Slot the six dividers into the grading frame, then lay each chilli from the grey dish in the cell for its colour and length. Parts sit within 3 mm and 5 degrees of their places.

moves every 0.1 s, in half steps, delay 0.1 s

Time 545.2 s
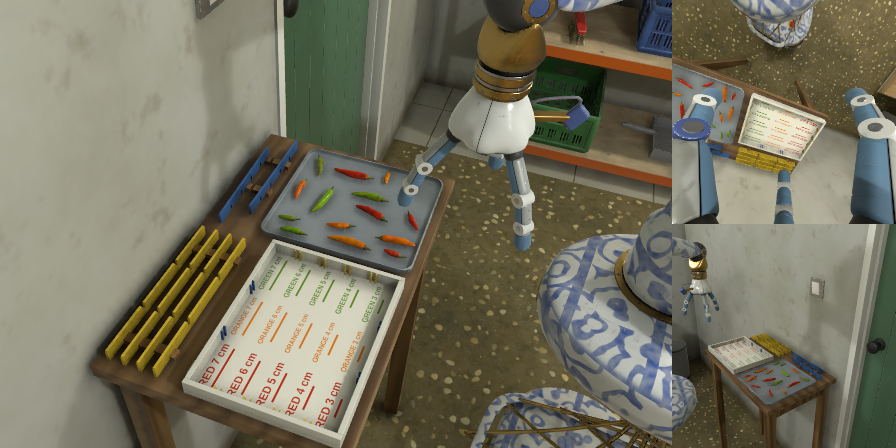C543 R547626394501600500452500412142t500418647i571541647m429541647e626552406

hold
B504503500
B513510500
B524519500
B531525500
B532525500
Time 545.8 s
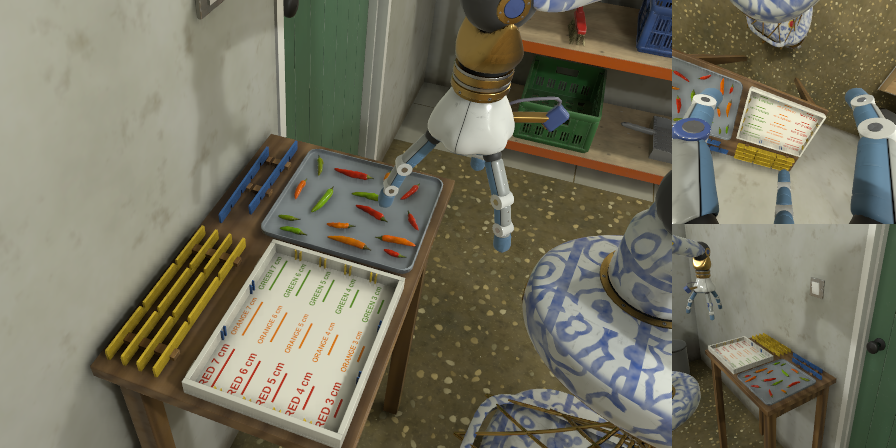C543 R538626392500600500452500412142t500418647i571541647m429541647e620552405

B527520500
B517512500
hold
hold
hold
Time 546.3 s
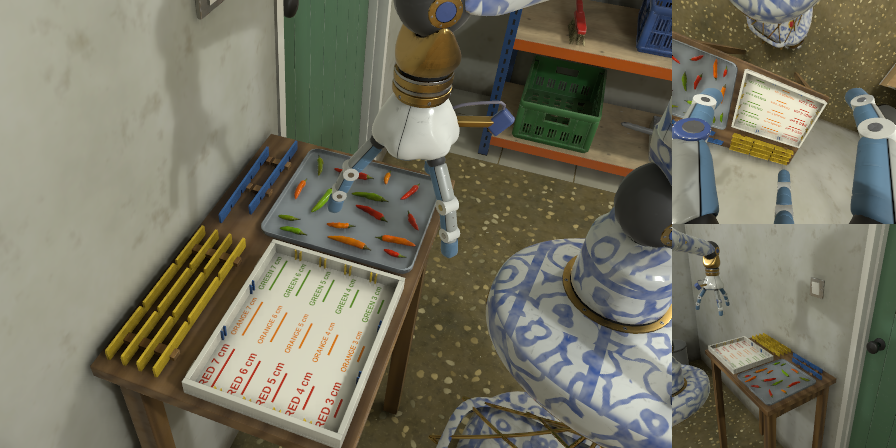C543 R526626391501600500452500412142t500418647i571541647m429541647e606552403

hold
hold
hold
R487512505500508500500t500503500i498499500m502499500
R469526510500518500500t500508500i493496500m507496500
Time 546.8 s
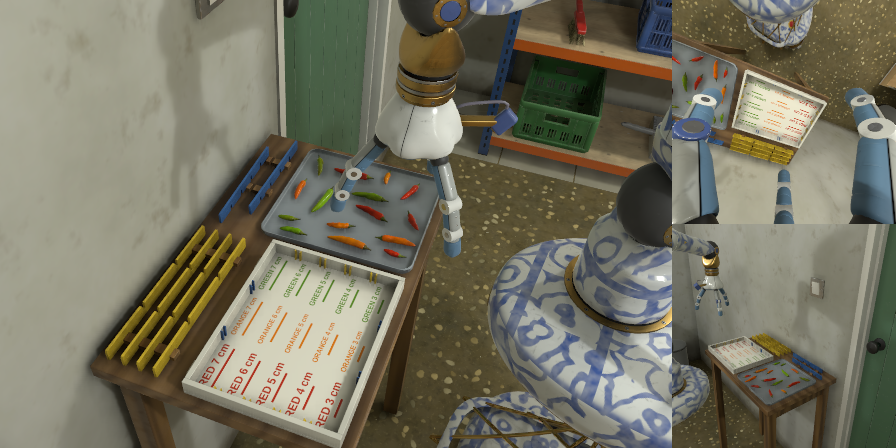C543 R526627391501600500450500413142t500419647i570541647m430541647e605552403

R446546518500530500500t500512500i490494500m510494500
R429560521500542500500t500510500i491495500m509495500
R414574525500550500500t500508500i491495500m509495500
R406580530499554502500t500506500i491495500m509495500
R403584531501556503500t500505500i491495500m509495500
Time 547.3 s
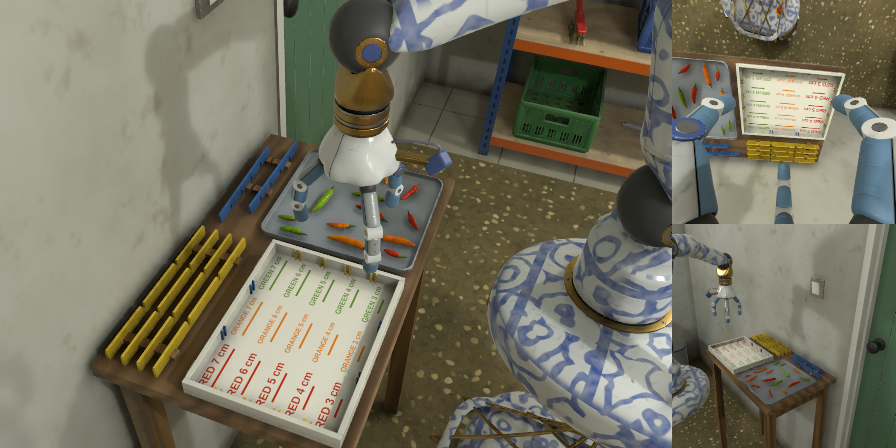C543 R507643396502600500422501438113t500434647i556532647m444532647e583557403

R403584531501558503500t500506500i491495500m509495500
R402584528501558503500t500507500i491495500m509495500
R401584530499558502500t500507500i491494500m509495500
R401584530499558502500t500508500i490494500m510494500
R400584532501558503500t500508500i490494500m510494500
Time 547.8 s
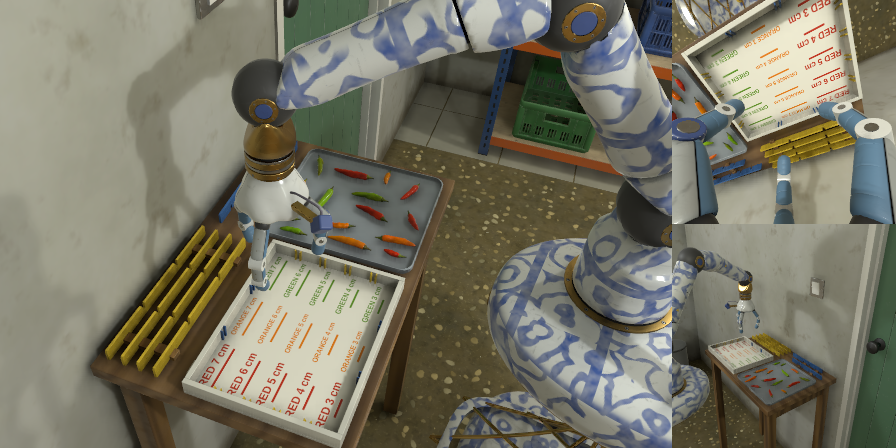C543 R481665404502600499401502485086t500445647i542524647m458524647e556573403

R403584531501558503500t500508500i490494500m510494500
R406582530500556504500t500508500i489494500m511494500
R418570527500548504500t500510500i489494500m511494500
R435554519501538503500t500512499i489494499m511493499
R459534513501524503500t500512499i489493499m511493499
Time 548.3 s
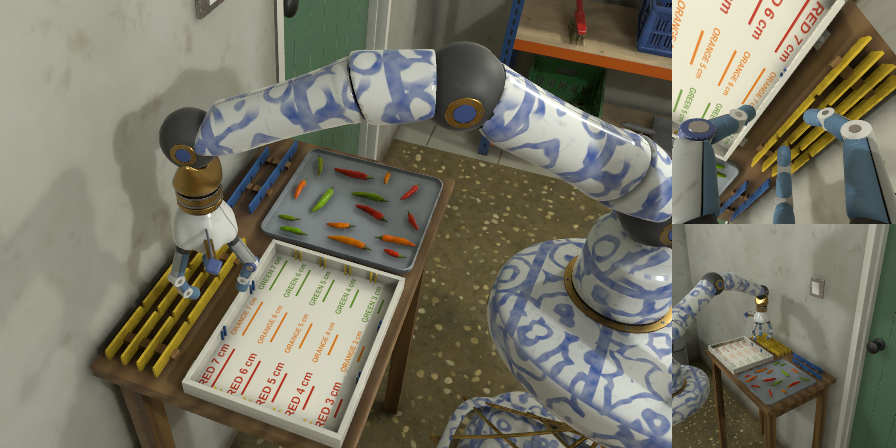C543 R460683410501600500404502527055t500457647i528516647m472516647e539594404

R477520507501514503500t500512500i489493500m511493500
R489508504t500512500i491495500m509495500
Rt500511500i495498500m505498500
Rt500512500i497499500m503499500
Rt500503499i494497498m506497498
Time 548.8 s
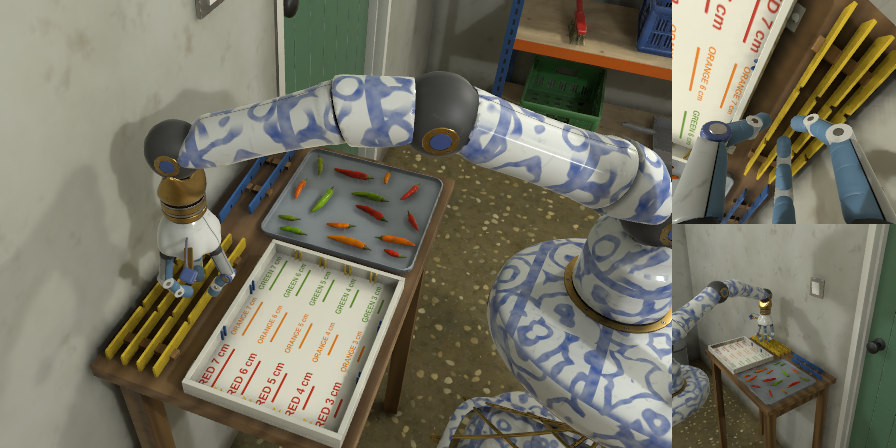C543 R456687411501600500407501536022t500478647i515509647m485509647e534604404

Rt500509496i485491492m515491492
Rt500503500i501500500m499500500
Rt500505499i496498498m504498498
Rt500497502i507504503m493504503
R502502501t500499501i505503502m495503502
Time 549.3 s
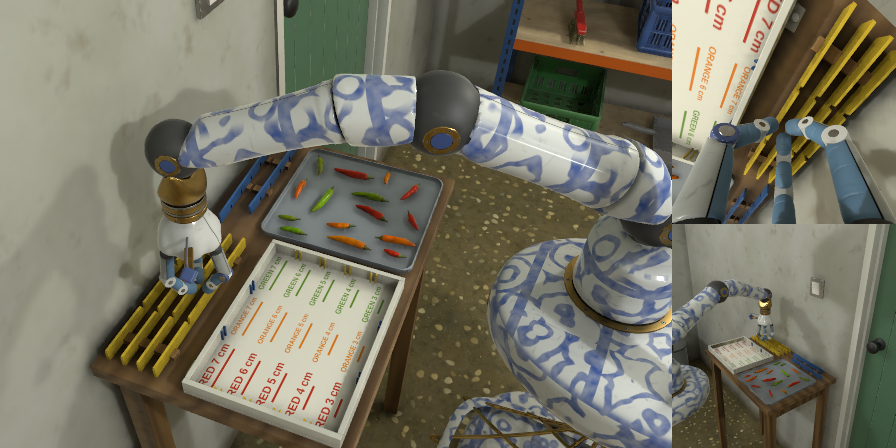C543 R456687411500600500407500536008t500484645i509505644m491505644e534603404

R502514501
R501526503
R501528503
R502524501
R502520501
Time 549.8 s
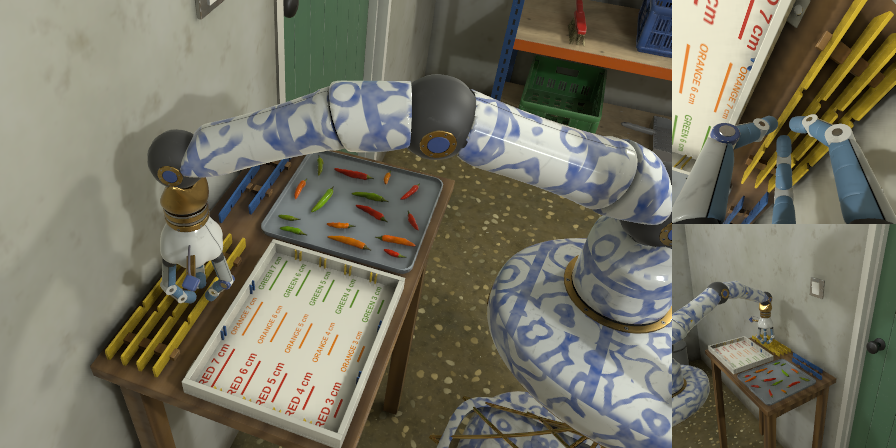C543 R456692412501600500407500536017t500483646i514508646m486508646e533605404

R500516500t500502500i499499500m502499500
R500510500t500504500i497498500m503498500
Rt500504500m504498500
Rt500504500i496498500m504498500
Rt500504500i496498500m504498500
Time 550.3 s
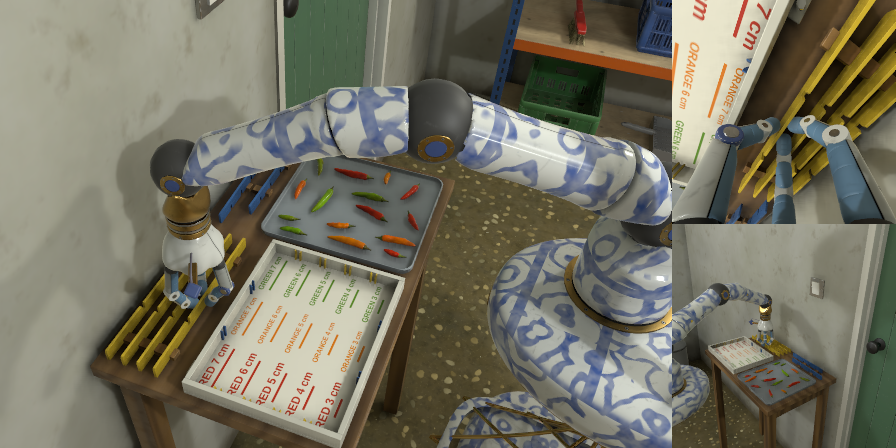C543 R456695411500600500407500536010t500487646i512507646m489506646e533606404

R500500500t500504500i496498500m504498500
Rt500499500i496497500m499500500
Ri496497500m499500500
Ri495497500
Rt500505498i496497497m505497498
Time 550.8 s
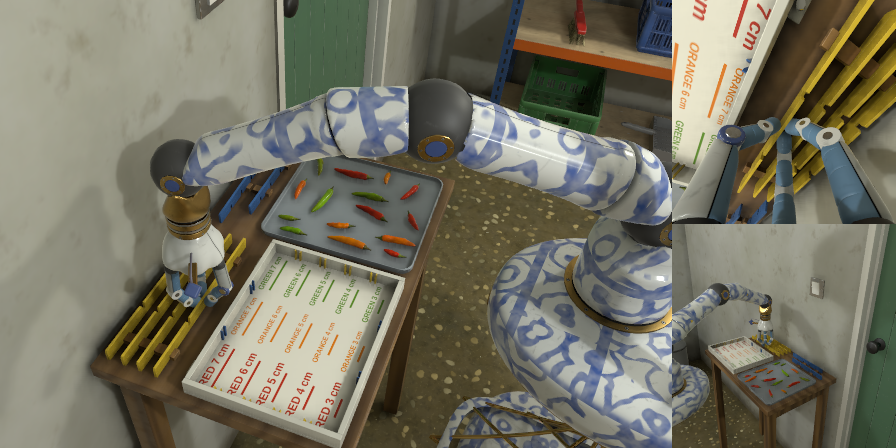C543 R456695411500600500407500536006t500486647i507505647m490506647e533606404

Rt500512495i489493492m513492493
R500498500t500517491i483489486m519489487
R500492500i482488486m518489487
R500486500t500516492m518489487
R502478501
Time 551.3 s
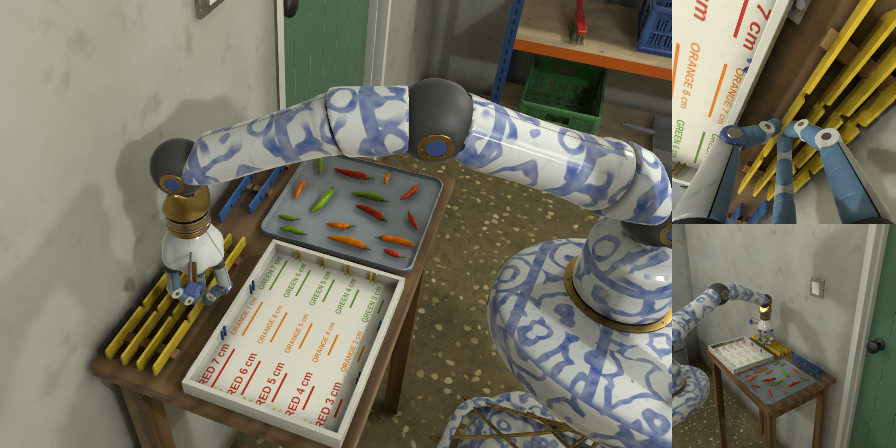C543 R456693411500600500407500536000t500490646i505504646m494504645e533606404

R502470501i483489487
R500466500t500516491
R503468499
R516476494
R534482487
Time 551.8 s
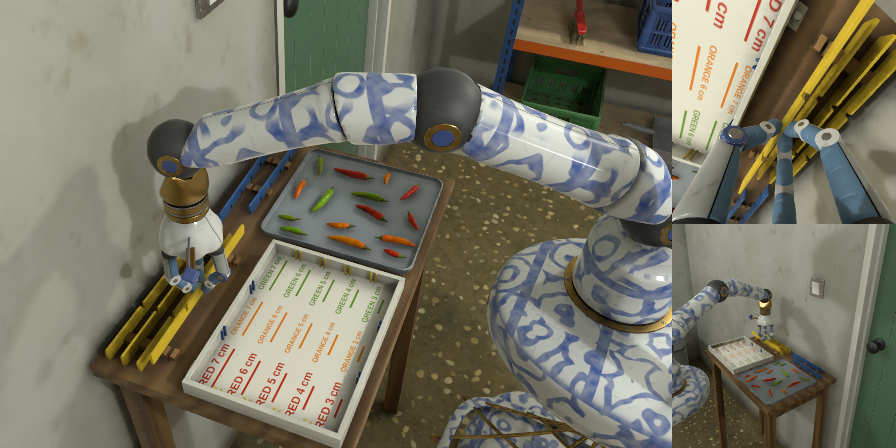C543 R456687411500600500407500536000t500490646i505504646m494505645e534603404

R555486479
R574490472
R591496464e556420468
R601498460
R606498460
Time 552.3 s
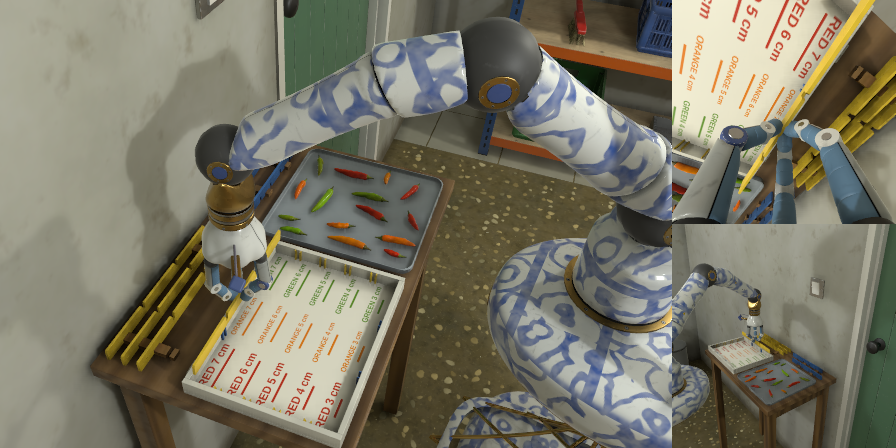C543 R477684403499600500406499535000t500490646i505504646m494505645e548581398

R606498460
R604500459
R601502460
R587504467
R571506475
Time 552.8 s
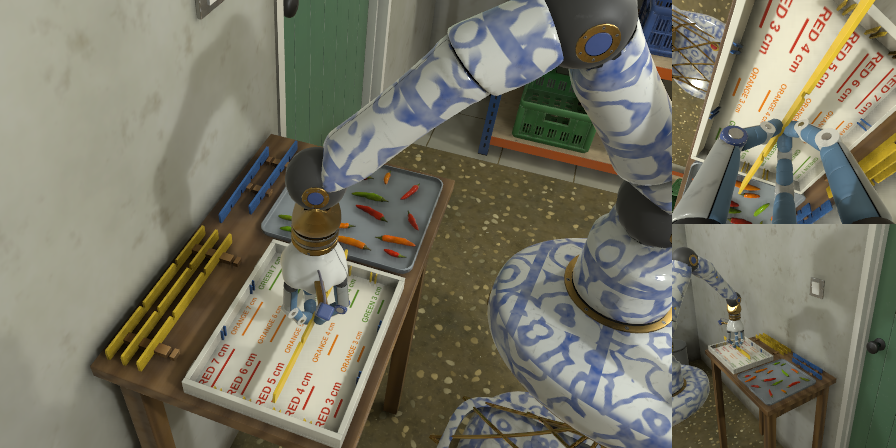C543 R504684394499600500407499536000t500490646i505504646m494505645e564567394

R545508483
R525510489
R509508495
hold
hold
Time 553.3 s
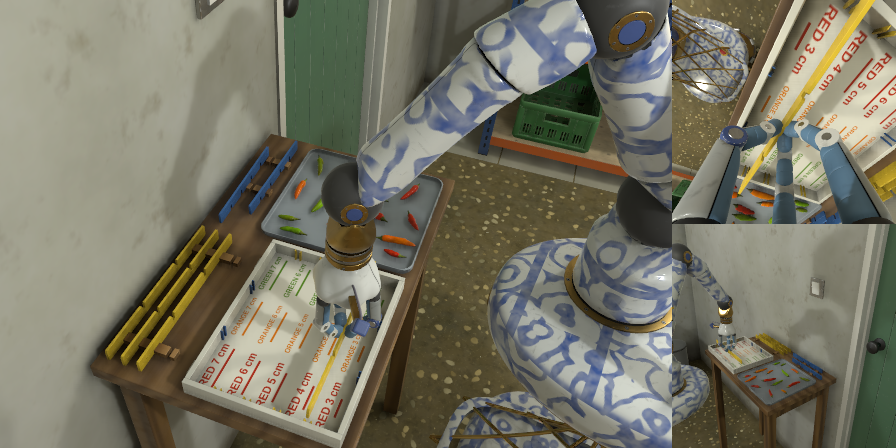C543 R510686391500600500407500536000t500490646i505504646m494505645e567565393

hold
hold
R499498502495500491500
R500500504493500486500
R500504504494500489500
R500508500
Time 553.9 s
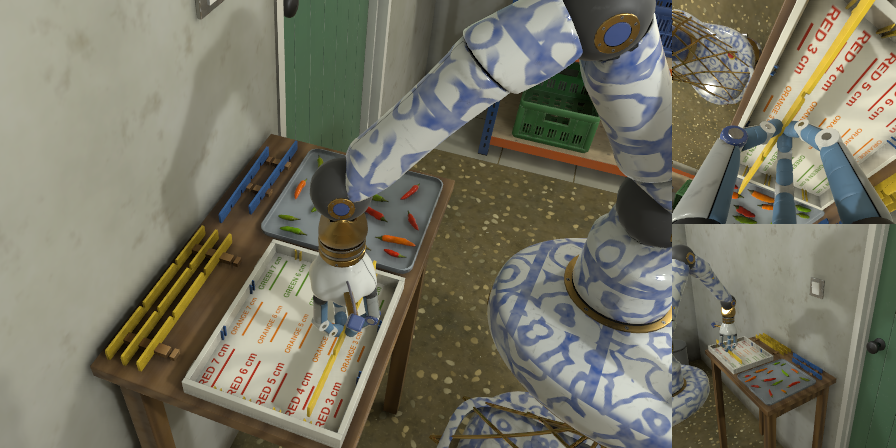C543 R510687392507600497407508535000t500490646i505504646m494505645e564567395

R500510500
R500514500
R501512498
R500508496
R500506496
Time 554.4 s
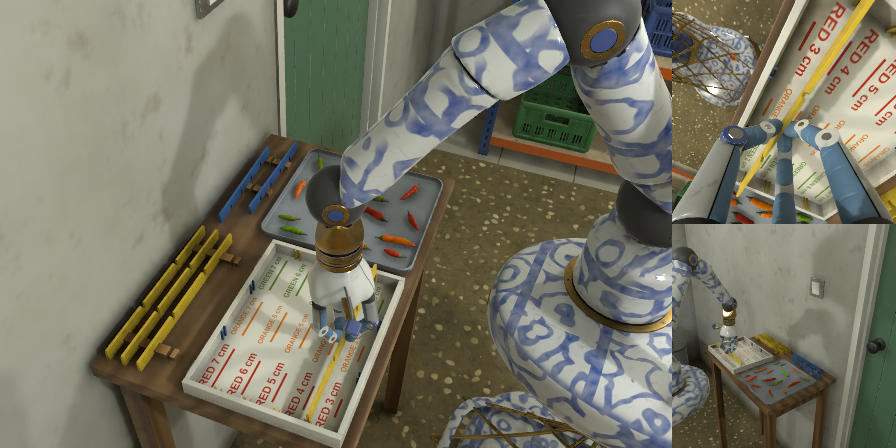C543 R510690391508600497407508536000t500490646i505504646m494505645e562568395

R499508497t500515491
R500512500
R502516501
R502516501
R501512503
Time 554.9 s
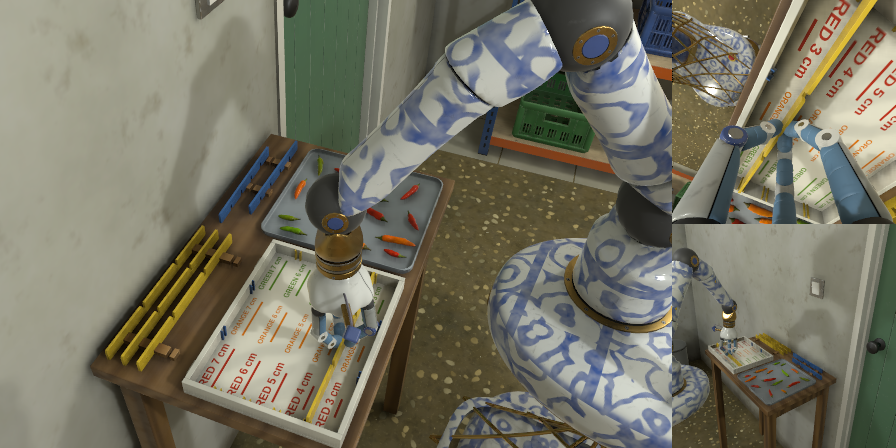C543 R510693391508600497407508536000t500490646i505505646m494505645e560570394

hold
R500502500
hold
hold
R500498500t500511494i486491490m513491491
Rt500504498i495497497m505497497
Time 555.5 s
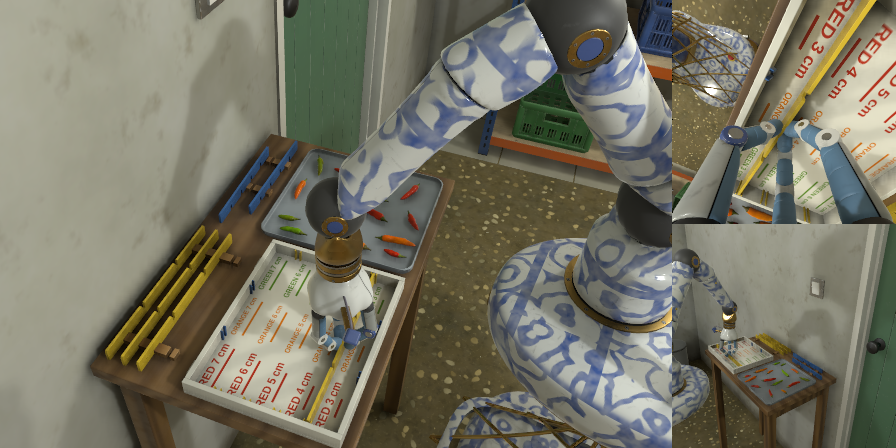C543 R510694391507600497407508535000t500490646i505505646m494505645e560570394

R503498499t500499500i501500500m499500500
Rt500499500i501501500m499501500
Rt500498500i501500500m499500500
Ri502500499m498500499
Rt500496500i506502500m495501500
R500496500t500497500i508502500m494502500
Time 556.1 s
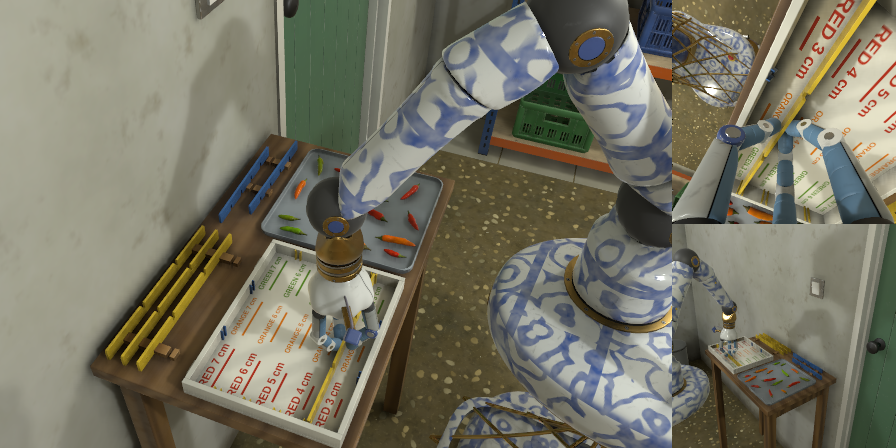C543 R510693391507600497407508535006t500487646i507507646m492507646e560570394

R500490500i509502500m493502501
R499480502t500499500i504501500m496501501
R500472500i501500500
R492468503m500499500
R476472509501500503500
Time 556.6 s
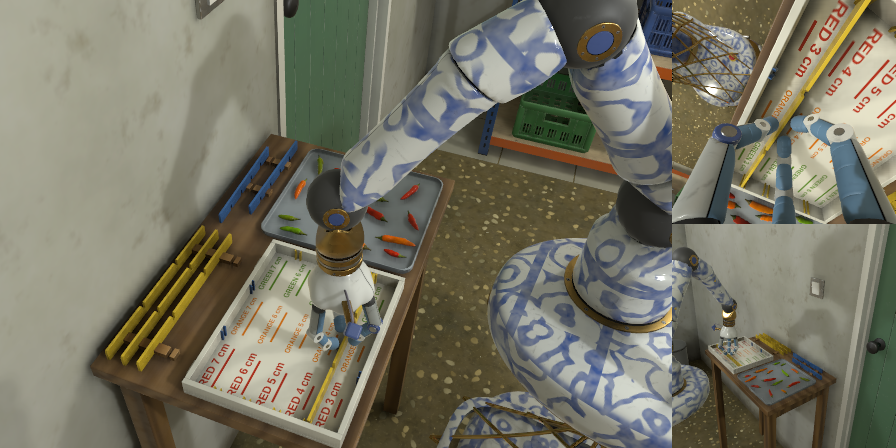C543 R510689391507600497407508535018t500484646i515509646m485509646e563568395

R454478519504500506500
R431484528505500509500m501500500
R409490536506502511500
R395496543505500513500
R388498544506500516500
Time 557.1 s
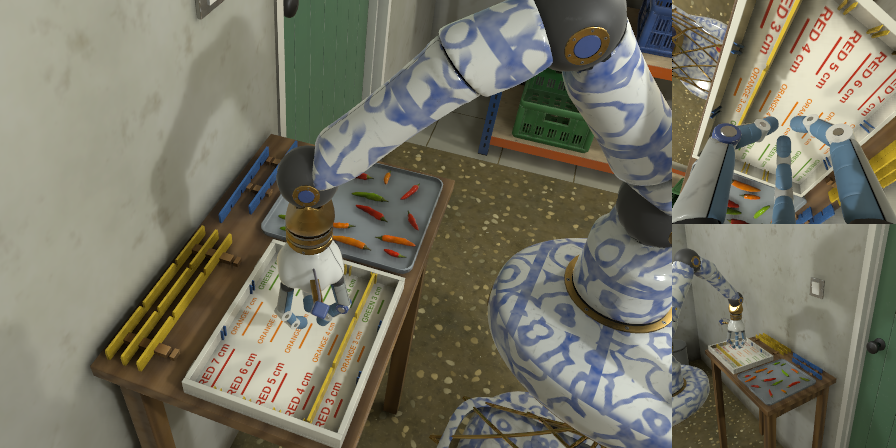C543 R496685397502600499407502536017t500484646i515509646m486508646e559571396

R386498545505500518500
R384500544507500518500
R384500544508500517500
R392502541506500516500
R409504536504500515500
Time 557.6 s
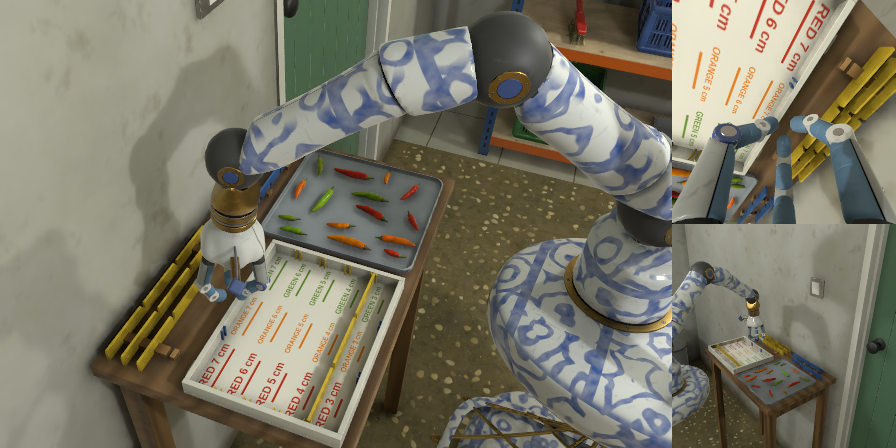C543 R463684409488599505408487536017t500484646i515508646m486508646e542588400

R435508528503500512500
R460512515503498508500
R480512506
R493506501501500503500
hold
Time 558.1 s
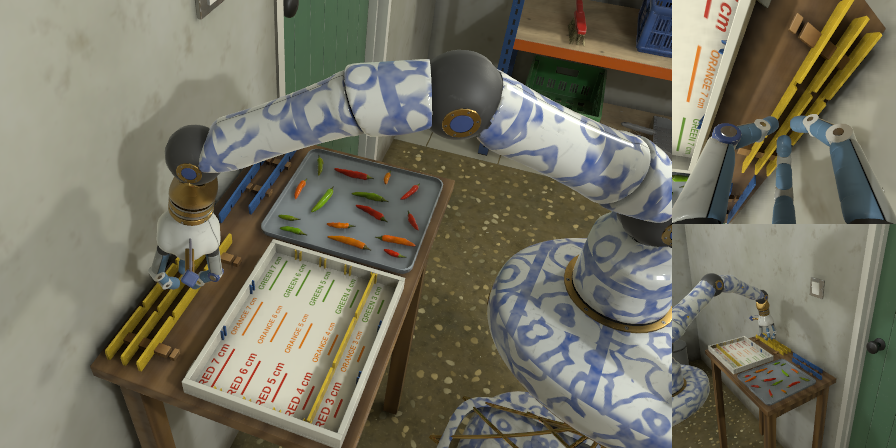C543 R450687414482598507408480535017t500484646i515508646m486508646e537596402

hold
hold
hold
R500512500
R500526500
R500530500500502500500
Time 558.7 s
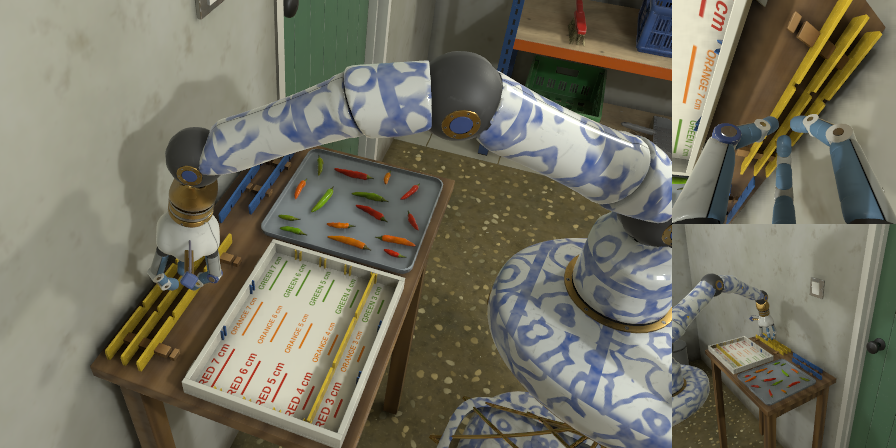C543 R450688414481598507409479535017t500484646i515508646m486508646e537596401

R502526501
R502520501
R500516500t500502500i499499500m502499500
R500510500t500504500i497498500m504498500
Rt500504500m504498500
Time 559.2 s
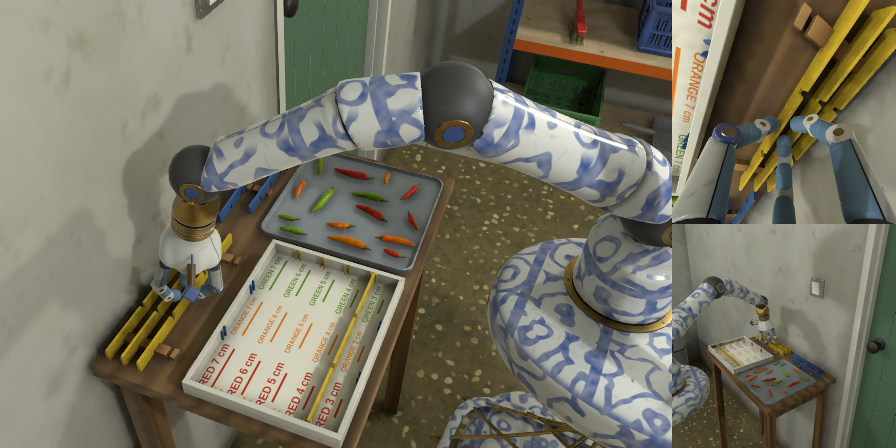C543 R450694414481598508409480536016t500484646i515508646m486508646e536599401

Rt500504500i497498500m504498500
Rt500505500i496498500m504497500
Rt500499500m504497500
Ri496498500m505497499
Ri496497500m506496499
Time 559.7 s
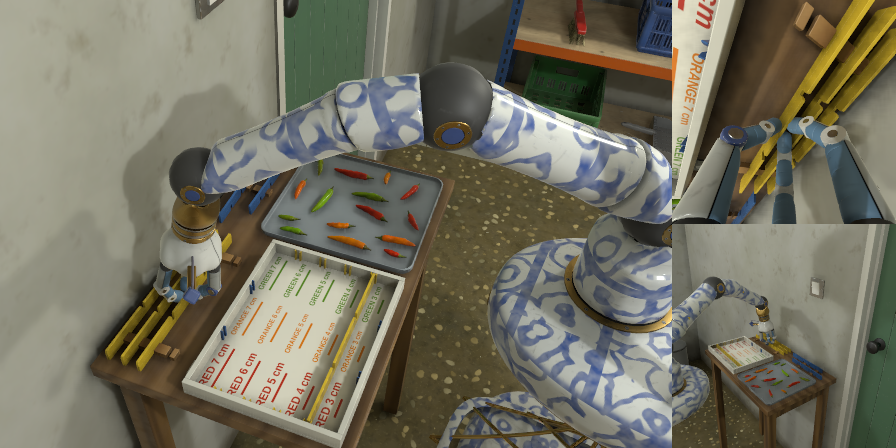C543 R450695414481598508409479536007t500487647i510506647m491506647e536599401

Ri496497500
Ri495497500
Rt500505498i495498497m505497497
Rt500511495i488494491m512493491
R500494500t500516491i482490485m519489485
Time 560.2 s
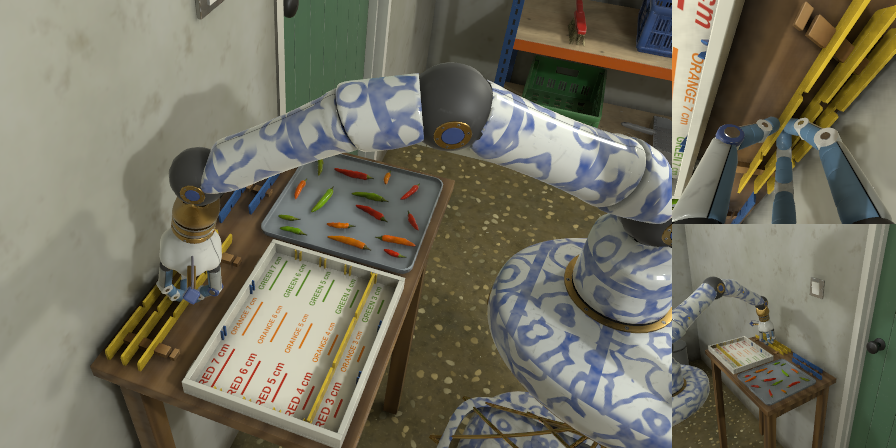C543 R450695414481598508409479536003t500487647i507504647m494503647e536599401

R500486500t500516491i481489485m520488484
R500476500i481490487
R500470500m519489486
R500468500
R504470500
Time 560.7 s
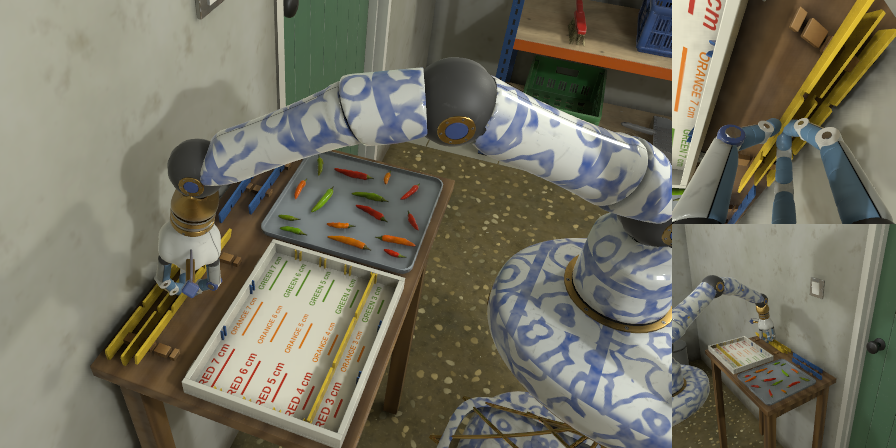C543 R450690414481598508409479536000t500488646i506503646m495503646e537597401

R518474495501500498500
R537482486500500496500e523466484
R563488476497500492500e533452480
R587492467496500489500
R606494460495500487500
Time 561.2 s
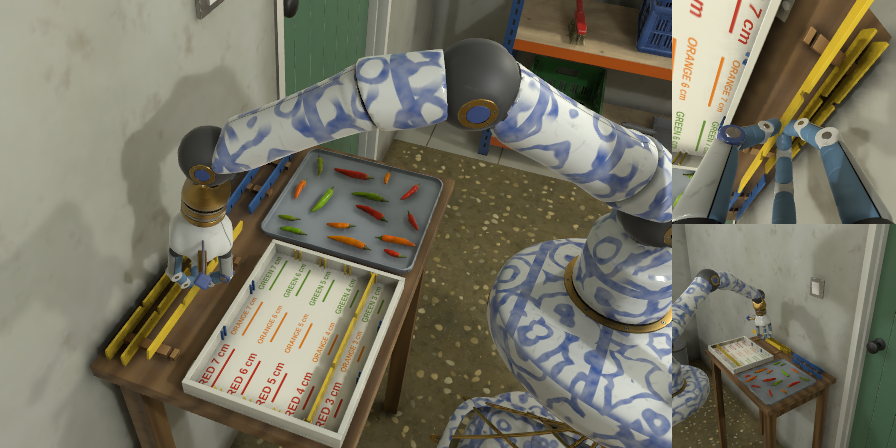C543 R458685411483598507408482536000t500488646i506503646m495503646e542589399

R615498453493500486500
R620500453494500484500
R619500455494500484500
R602502458495500487500
R580506468496500489500
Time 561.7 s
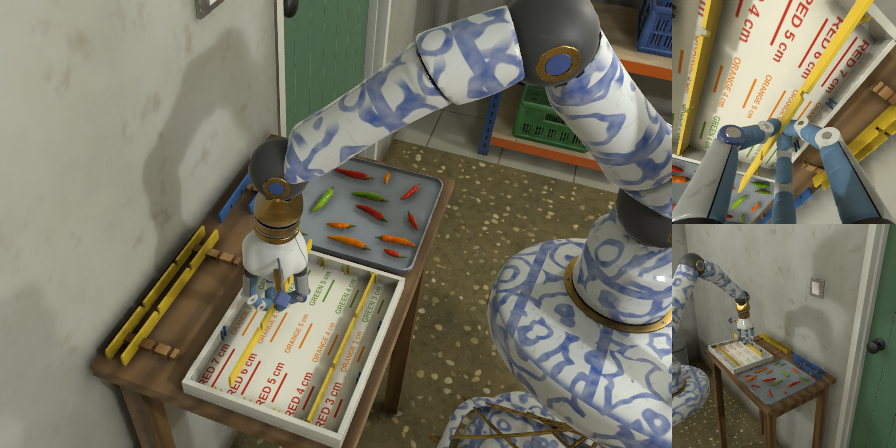C543 R490684399495600502407495536000t500488646i506503646m495503646e559571395

R551510479498500490500
R528510491
R511508496
hold
hold
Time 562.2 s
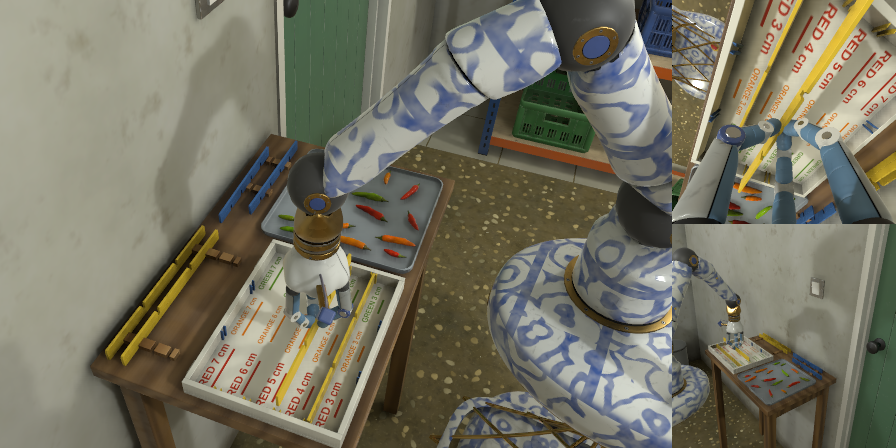C543 R500686395500600501407500536000t500488646i506503646m495503646e561570394

hold
hold
R499504502
R498508504
R498512504
R500514500
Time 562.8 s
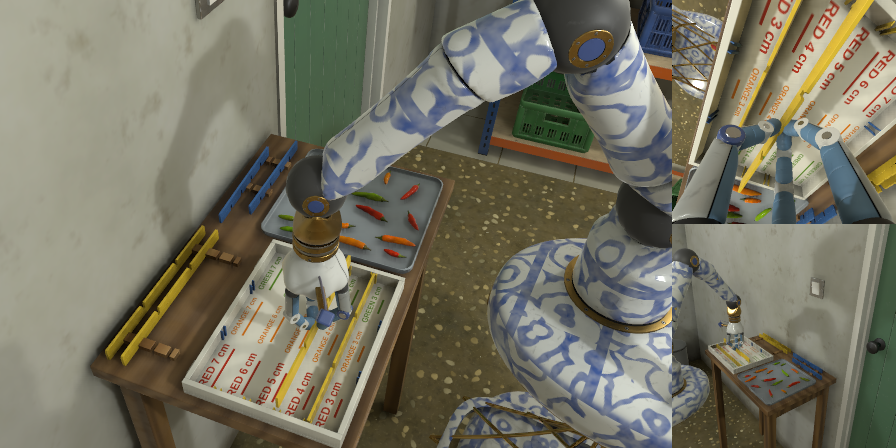C543 R500688396500600501407500536000t500488646i506503646m495503646e560570394

R499512497
R498508495
R499506497
R499508497
R501512498
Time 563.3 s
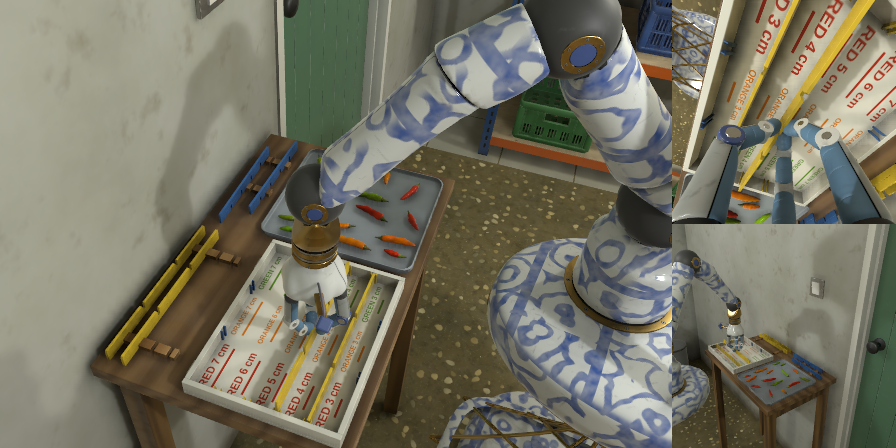C543 R500691395500600501407500536000t500488646i506503646m495503646e559572394

R500516500
R500514500
R500512500
hold
hold
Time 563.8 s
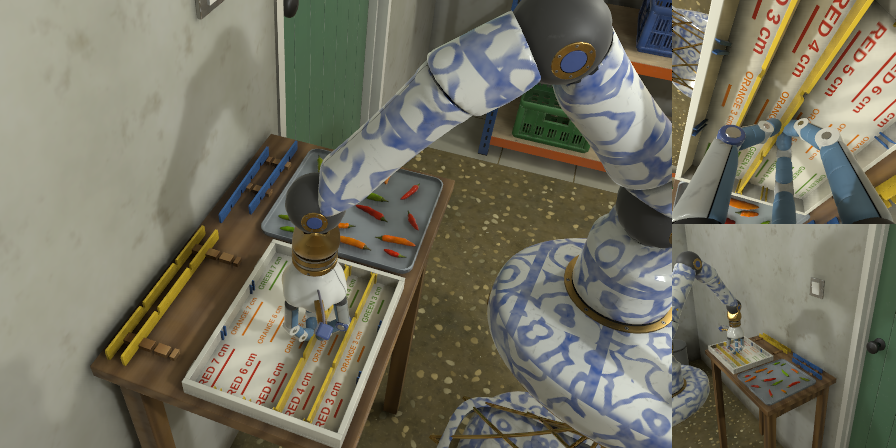C543 R500694395500600501407500536000t500488646i506503646m495503646e557573394

hold
Rt500512494i486492490m515491489
R500498500t500504498i495497497m505497497
Rt500499500i501500500m499500500
Rt500499500i501501500m499500500
Rt500499500i501501500m499501500
Rt500498499i502501499m498501499
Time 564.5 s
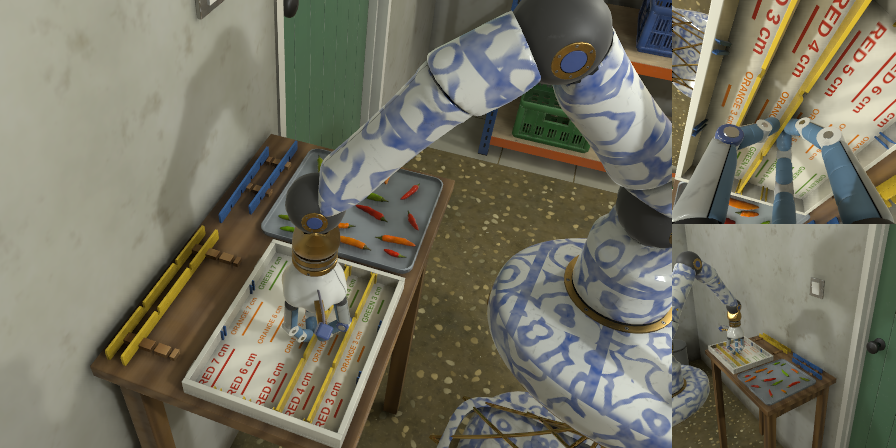C543 R500694395500600501407500536005t500485647i508505646m493504647e557573394

Rt500496500i505503500m495503500
R502496501t500495500i505503500m493504500
R502490501t500498501
R500480500t500501500
R500472500i502501500
R495468502i501501501
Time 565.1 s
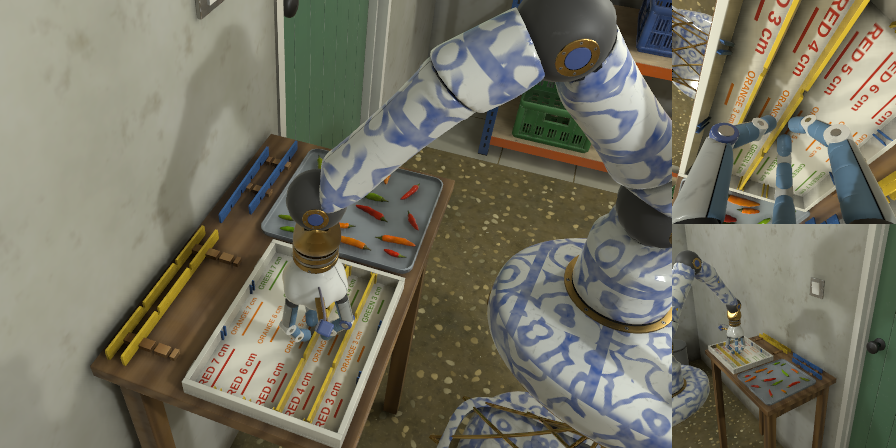C543 R500692395500600501407500536016t500482647i513507646m487508646e558572394

R479472508501500503500t500501500
R457478518503500503500
R433484527504500506500
R417490533503500508500
R404494538504500511500
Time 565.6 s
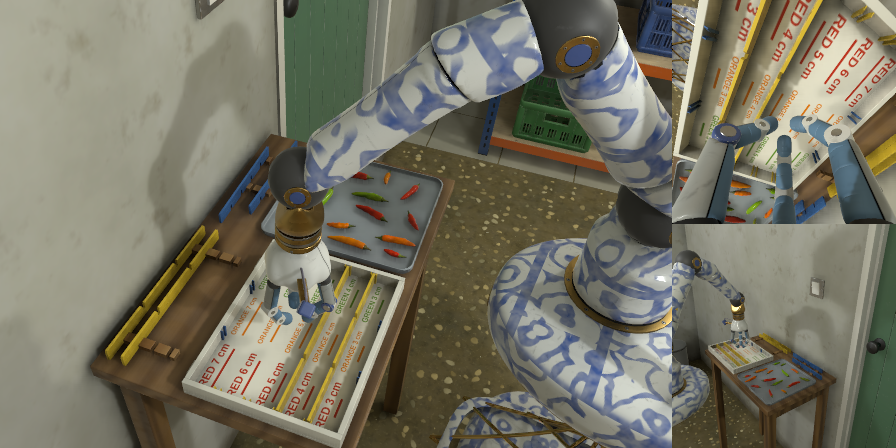C543 R491685398498600502407497536017t500484646i514508647m486508646e557573395

R396498541503500512500
R394500542503498512500
R394500542505498513500
R392500541505500513500
R400502538503500512500
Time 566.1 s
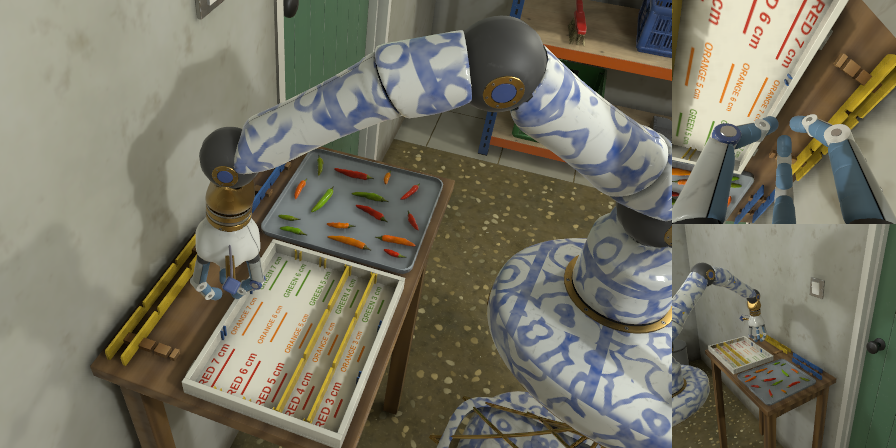C543 R461684409488599506407487535017t500484646i514508647m486508646e541590400

R417506533504500511500
R441508524502500510500
R463512514501500507500
R482512507
R492506503501500503500
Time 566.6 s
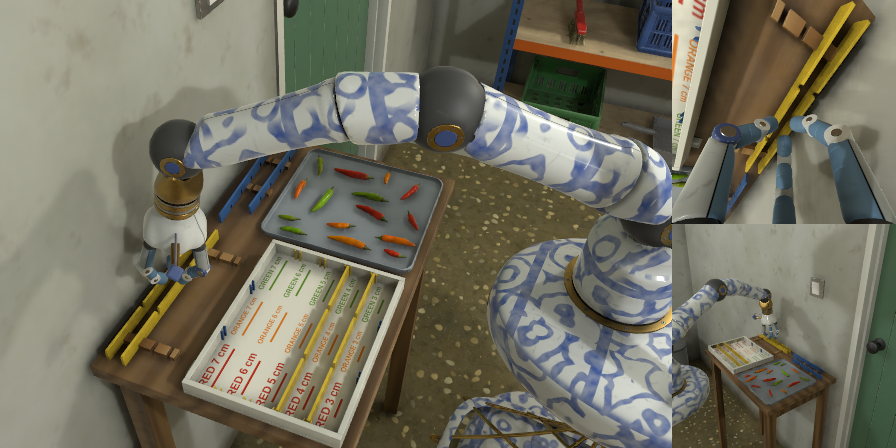C543 R444686416482598507409480535017t500484646i514508647m486508646e534603404

hold
hold
hold
hold
R500512500
R500524500
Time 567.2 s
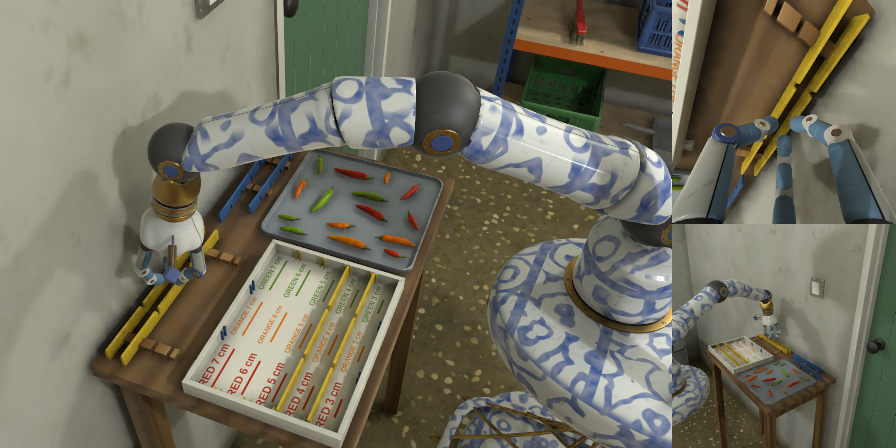C543 R444688416481598508409479535017t500484646i514508647m486508646e534604404

R499530502
R500524500
R500520500
R500516500t500502500i497498500m502498500
R500510500t500505500i495497500m504497500
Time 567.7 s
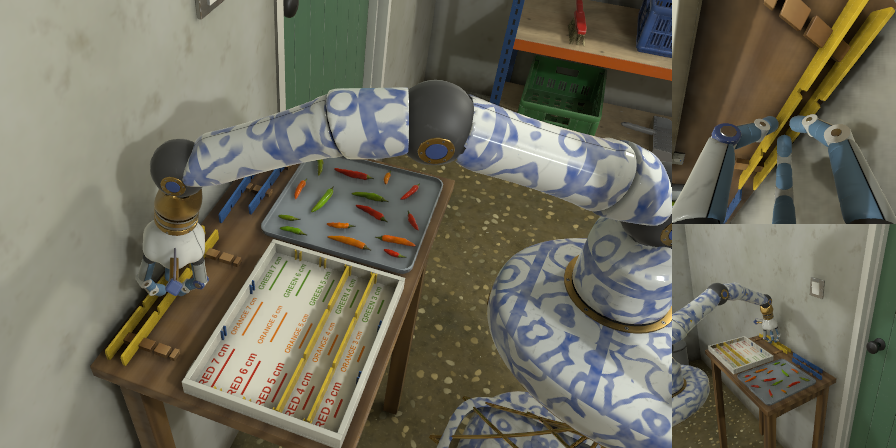C543 R444694416481598508409479535017t500484646i514508647m486508646e533606404

R500504500
Rt500505500i495497499m504498500
Rt500499500i495497499m504497500
Rt500499500i495497500m505497500
Ri495497500m505497500
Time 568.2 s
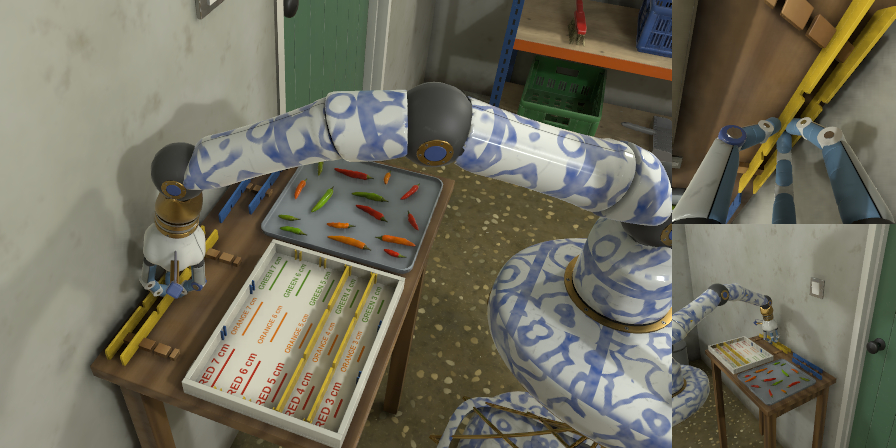C543 R444695416481598508409479535006t500487647i508505647m491505647e532607404

Rt500502499i498499499m502499499
Rt500509496i491495494m509495494
Rt500514493i484491488m516491488
Rt500517491i480488485m520489485
Ri481489485m519489486
R500494500
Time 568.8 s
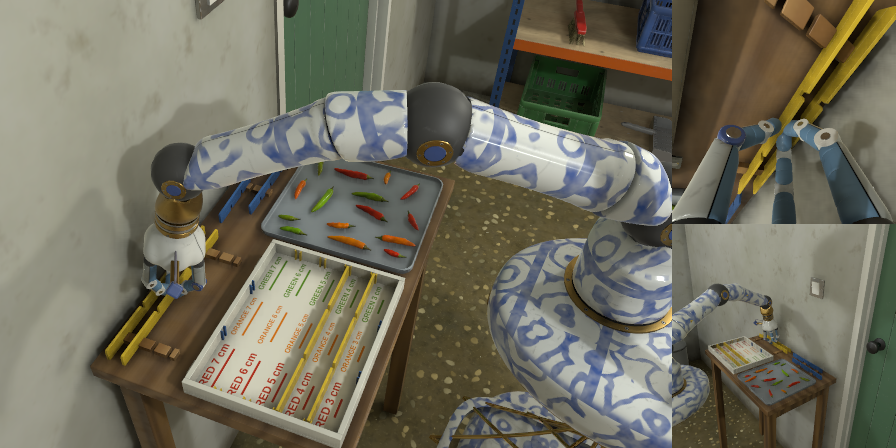C543 R444695416481598508409479535000t500488646i505503646m494503646e532607404

R500486500
R500476500
R500470500
R500468500
R503468499
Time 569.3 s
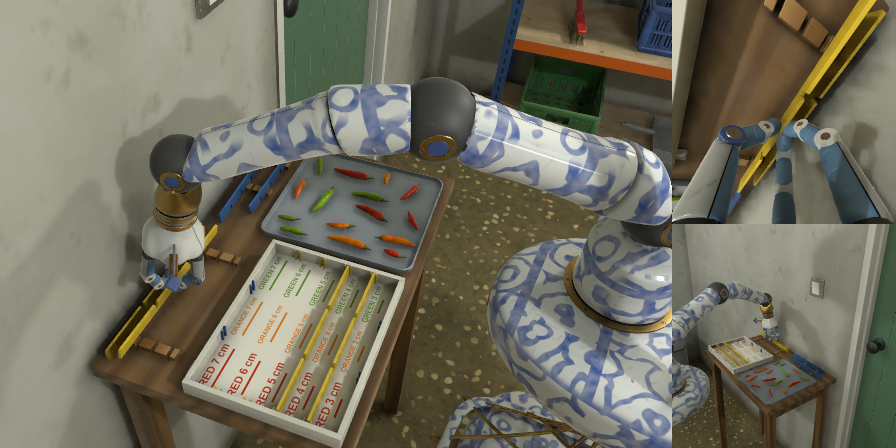C543 R444690416481598508409479535000t500489646i505503646m494503646e534604404

R518474495499500497500
R534482487498500495500
R558488478497500492500
R579492470496500489500e538434473
R596494462497500488500e545430472
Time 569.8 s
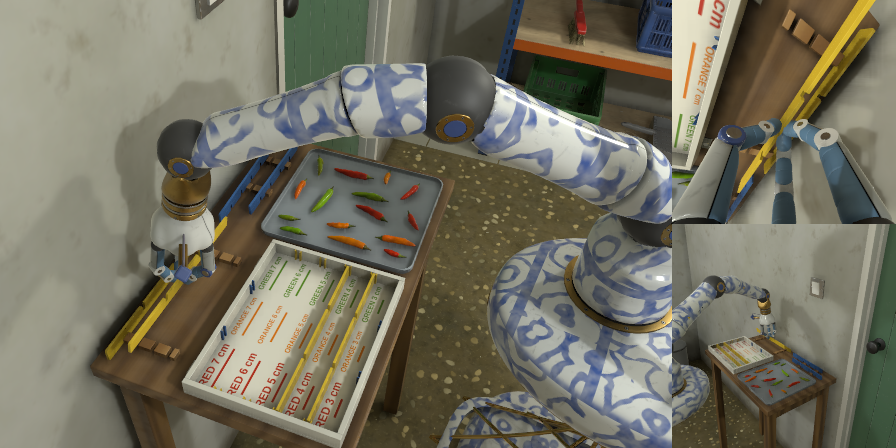C543 R451685414484598506408482535000t500489646i505503646m494503646e538596402

R606498458496500485500e549432478
R611500458494500484500e551438483
R609500457494500484500
R593502463495500487500
R575506470496500489500
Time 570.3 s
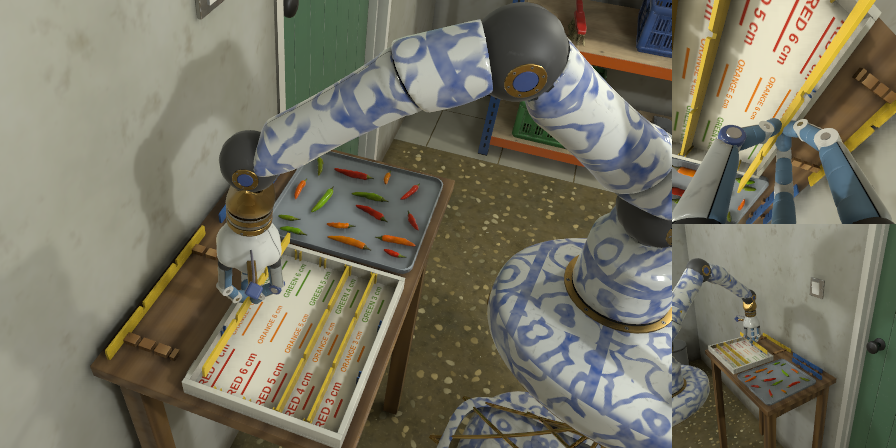C543 R481684402495600502407495536000t500489646i505503646m494503646e553576396

R548510482497500492500
R525512489498500495500
R511508496
R503502499499500497500
hold
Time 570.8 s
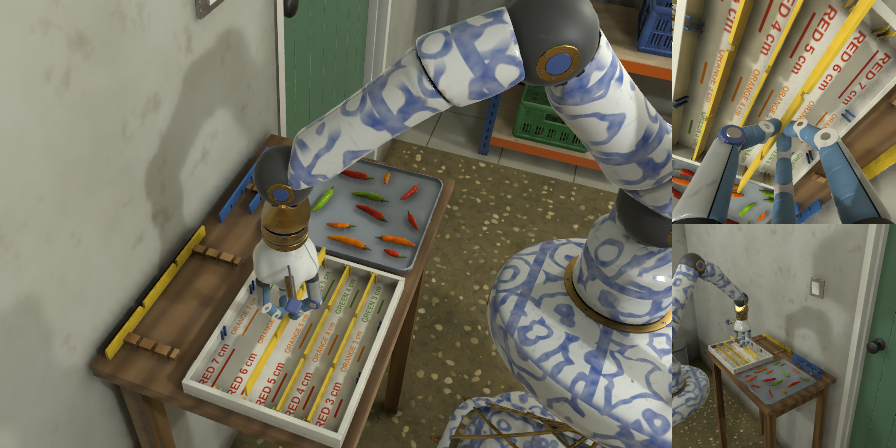C543 R490686399500600500407500536000t500489646i505503646m494503646e555575396

R500500500
hold
hold
hold
R498504504
R498508505
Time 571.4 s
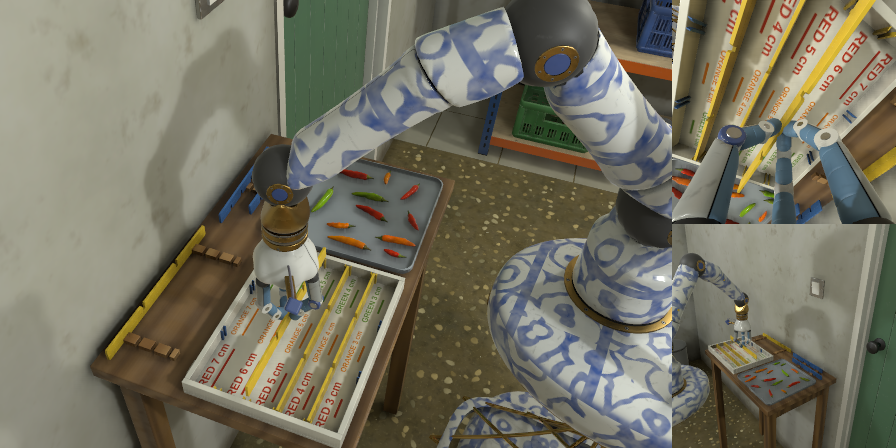C543 R490687399500600500407500536000t500489646i505503646m494503646e555575396

R498512504
R500514500
R499510497
R498506495
R500506496
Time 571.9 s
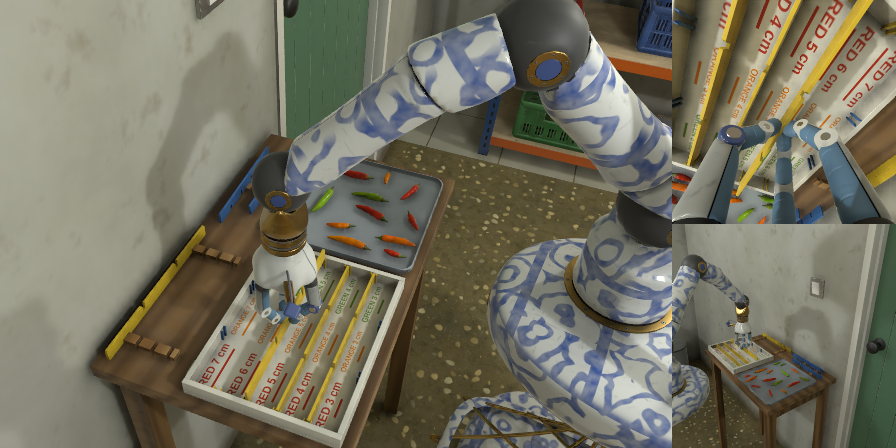C543 R489689399500600500407500536000t500489646i505503646m494503646e553576396

R501508498
R500514500
R500516500
R500514500
R500510500
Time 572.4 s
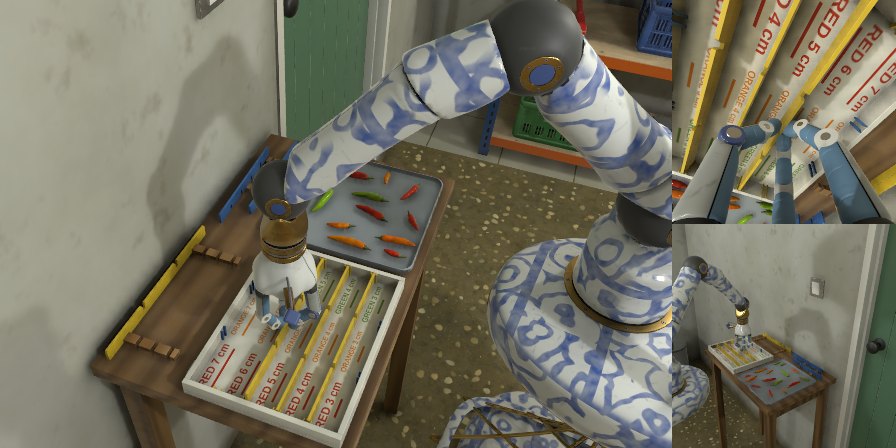C543 R489693399500600500407500536000t500488646i505503646m494503646e552577396

R502506501
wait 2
R500500500
hold
Rt500508496i490494494m510494494
R500498500t500501500i499500500m501500500
Rt500499500i501500500m499500500
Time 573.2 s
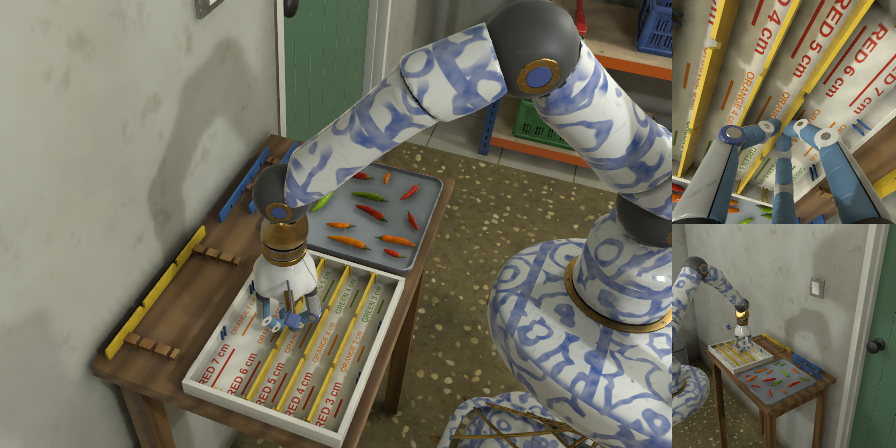C543 R489694399500600500407500536002t500488647i506504646m494504646e551578396

R502498501t500499500i501500500m499501500
Rt500498499i501500499m498500499
Rt500498499i502501499m498501499
Rt500496500i507504500m494503500
R500498500i509504500m493504500
R500492500t500499501i506503501m495503501
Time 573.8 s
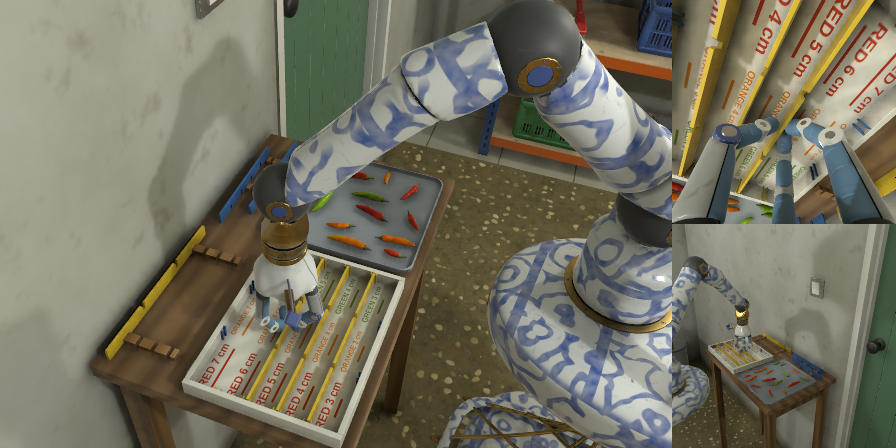C543 R490693399500600500407500536012t500483646i510507646m489507646e551578396

R500484500t500501500
R500474500
R496468500
R482470507503500503500t500504499i495497498m505497498
R460476517505500509500t500501500i499499500m500499500
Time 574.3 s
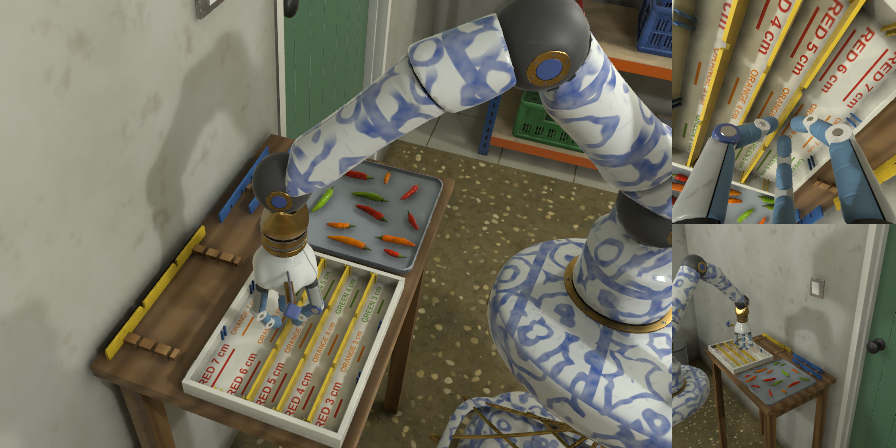C543 R489688399500600500407500536018t500484646i515509647m485509647e554576396

R433484527505500513500t500503499i496497498m504497498
R409488536507500518500t500499501i501500501m499500501
R391494543510500522500
R383498546510500526500
R378500548510500526500
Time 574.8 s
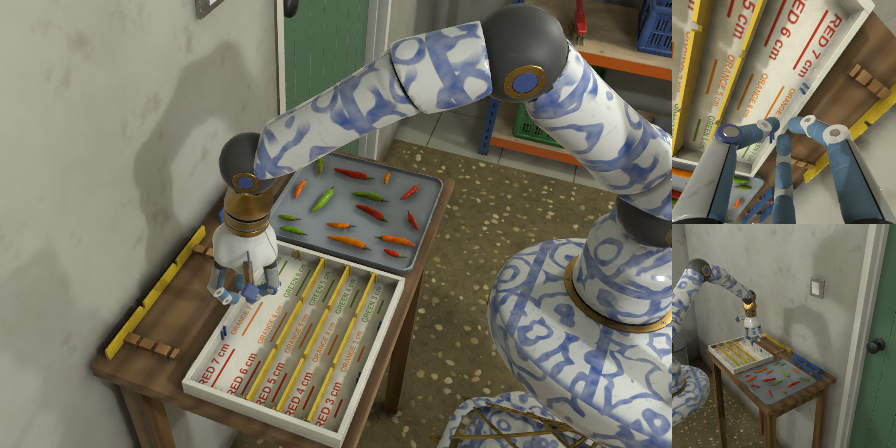C543 R467684408486599507408484535014t500485647i513507647m487507647e545584398

R380500547510500526500
R399504540509500524500
R420508532506500520500
R449510521504500515500
R471512511
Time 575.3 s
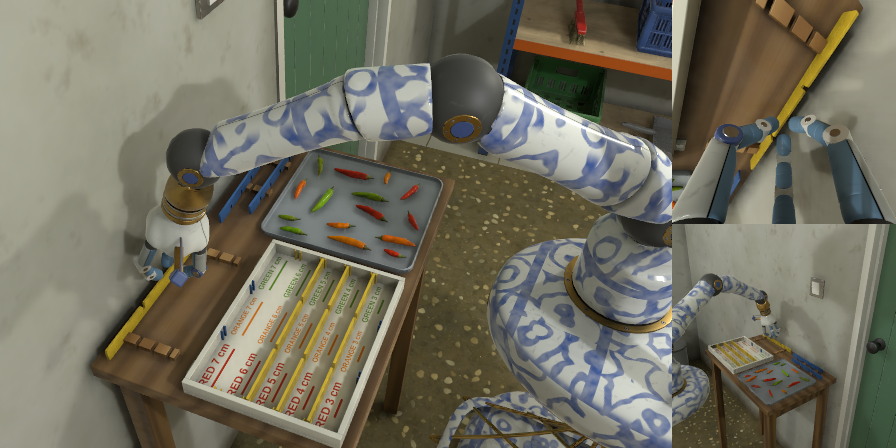C543 R442685417469594513412466534014t500485647i513507647m487507647e537597400

R489508504
R497504501501500503500
hold
hold
hold
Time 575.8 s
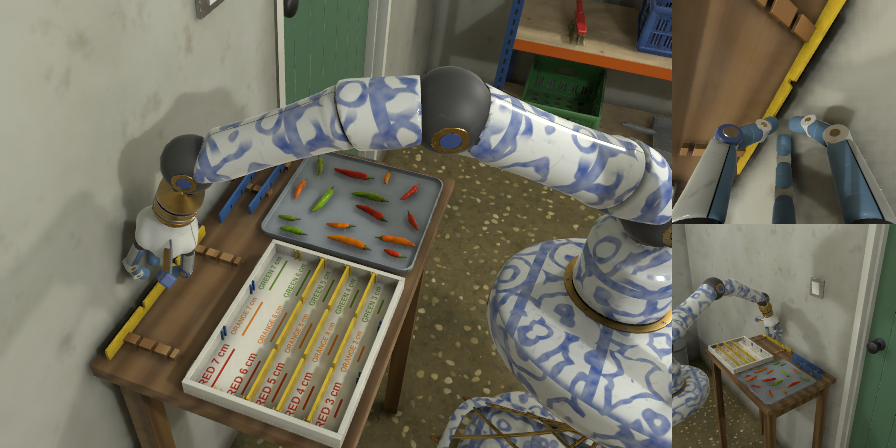C543 R438687418465593514413462533014t500485647i513507647m487507647e535600401

R502512501
R502524501
R500530500
R500526500
R500518500
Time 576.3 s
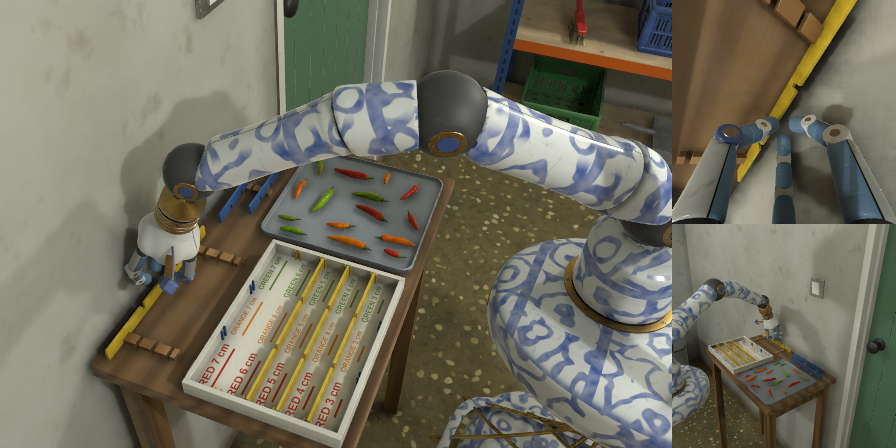C543 R438692418465593514413462533014t500485647i513507647m487507647e534602401

R502516501t500504500i497499500m503499500
Rt500506500i495497500m505498500
R500504500t500506500m505497500
Rt500500499i495497499m505497499
Ri494496499m506496499
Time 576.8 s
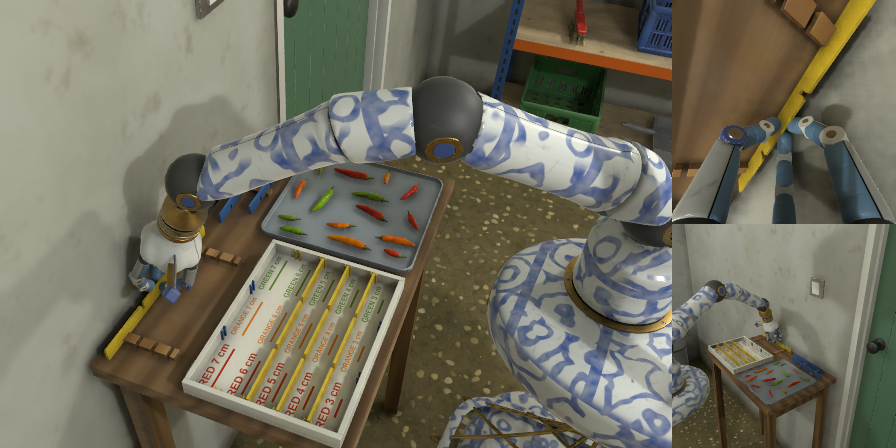C543 R438694418465593514413462533008t500488648i510506648m490506647e534603401

Ri494496499
Rt500506498i496497497m504497497
Rt500512495i489493492m511493492
Rt500518491i482490486m518489486
Rt500518490i481489485m519489485
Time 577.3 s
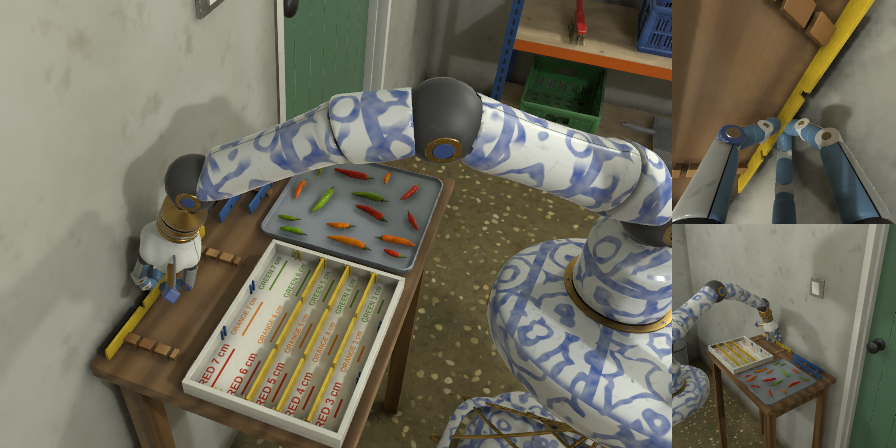C543 R438695418465593514413463533002t500488647i506504646m494504646e534604401

R499498502500500500500i482489486m518489486
hold
Rt500517491
R497492501
R497486501
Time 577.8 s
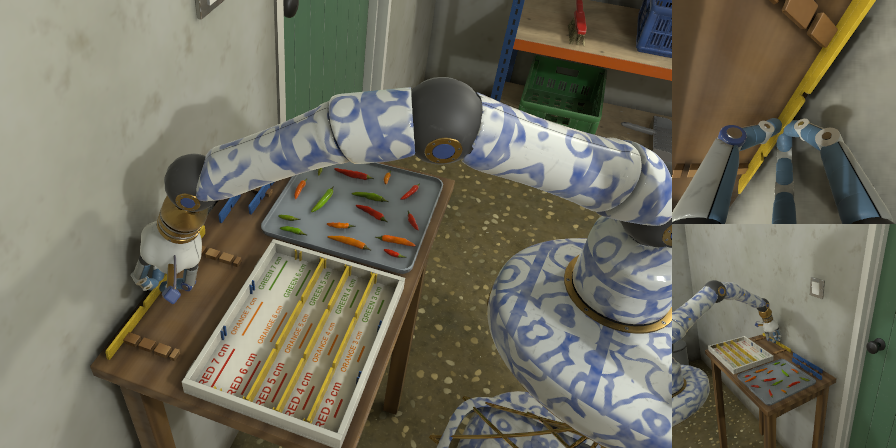C543 R438695418466593514413463533001t500489646i506504646m495504646e534603401

R499476502
R499468502
R499466502
R503468499
R514476493499500497500
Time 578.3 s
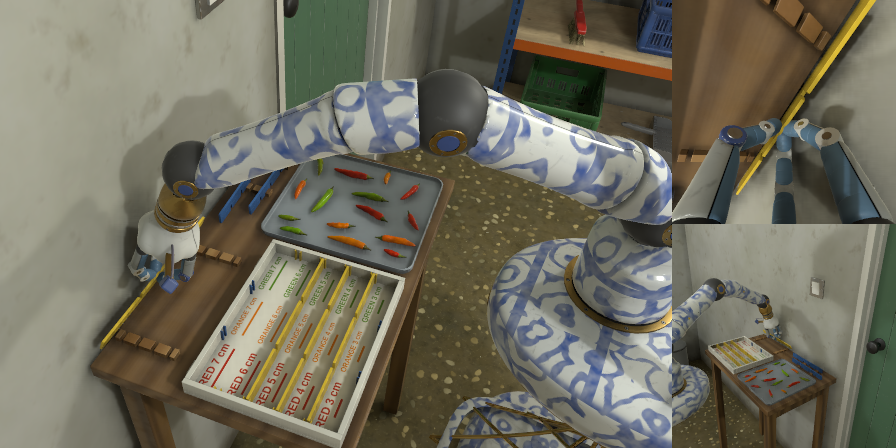C543 R438688419465593514413463533000t500489647i505503645m495503645e536600401

R530484487497500492500
R551488479493500486500
R571492473493500482500
R587494467491500476500
R596496462490500474500
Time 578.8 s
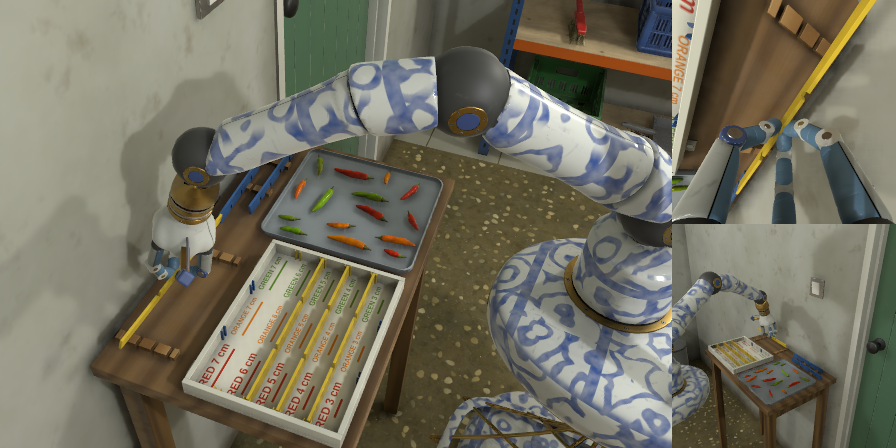C543 R451684414475596510410473534000t500489647i505503645m495503645e541590400

R599498461490500474500
R596500462490500474500
R583504467491500476500e522474490
R566506475493500482500
R542510484495500487500
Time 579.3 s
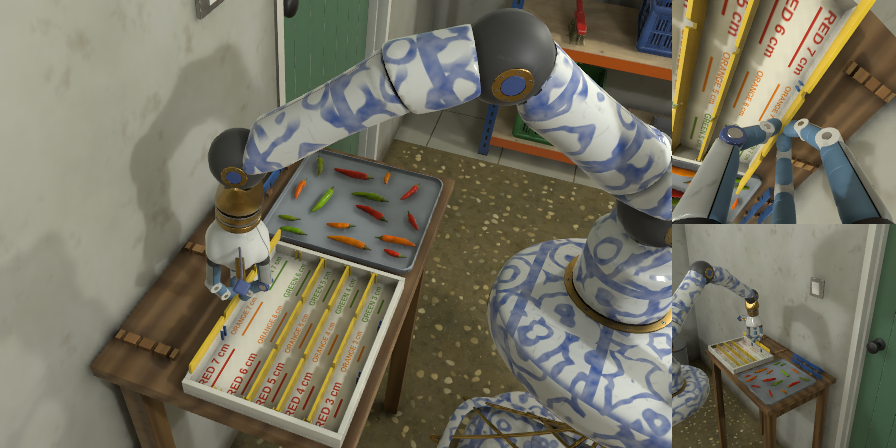C543 R473684405494600503407493536000t500489647i505503645m495503645e548582398

R523510493497500492500
R510510498
hold
hold
R500498500
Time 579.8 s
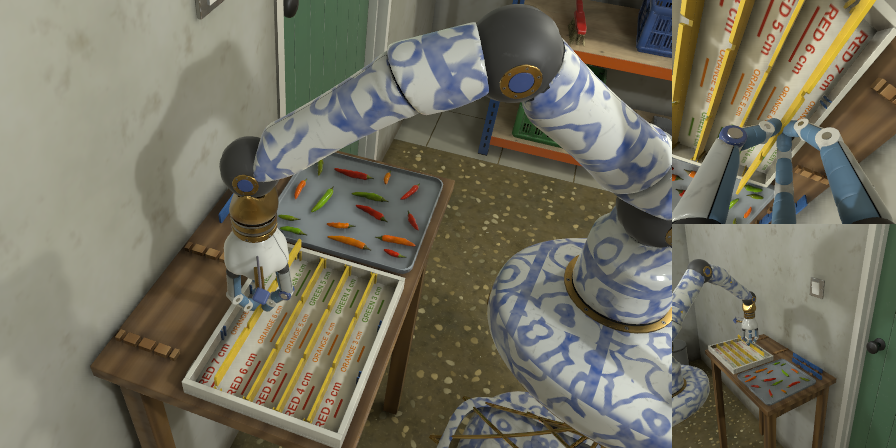C543 R479687403500600500407500536000t500489647i505503645m495503645e548581398

hold
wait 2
R499500502496498494500
R498500505493498490500
R496502505
R499506502
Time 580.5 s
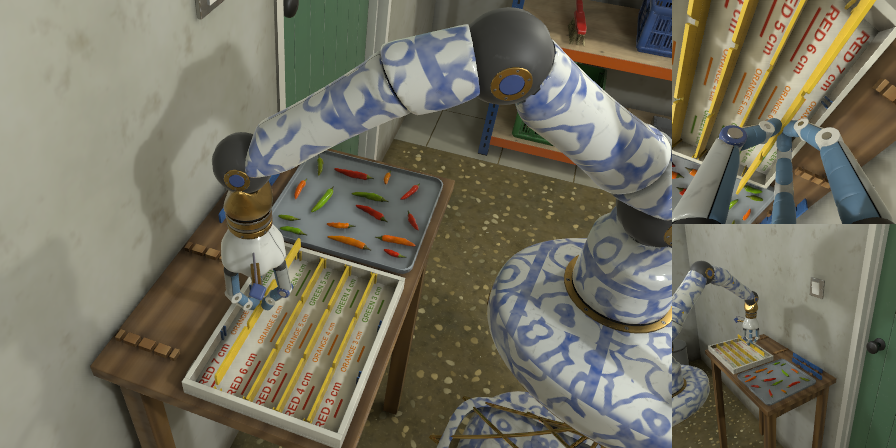C543 R479687404504600497406505535000t500489647i505503645m495503645e547583399

R500512500
R500514500
R499512497
R500506496
R499506497
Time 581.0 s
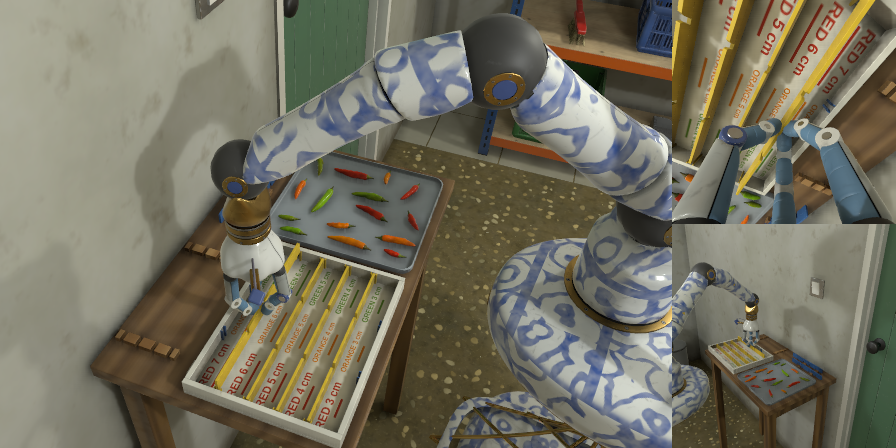C543 R479690403504600497406505535000t500489647i505503645m495503645e545584399

R499508497
R499514497
R500516500
R500514500
R500512500
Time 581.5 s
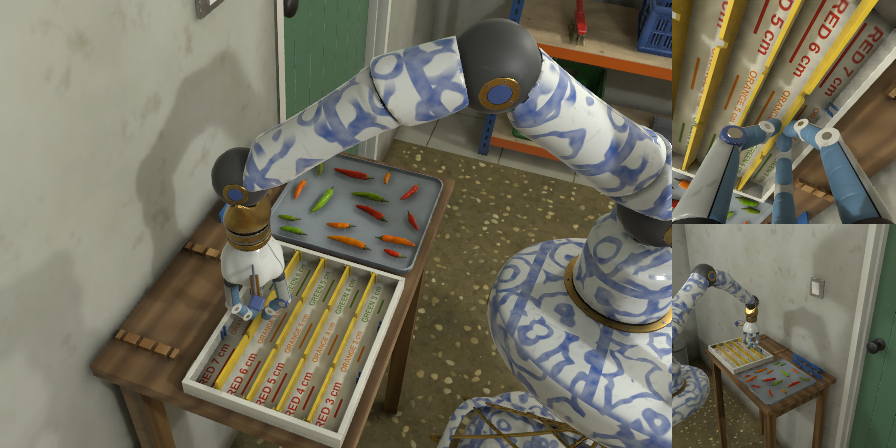C543 R479693403504600497406505535000t500489647i505503645m495503645e545585399

hold
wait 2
Rt500513493i487492491m513492491
R503498499t500504498i495497497m505497497
Rt500499500i501500500m499500500
Rt500499500i501500500m499500500
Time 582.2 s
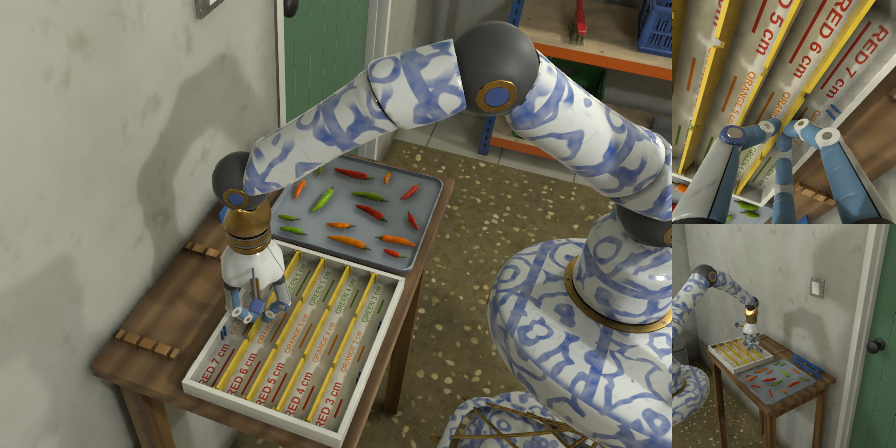C543 R479694403504600497406505535002t500488647i506504646m494504645e544586399

R500498500t500498500i501500500m499500500
Rt500498499i502501499m498501499
Rt500496500i505503500m495503500
R502496501t500497500i507503500m493503500
R502490501t500499500i506503501m494503501
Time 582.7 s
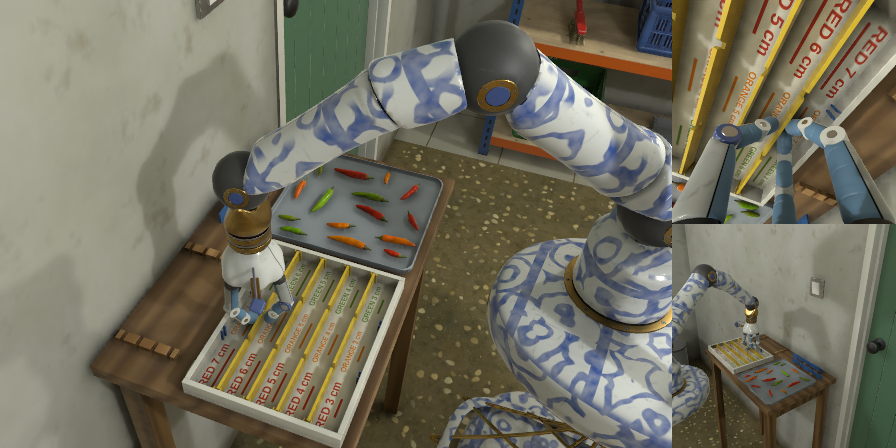C543 R479693403504600497406505535013t500483647i511507646m489507645e544586399

R500482500m497501501
R500472500
R500468509
R500470524
R500476548
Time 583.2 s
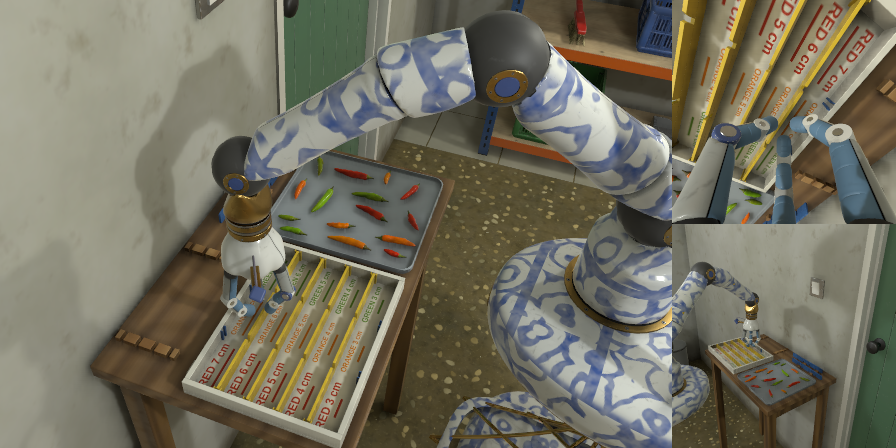C543 R479687404504600497406505535017t500483647i514508646m486508646e546583400

R500482572
R501490595502500501500
R502494608
R503498615502500501500
R502500619501500503500
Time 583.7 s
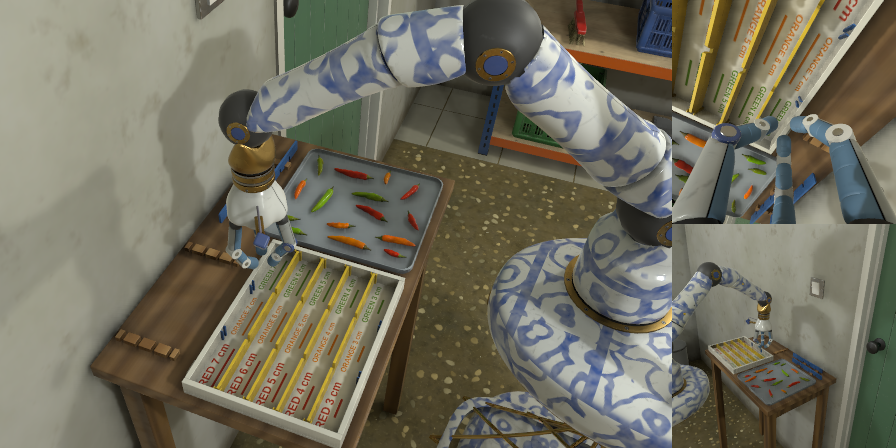C543 R479684430504600498406504535017t500483647i514508646m486508646e546583412

R502500619
R502498619501500503500
R502500619
R502500619504502502500
R502500619
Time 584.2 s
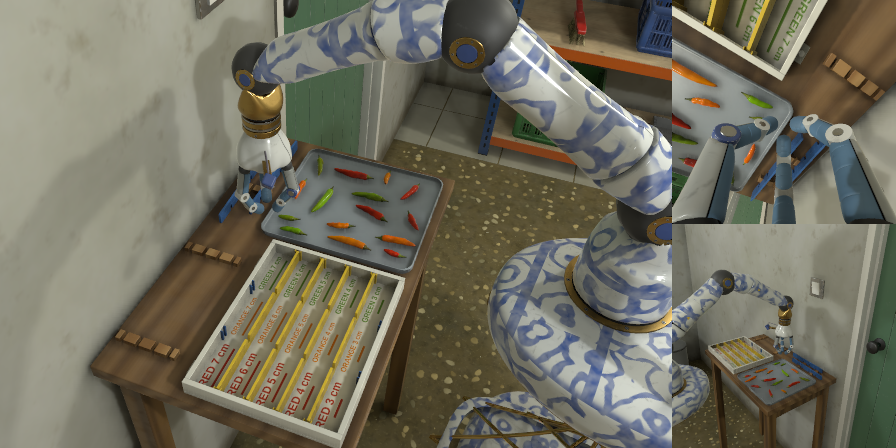C543 R479684458502600498406503535017t500483647i514508646m486508646e545588425

R502500617503500503500
R504502609
R503504591
R499508565
R499512541
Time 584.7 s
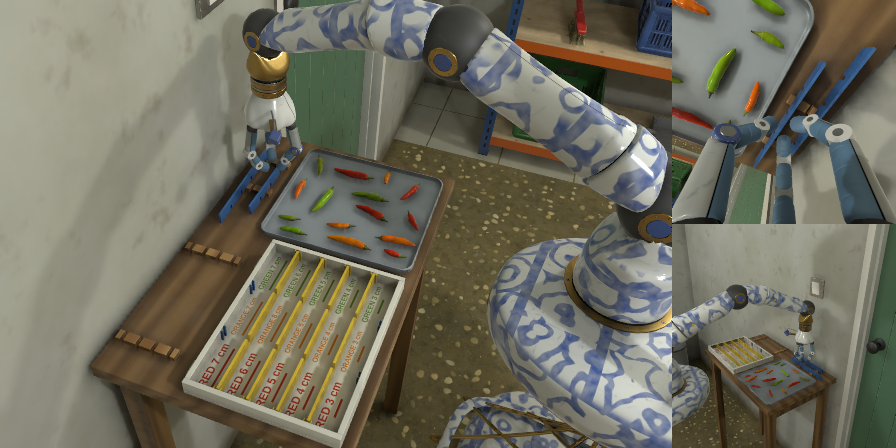C543 R479685486501600499406501535017t500483647i514508646m486508646e544603442

R500512520
hold
hold
hold
hold
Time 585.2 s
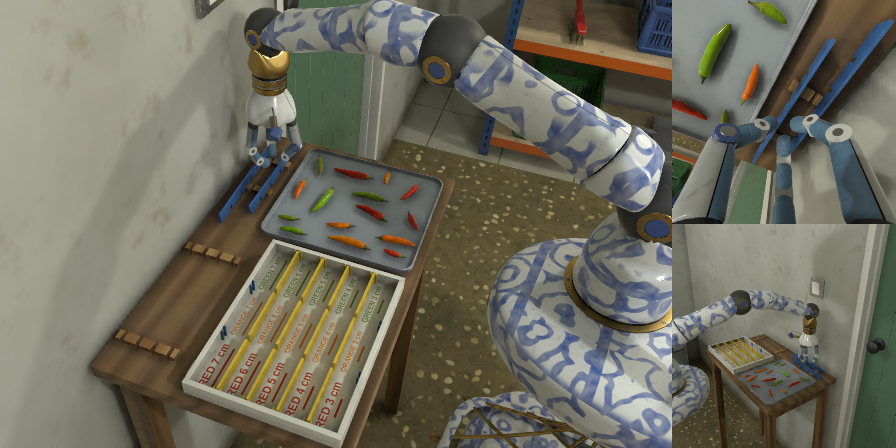C543 R479687489501600500406501535017t500483647i514508646m486508646e543605444

hold
R499512502
R499524502
R499528502
R500524500
R501520498
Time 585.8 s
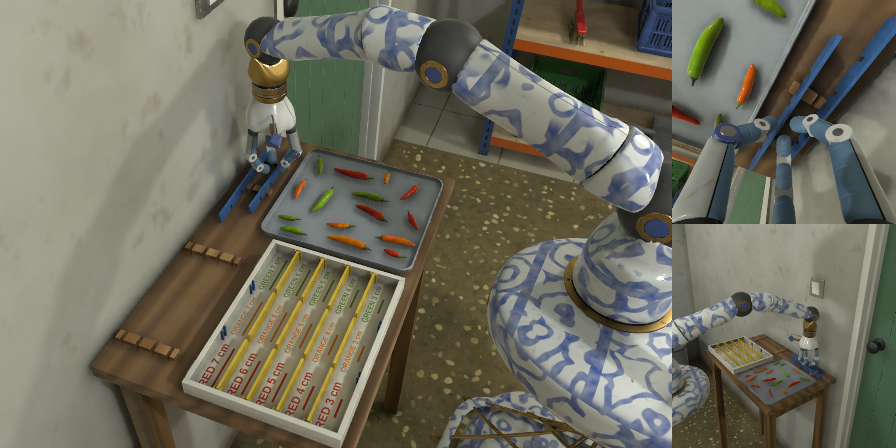C543 R479691489501600500406501535017t500483647i514508646m486508646e543607444

R500516500t500503500i499499500m502499500
R500510500501500503500t500505500i497498500m504498500
Rt500505500m504498500
Rt500505500i496498500m504498500
Rt500505500i496498500m504497500
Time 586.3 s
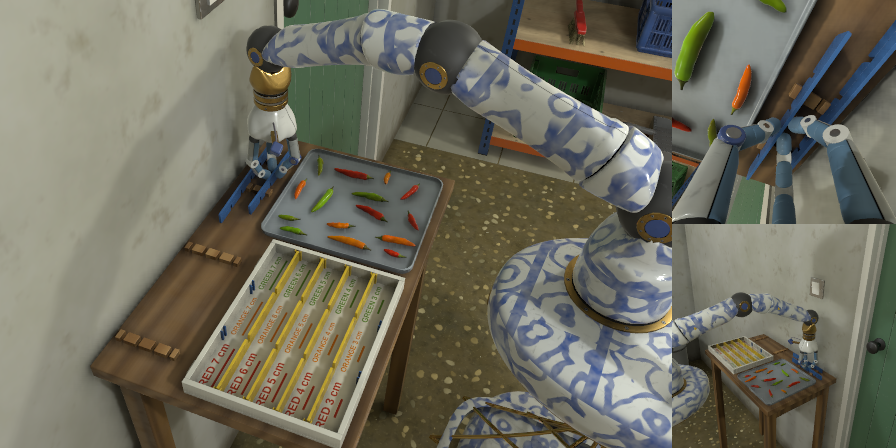C543 R479694489500600500406500535010t500488647i512507646m489507647e543608444

Rt500500499m500499500
R500500500t500499499i496497500
Ri496497500
Ri496497500
Ri499499499m502499499
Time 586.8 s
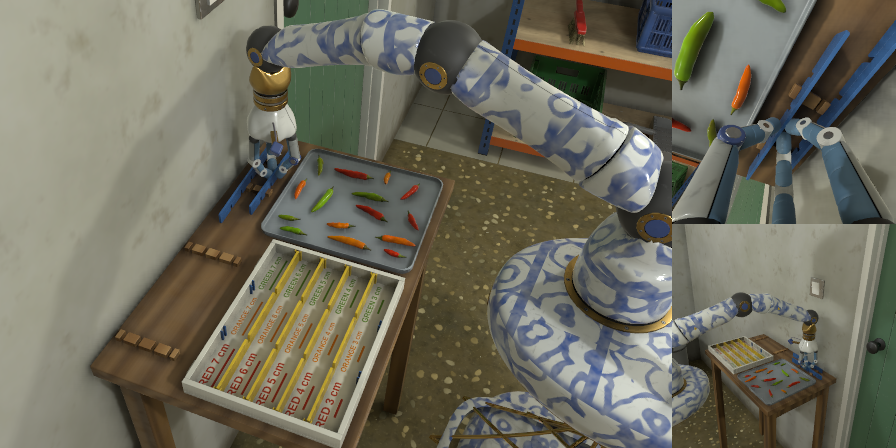C543 R479694489500600500406500535007t500487647i508505647m490506647e543608444

Rt500508496i492495494m509495495
Rt500514493i486491489m516491490
R500494500t500517491i482488487m518489488
R500486500m517490488
R500476500i484489488m517490488
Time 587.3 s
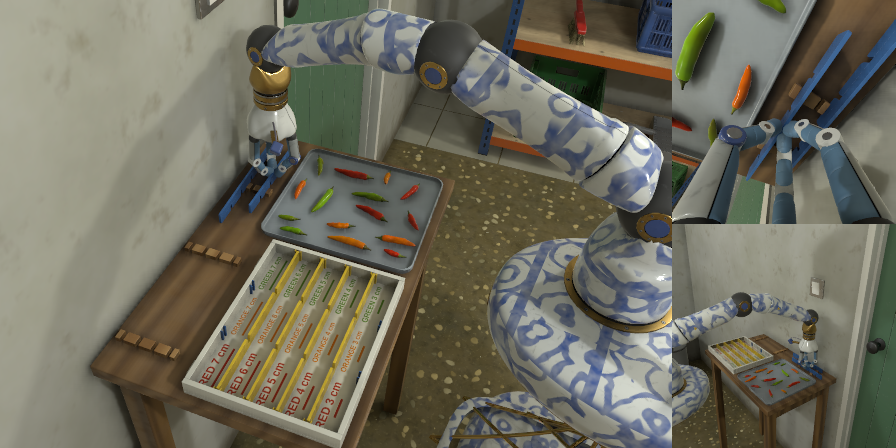C543 R479694489500600500406500535000t500489646i505504645m494504645e543608444

R500470500
R500468500
R502470496501502498500
R504476482501508498500
R505484460500518500500
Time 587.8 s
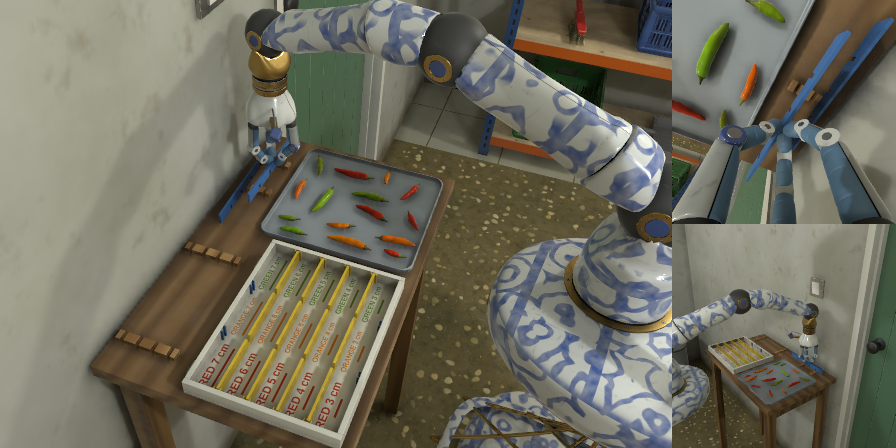C543 R479686489500600501407500537000t500489646i505504645m494504645e544605443

R506488433499530502500
R508492409498538499500e502444433
R511496391498546499500
R512498380500552500500
R513498377500554500500
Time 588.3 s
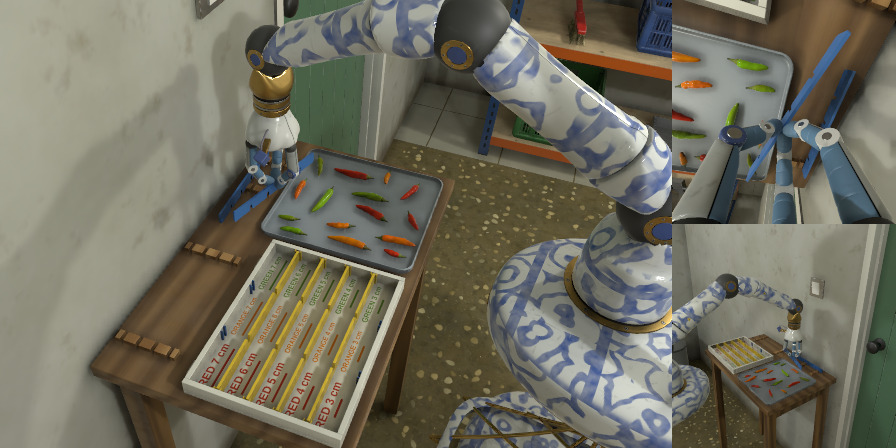C543 R482684464500600501427499568000t500489646i505504645m494504645e546588425

R514498375498554499500i485488488
R514500375498554499500
R514500375498554499500
R512500374498556499500
R512500376499556497500
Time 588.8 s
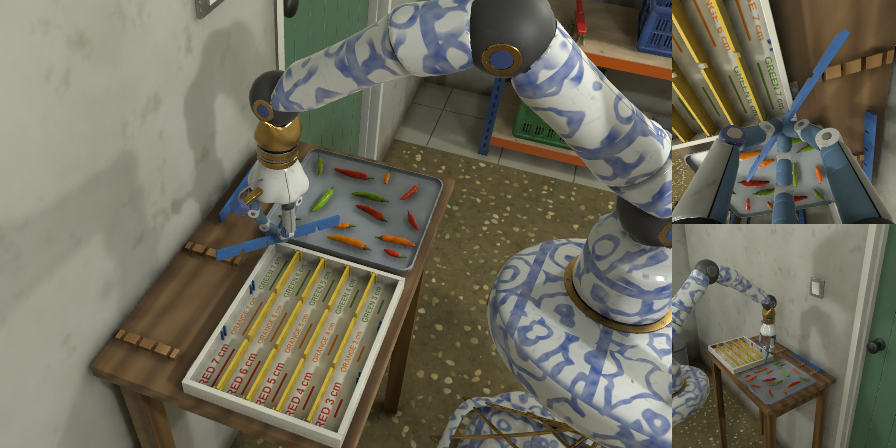C543 R486684431500600500468499595000t500489646i505504645m494504645e550579404

R512498376501554498500
R514500375500554500500
R514500375498554499500
R513500379498554499500
R512502396498546499500
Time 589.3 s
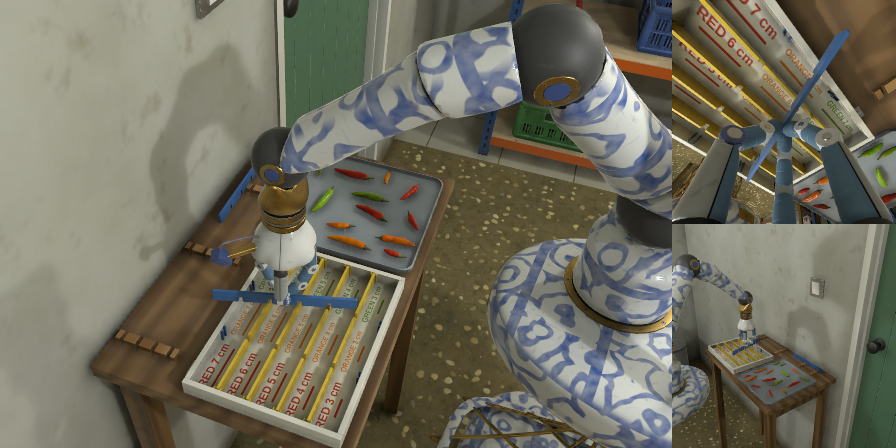C543 R489684402501600501512499599000t500489646i505504645m494504645e555576389

R510504419500536500500
R505508450500524500500
R502510470498512499500
R500506489498504499500i486487489
hold
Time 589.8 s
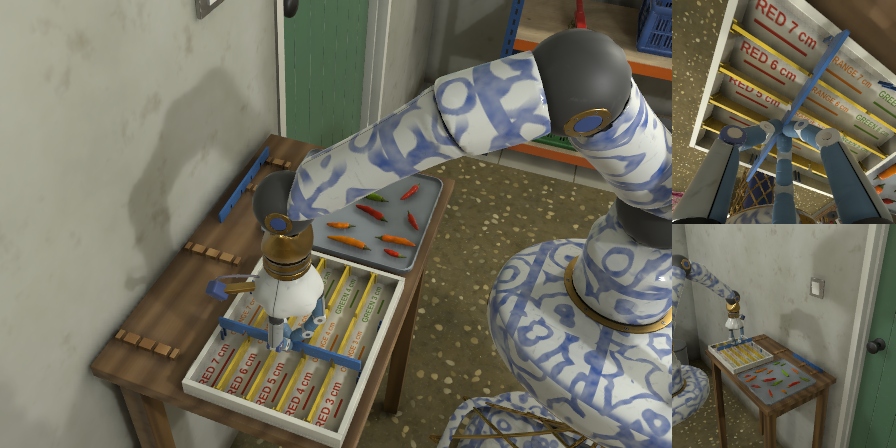C543 R491686386501600500535499594000t500489646i505504645m494504645e558577378

R500500500
hold
hold
R498498504496502505500
R498498505492504508500
R499500506
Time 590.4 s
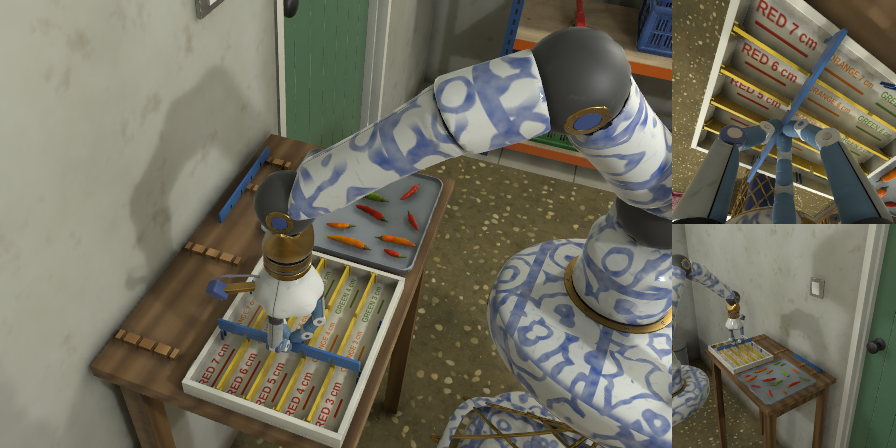C543 R491686386498600498537503593000t500489646i505504645m494504645e558576380

R501506503497502501500
R500512500
R500514500
R503512499
R505508498
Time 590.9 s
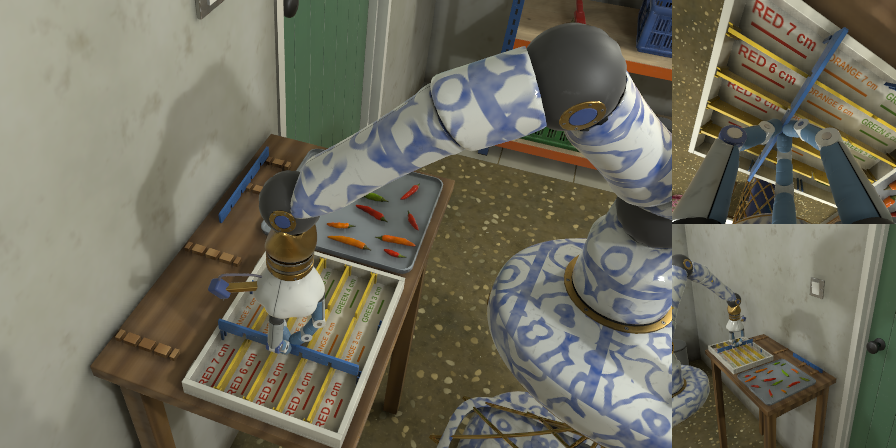C543 R491689387498600496538504593000t500489646i505504645m494504645e557577380

R505506498t499516491
R503508499
R500512500
R497516501
R497512501
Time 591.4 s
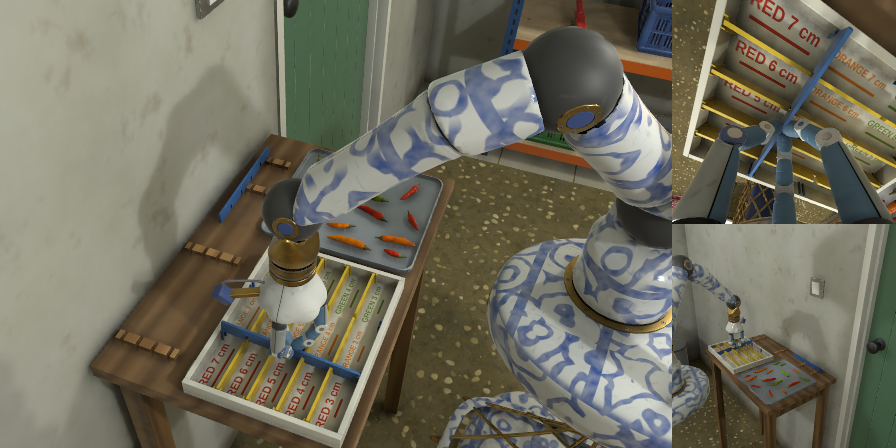C543 R492691387498600496537504593000t500489646i505504645m494504645e556578380

R497506501
R497502501
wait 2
Rt499512493i490490492m512492491
R498498499t500504498i496496498m504497498
Rt500499500i501500500m499500500
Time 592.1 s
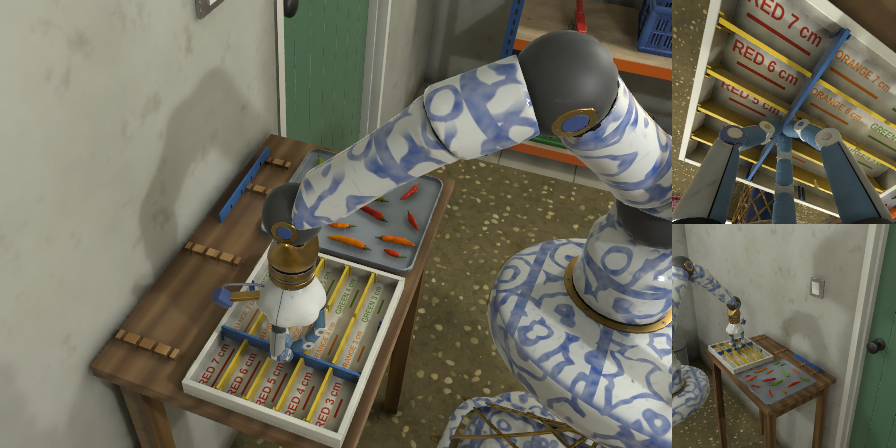C543 R492692387498600496537504593000t500489646i505504645m494504645e555579380

Rt500499500i501500500m499500500
Rt500498500i502500500m499500500
Rt500498499i502500499m498500499
Rt500496499i504501499m497501499
Rt500498500m497501499
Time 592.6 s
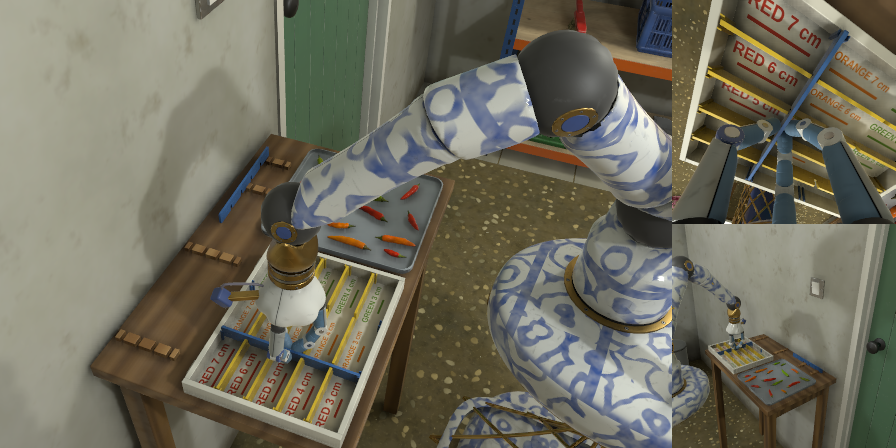C543 R491692387498600496537504593006t500486646i507506646m492506645e555579380

R500496500i504501500m497501500
R500490500t500501500
R500482500t500501500i500500501m499500500
R500474500i502501501m499500501
R499470508500496500500t500499500m497501501
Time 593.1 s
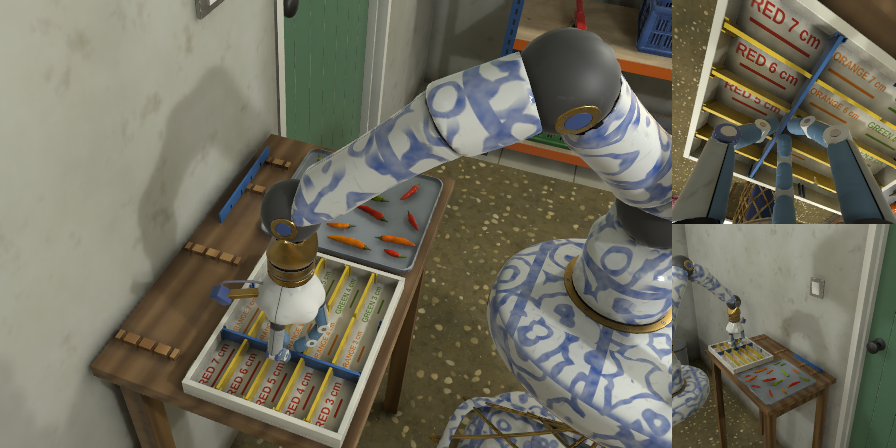C543 R491690386498600496537504593012t500485646i511507645m489507645e556578380

R495474522503488499500t500499501m498501502
R489482543505478498500
R482490569508468497500m500500501e482508520
R477494591510458498500
R472496606513450499500
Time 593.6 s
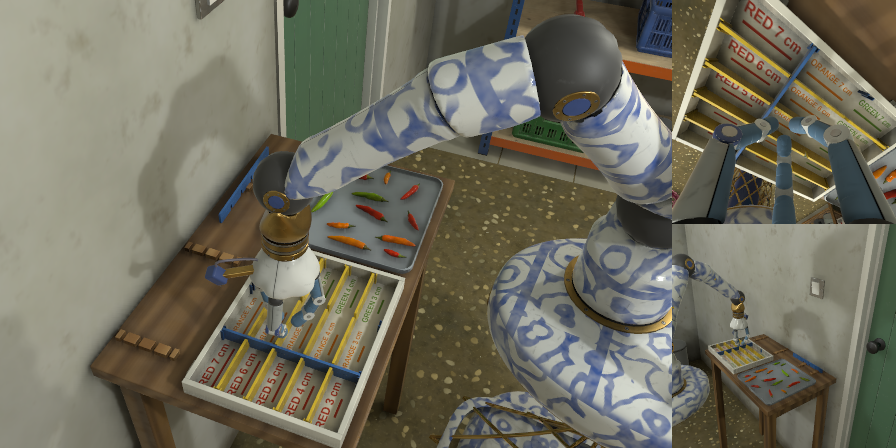C543 R489685395499600499523501597015t500484647i513508646m486508647e556577383

R473498615513446499500
R472500617515444500500
R472498617514444502500
R472498617515444505500
R472500617515444505500
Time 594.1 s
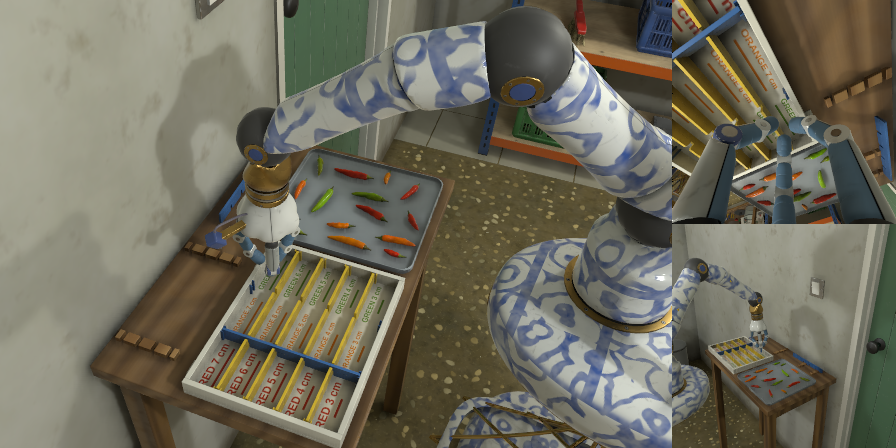C543 R480684427496599511471488595015t500484647i513508646m487508647e548581399

R472500617515444507500
R474498618512444508500
R474498618511444509500
R474500618510444511500
R474500618510444511500
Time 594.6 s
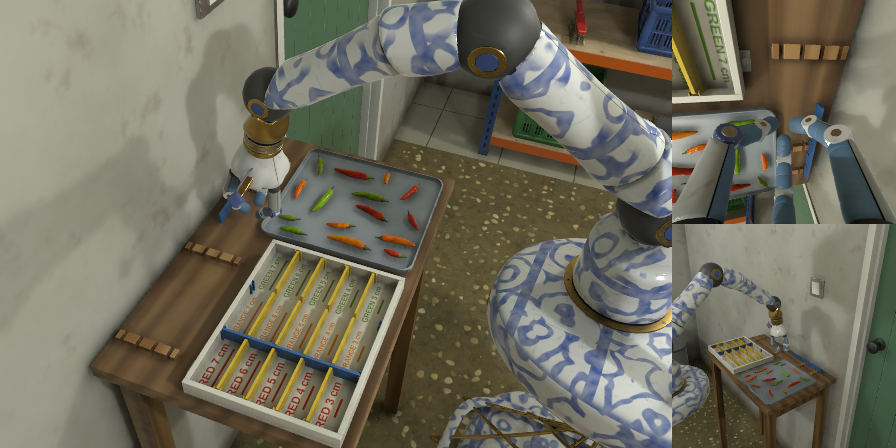C543 R472684458483597516430476567015t500484647i513508646m487508647e547584419

R476500612509448510500
R480504594507456510500
R485506568505466509500
R490510542501480507500
R495510522500490504500
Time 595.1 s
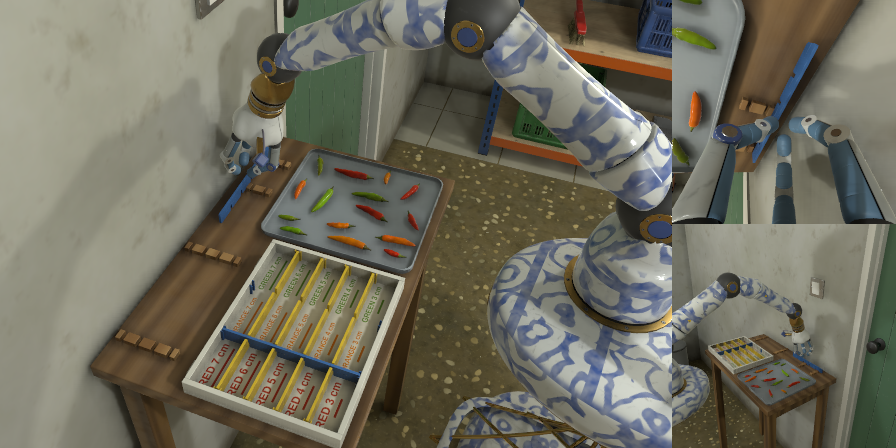C543 R466685482469594512412467534015t500484647i513508646m487508647e549591438

hold
R500502500
hold
hold
hold
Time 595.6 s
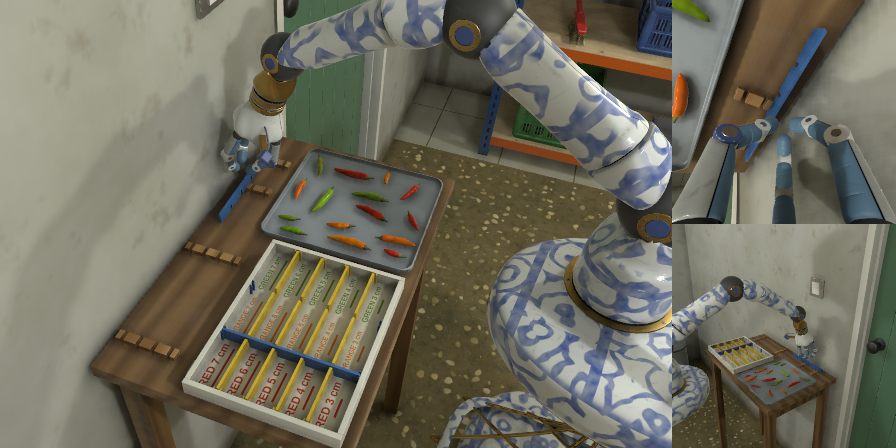C543 R466687484468594511411466531015t500484647i513508646m487508647e549592439

R501510498
R501522498
R501528498
R501524498
R501520498
R500516500t500503500i498499500m503498500
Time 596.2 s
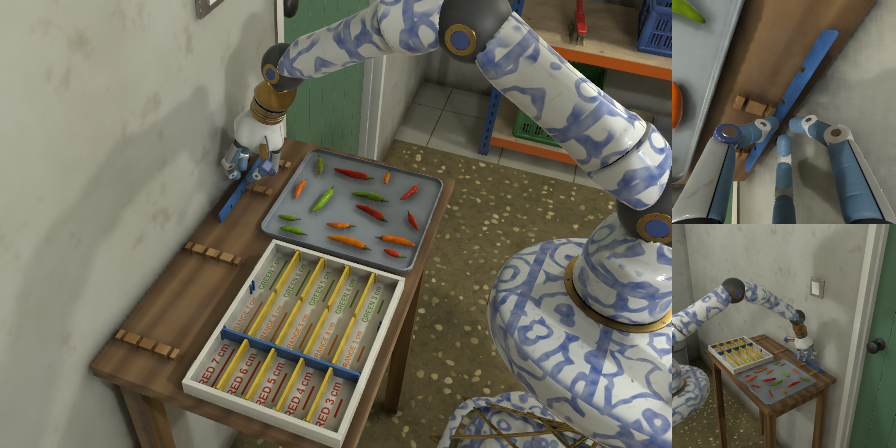C543 R466692483468594511411466531015t500484647i513508646m487508647e548594440

R500510500t500505500i497498500m504497500
Rt500505500i497498500m505497500
R500502500i496497500m505497499
Rt500499500i496497500m500499499
Ri496497500
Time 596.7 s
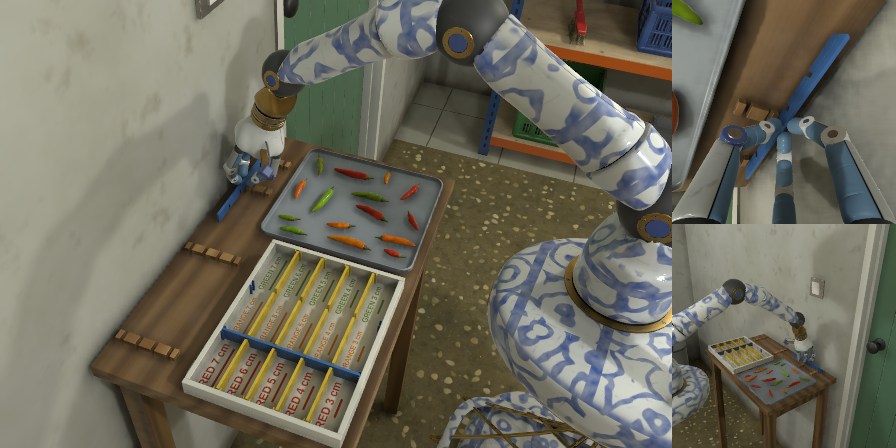C543 R466694483468594511411466531007t500489647i510506647m491506647e547595440

Ri495496500
Rt500501500i497497499m500499500
Rt500506497i492494494m508495496
Rt500512494i485491489m515491491
Rt500516491i482488486m519488487
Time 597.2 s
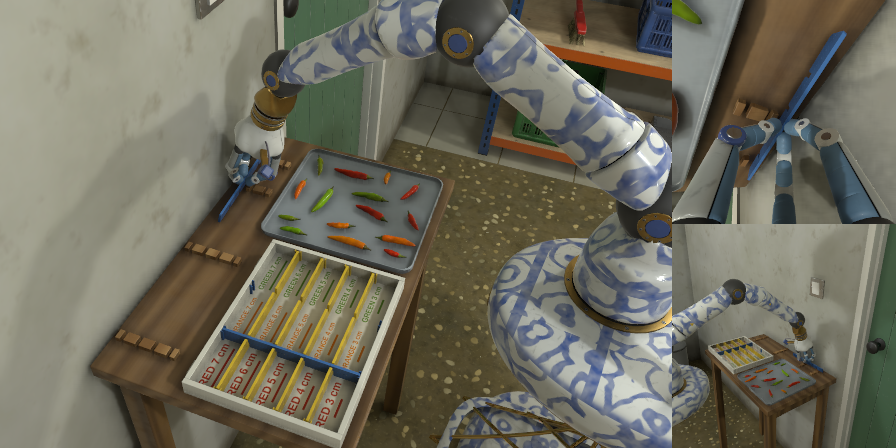C543 R466694483468594511411466531004t500488646i506505647m491506646e547595440

hold
R500494500
R500486500
R500476500i484489488
R500470500
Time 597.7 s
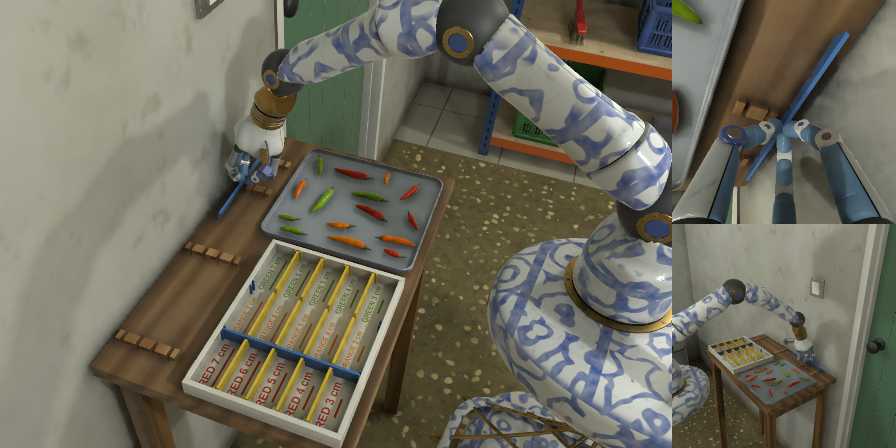C543 R466692483468594511411466531000t500490646i505504646m494504645e548594440

R500470500
R501472498501502498500
R507476485501510498500
R513482466499520497500
R523488443496532494500
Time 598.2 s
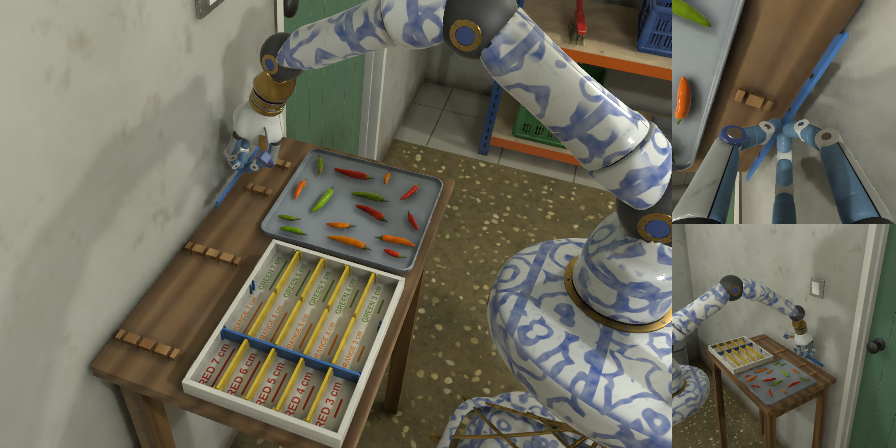C543 R466686482469594513412466534000t500490646i505504646m494504645e549590437

R531492422493544490500
R537496407491554490500
R540498400491562490500
R545500395490564489500
R545500395489564491500t500516491i485488488
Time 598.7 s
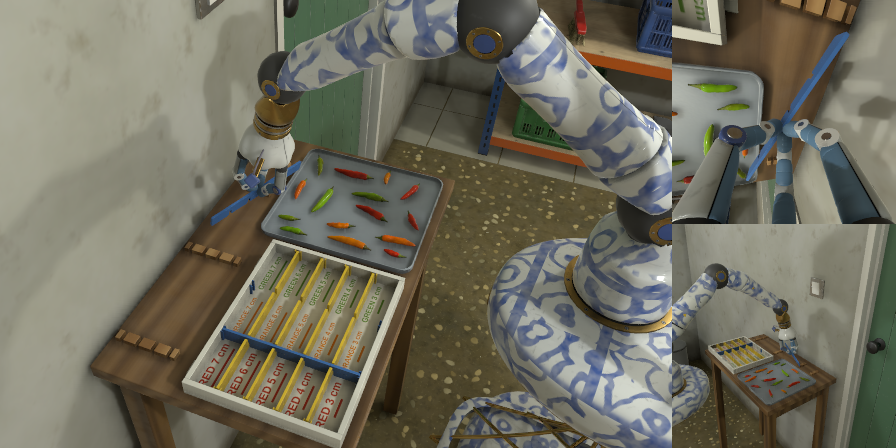C543 R475684462481597518431474568000t500490646i505504646m494504645e548582418

R545500395486564492500
R545500395486564492500
R545500395485564493500
R545502395485564495500
R546500398486564498500e524484445
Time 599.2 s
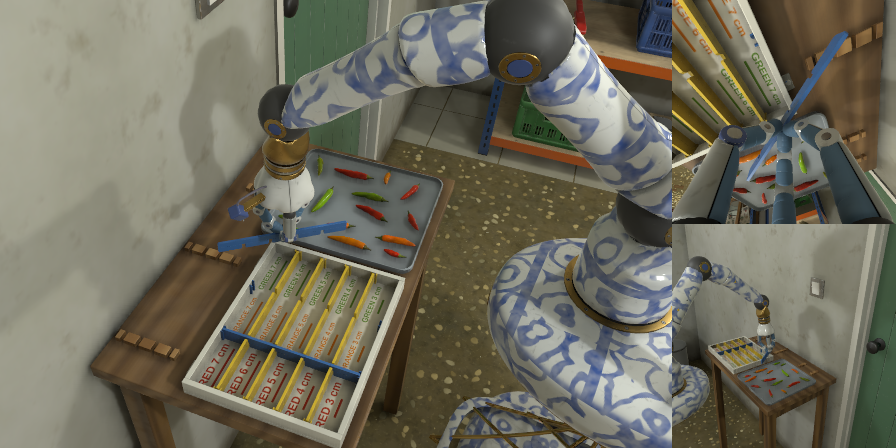C543 R488684435497599513479487597000t500490646i505504646m494504645e552577400

R545500400486562498500
R536502413487554501500
R530504432491542500500i486489489
R519506458493526501500
R511508476496514500500
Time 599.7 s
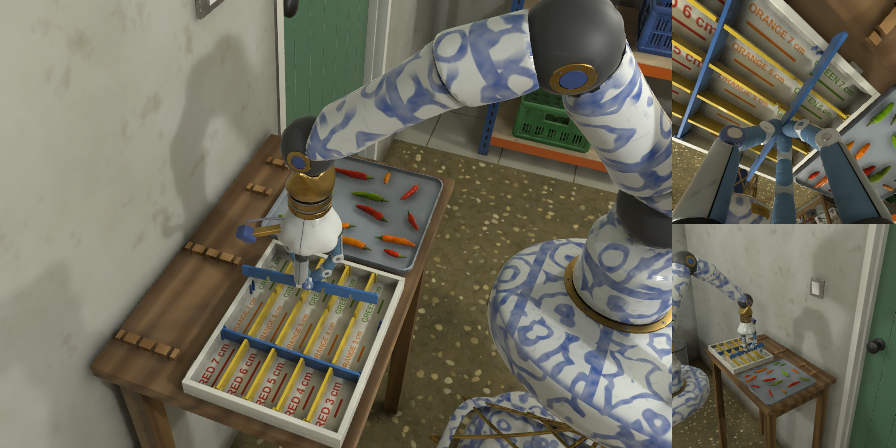C543 R499685410501600502532498595000t500490646i505504646m494504645e560572388

R504506491
hold
hold
hold
hold
R500500504498502504500t500517490
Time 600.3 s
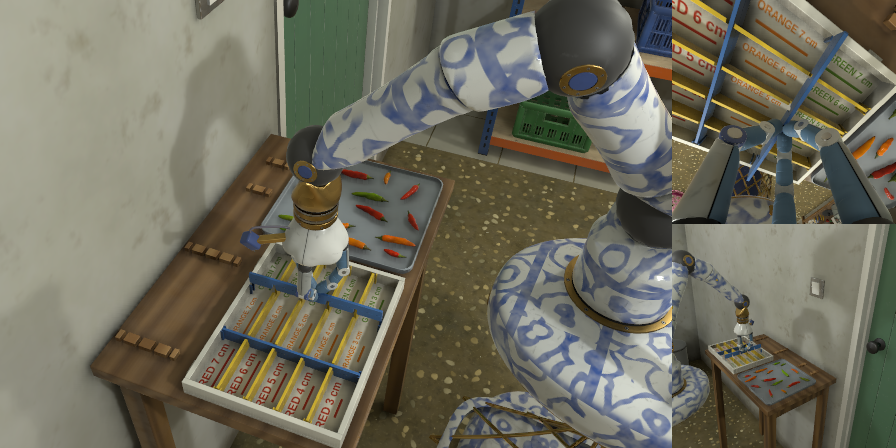C543 R500686408501600500535499594000t500490646i505504646m494504645e560572387

R499500506499502508500
R500504504
R499506502
R500512500
R500514500i487489490
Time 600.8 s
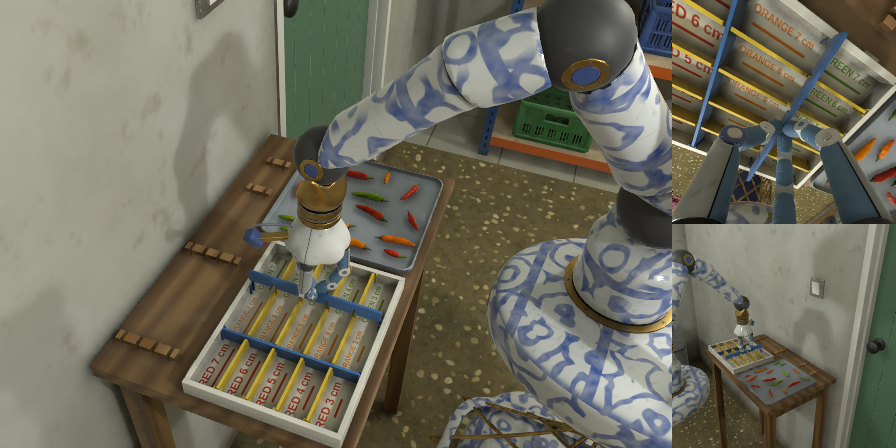C543 R500687409497600500536501593000t500490646i505504646m494504645e560572388

R503512499
R505508498
R505506498
R503508499m517489487
R500512500
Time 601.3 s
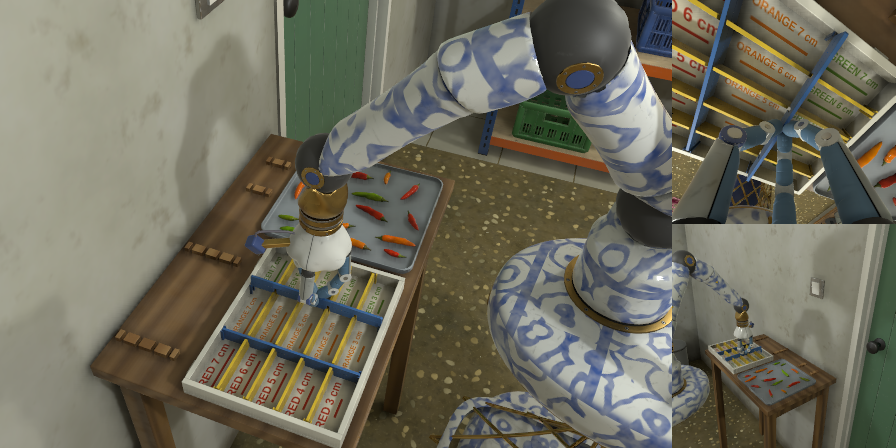C543 R500690409497600500536501593000t500490646i505504646m494504645e559573388

R499514502
R499512502
Rm516490488
R498502499
hold
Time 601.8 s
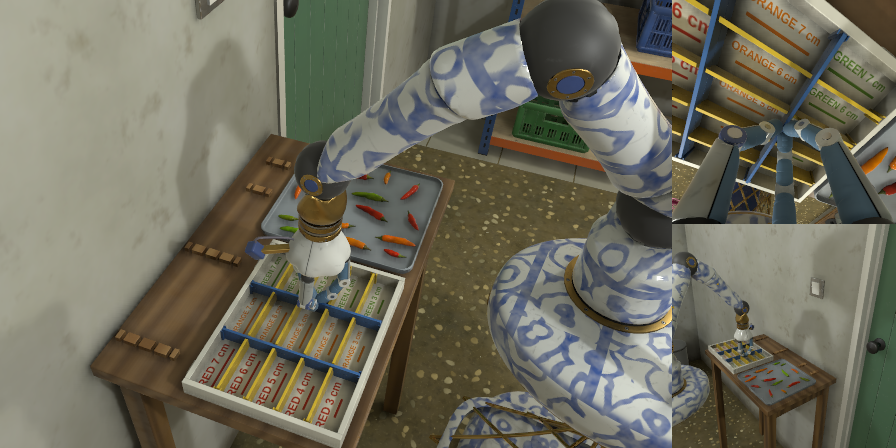C543 R500692409498600500536501593000t500490646i505504646m494504645e557574388

R500500500
hold
Rt500513493i490491494m512492492
R500498500t500504498i497497498m504497498
Rt500499500i501500500m499500500
R500498500t500499500i501500500m499500500
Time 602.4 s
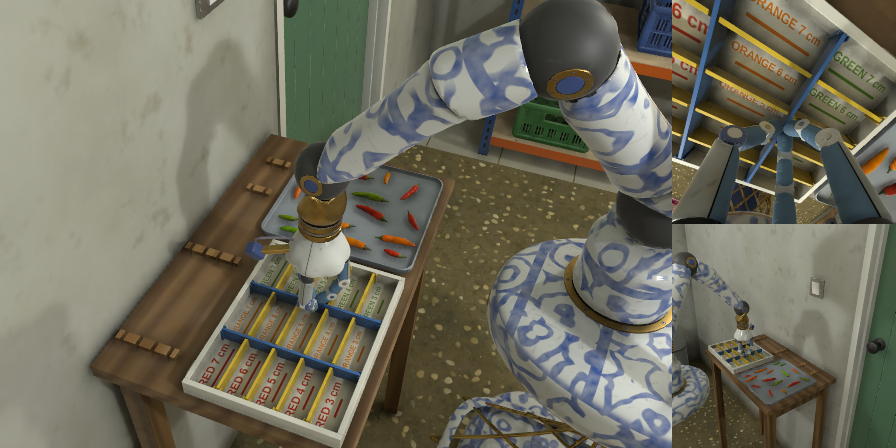C543 R500692409497600500536501593002t500489646i506505647m494505645e557574388

Rt500499499i501501499m499501499
Rt500498499i502501499m498501499
Rt500497499i503502499m497502499
Rt500497500
R500498500t500499501i505502501m497501501
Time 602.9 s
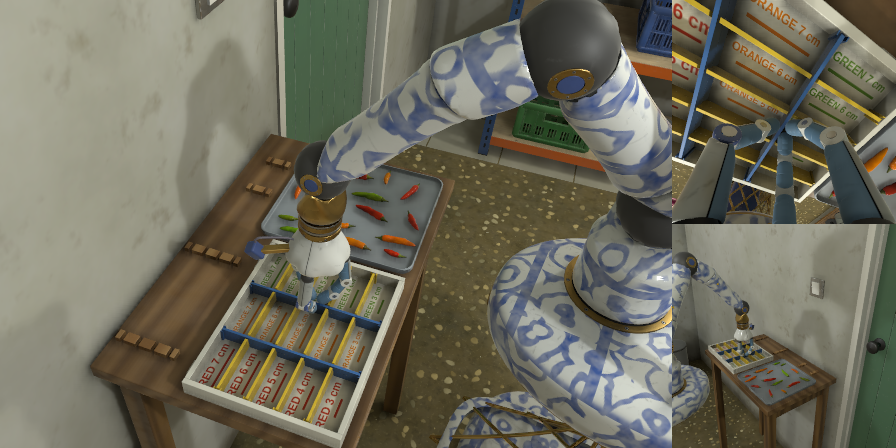C543 R500692409497600500536501593009t500485645i509507645m491507644e557574388

R500492500m497501502
R500484500t500500501i504501501m497501502
R500476504
R504468511
R507470523m499500500
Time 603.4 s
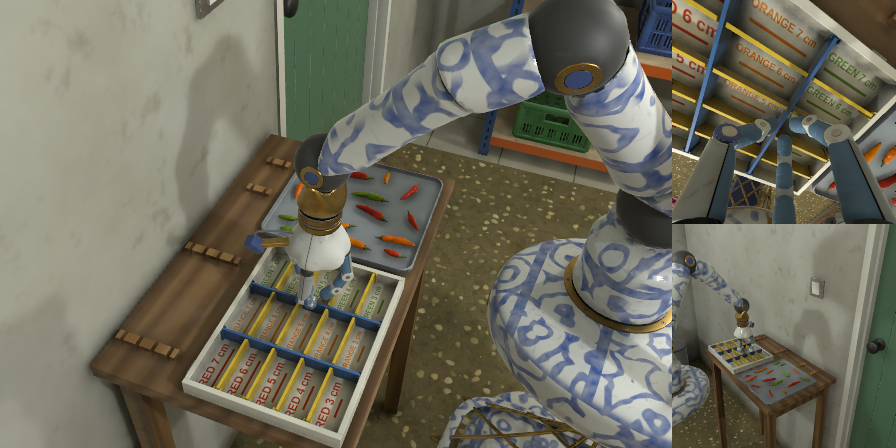C543 R500687410497600500536501593016t500484647i514508647m487508646e560572389

R510478531m499500500
R507488523m499500500
hold
hold
hold
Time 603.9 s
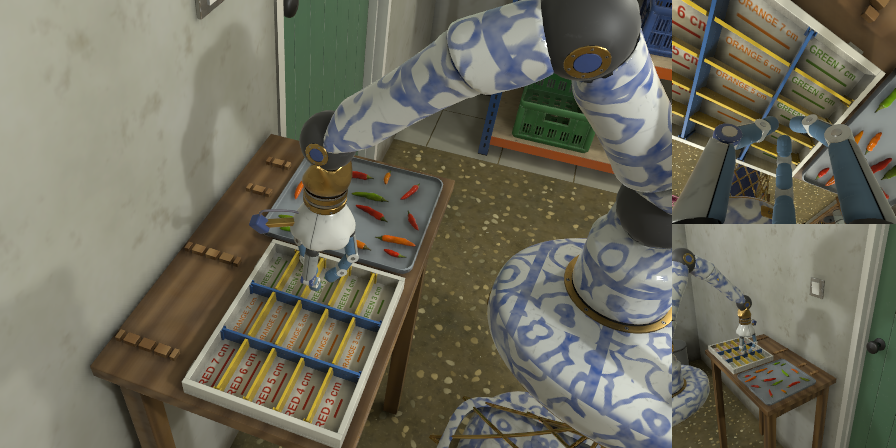C543 R502684414497600500536501593016t500484647i514508647m486508646e562570391

Rt500499500m499500500
Rt500490503i508505503m491505503
Rt500469506i527515506m473515506
Rt500453503i545525503m456525503
Rt500448497i547527497m454527497
Rt500464494i533519494m467519494
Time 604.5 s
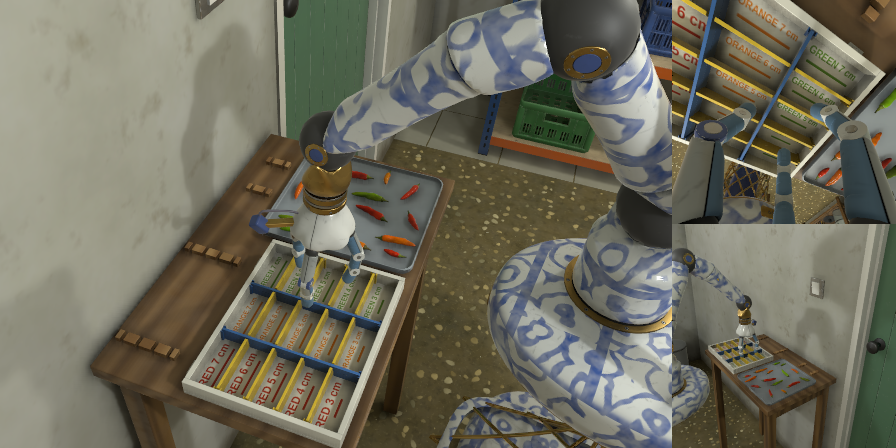C543 R501684414497600500536501593109t500437651i554531652m446531652e561570391

Rt500483496
Rt500493498
hold
hold
R512500512500508500500t500507500i498499500m503498500
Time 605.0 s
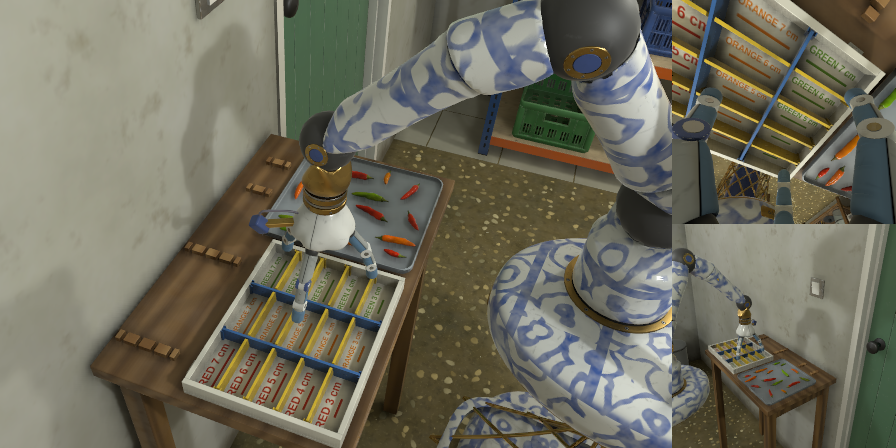C543 R501684414497600500536501593142t500417647i571540647m430541647e561570391

R524500524500520500500t500513500i493496500m508496500
R541498540500534500500i490495500m510494500
R555498553499546497500t500509499i491495499m509495499
R566498567499556497500t500506499i491495499m509495499
R572498574499562497500t500505500i491495500m510494500
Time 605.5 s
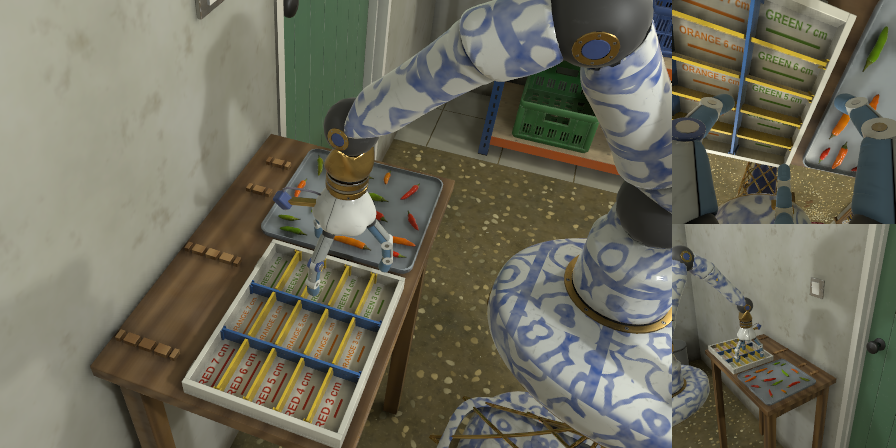C543 R511684424498600500560501580120t500432647i559534647m441534647e564567393

R576498575500564496500t500505500i490494500m511494500
R575498573500562496500t500506500i490494500m511494500
R567498565502556496500t500507500i490494500m511494500
R558498557501548498500t500508500i490494500m511494499
R542498543501536498500t500508500i490494497m510494495
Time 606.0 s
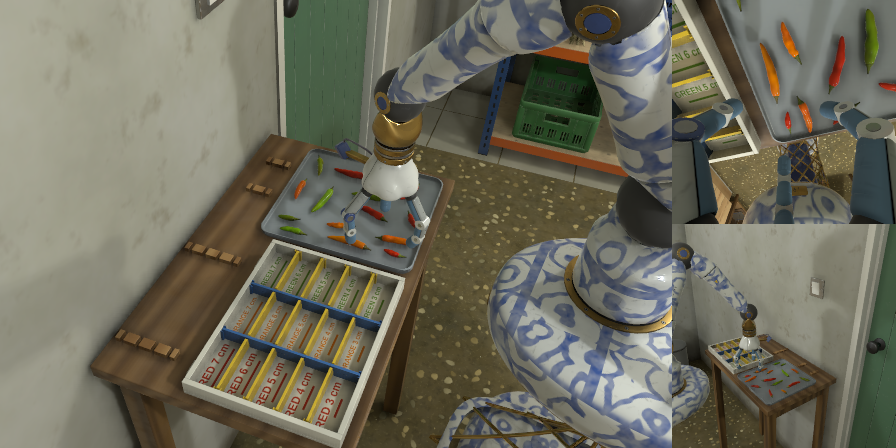C543 R531684444500600500594500533087t500443647i543525647m459524646e569564400

R530500531499524497500t500509500i490494493m510494491
R517508516501514498500t500509500i490494489m511493488
R506516505t500510497i489494489m510494491
R500520500t500511493i490494493m509495495
R500518500t500512489i491495497m508495499
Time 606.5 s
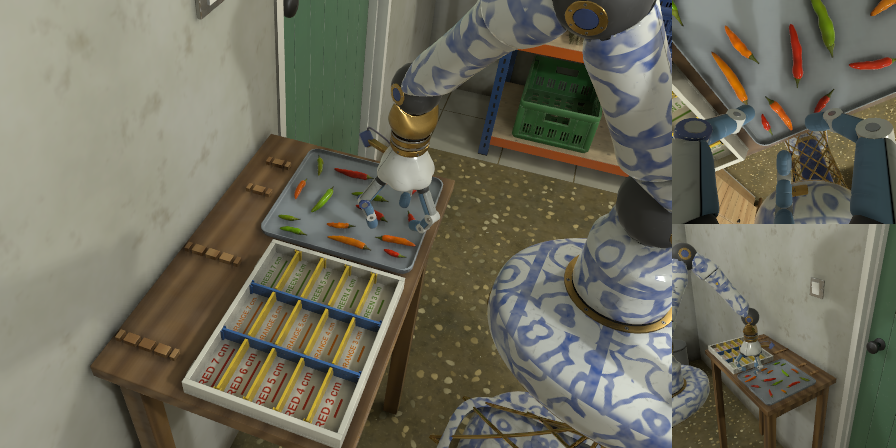C543 R535686448501600500598499521054t500457645i528516635m474515634e568564401

R500516500t500512489m505497499
R498514499t500510493i495497499
R498512499t500507497
R500510500t500506499
R502508501t500505500
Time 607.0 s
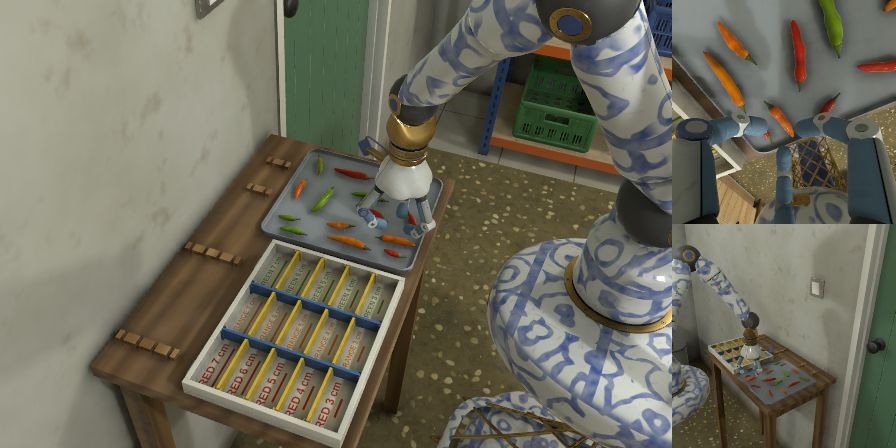C543 R535690448501600500598499521032t500473633i519511633m480511632e565566402

R500506500t500494502i499499500m501499500
Rt500502500i500501500m501500500
R500502500i500501500
Ri501500500
hold
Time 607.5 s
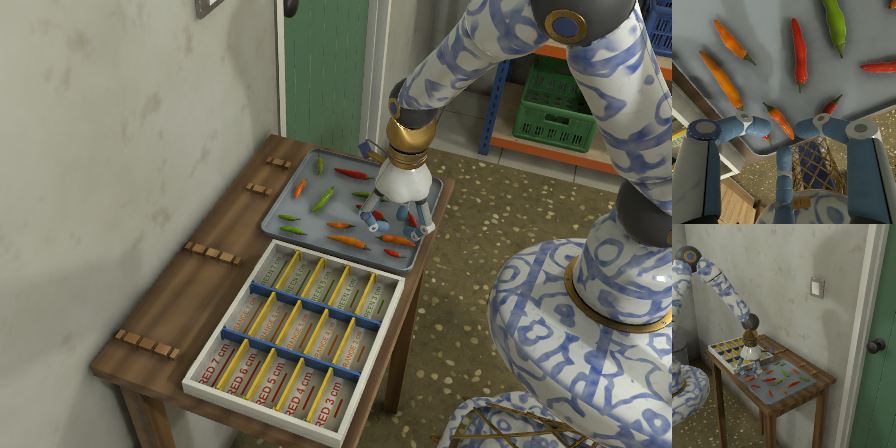C543 R535691448501600500598499521029t500477633i519511633m481511632e564567403

Rt500501500
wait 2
R499518493500498500500
R496534485500496500500
R497536488e473520501
R498528495t500503500i497499500m502498500
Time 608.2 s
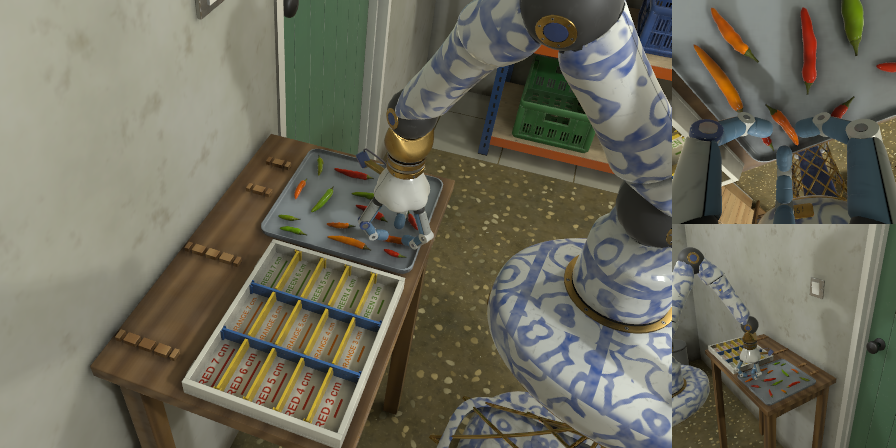C543 R534696446501600500597499523028t500478633i519511633m481511632e561569403

R500518500t500505500i495498500m504497500
R501510503t500505500
R503506503t500504500i496498500m504498500
R501504503t500504500i496497500m504498500
R501502503t500504500i500499500m504498500
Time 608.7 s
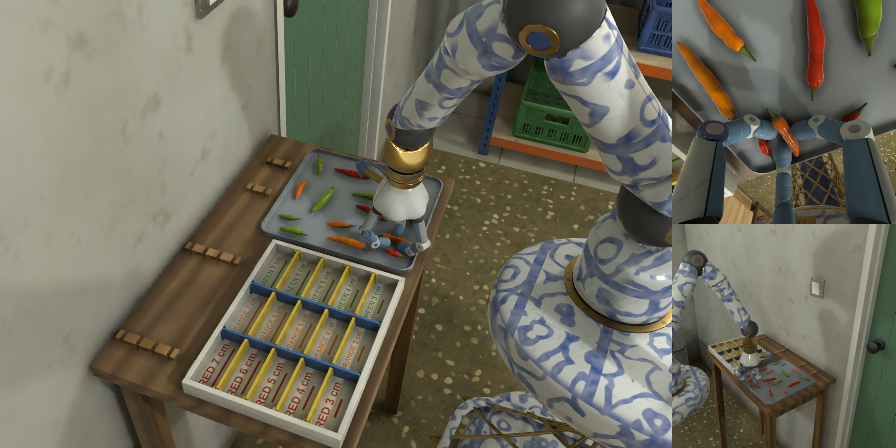C543 R534699446501600500597499523017t500484633i514509633m485508633e558571404

Rt500504500i501500500m504498500
Rt500499500m505498500
Rm505498500
R500492500t500498500m505498500
R500482500m505498500
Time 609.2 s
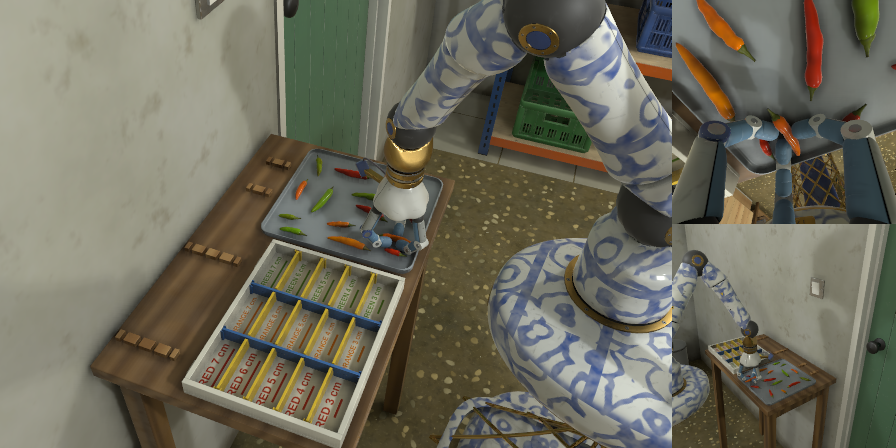C543 R534699446501600500597499523014t500484633i516509633m490505633e558571404

R500468500m505498500
R502460501t500501500i498500499m502500499
R500472500t500503499i496498498m503499497
hold
Ri496498498
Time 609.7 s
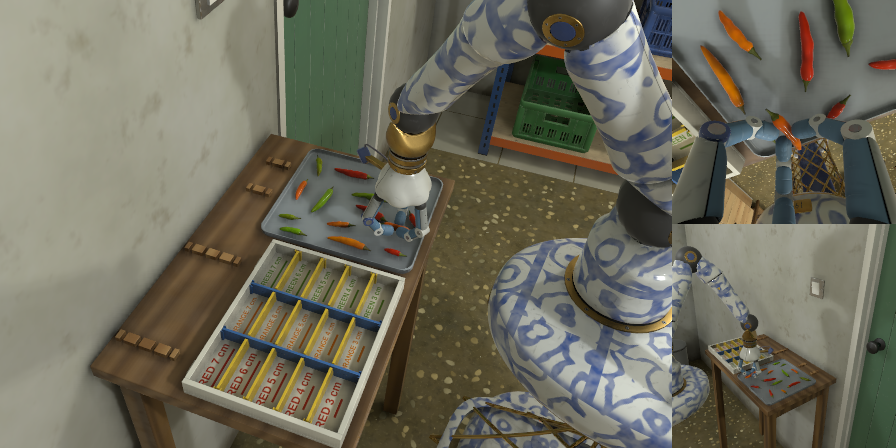C543 R534692446501600500597499523010t500486632i516508633m493503633e563568402

Rt500501499
R499498497500498500500
R490490489500490500500
R476482476500478500500
R452482456500458500500
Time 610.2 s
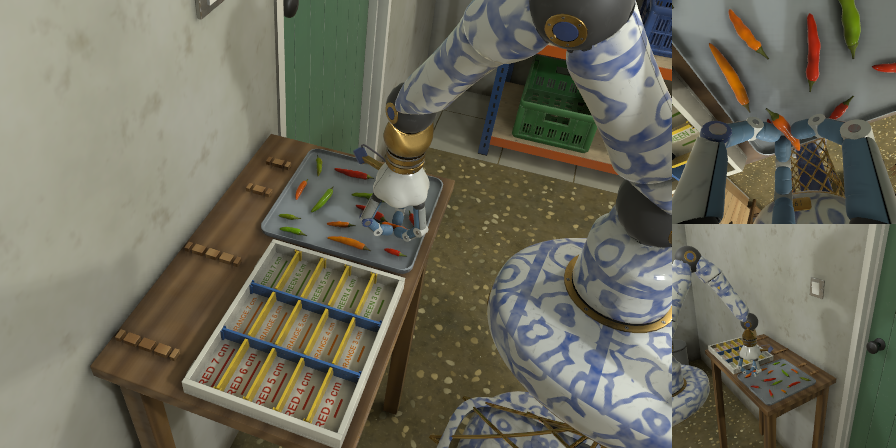C543 R532690444501600500595499530010t500487631i516508633m493503633e564567400

R431486439500440500500
R418492424498426499500i497499499m502500499
R411496414498418499500
R406500412499416502500
R407500410499416502500
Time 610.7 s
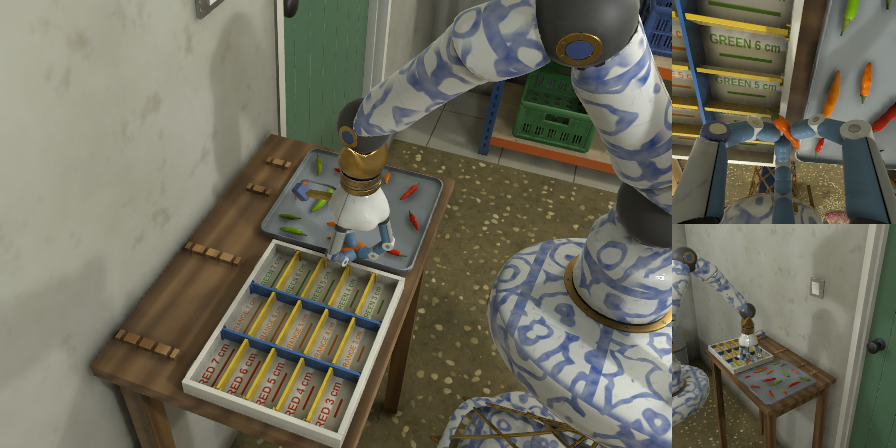C543 R514688427502600500563499578010t500487631i515508633m492503633e562569395

R406500412499416502500
R409500415499418502500
R421504427499428502500
R438506442497444501500
R462510463497464501500
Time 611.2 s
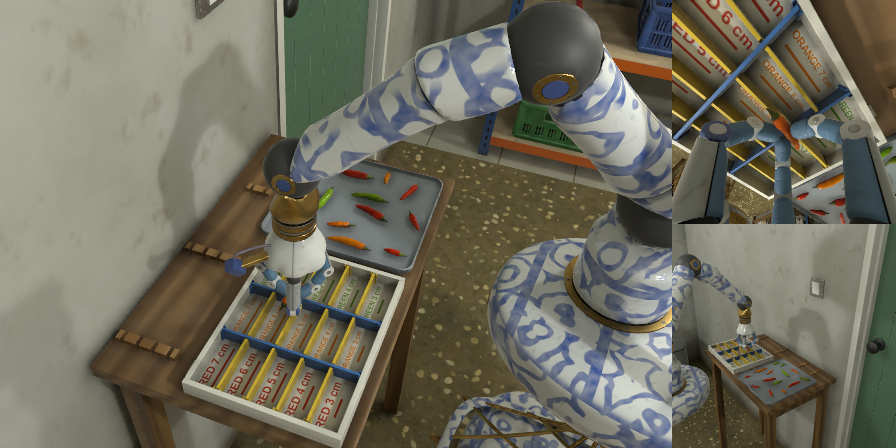C543 R490689404501600501493499600010t500487631i515508633m492503633e553578389

R480514482499480502500
R492516492
R497518497
R500514500
R501508503500500500500
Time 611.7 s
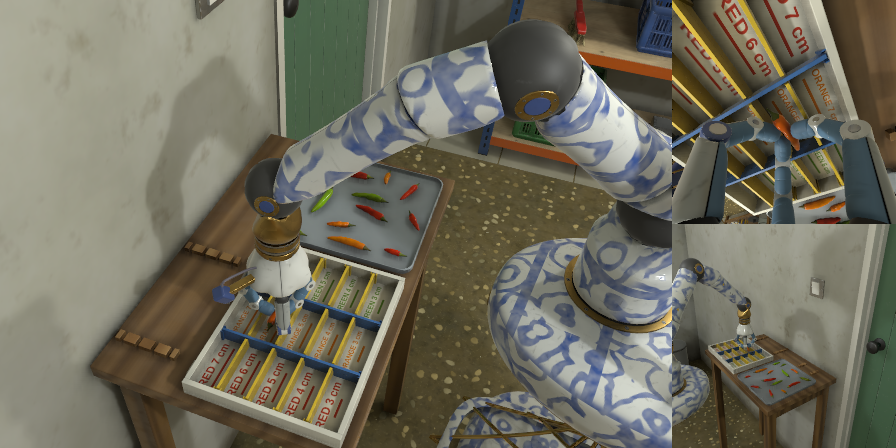C543 R487693401501600501484500599010t500487631i515508633m492503633e550581389

Rt500499501i498500499m500502499
R500498500t500497501i499500500m496504500
Rt500496501m493505500
Rm493505500
hold
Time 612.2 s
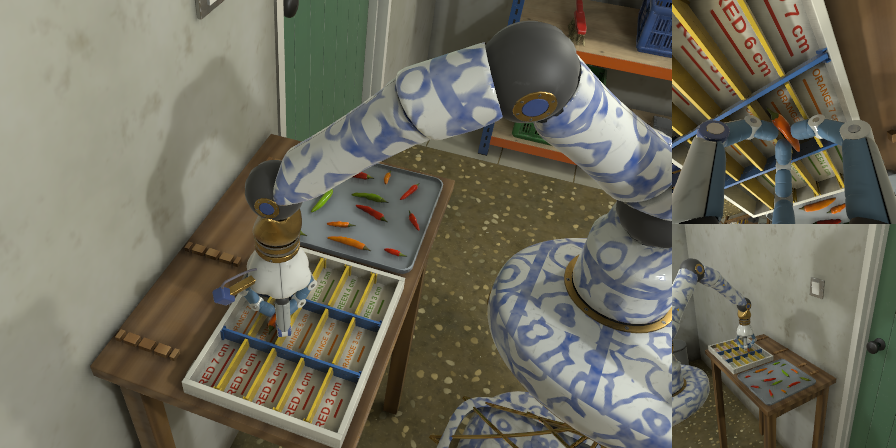C543 R487694401501600501484500599016t500483633i515508633m487507633e550581389

Rm498502500
hold
hold
R500490500t500496500i504502500m497502500
R501482503500498500500t500495500i505503500m496502500
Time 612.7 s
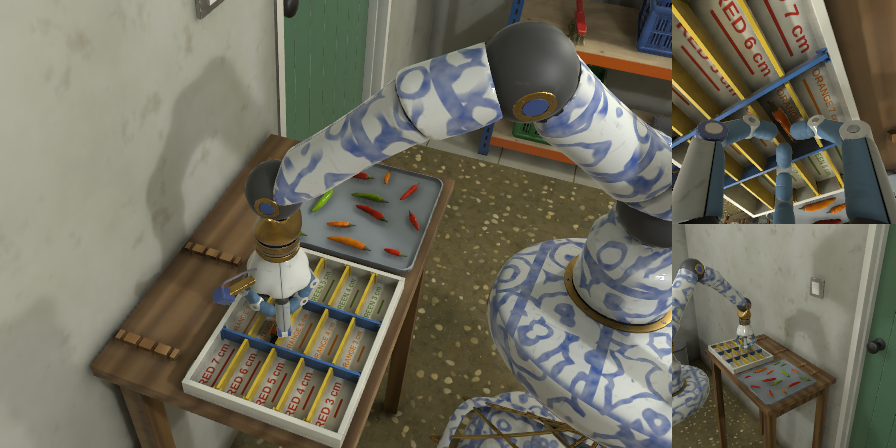C543 R487693401501600501484500599020t500482633i515509633m484509633e550580389

R507480518500492500500
R513482539500482500500
R523486567500468500500t500499500
R532490591500456500500
R538494607500448500500
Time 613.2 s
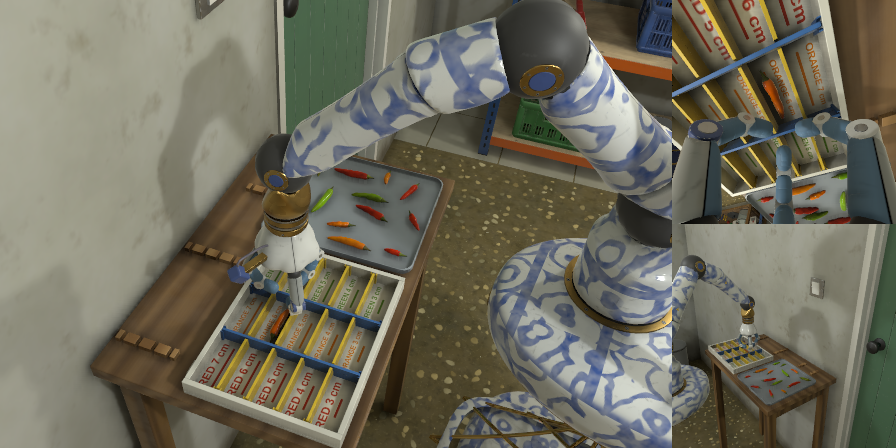C543 R491689411500600501467500594028t500478633i519511633m481511633e553577394

R541496619500442500500
R544498623500438500500
R546500623501438498500
R544500623503438499500
R543500624500438500500e516502568
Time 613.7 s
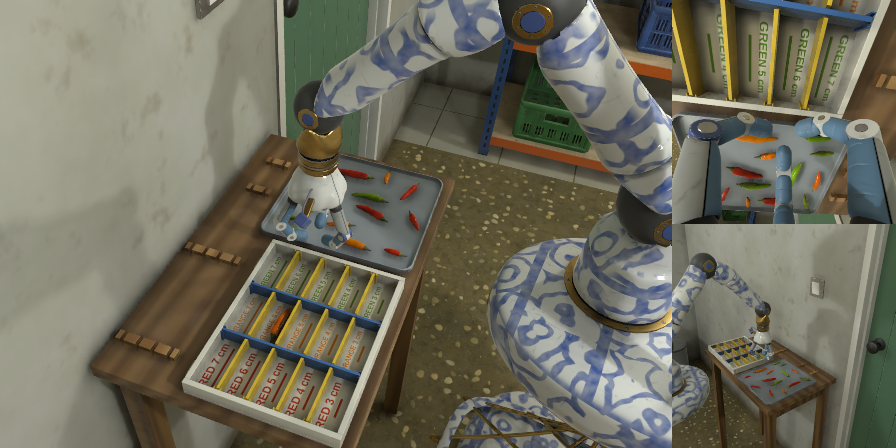C543 R502688445500600500420500560029t500478633i519511633m481511633e557573417

R543500624500438500500e517506569
R544500623501438498500
R544500623503440499500
R543500620502442501500
R538504602500448500500
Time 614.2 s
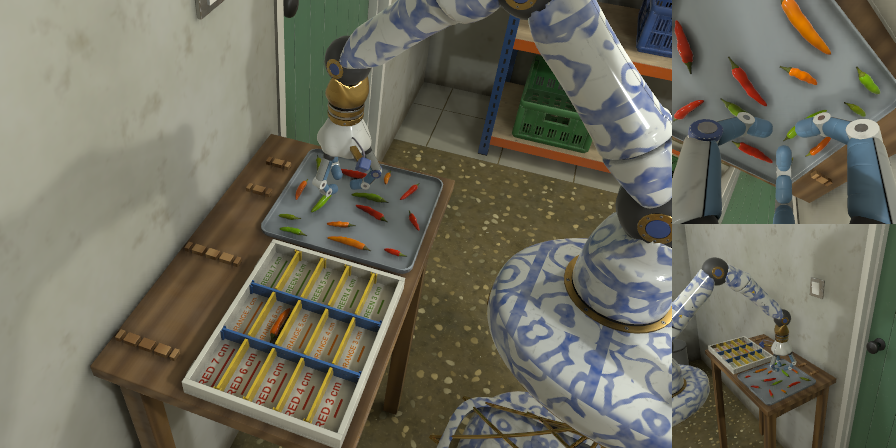C543 R513689478500600500400500509029t500478633i519511633m481511633e562576437

R530506581500458500500
R518512552503474499500
R509514528502486501500
R504510511
hold
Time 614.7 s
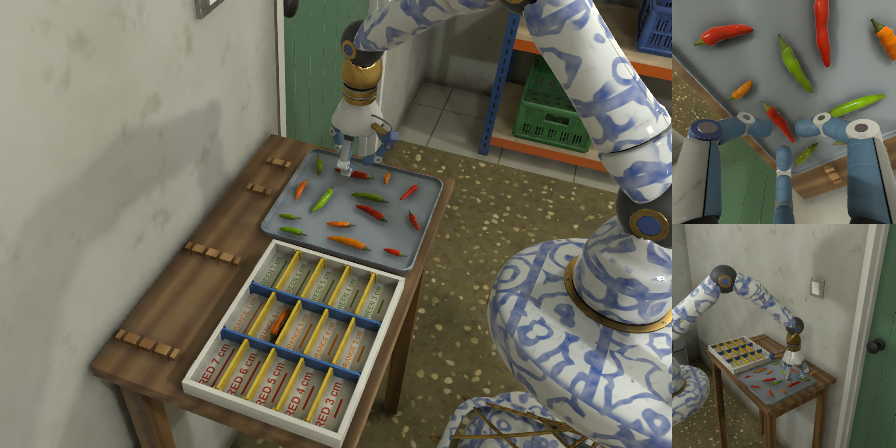C543 R517691490500600499401500487029t500478633i519511633m481511633e564579445

hold
hold
hold
R504518506501498498500
R507536514501496498500
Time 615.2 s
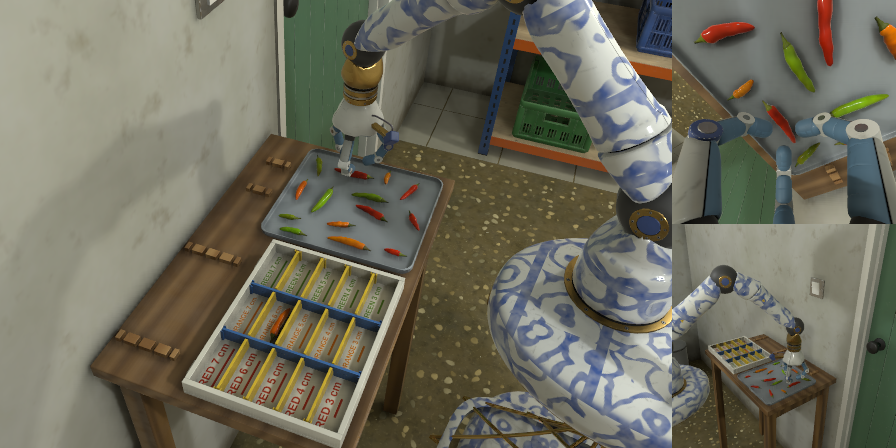C543 R518692491500600500401500486029t500478633i519511633m481511633e564580446

R507540514500496500500
R504530506t500503500i497499500m502499500
R503516499t500505500i495497500m504498500
R499508497t500505500
R497504497t500504500i495497500m504497500
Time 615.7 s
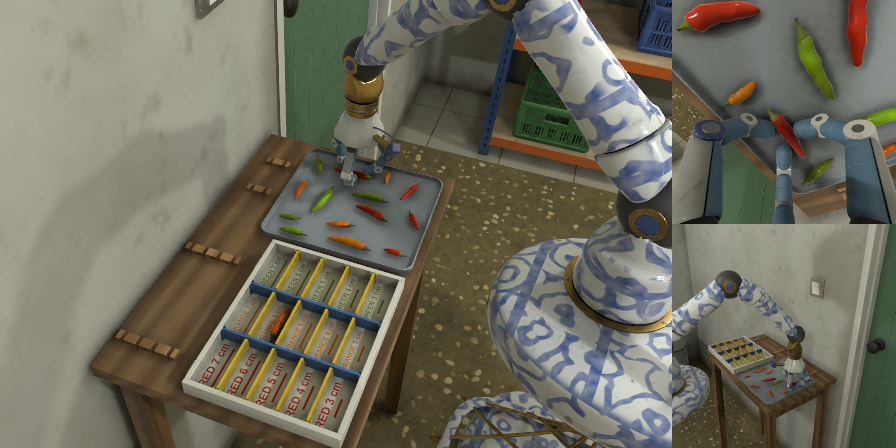C543 R519699492500600500401500485022t500481633i516510633m483510633e563584449

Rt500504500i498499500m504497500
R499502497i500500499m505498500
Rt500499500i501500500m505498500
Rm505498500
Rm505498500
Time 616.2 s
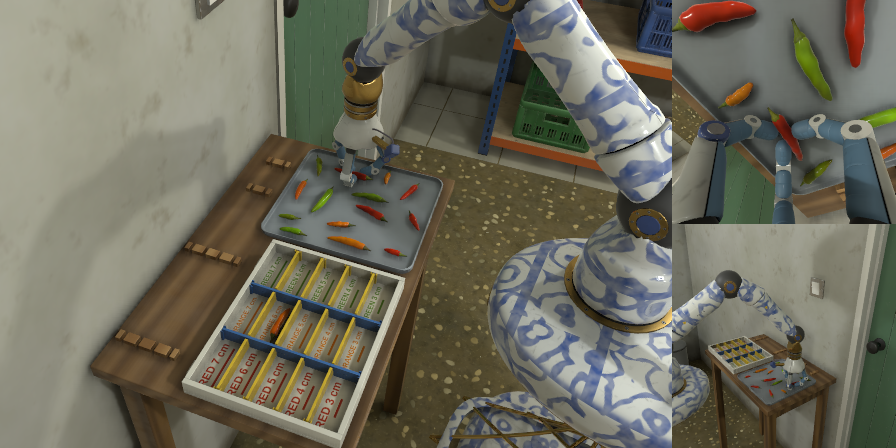C543 R518699492500600500401500485016t500483633i516509633m488506633e562584448

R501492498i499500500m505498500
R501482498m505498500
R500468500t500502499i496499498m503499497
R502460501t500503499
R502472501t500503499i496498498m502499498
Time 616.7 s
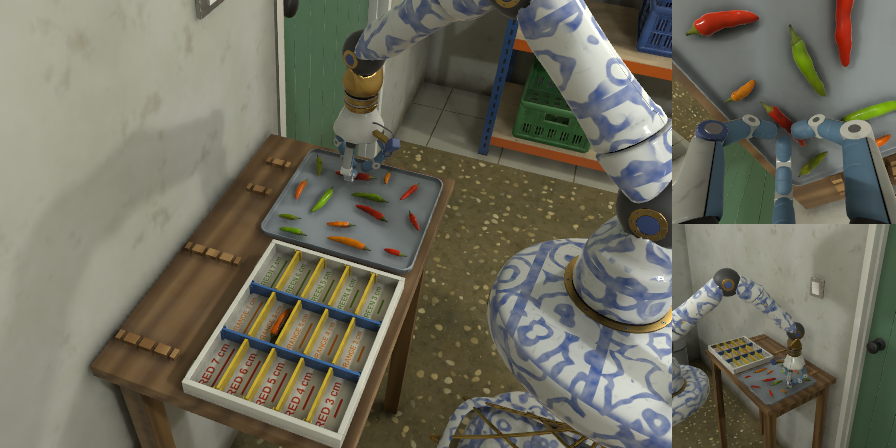C543 R518694492500600500401500485011t500484632i514508632m493504631e564581447

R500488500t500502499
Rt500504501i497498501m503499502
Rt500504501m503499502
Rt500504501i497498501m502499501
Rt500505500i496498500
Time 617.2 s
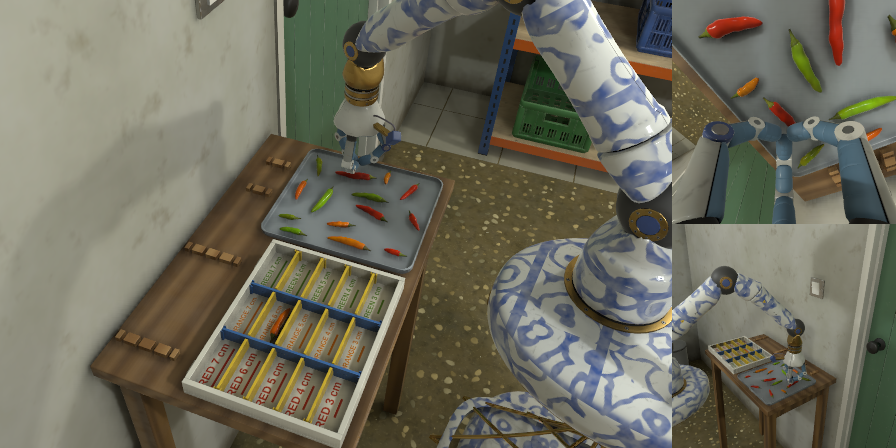C543 R518692492500600500401500485003t500489633i510506633m496503633e564580446

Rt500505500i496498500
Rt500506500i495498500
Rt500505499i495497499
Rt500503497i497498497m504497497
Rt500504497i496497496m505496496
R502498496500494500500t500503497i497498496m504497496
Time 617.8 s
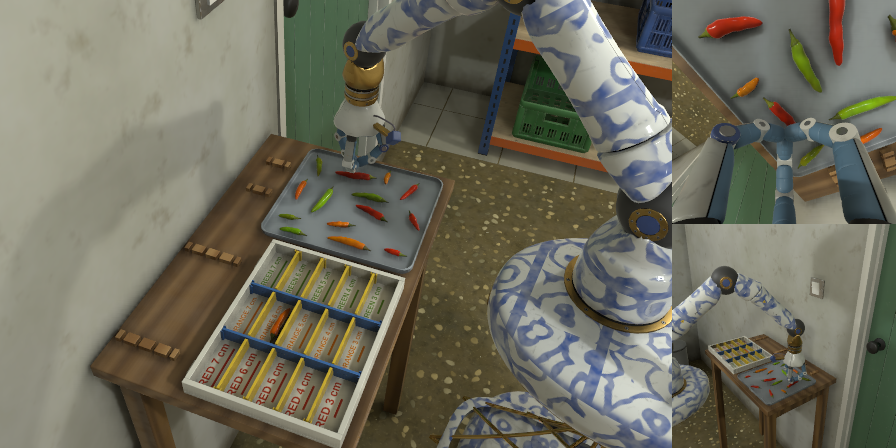C543 R518692492500600500401500485000t500493634i508504634m495504634e564580446

R502496490500482500500t500496499i502501499m497501498
R504494486500476500500t500488499i509506500m489505499
R503494488500478500500t500485500i511507500m486507499
R501496494500486500500t500489500
Rt500495500
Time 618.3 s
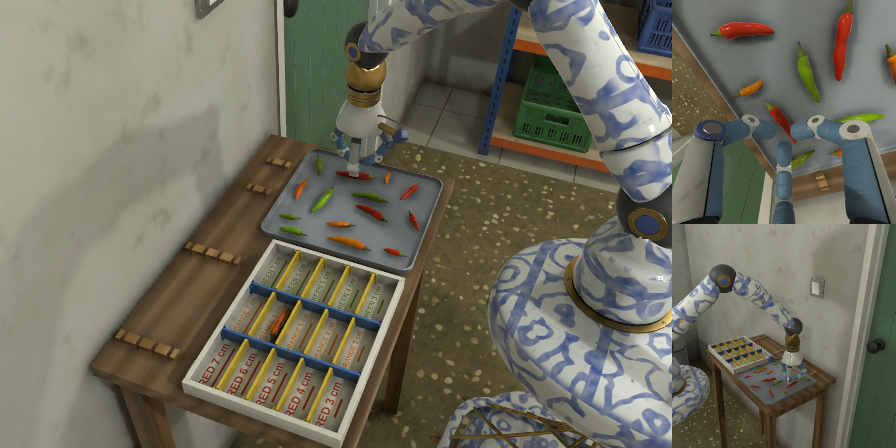C543 R519691489500600500405500469025t500479633i517510633m483510632e566578446

hold
hold
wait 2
R503518508500502500500
R505536513500504500500
R503540512500504500500
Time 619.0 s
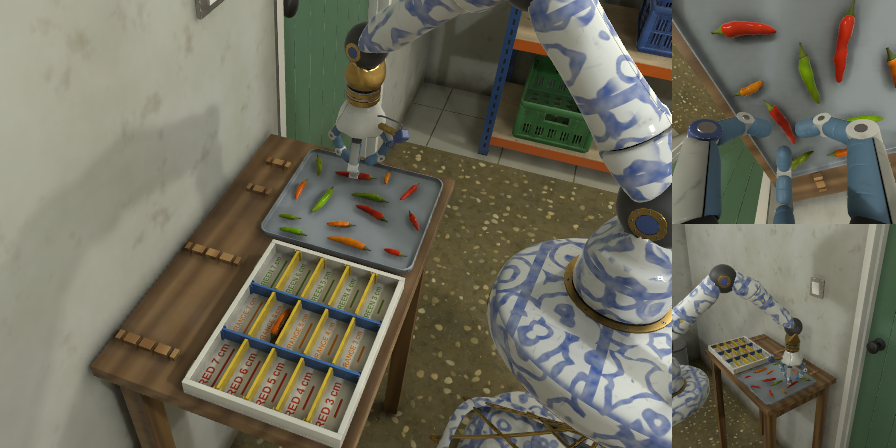C543 R519694490500600500405500469029t500477633i519511633m481511632e565581448

R501530507t500504500i498498500m502499501
R499516502t500506500i496497500m504498501
R499508497t500506500i496497500
R498504495t500504500i495498500m505497500
R500502496t500504500i498499500m505497500
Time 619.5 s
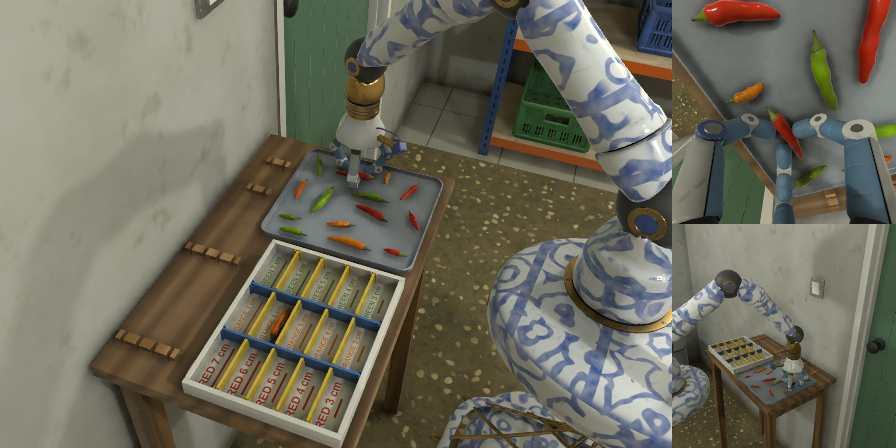C543 R519699491500600500404500471020t500483633i516509633m484509633e564583449

Rt500504500i500501500m505497500
Rt500504499m505497499
Rt500505499i500500499m505497499
Rt500499500m505498500
R499492497t500498500i500499500m505498500
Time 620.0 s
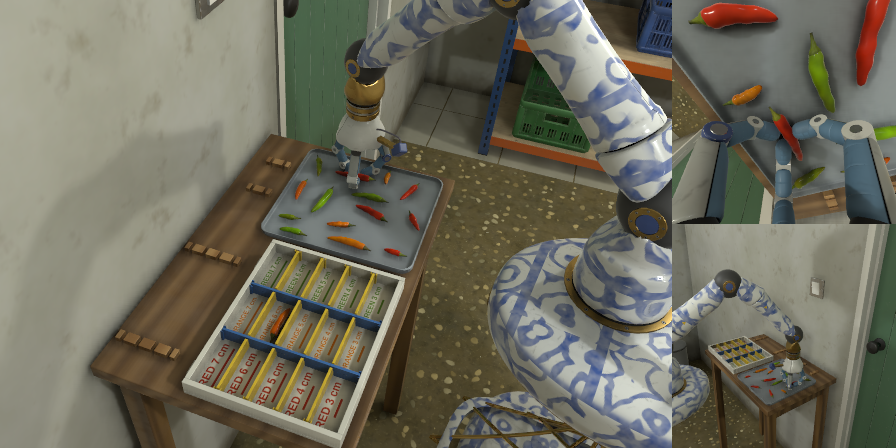C543 R519699491500600500404500471013t500488633i516510633m490505633e564583449

R501482498t500501499i497498499m502500499
R500468500t500503498i496498498m502500497
R500460500
R500470500t500502499
R500488500
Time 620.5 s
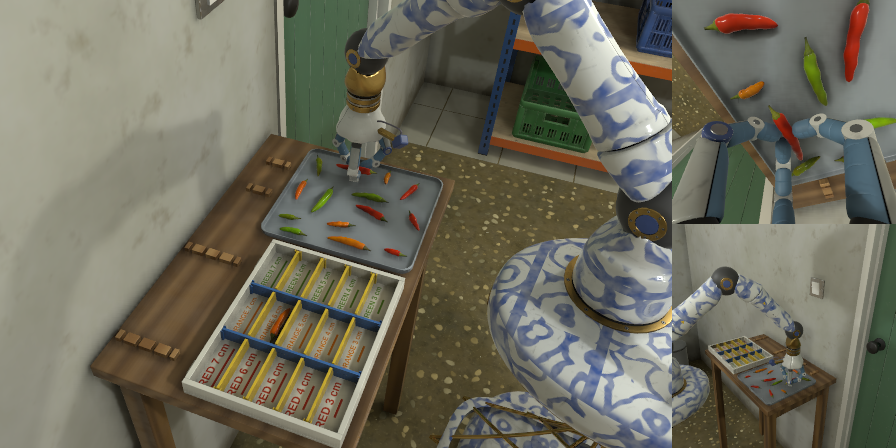C543 R519693491500600500404500471012t500488632i516509633m491504632e566579447

hold
hold
R493490486500506500500
R483482468500514500500
R470482440500524500500
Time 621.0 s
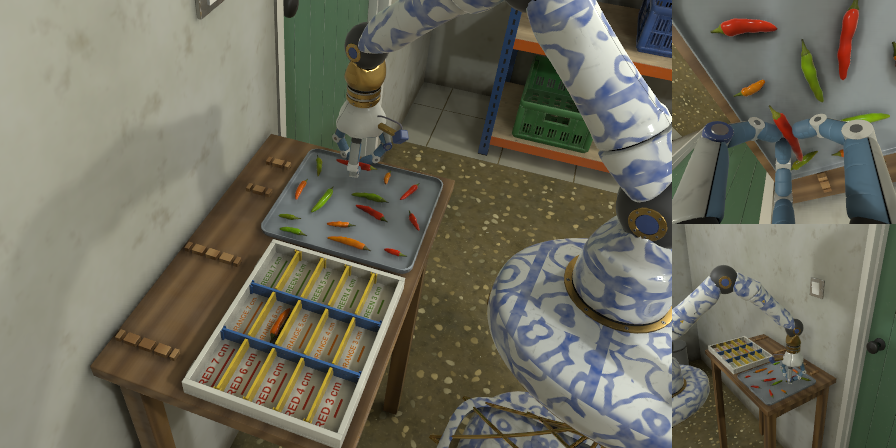C543 R519692490500600500404500472011t500488632i516509633m491504632e566579446

R461488417500534500500
R450492397500542500500i497499498
R446496386500546500500
R442498384500546500500m501500500
R443500383497548501500
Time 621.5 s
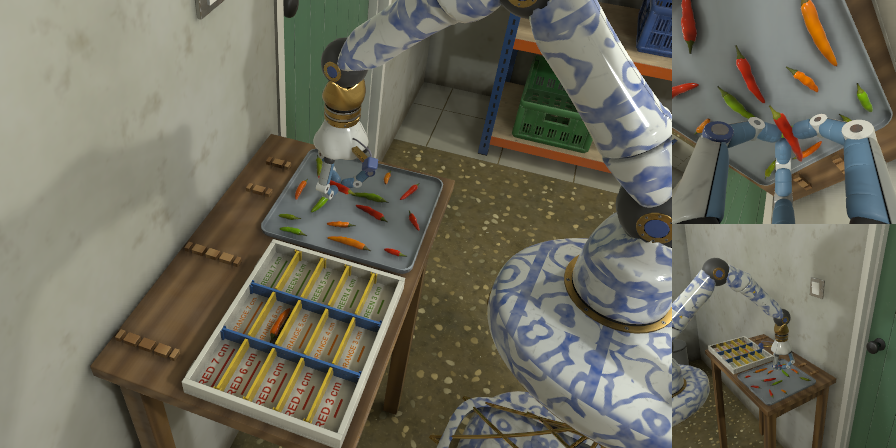C543 R507689464500600501400500508011t500488632i516510633m491504632e559574428

R443500383497548501500i498498499
R443500383500548500500
R442500384500548500500m502501499e470512425
R443500383499548502500
R443500383499548502500
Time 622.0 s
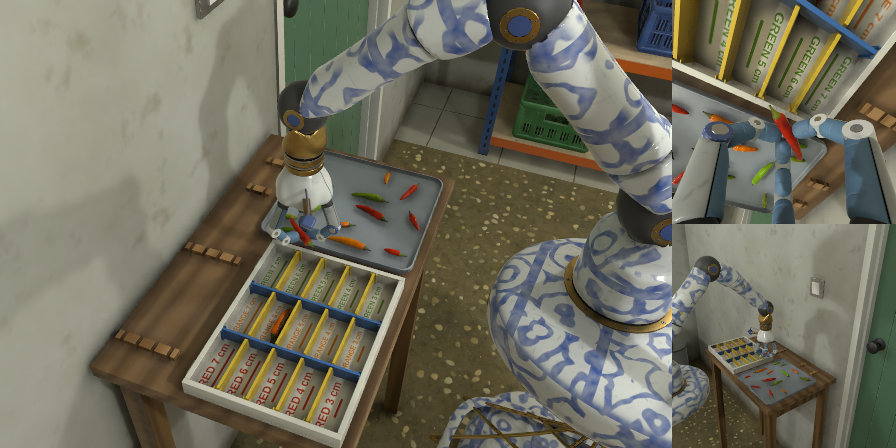C543 R494689437501600501411500545011t500489632i517509633m490504632e553576413

R445500383500548500500m501500499
R442500384498548499500
R442500384497548501500
R443500383499548502500
R446500386499546502500
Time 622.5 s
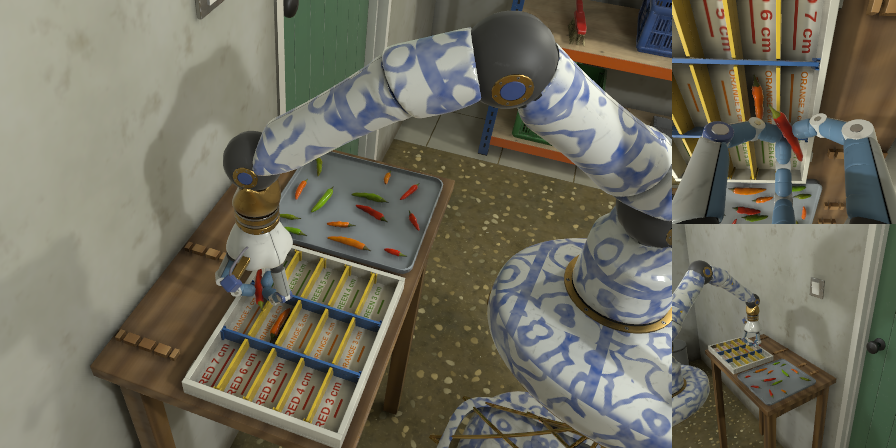C543 R477689403501600501442500581011t500489632i517509633m491505632e546585392

R454504403500540500500
R464506425500532500500
R476510452499520502500
R487514475499510502500
R495516491499504502500
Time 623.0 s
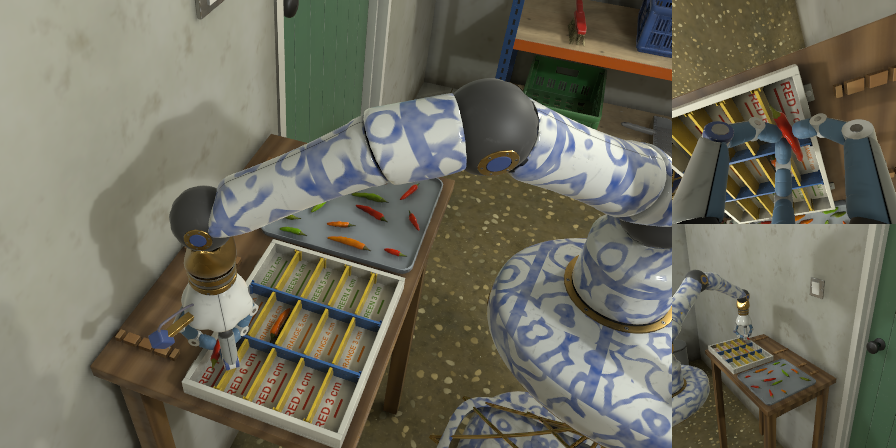C543 R468690383501600501466499594011t500489632i517509633m491504632e542594383

R499518497
R500514500
R500508500i498499499
Ri499500500
R500498500t500499500i501500500m499500500
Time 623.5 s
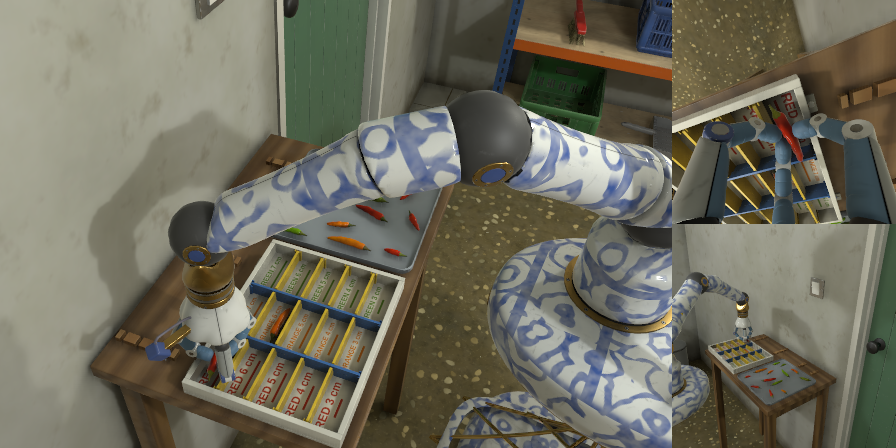C543 R468694382501600501468499595011t500489632i517509633m491504632e541596382

Rt500498500i501501500m499501500
Rt500497500i502501500m498501500
Rm498502500
Rt500497500m496502500
Rt500497501i499500500m496503501
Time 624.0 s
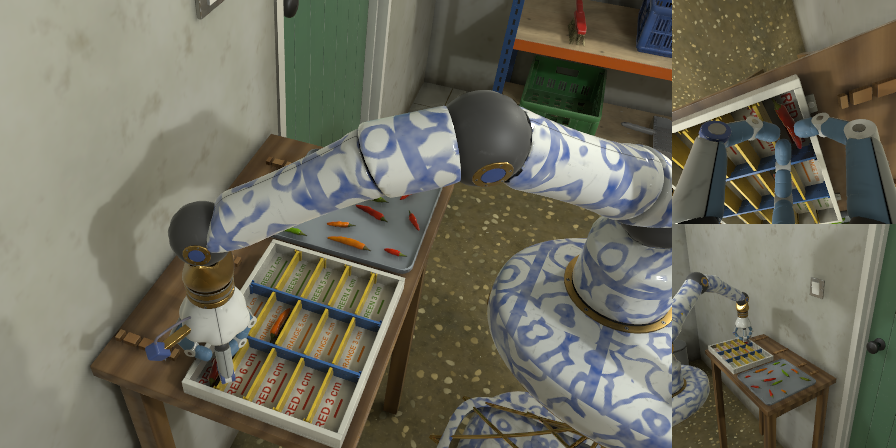C543 R467694382501600501468500595016t500486632i519511633m489506632e541596382

Ri498499500
R502498501t500495501i500500499m496503501
R502490501t500495500m495503500
R503482503500498500500
R511480516500488500500t500498500
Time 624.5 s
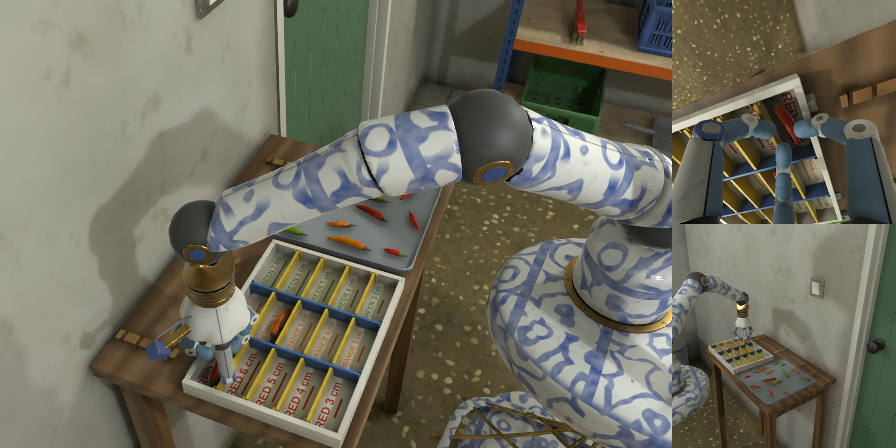C543 R468692382501600501468500595025t500479633i518510632m482510632e541595383

R524482535500476500500
R541484556500460500500
R552488574500444500500
R563492589500432500500
R568496598500428500500
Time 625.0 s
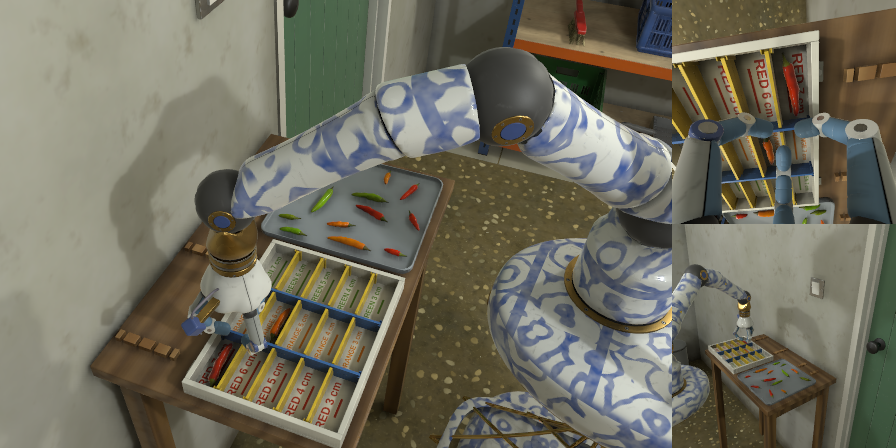C543 R475689392500600501443500582028t500478633i519511632m481511632e546586389

R572498600501426498500
R573500601501424498500
R573500601501424498500
R572500600501424498500e537470560
R572500600501424498500e537476558
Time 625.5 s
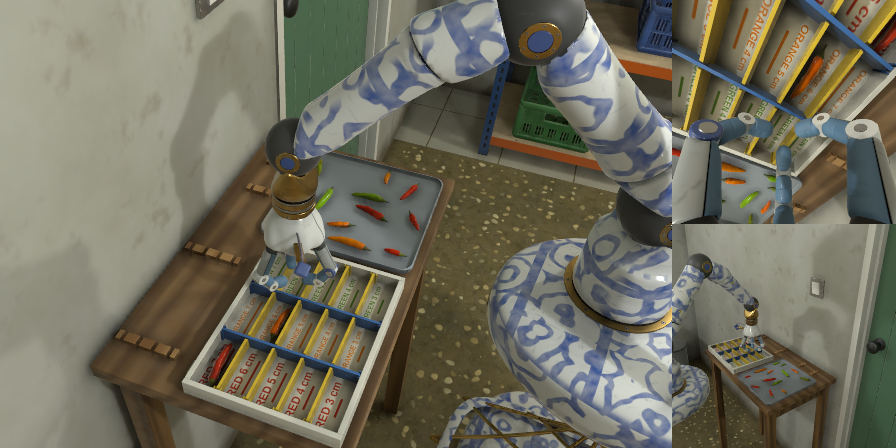C543 R495688421499600500402499522028t500478633i519511632m481511632e557572410

R572500600501424498500
R573500602501424498500
R571498602501424498500
R572500600501424498500
R569502596500426500500
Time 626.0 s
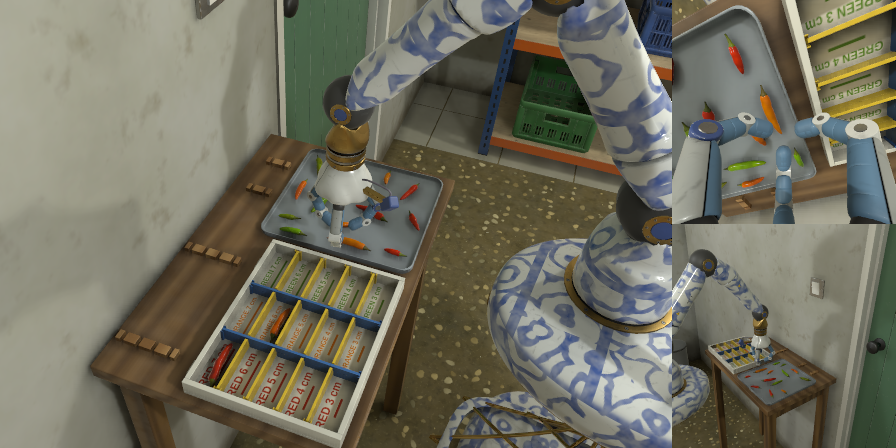C543 R512688445500600500408500461028t500478633i519511632m481511632e566568424

R560504582500436500500
R546506564503450499500
R529512539503468499500
R515514520501484498500
R507510510
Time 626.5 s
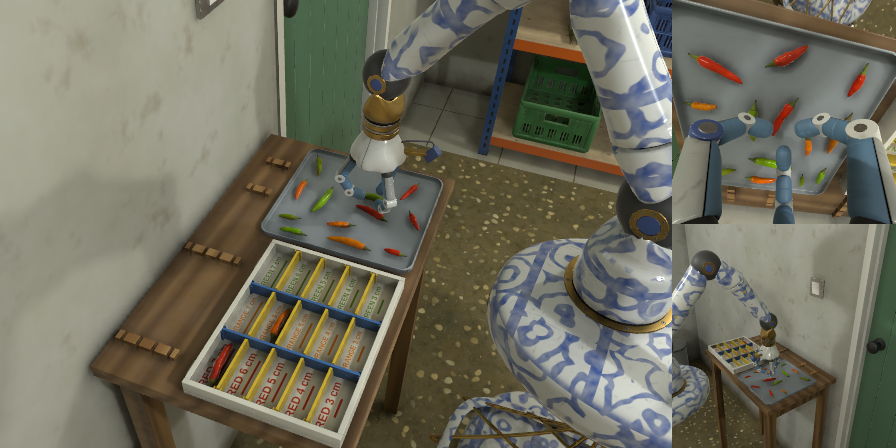C543 R526691465500600500440499420028t500478633i519511632m481511632e573568437

hold
hold
hold
hold
R495518491
R491534485
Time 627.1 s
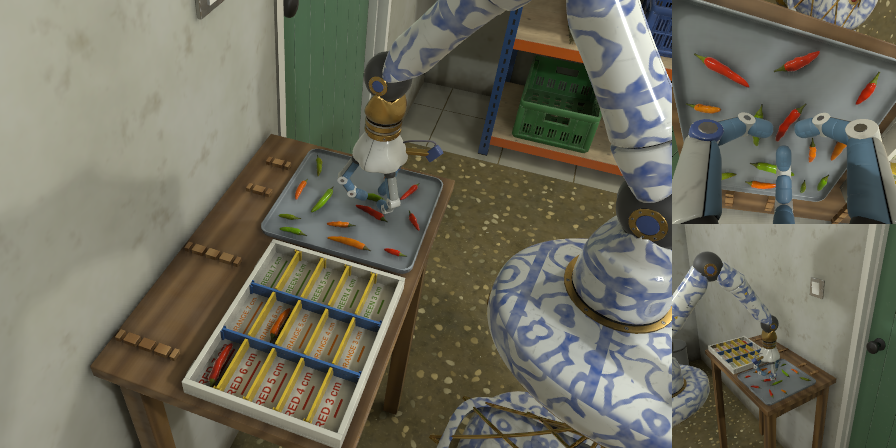C543 R526692465500600500440500420028t500478633i519511632m481511632e572569437

R492538488
R496530494t500503500i498499500m502499500
R501518498t500506500i496498500m504498500
R501508503i496498500m504498500
R503502503t500504500i496498500m504498500
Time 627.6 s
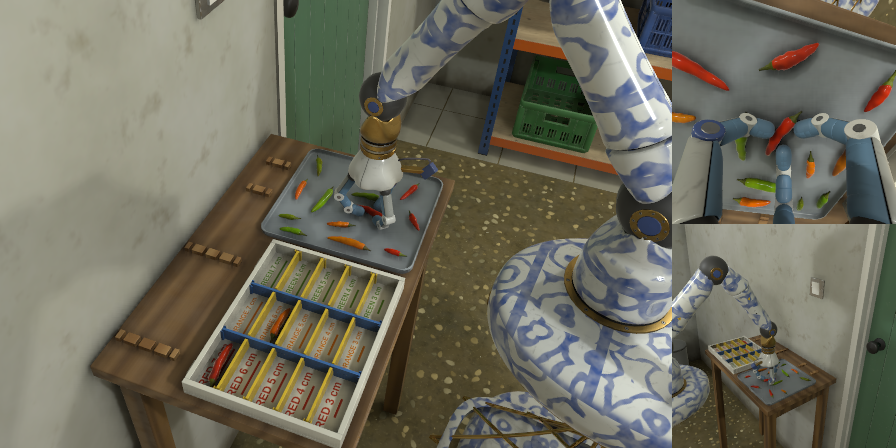C543 R525699463500600500440500420023t500481633i517510632m482510632e569572439

R503502503t500499500i496498500m504498500
Ri496497500m504497500
Ri496497500m504497500
Ri496497500m504497500
R500500500i496497500m504497500
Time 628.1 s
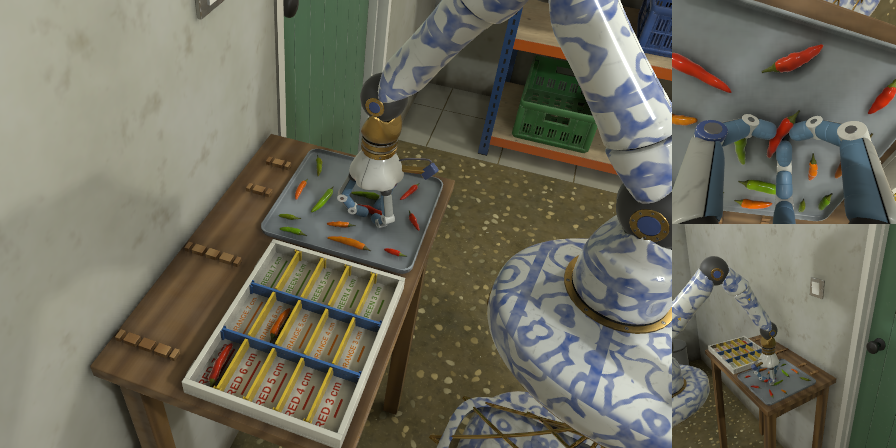C543 R525699464500600500440500420015t500482633i512507633m488507633e569572439

R500492500i496497500m504497500
R500482500i495497500m505497500
R500468500i495497499m505497499
R500460500t500502499i499499499m501499499
R500472500t500504498i498498497m502498497
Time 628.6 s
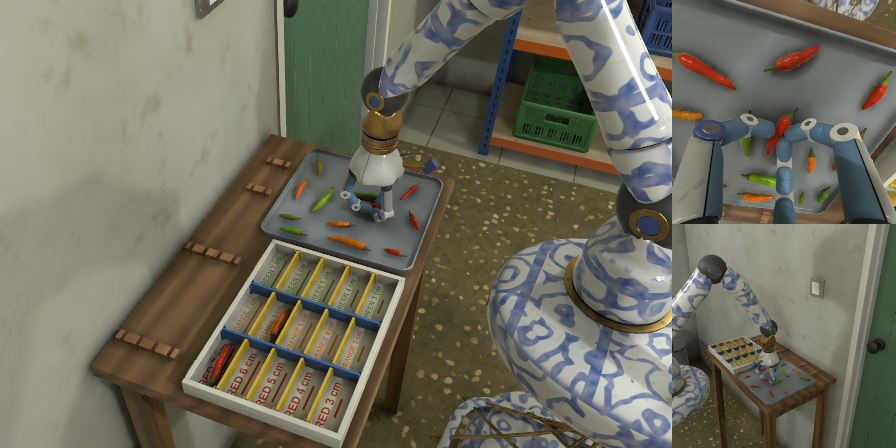C543 R525695464500600500440500420008t500480634i507505634m493505634e572570437

hold
R500498500t500505498i497497498m503498498
hold
R499498497
R492492488500506500500t500503498i498498498
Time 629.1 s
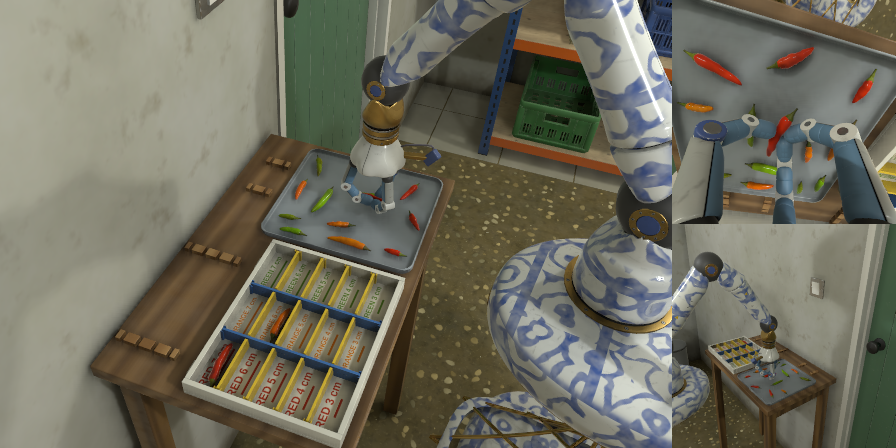C543 R525692464500600500440500420007t500482633i507505633m493505633e572569437

R484484473500514500500m502498498
R470482449500524500500
R456486428499534502500
R445492412499542502500i498498499
R440496403500546500500m502498499
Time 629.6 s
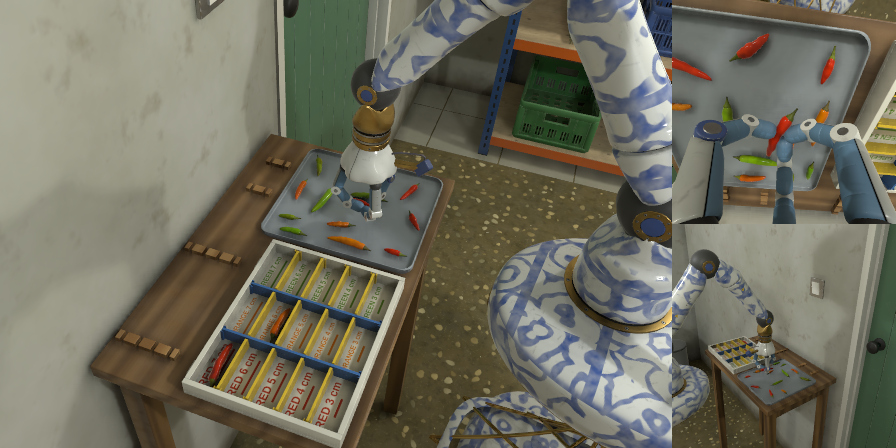C543 R519689454500600500428500431007t500482633i507505633m493505633e570567430

R438500398500548500500
R436500397500548500500
R438500398499548502500
R438500398499550502500
R438500398497550501500e463520435
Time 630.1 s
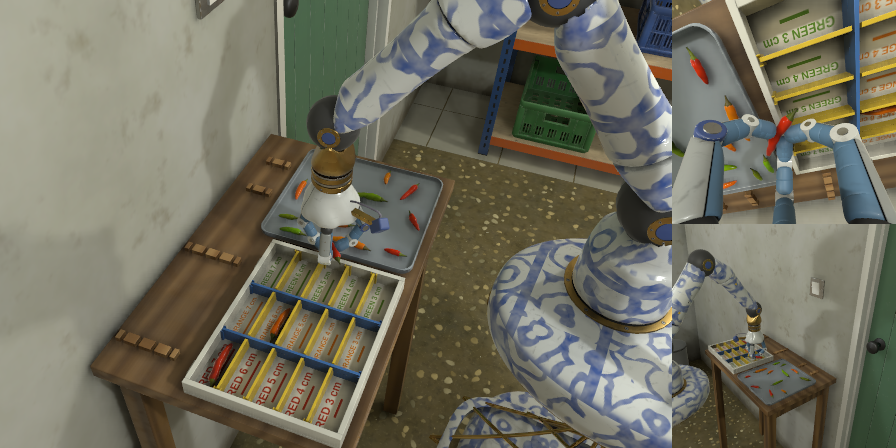C543 R502689425500600501404500471008t500482633i507505633m493505633e560571412

R438500398497548501500e464524434
R438500398500548500500e467528437
R438500398500548500500
R437500400499548502500
R441500401499548502500
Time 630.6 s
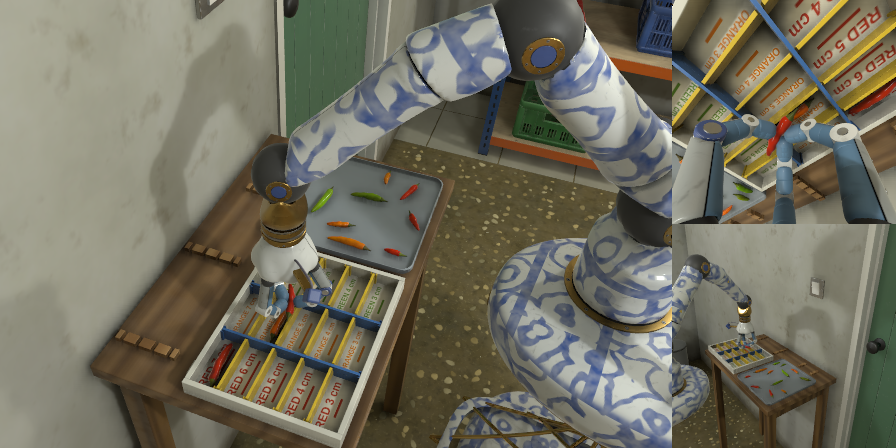C543 R488689401501600501401501511008t500482633i507505633m493505633e552577399

R450502416499542502500
R460506434499532502500
R475510458499520502500
R486514476500512500500
R495518491
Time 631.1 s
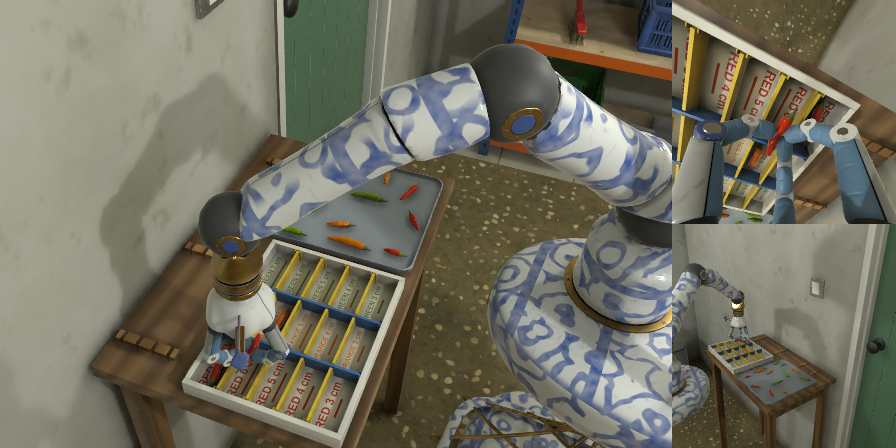C543 R476690380501600501410500543008t500482633i507505633m493505633e545587386

R498518499
R499514502
Rt500502499i499499499m502499499
R500502500t500501500i499500500m501499500
Rt500499500i501500500m499500500
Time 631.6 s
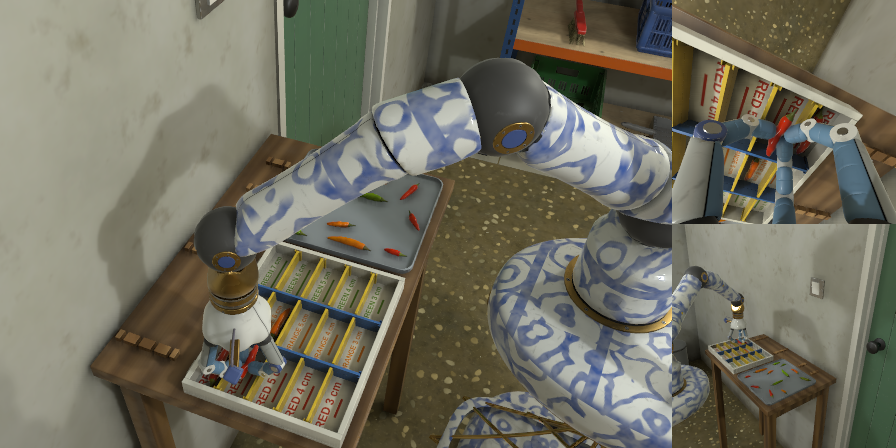C543 R475694379501600501410500544008t500482633i507505633m493505633e544589386

R502498501t500499500i501500500m499500500
Rt500498499i502501499m498501499
Rt500498500i503501500m497501500
Rt500497500i503501500m497501500
Rt500499500i505502500m495502500
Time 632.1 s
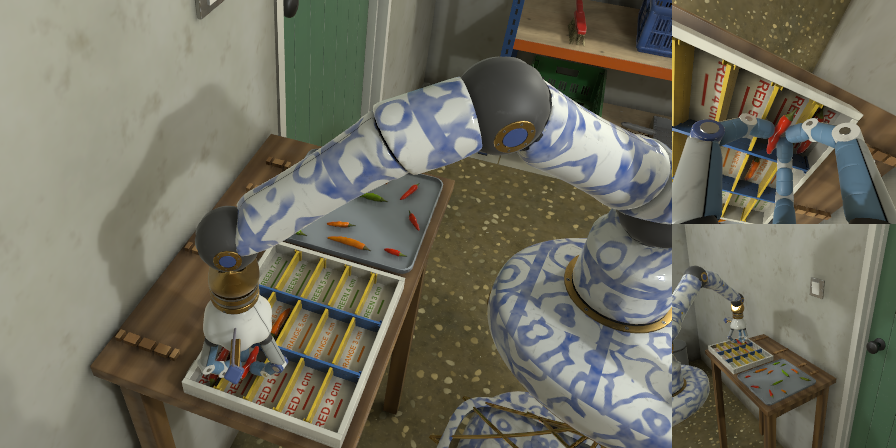C543 R475694380501600501410500544012t500479633i509506633m491506633e544589386

Rt500502499
R500496500t500500499i506503499m494503499
R500488500i506503500m494503500
R502482505500496500500t500499500
R511480520500486500500
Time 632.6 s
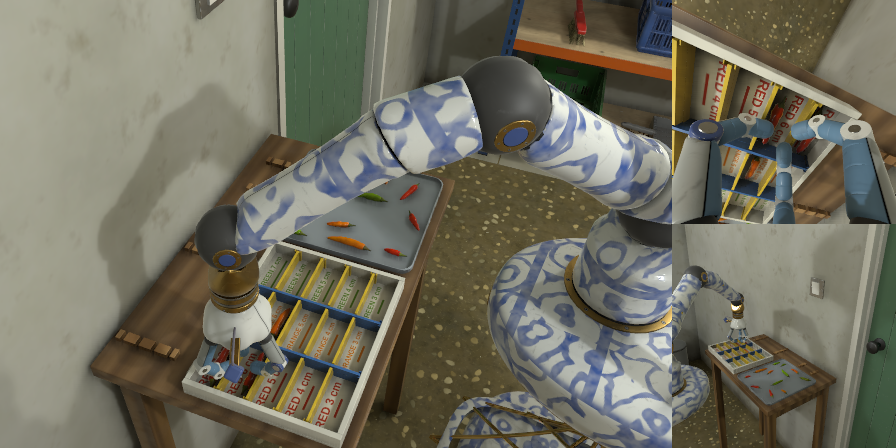C543 R475692380501600501410500544024t500478632i517510633m483510633e545588386

R519482541500472500500
R531486564500454500500
R539490583500440500500
R546494597500432500500
R549498605500426500500
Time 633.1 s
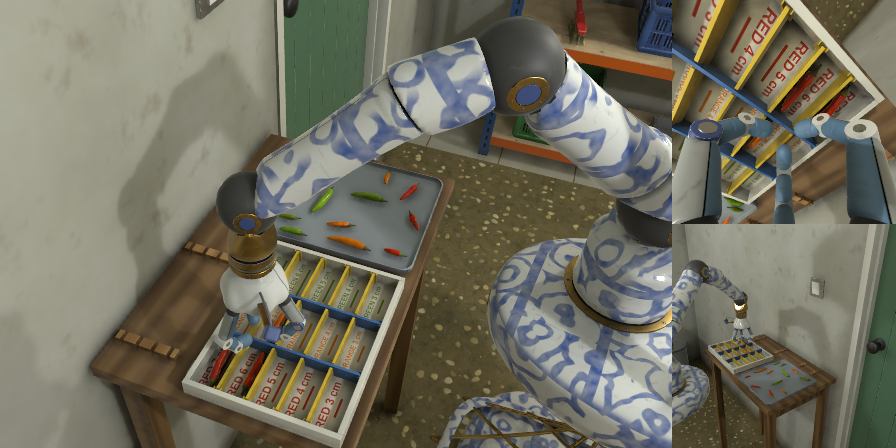C543 R482689395500600500400500508027t500478633i518511633m482510633e550579399

R550500608500424500500
R550498608501424498500
R550498608501424498500
R550500608501422498500
R552500609501422498500
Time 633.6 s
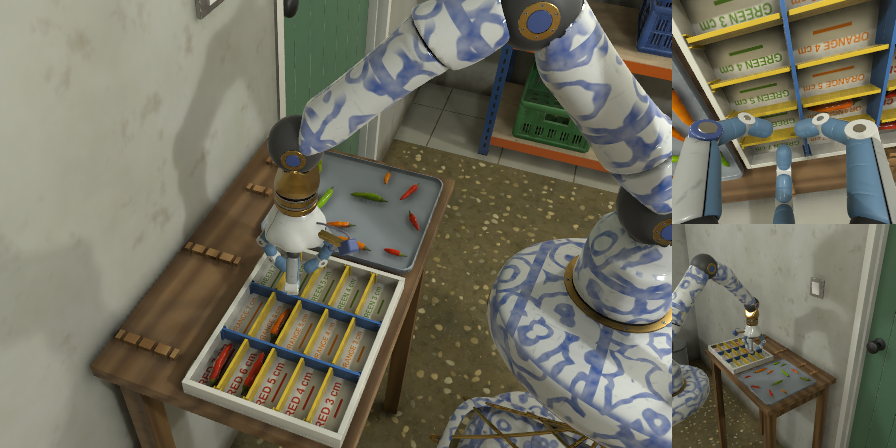C543 R494689420499600500414499449027t500478633i518511633m482510633e556573414

R552500609501422498500
R550500608500424500500
R547502600500428500500
R541504584503440499500
R531508562503454499500
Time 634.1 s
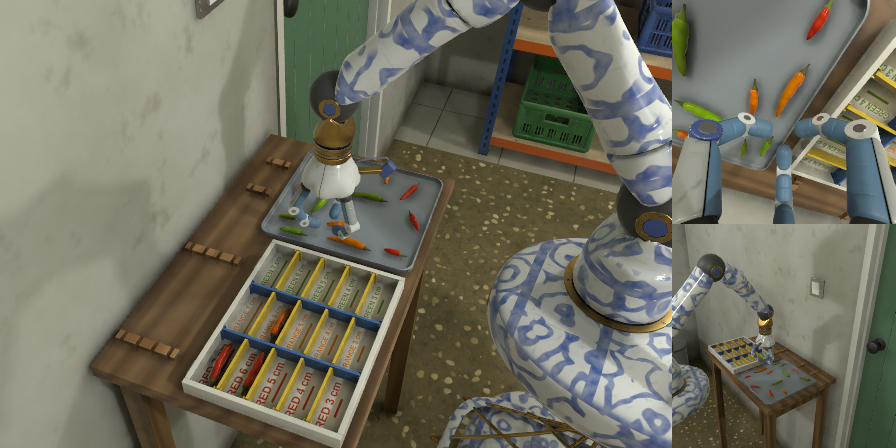C543 R506689448500600499466499406027t500478633i518511633m482510633e565572433

R518512539501472498500
R509514519500486500500
hold
hold
hold
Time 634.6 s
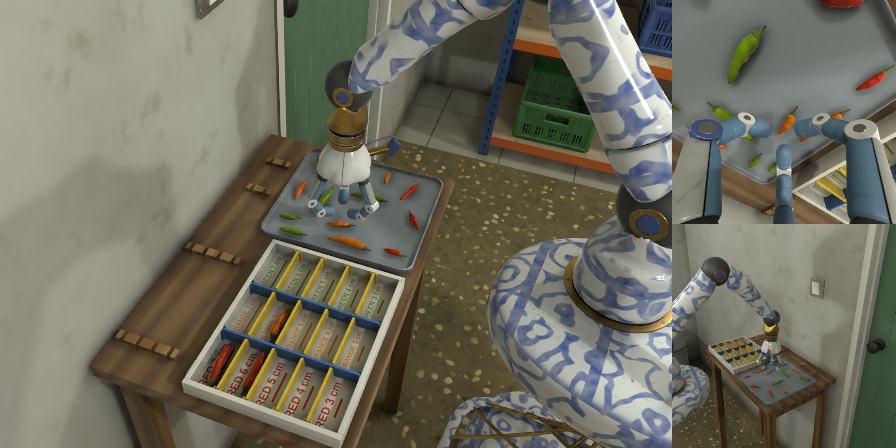C543 R511691458500600499490499401027t500478633i518511633m482510633e568573439

hold
hold
R498518490500506500500e486508492
R497536483500512500500e475514491
R497538483
R500528491500504500500t500504500i497498500m503498500
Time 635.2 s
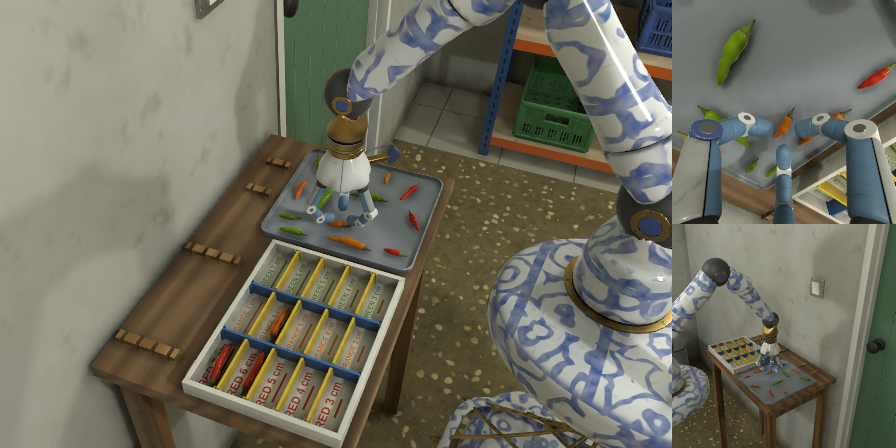C543 R510696455500600500485500401027t500478633i518511633m482510633e564575438

R501518498t500506500i495497500m505497500
R500508500
R500504500t500504500i495497499m505497499
R500502500t500504500i495497499m505497499
Rt500501500i495497500m505497500
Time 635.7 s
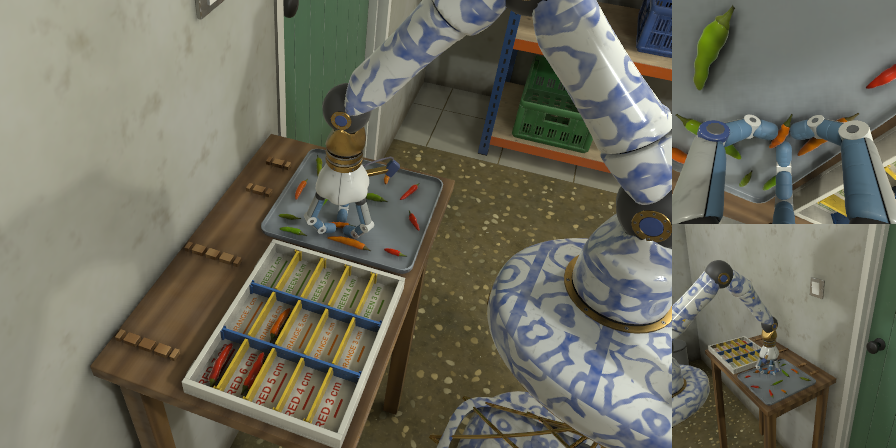C543 R510699455500600500484500401014t500484633i513508633m487507633e563576438

Rt500500499i499499499m501499499
R500502500t500501498i499499498m501499498
hold
R500492500t500503499i498498499m502498499
R500480500
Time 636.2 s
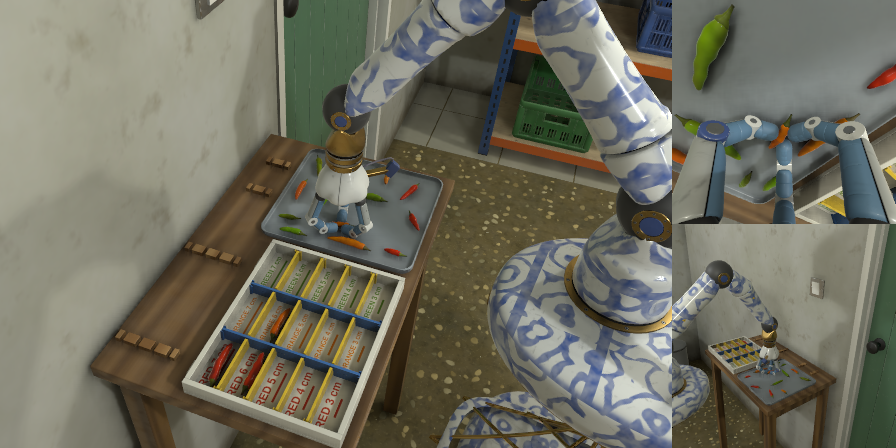C543 R510700455500600500484500401011t500485632i511507632m489507632e563576438

R500466500
R500460500
R500472500
hold
hold
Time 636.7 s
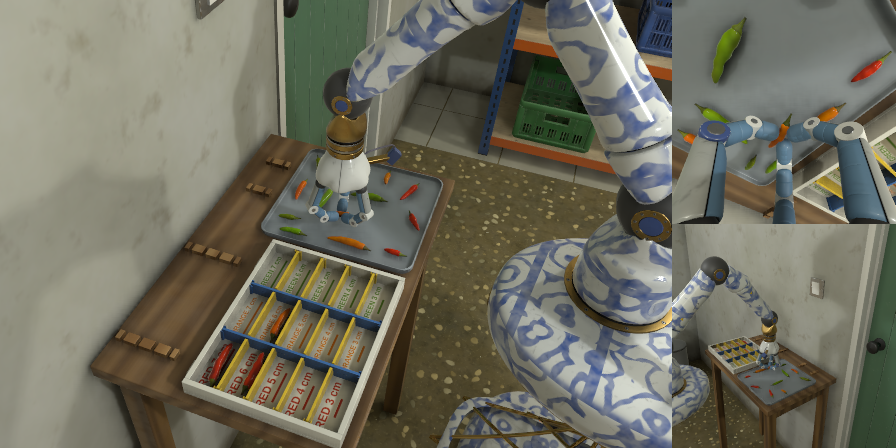C543 R510692455500600500484500401010t500485632i510506632m490506632e566573437

hold
R500490489500510500500
R497480472500522500500i500498499m500498499
R495480447500540500500
R492486429500556500500i500498500m500498500
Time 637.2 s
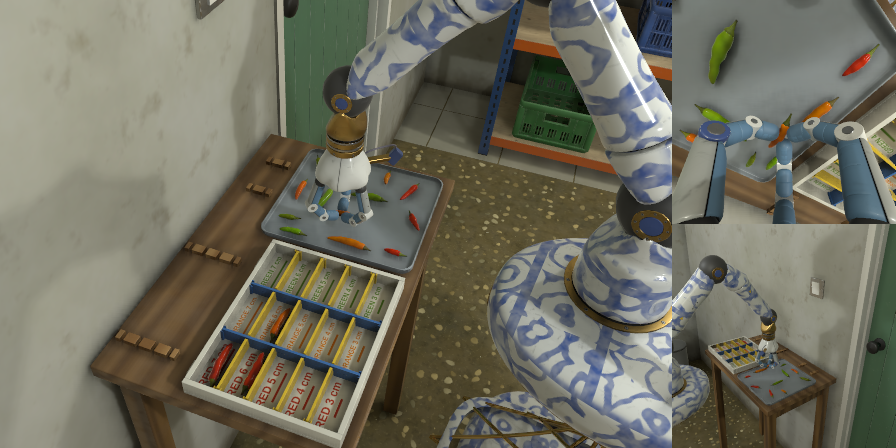C543 R510690451500600500473500404010t500485632i510506632m490506632e566571432

R491492413500568500500
R490496404500576500500
R490498399500580500500m500499499
R488500398500580500500t500502499
R490500399498580499500
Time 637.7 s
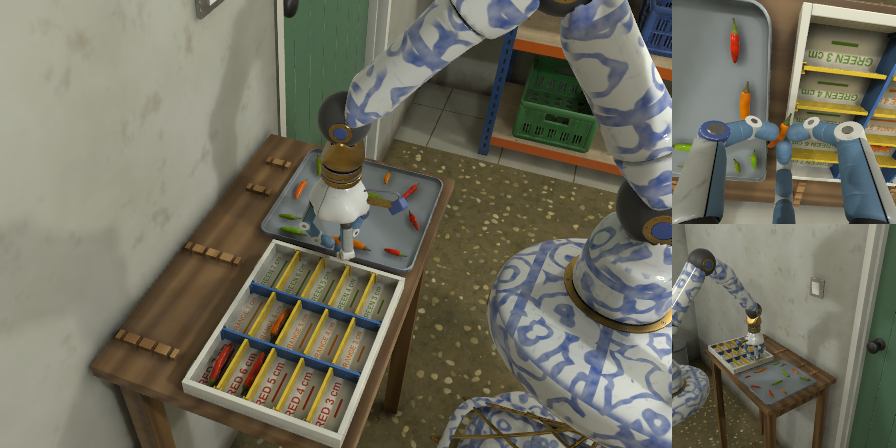C543 R508688427500600501420500440010t500485632i510506633m490506632e564567415

R490500399497582501500
R490500399499582502500
R489500401500578500500
R492502415498566499500
R494506436498554499500
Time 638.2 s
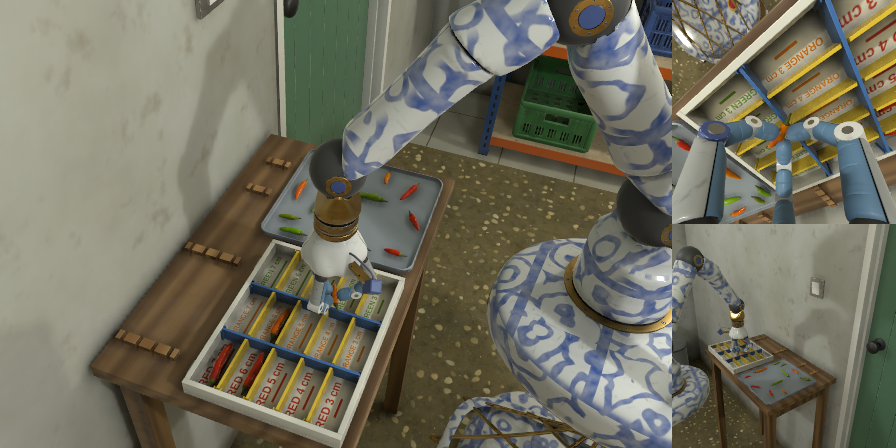C543 R506689401500600501400500507010t500485632i510506633m490506632e563568399

R496512459498536499500
R497514477500518500500
R498518490499508502500
R501520498
R502516501
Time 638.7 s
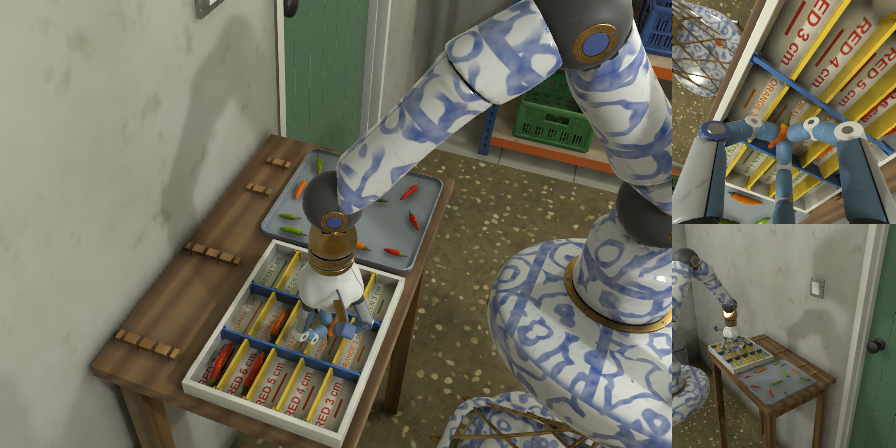C543 R505692393500600500405500530010t500485632i510506633m490506632e560570395

R499508502t500501499i500499499m500499500
Rt500501500i500499500
R500498500t500499500i501500500m499500500
Rt500499500i501501500m499501500
Rt500498500i502501500m498501500
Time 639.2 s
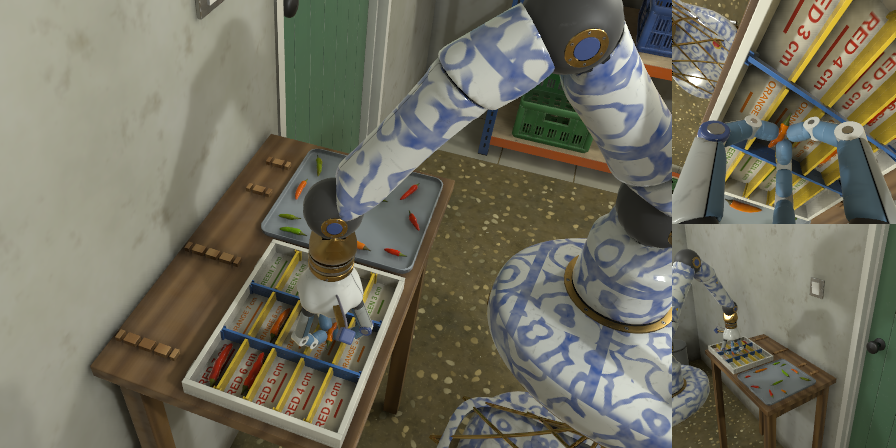C543 R505694393500600500405500530011t500485633i511506633m490506632e560571395

Rt500497500i503502500m497502500
Rt500498500i504502500m497502500
Rt500500499
Rt500501500m498501500
R500496500t500497500i504502500m495502500
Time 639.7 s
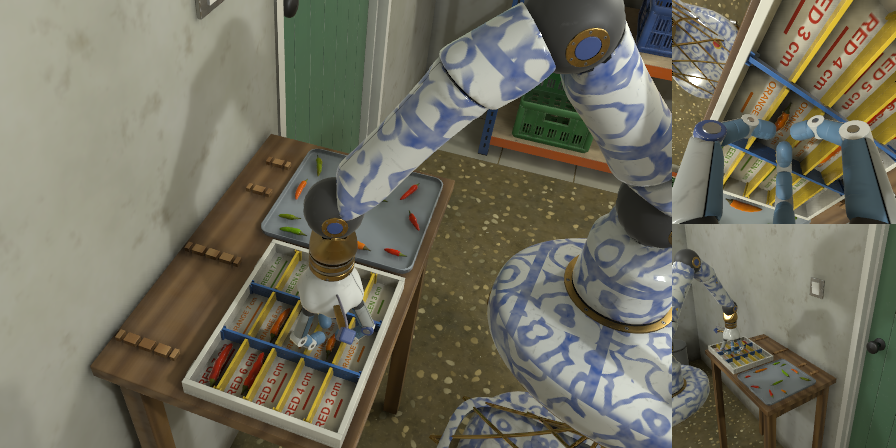C543 R505694393500600500404500530018t500482633i514509632m486508632e560571395

R500486500t500496500i504502500m495502500
R503480508500498500500m496502500
R506480525500494500500
R513484550500490500500
R520486577500484500500
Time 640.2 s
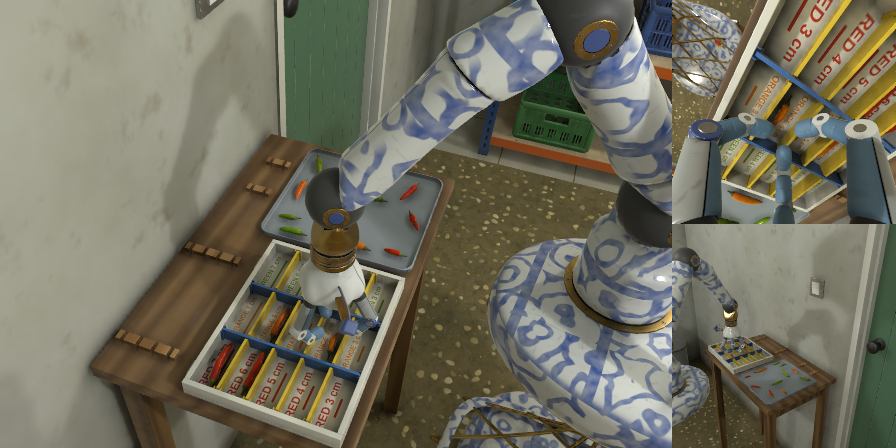C543 R506691395500600500404500528027t500478632i519511633m481511632e562569397

R525490601500480500500
R530494619501476498500
R532498628501474498500
R533500631502472501500
R533500633502472501500e510500557
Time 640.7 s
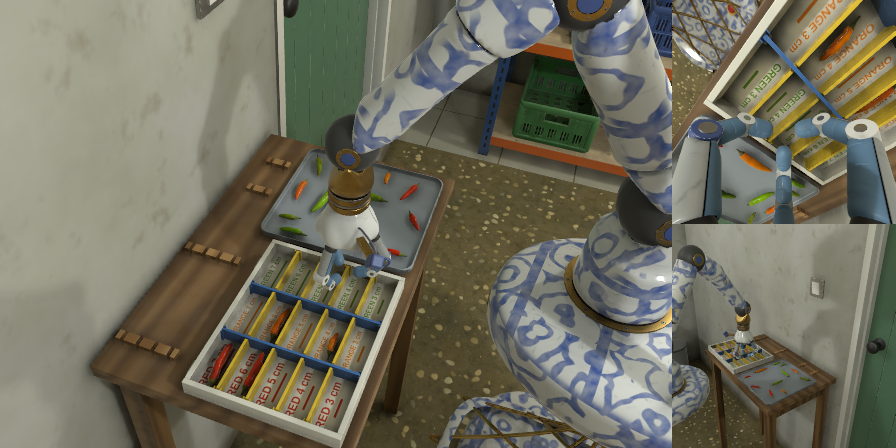C543 R513688425500600500400500507028t500478632i519511633m481511632e567566414

R533500631501472498500e508506556
R533500631501474498500
R533500631502474501500
R533500622502474501500
R527504602500478500500
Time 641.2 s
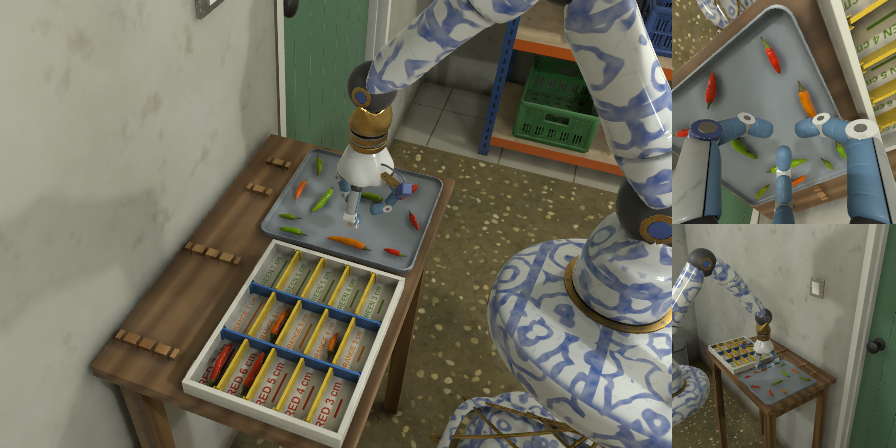C543 R520689456500600500401500485028t500478632i519511633m481511632e569567427

R519510576501484498500
R512514547503490499500
R507512523
R503506508502498501500
hold
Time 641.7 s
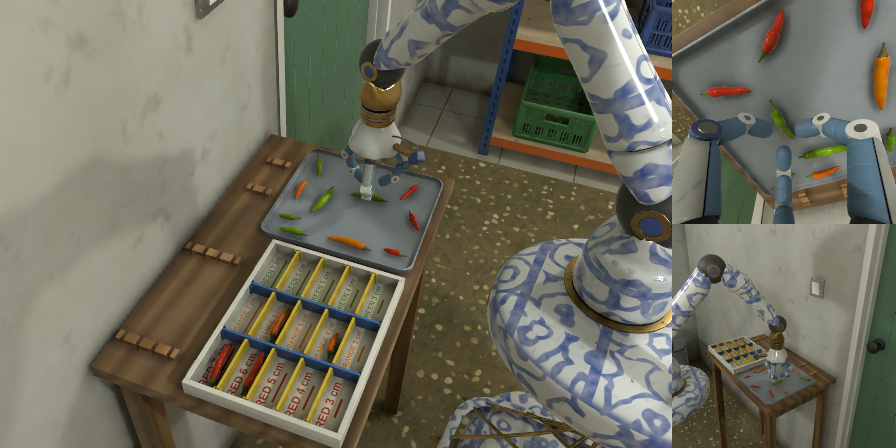C543 R524691474500600500404500472028t500478632i519511633m481511632e569571437

hold
hold
hold
R501518507
R504536515500502500500
R504540515
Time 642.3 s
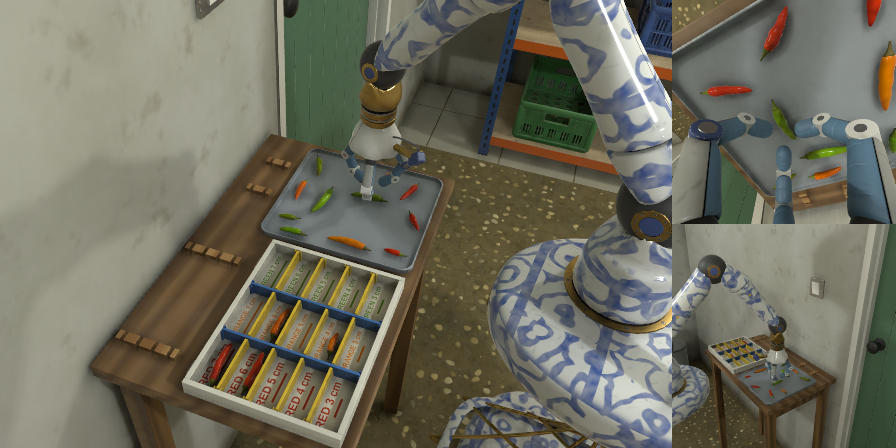C543 R525694475500600500404500472028t500478632i519511633m481511632e568573439

R504530506t500503500i498499500m502499500
R500516500t500505500i496498500m504498500
R499508497t500505500
R500502496t500504500i496497500m504498500
R500502496t500503500i496497500m504498500
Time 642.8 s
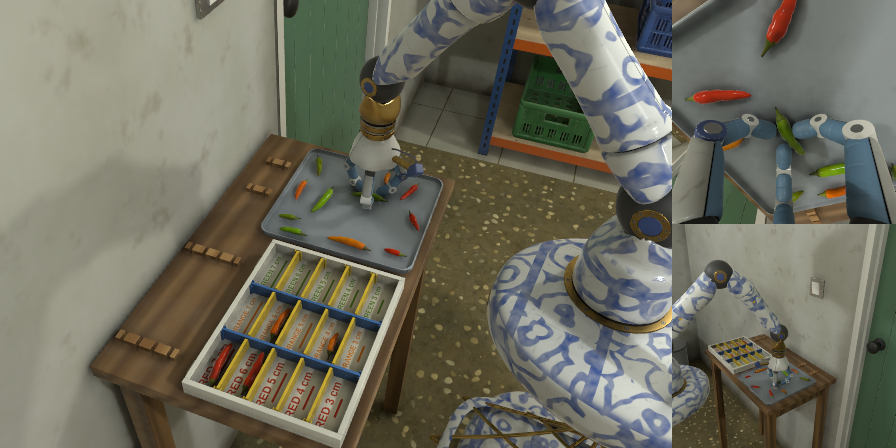C543 R525699476500600500404500472019t500483632i515509633m484509632e566576441

Rt500503500i496497500m504498500
Rt500499500i499499500m501500500
R500502500t500500499i497499498m502499498
R500500500
R500492500t500501499
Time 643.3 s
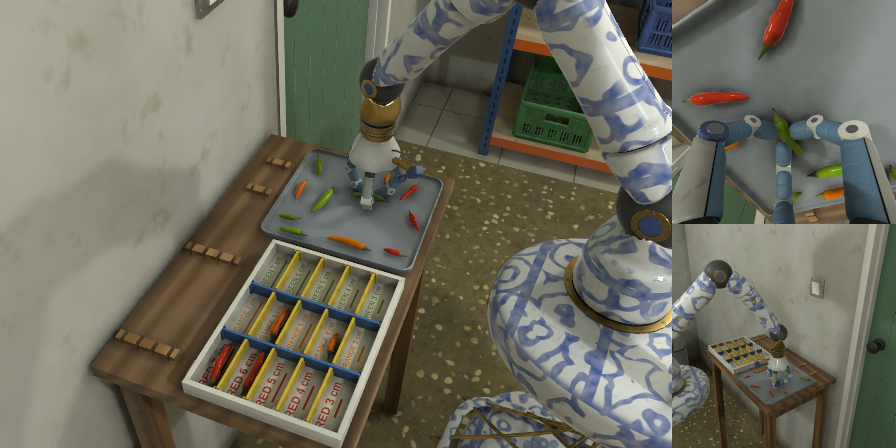C543 R525699476500600500404500472016t500484632i514508633m486508633e566576441

R500480500i498499499
R500468500m501500500
R500460500
R500472500
hold
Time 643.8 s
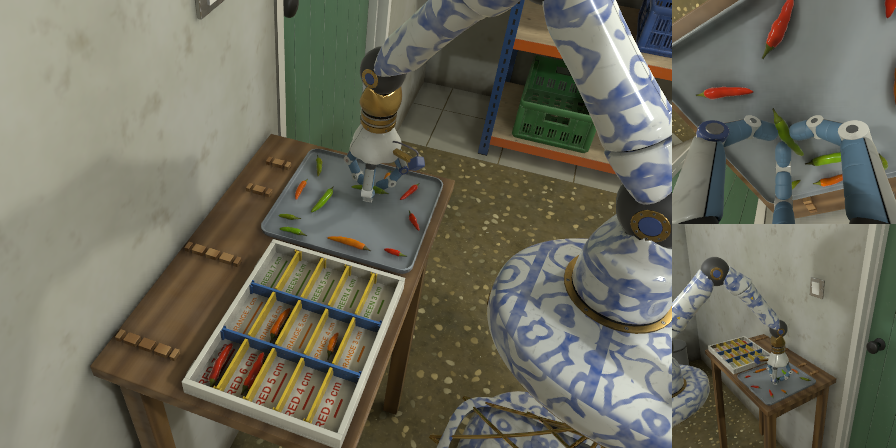C543 R525694476500600500404500472015t500484632i513508632m486507632e568573439

R500498500
hold
R498498499500502500500
R492492488500512500500i499499499
R484484473500526500500
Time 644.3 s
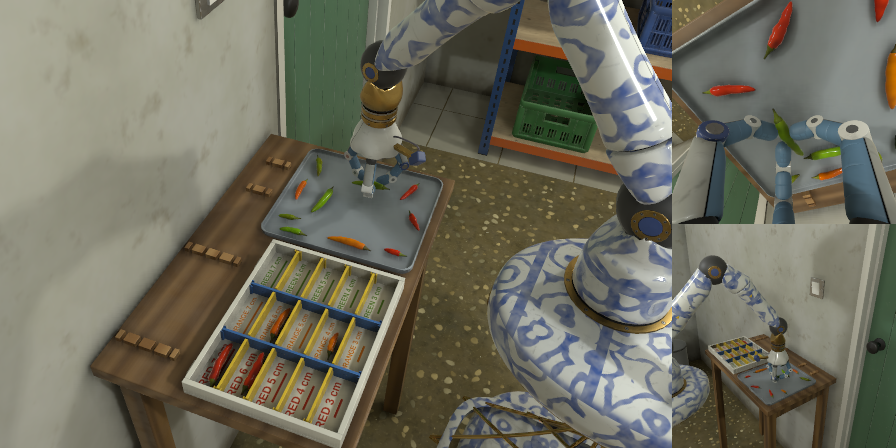C543 R525692476500600500404500474015t500484632i513508632m486507632e569572437

R469482447500546500500m501501500
R456486426500566500500
R445492408499582502500
R440496399499590502500
R440498394500594500500
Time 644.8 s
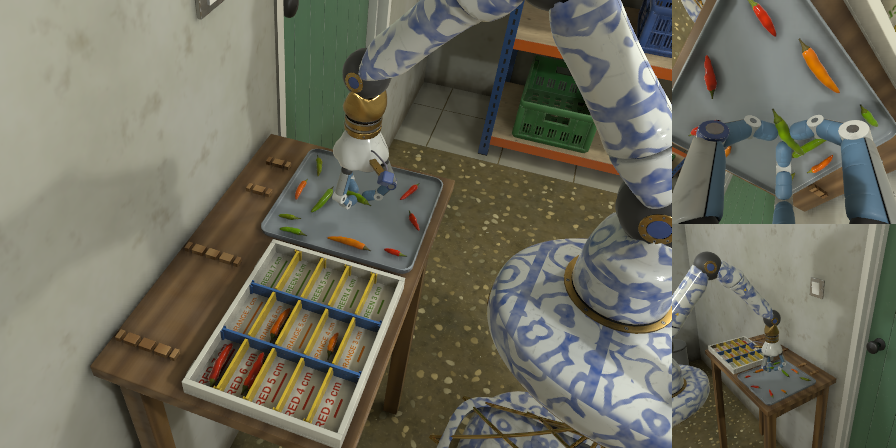C543 R516689461500600500402500520016t500484632i514508632m486508632e565570427

R438500393498596499500
R438500393500596500500
R440500399500594500500
R450502412499580502500e473520429
R461508430499564502500e477520444
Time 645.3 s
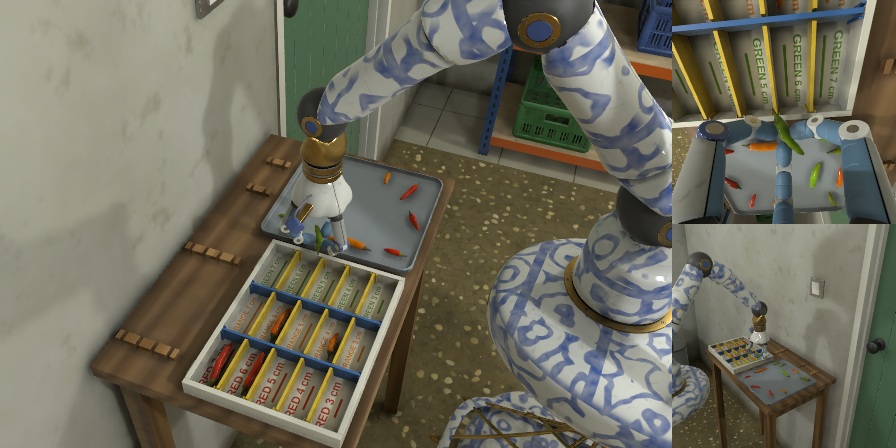C543 R501689433501600501450500587016t500484632i514508632m486508632e556573407

R474510455500542500500i498498499
R486514478500522500500
R495518491499508502500m500500499
R499518497
R500512500
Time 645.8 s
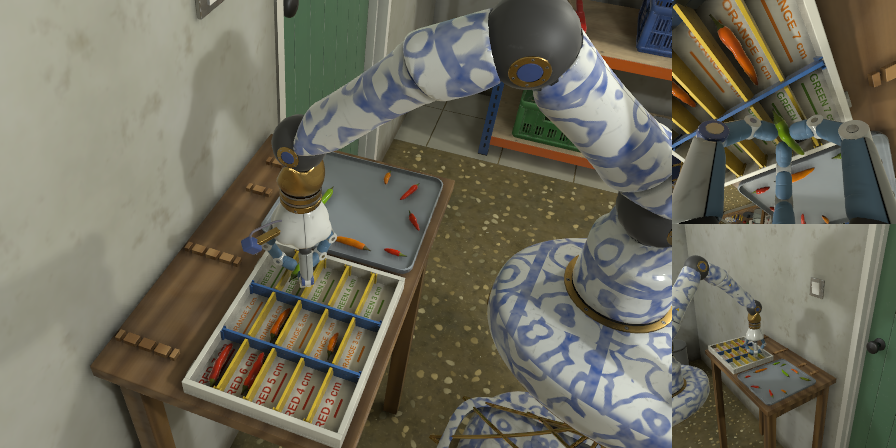C543 R494692422501600501483500598016t500484632i514507633m486508632e552577398

R499508502500500500500i499499499
R500502500
Rt500499500i501500500
Rt500498500i501501500m499501500
Rt500497500i502501500m498501500
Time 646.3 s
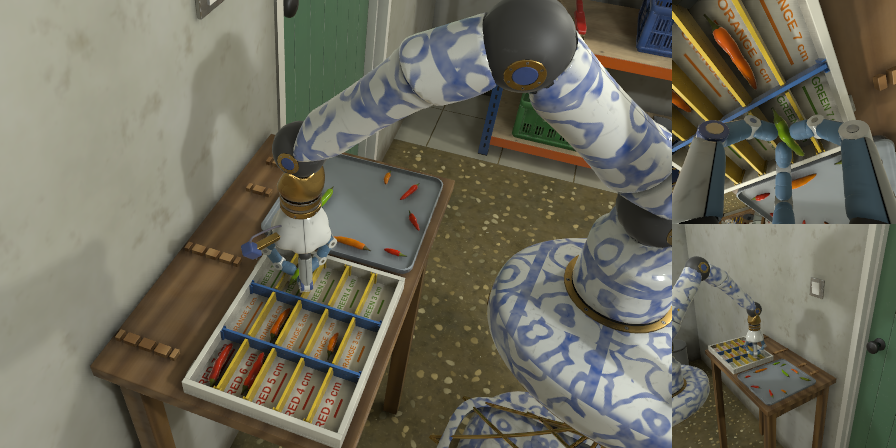C543 R494694422501600501483500599017t500484632i515508633m486507632e551578398

Ri502501500m497502501
Ri502501500
Ri501501500
hold
R500496500t500497501i502502500m497502500
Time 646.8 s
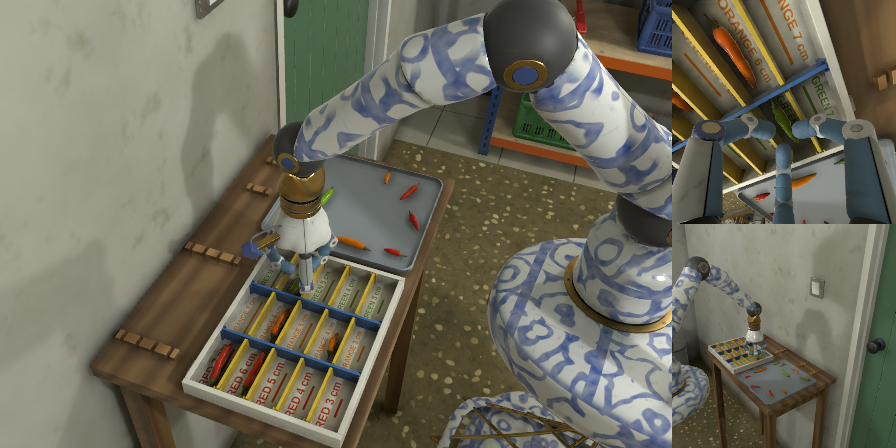C543 R494694422501600501483500598022t500481632i517509633m483509632e551578398

R500490500
R501482503500498500500
R504480506500486500500i501501500
R509482510500470500500t500499500
R515486515500450500500
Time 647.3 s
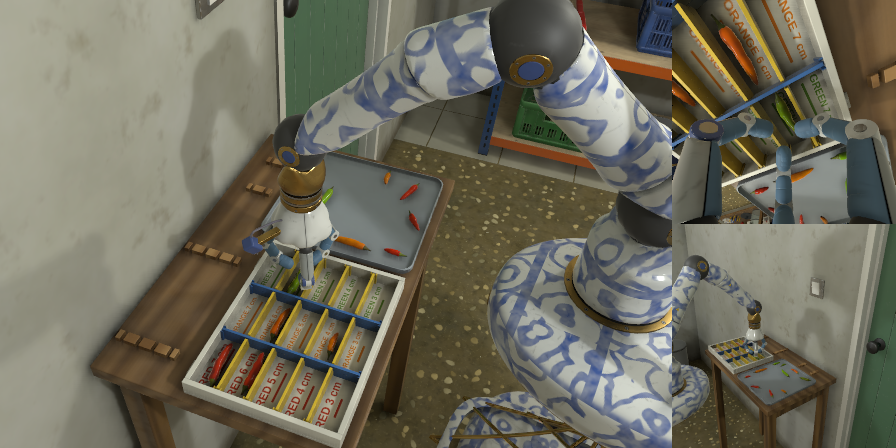C543 R495691423501600501479500598028t500478633i519511633m480511632e553576399

R519490522500434500500
R524494526500422500500
R525498528500414500500
R526498529500410500500
R526500529500408500500
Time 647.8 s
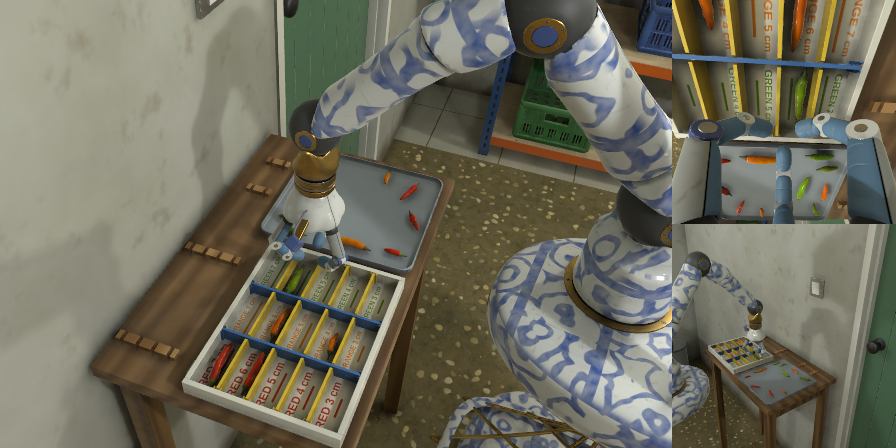C543 R500689429500600500421500562029t500478633i519511633m480511632e558571409

R525500528501408498500
R525500528501410498500
R524498530500410500500
R526498529500410500500
R526500529500410500500
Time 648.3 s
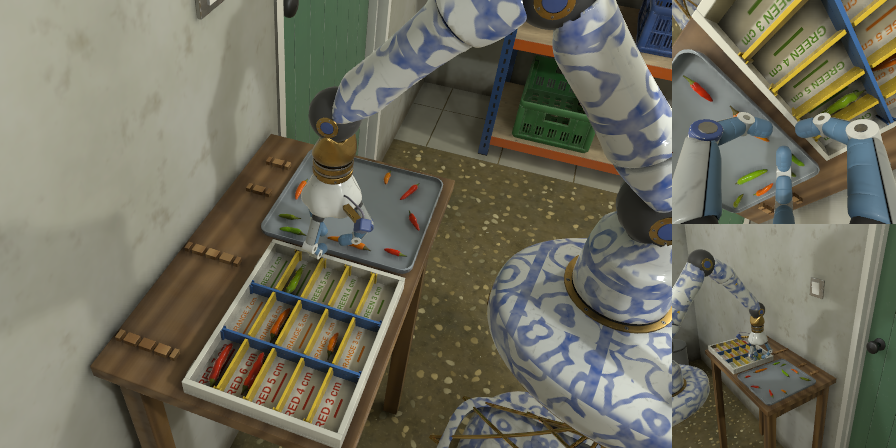C543 R506688436500600500400500492029t500478633i519511633m480511632e562569417

R525500528501410498500
R525500528501410498500
R523500528500412500500
R522504525500426500500
R518508519501442498500
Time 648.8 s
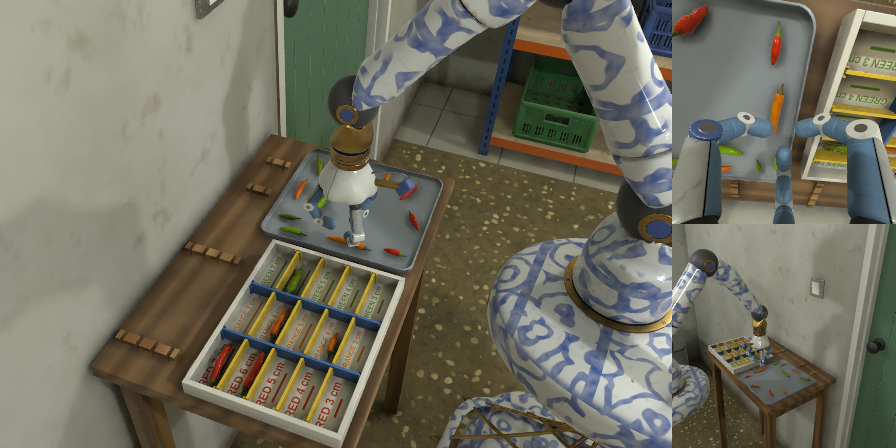C543 R513689444500600500443499418029t500478633i519511633m480511632e568568428

R510512511501464498500
R504512506500480500500
R502508501
hold
hold
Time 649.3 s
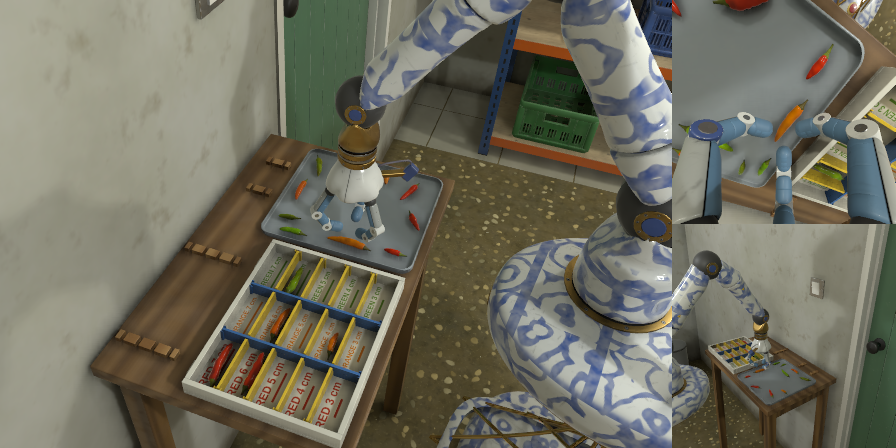C543 R515691446500600500465500406029t500478633i519511633m480511632e568569431

hold
hold
R497518492500502500500
R497534483500506500500
R496536485
R499528493t500503500i498498500m502499500
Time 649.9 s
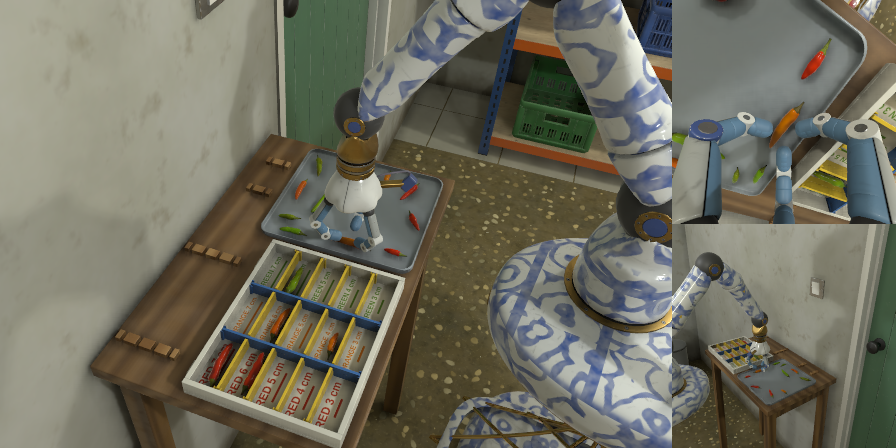C543 R514696444500600500462500408029t500478633i519511633m480511632e565571431

R501518498t500505500i496497500m504498500
R502510501t500505500i496497500
R501506503t500504500i495498500m504498500
R503506503t500504500i495498500m504498500
Rt500498500i498499500m504498500
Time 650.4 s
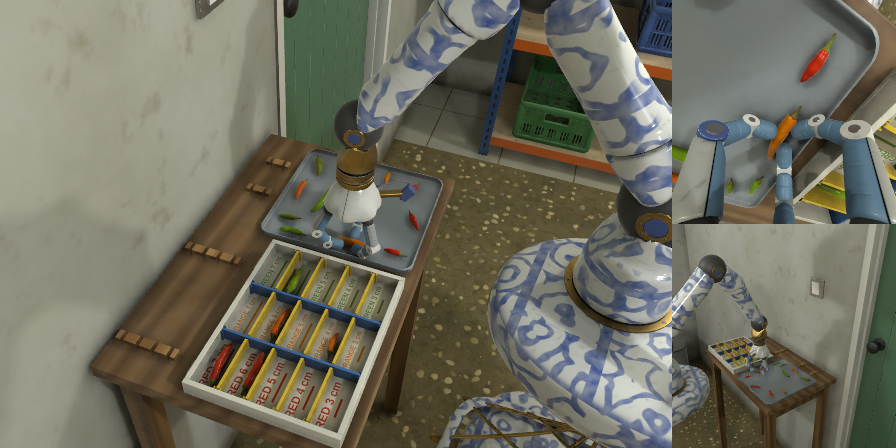C543 R514699444500600500462500408018t500483633i515508633m485509632e563572431

Ri501500500m504497500
Rm504497500
R500500500m504497500
R500492500m504497500
R500482500m504497500e507492490
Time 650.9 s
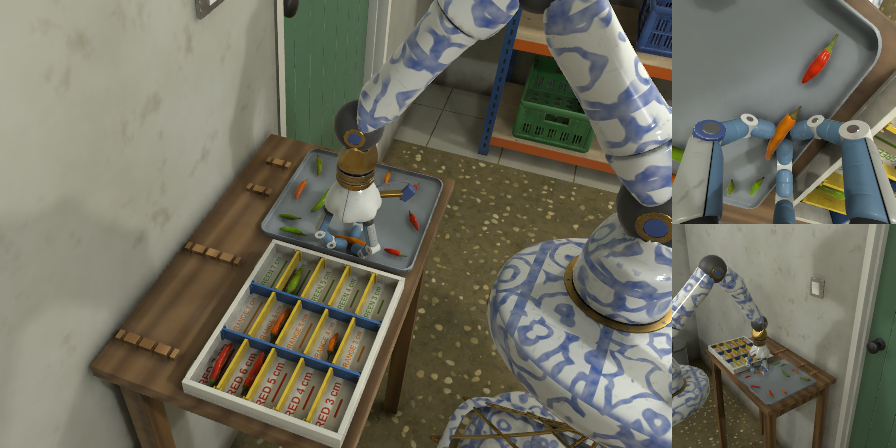C543 R515699444500600500462500408016t500481633i514508633m490506633e564572432

R500468500m505497500e515484487
R500460500t500502499i499499499m501499498e521482487
R500472500t500504498i497498498m502498497
R500488500
hold
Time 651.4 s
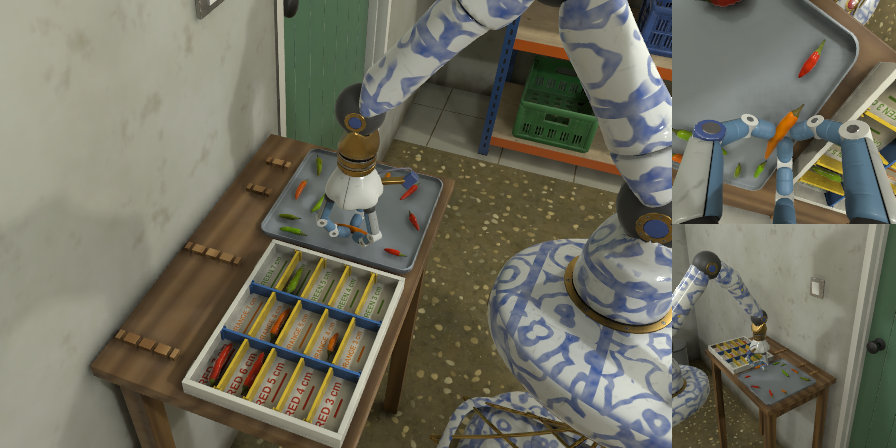C543 R515692444500600500462500408012t500481632i513507632m493505632e567569429

hold
R500492500i499499500
R498484499500502500500t500502499
R491484491500510500500m500497499
R479488479500522500500
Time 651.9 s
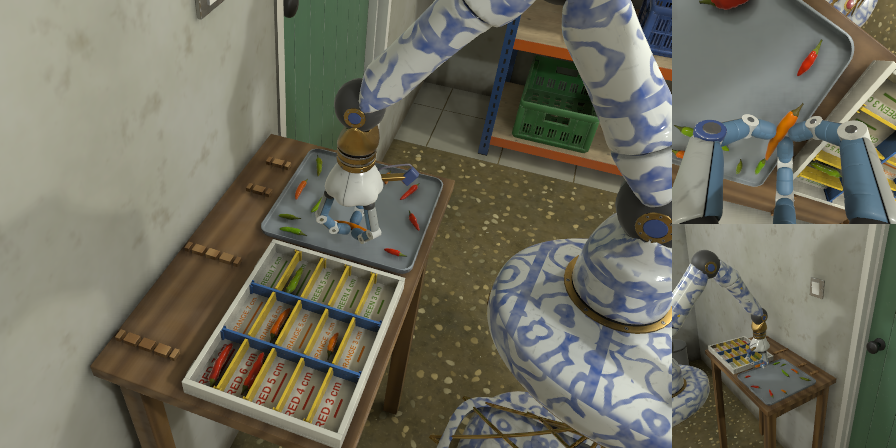C543 R514690444500600500461500408011t500482632i512507632m493505632e568568429

R460492462500544500500
R442494448500562500500m500498500
R428498435500576500500i501500500
R421500427499584502500
R420500425499588502500
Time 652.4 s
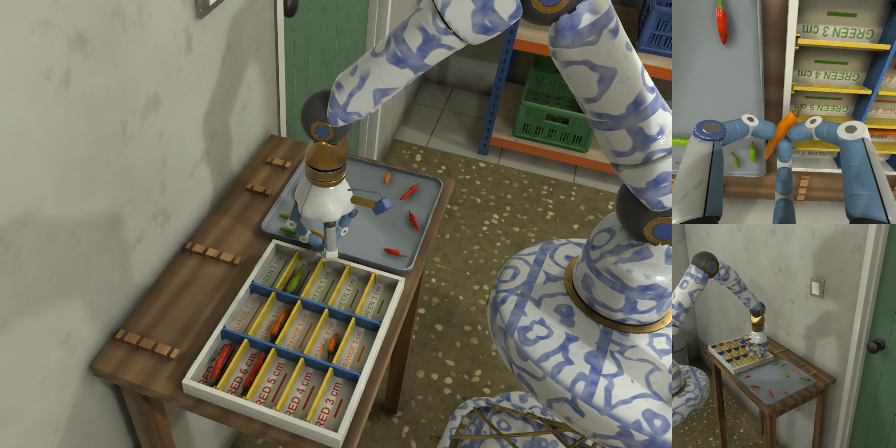C543 R501689431500600500421500439012t500482633i512507632m492505633e561571421

R420498425500590500500
R420500425500590500500
R421500427499586502500
R432502437499574502500
R448506450499558502500
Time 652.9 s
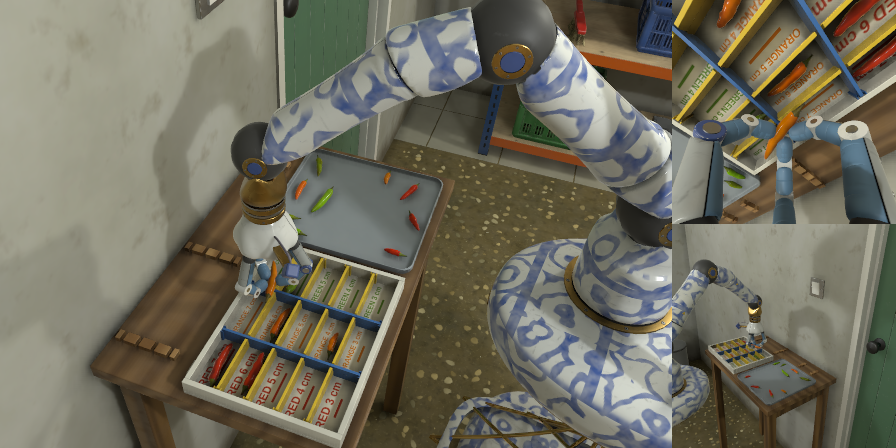C543 R480689412501600500401501513012t500482633i513508632m492505633e549580406

R466512469501538503500
R481514483501522503500
R494516495
R500518500
R501514503
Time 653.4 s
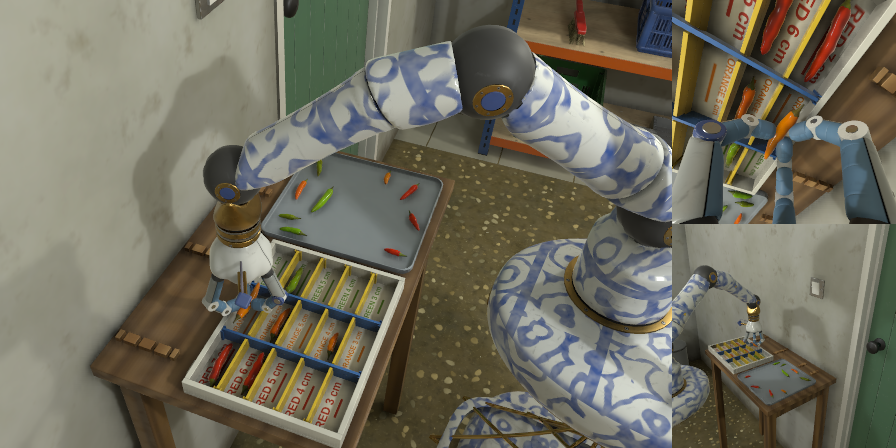C543 R474693406500600501407500537012t500482633i513508632m492505633e543588399

R500508500500500500500t500502499
Rt500501500m500499500
Rt500499500m499500500
Rt500498500i501501500m499501500
Rt500498500i502501500m498501500
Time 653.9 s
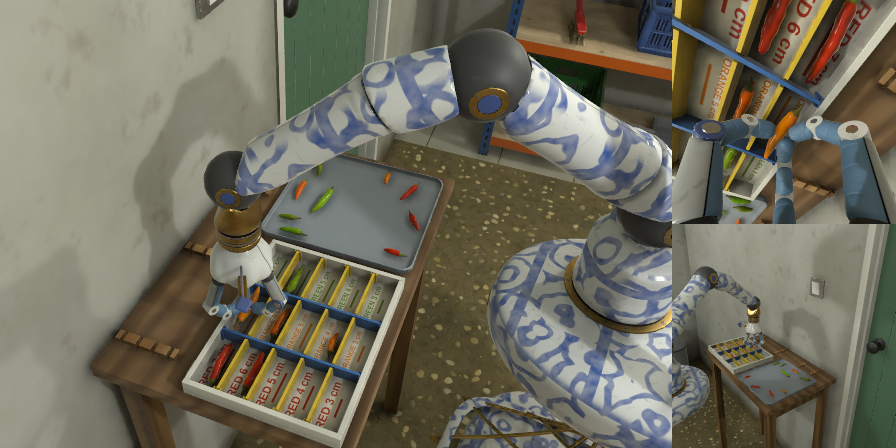C543 R474694406500600501407500537013t500481633i513507632m492505633e543588399

R500498500t500498500i503502500m497501500
Ri502501500m496502500
Rt500501500m493504500
Rt500502500i501500501m494503500
Rt500502500
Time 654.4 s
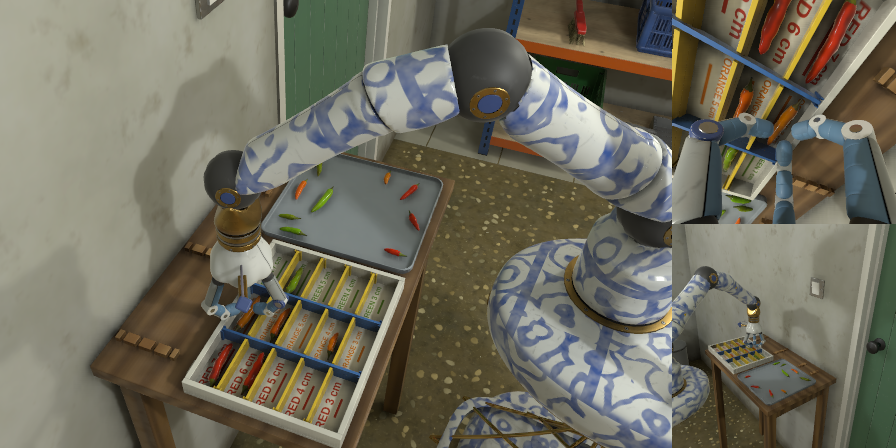C543 R474694406500600501407500537020t500479633i515509632m486508633e543588399

R502496501t500499500i503501501m497501500
R502488501m498501500
R502480505500496500500t500499500
R503480517500484500500
R509484535500468500500
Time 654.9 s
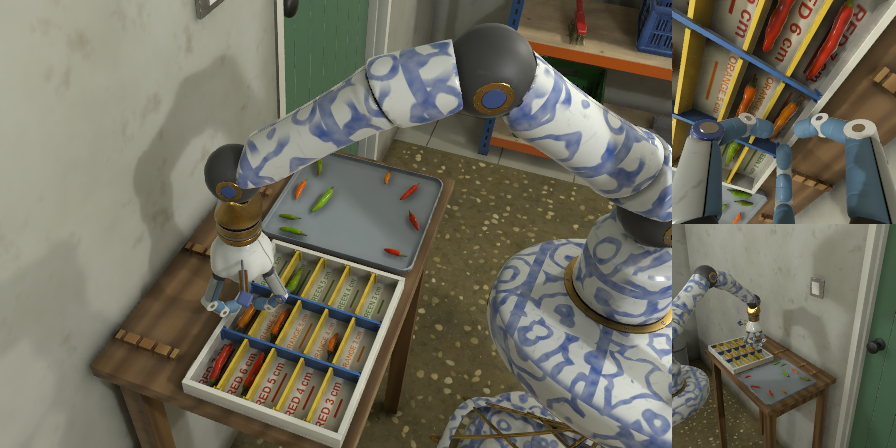C543 R474691407500600501406500533025t500479633i518510633m482510633e544586400

R513488554500450500500
R519490570500434500500
R522496582500422500500
R524496589500416500500
R525498592501414498500
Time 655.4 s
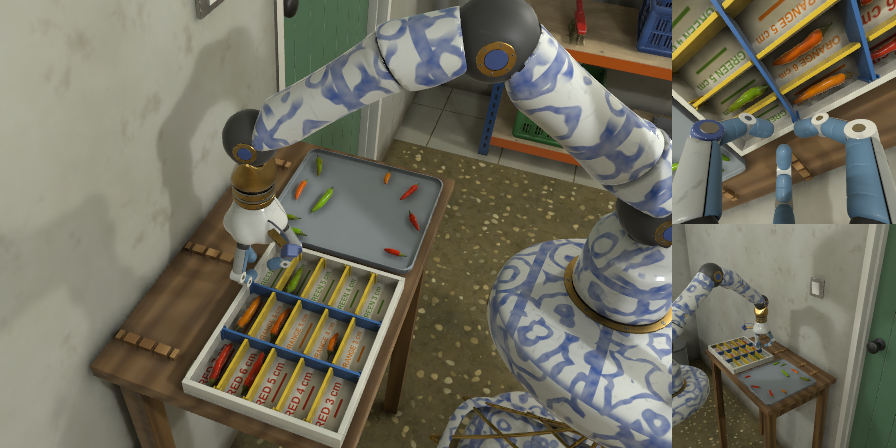C543 R478689423499600500402500481026t500479633i518510633m482510633e547583411

R525500592501414498500e514498561
R523500591500412500500e515502559
R524500589500412500500e518504563
R525500590500414500500
R523502585500418500500
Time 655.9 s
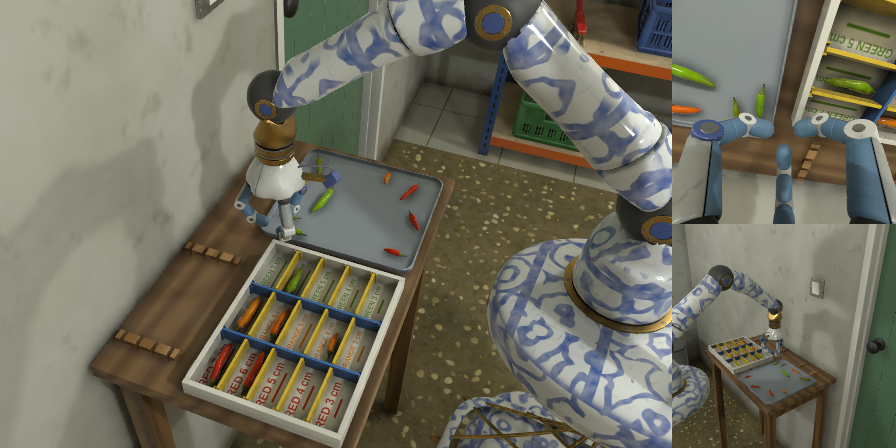C543 R485689449500600499451499413026t500479633i518510633m482510633e552583431

R520504573500432500500
R513508554503448499500
R508514532503468499500
R504514515500484500500
hold
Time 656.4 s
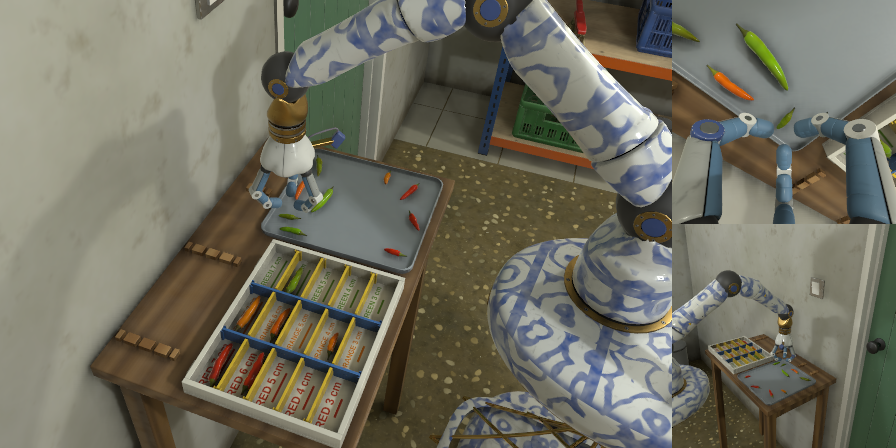C543 R488691461501600500489500401026t500479633i518510633m482510633e554586440

hold
R500500500
hold
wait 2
R500518489500506500500
R499536482500510500500
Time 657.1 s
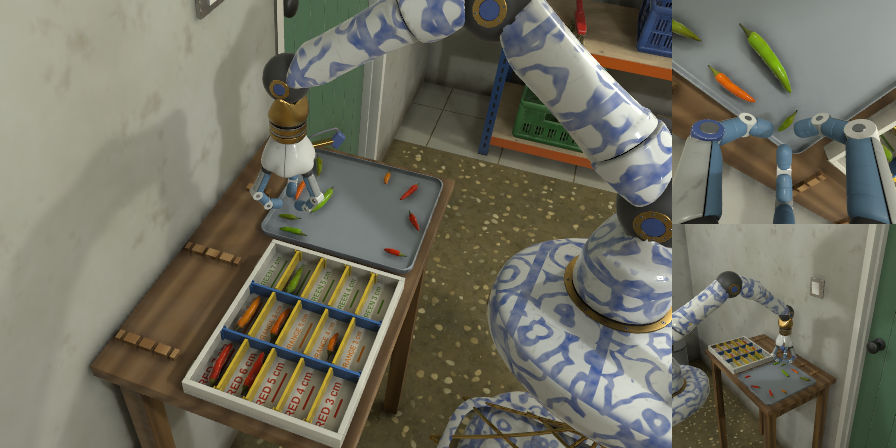C543 R488691462500600499490499400026t500479633i518510633m482510633e554586441

R500538485500508500500
R500528491t500504500i497499500m503498500
R501516498t500506500i495498500m505497500
R499508502i495498500
R501504503t500504500i495497500m505497500
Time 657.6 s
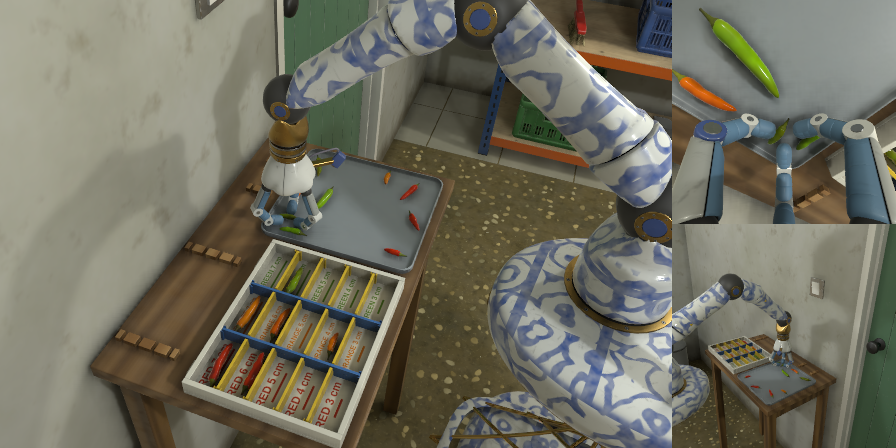C543 R488699459500600499485499401018t500484633i515509633m485508633e551589440

R501502503t500504500i495497500m505497500
Rt500504500i495497500m505497500
Rt500500499i499499499m501499499
Rt500501498i497498497m503498497
hold
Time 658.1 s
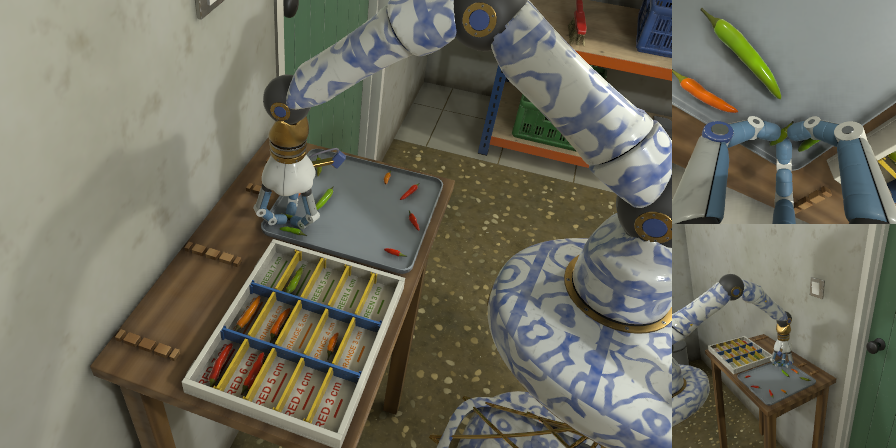C543 R488699460500600499485499401010t500486633i511507633m489506633e551590441

R500492500i498499498m502499498
R500480500
R500466500
R500462500
R500472500
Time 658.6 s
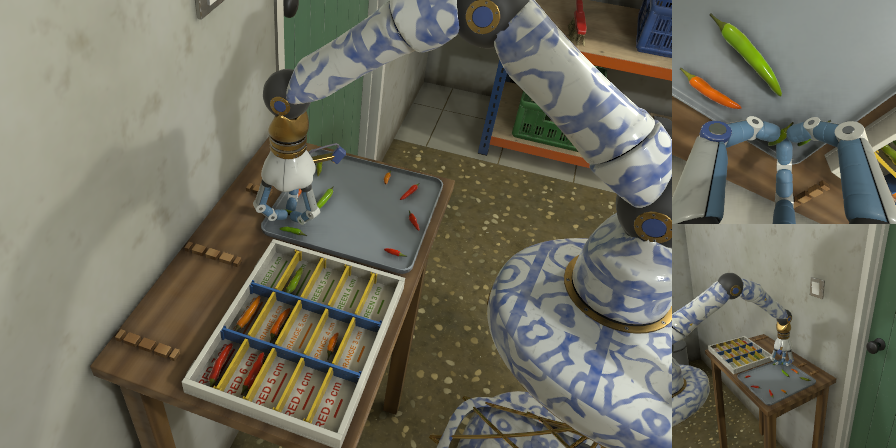C543 R488695460500600499485499401009t500486632i510506632m490506632e553587440

hold
R500498500
hold
R503498499500502500500i500499500m501498500
R507490490500510500500m500498500
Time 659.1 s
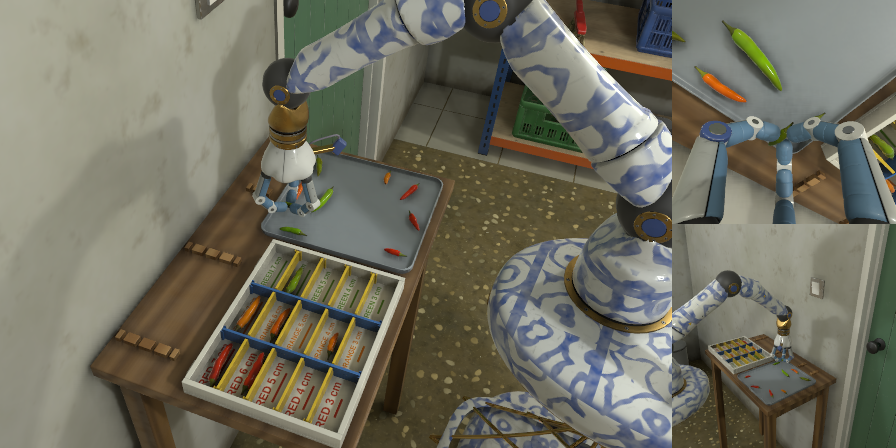C543 R488692460500600499485499401009t500486632i510506632m490506632e554586440

R516482479500522500500
R529480460500540500500
R541484444500558500500t500501499
R549490430500572500500
R556496424500580500500
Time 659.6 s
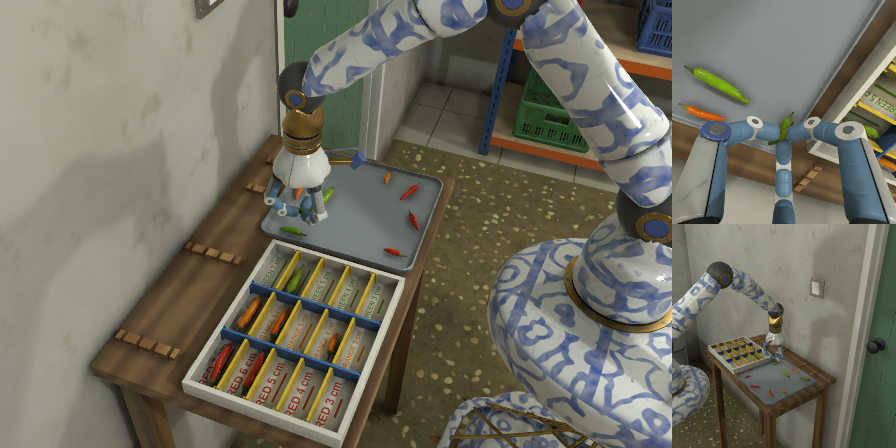C543 R496688448499600500447500415009t500486632i511506632m490506632e559576430

R557500420498584499500i500499500m500499499
R558500419498586499500
R557498420499584497500
R557498420499584497500
R557500420498584499500
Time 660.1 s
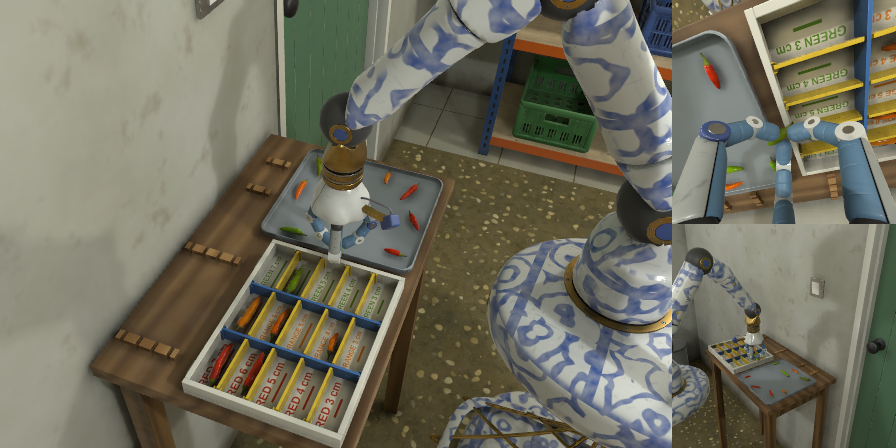C543 R512688428500600501403500476010t500486632i511506632m489506632e566566414

R555502422498582499500
R548504432498570499500
R537506446499556497500
R525510468499536497500
R514514484498520499500
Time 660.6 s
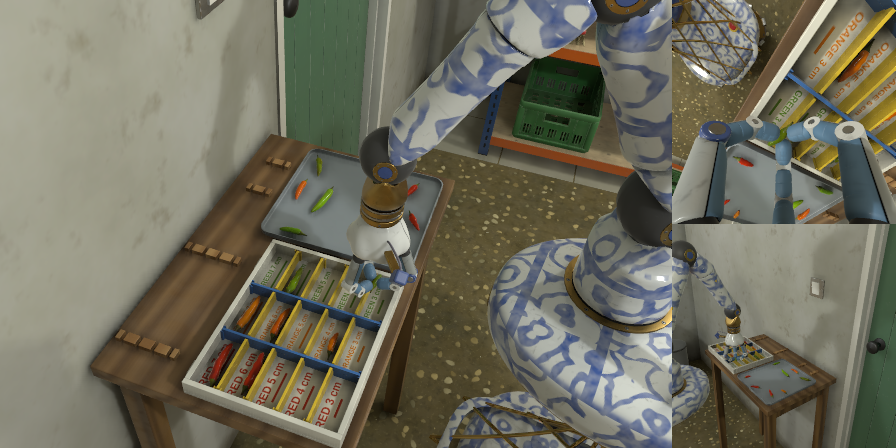C543 R523690412500600501405500532010t500486632i511506632m489506632e572562404

R505518494500508500500
R502522496
R500518500
R499508502
Rt500501500m500499500
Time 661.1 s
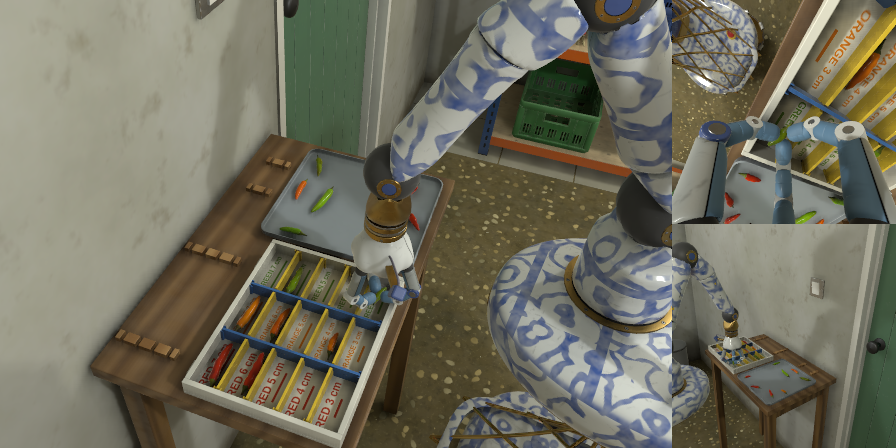C543 R524694412500600501406500535010t500486632i511506632m489506632e569564404

Rt500499500i501500500m499500500
Rt500498500i501501500m499501500
Rt500498500i502501500m498501500
Rt500498500i502502500m498501500
Ri503502500m497502500
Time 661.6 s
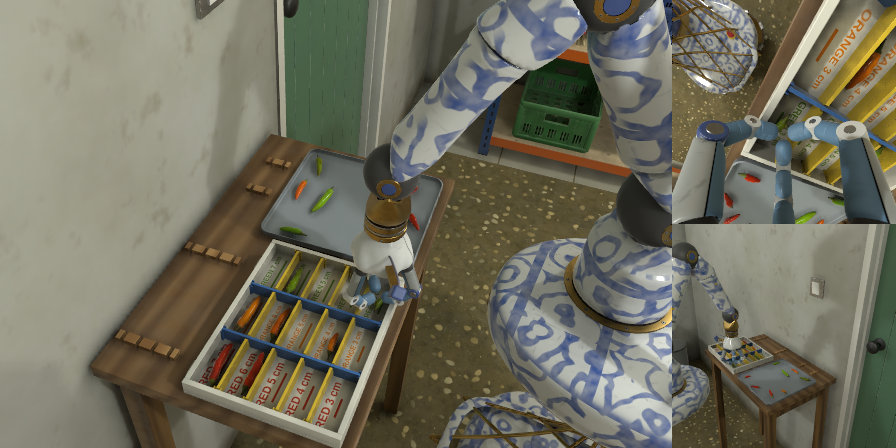C543 R524694411500600501406500535013t500484632i512507632m488506632e569564404

hold
R500498500
R500492500t500498500i502501500m498502500
R500482500
R504478506500492500500
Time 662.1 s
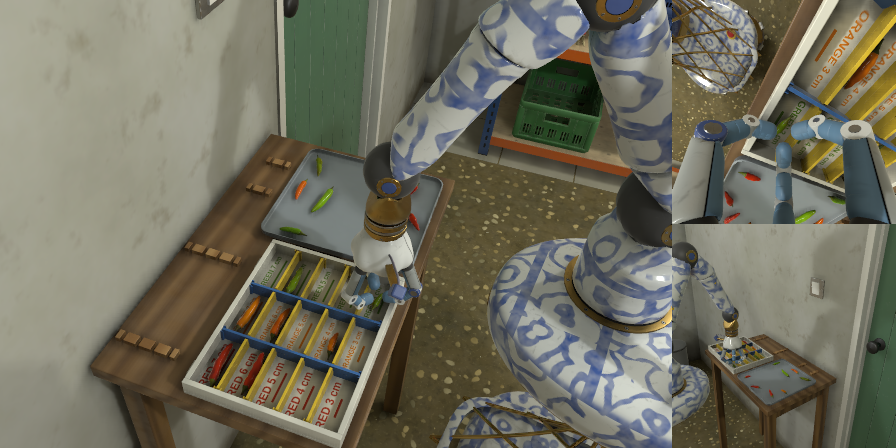C543 R524693411500600501406500535019t500482632i515509632m485509632e569563404

R507480514500480500500
R510486526500464500500
R513488539500448500500
R517492549500434500500
R521496555500424500500
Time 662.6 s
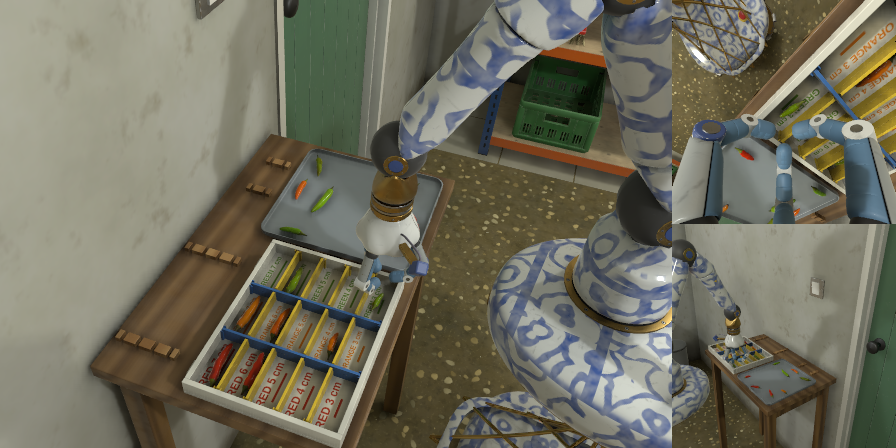C543 R527688419500600500400500499021t500481632i516509632m484509632e575561409

R522498558500420500500
R522500558501420498500
R522500558501420498500e508500530
R520500557500420500500
R518502552500428500500
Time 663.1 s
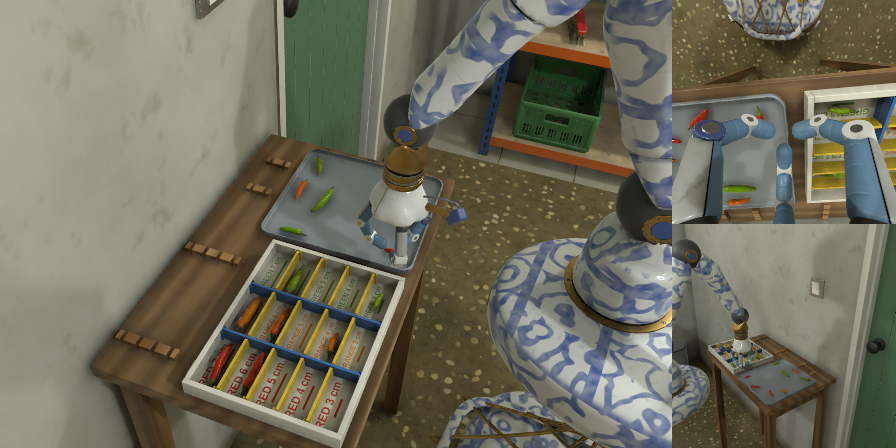C543 R532688433500600499421500438021t500481632i516509632m484510632e577560417

R516506542502440501500
R509510528503460499500
R506512516501478498500
R501510507500490500500
hold
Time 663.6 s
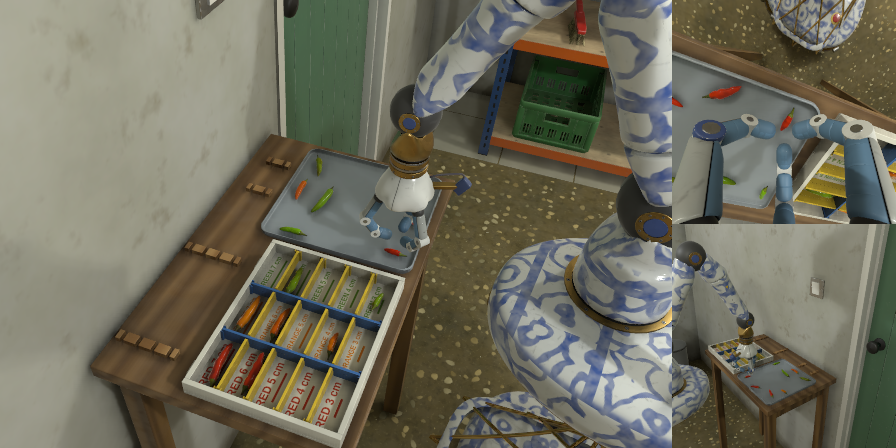C543 R534691441500600499452500412021t500481632i516509632m484510632e578561424

hold
hold
R502500501
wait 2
R497518492500504500500
R493534486500506500500
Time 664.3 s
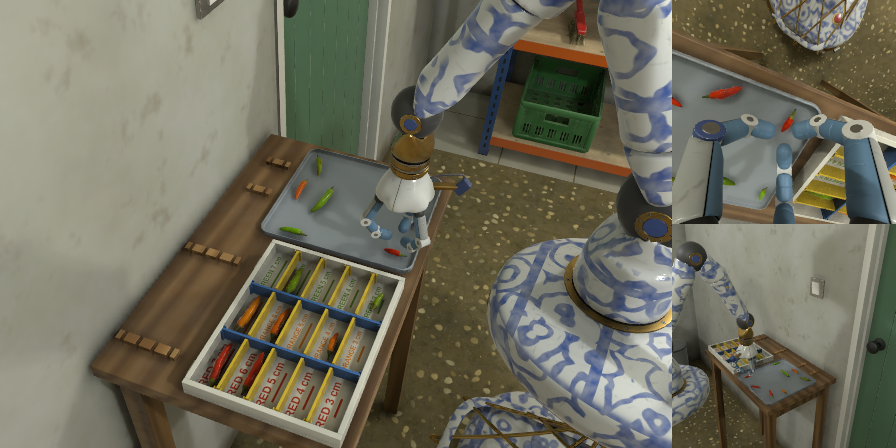C543 R534691441500600500452500412021t500481632i516509632m484510632e578561424

R492538488
R496528494500502500500t500503500i498499500m502499500
R499518497t500505500i496498500m504498500
R501510498t500505500
R500506500t500504500i496498500m504498500
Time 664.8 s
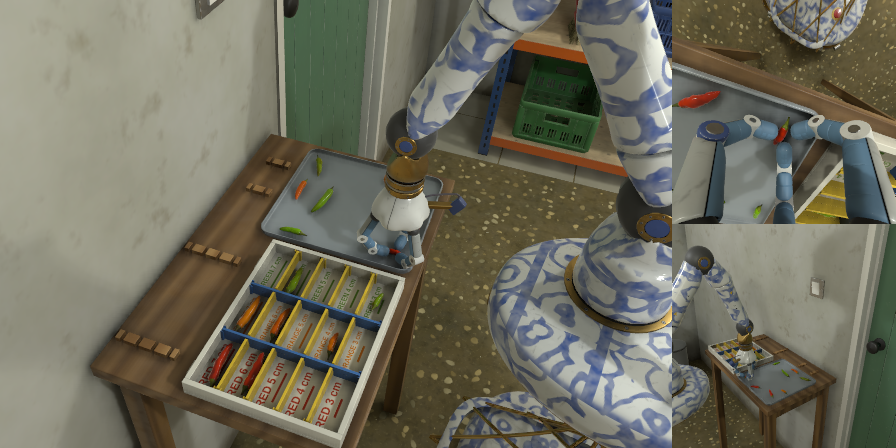C543 R533699439500600500450500414015t500485632i514508632m486508632e572565426

R500504500t500504500i496497500m504497500
Rt500499500i496497500m501499500
Rt500500499i498499499m501499499
Ri499499498m501499498
Rt500503499i499499499m502498499
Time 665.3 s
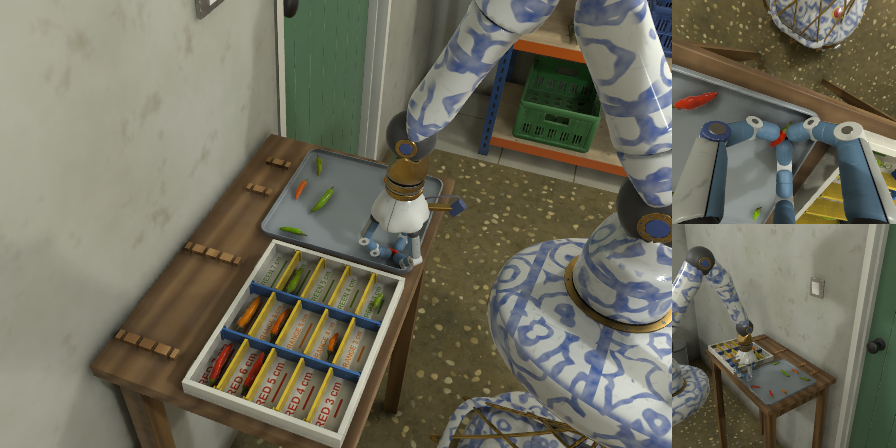C543 R533699439500600500449500414010t500486632i510506632m489507632e571565426

R500492500
R500480500
R500466500
R500460500
R500472500
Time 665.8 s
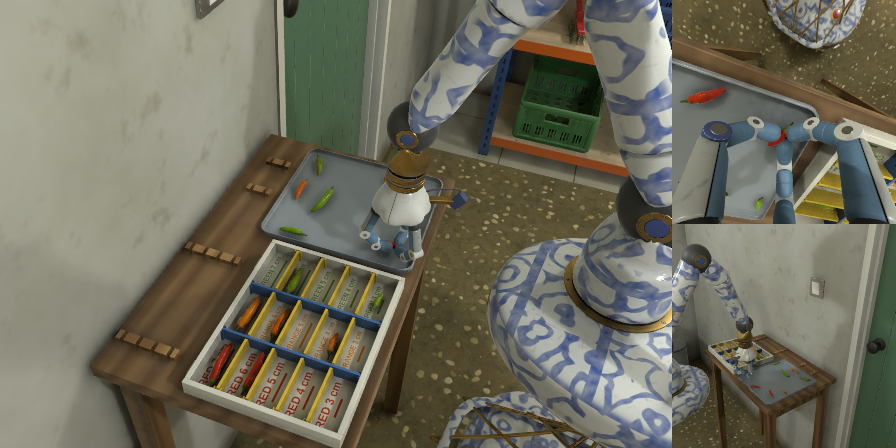C543 R533694439500600500449500414008t500487632i510506632m490507632e574564425

hold
hold
hold
R496490485500508500500
R488482468500518500500i500498500m501498499
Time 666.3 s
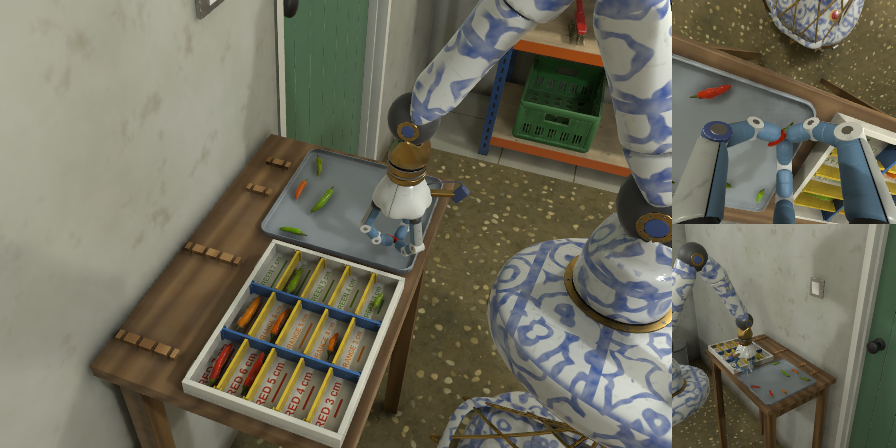C543 R533692439500600500449500414008t500487632i510506632m490507632e576562424

R477482439500532500500
R467486417500546500500m500498499
R460492399500558500500i500499500
R458496387499564502500
R456500384497566501500
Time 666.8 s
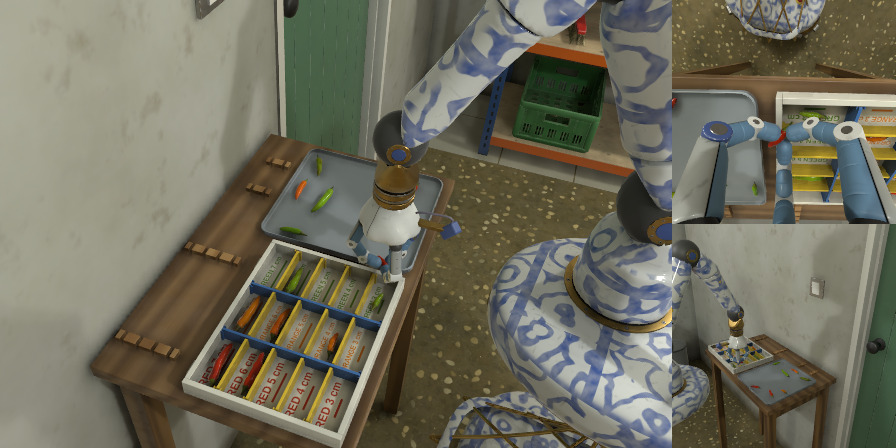C543 R526689419500600501420501439009t500487633i510506632m489506632e575561413

R454500383497566501500
R454500383500566500500
R456498382500566500500
R456500384497566501500
R456500388497564501500
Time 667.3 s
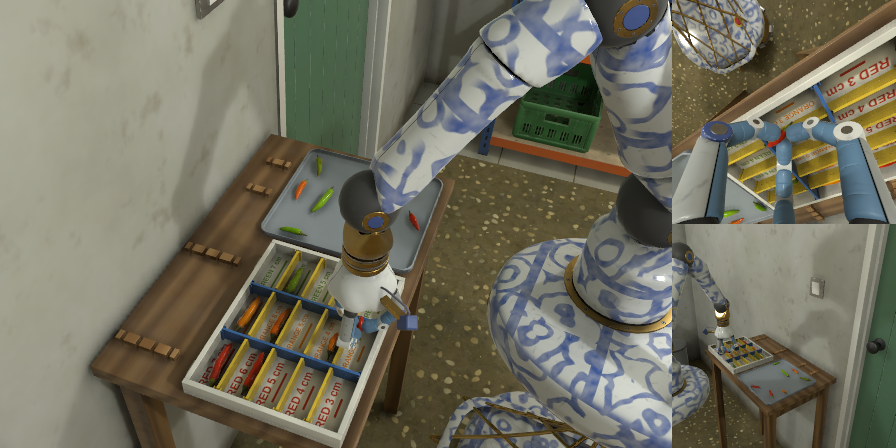C543 R513688385501600501400501500009t500487633i510506633m489506632e567565394

R463504402499556502500e481526435
R472506422499544502500e485524445
R482510452497528501500e489520466
R489514475497516501500e490514483
R495518491e489512491
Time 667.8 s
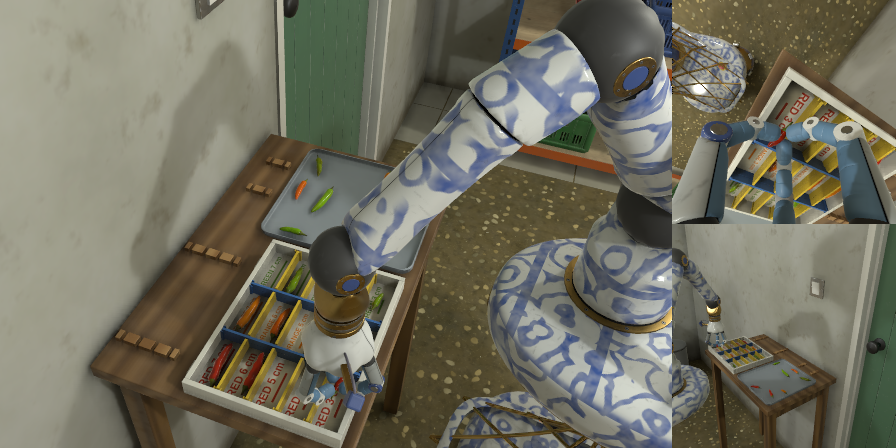C543 R507690368501600501406501534009t500487633i510506633m489506632e564570382

R499520497e488510497
R502516501
R499508502500500500500t500501499
Rt500501500i500499500m500499500
Rt500499500i501500500m499500500
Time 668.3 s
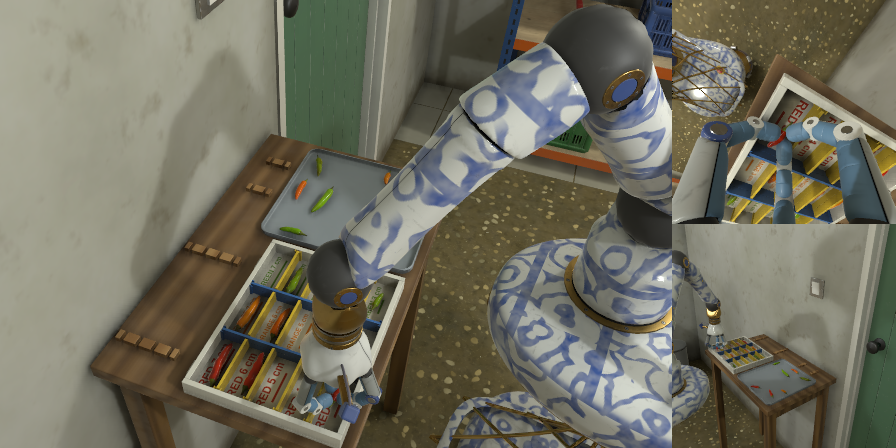C543 R507694367501600500406500535009t500487633i510506633m489506632e562573381

R502498501t500499500i501501500m499501500
Rt500498500i502501500m498501500
Rt500497500i503502500m497502500
Rt500498500i503502500m498501500
hold
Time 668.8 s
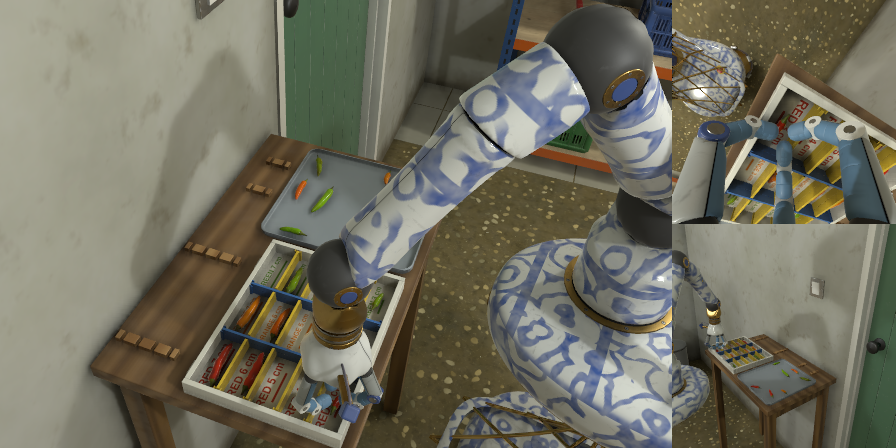C543 R507694367500600500406500535015t500484633i513507633m487508632e562573381

hold
R500490500t500496500i504502500m496502500
R501480503t500495500i505503500m495503500
R505476518500492500500
R514480537500482500500
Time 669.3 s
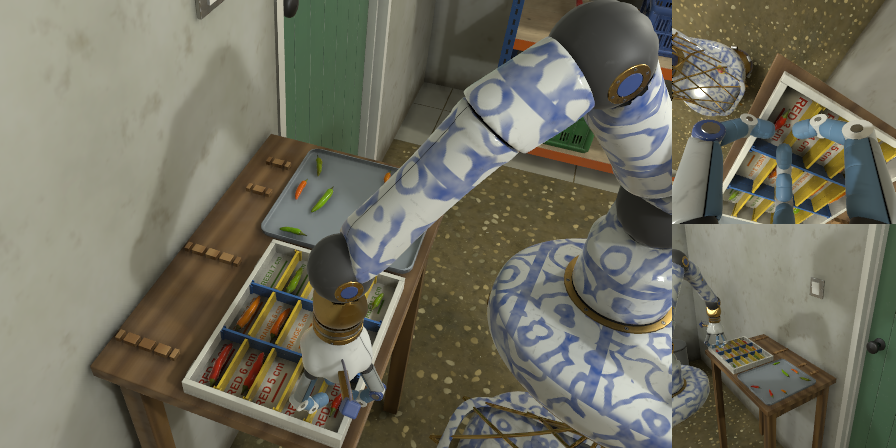C543 R507691369500600500406500534025t500479633i518510633m482510632e563571382

R524486563500472500500
R532490586500462500500
R537494604500454500500
R541496615502448501500
R543498620503446499500
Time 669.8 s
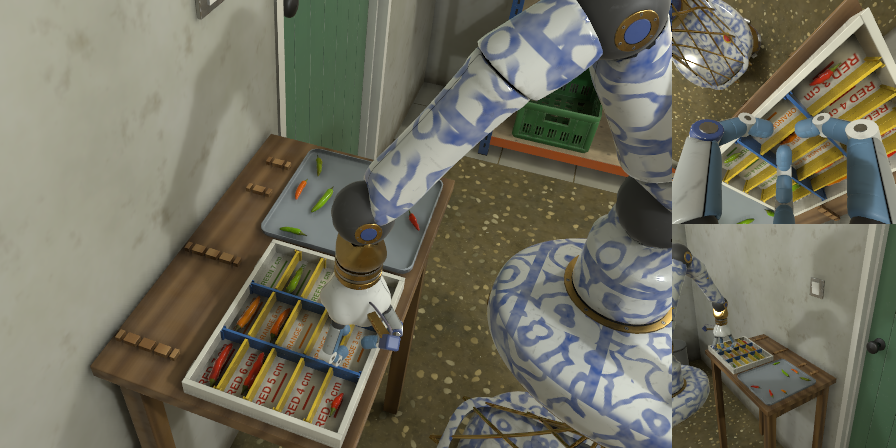C543 R514688388500600500400500503027t500479633i519511633m482511632e568565393

R543500620501446498500
R543500620501446498500
R544500618502446501500
R544500618502446501500
R543500620503446499500
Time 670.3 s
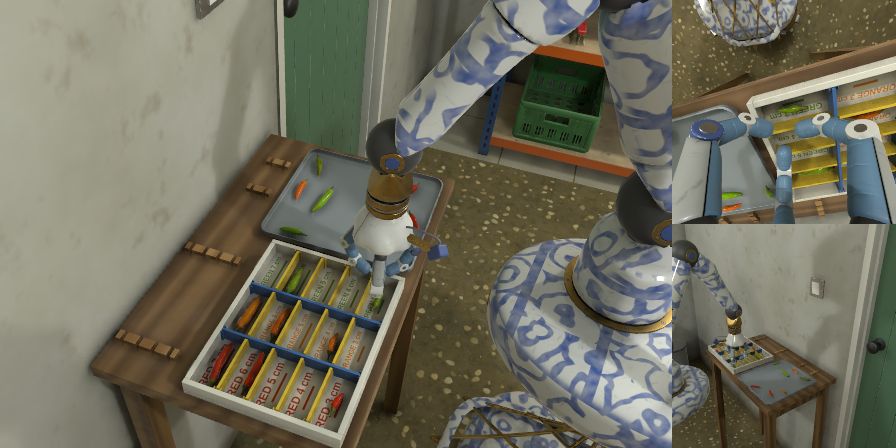C543 R526688423499600499413499451027t500479633i519511633m482511632e575561413

R543500620501446498500
R543498620501446498500
R543498620503446499500
R543500620503446499500
R545500621503446499500
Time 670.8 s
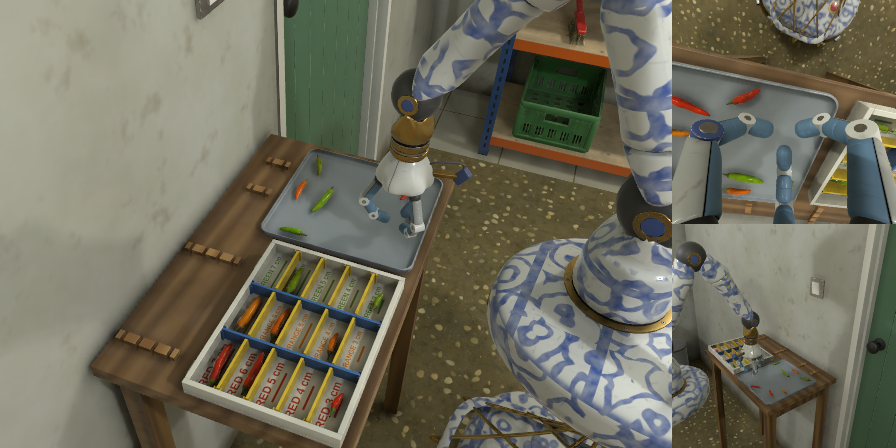C543 R536688451500600499442499419027t500479633i519511633m482511632e580561426

R544502616501446498500
R537504598501454498500
R528506578502464501500
R517512549502476501500
R510514526502488501500
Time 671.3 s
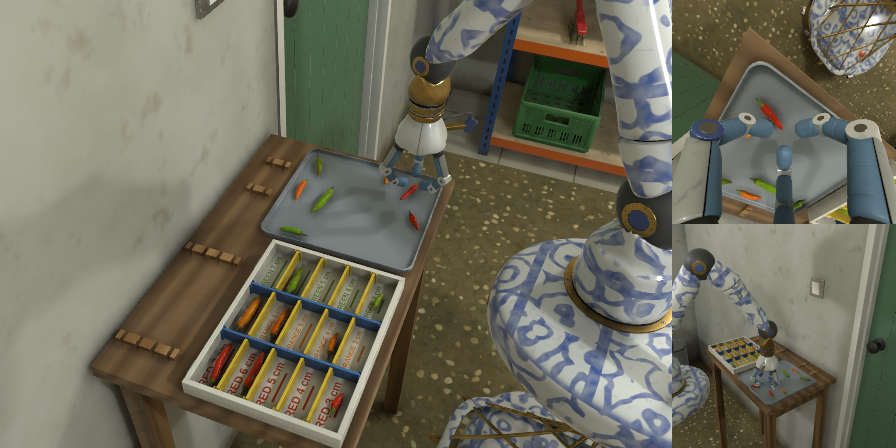C543 R545690477500600499480499402027t500479633i519511633m482511632e585566442

R502510510503496499500
hold
R500500500500500500500
hold
hold
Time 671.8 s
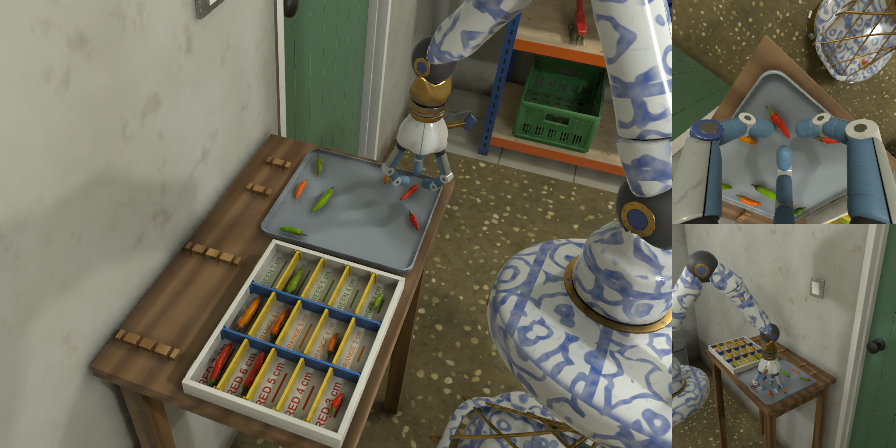C543 R545691479500600499482499402027t500479633i519511633m482511632e584567443

hold
R492518508
R485536513
R488538512
R496528505t500504500i498498500m502499500e480516511
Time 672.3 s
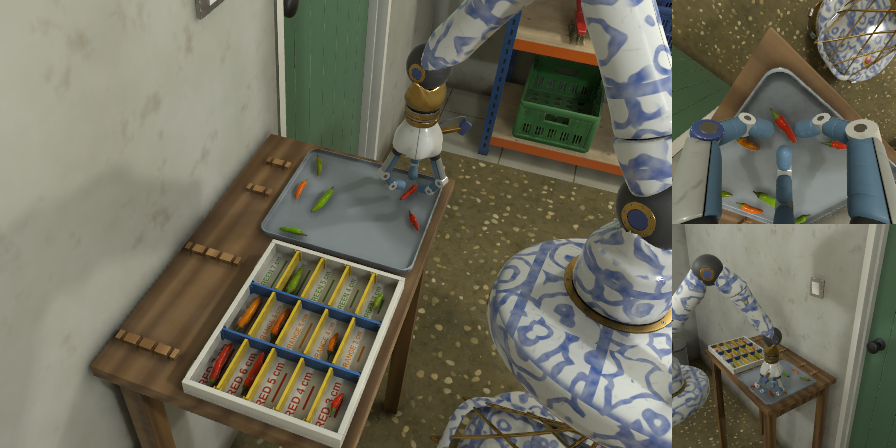C543 R543696480500600499482499402027t500479633i519511633m482511632e582569446

R500516500t500506500i496497500m504497500
R501508498i496497500
R503504499t500504500i495498500m504497500
R503502499t500504500i495498500m504498500
R501502498t500499500i499500500m504498500
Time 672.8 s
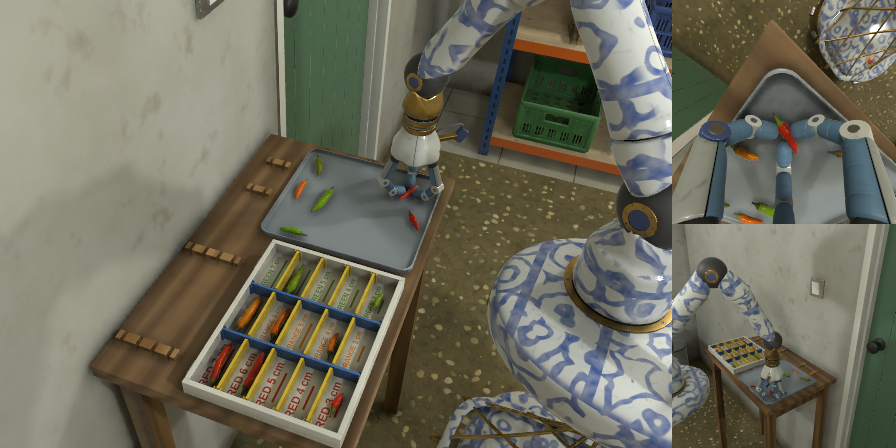C543 R544699481500600499482499402015t500486633i514508633m486508633e579571448

Rm505498500
Rm505498500
R500500500m505498500
R500492500m501500500
R500482500t500503499i496498498m503499498
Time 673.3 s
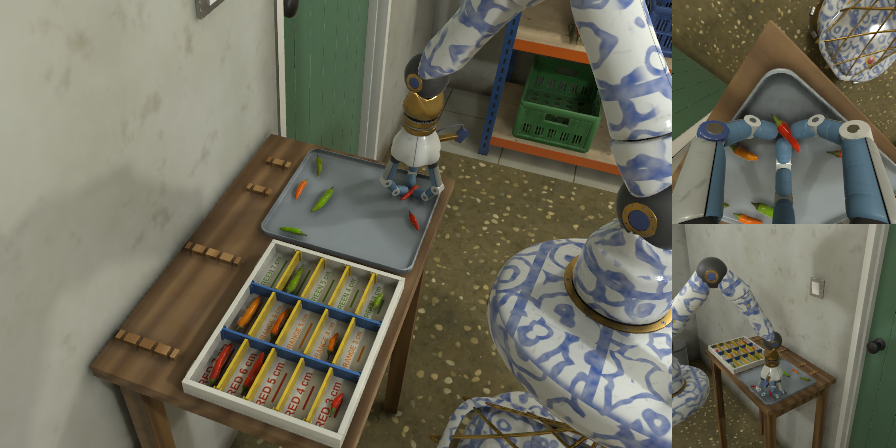C543 R543699480500600499482499402013t500484633i515508633m490505633e580571447

R500468500
R500460500
R500470500
Rt500501499
hold
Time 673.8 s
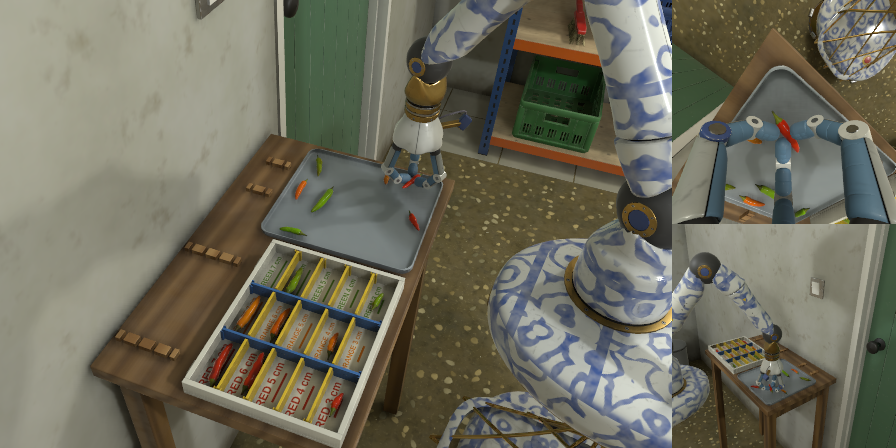C543 R543692480500600499482499402011t500486632i514508633m491504632e583568444

hold
R493492486500510500500
R483484468500522500500
R469482442500542500500
R457486420500560500500m502500499
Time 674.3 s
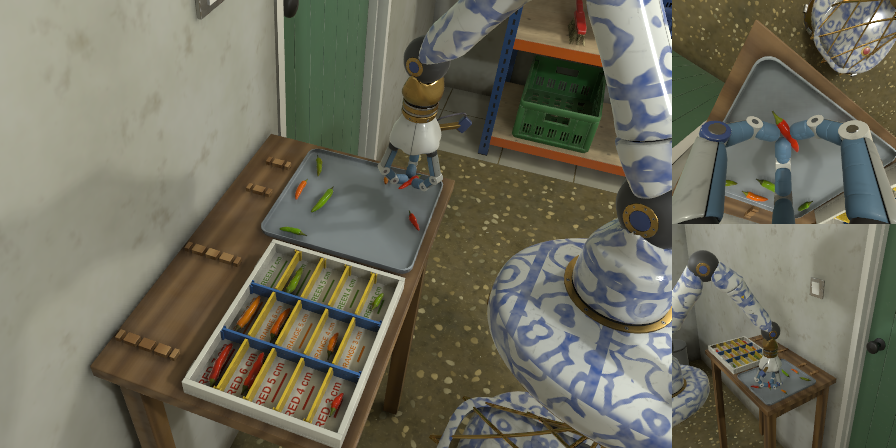C543 R540690474500600499466499406011t500486632i514508633m491504632e581566439

R446492401500574500500
R440496390499582502500
R439498387499584502500
R439500385497586501500
R438500385497586501500
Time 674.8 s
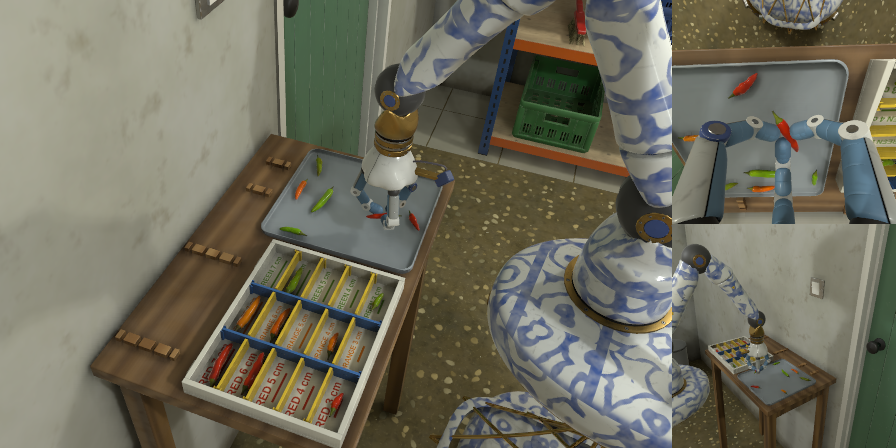C543 R526689446499600500412500452011t500486632i514508633m491504632e573564422

R438500385498586499500
R439500385500586500500
R439500385499586502500
R439500385499586502500
R439500385497586501500e470522421
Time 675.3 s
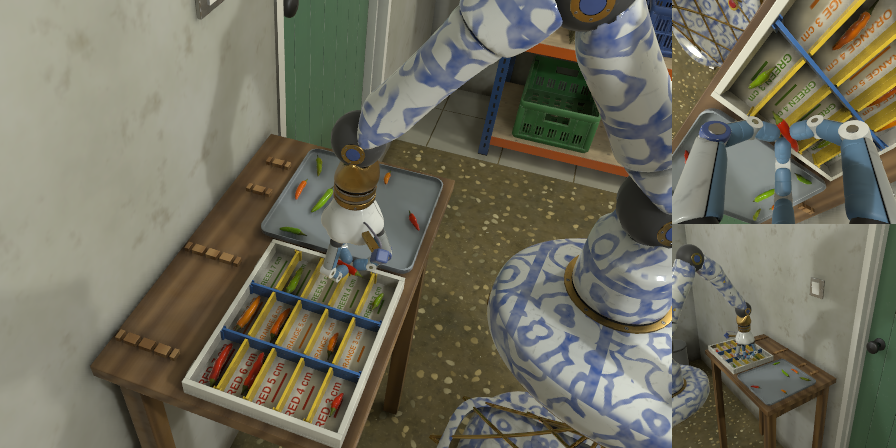C543 R510689416500600501404500527011t500486632i514508633m491504632e564566404

R437500386497586501500
R439498387499586502500
R439500387500586500500
R440502388499584502500
R449504403499572502500
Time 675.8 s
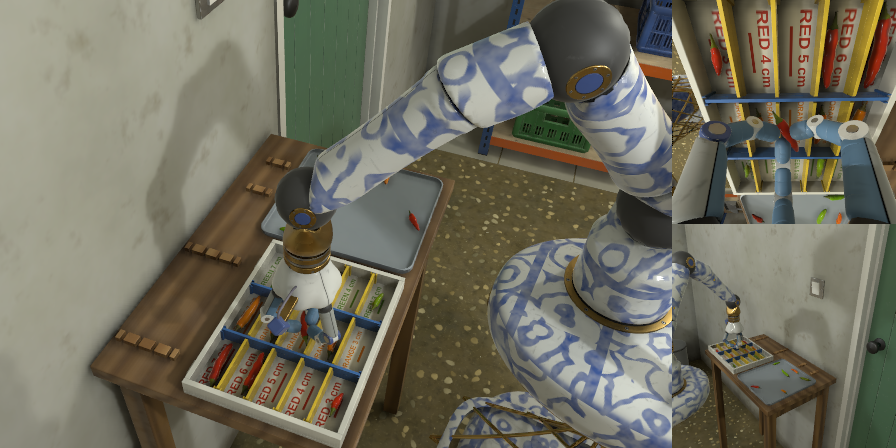C543 R494689386501600501450500587011t500486632i514508633m491504632e558576382

R461506426499556502500
R475510454499536502500
R486514476499520502500
R495518491
R499520497498504499500
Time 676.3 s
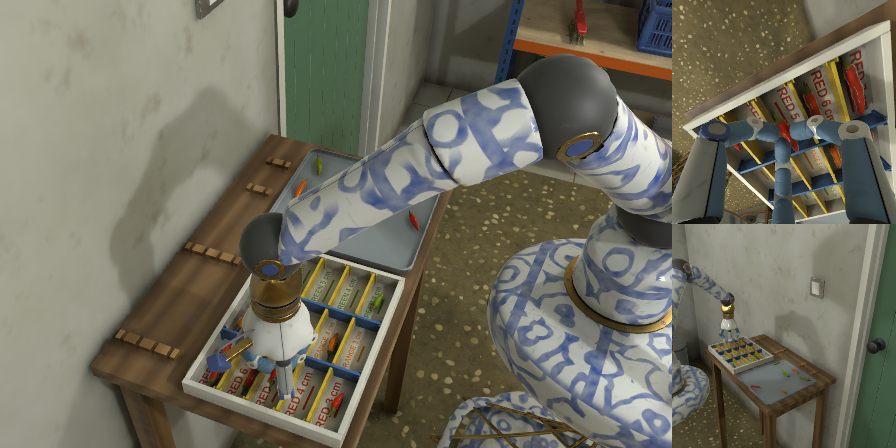C543 R488692374501600501479499598011t500486632i514508633m491504632e554582374

R500516500
Ri498499499m501501499
Rt500499500m500502499
Rt500497501i500500499m497503500
Rt500496501i501501500m495504500
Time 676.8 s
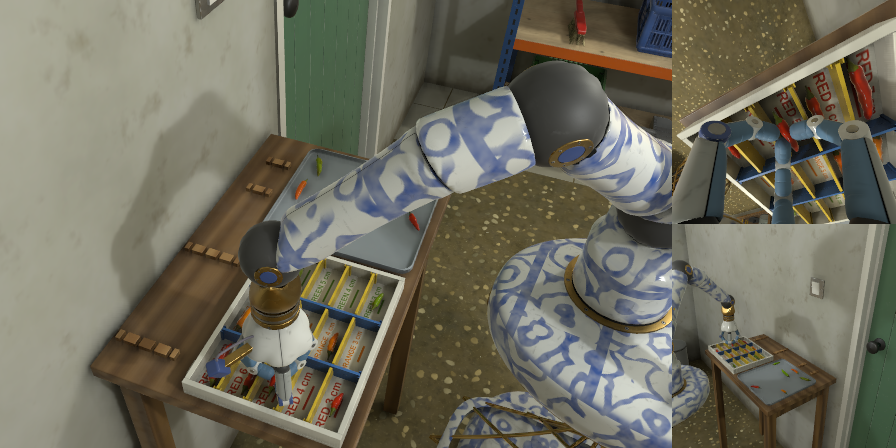C543 R488694374501600500480500598012t500485632i514508633m489505632e553583375

Rm495504501
Ri501501500
Rt500498500
hold
R500494500t500493501i505502500m496502500
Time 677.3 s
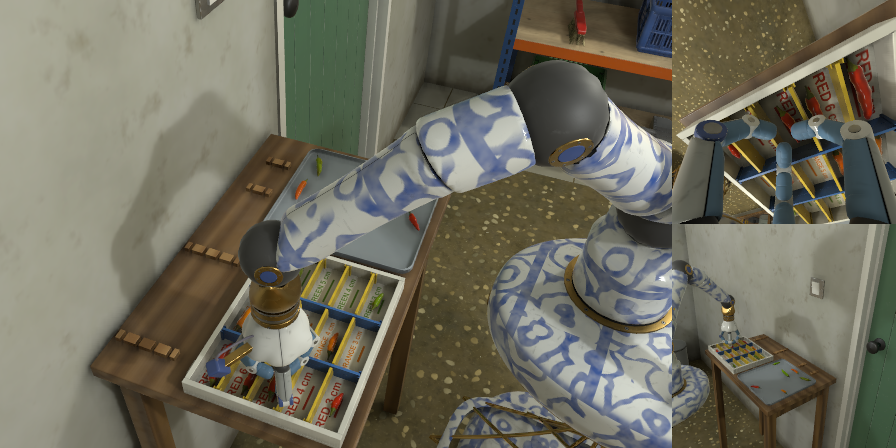C543 R488694374501600500480500598019t500482632i515509632m485509633e553583375

R500484500t500493501
R502478510t500496500
R506480527t500500499m498501500
R508484552500502500500t500502500
R510488575500506500500
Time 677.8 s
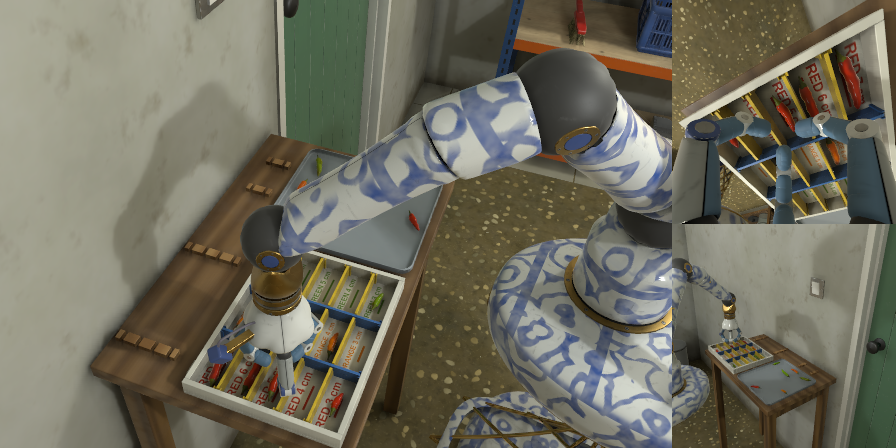C543 R489690378501600500479500598029t500476632i520511632m481511633e555581376

R514492596500508500500
R518496611500508500500
R519498618502508501500
R519498620502508501500
R519500618501508498500
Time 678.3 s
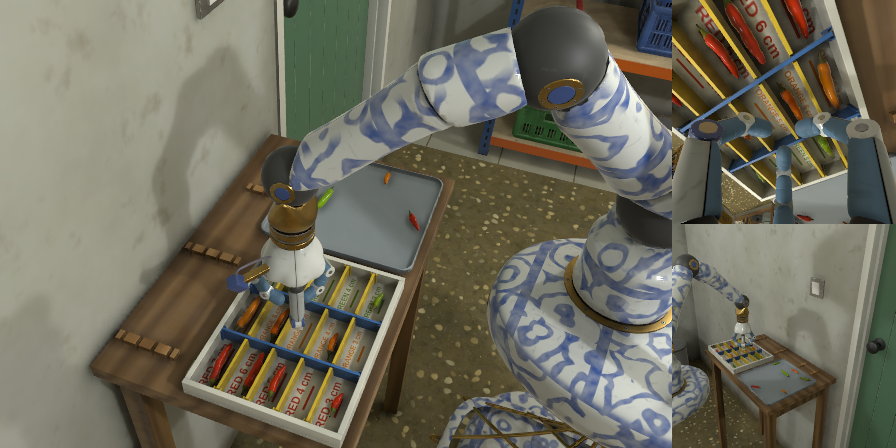C543 R493689405500600500486500599029t500478633i520511632m480511633e555576387

R519500618501508498500
R519500618500508500500
R519500618500508500500e491506551
R519500620502508501500e489510550
R519500620502508501500e489512554
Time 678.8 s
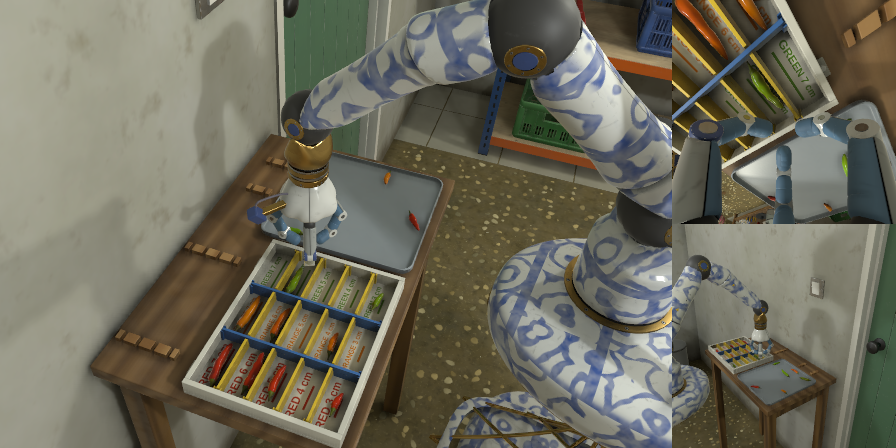C543 R497689436501600500494500600029t500478633i520511632m480511633e553576402

R519498618502508501500
R519500618500508500500
R518502607501506498500
R515504590502506501500
R511510564502504501500
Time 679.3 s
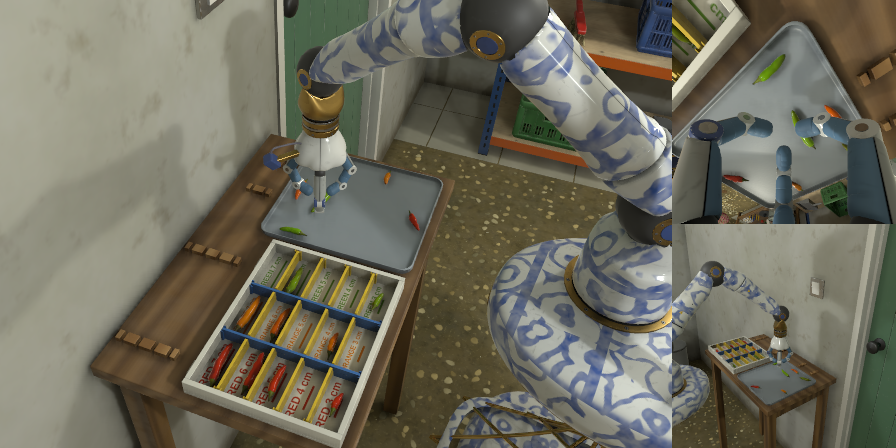C543 R502689468501600500501500600029t500478633i520511632m480511633e549581420

R507514538
R503512519
hold
hold
hold
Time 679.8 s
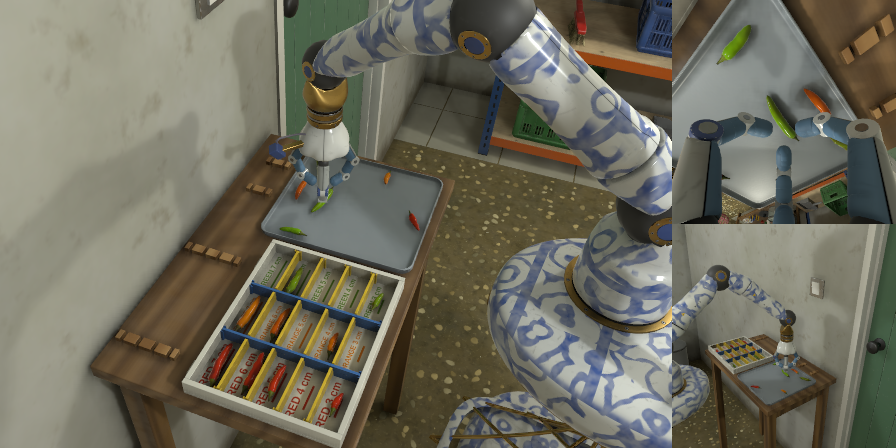C543 R503691473501600500501500600029t500478633i520511632m480511633e548584423

hold
hold
R507520494500504500500
R513536490500508500500
R512538492
R506528496t500503500i497499500m503498500
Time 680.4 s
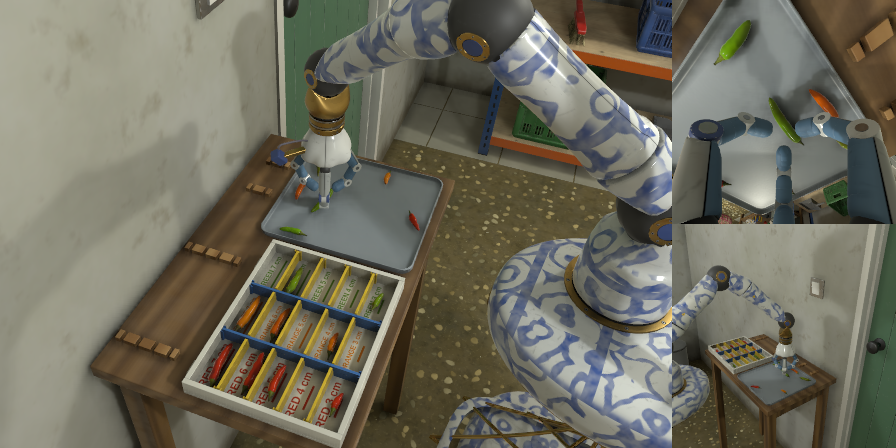C543 R504695472501600500504500600029t500478633i520511632m480511633e548584423

R502518501t500505500i496498500m505497500
R499508502t500505500i496498500
R497504503t500504500i496498500m505497500
R497502503t500504500i496498500m505497500
R497502501i496498500m505498500
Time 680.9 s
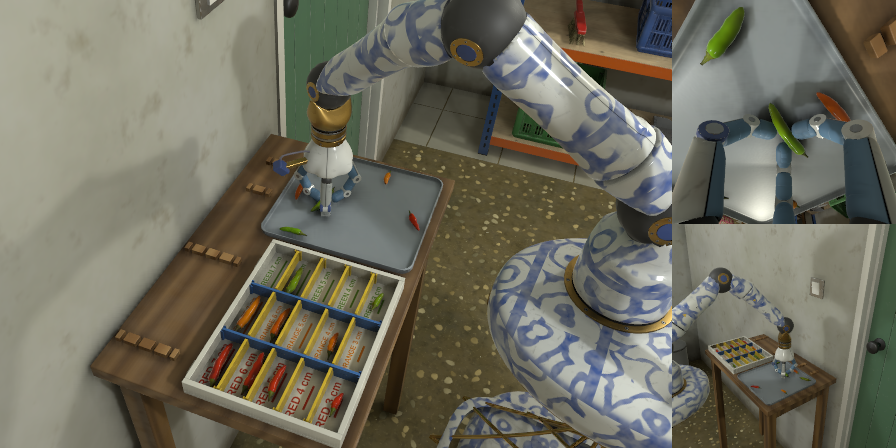C543 R504699472501600500505500600017t500484633i515509633m486508633e546586424

Rt500500499i498499499m502500499
Ri497499498m502500498
R500502500
R500492500i498499498
R500480500
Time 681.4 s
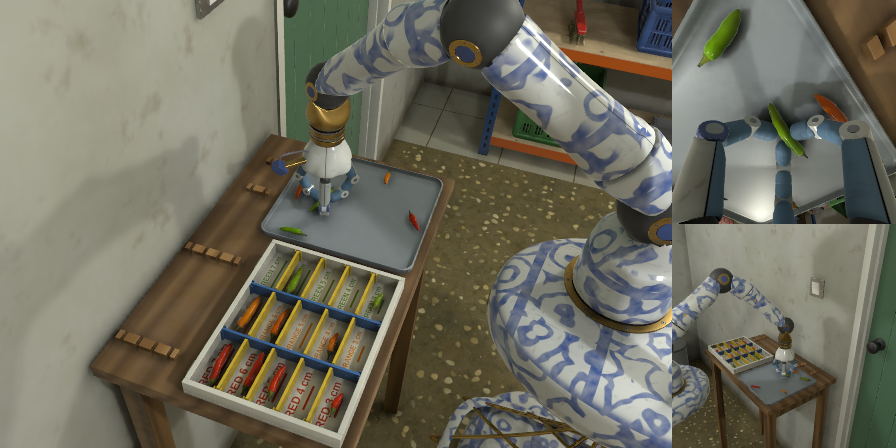C543 R504699472501600500505500600015t500484632i514508632m487507632e546586424

R500466500
R500460500
R500472500
hold
hold
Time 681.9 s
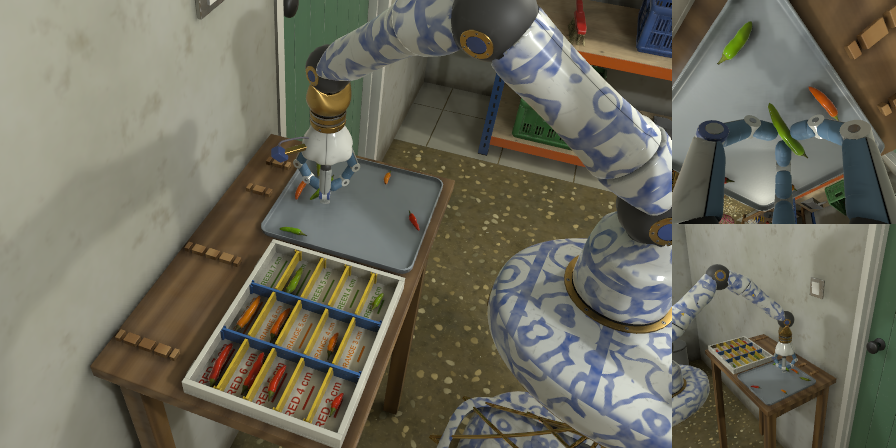C543 R504692472501600500505500600015t500484632i515508632m487507632e549583423

hold
R498490495500488500500
R494482489500474500500i498499499m501500499
R490480478500454500500
R485486469500434500500m501501500
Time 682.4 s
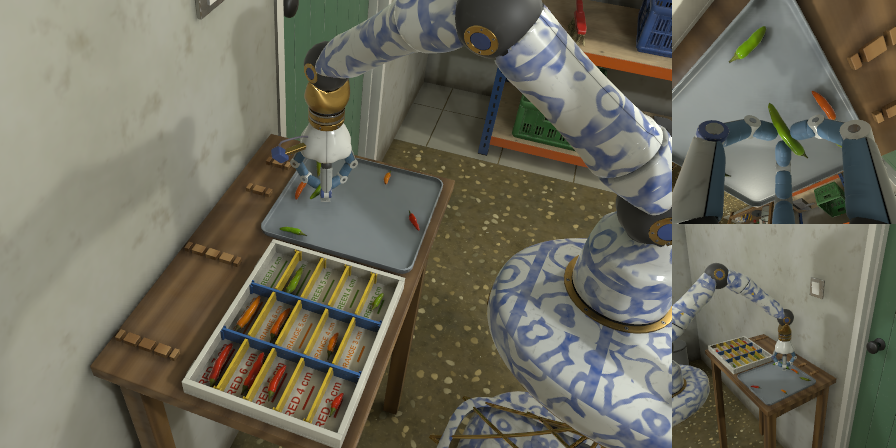C543 R503690470501600501492499600015t500484632i515508632m487506632e550582422

R482492461500418500500
R479496458500410500500
R478498457500408500500
R478498457500406500500
R479500458500406500500
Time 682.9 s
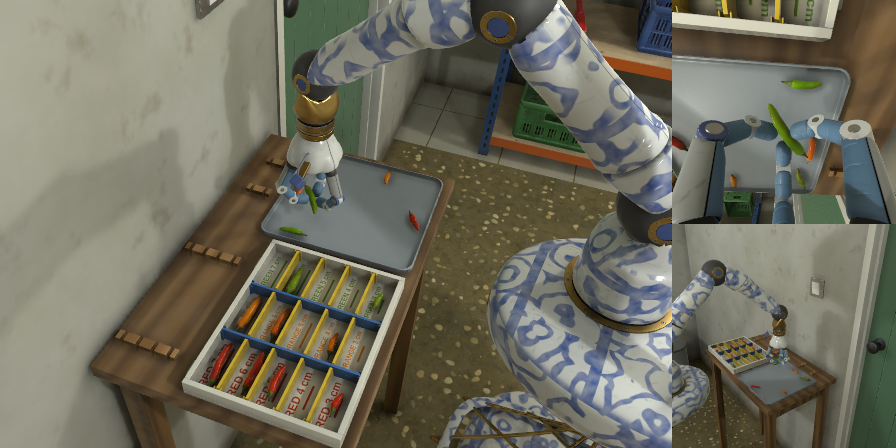C543 R498689460500600501425499566016t500484632i515508632m487507632e553579422

R479500458500406500500e503498499
R479500458498406499500i499499500
R479500458498406499500
R479500458500408500500i498499499
R479500458500408500500
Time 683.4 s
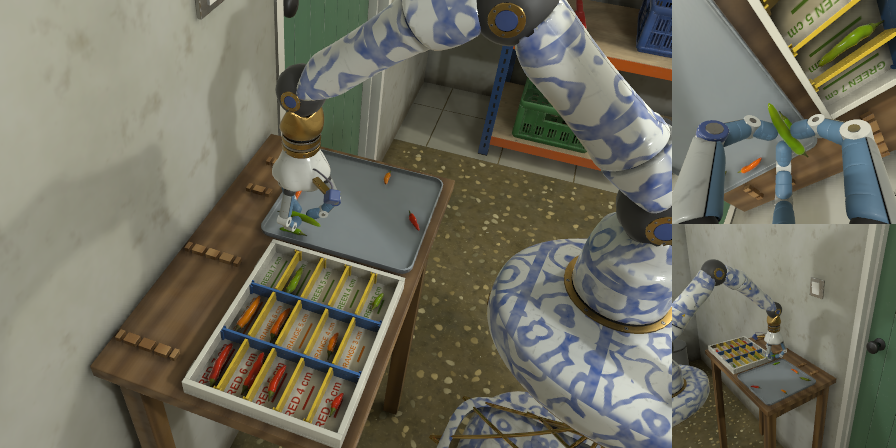C543 R493689449500600500401500486016t500484632i515508633m487507632e554578423

R478498457500406500500
R479500458500406500500
R479500458500406500500
R479500458500406500500
R479500458500406500500
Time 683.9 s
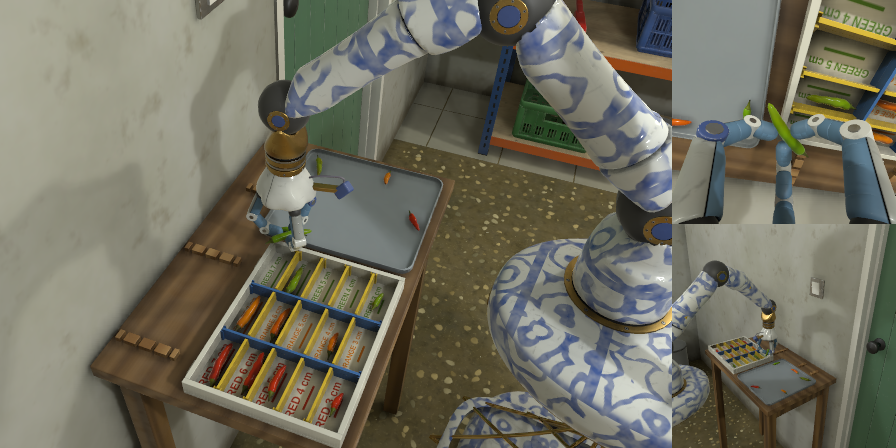C543 R487689437500600500453500412016t500484632i515508632m487507632e553579425

R479500458500408500500
R481502463500422500500
R486506472500438500500
R491510481500460500500
R496514489500480500500m500500499
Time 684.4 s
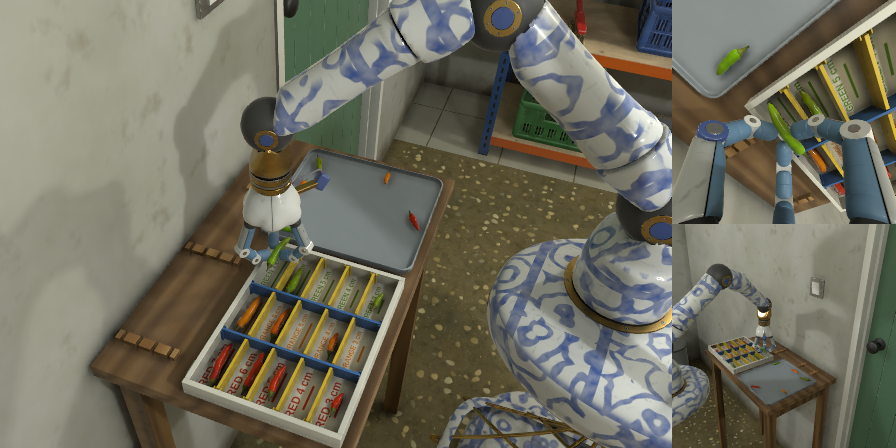C543 R483690428500600500513500401016t500484632i515508632m487507632e551582426

R497518497500492500500
R500518500
R500514500m501500500
R502508501
Ri499500500m501500500
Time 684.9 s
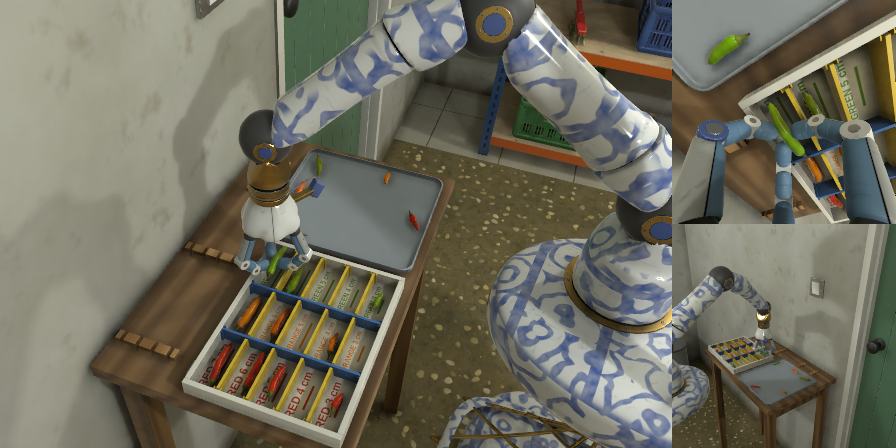C543 R483694427501600500519500402016t500484632i515508632m487507632e549584427

R500498500t500499500i501500500m499500500
Rt500498500i501501500m498501500
Rt500497500i502501500
Ri502501500m498502500
Ri501501500m498502500
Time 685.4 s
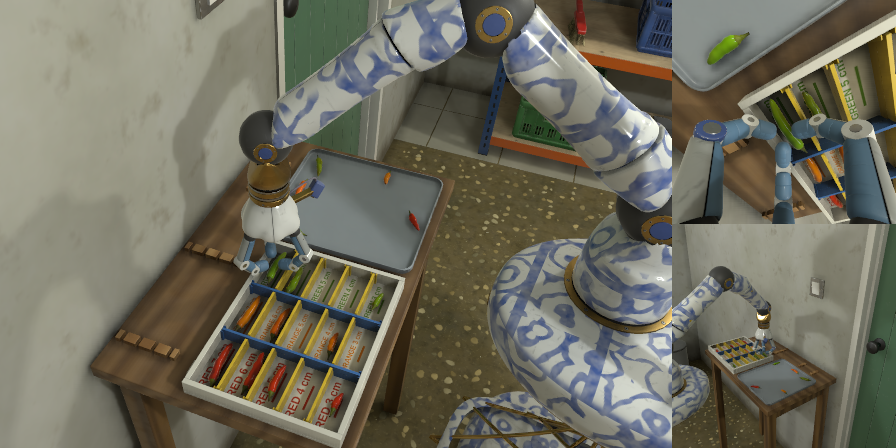C543 R483694427500600500518500402020t500481632i517509633m485508632e549584427

hold
Rt500499501i501501500m498502501
R500492500t500498501m498502501
R502484501i501501500
R516480507500508500500
R534480517500520500500
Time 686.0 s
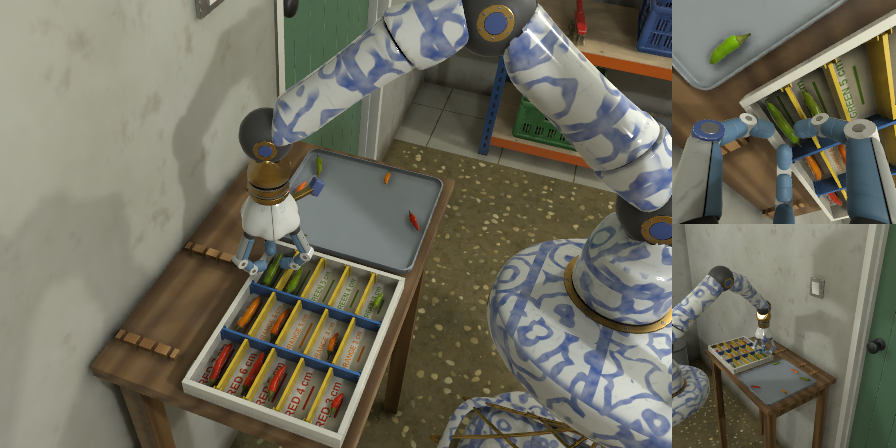C543 R483692427500600500518500402025t500479633i518510633m482510633e550583427

R559484531500536500500
R582488543500548500500
R603492553498560499500e556448497
R616496558498568499500e559450496
R620498560501572498500e560456498
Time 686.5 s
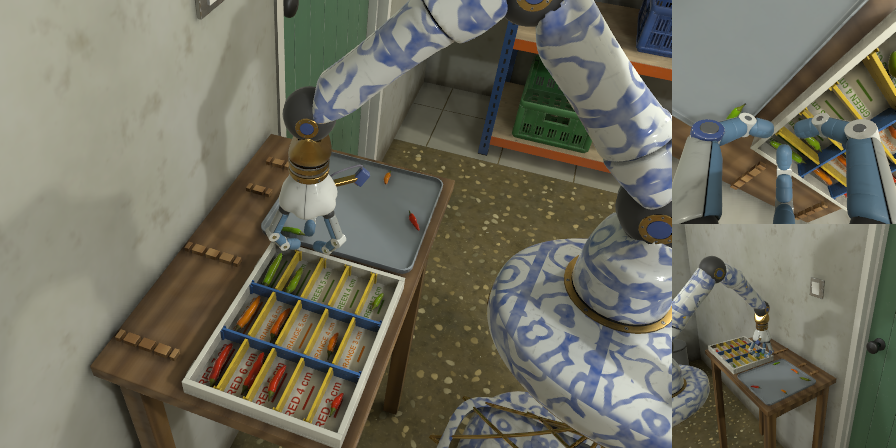C543 R500689437500600500483500401026t500479633i518511633m482511633e561573427

R622500561501574498500e559464500
R622500561501574498500
R620500560499572497500
R605502554499564497500
R585506545500552500500
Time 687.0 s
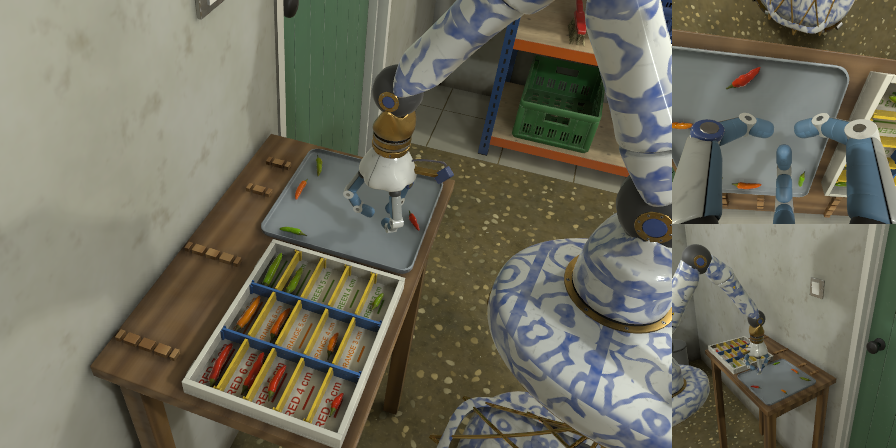C543 R534688454500600500422500437026t500479633i518511633m482511633e579562428

R557510530501534498500
R532512517501518498500
R513510506
R503504503
R499500502500500500500
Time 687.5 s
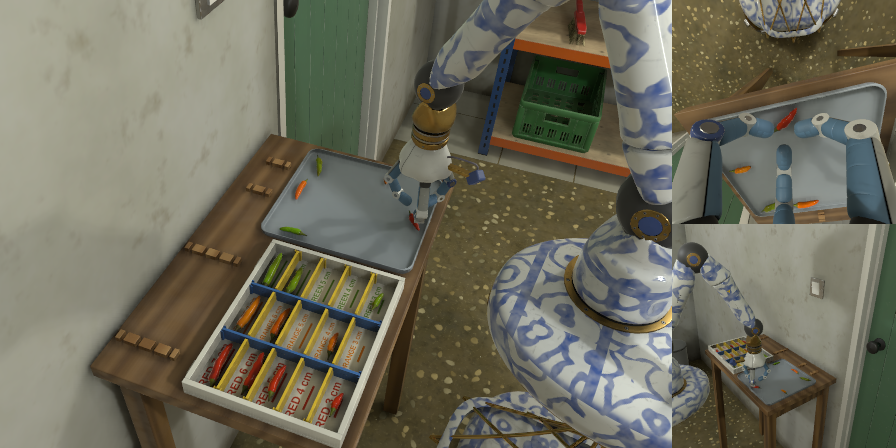C543 R544691460500600500410500456026t500479633i518511633m482511633e581562429

hold
hold
R493518497500496500500
R485536495500494500500
R486538496
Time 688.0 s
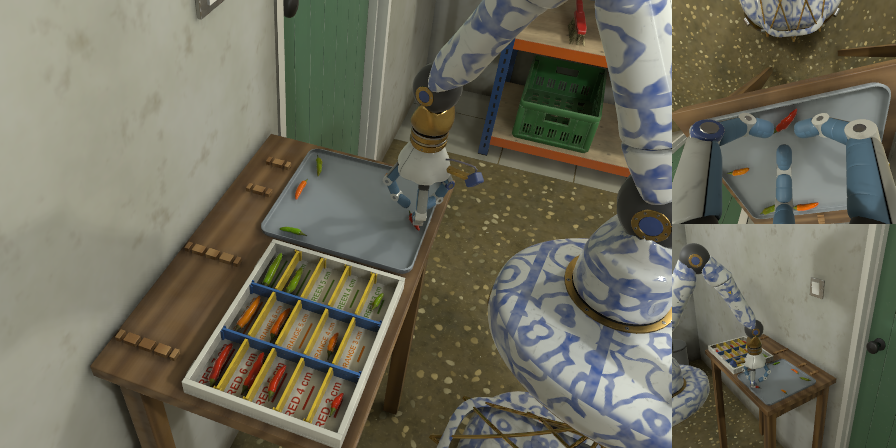C543 R544693459500600500411500455026t500479633i518511633m482511633e580562430

R495528498t500504500i497499500m503498500
R499516497t500506500i496497500m505497500
R500510500i496497500
R500506500t500504500i496497500m505497500
R500506500t500504500i495498500m505497500
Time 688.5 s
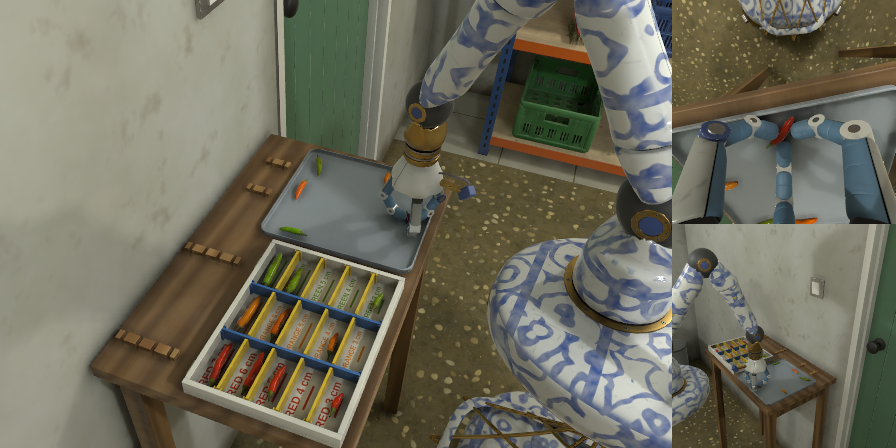C543 R542699459500600500411500454016t500485633i515508633m486508633e575566433

Rt500499500i495498500m502499500
Rt500500499i498499498m502498498
Rt500501499i499498498
Ri501499498
R503492499
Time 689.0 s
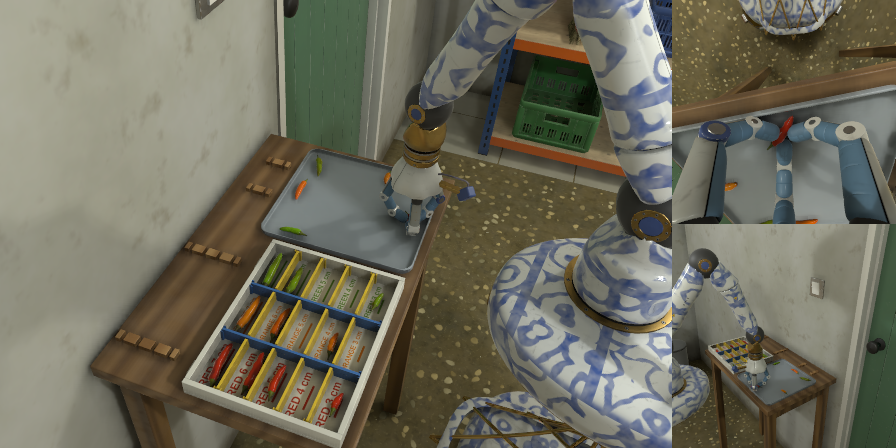C543 R542699459500600500411500454011t500486632i511507632m489507632e574566433

R503482499i501499500
R500468500
R500460500
R500472500
hold
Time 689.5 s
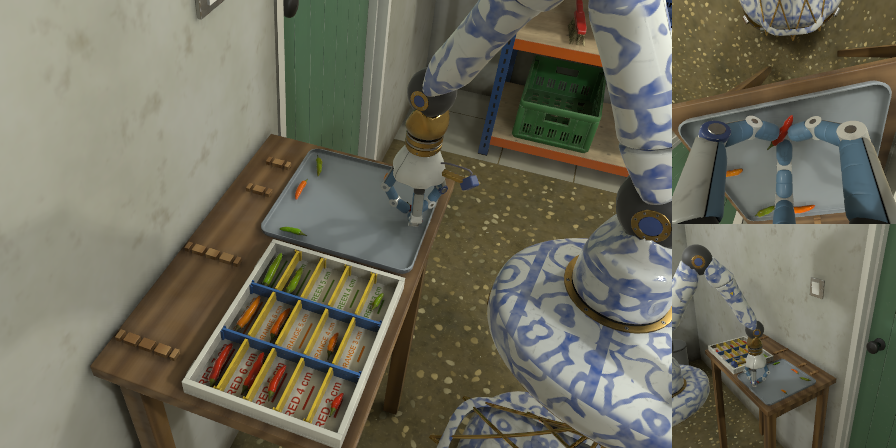C543 R542692459500600500411500454011t500485633i512507632m489507632e579563430

R499498502
hold
R499498497500498500500
R493492486500490500500m500498499
R484484471500478500500i501499500
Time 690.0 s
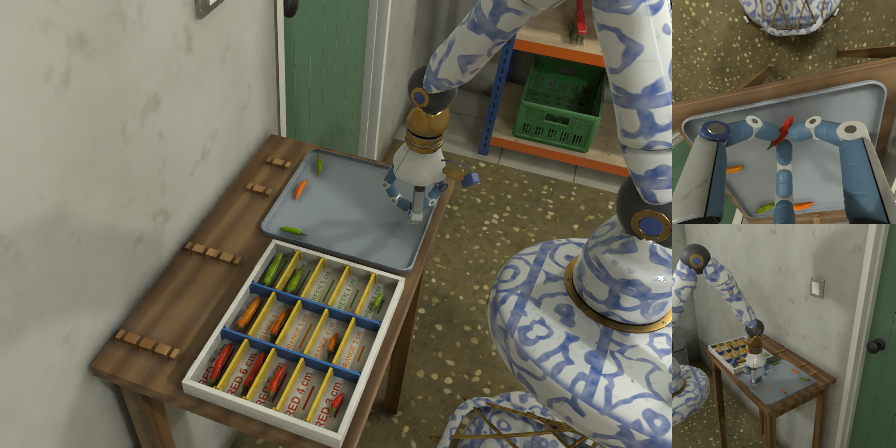C543 R542692459500600500412500453012t500485633i512507632m489507632e579563430

R473482447500462500500
R462486424500446500500
R452492406500432500500m500499500
R445498397500426500500
R444500394500424500500
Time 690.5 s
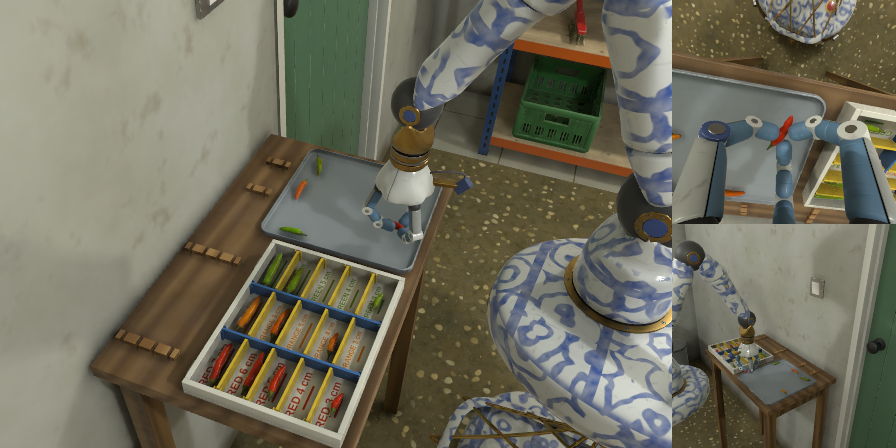C543 R531689438500600500447500415012t500485633i513507632m488507632e578561422

R443500391498422499500
R443500391498422499500
R445500392497422501500
R445500392497422501500
R445498392499422502500e459520473
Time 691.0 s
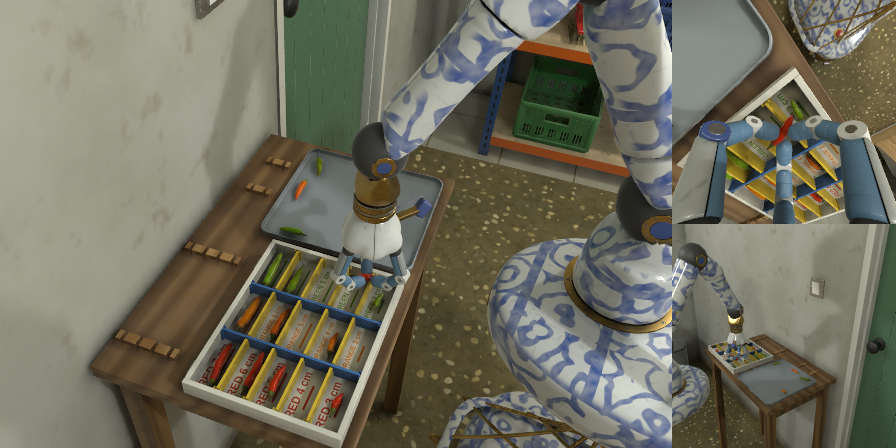C543 R519689412501600500509500400012t500485633i513507632m488507633e572563418

R445500392499424502500
R445500392500424500500
R444500394498422499500
R446500395498424499500
R455504410499436502500
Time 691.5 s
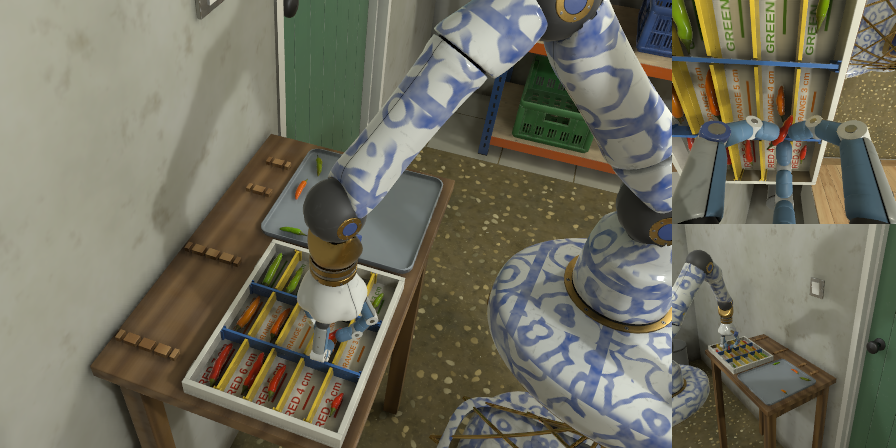C543 R503689381502600500576499436012t500485633i513507632m488507633e557573410

R466508430499450502500
R478510457499468502500
R488514477499482502500
R495516491
R499518497
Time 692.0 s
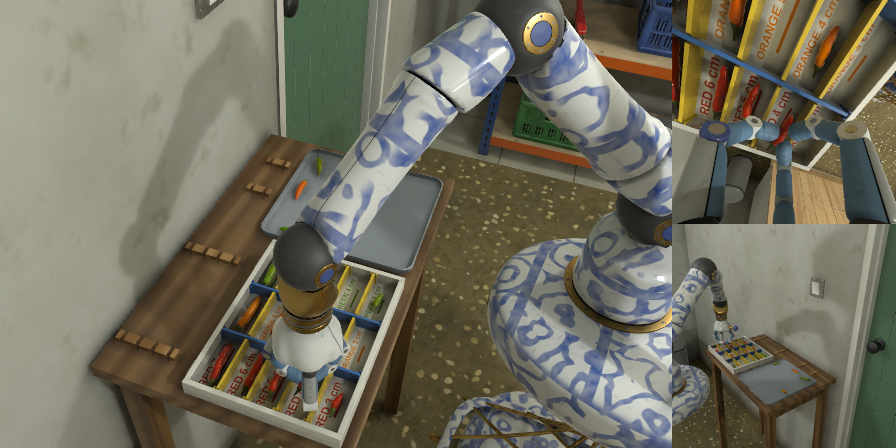C543 R498692370501600500591499459012t500485633i513507632m488507633e550579406

R500514500
R500508500t500501499
Ri500499500m500499500
Rt500499500i501500500m499500500
Rt500499500i501501500m499501500
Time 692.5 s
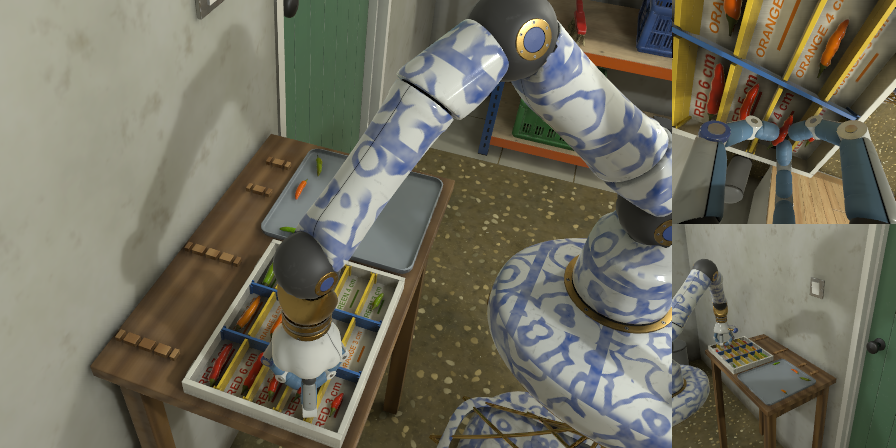C543 R498694370501600500591499459013t500485633i513507632m488507633e549580406

Rt500498500i502501500m498501500
Rt500497500i503502500m497502500
Rm496502500
hold
hold
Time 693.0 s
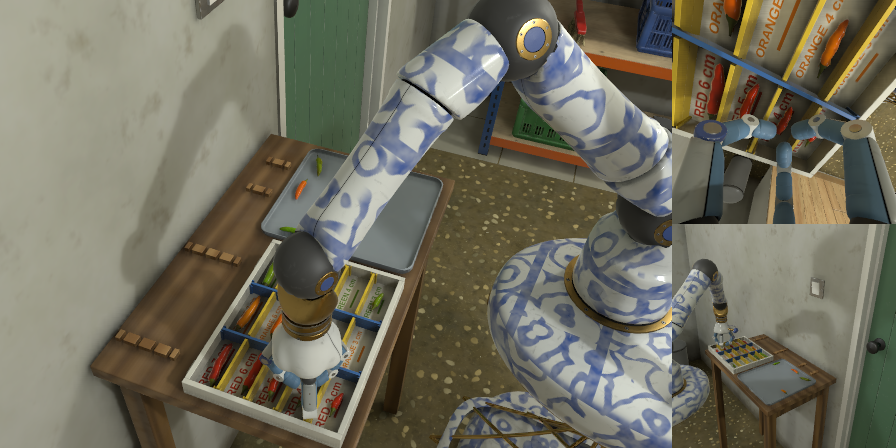C543 R498694370501600500591499458020t500482633i516509632m485509633e549580406

R502490501t500498500i501501500m498501500
R502480505
R506478520500502500500t500499500
R512482538500506500500
R523486567500512500500
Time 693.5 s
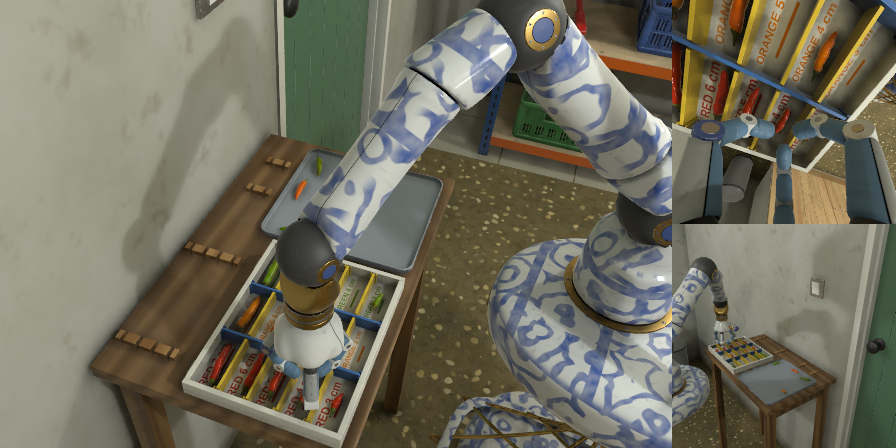C543 R499690374501600500590500457024t500480633i517510632m482510633e552576409

R529488592500516500500
R535492612499518497500
R539496623501520498500
R541500628500520500500
R541500628500520500500
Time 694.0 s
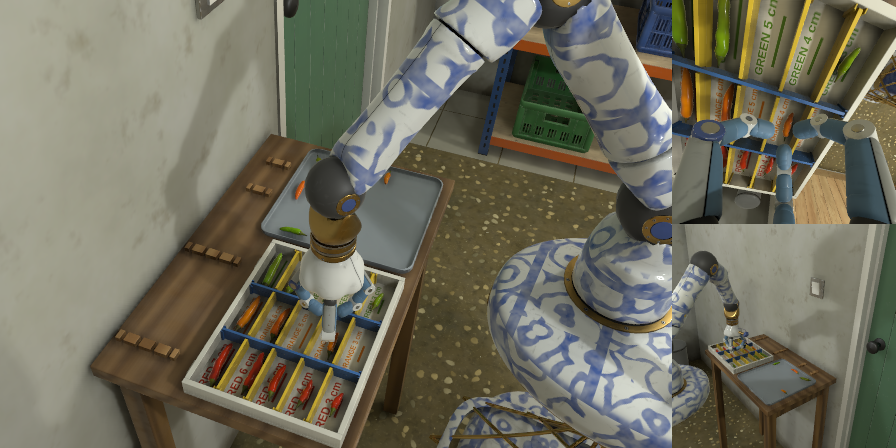C543 R508689403500600499582499443024t500480633i517510632m482510633e563569421

R541500628501522498500
R543500629501522498500e539488535
R541500628503520499500e537490534
R541498628503520499500e533496539
R541498628501522498500
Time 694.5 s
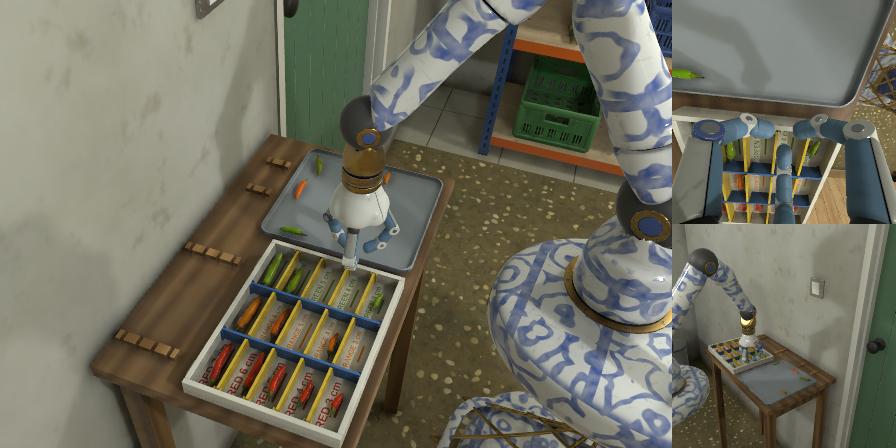C543 R518689436501600499569499428024t500480633i517510632m482510633e574566433

R542500626500522500500
R542500626502522501500
R541500628503520499500
R541500628501520498500
R541500624500520500500
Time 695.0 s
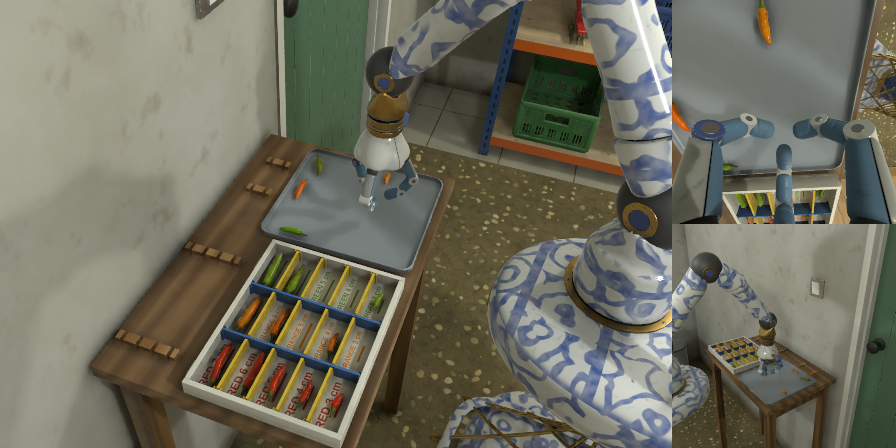C543 R528689470501600499554498416024t500480633i517510632m482510633e581569446

R536502606502518501500
R527506582502514501500
R516512553503510499500
R511512529
R504508511
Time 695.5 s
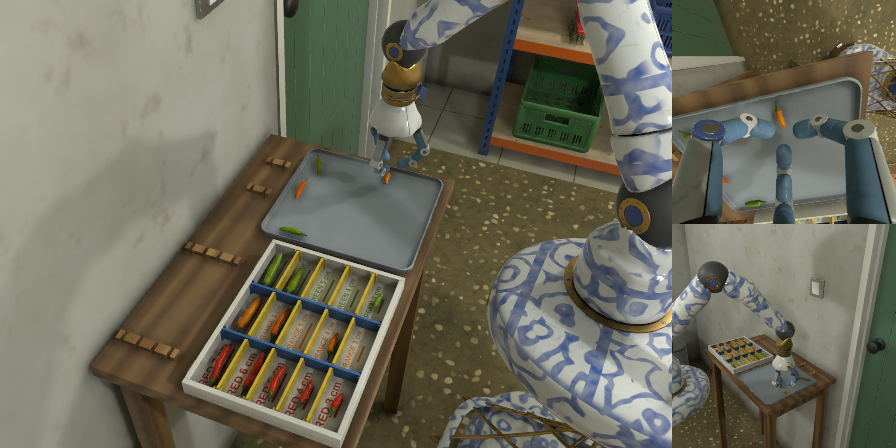C543 R535691489501600499544499410024t500480633i517510632m482510633e584574454

hold
hold
hold
hold
R490518502500502500500
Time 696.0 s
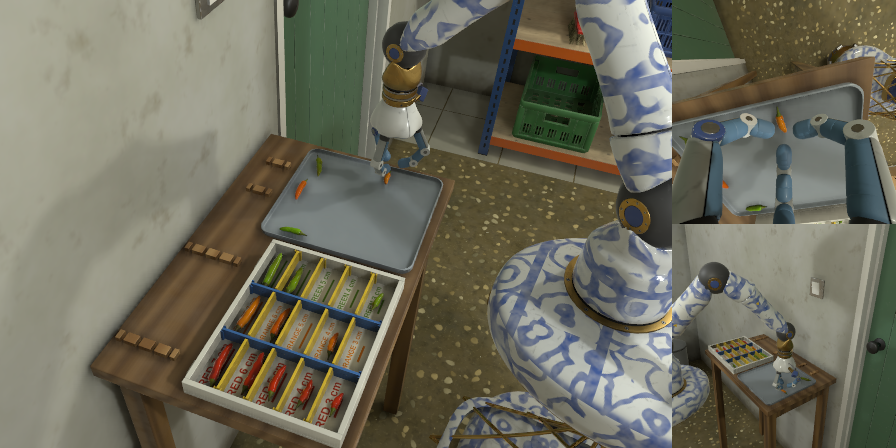C543 R535691490501600500544499410024t500480633i517510632m482510633e583574454

R483536503500504500500
R483538503
R493528501t500503500i498499501m503499500
R500516500t500505500i496498501m504497500
R500510500t500505500i496498500m504497500
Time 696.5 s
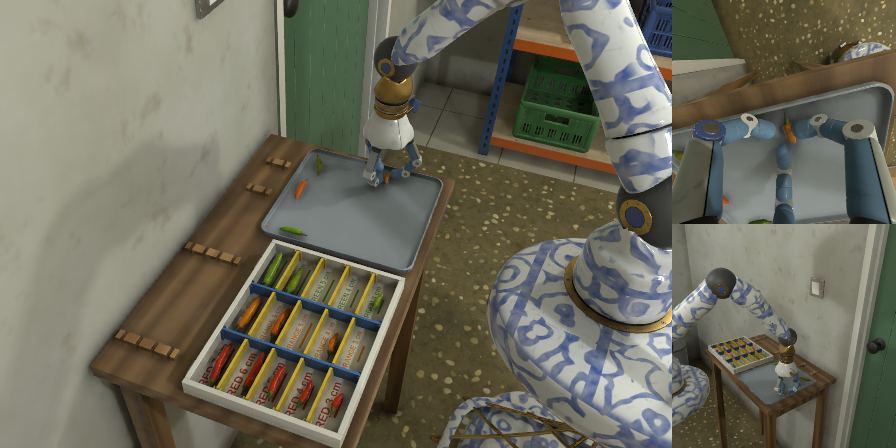C543 R532698490501600499543499410021t500482633i516509633m484510633e580578457

R500506500t500504500i495497500m504497500
R503504499t500504500i495497500m505498500
Rt500504500i495497500m505498500
R502502501t500499500i499499499m501500499
Rt500500498i497498497m503499497
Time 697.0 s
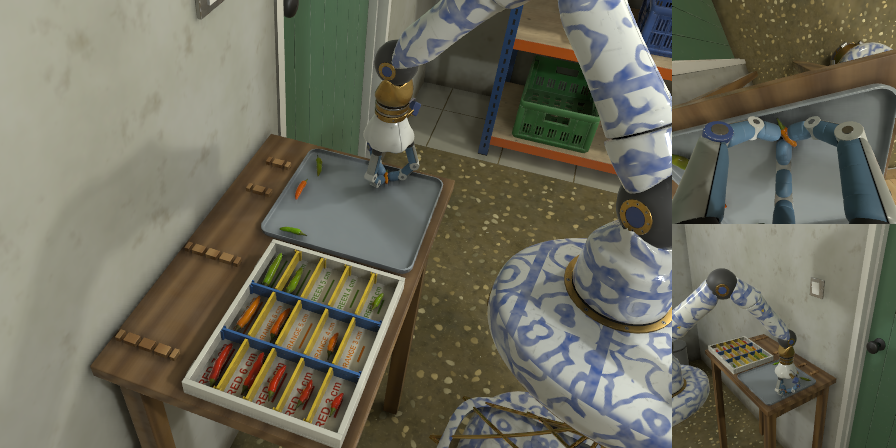C543 R532699490501600500543500410010t500487633i511507634m488506633e579579457

R500502500
R500492500t500501499m502499498
R500480500t500501500m502500499
R500466500
R500462500
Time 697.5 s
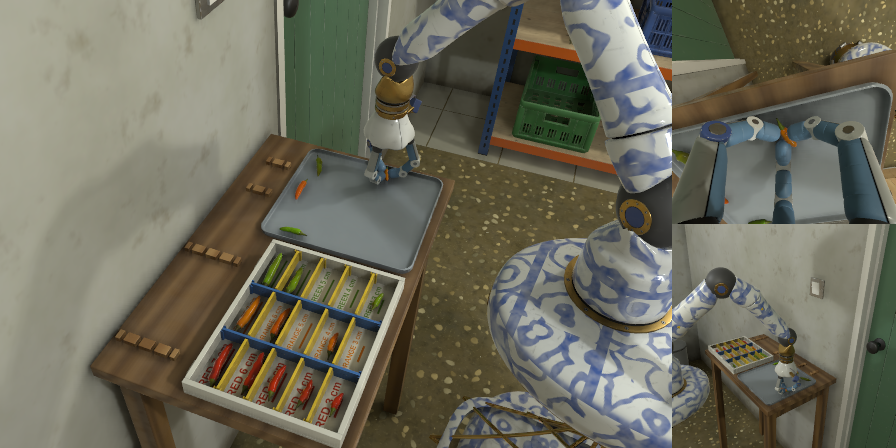C543 R532697490501600500543499410010t500487632i511506633m489506632e580578457

R500472500
hold
hold
hold
R499490488499512502500
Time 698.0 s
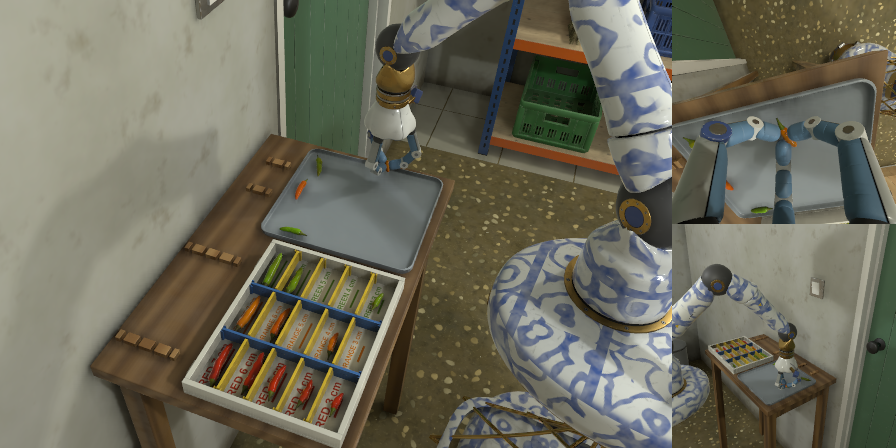C543 R532692490501600500543499410010t500487632i511506633m489506632e582576455

R496482474499526502500i498498498m501500500
R492480455500544500500
R488486438500560500500
R487492422498574499500
R486496413497584501500m500501500
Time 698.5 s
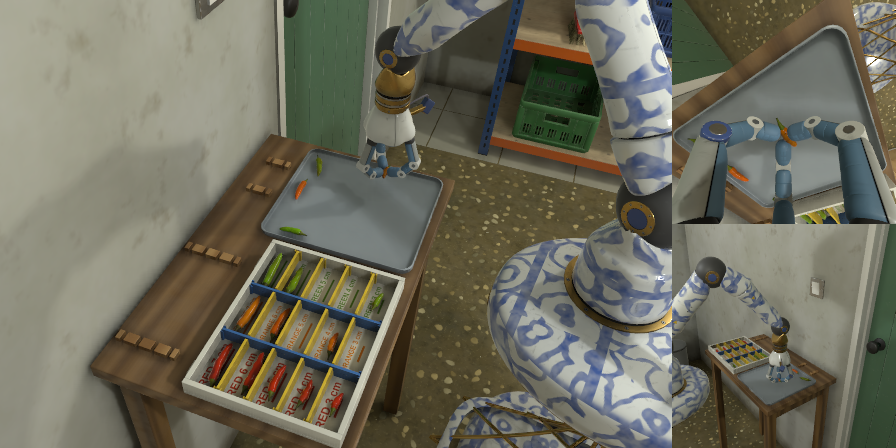C543 R530689477500600500500500400010t500487632i512506632m489506632e580570445

R485500412499588502500e475478434
R485500412500588500500
R484500409498588499500
R485500410498588499500
R485500410498588499500
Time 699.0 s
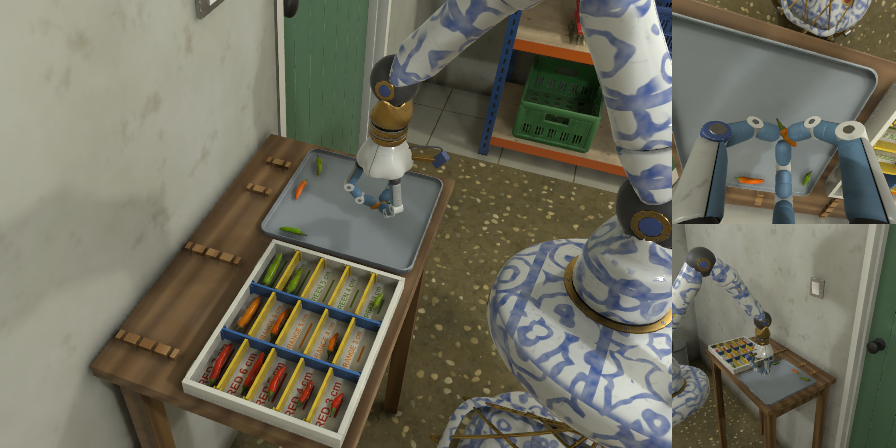C543 R527689456499600500434500425011t500487632i511506632m488506632e575565431

R484498409499588502500
R485500410499588502500
R485500410498588499500
R485500412498588499500
R485500412498588499500
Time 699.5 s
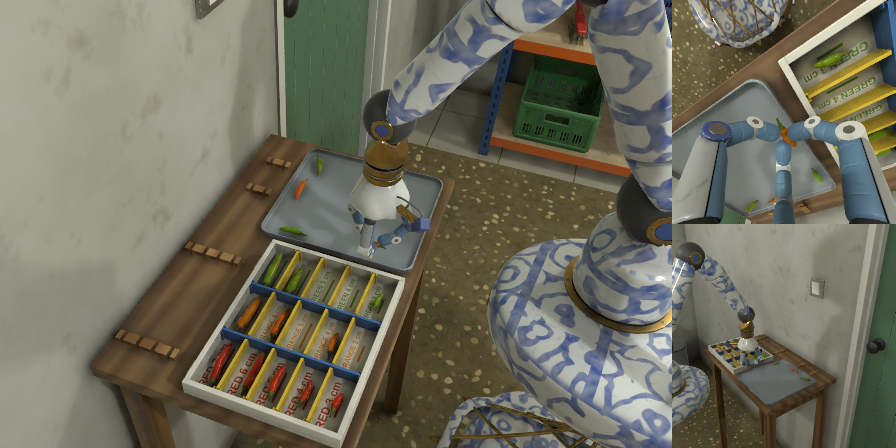C543 R523689430500600501400500502011t500487632i511506632m488506632e572563413

R485500410499588502500
R485500410499588502500
R485498410498588499500
R485500410498588499500
R484500409498588499500
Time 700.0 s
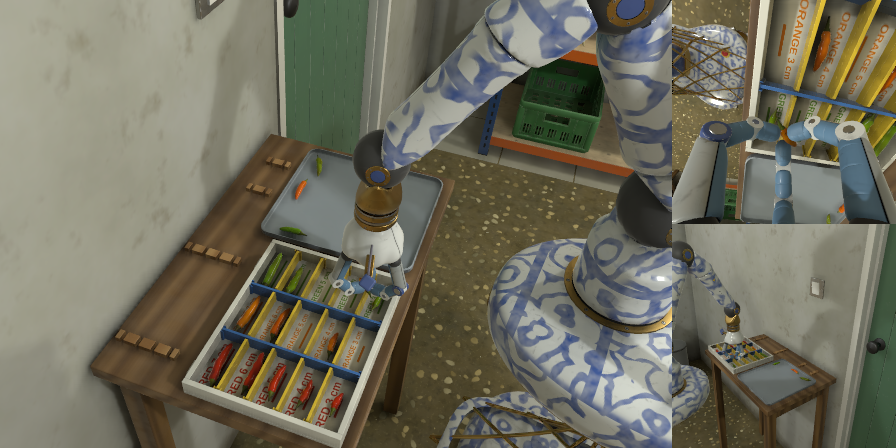C543 R520688409501600501426500567011t500487632i511506632m488506632e571563401

R485500412499586502500
R487504426499574502500
R491506441497558501500
R495510463498538499500
R497514481500522500500
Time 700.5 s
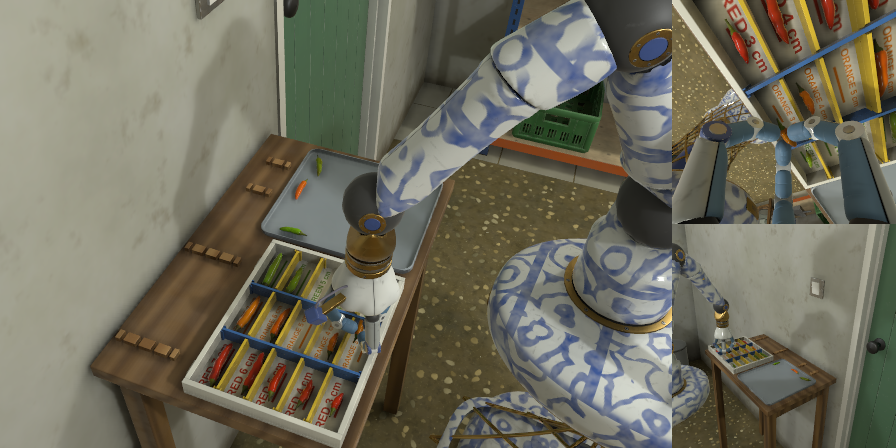C543 R517690390501600501482500598011t500487632i511506632m488506632e570565387

R499518493
R499518497
R500514500
R500508500i499499499
Rt500501500
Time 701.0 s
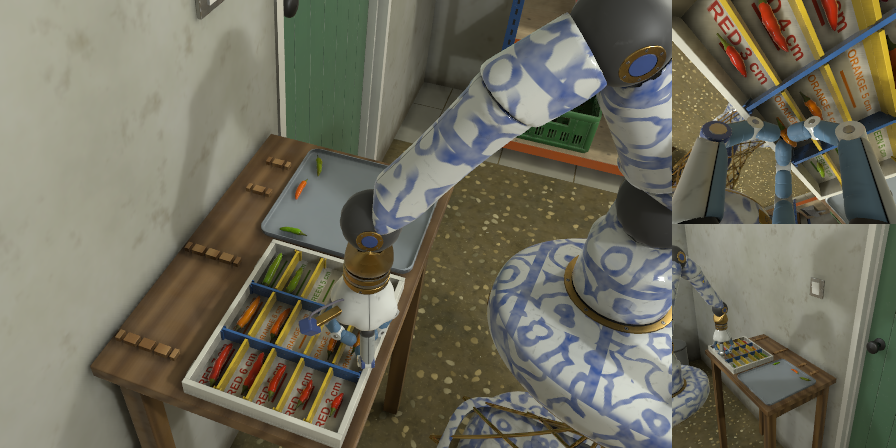C543 R516694388501600501488499599011t500487632i512506632m488506632e567568384

Rt500499500i501500500m499500500
R500498500t500498500i501501500m498501500
Rt500497500i502501500
Rm498502500
Ri502501500
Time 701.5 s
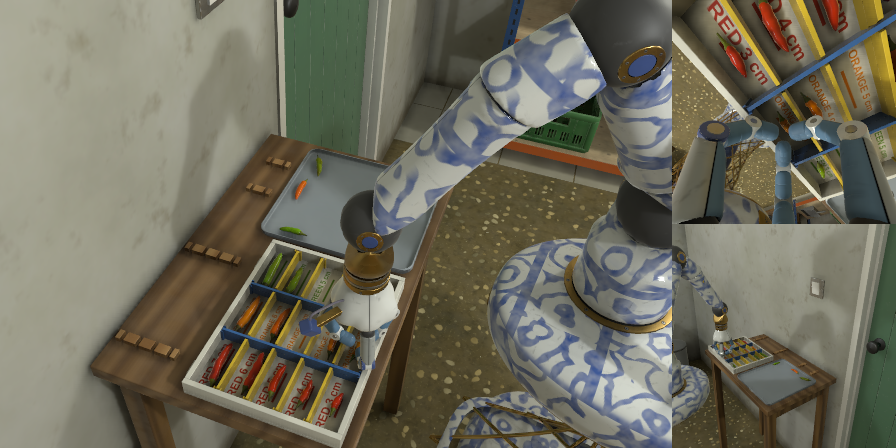C543 R516694388501600501488499599015t500484632i514508633m486507632e567568385

Rt500499500
hold
R500496500t500496500i503502500m497502500
R502488501t500495500i504503500m496503500
R499482506
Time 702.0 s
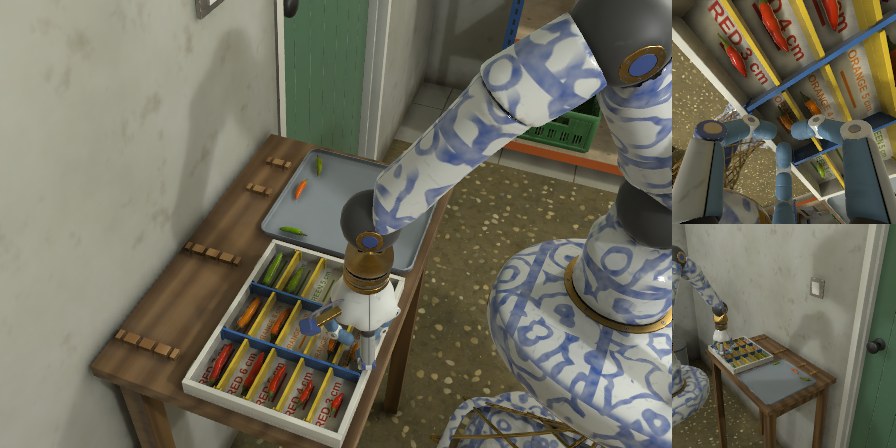C543 R516693388501600501488499599023t500480632i517510633m483509632e568567385

R498480525500496500500
R494482548500492500500
R490488577500488500500
R486492601500484500500e484502541
R482494619500480500500
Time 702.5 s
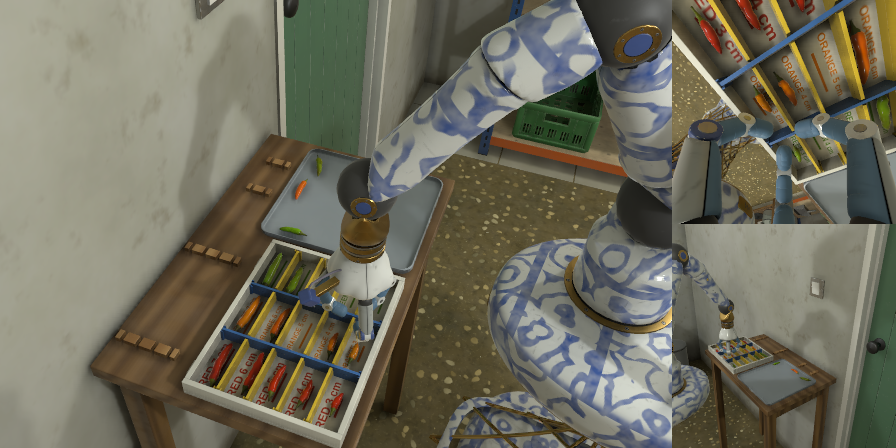C543 R515689400500600501481500598027t500478632i519511633m482511632e568566390

R482496628500478500500
R483500632500478500500
R482500634500476500500
R482500634502476501500
R483500632502478501500
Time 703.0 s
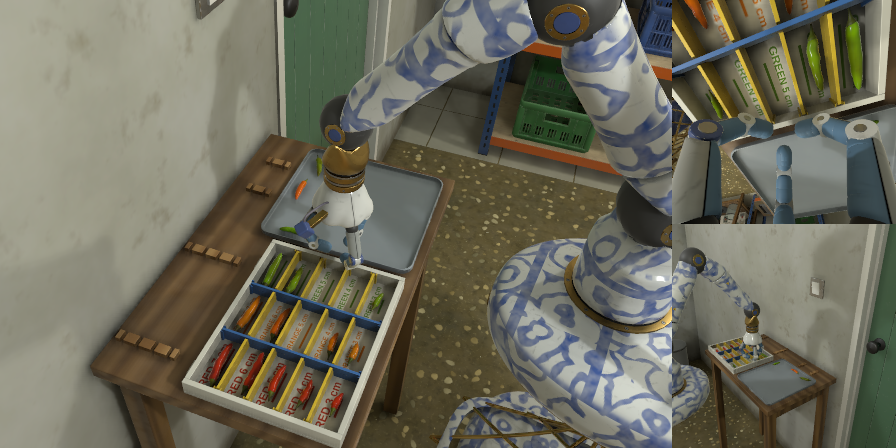C543 R509689437501600500460501592027t500478632i519511633m482511632e560570409

R483500632502478501500
R483500632502478501500
R483500632502478501500
R483498632502478501500
R483500632502478501500
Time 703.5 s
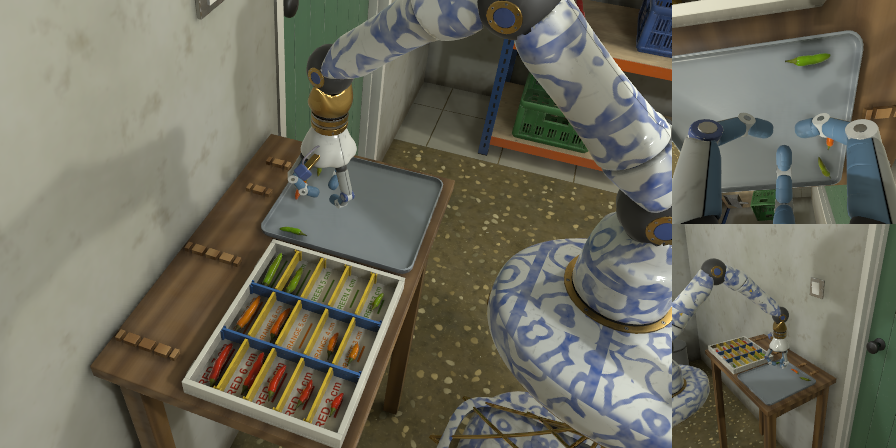C543 R503689472501600500442501582027t500478632i519511633m482511632e554580428

R484502624502478501500
R486504605502482501500
R488506580502486501500
R493512550502492501500
R498512525502496501500
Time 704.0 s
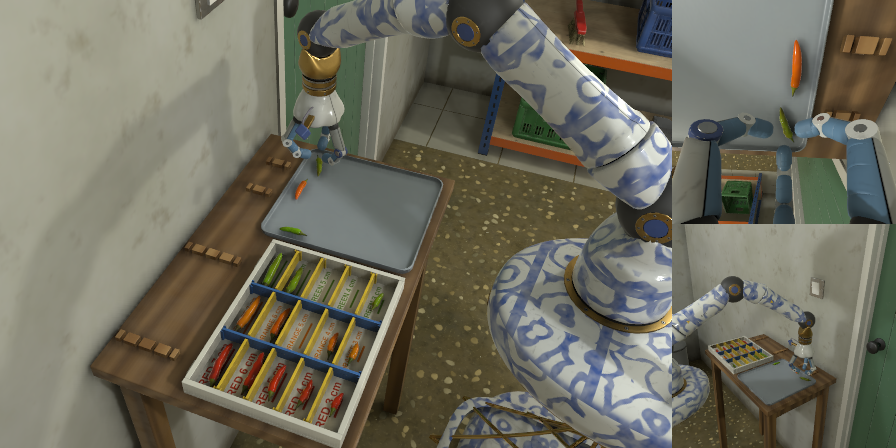C543 R500690497501600500431501572027t500478632i519511633m482511632e551593444

R499506508
R499502502
hold
hold
hold
R508516501500512500500
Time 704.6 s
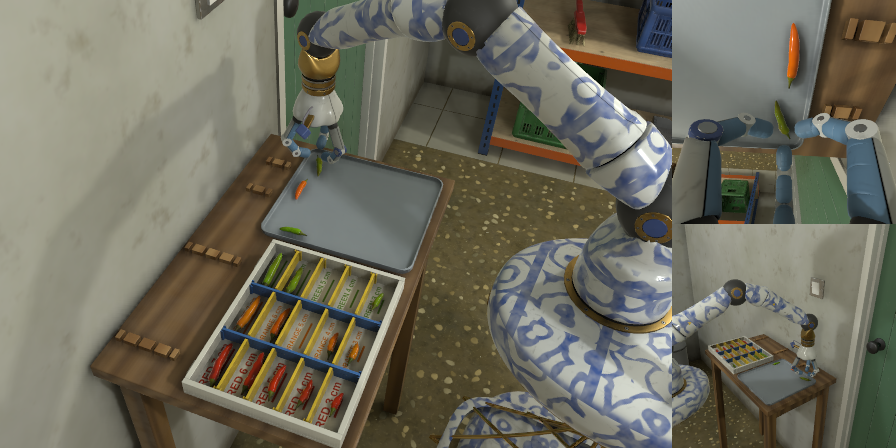C543 R500691498501600501431500572027t500478632i519511633m482511632e551594445

R516534503500524500500
R514536502500518500500
R506528501t500503500i498498500m502499500
R500516500t500505500i496497500m504497500
R500508500t500505500i496497500
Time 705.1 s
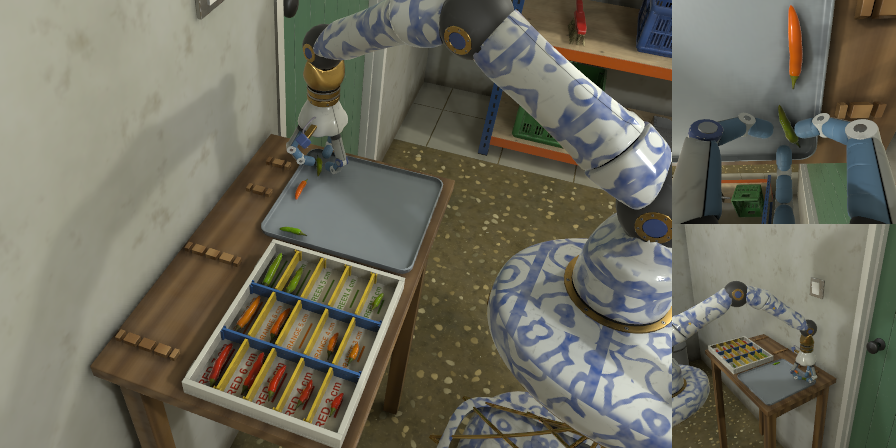C543 R502698498501600500439500579025t500480632i518510633m482510632e550596446

R500504500t500504500i495498500m504497500
R500504500t500503501i495498500m504498501
R500504500t500503500i495498500m504498500
Rt500499500i499500500m501500500
Rt500500499i498499498m503499498
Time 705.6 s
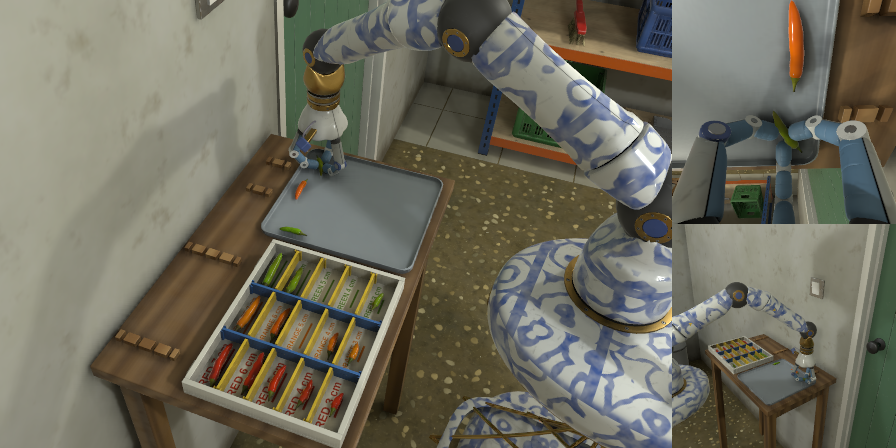C543 R502699498501600501439500579013t500485633i512507633m487507633e550596446

hold
R500494500t500501499
R500484500
R500468500
R500460500m502500499
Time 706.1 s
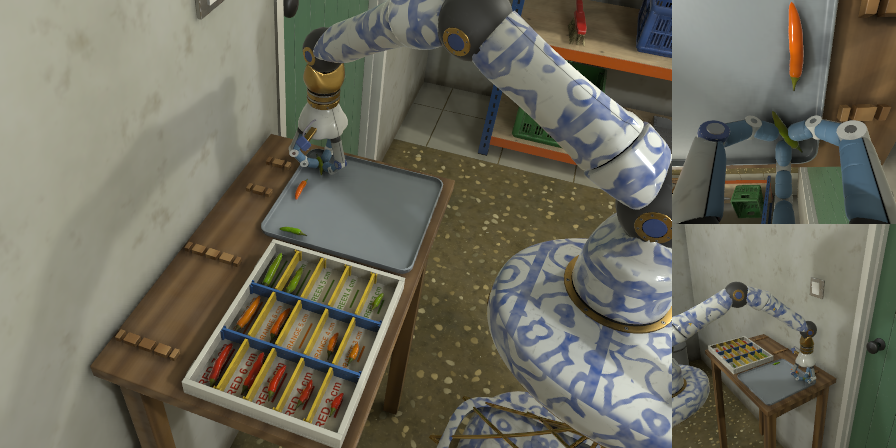C543 R502698498501600501439500579013t500485632i513507632m488507632e550596445

R501470498
R500488500
hold
hold
R501490487500490500500
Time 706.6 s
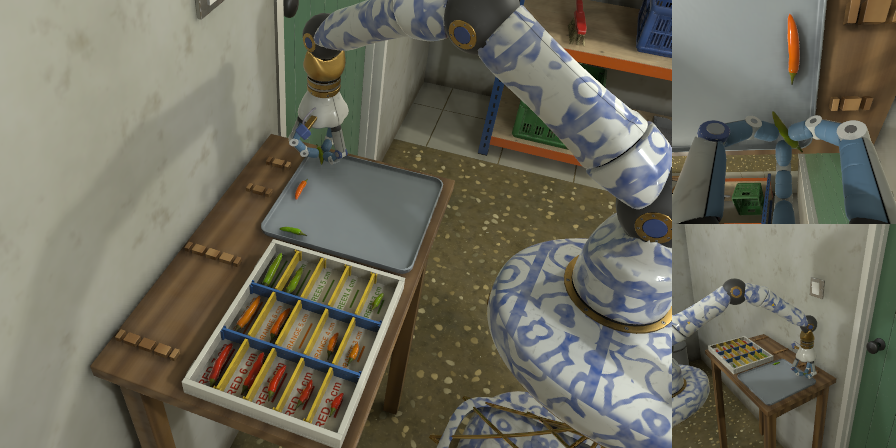C543 R502692498501600501439500579013t500485632i513507632m488507632e551593445

R501482472500476500500
R500480452500454500500m501500499
R499486434500434500500
R500492417500418500500
R501496409498410499500
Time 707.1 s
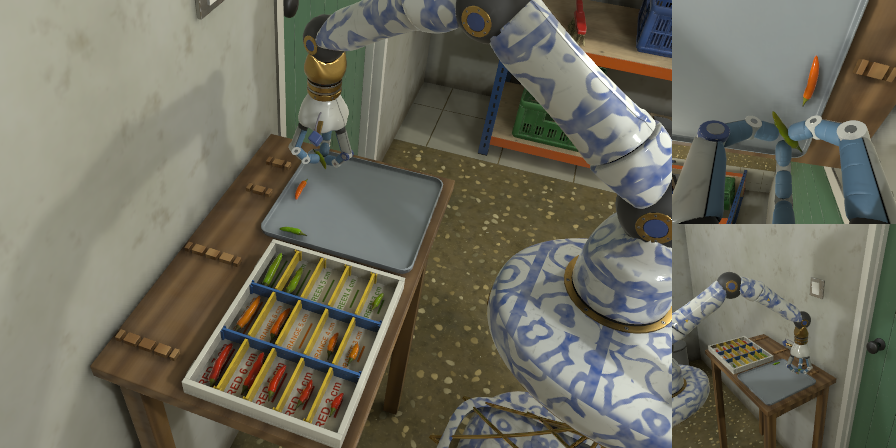C543 R502689487500600501414500550013t500485632i513507632m487507632e555584439

R500498406498408499500
R499498405498406499500e517466468
R499498403500406500500e514470469
R501500404500406500500
R500500406499406497500
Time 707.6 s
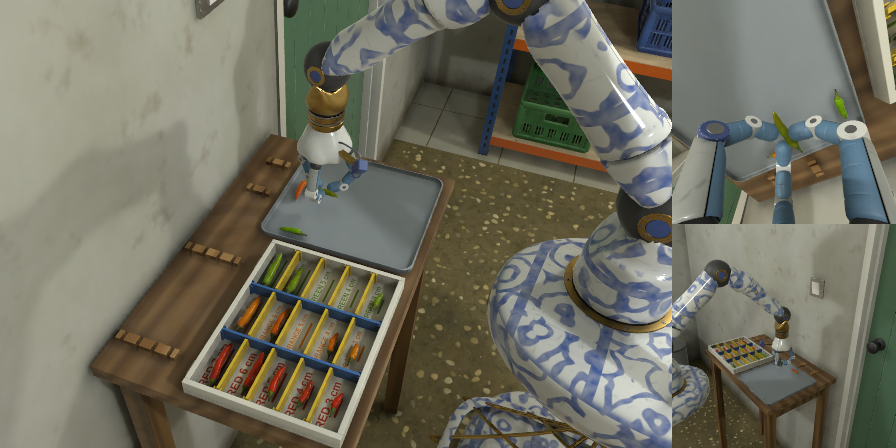C543 R503689462499600500405499468013t500485632i513507632m487507632e560575431

R500500406499406497500
R499500405498408499500
R500500406498408499500
R500500406500406500500
R500500408500408500500
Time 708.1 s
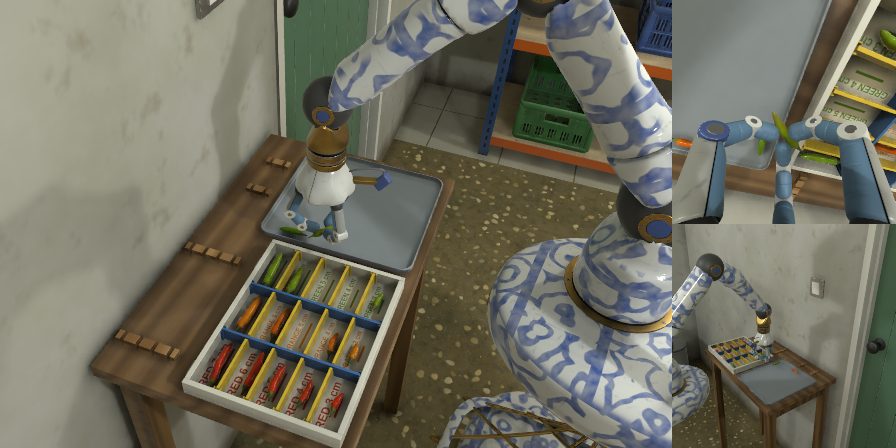C543 R503689437500600500462500408013t500485632i513507632m487507632e563571426

R501502419498422499500
R500506436498440499500
R500512461500462500500
R501514478500478500500
R500516491
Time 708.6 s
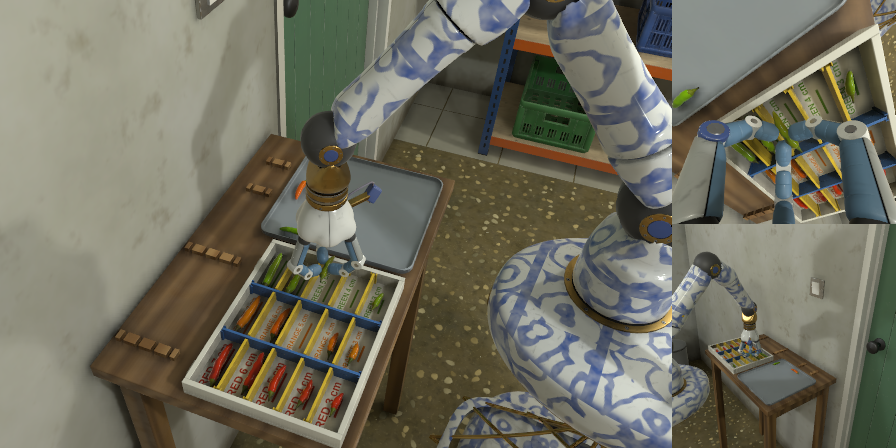C543 R503690421500600500515500401013t500485632i513507632m487507632e562571424

R501518498
R500514500
R500508500i499500499
Ri499500500m501500500
Rt500499500i501500500m499500500
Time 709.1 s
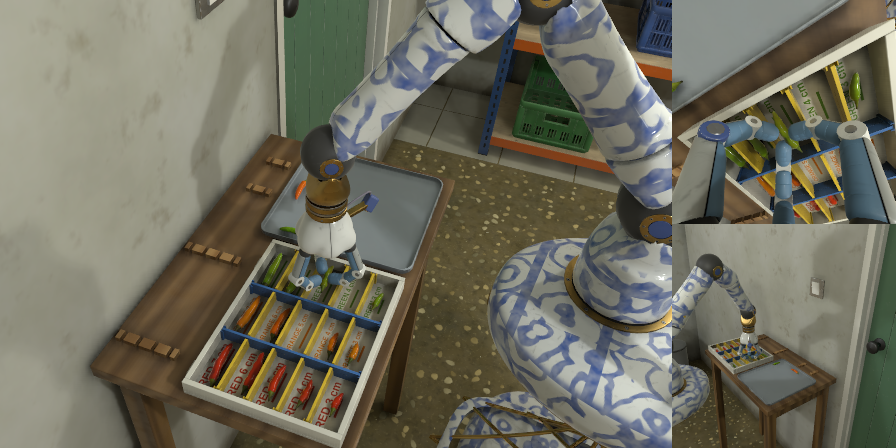C543 R503694420500600500519500402013t500485632i513507632m487507632e560573425

R500498500t500498500i501500500m499501500
Rt500497500i502501500m498501500
Rm498502500
Ri502502500m498502500
Rt500499501
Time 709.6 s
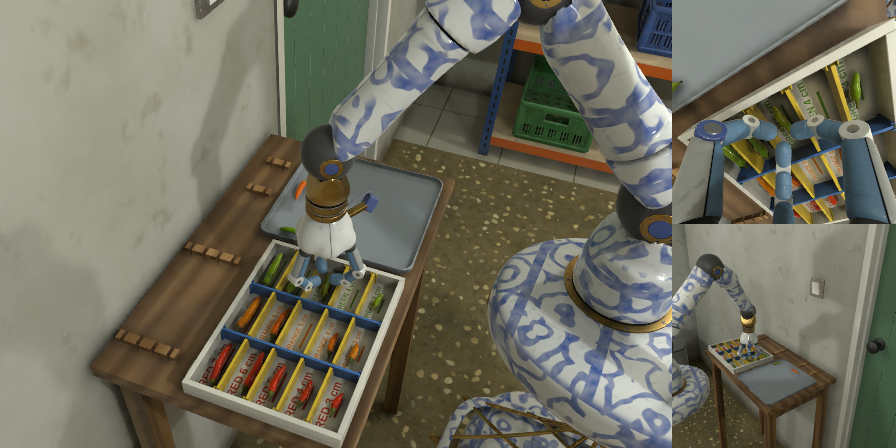C543 R503694420500600500519500402018t500482632i515508633m486508632e560572424

hold
R500496500t500497500i503502500m497502500
R502488501t500497500
R499482508500502500500i502501500
R492480523500508500500
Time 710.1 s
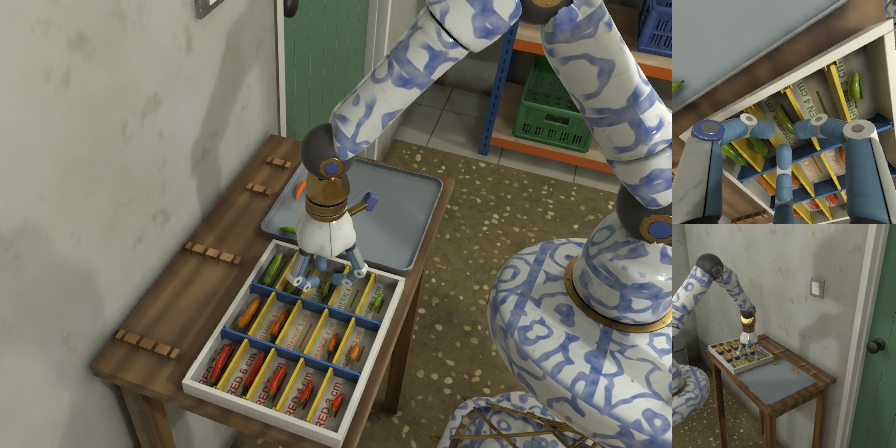C543 R503692420500600500519500402025t500479632i518510632m482510632e561572425

R485484544500518500500
R477488566500528500500
R470492587500534500500
R463496602500540500500
R462500604500542500500
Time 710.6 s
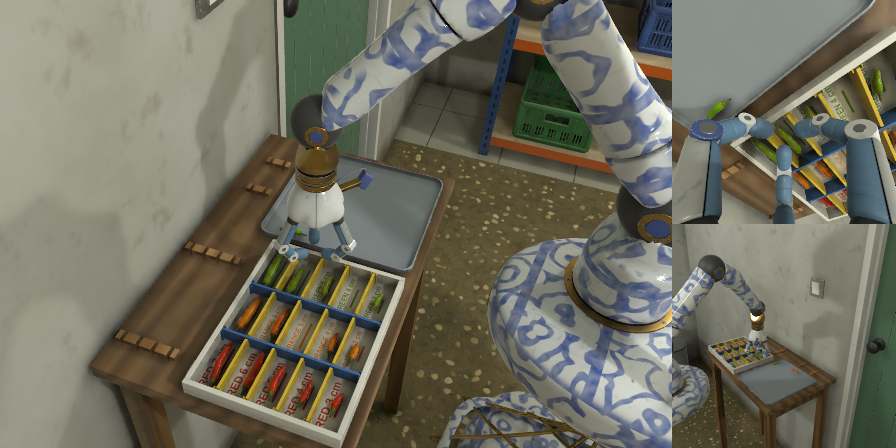C543 R498689433500600499501499400026t500479632i518511633m482511632e561574429

R469504589500538500500
R477508566502528501500
R487512540502516501500
R493512521502508501500
hold
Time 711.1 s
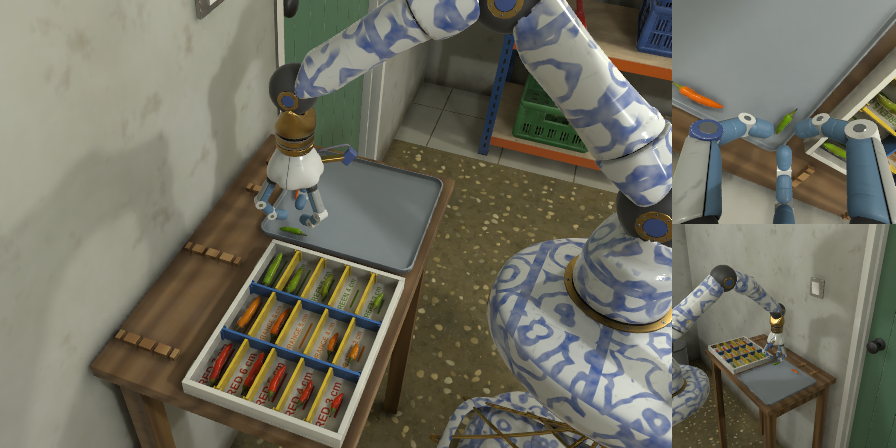C543 R491691453501600499472499404026t500479632i518511633m482511632e555582437

hold
hold
hold
hold
R496514489500504500500
R496528480500508500500
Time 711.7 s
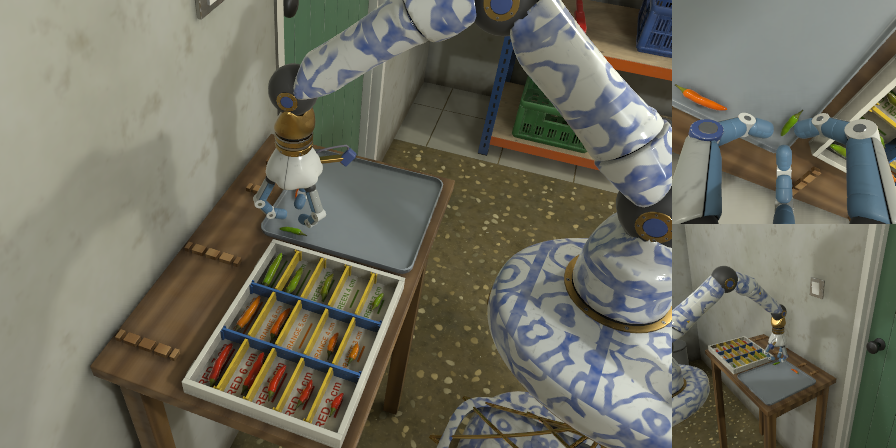C543 R491691454500600500471500404026t500479632i518511633m482511632e555582437

R495532482
R499526493
R500518500
R503510503t500503500i498499500m502499500
R504506506t500506500i496498500m504498500
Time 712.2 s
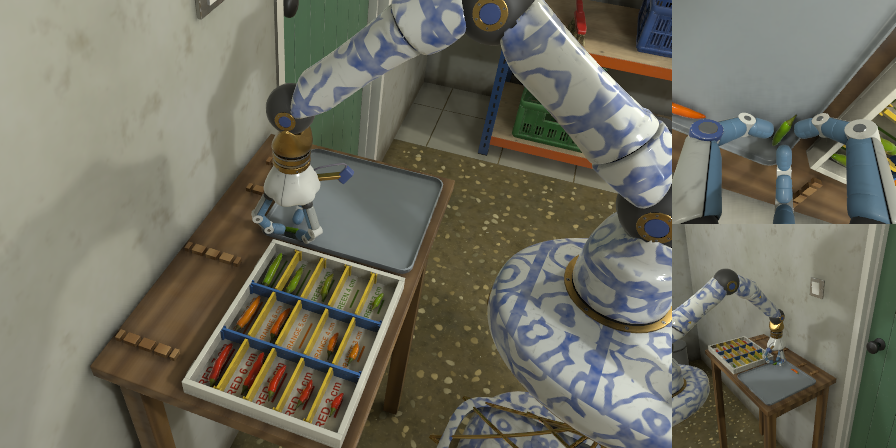C543 R490698451500600500468500405026t500479632i518511633m482511632e552585436

R504506506
R500506504t500504500i496497500m504498500
R499504502t500503500i496497500m504498500
R500506500t500503500i496498500m504498500
Rt500499500i500501500m504497500
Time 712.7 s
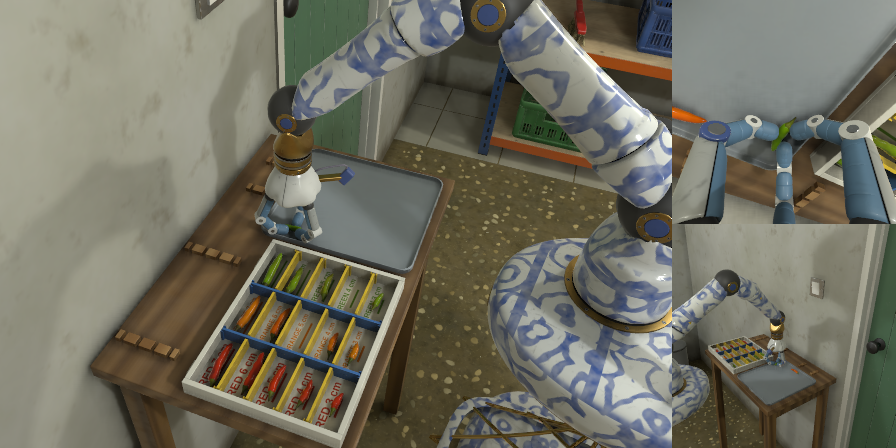C543 R490699452500600500468500405014t500485633i513507633m487508632e552586437

Ri501501500
R500502500m504498501
R500494500t500501500i500499500m500501500
R503484499t500503499i497498499m501499499
R503468499m501499498
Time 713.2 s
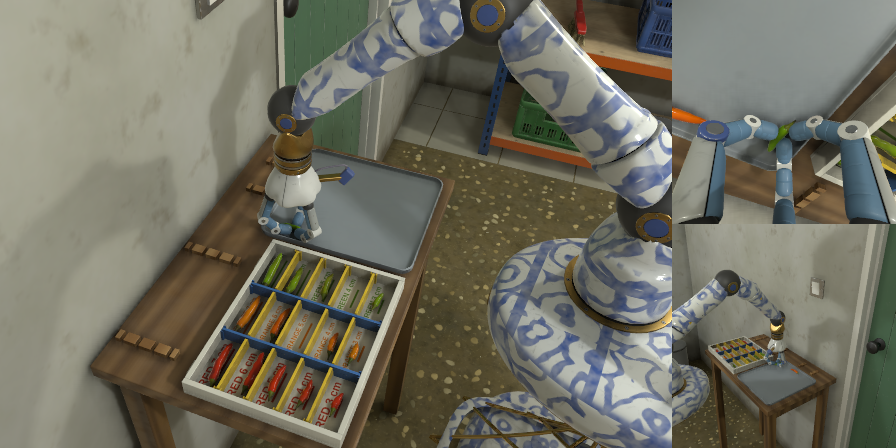C543 R490699452500600500468500405012t500484633i513507632m490506633e553585437

R500460500m502498498
R500472500
hold
Ri498498498
R500500500
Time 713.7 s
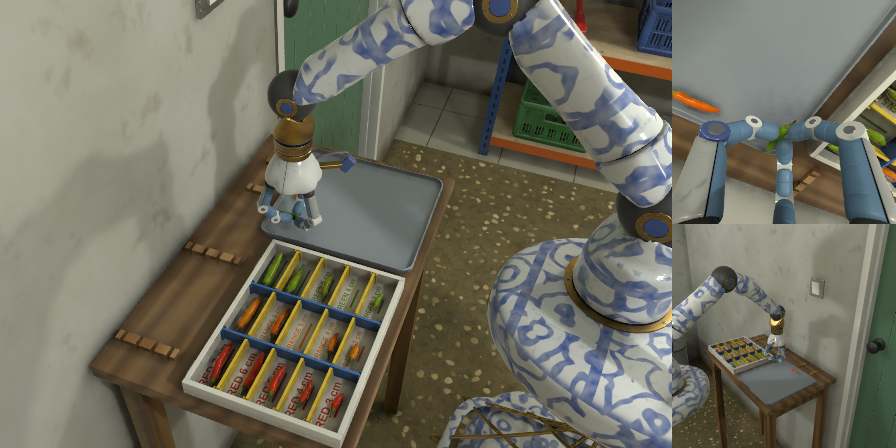C543 R490692452500600500468500405010t500485632i512507633m491506632e555582436

R500498500
R500492500m501499499
R501484498500502500500
R506484492500512500500m500499500
R511486481500524500500
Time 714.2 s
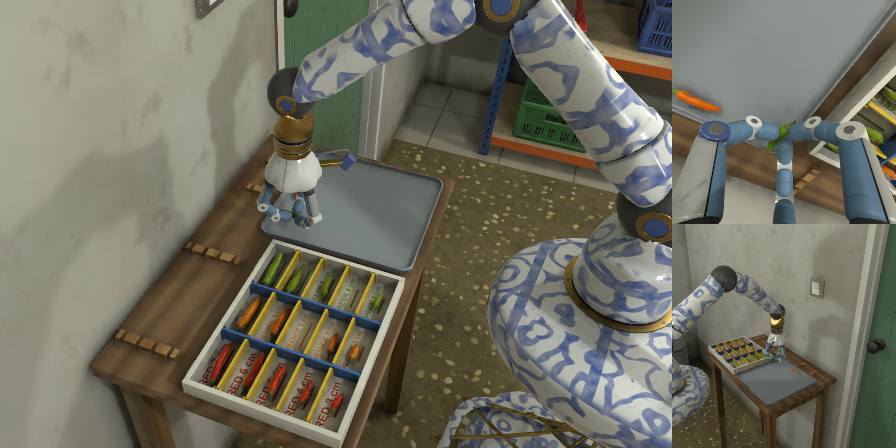C543 R490691452500600500467500406010t500485632i511507632m491506632e555582436

R521490463500544500500
R532494448500564500500
R539496437500578500500i499499499
R543496429500586500500
R544498426500590500500
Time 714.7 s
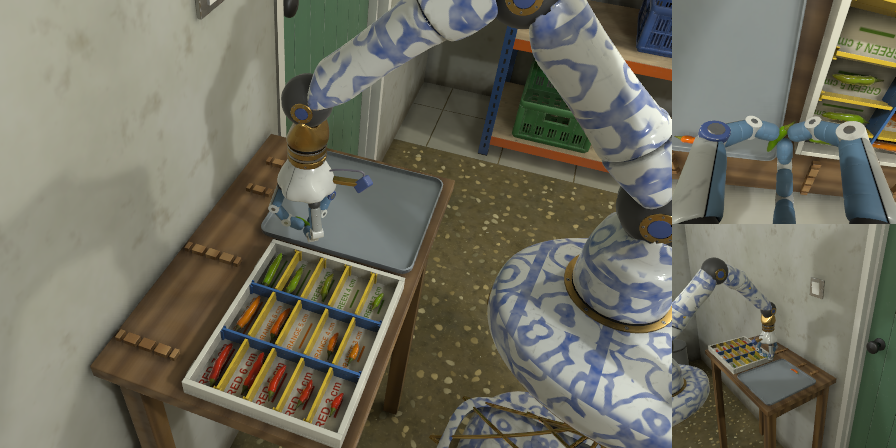C543 R497689442500600500429500429010t500485632i511507632m491506632e558575427

R546500426498592499500
R546500426498592499500
R543500429498588499500e520478436
R536502439500576500500e516484446
R528506451500560500500
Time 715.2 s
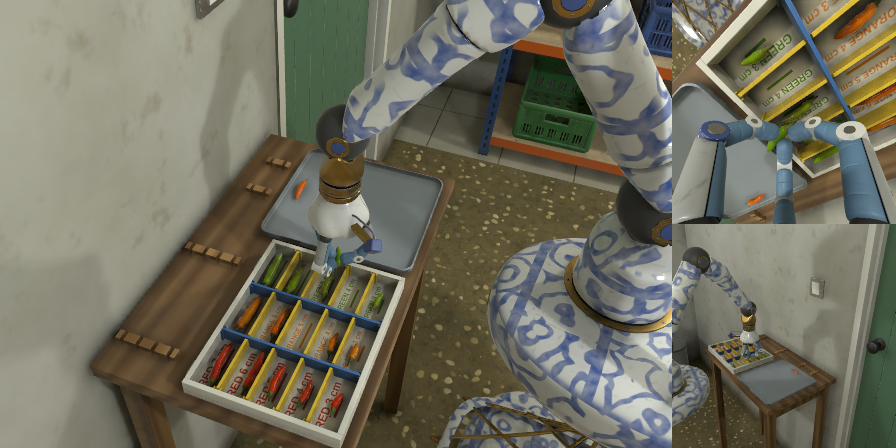C543 R510689421500600500401500510010t500485632i511507632m491506632e565566408

R520512470498540499500
R511514485498522499500
R504518495
R501520498
R501516498
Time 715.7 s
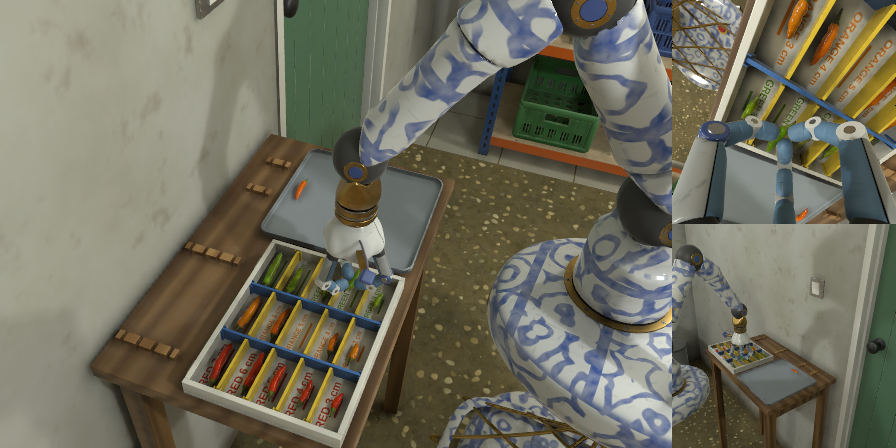C543 R514692416500600500407500536010t500485632i511507632m491506632e564567405

R500510500
R500502500t500501500i500499500m500499500
Rt500499500i501500500m499500500
Rt500498500i501501500m499501500
Rt500497500i502501500m498501500
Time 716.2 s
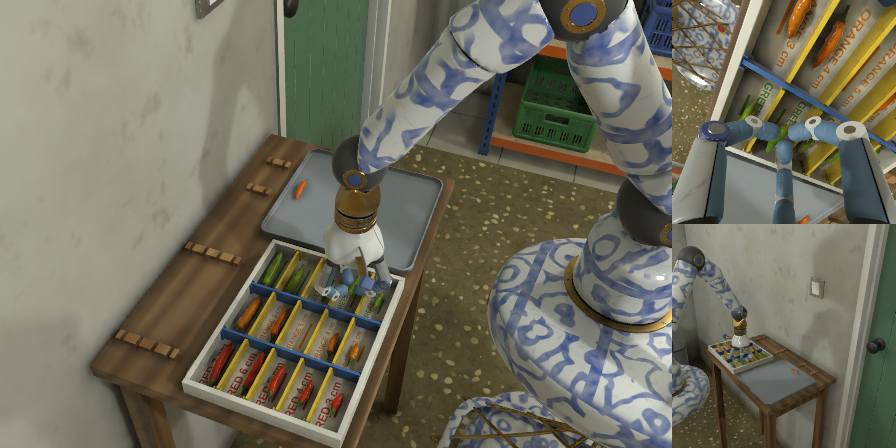C543 R514694415500600500406500535011t500485633i512507632m490506633e563567405

Ri502502500m496502500
Rt500499500i502501500m496502500
hold
Ri501500500m498501500
R500494500t500496500i505502500m495502500
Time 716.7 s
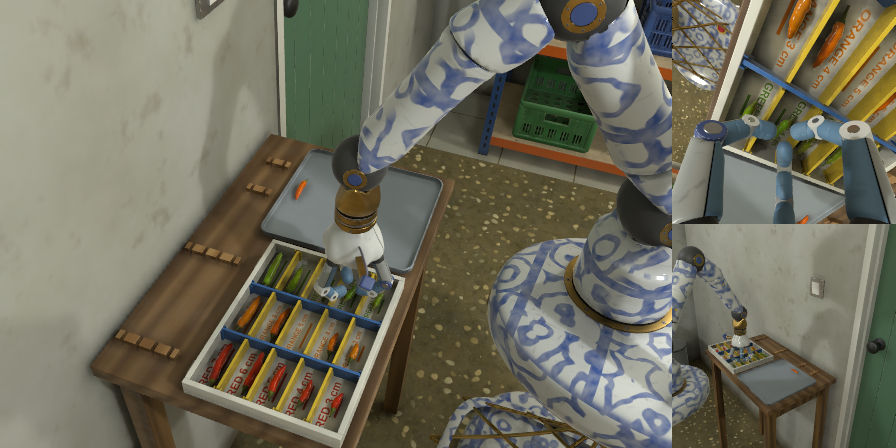C543 R514694415500600500406500535018t500482633i514509632m486509632e563567405

R500484500
R498478510
R492480527
R484484554501498498500
R478488580
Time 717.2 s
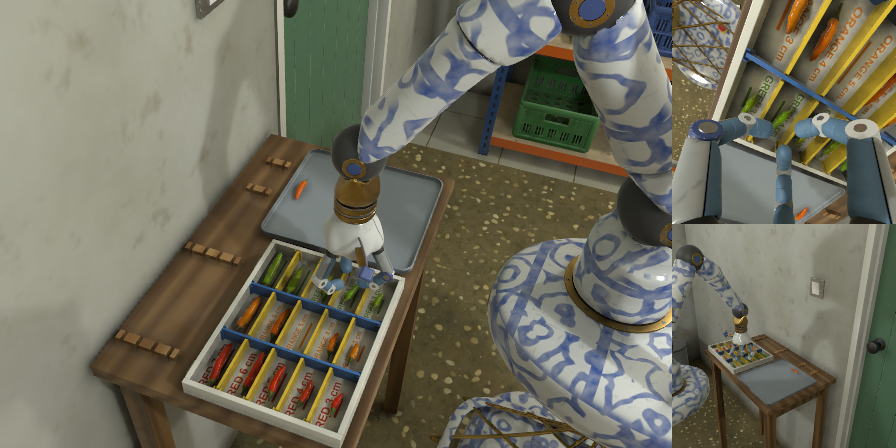C543 R512690419500600500406500535027t500479633i519511632m482511632e565566408

R472494601500496500500
R468496617500496500500
R464498624500494500500
R463500626502494501500
R465500627501496503500
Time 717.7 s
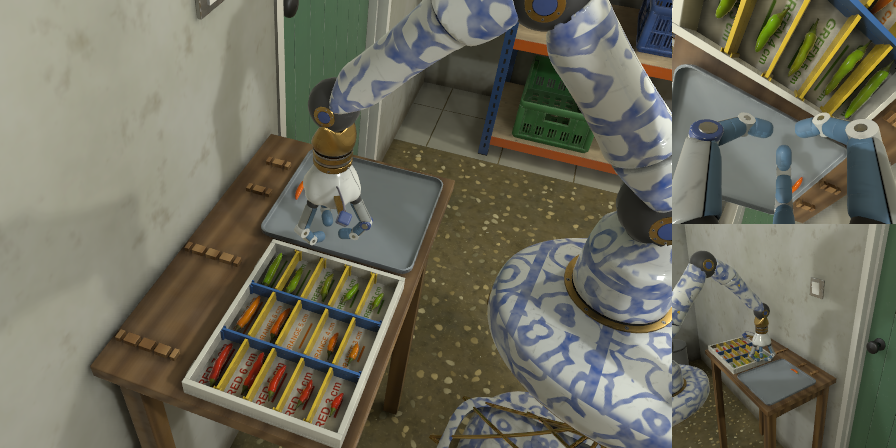C543 R504689447501600500405501531027t500478633i519511632m481511633e558574422

R465500627501496503500
R468502615502496501500
R473506595502496501500
R480508565
R489512539
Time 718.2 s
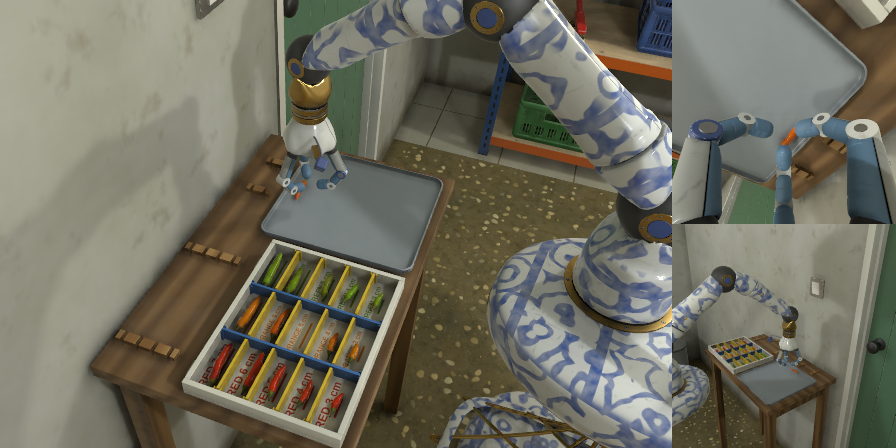C543 R496689474501600500404501528027t500478633i519511632m481511633e553584435

R494512517
R498506505
hold
hold
hold
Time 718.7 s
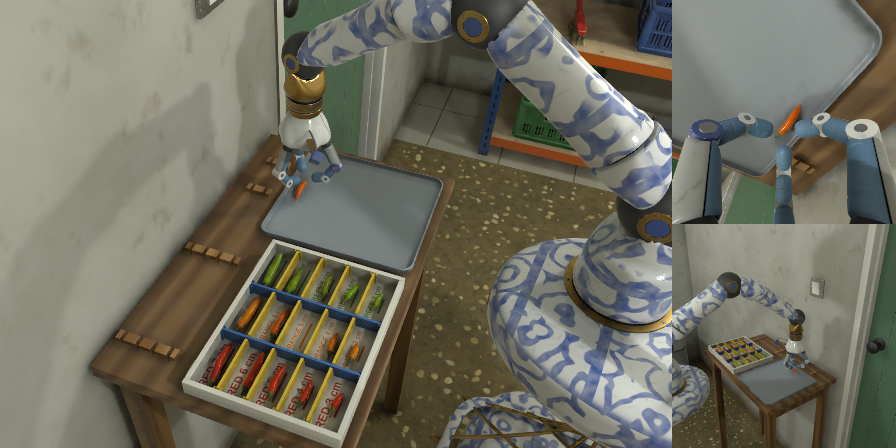C543 R494691480500600500404500528027t500478633i519511632m481511633e551588438

hold
R492514503500498500500t500498500i502501500m498501500
R484530506
R487534505500498500500
R495526502
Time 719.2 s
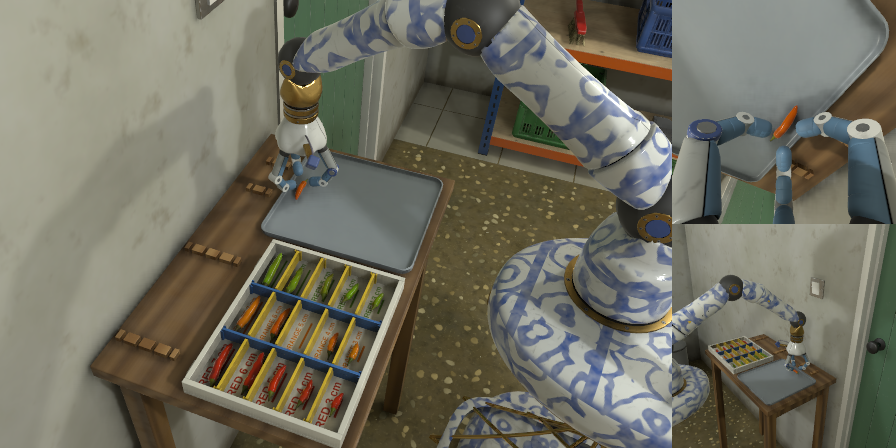C543 R492696480500600500404500527031t500477632i521512632m480511633e549592440

R501516498
R504508500t500504500i498499500m503499500
R507506499t500506500i496498500m504498500
R507504499i496498500m504498500
R503506497t500504500i496498500m504497500
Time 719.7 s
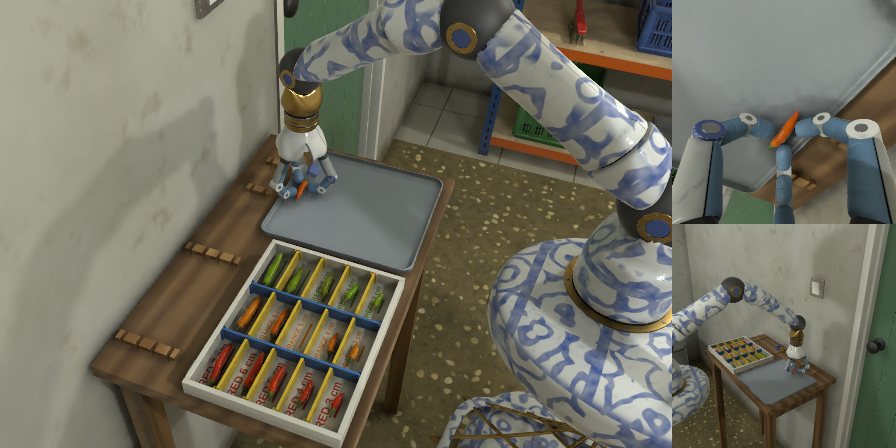C543 R493699480500600500404500526025t500481633i518511633m482510633e549593440

R501504498t500503500i496498500m504497500
R500504500t500503500i496498500m504497500
Rt500501500i496497500m505498500
R500502500t500498500i496497500m500501500
Ri496497500m499501500
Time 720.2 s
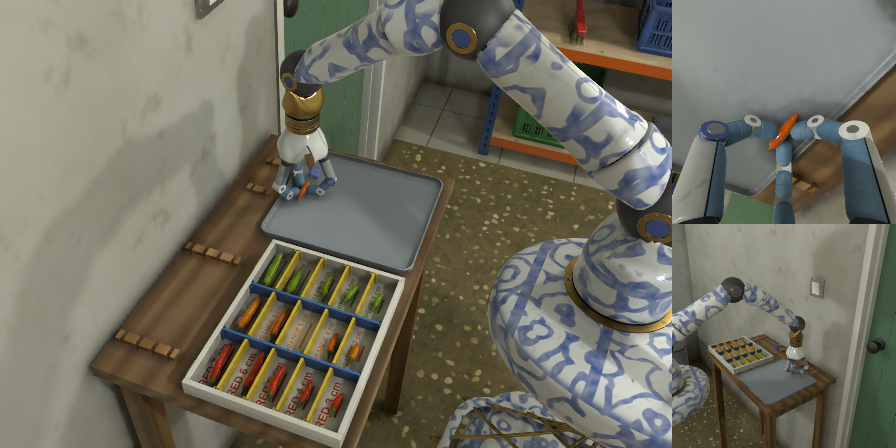C543 R493699480500600500404500526015t500484633i513508633m487508633e549593440

Ri495497500
Ri496497500m499500500
R500492500t500501500i500499500m500499500
R500482500t500503499i499499498m503498498
R500468500
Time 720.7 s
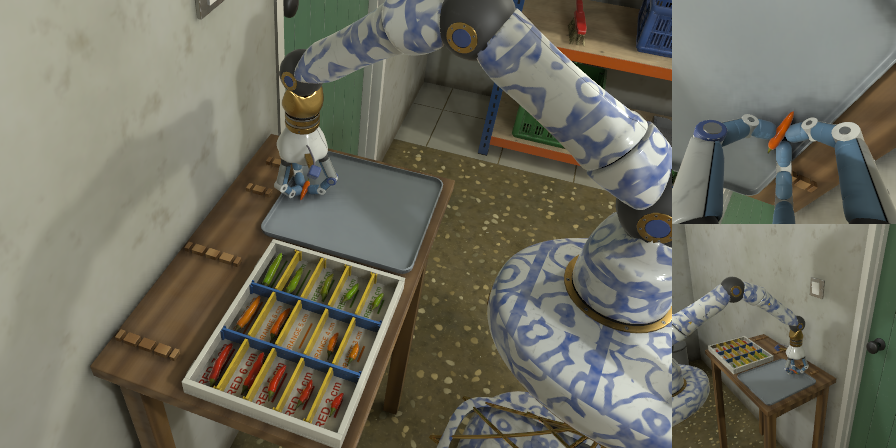C543 R493699480500600500404500526013t500482633i509506633m487508633e549592440

R500460500
R502472501i498498499m502499499
Rt500502499
R500498500
Rm501499500
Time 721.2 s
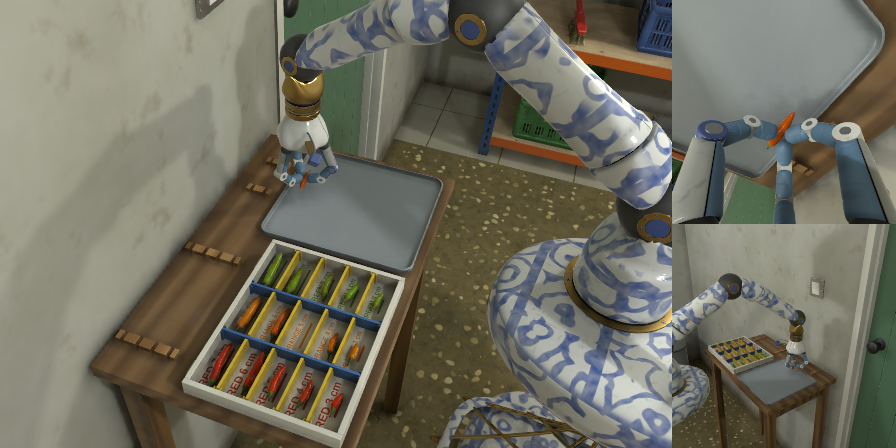C543 R493693480500600500404500526010t500484632i508505632m490507631e550589439

hold
hold
R500490489500488500500
R502482475500474500500m500499500
R503480455500452500500
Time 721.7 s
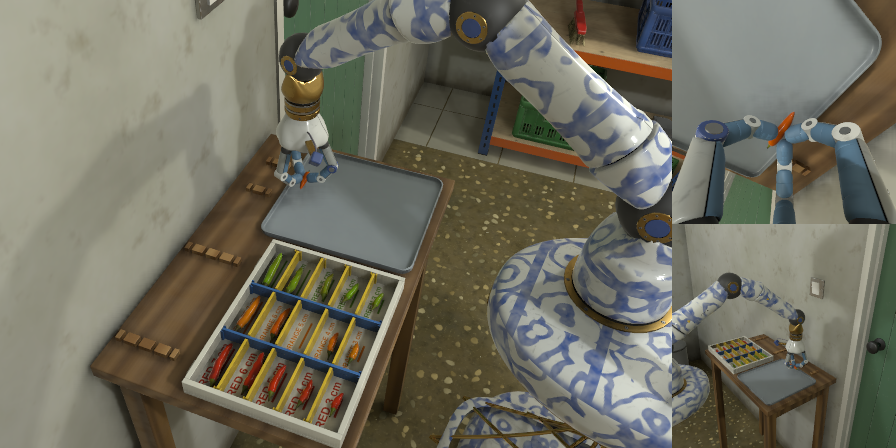C543 R493691479500600500402500521009t500484632i508505632m490507631e551589438

R502486437500434500500
R503492420501418498500t500501500
R502496411501410498500m499499500
R501498409500406500500
R503498409498406499500
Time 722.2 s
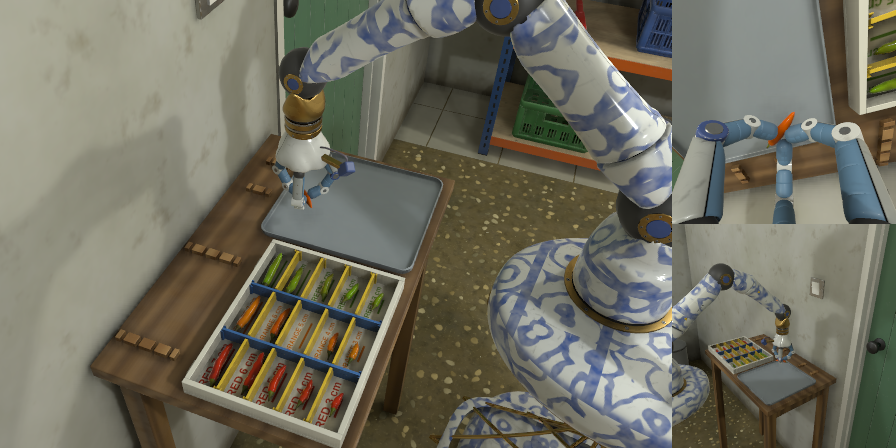C543 R494689460500600501411500455010t500483633i508505632m490506632e555580433

R503498409498406499500
R503500409498406499500i499498499e508484477
R503500409500406500500e505486478
R503500409500406500500
R503500409500406500500
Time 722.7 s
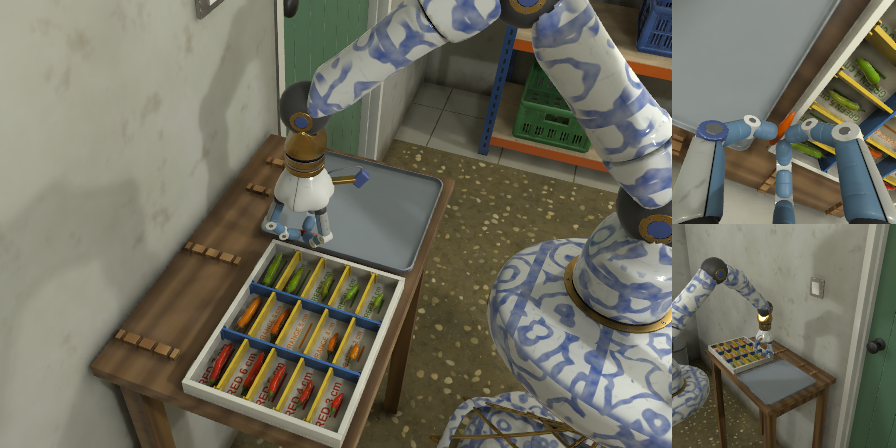C543 R495689434499600500485500401010t500483633i508505632m489506632e559575427

R503500409499408497500
R501500409498408499500
R503500409498406499500
R503500409500406500500
R504500412500408500500
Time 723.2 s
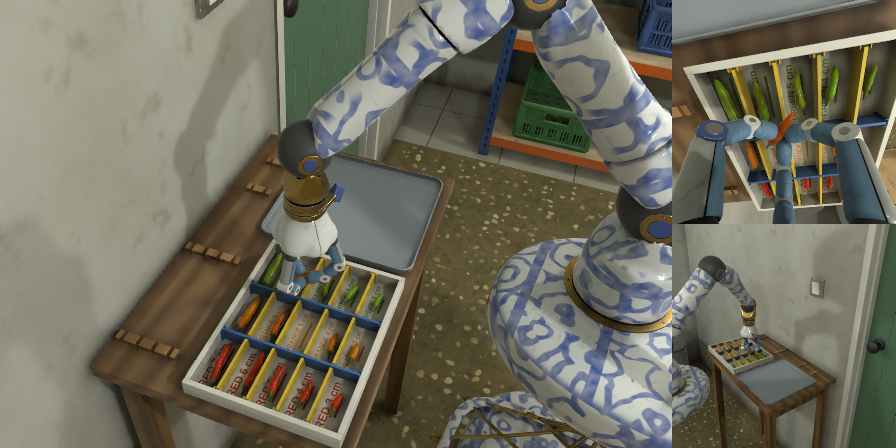C543 R496689412500600499558499418010t500483633i508505632m489506632e558574425

R501504424498422499500
R500506441498438499500
R501510463500460500500
R503514479500478500500
R501518492
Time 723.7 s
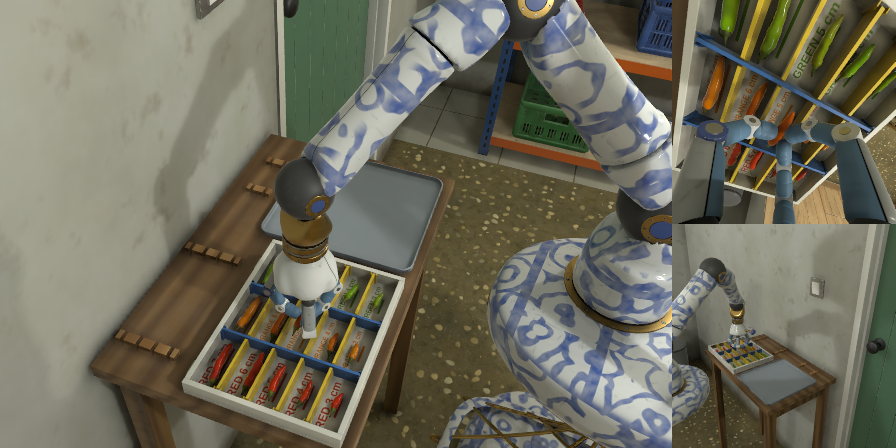C543 R497691396501600500593499464010t500483633i508505632m489506632e554577422

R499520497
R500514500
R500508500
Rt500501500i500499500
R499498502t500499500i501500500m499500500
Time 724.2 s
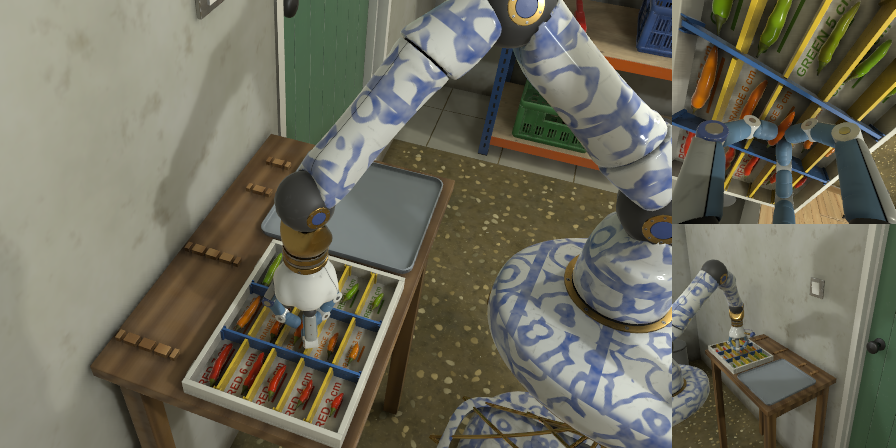C543 R497694396501600500593499464010t500483633i508505632m489506632e553578422

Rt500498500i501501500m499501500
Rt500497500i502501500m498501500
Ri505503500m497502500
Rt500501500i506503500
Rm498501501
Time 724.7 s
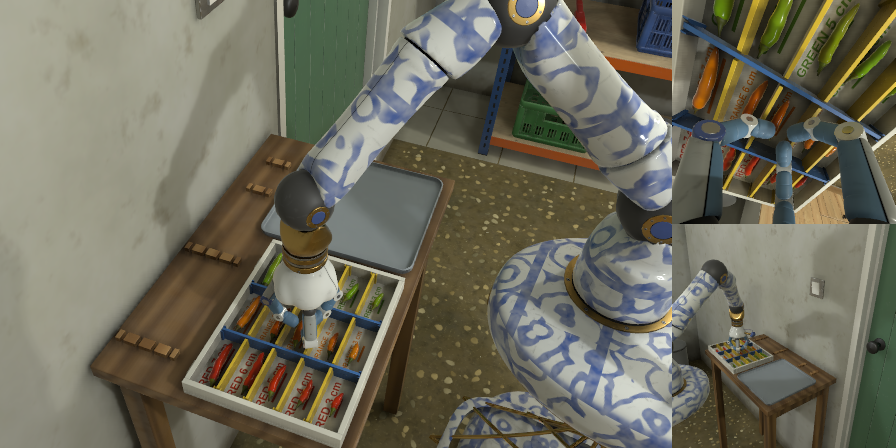C543 R497694396501600500593499464017t500481633i512508632m486508632e553578422

hold
R500490500m499501501
R502478501t500499500i502501500m498501500
R520464509500502500500t500493500i506503500m494504500
R542454519500506500500t500488500i511506500m489506500
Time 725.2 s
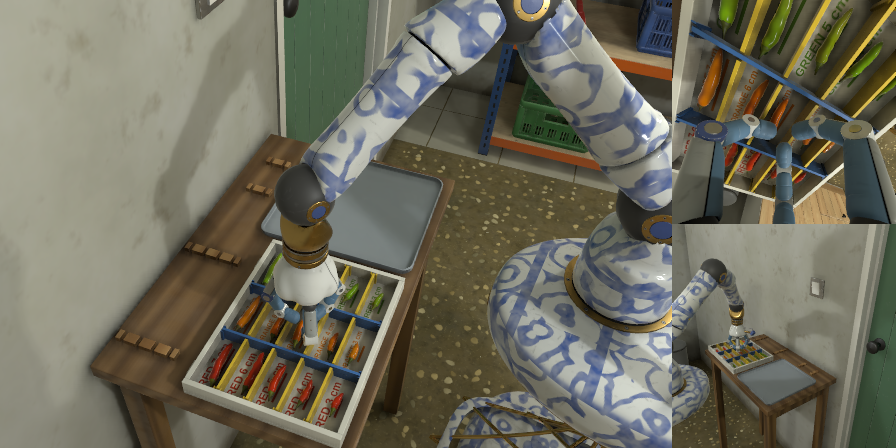C543 R497691396501600500593499464020t500482633i516509632m484509633e554577422

R565436531500510500500t500485503i514508504m486508504
R583420539500514500500t500486508i516509511m485508510
R592412543500514500500t500484512i516509513m487507511
R593412546501514498500t500484510i514508509m484509510
R593412546499516497500t500482505i515509504m484510505
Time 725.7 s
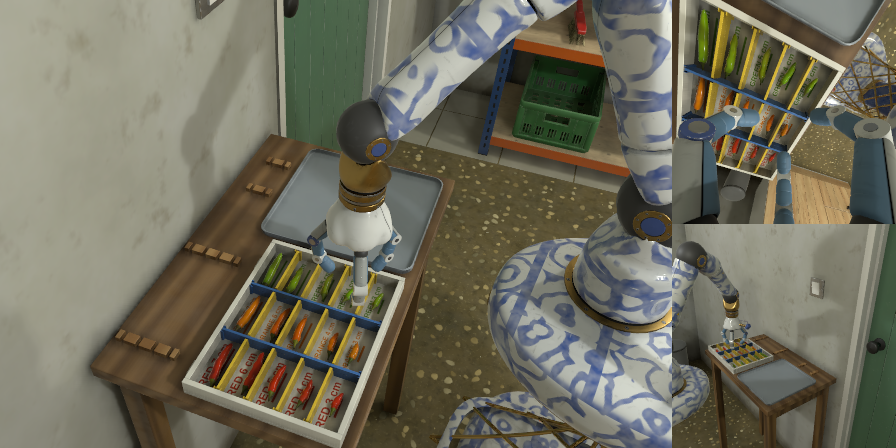C543 R516672406499600500589500455068t500458643i538522644m464520643e576562422

R594412544499516497500t500483501i515509501m484510502
R584422538500512496500
R566438529500510496500t500493500
R545456522499508497500i502501500
R528472515
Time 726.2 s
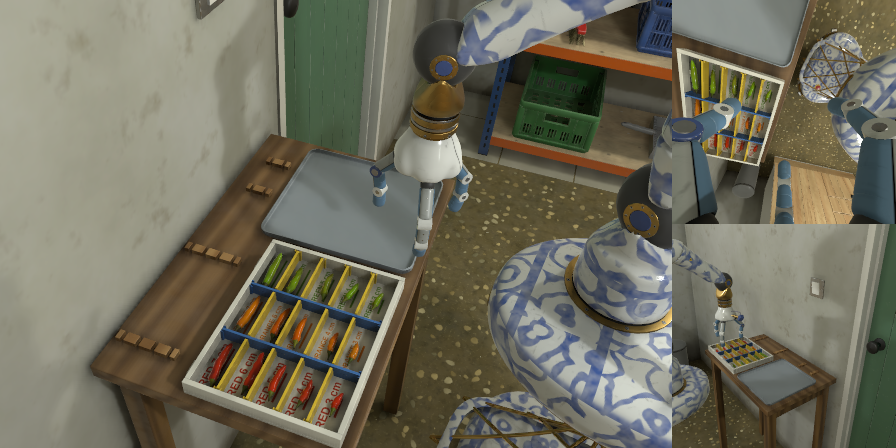C543 R537652416500600499583500444109t500438647i554531646m446531647e608552399

R514486508501502498500m499500500
hold
hold
hold
hold
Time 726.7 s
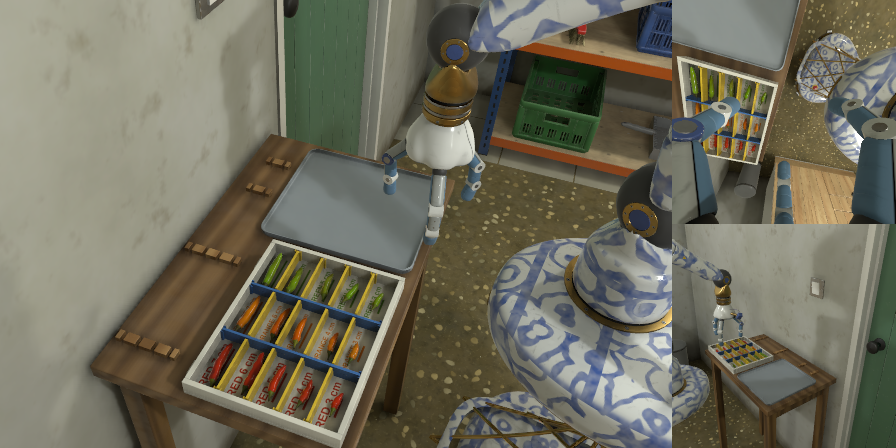C543 R539650417501600500582499443109t500437647i554532646m446531647e609552398

hold
hold
hold
hold
hold
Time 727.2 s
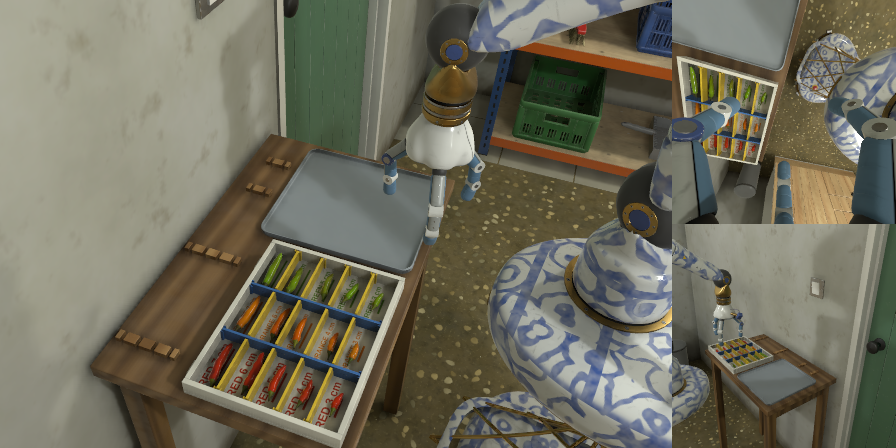C543 R539650417501600500582499443109t500437647i554532646m446531647e609552398

hold
hold
hold
hold
hold
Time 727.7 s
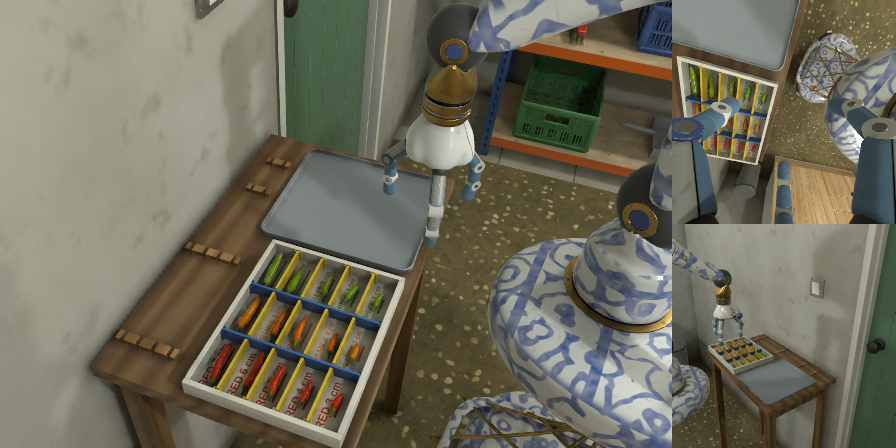C543 R539650417501600500582499443109t500437647i554532646m446531647e609552398

done
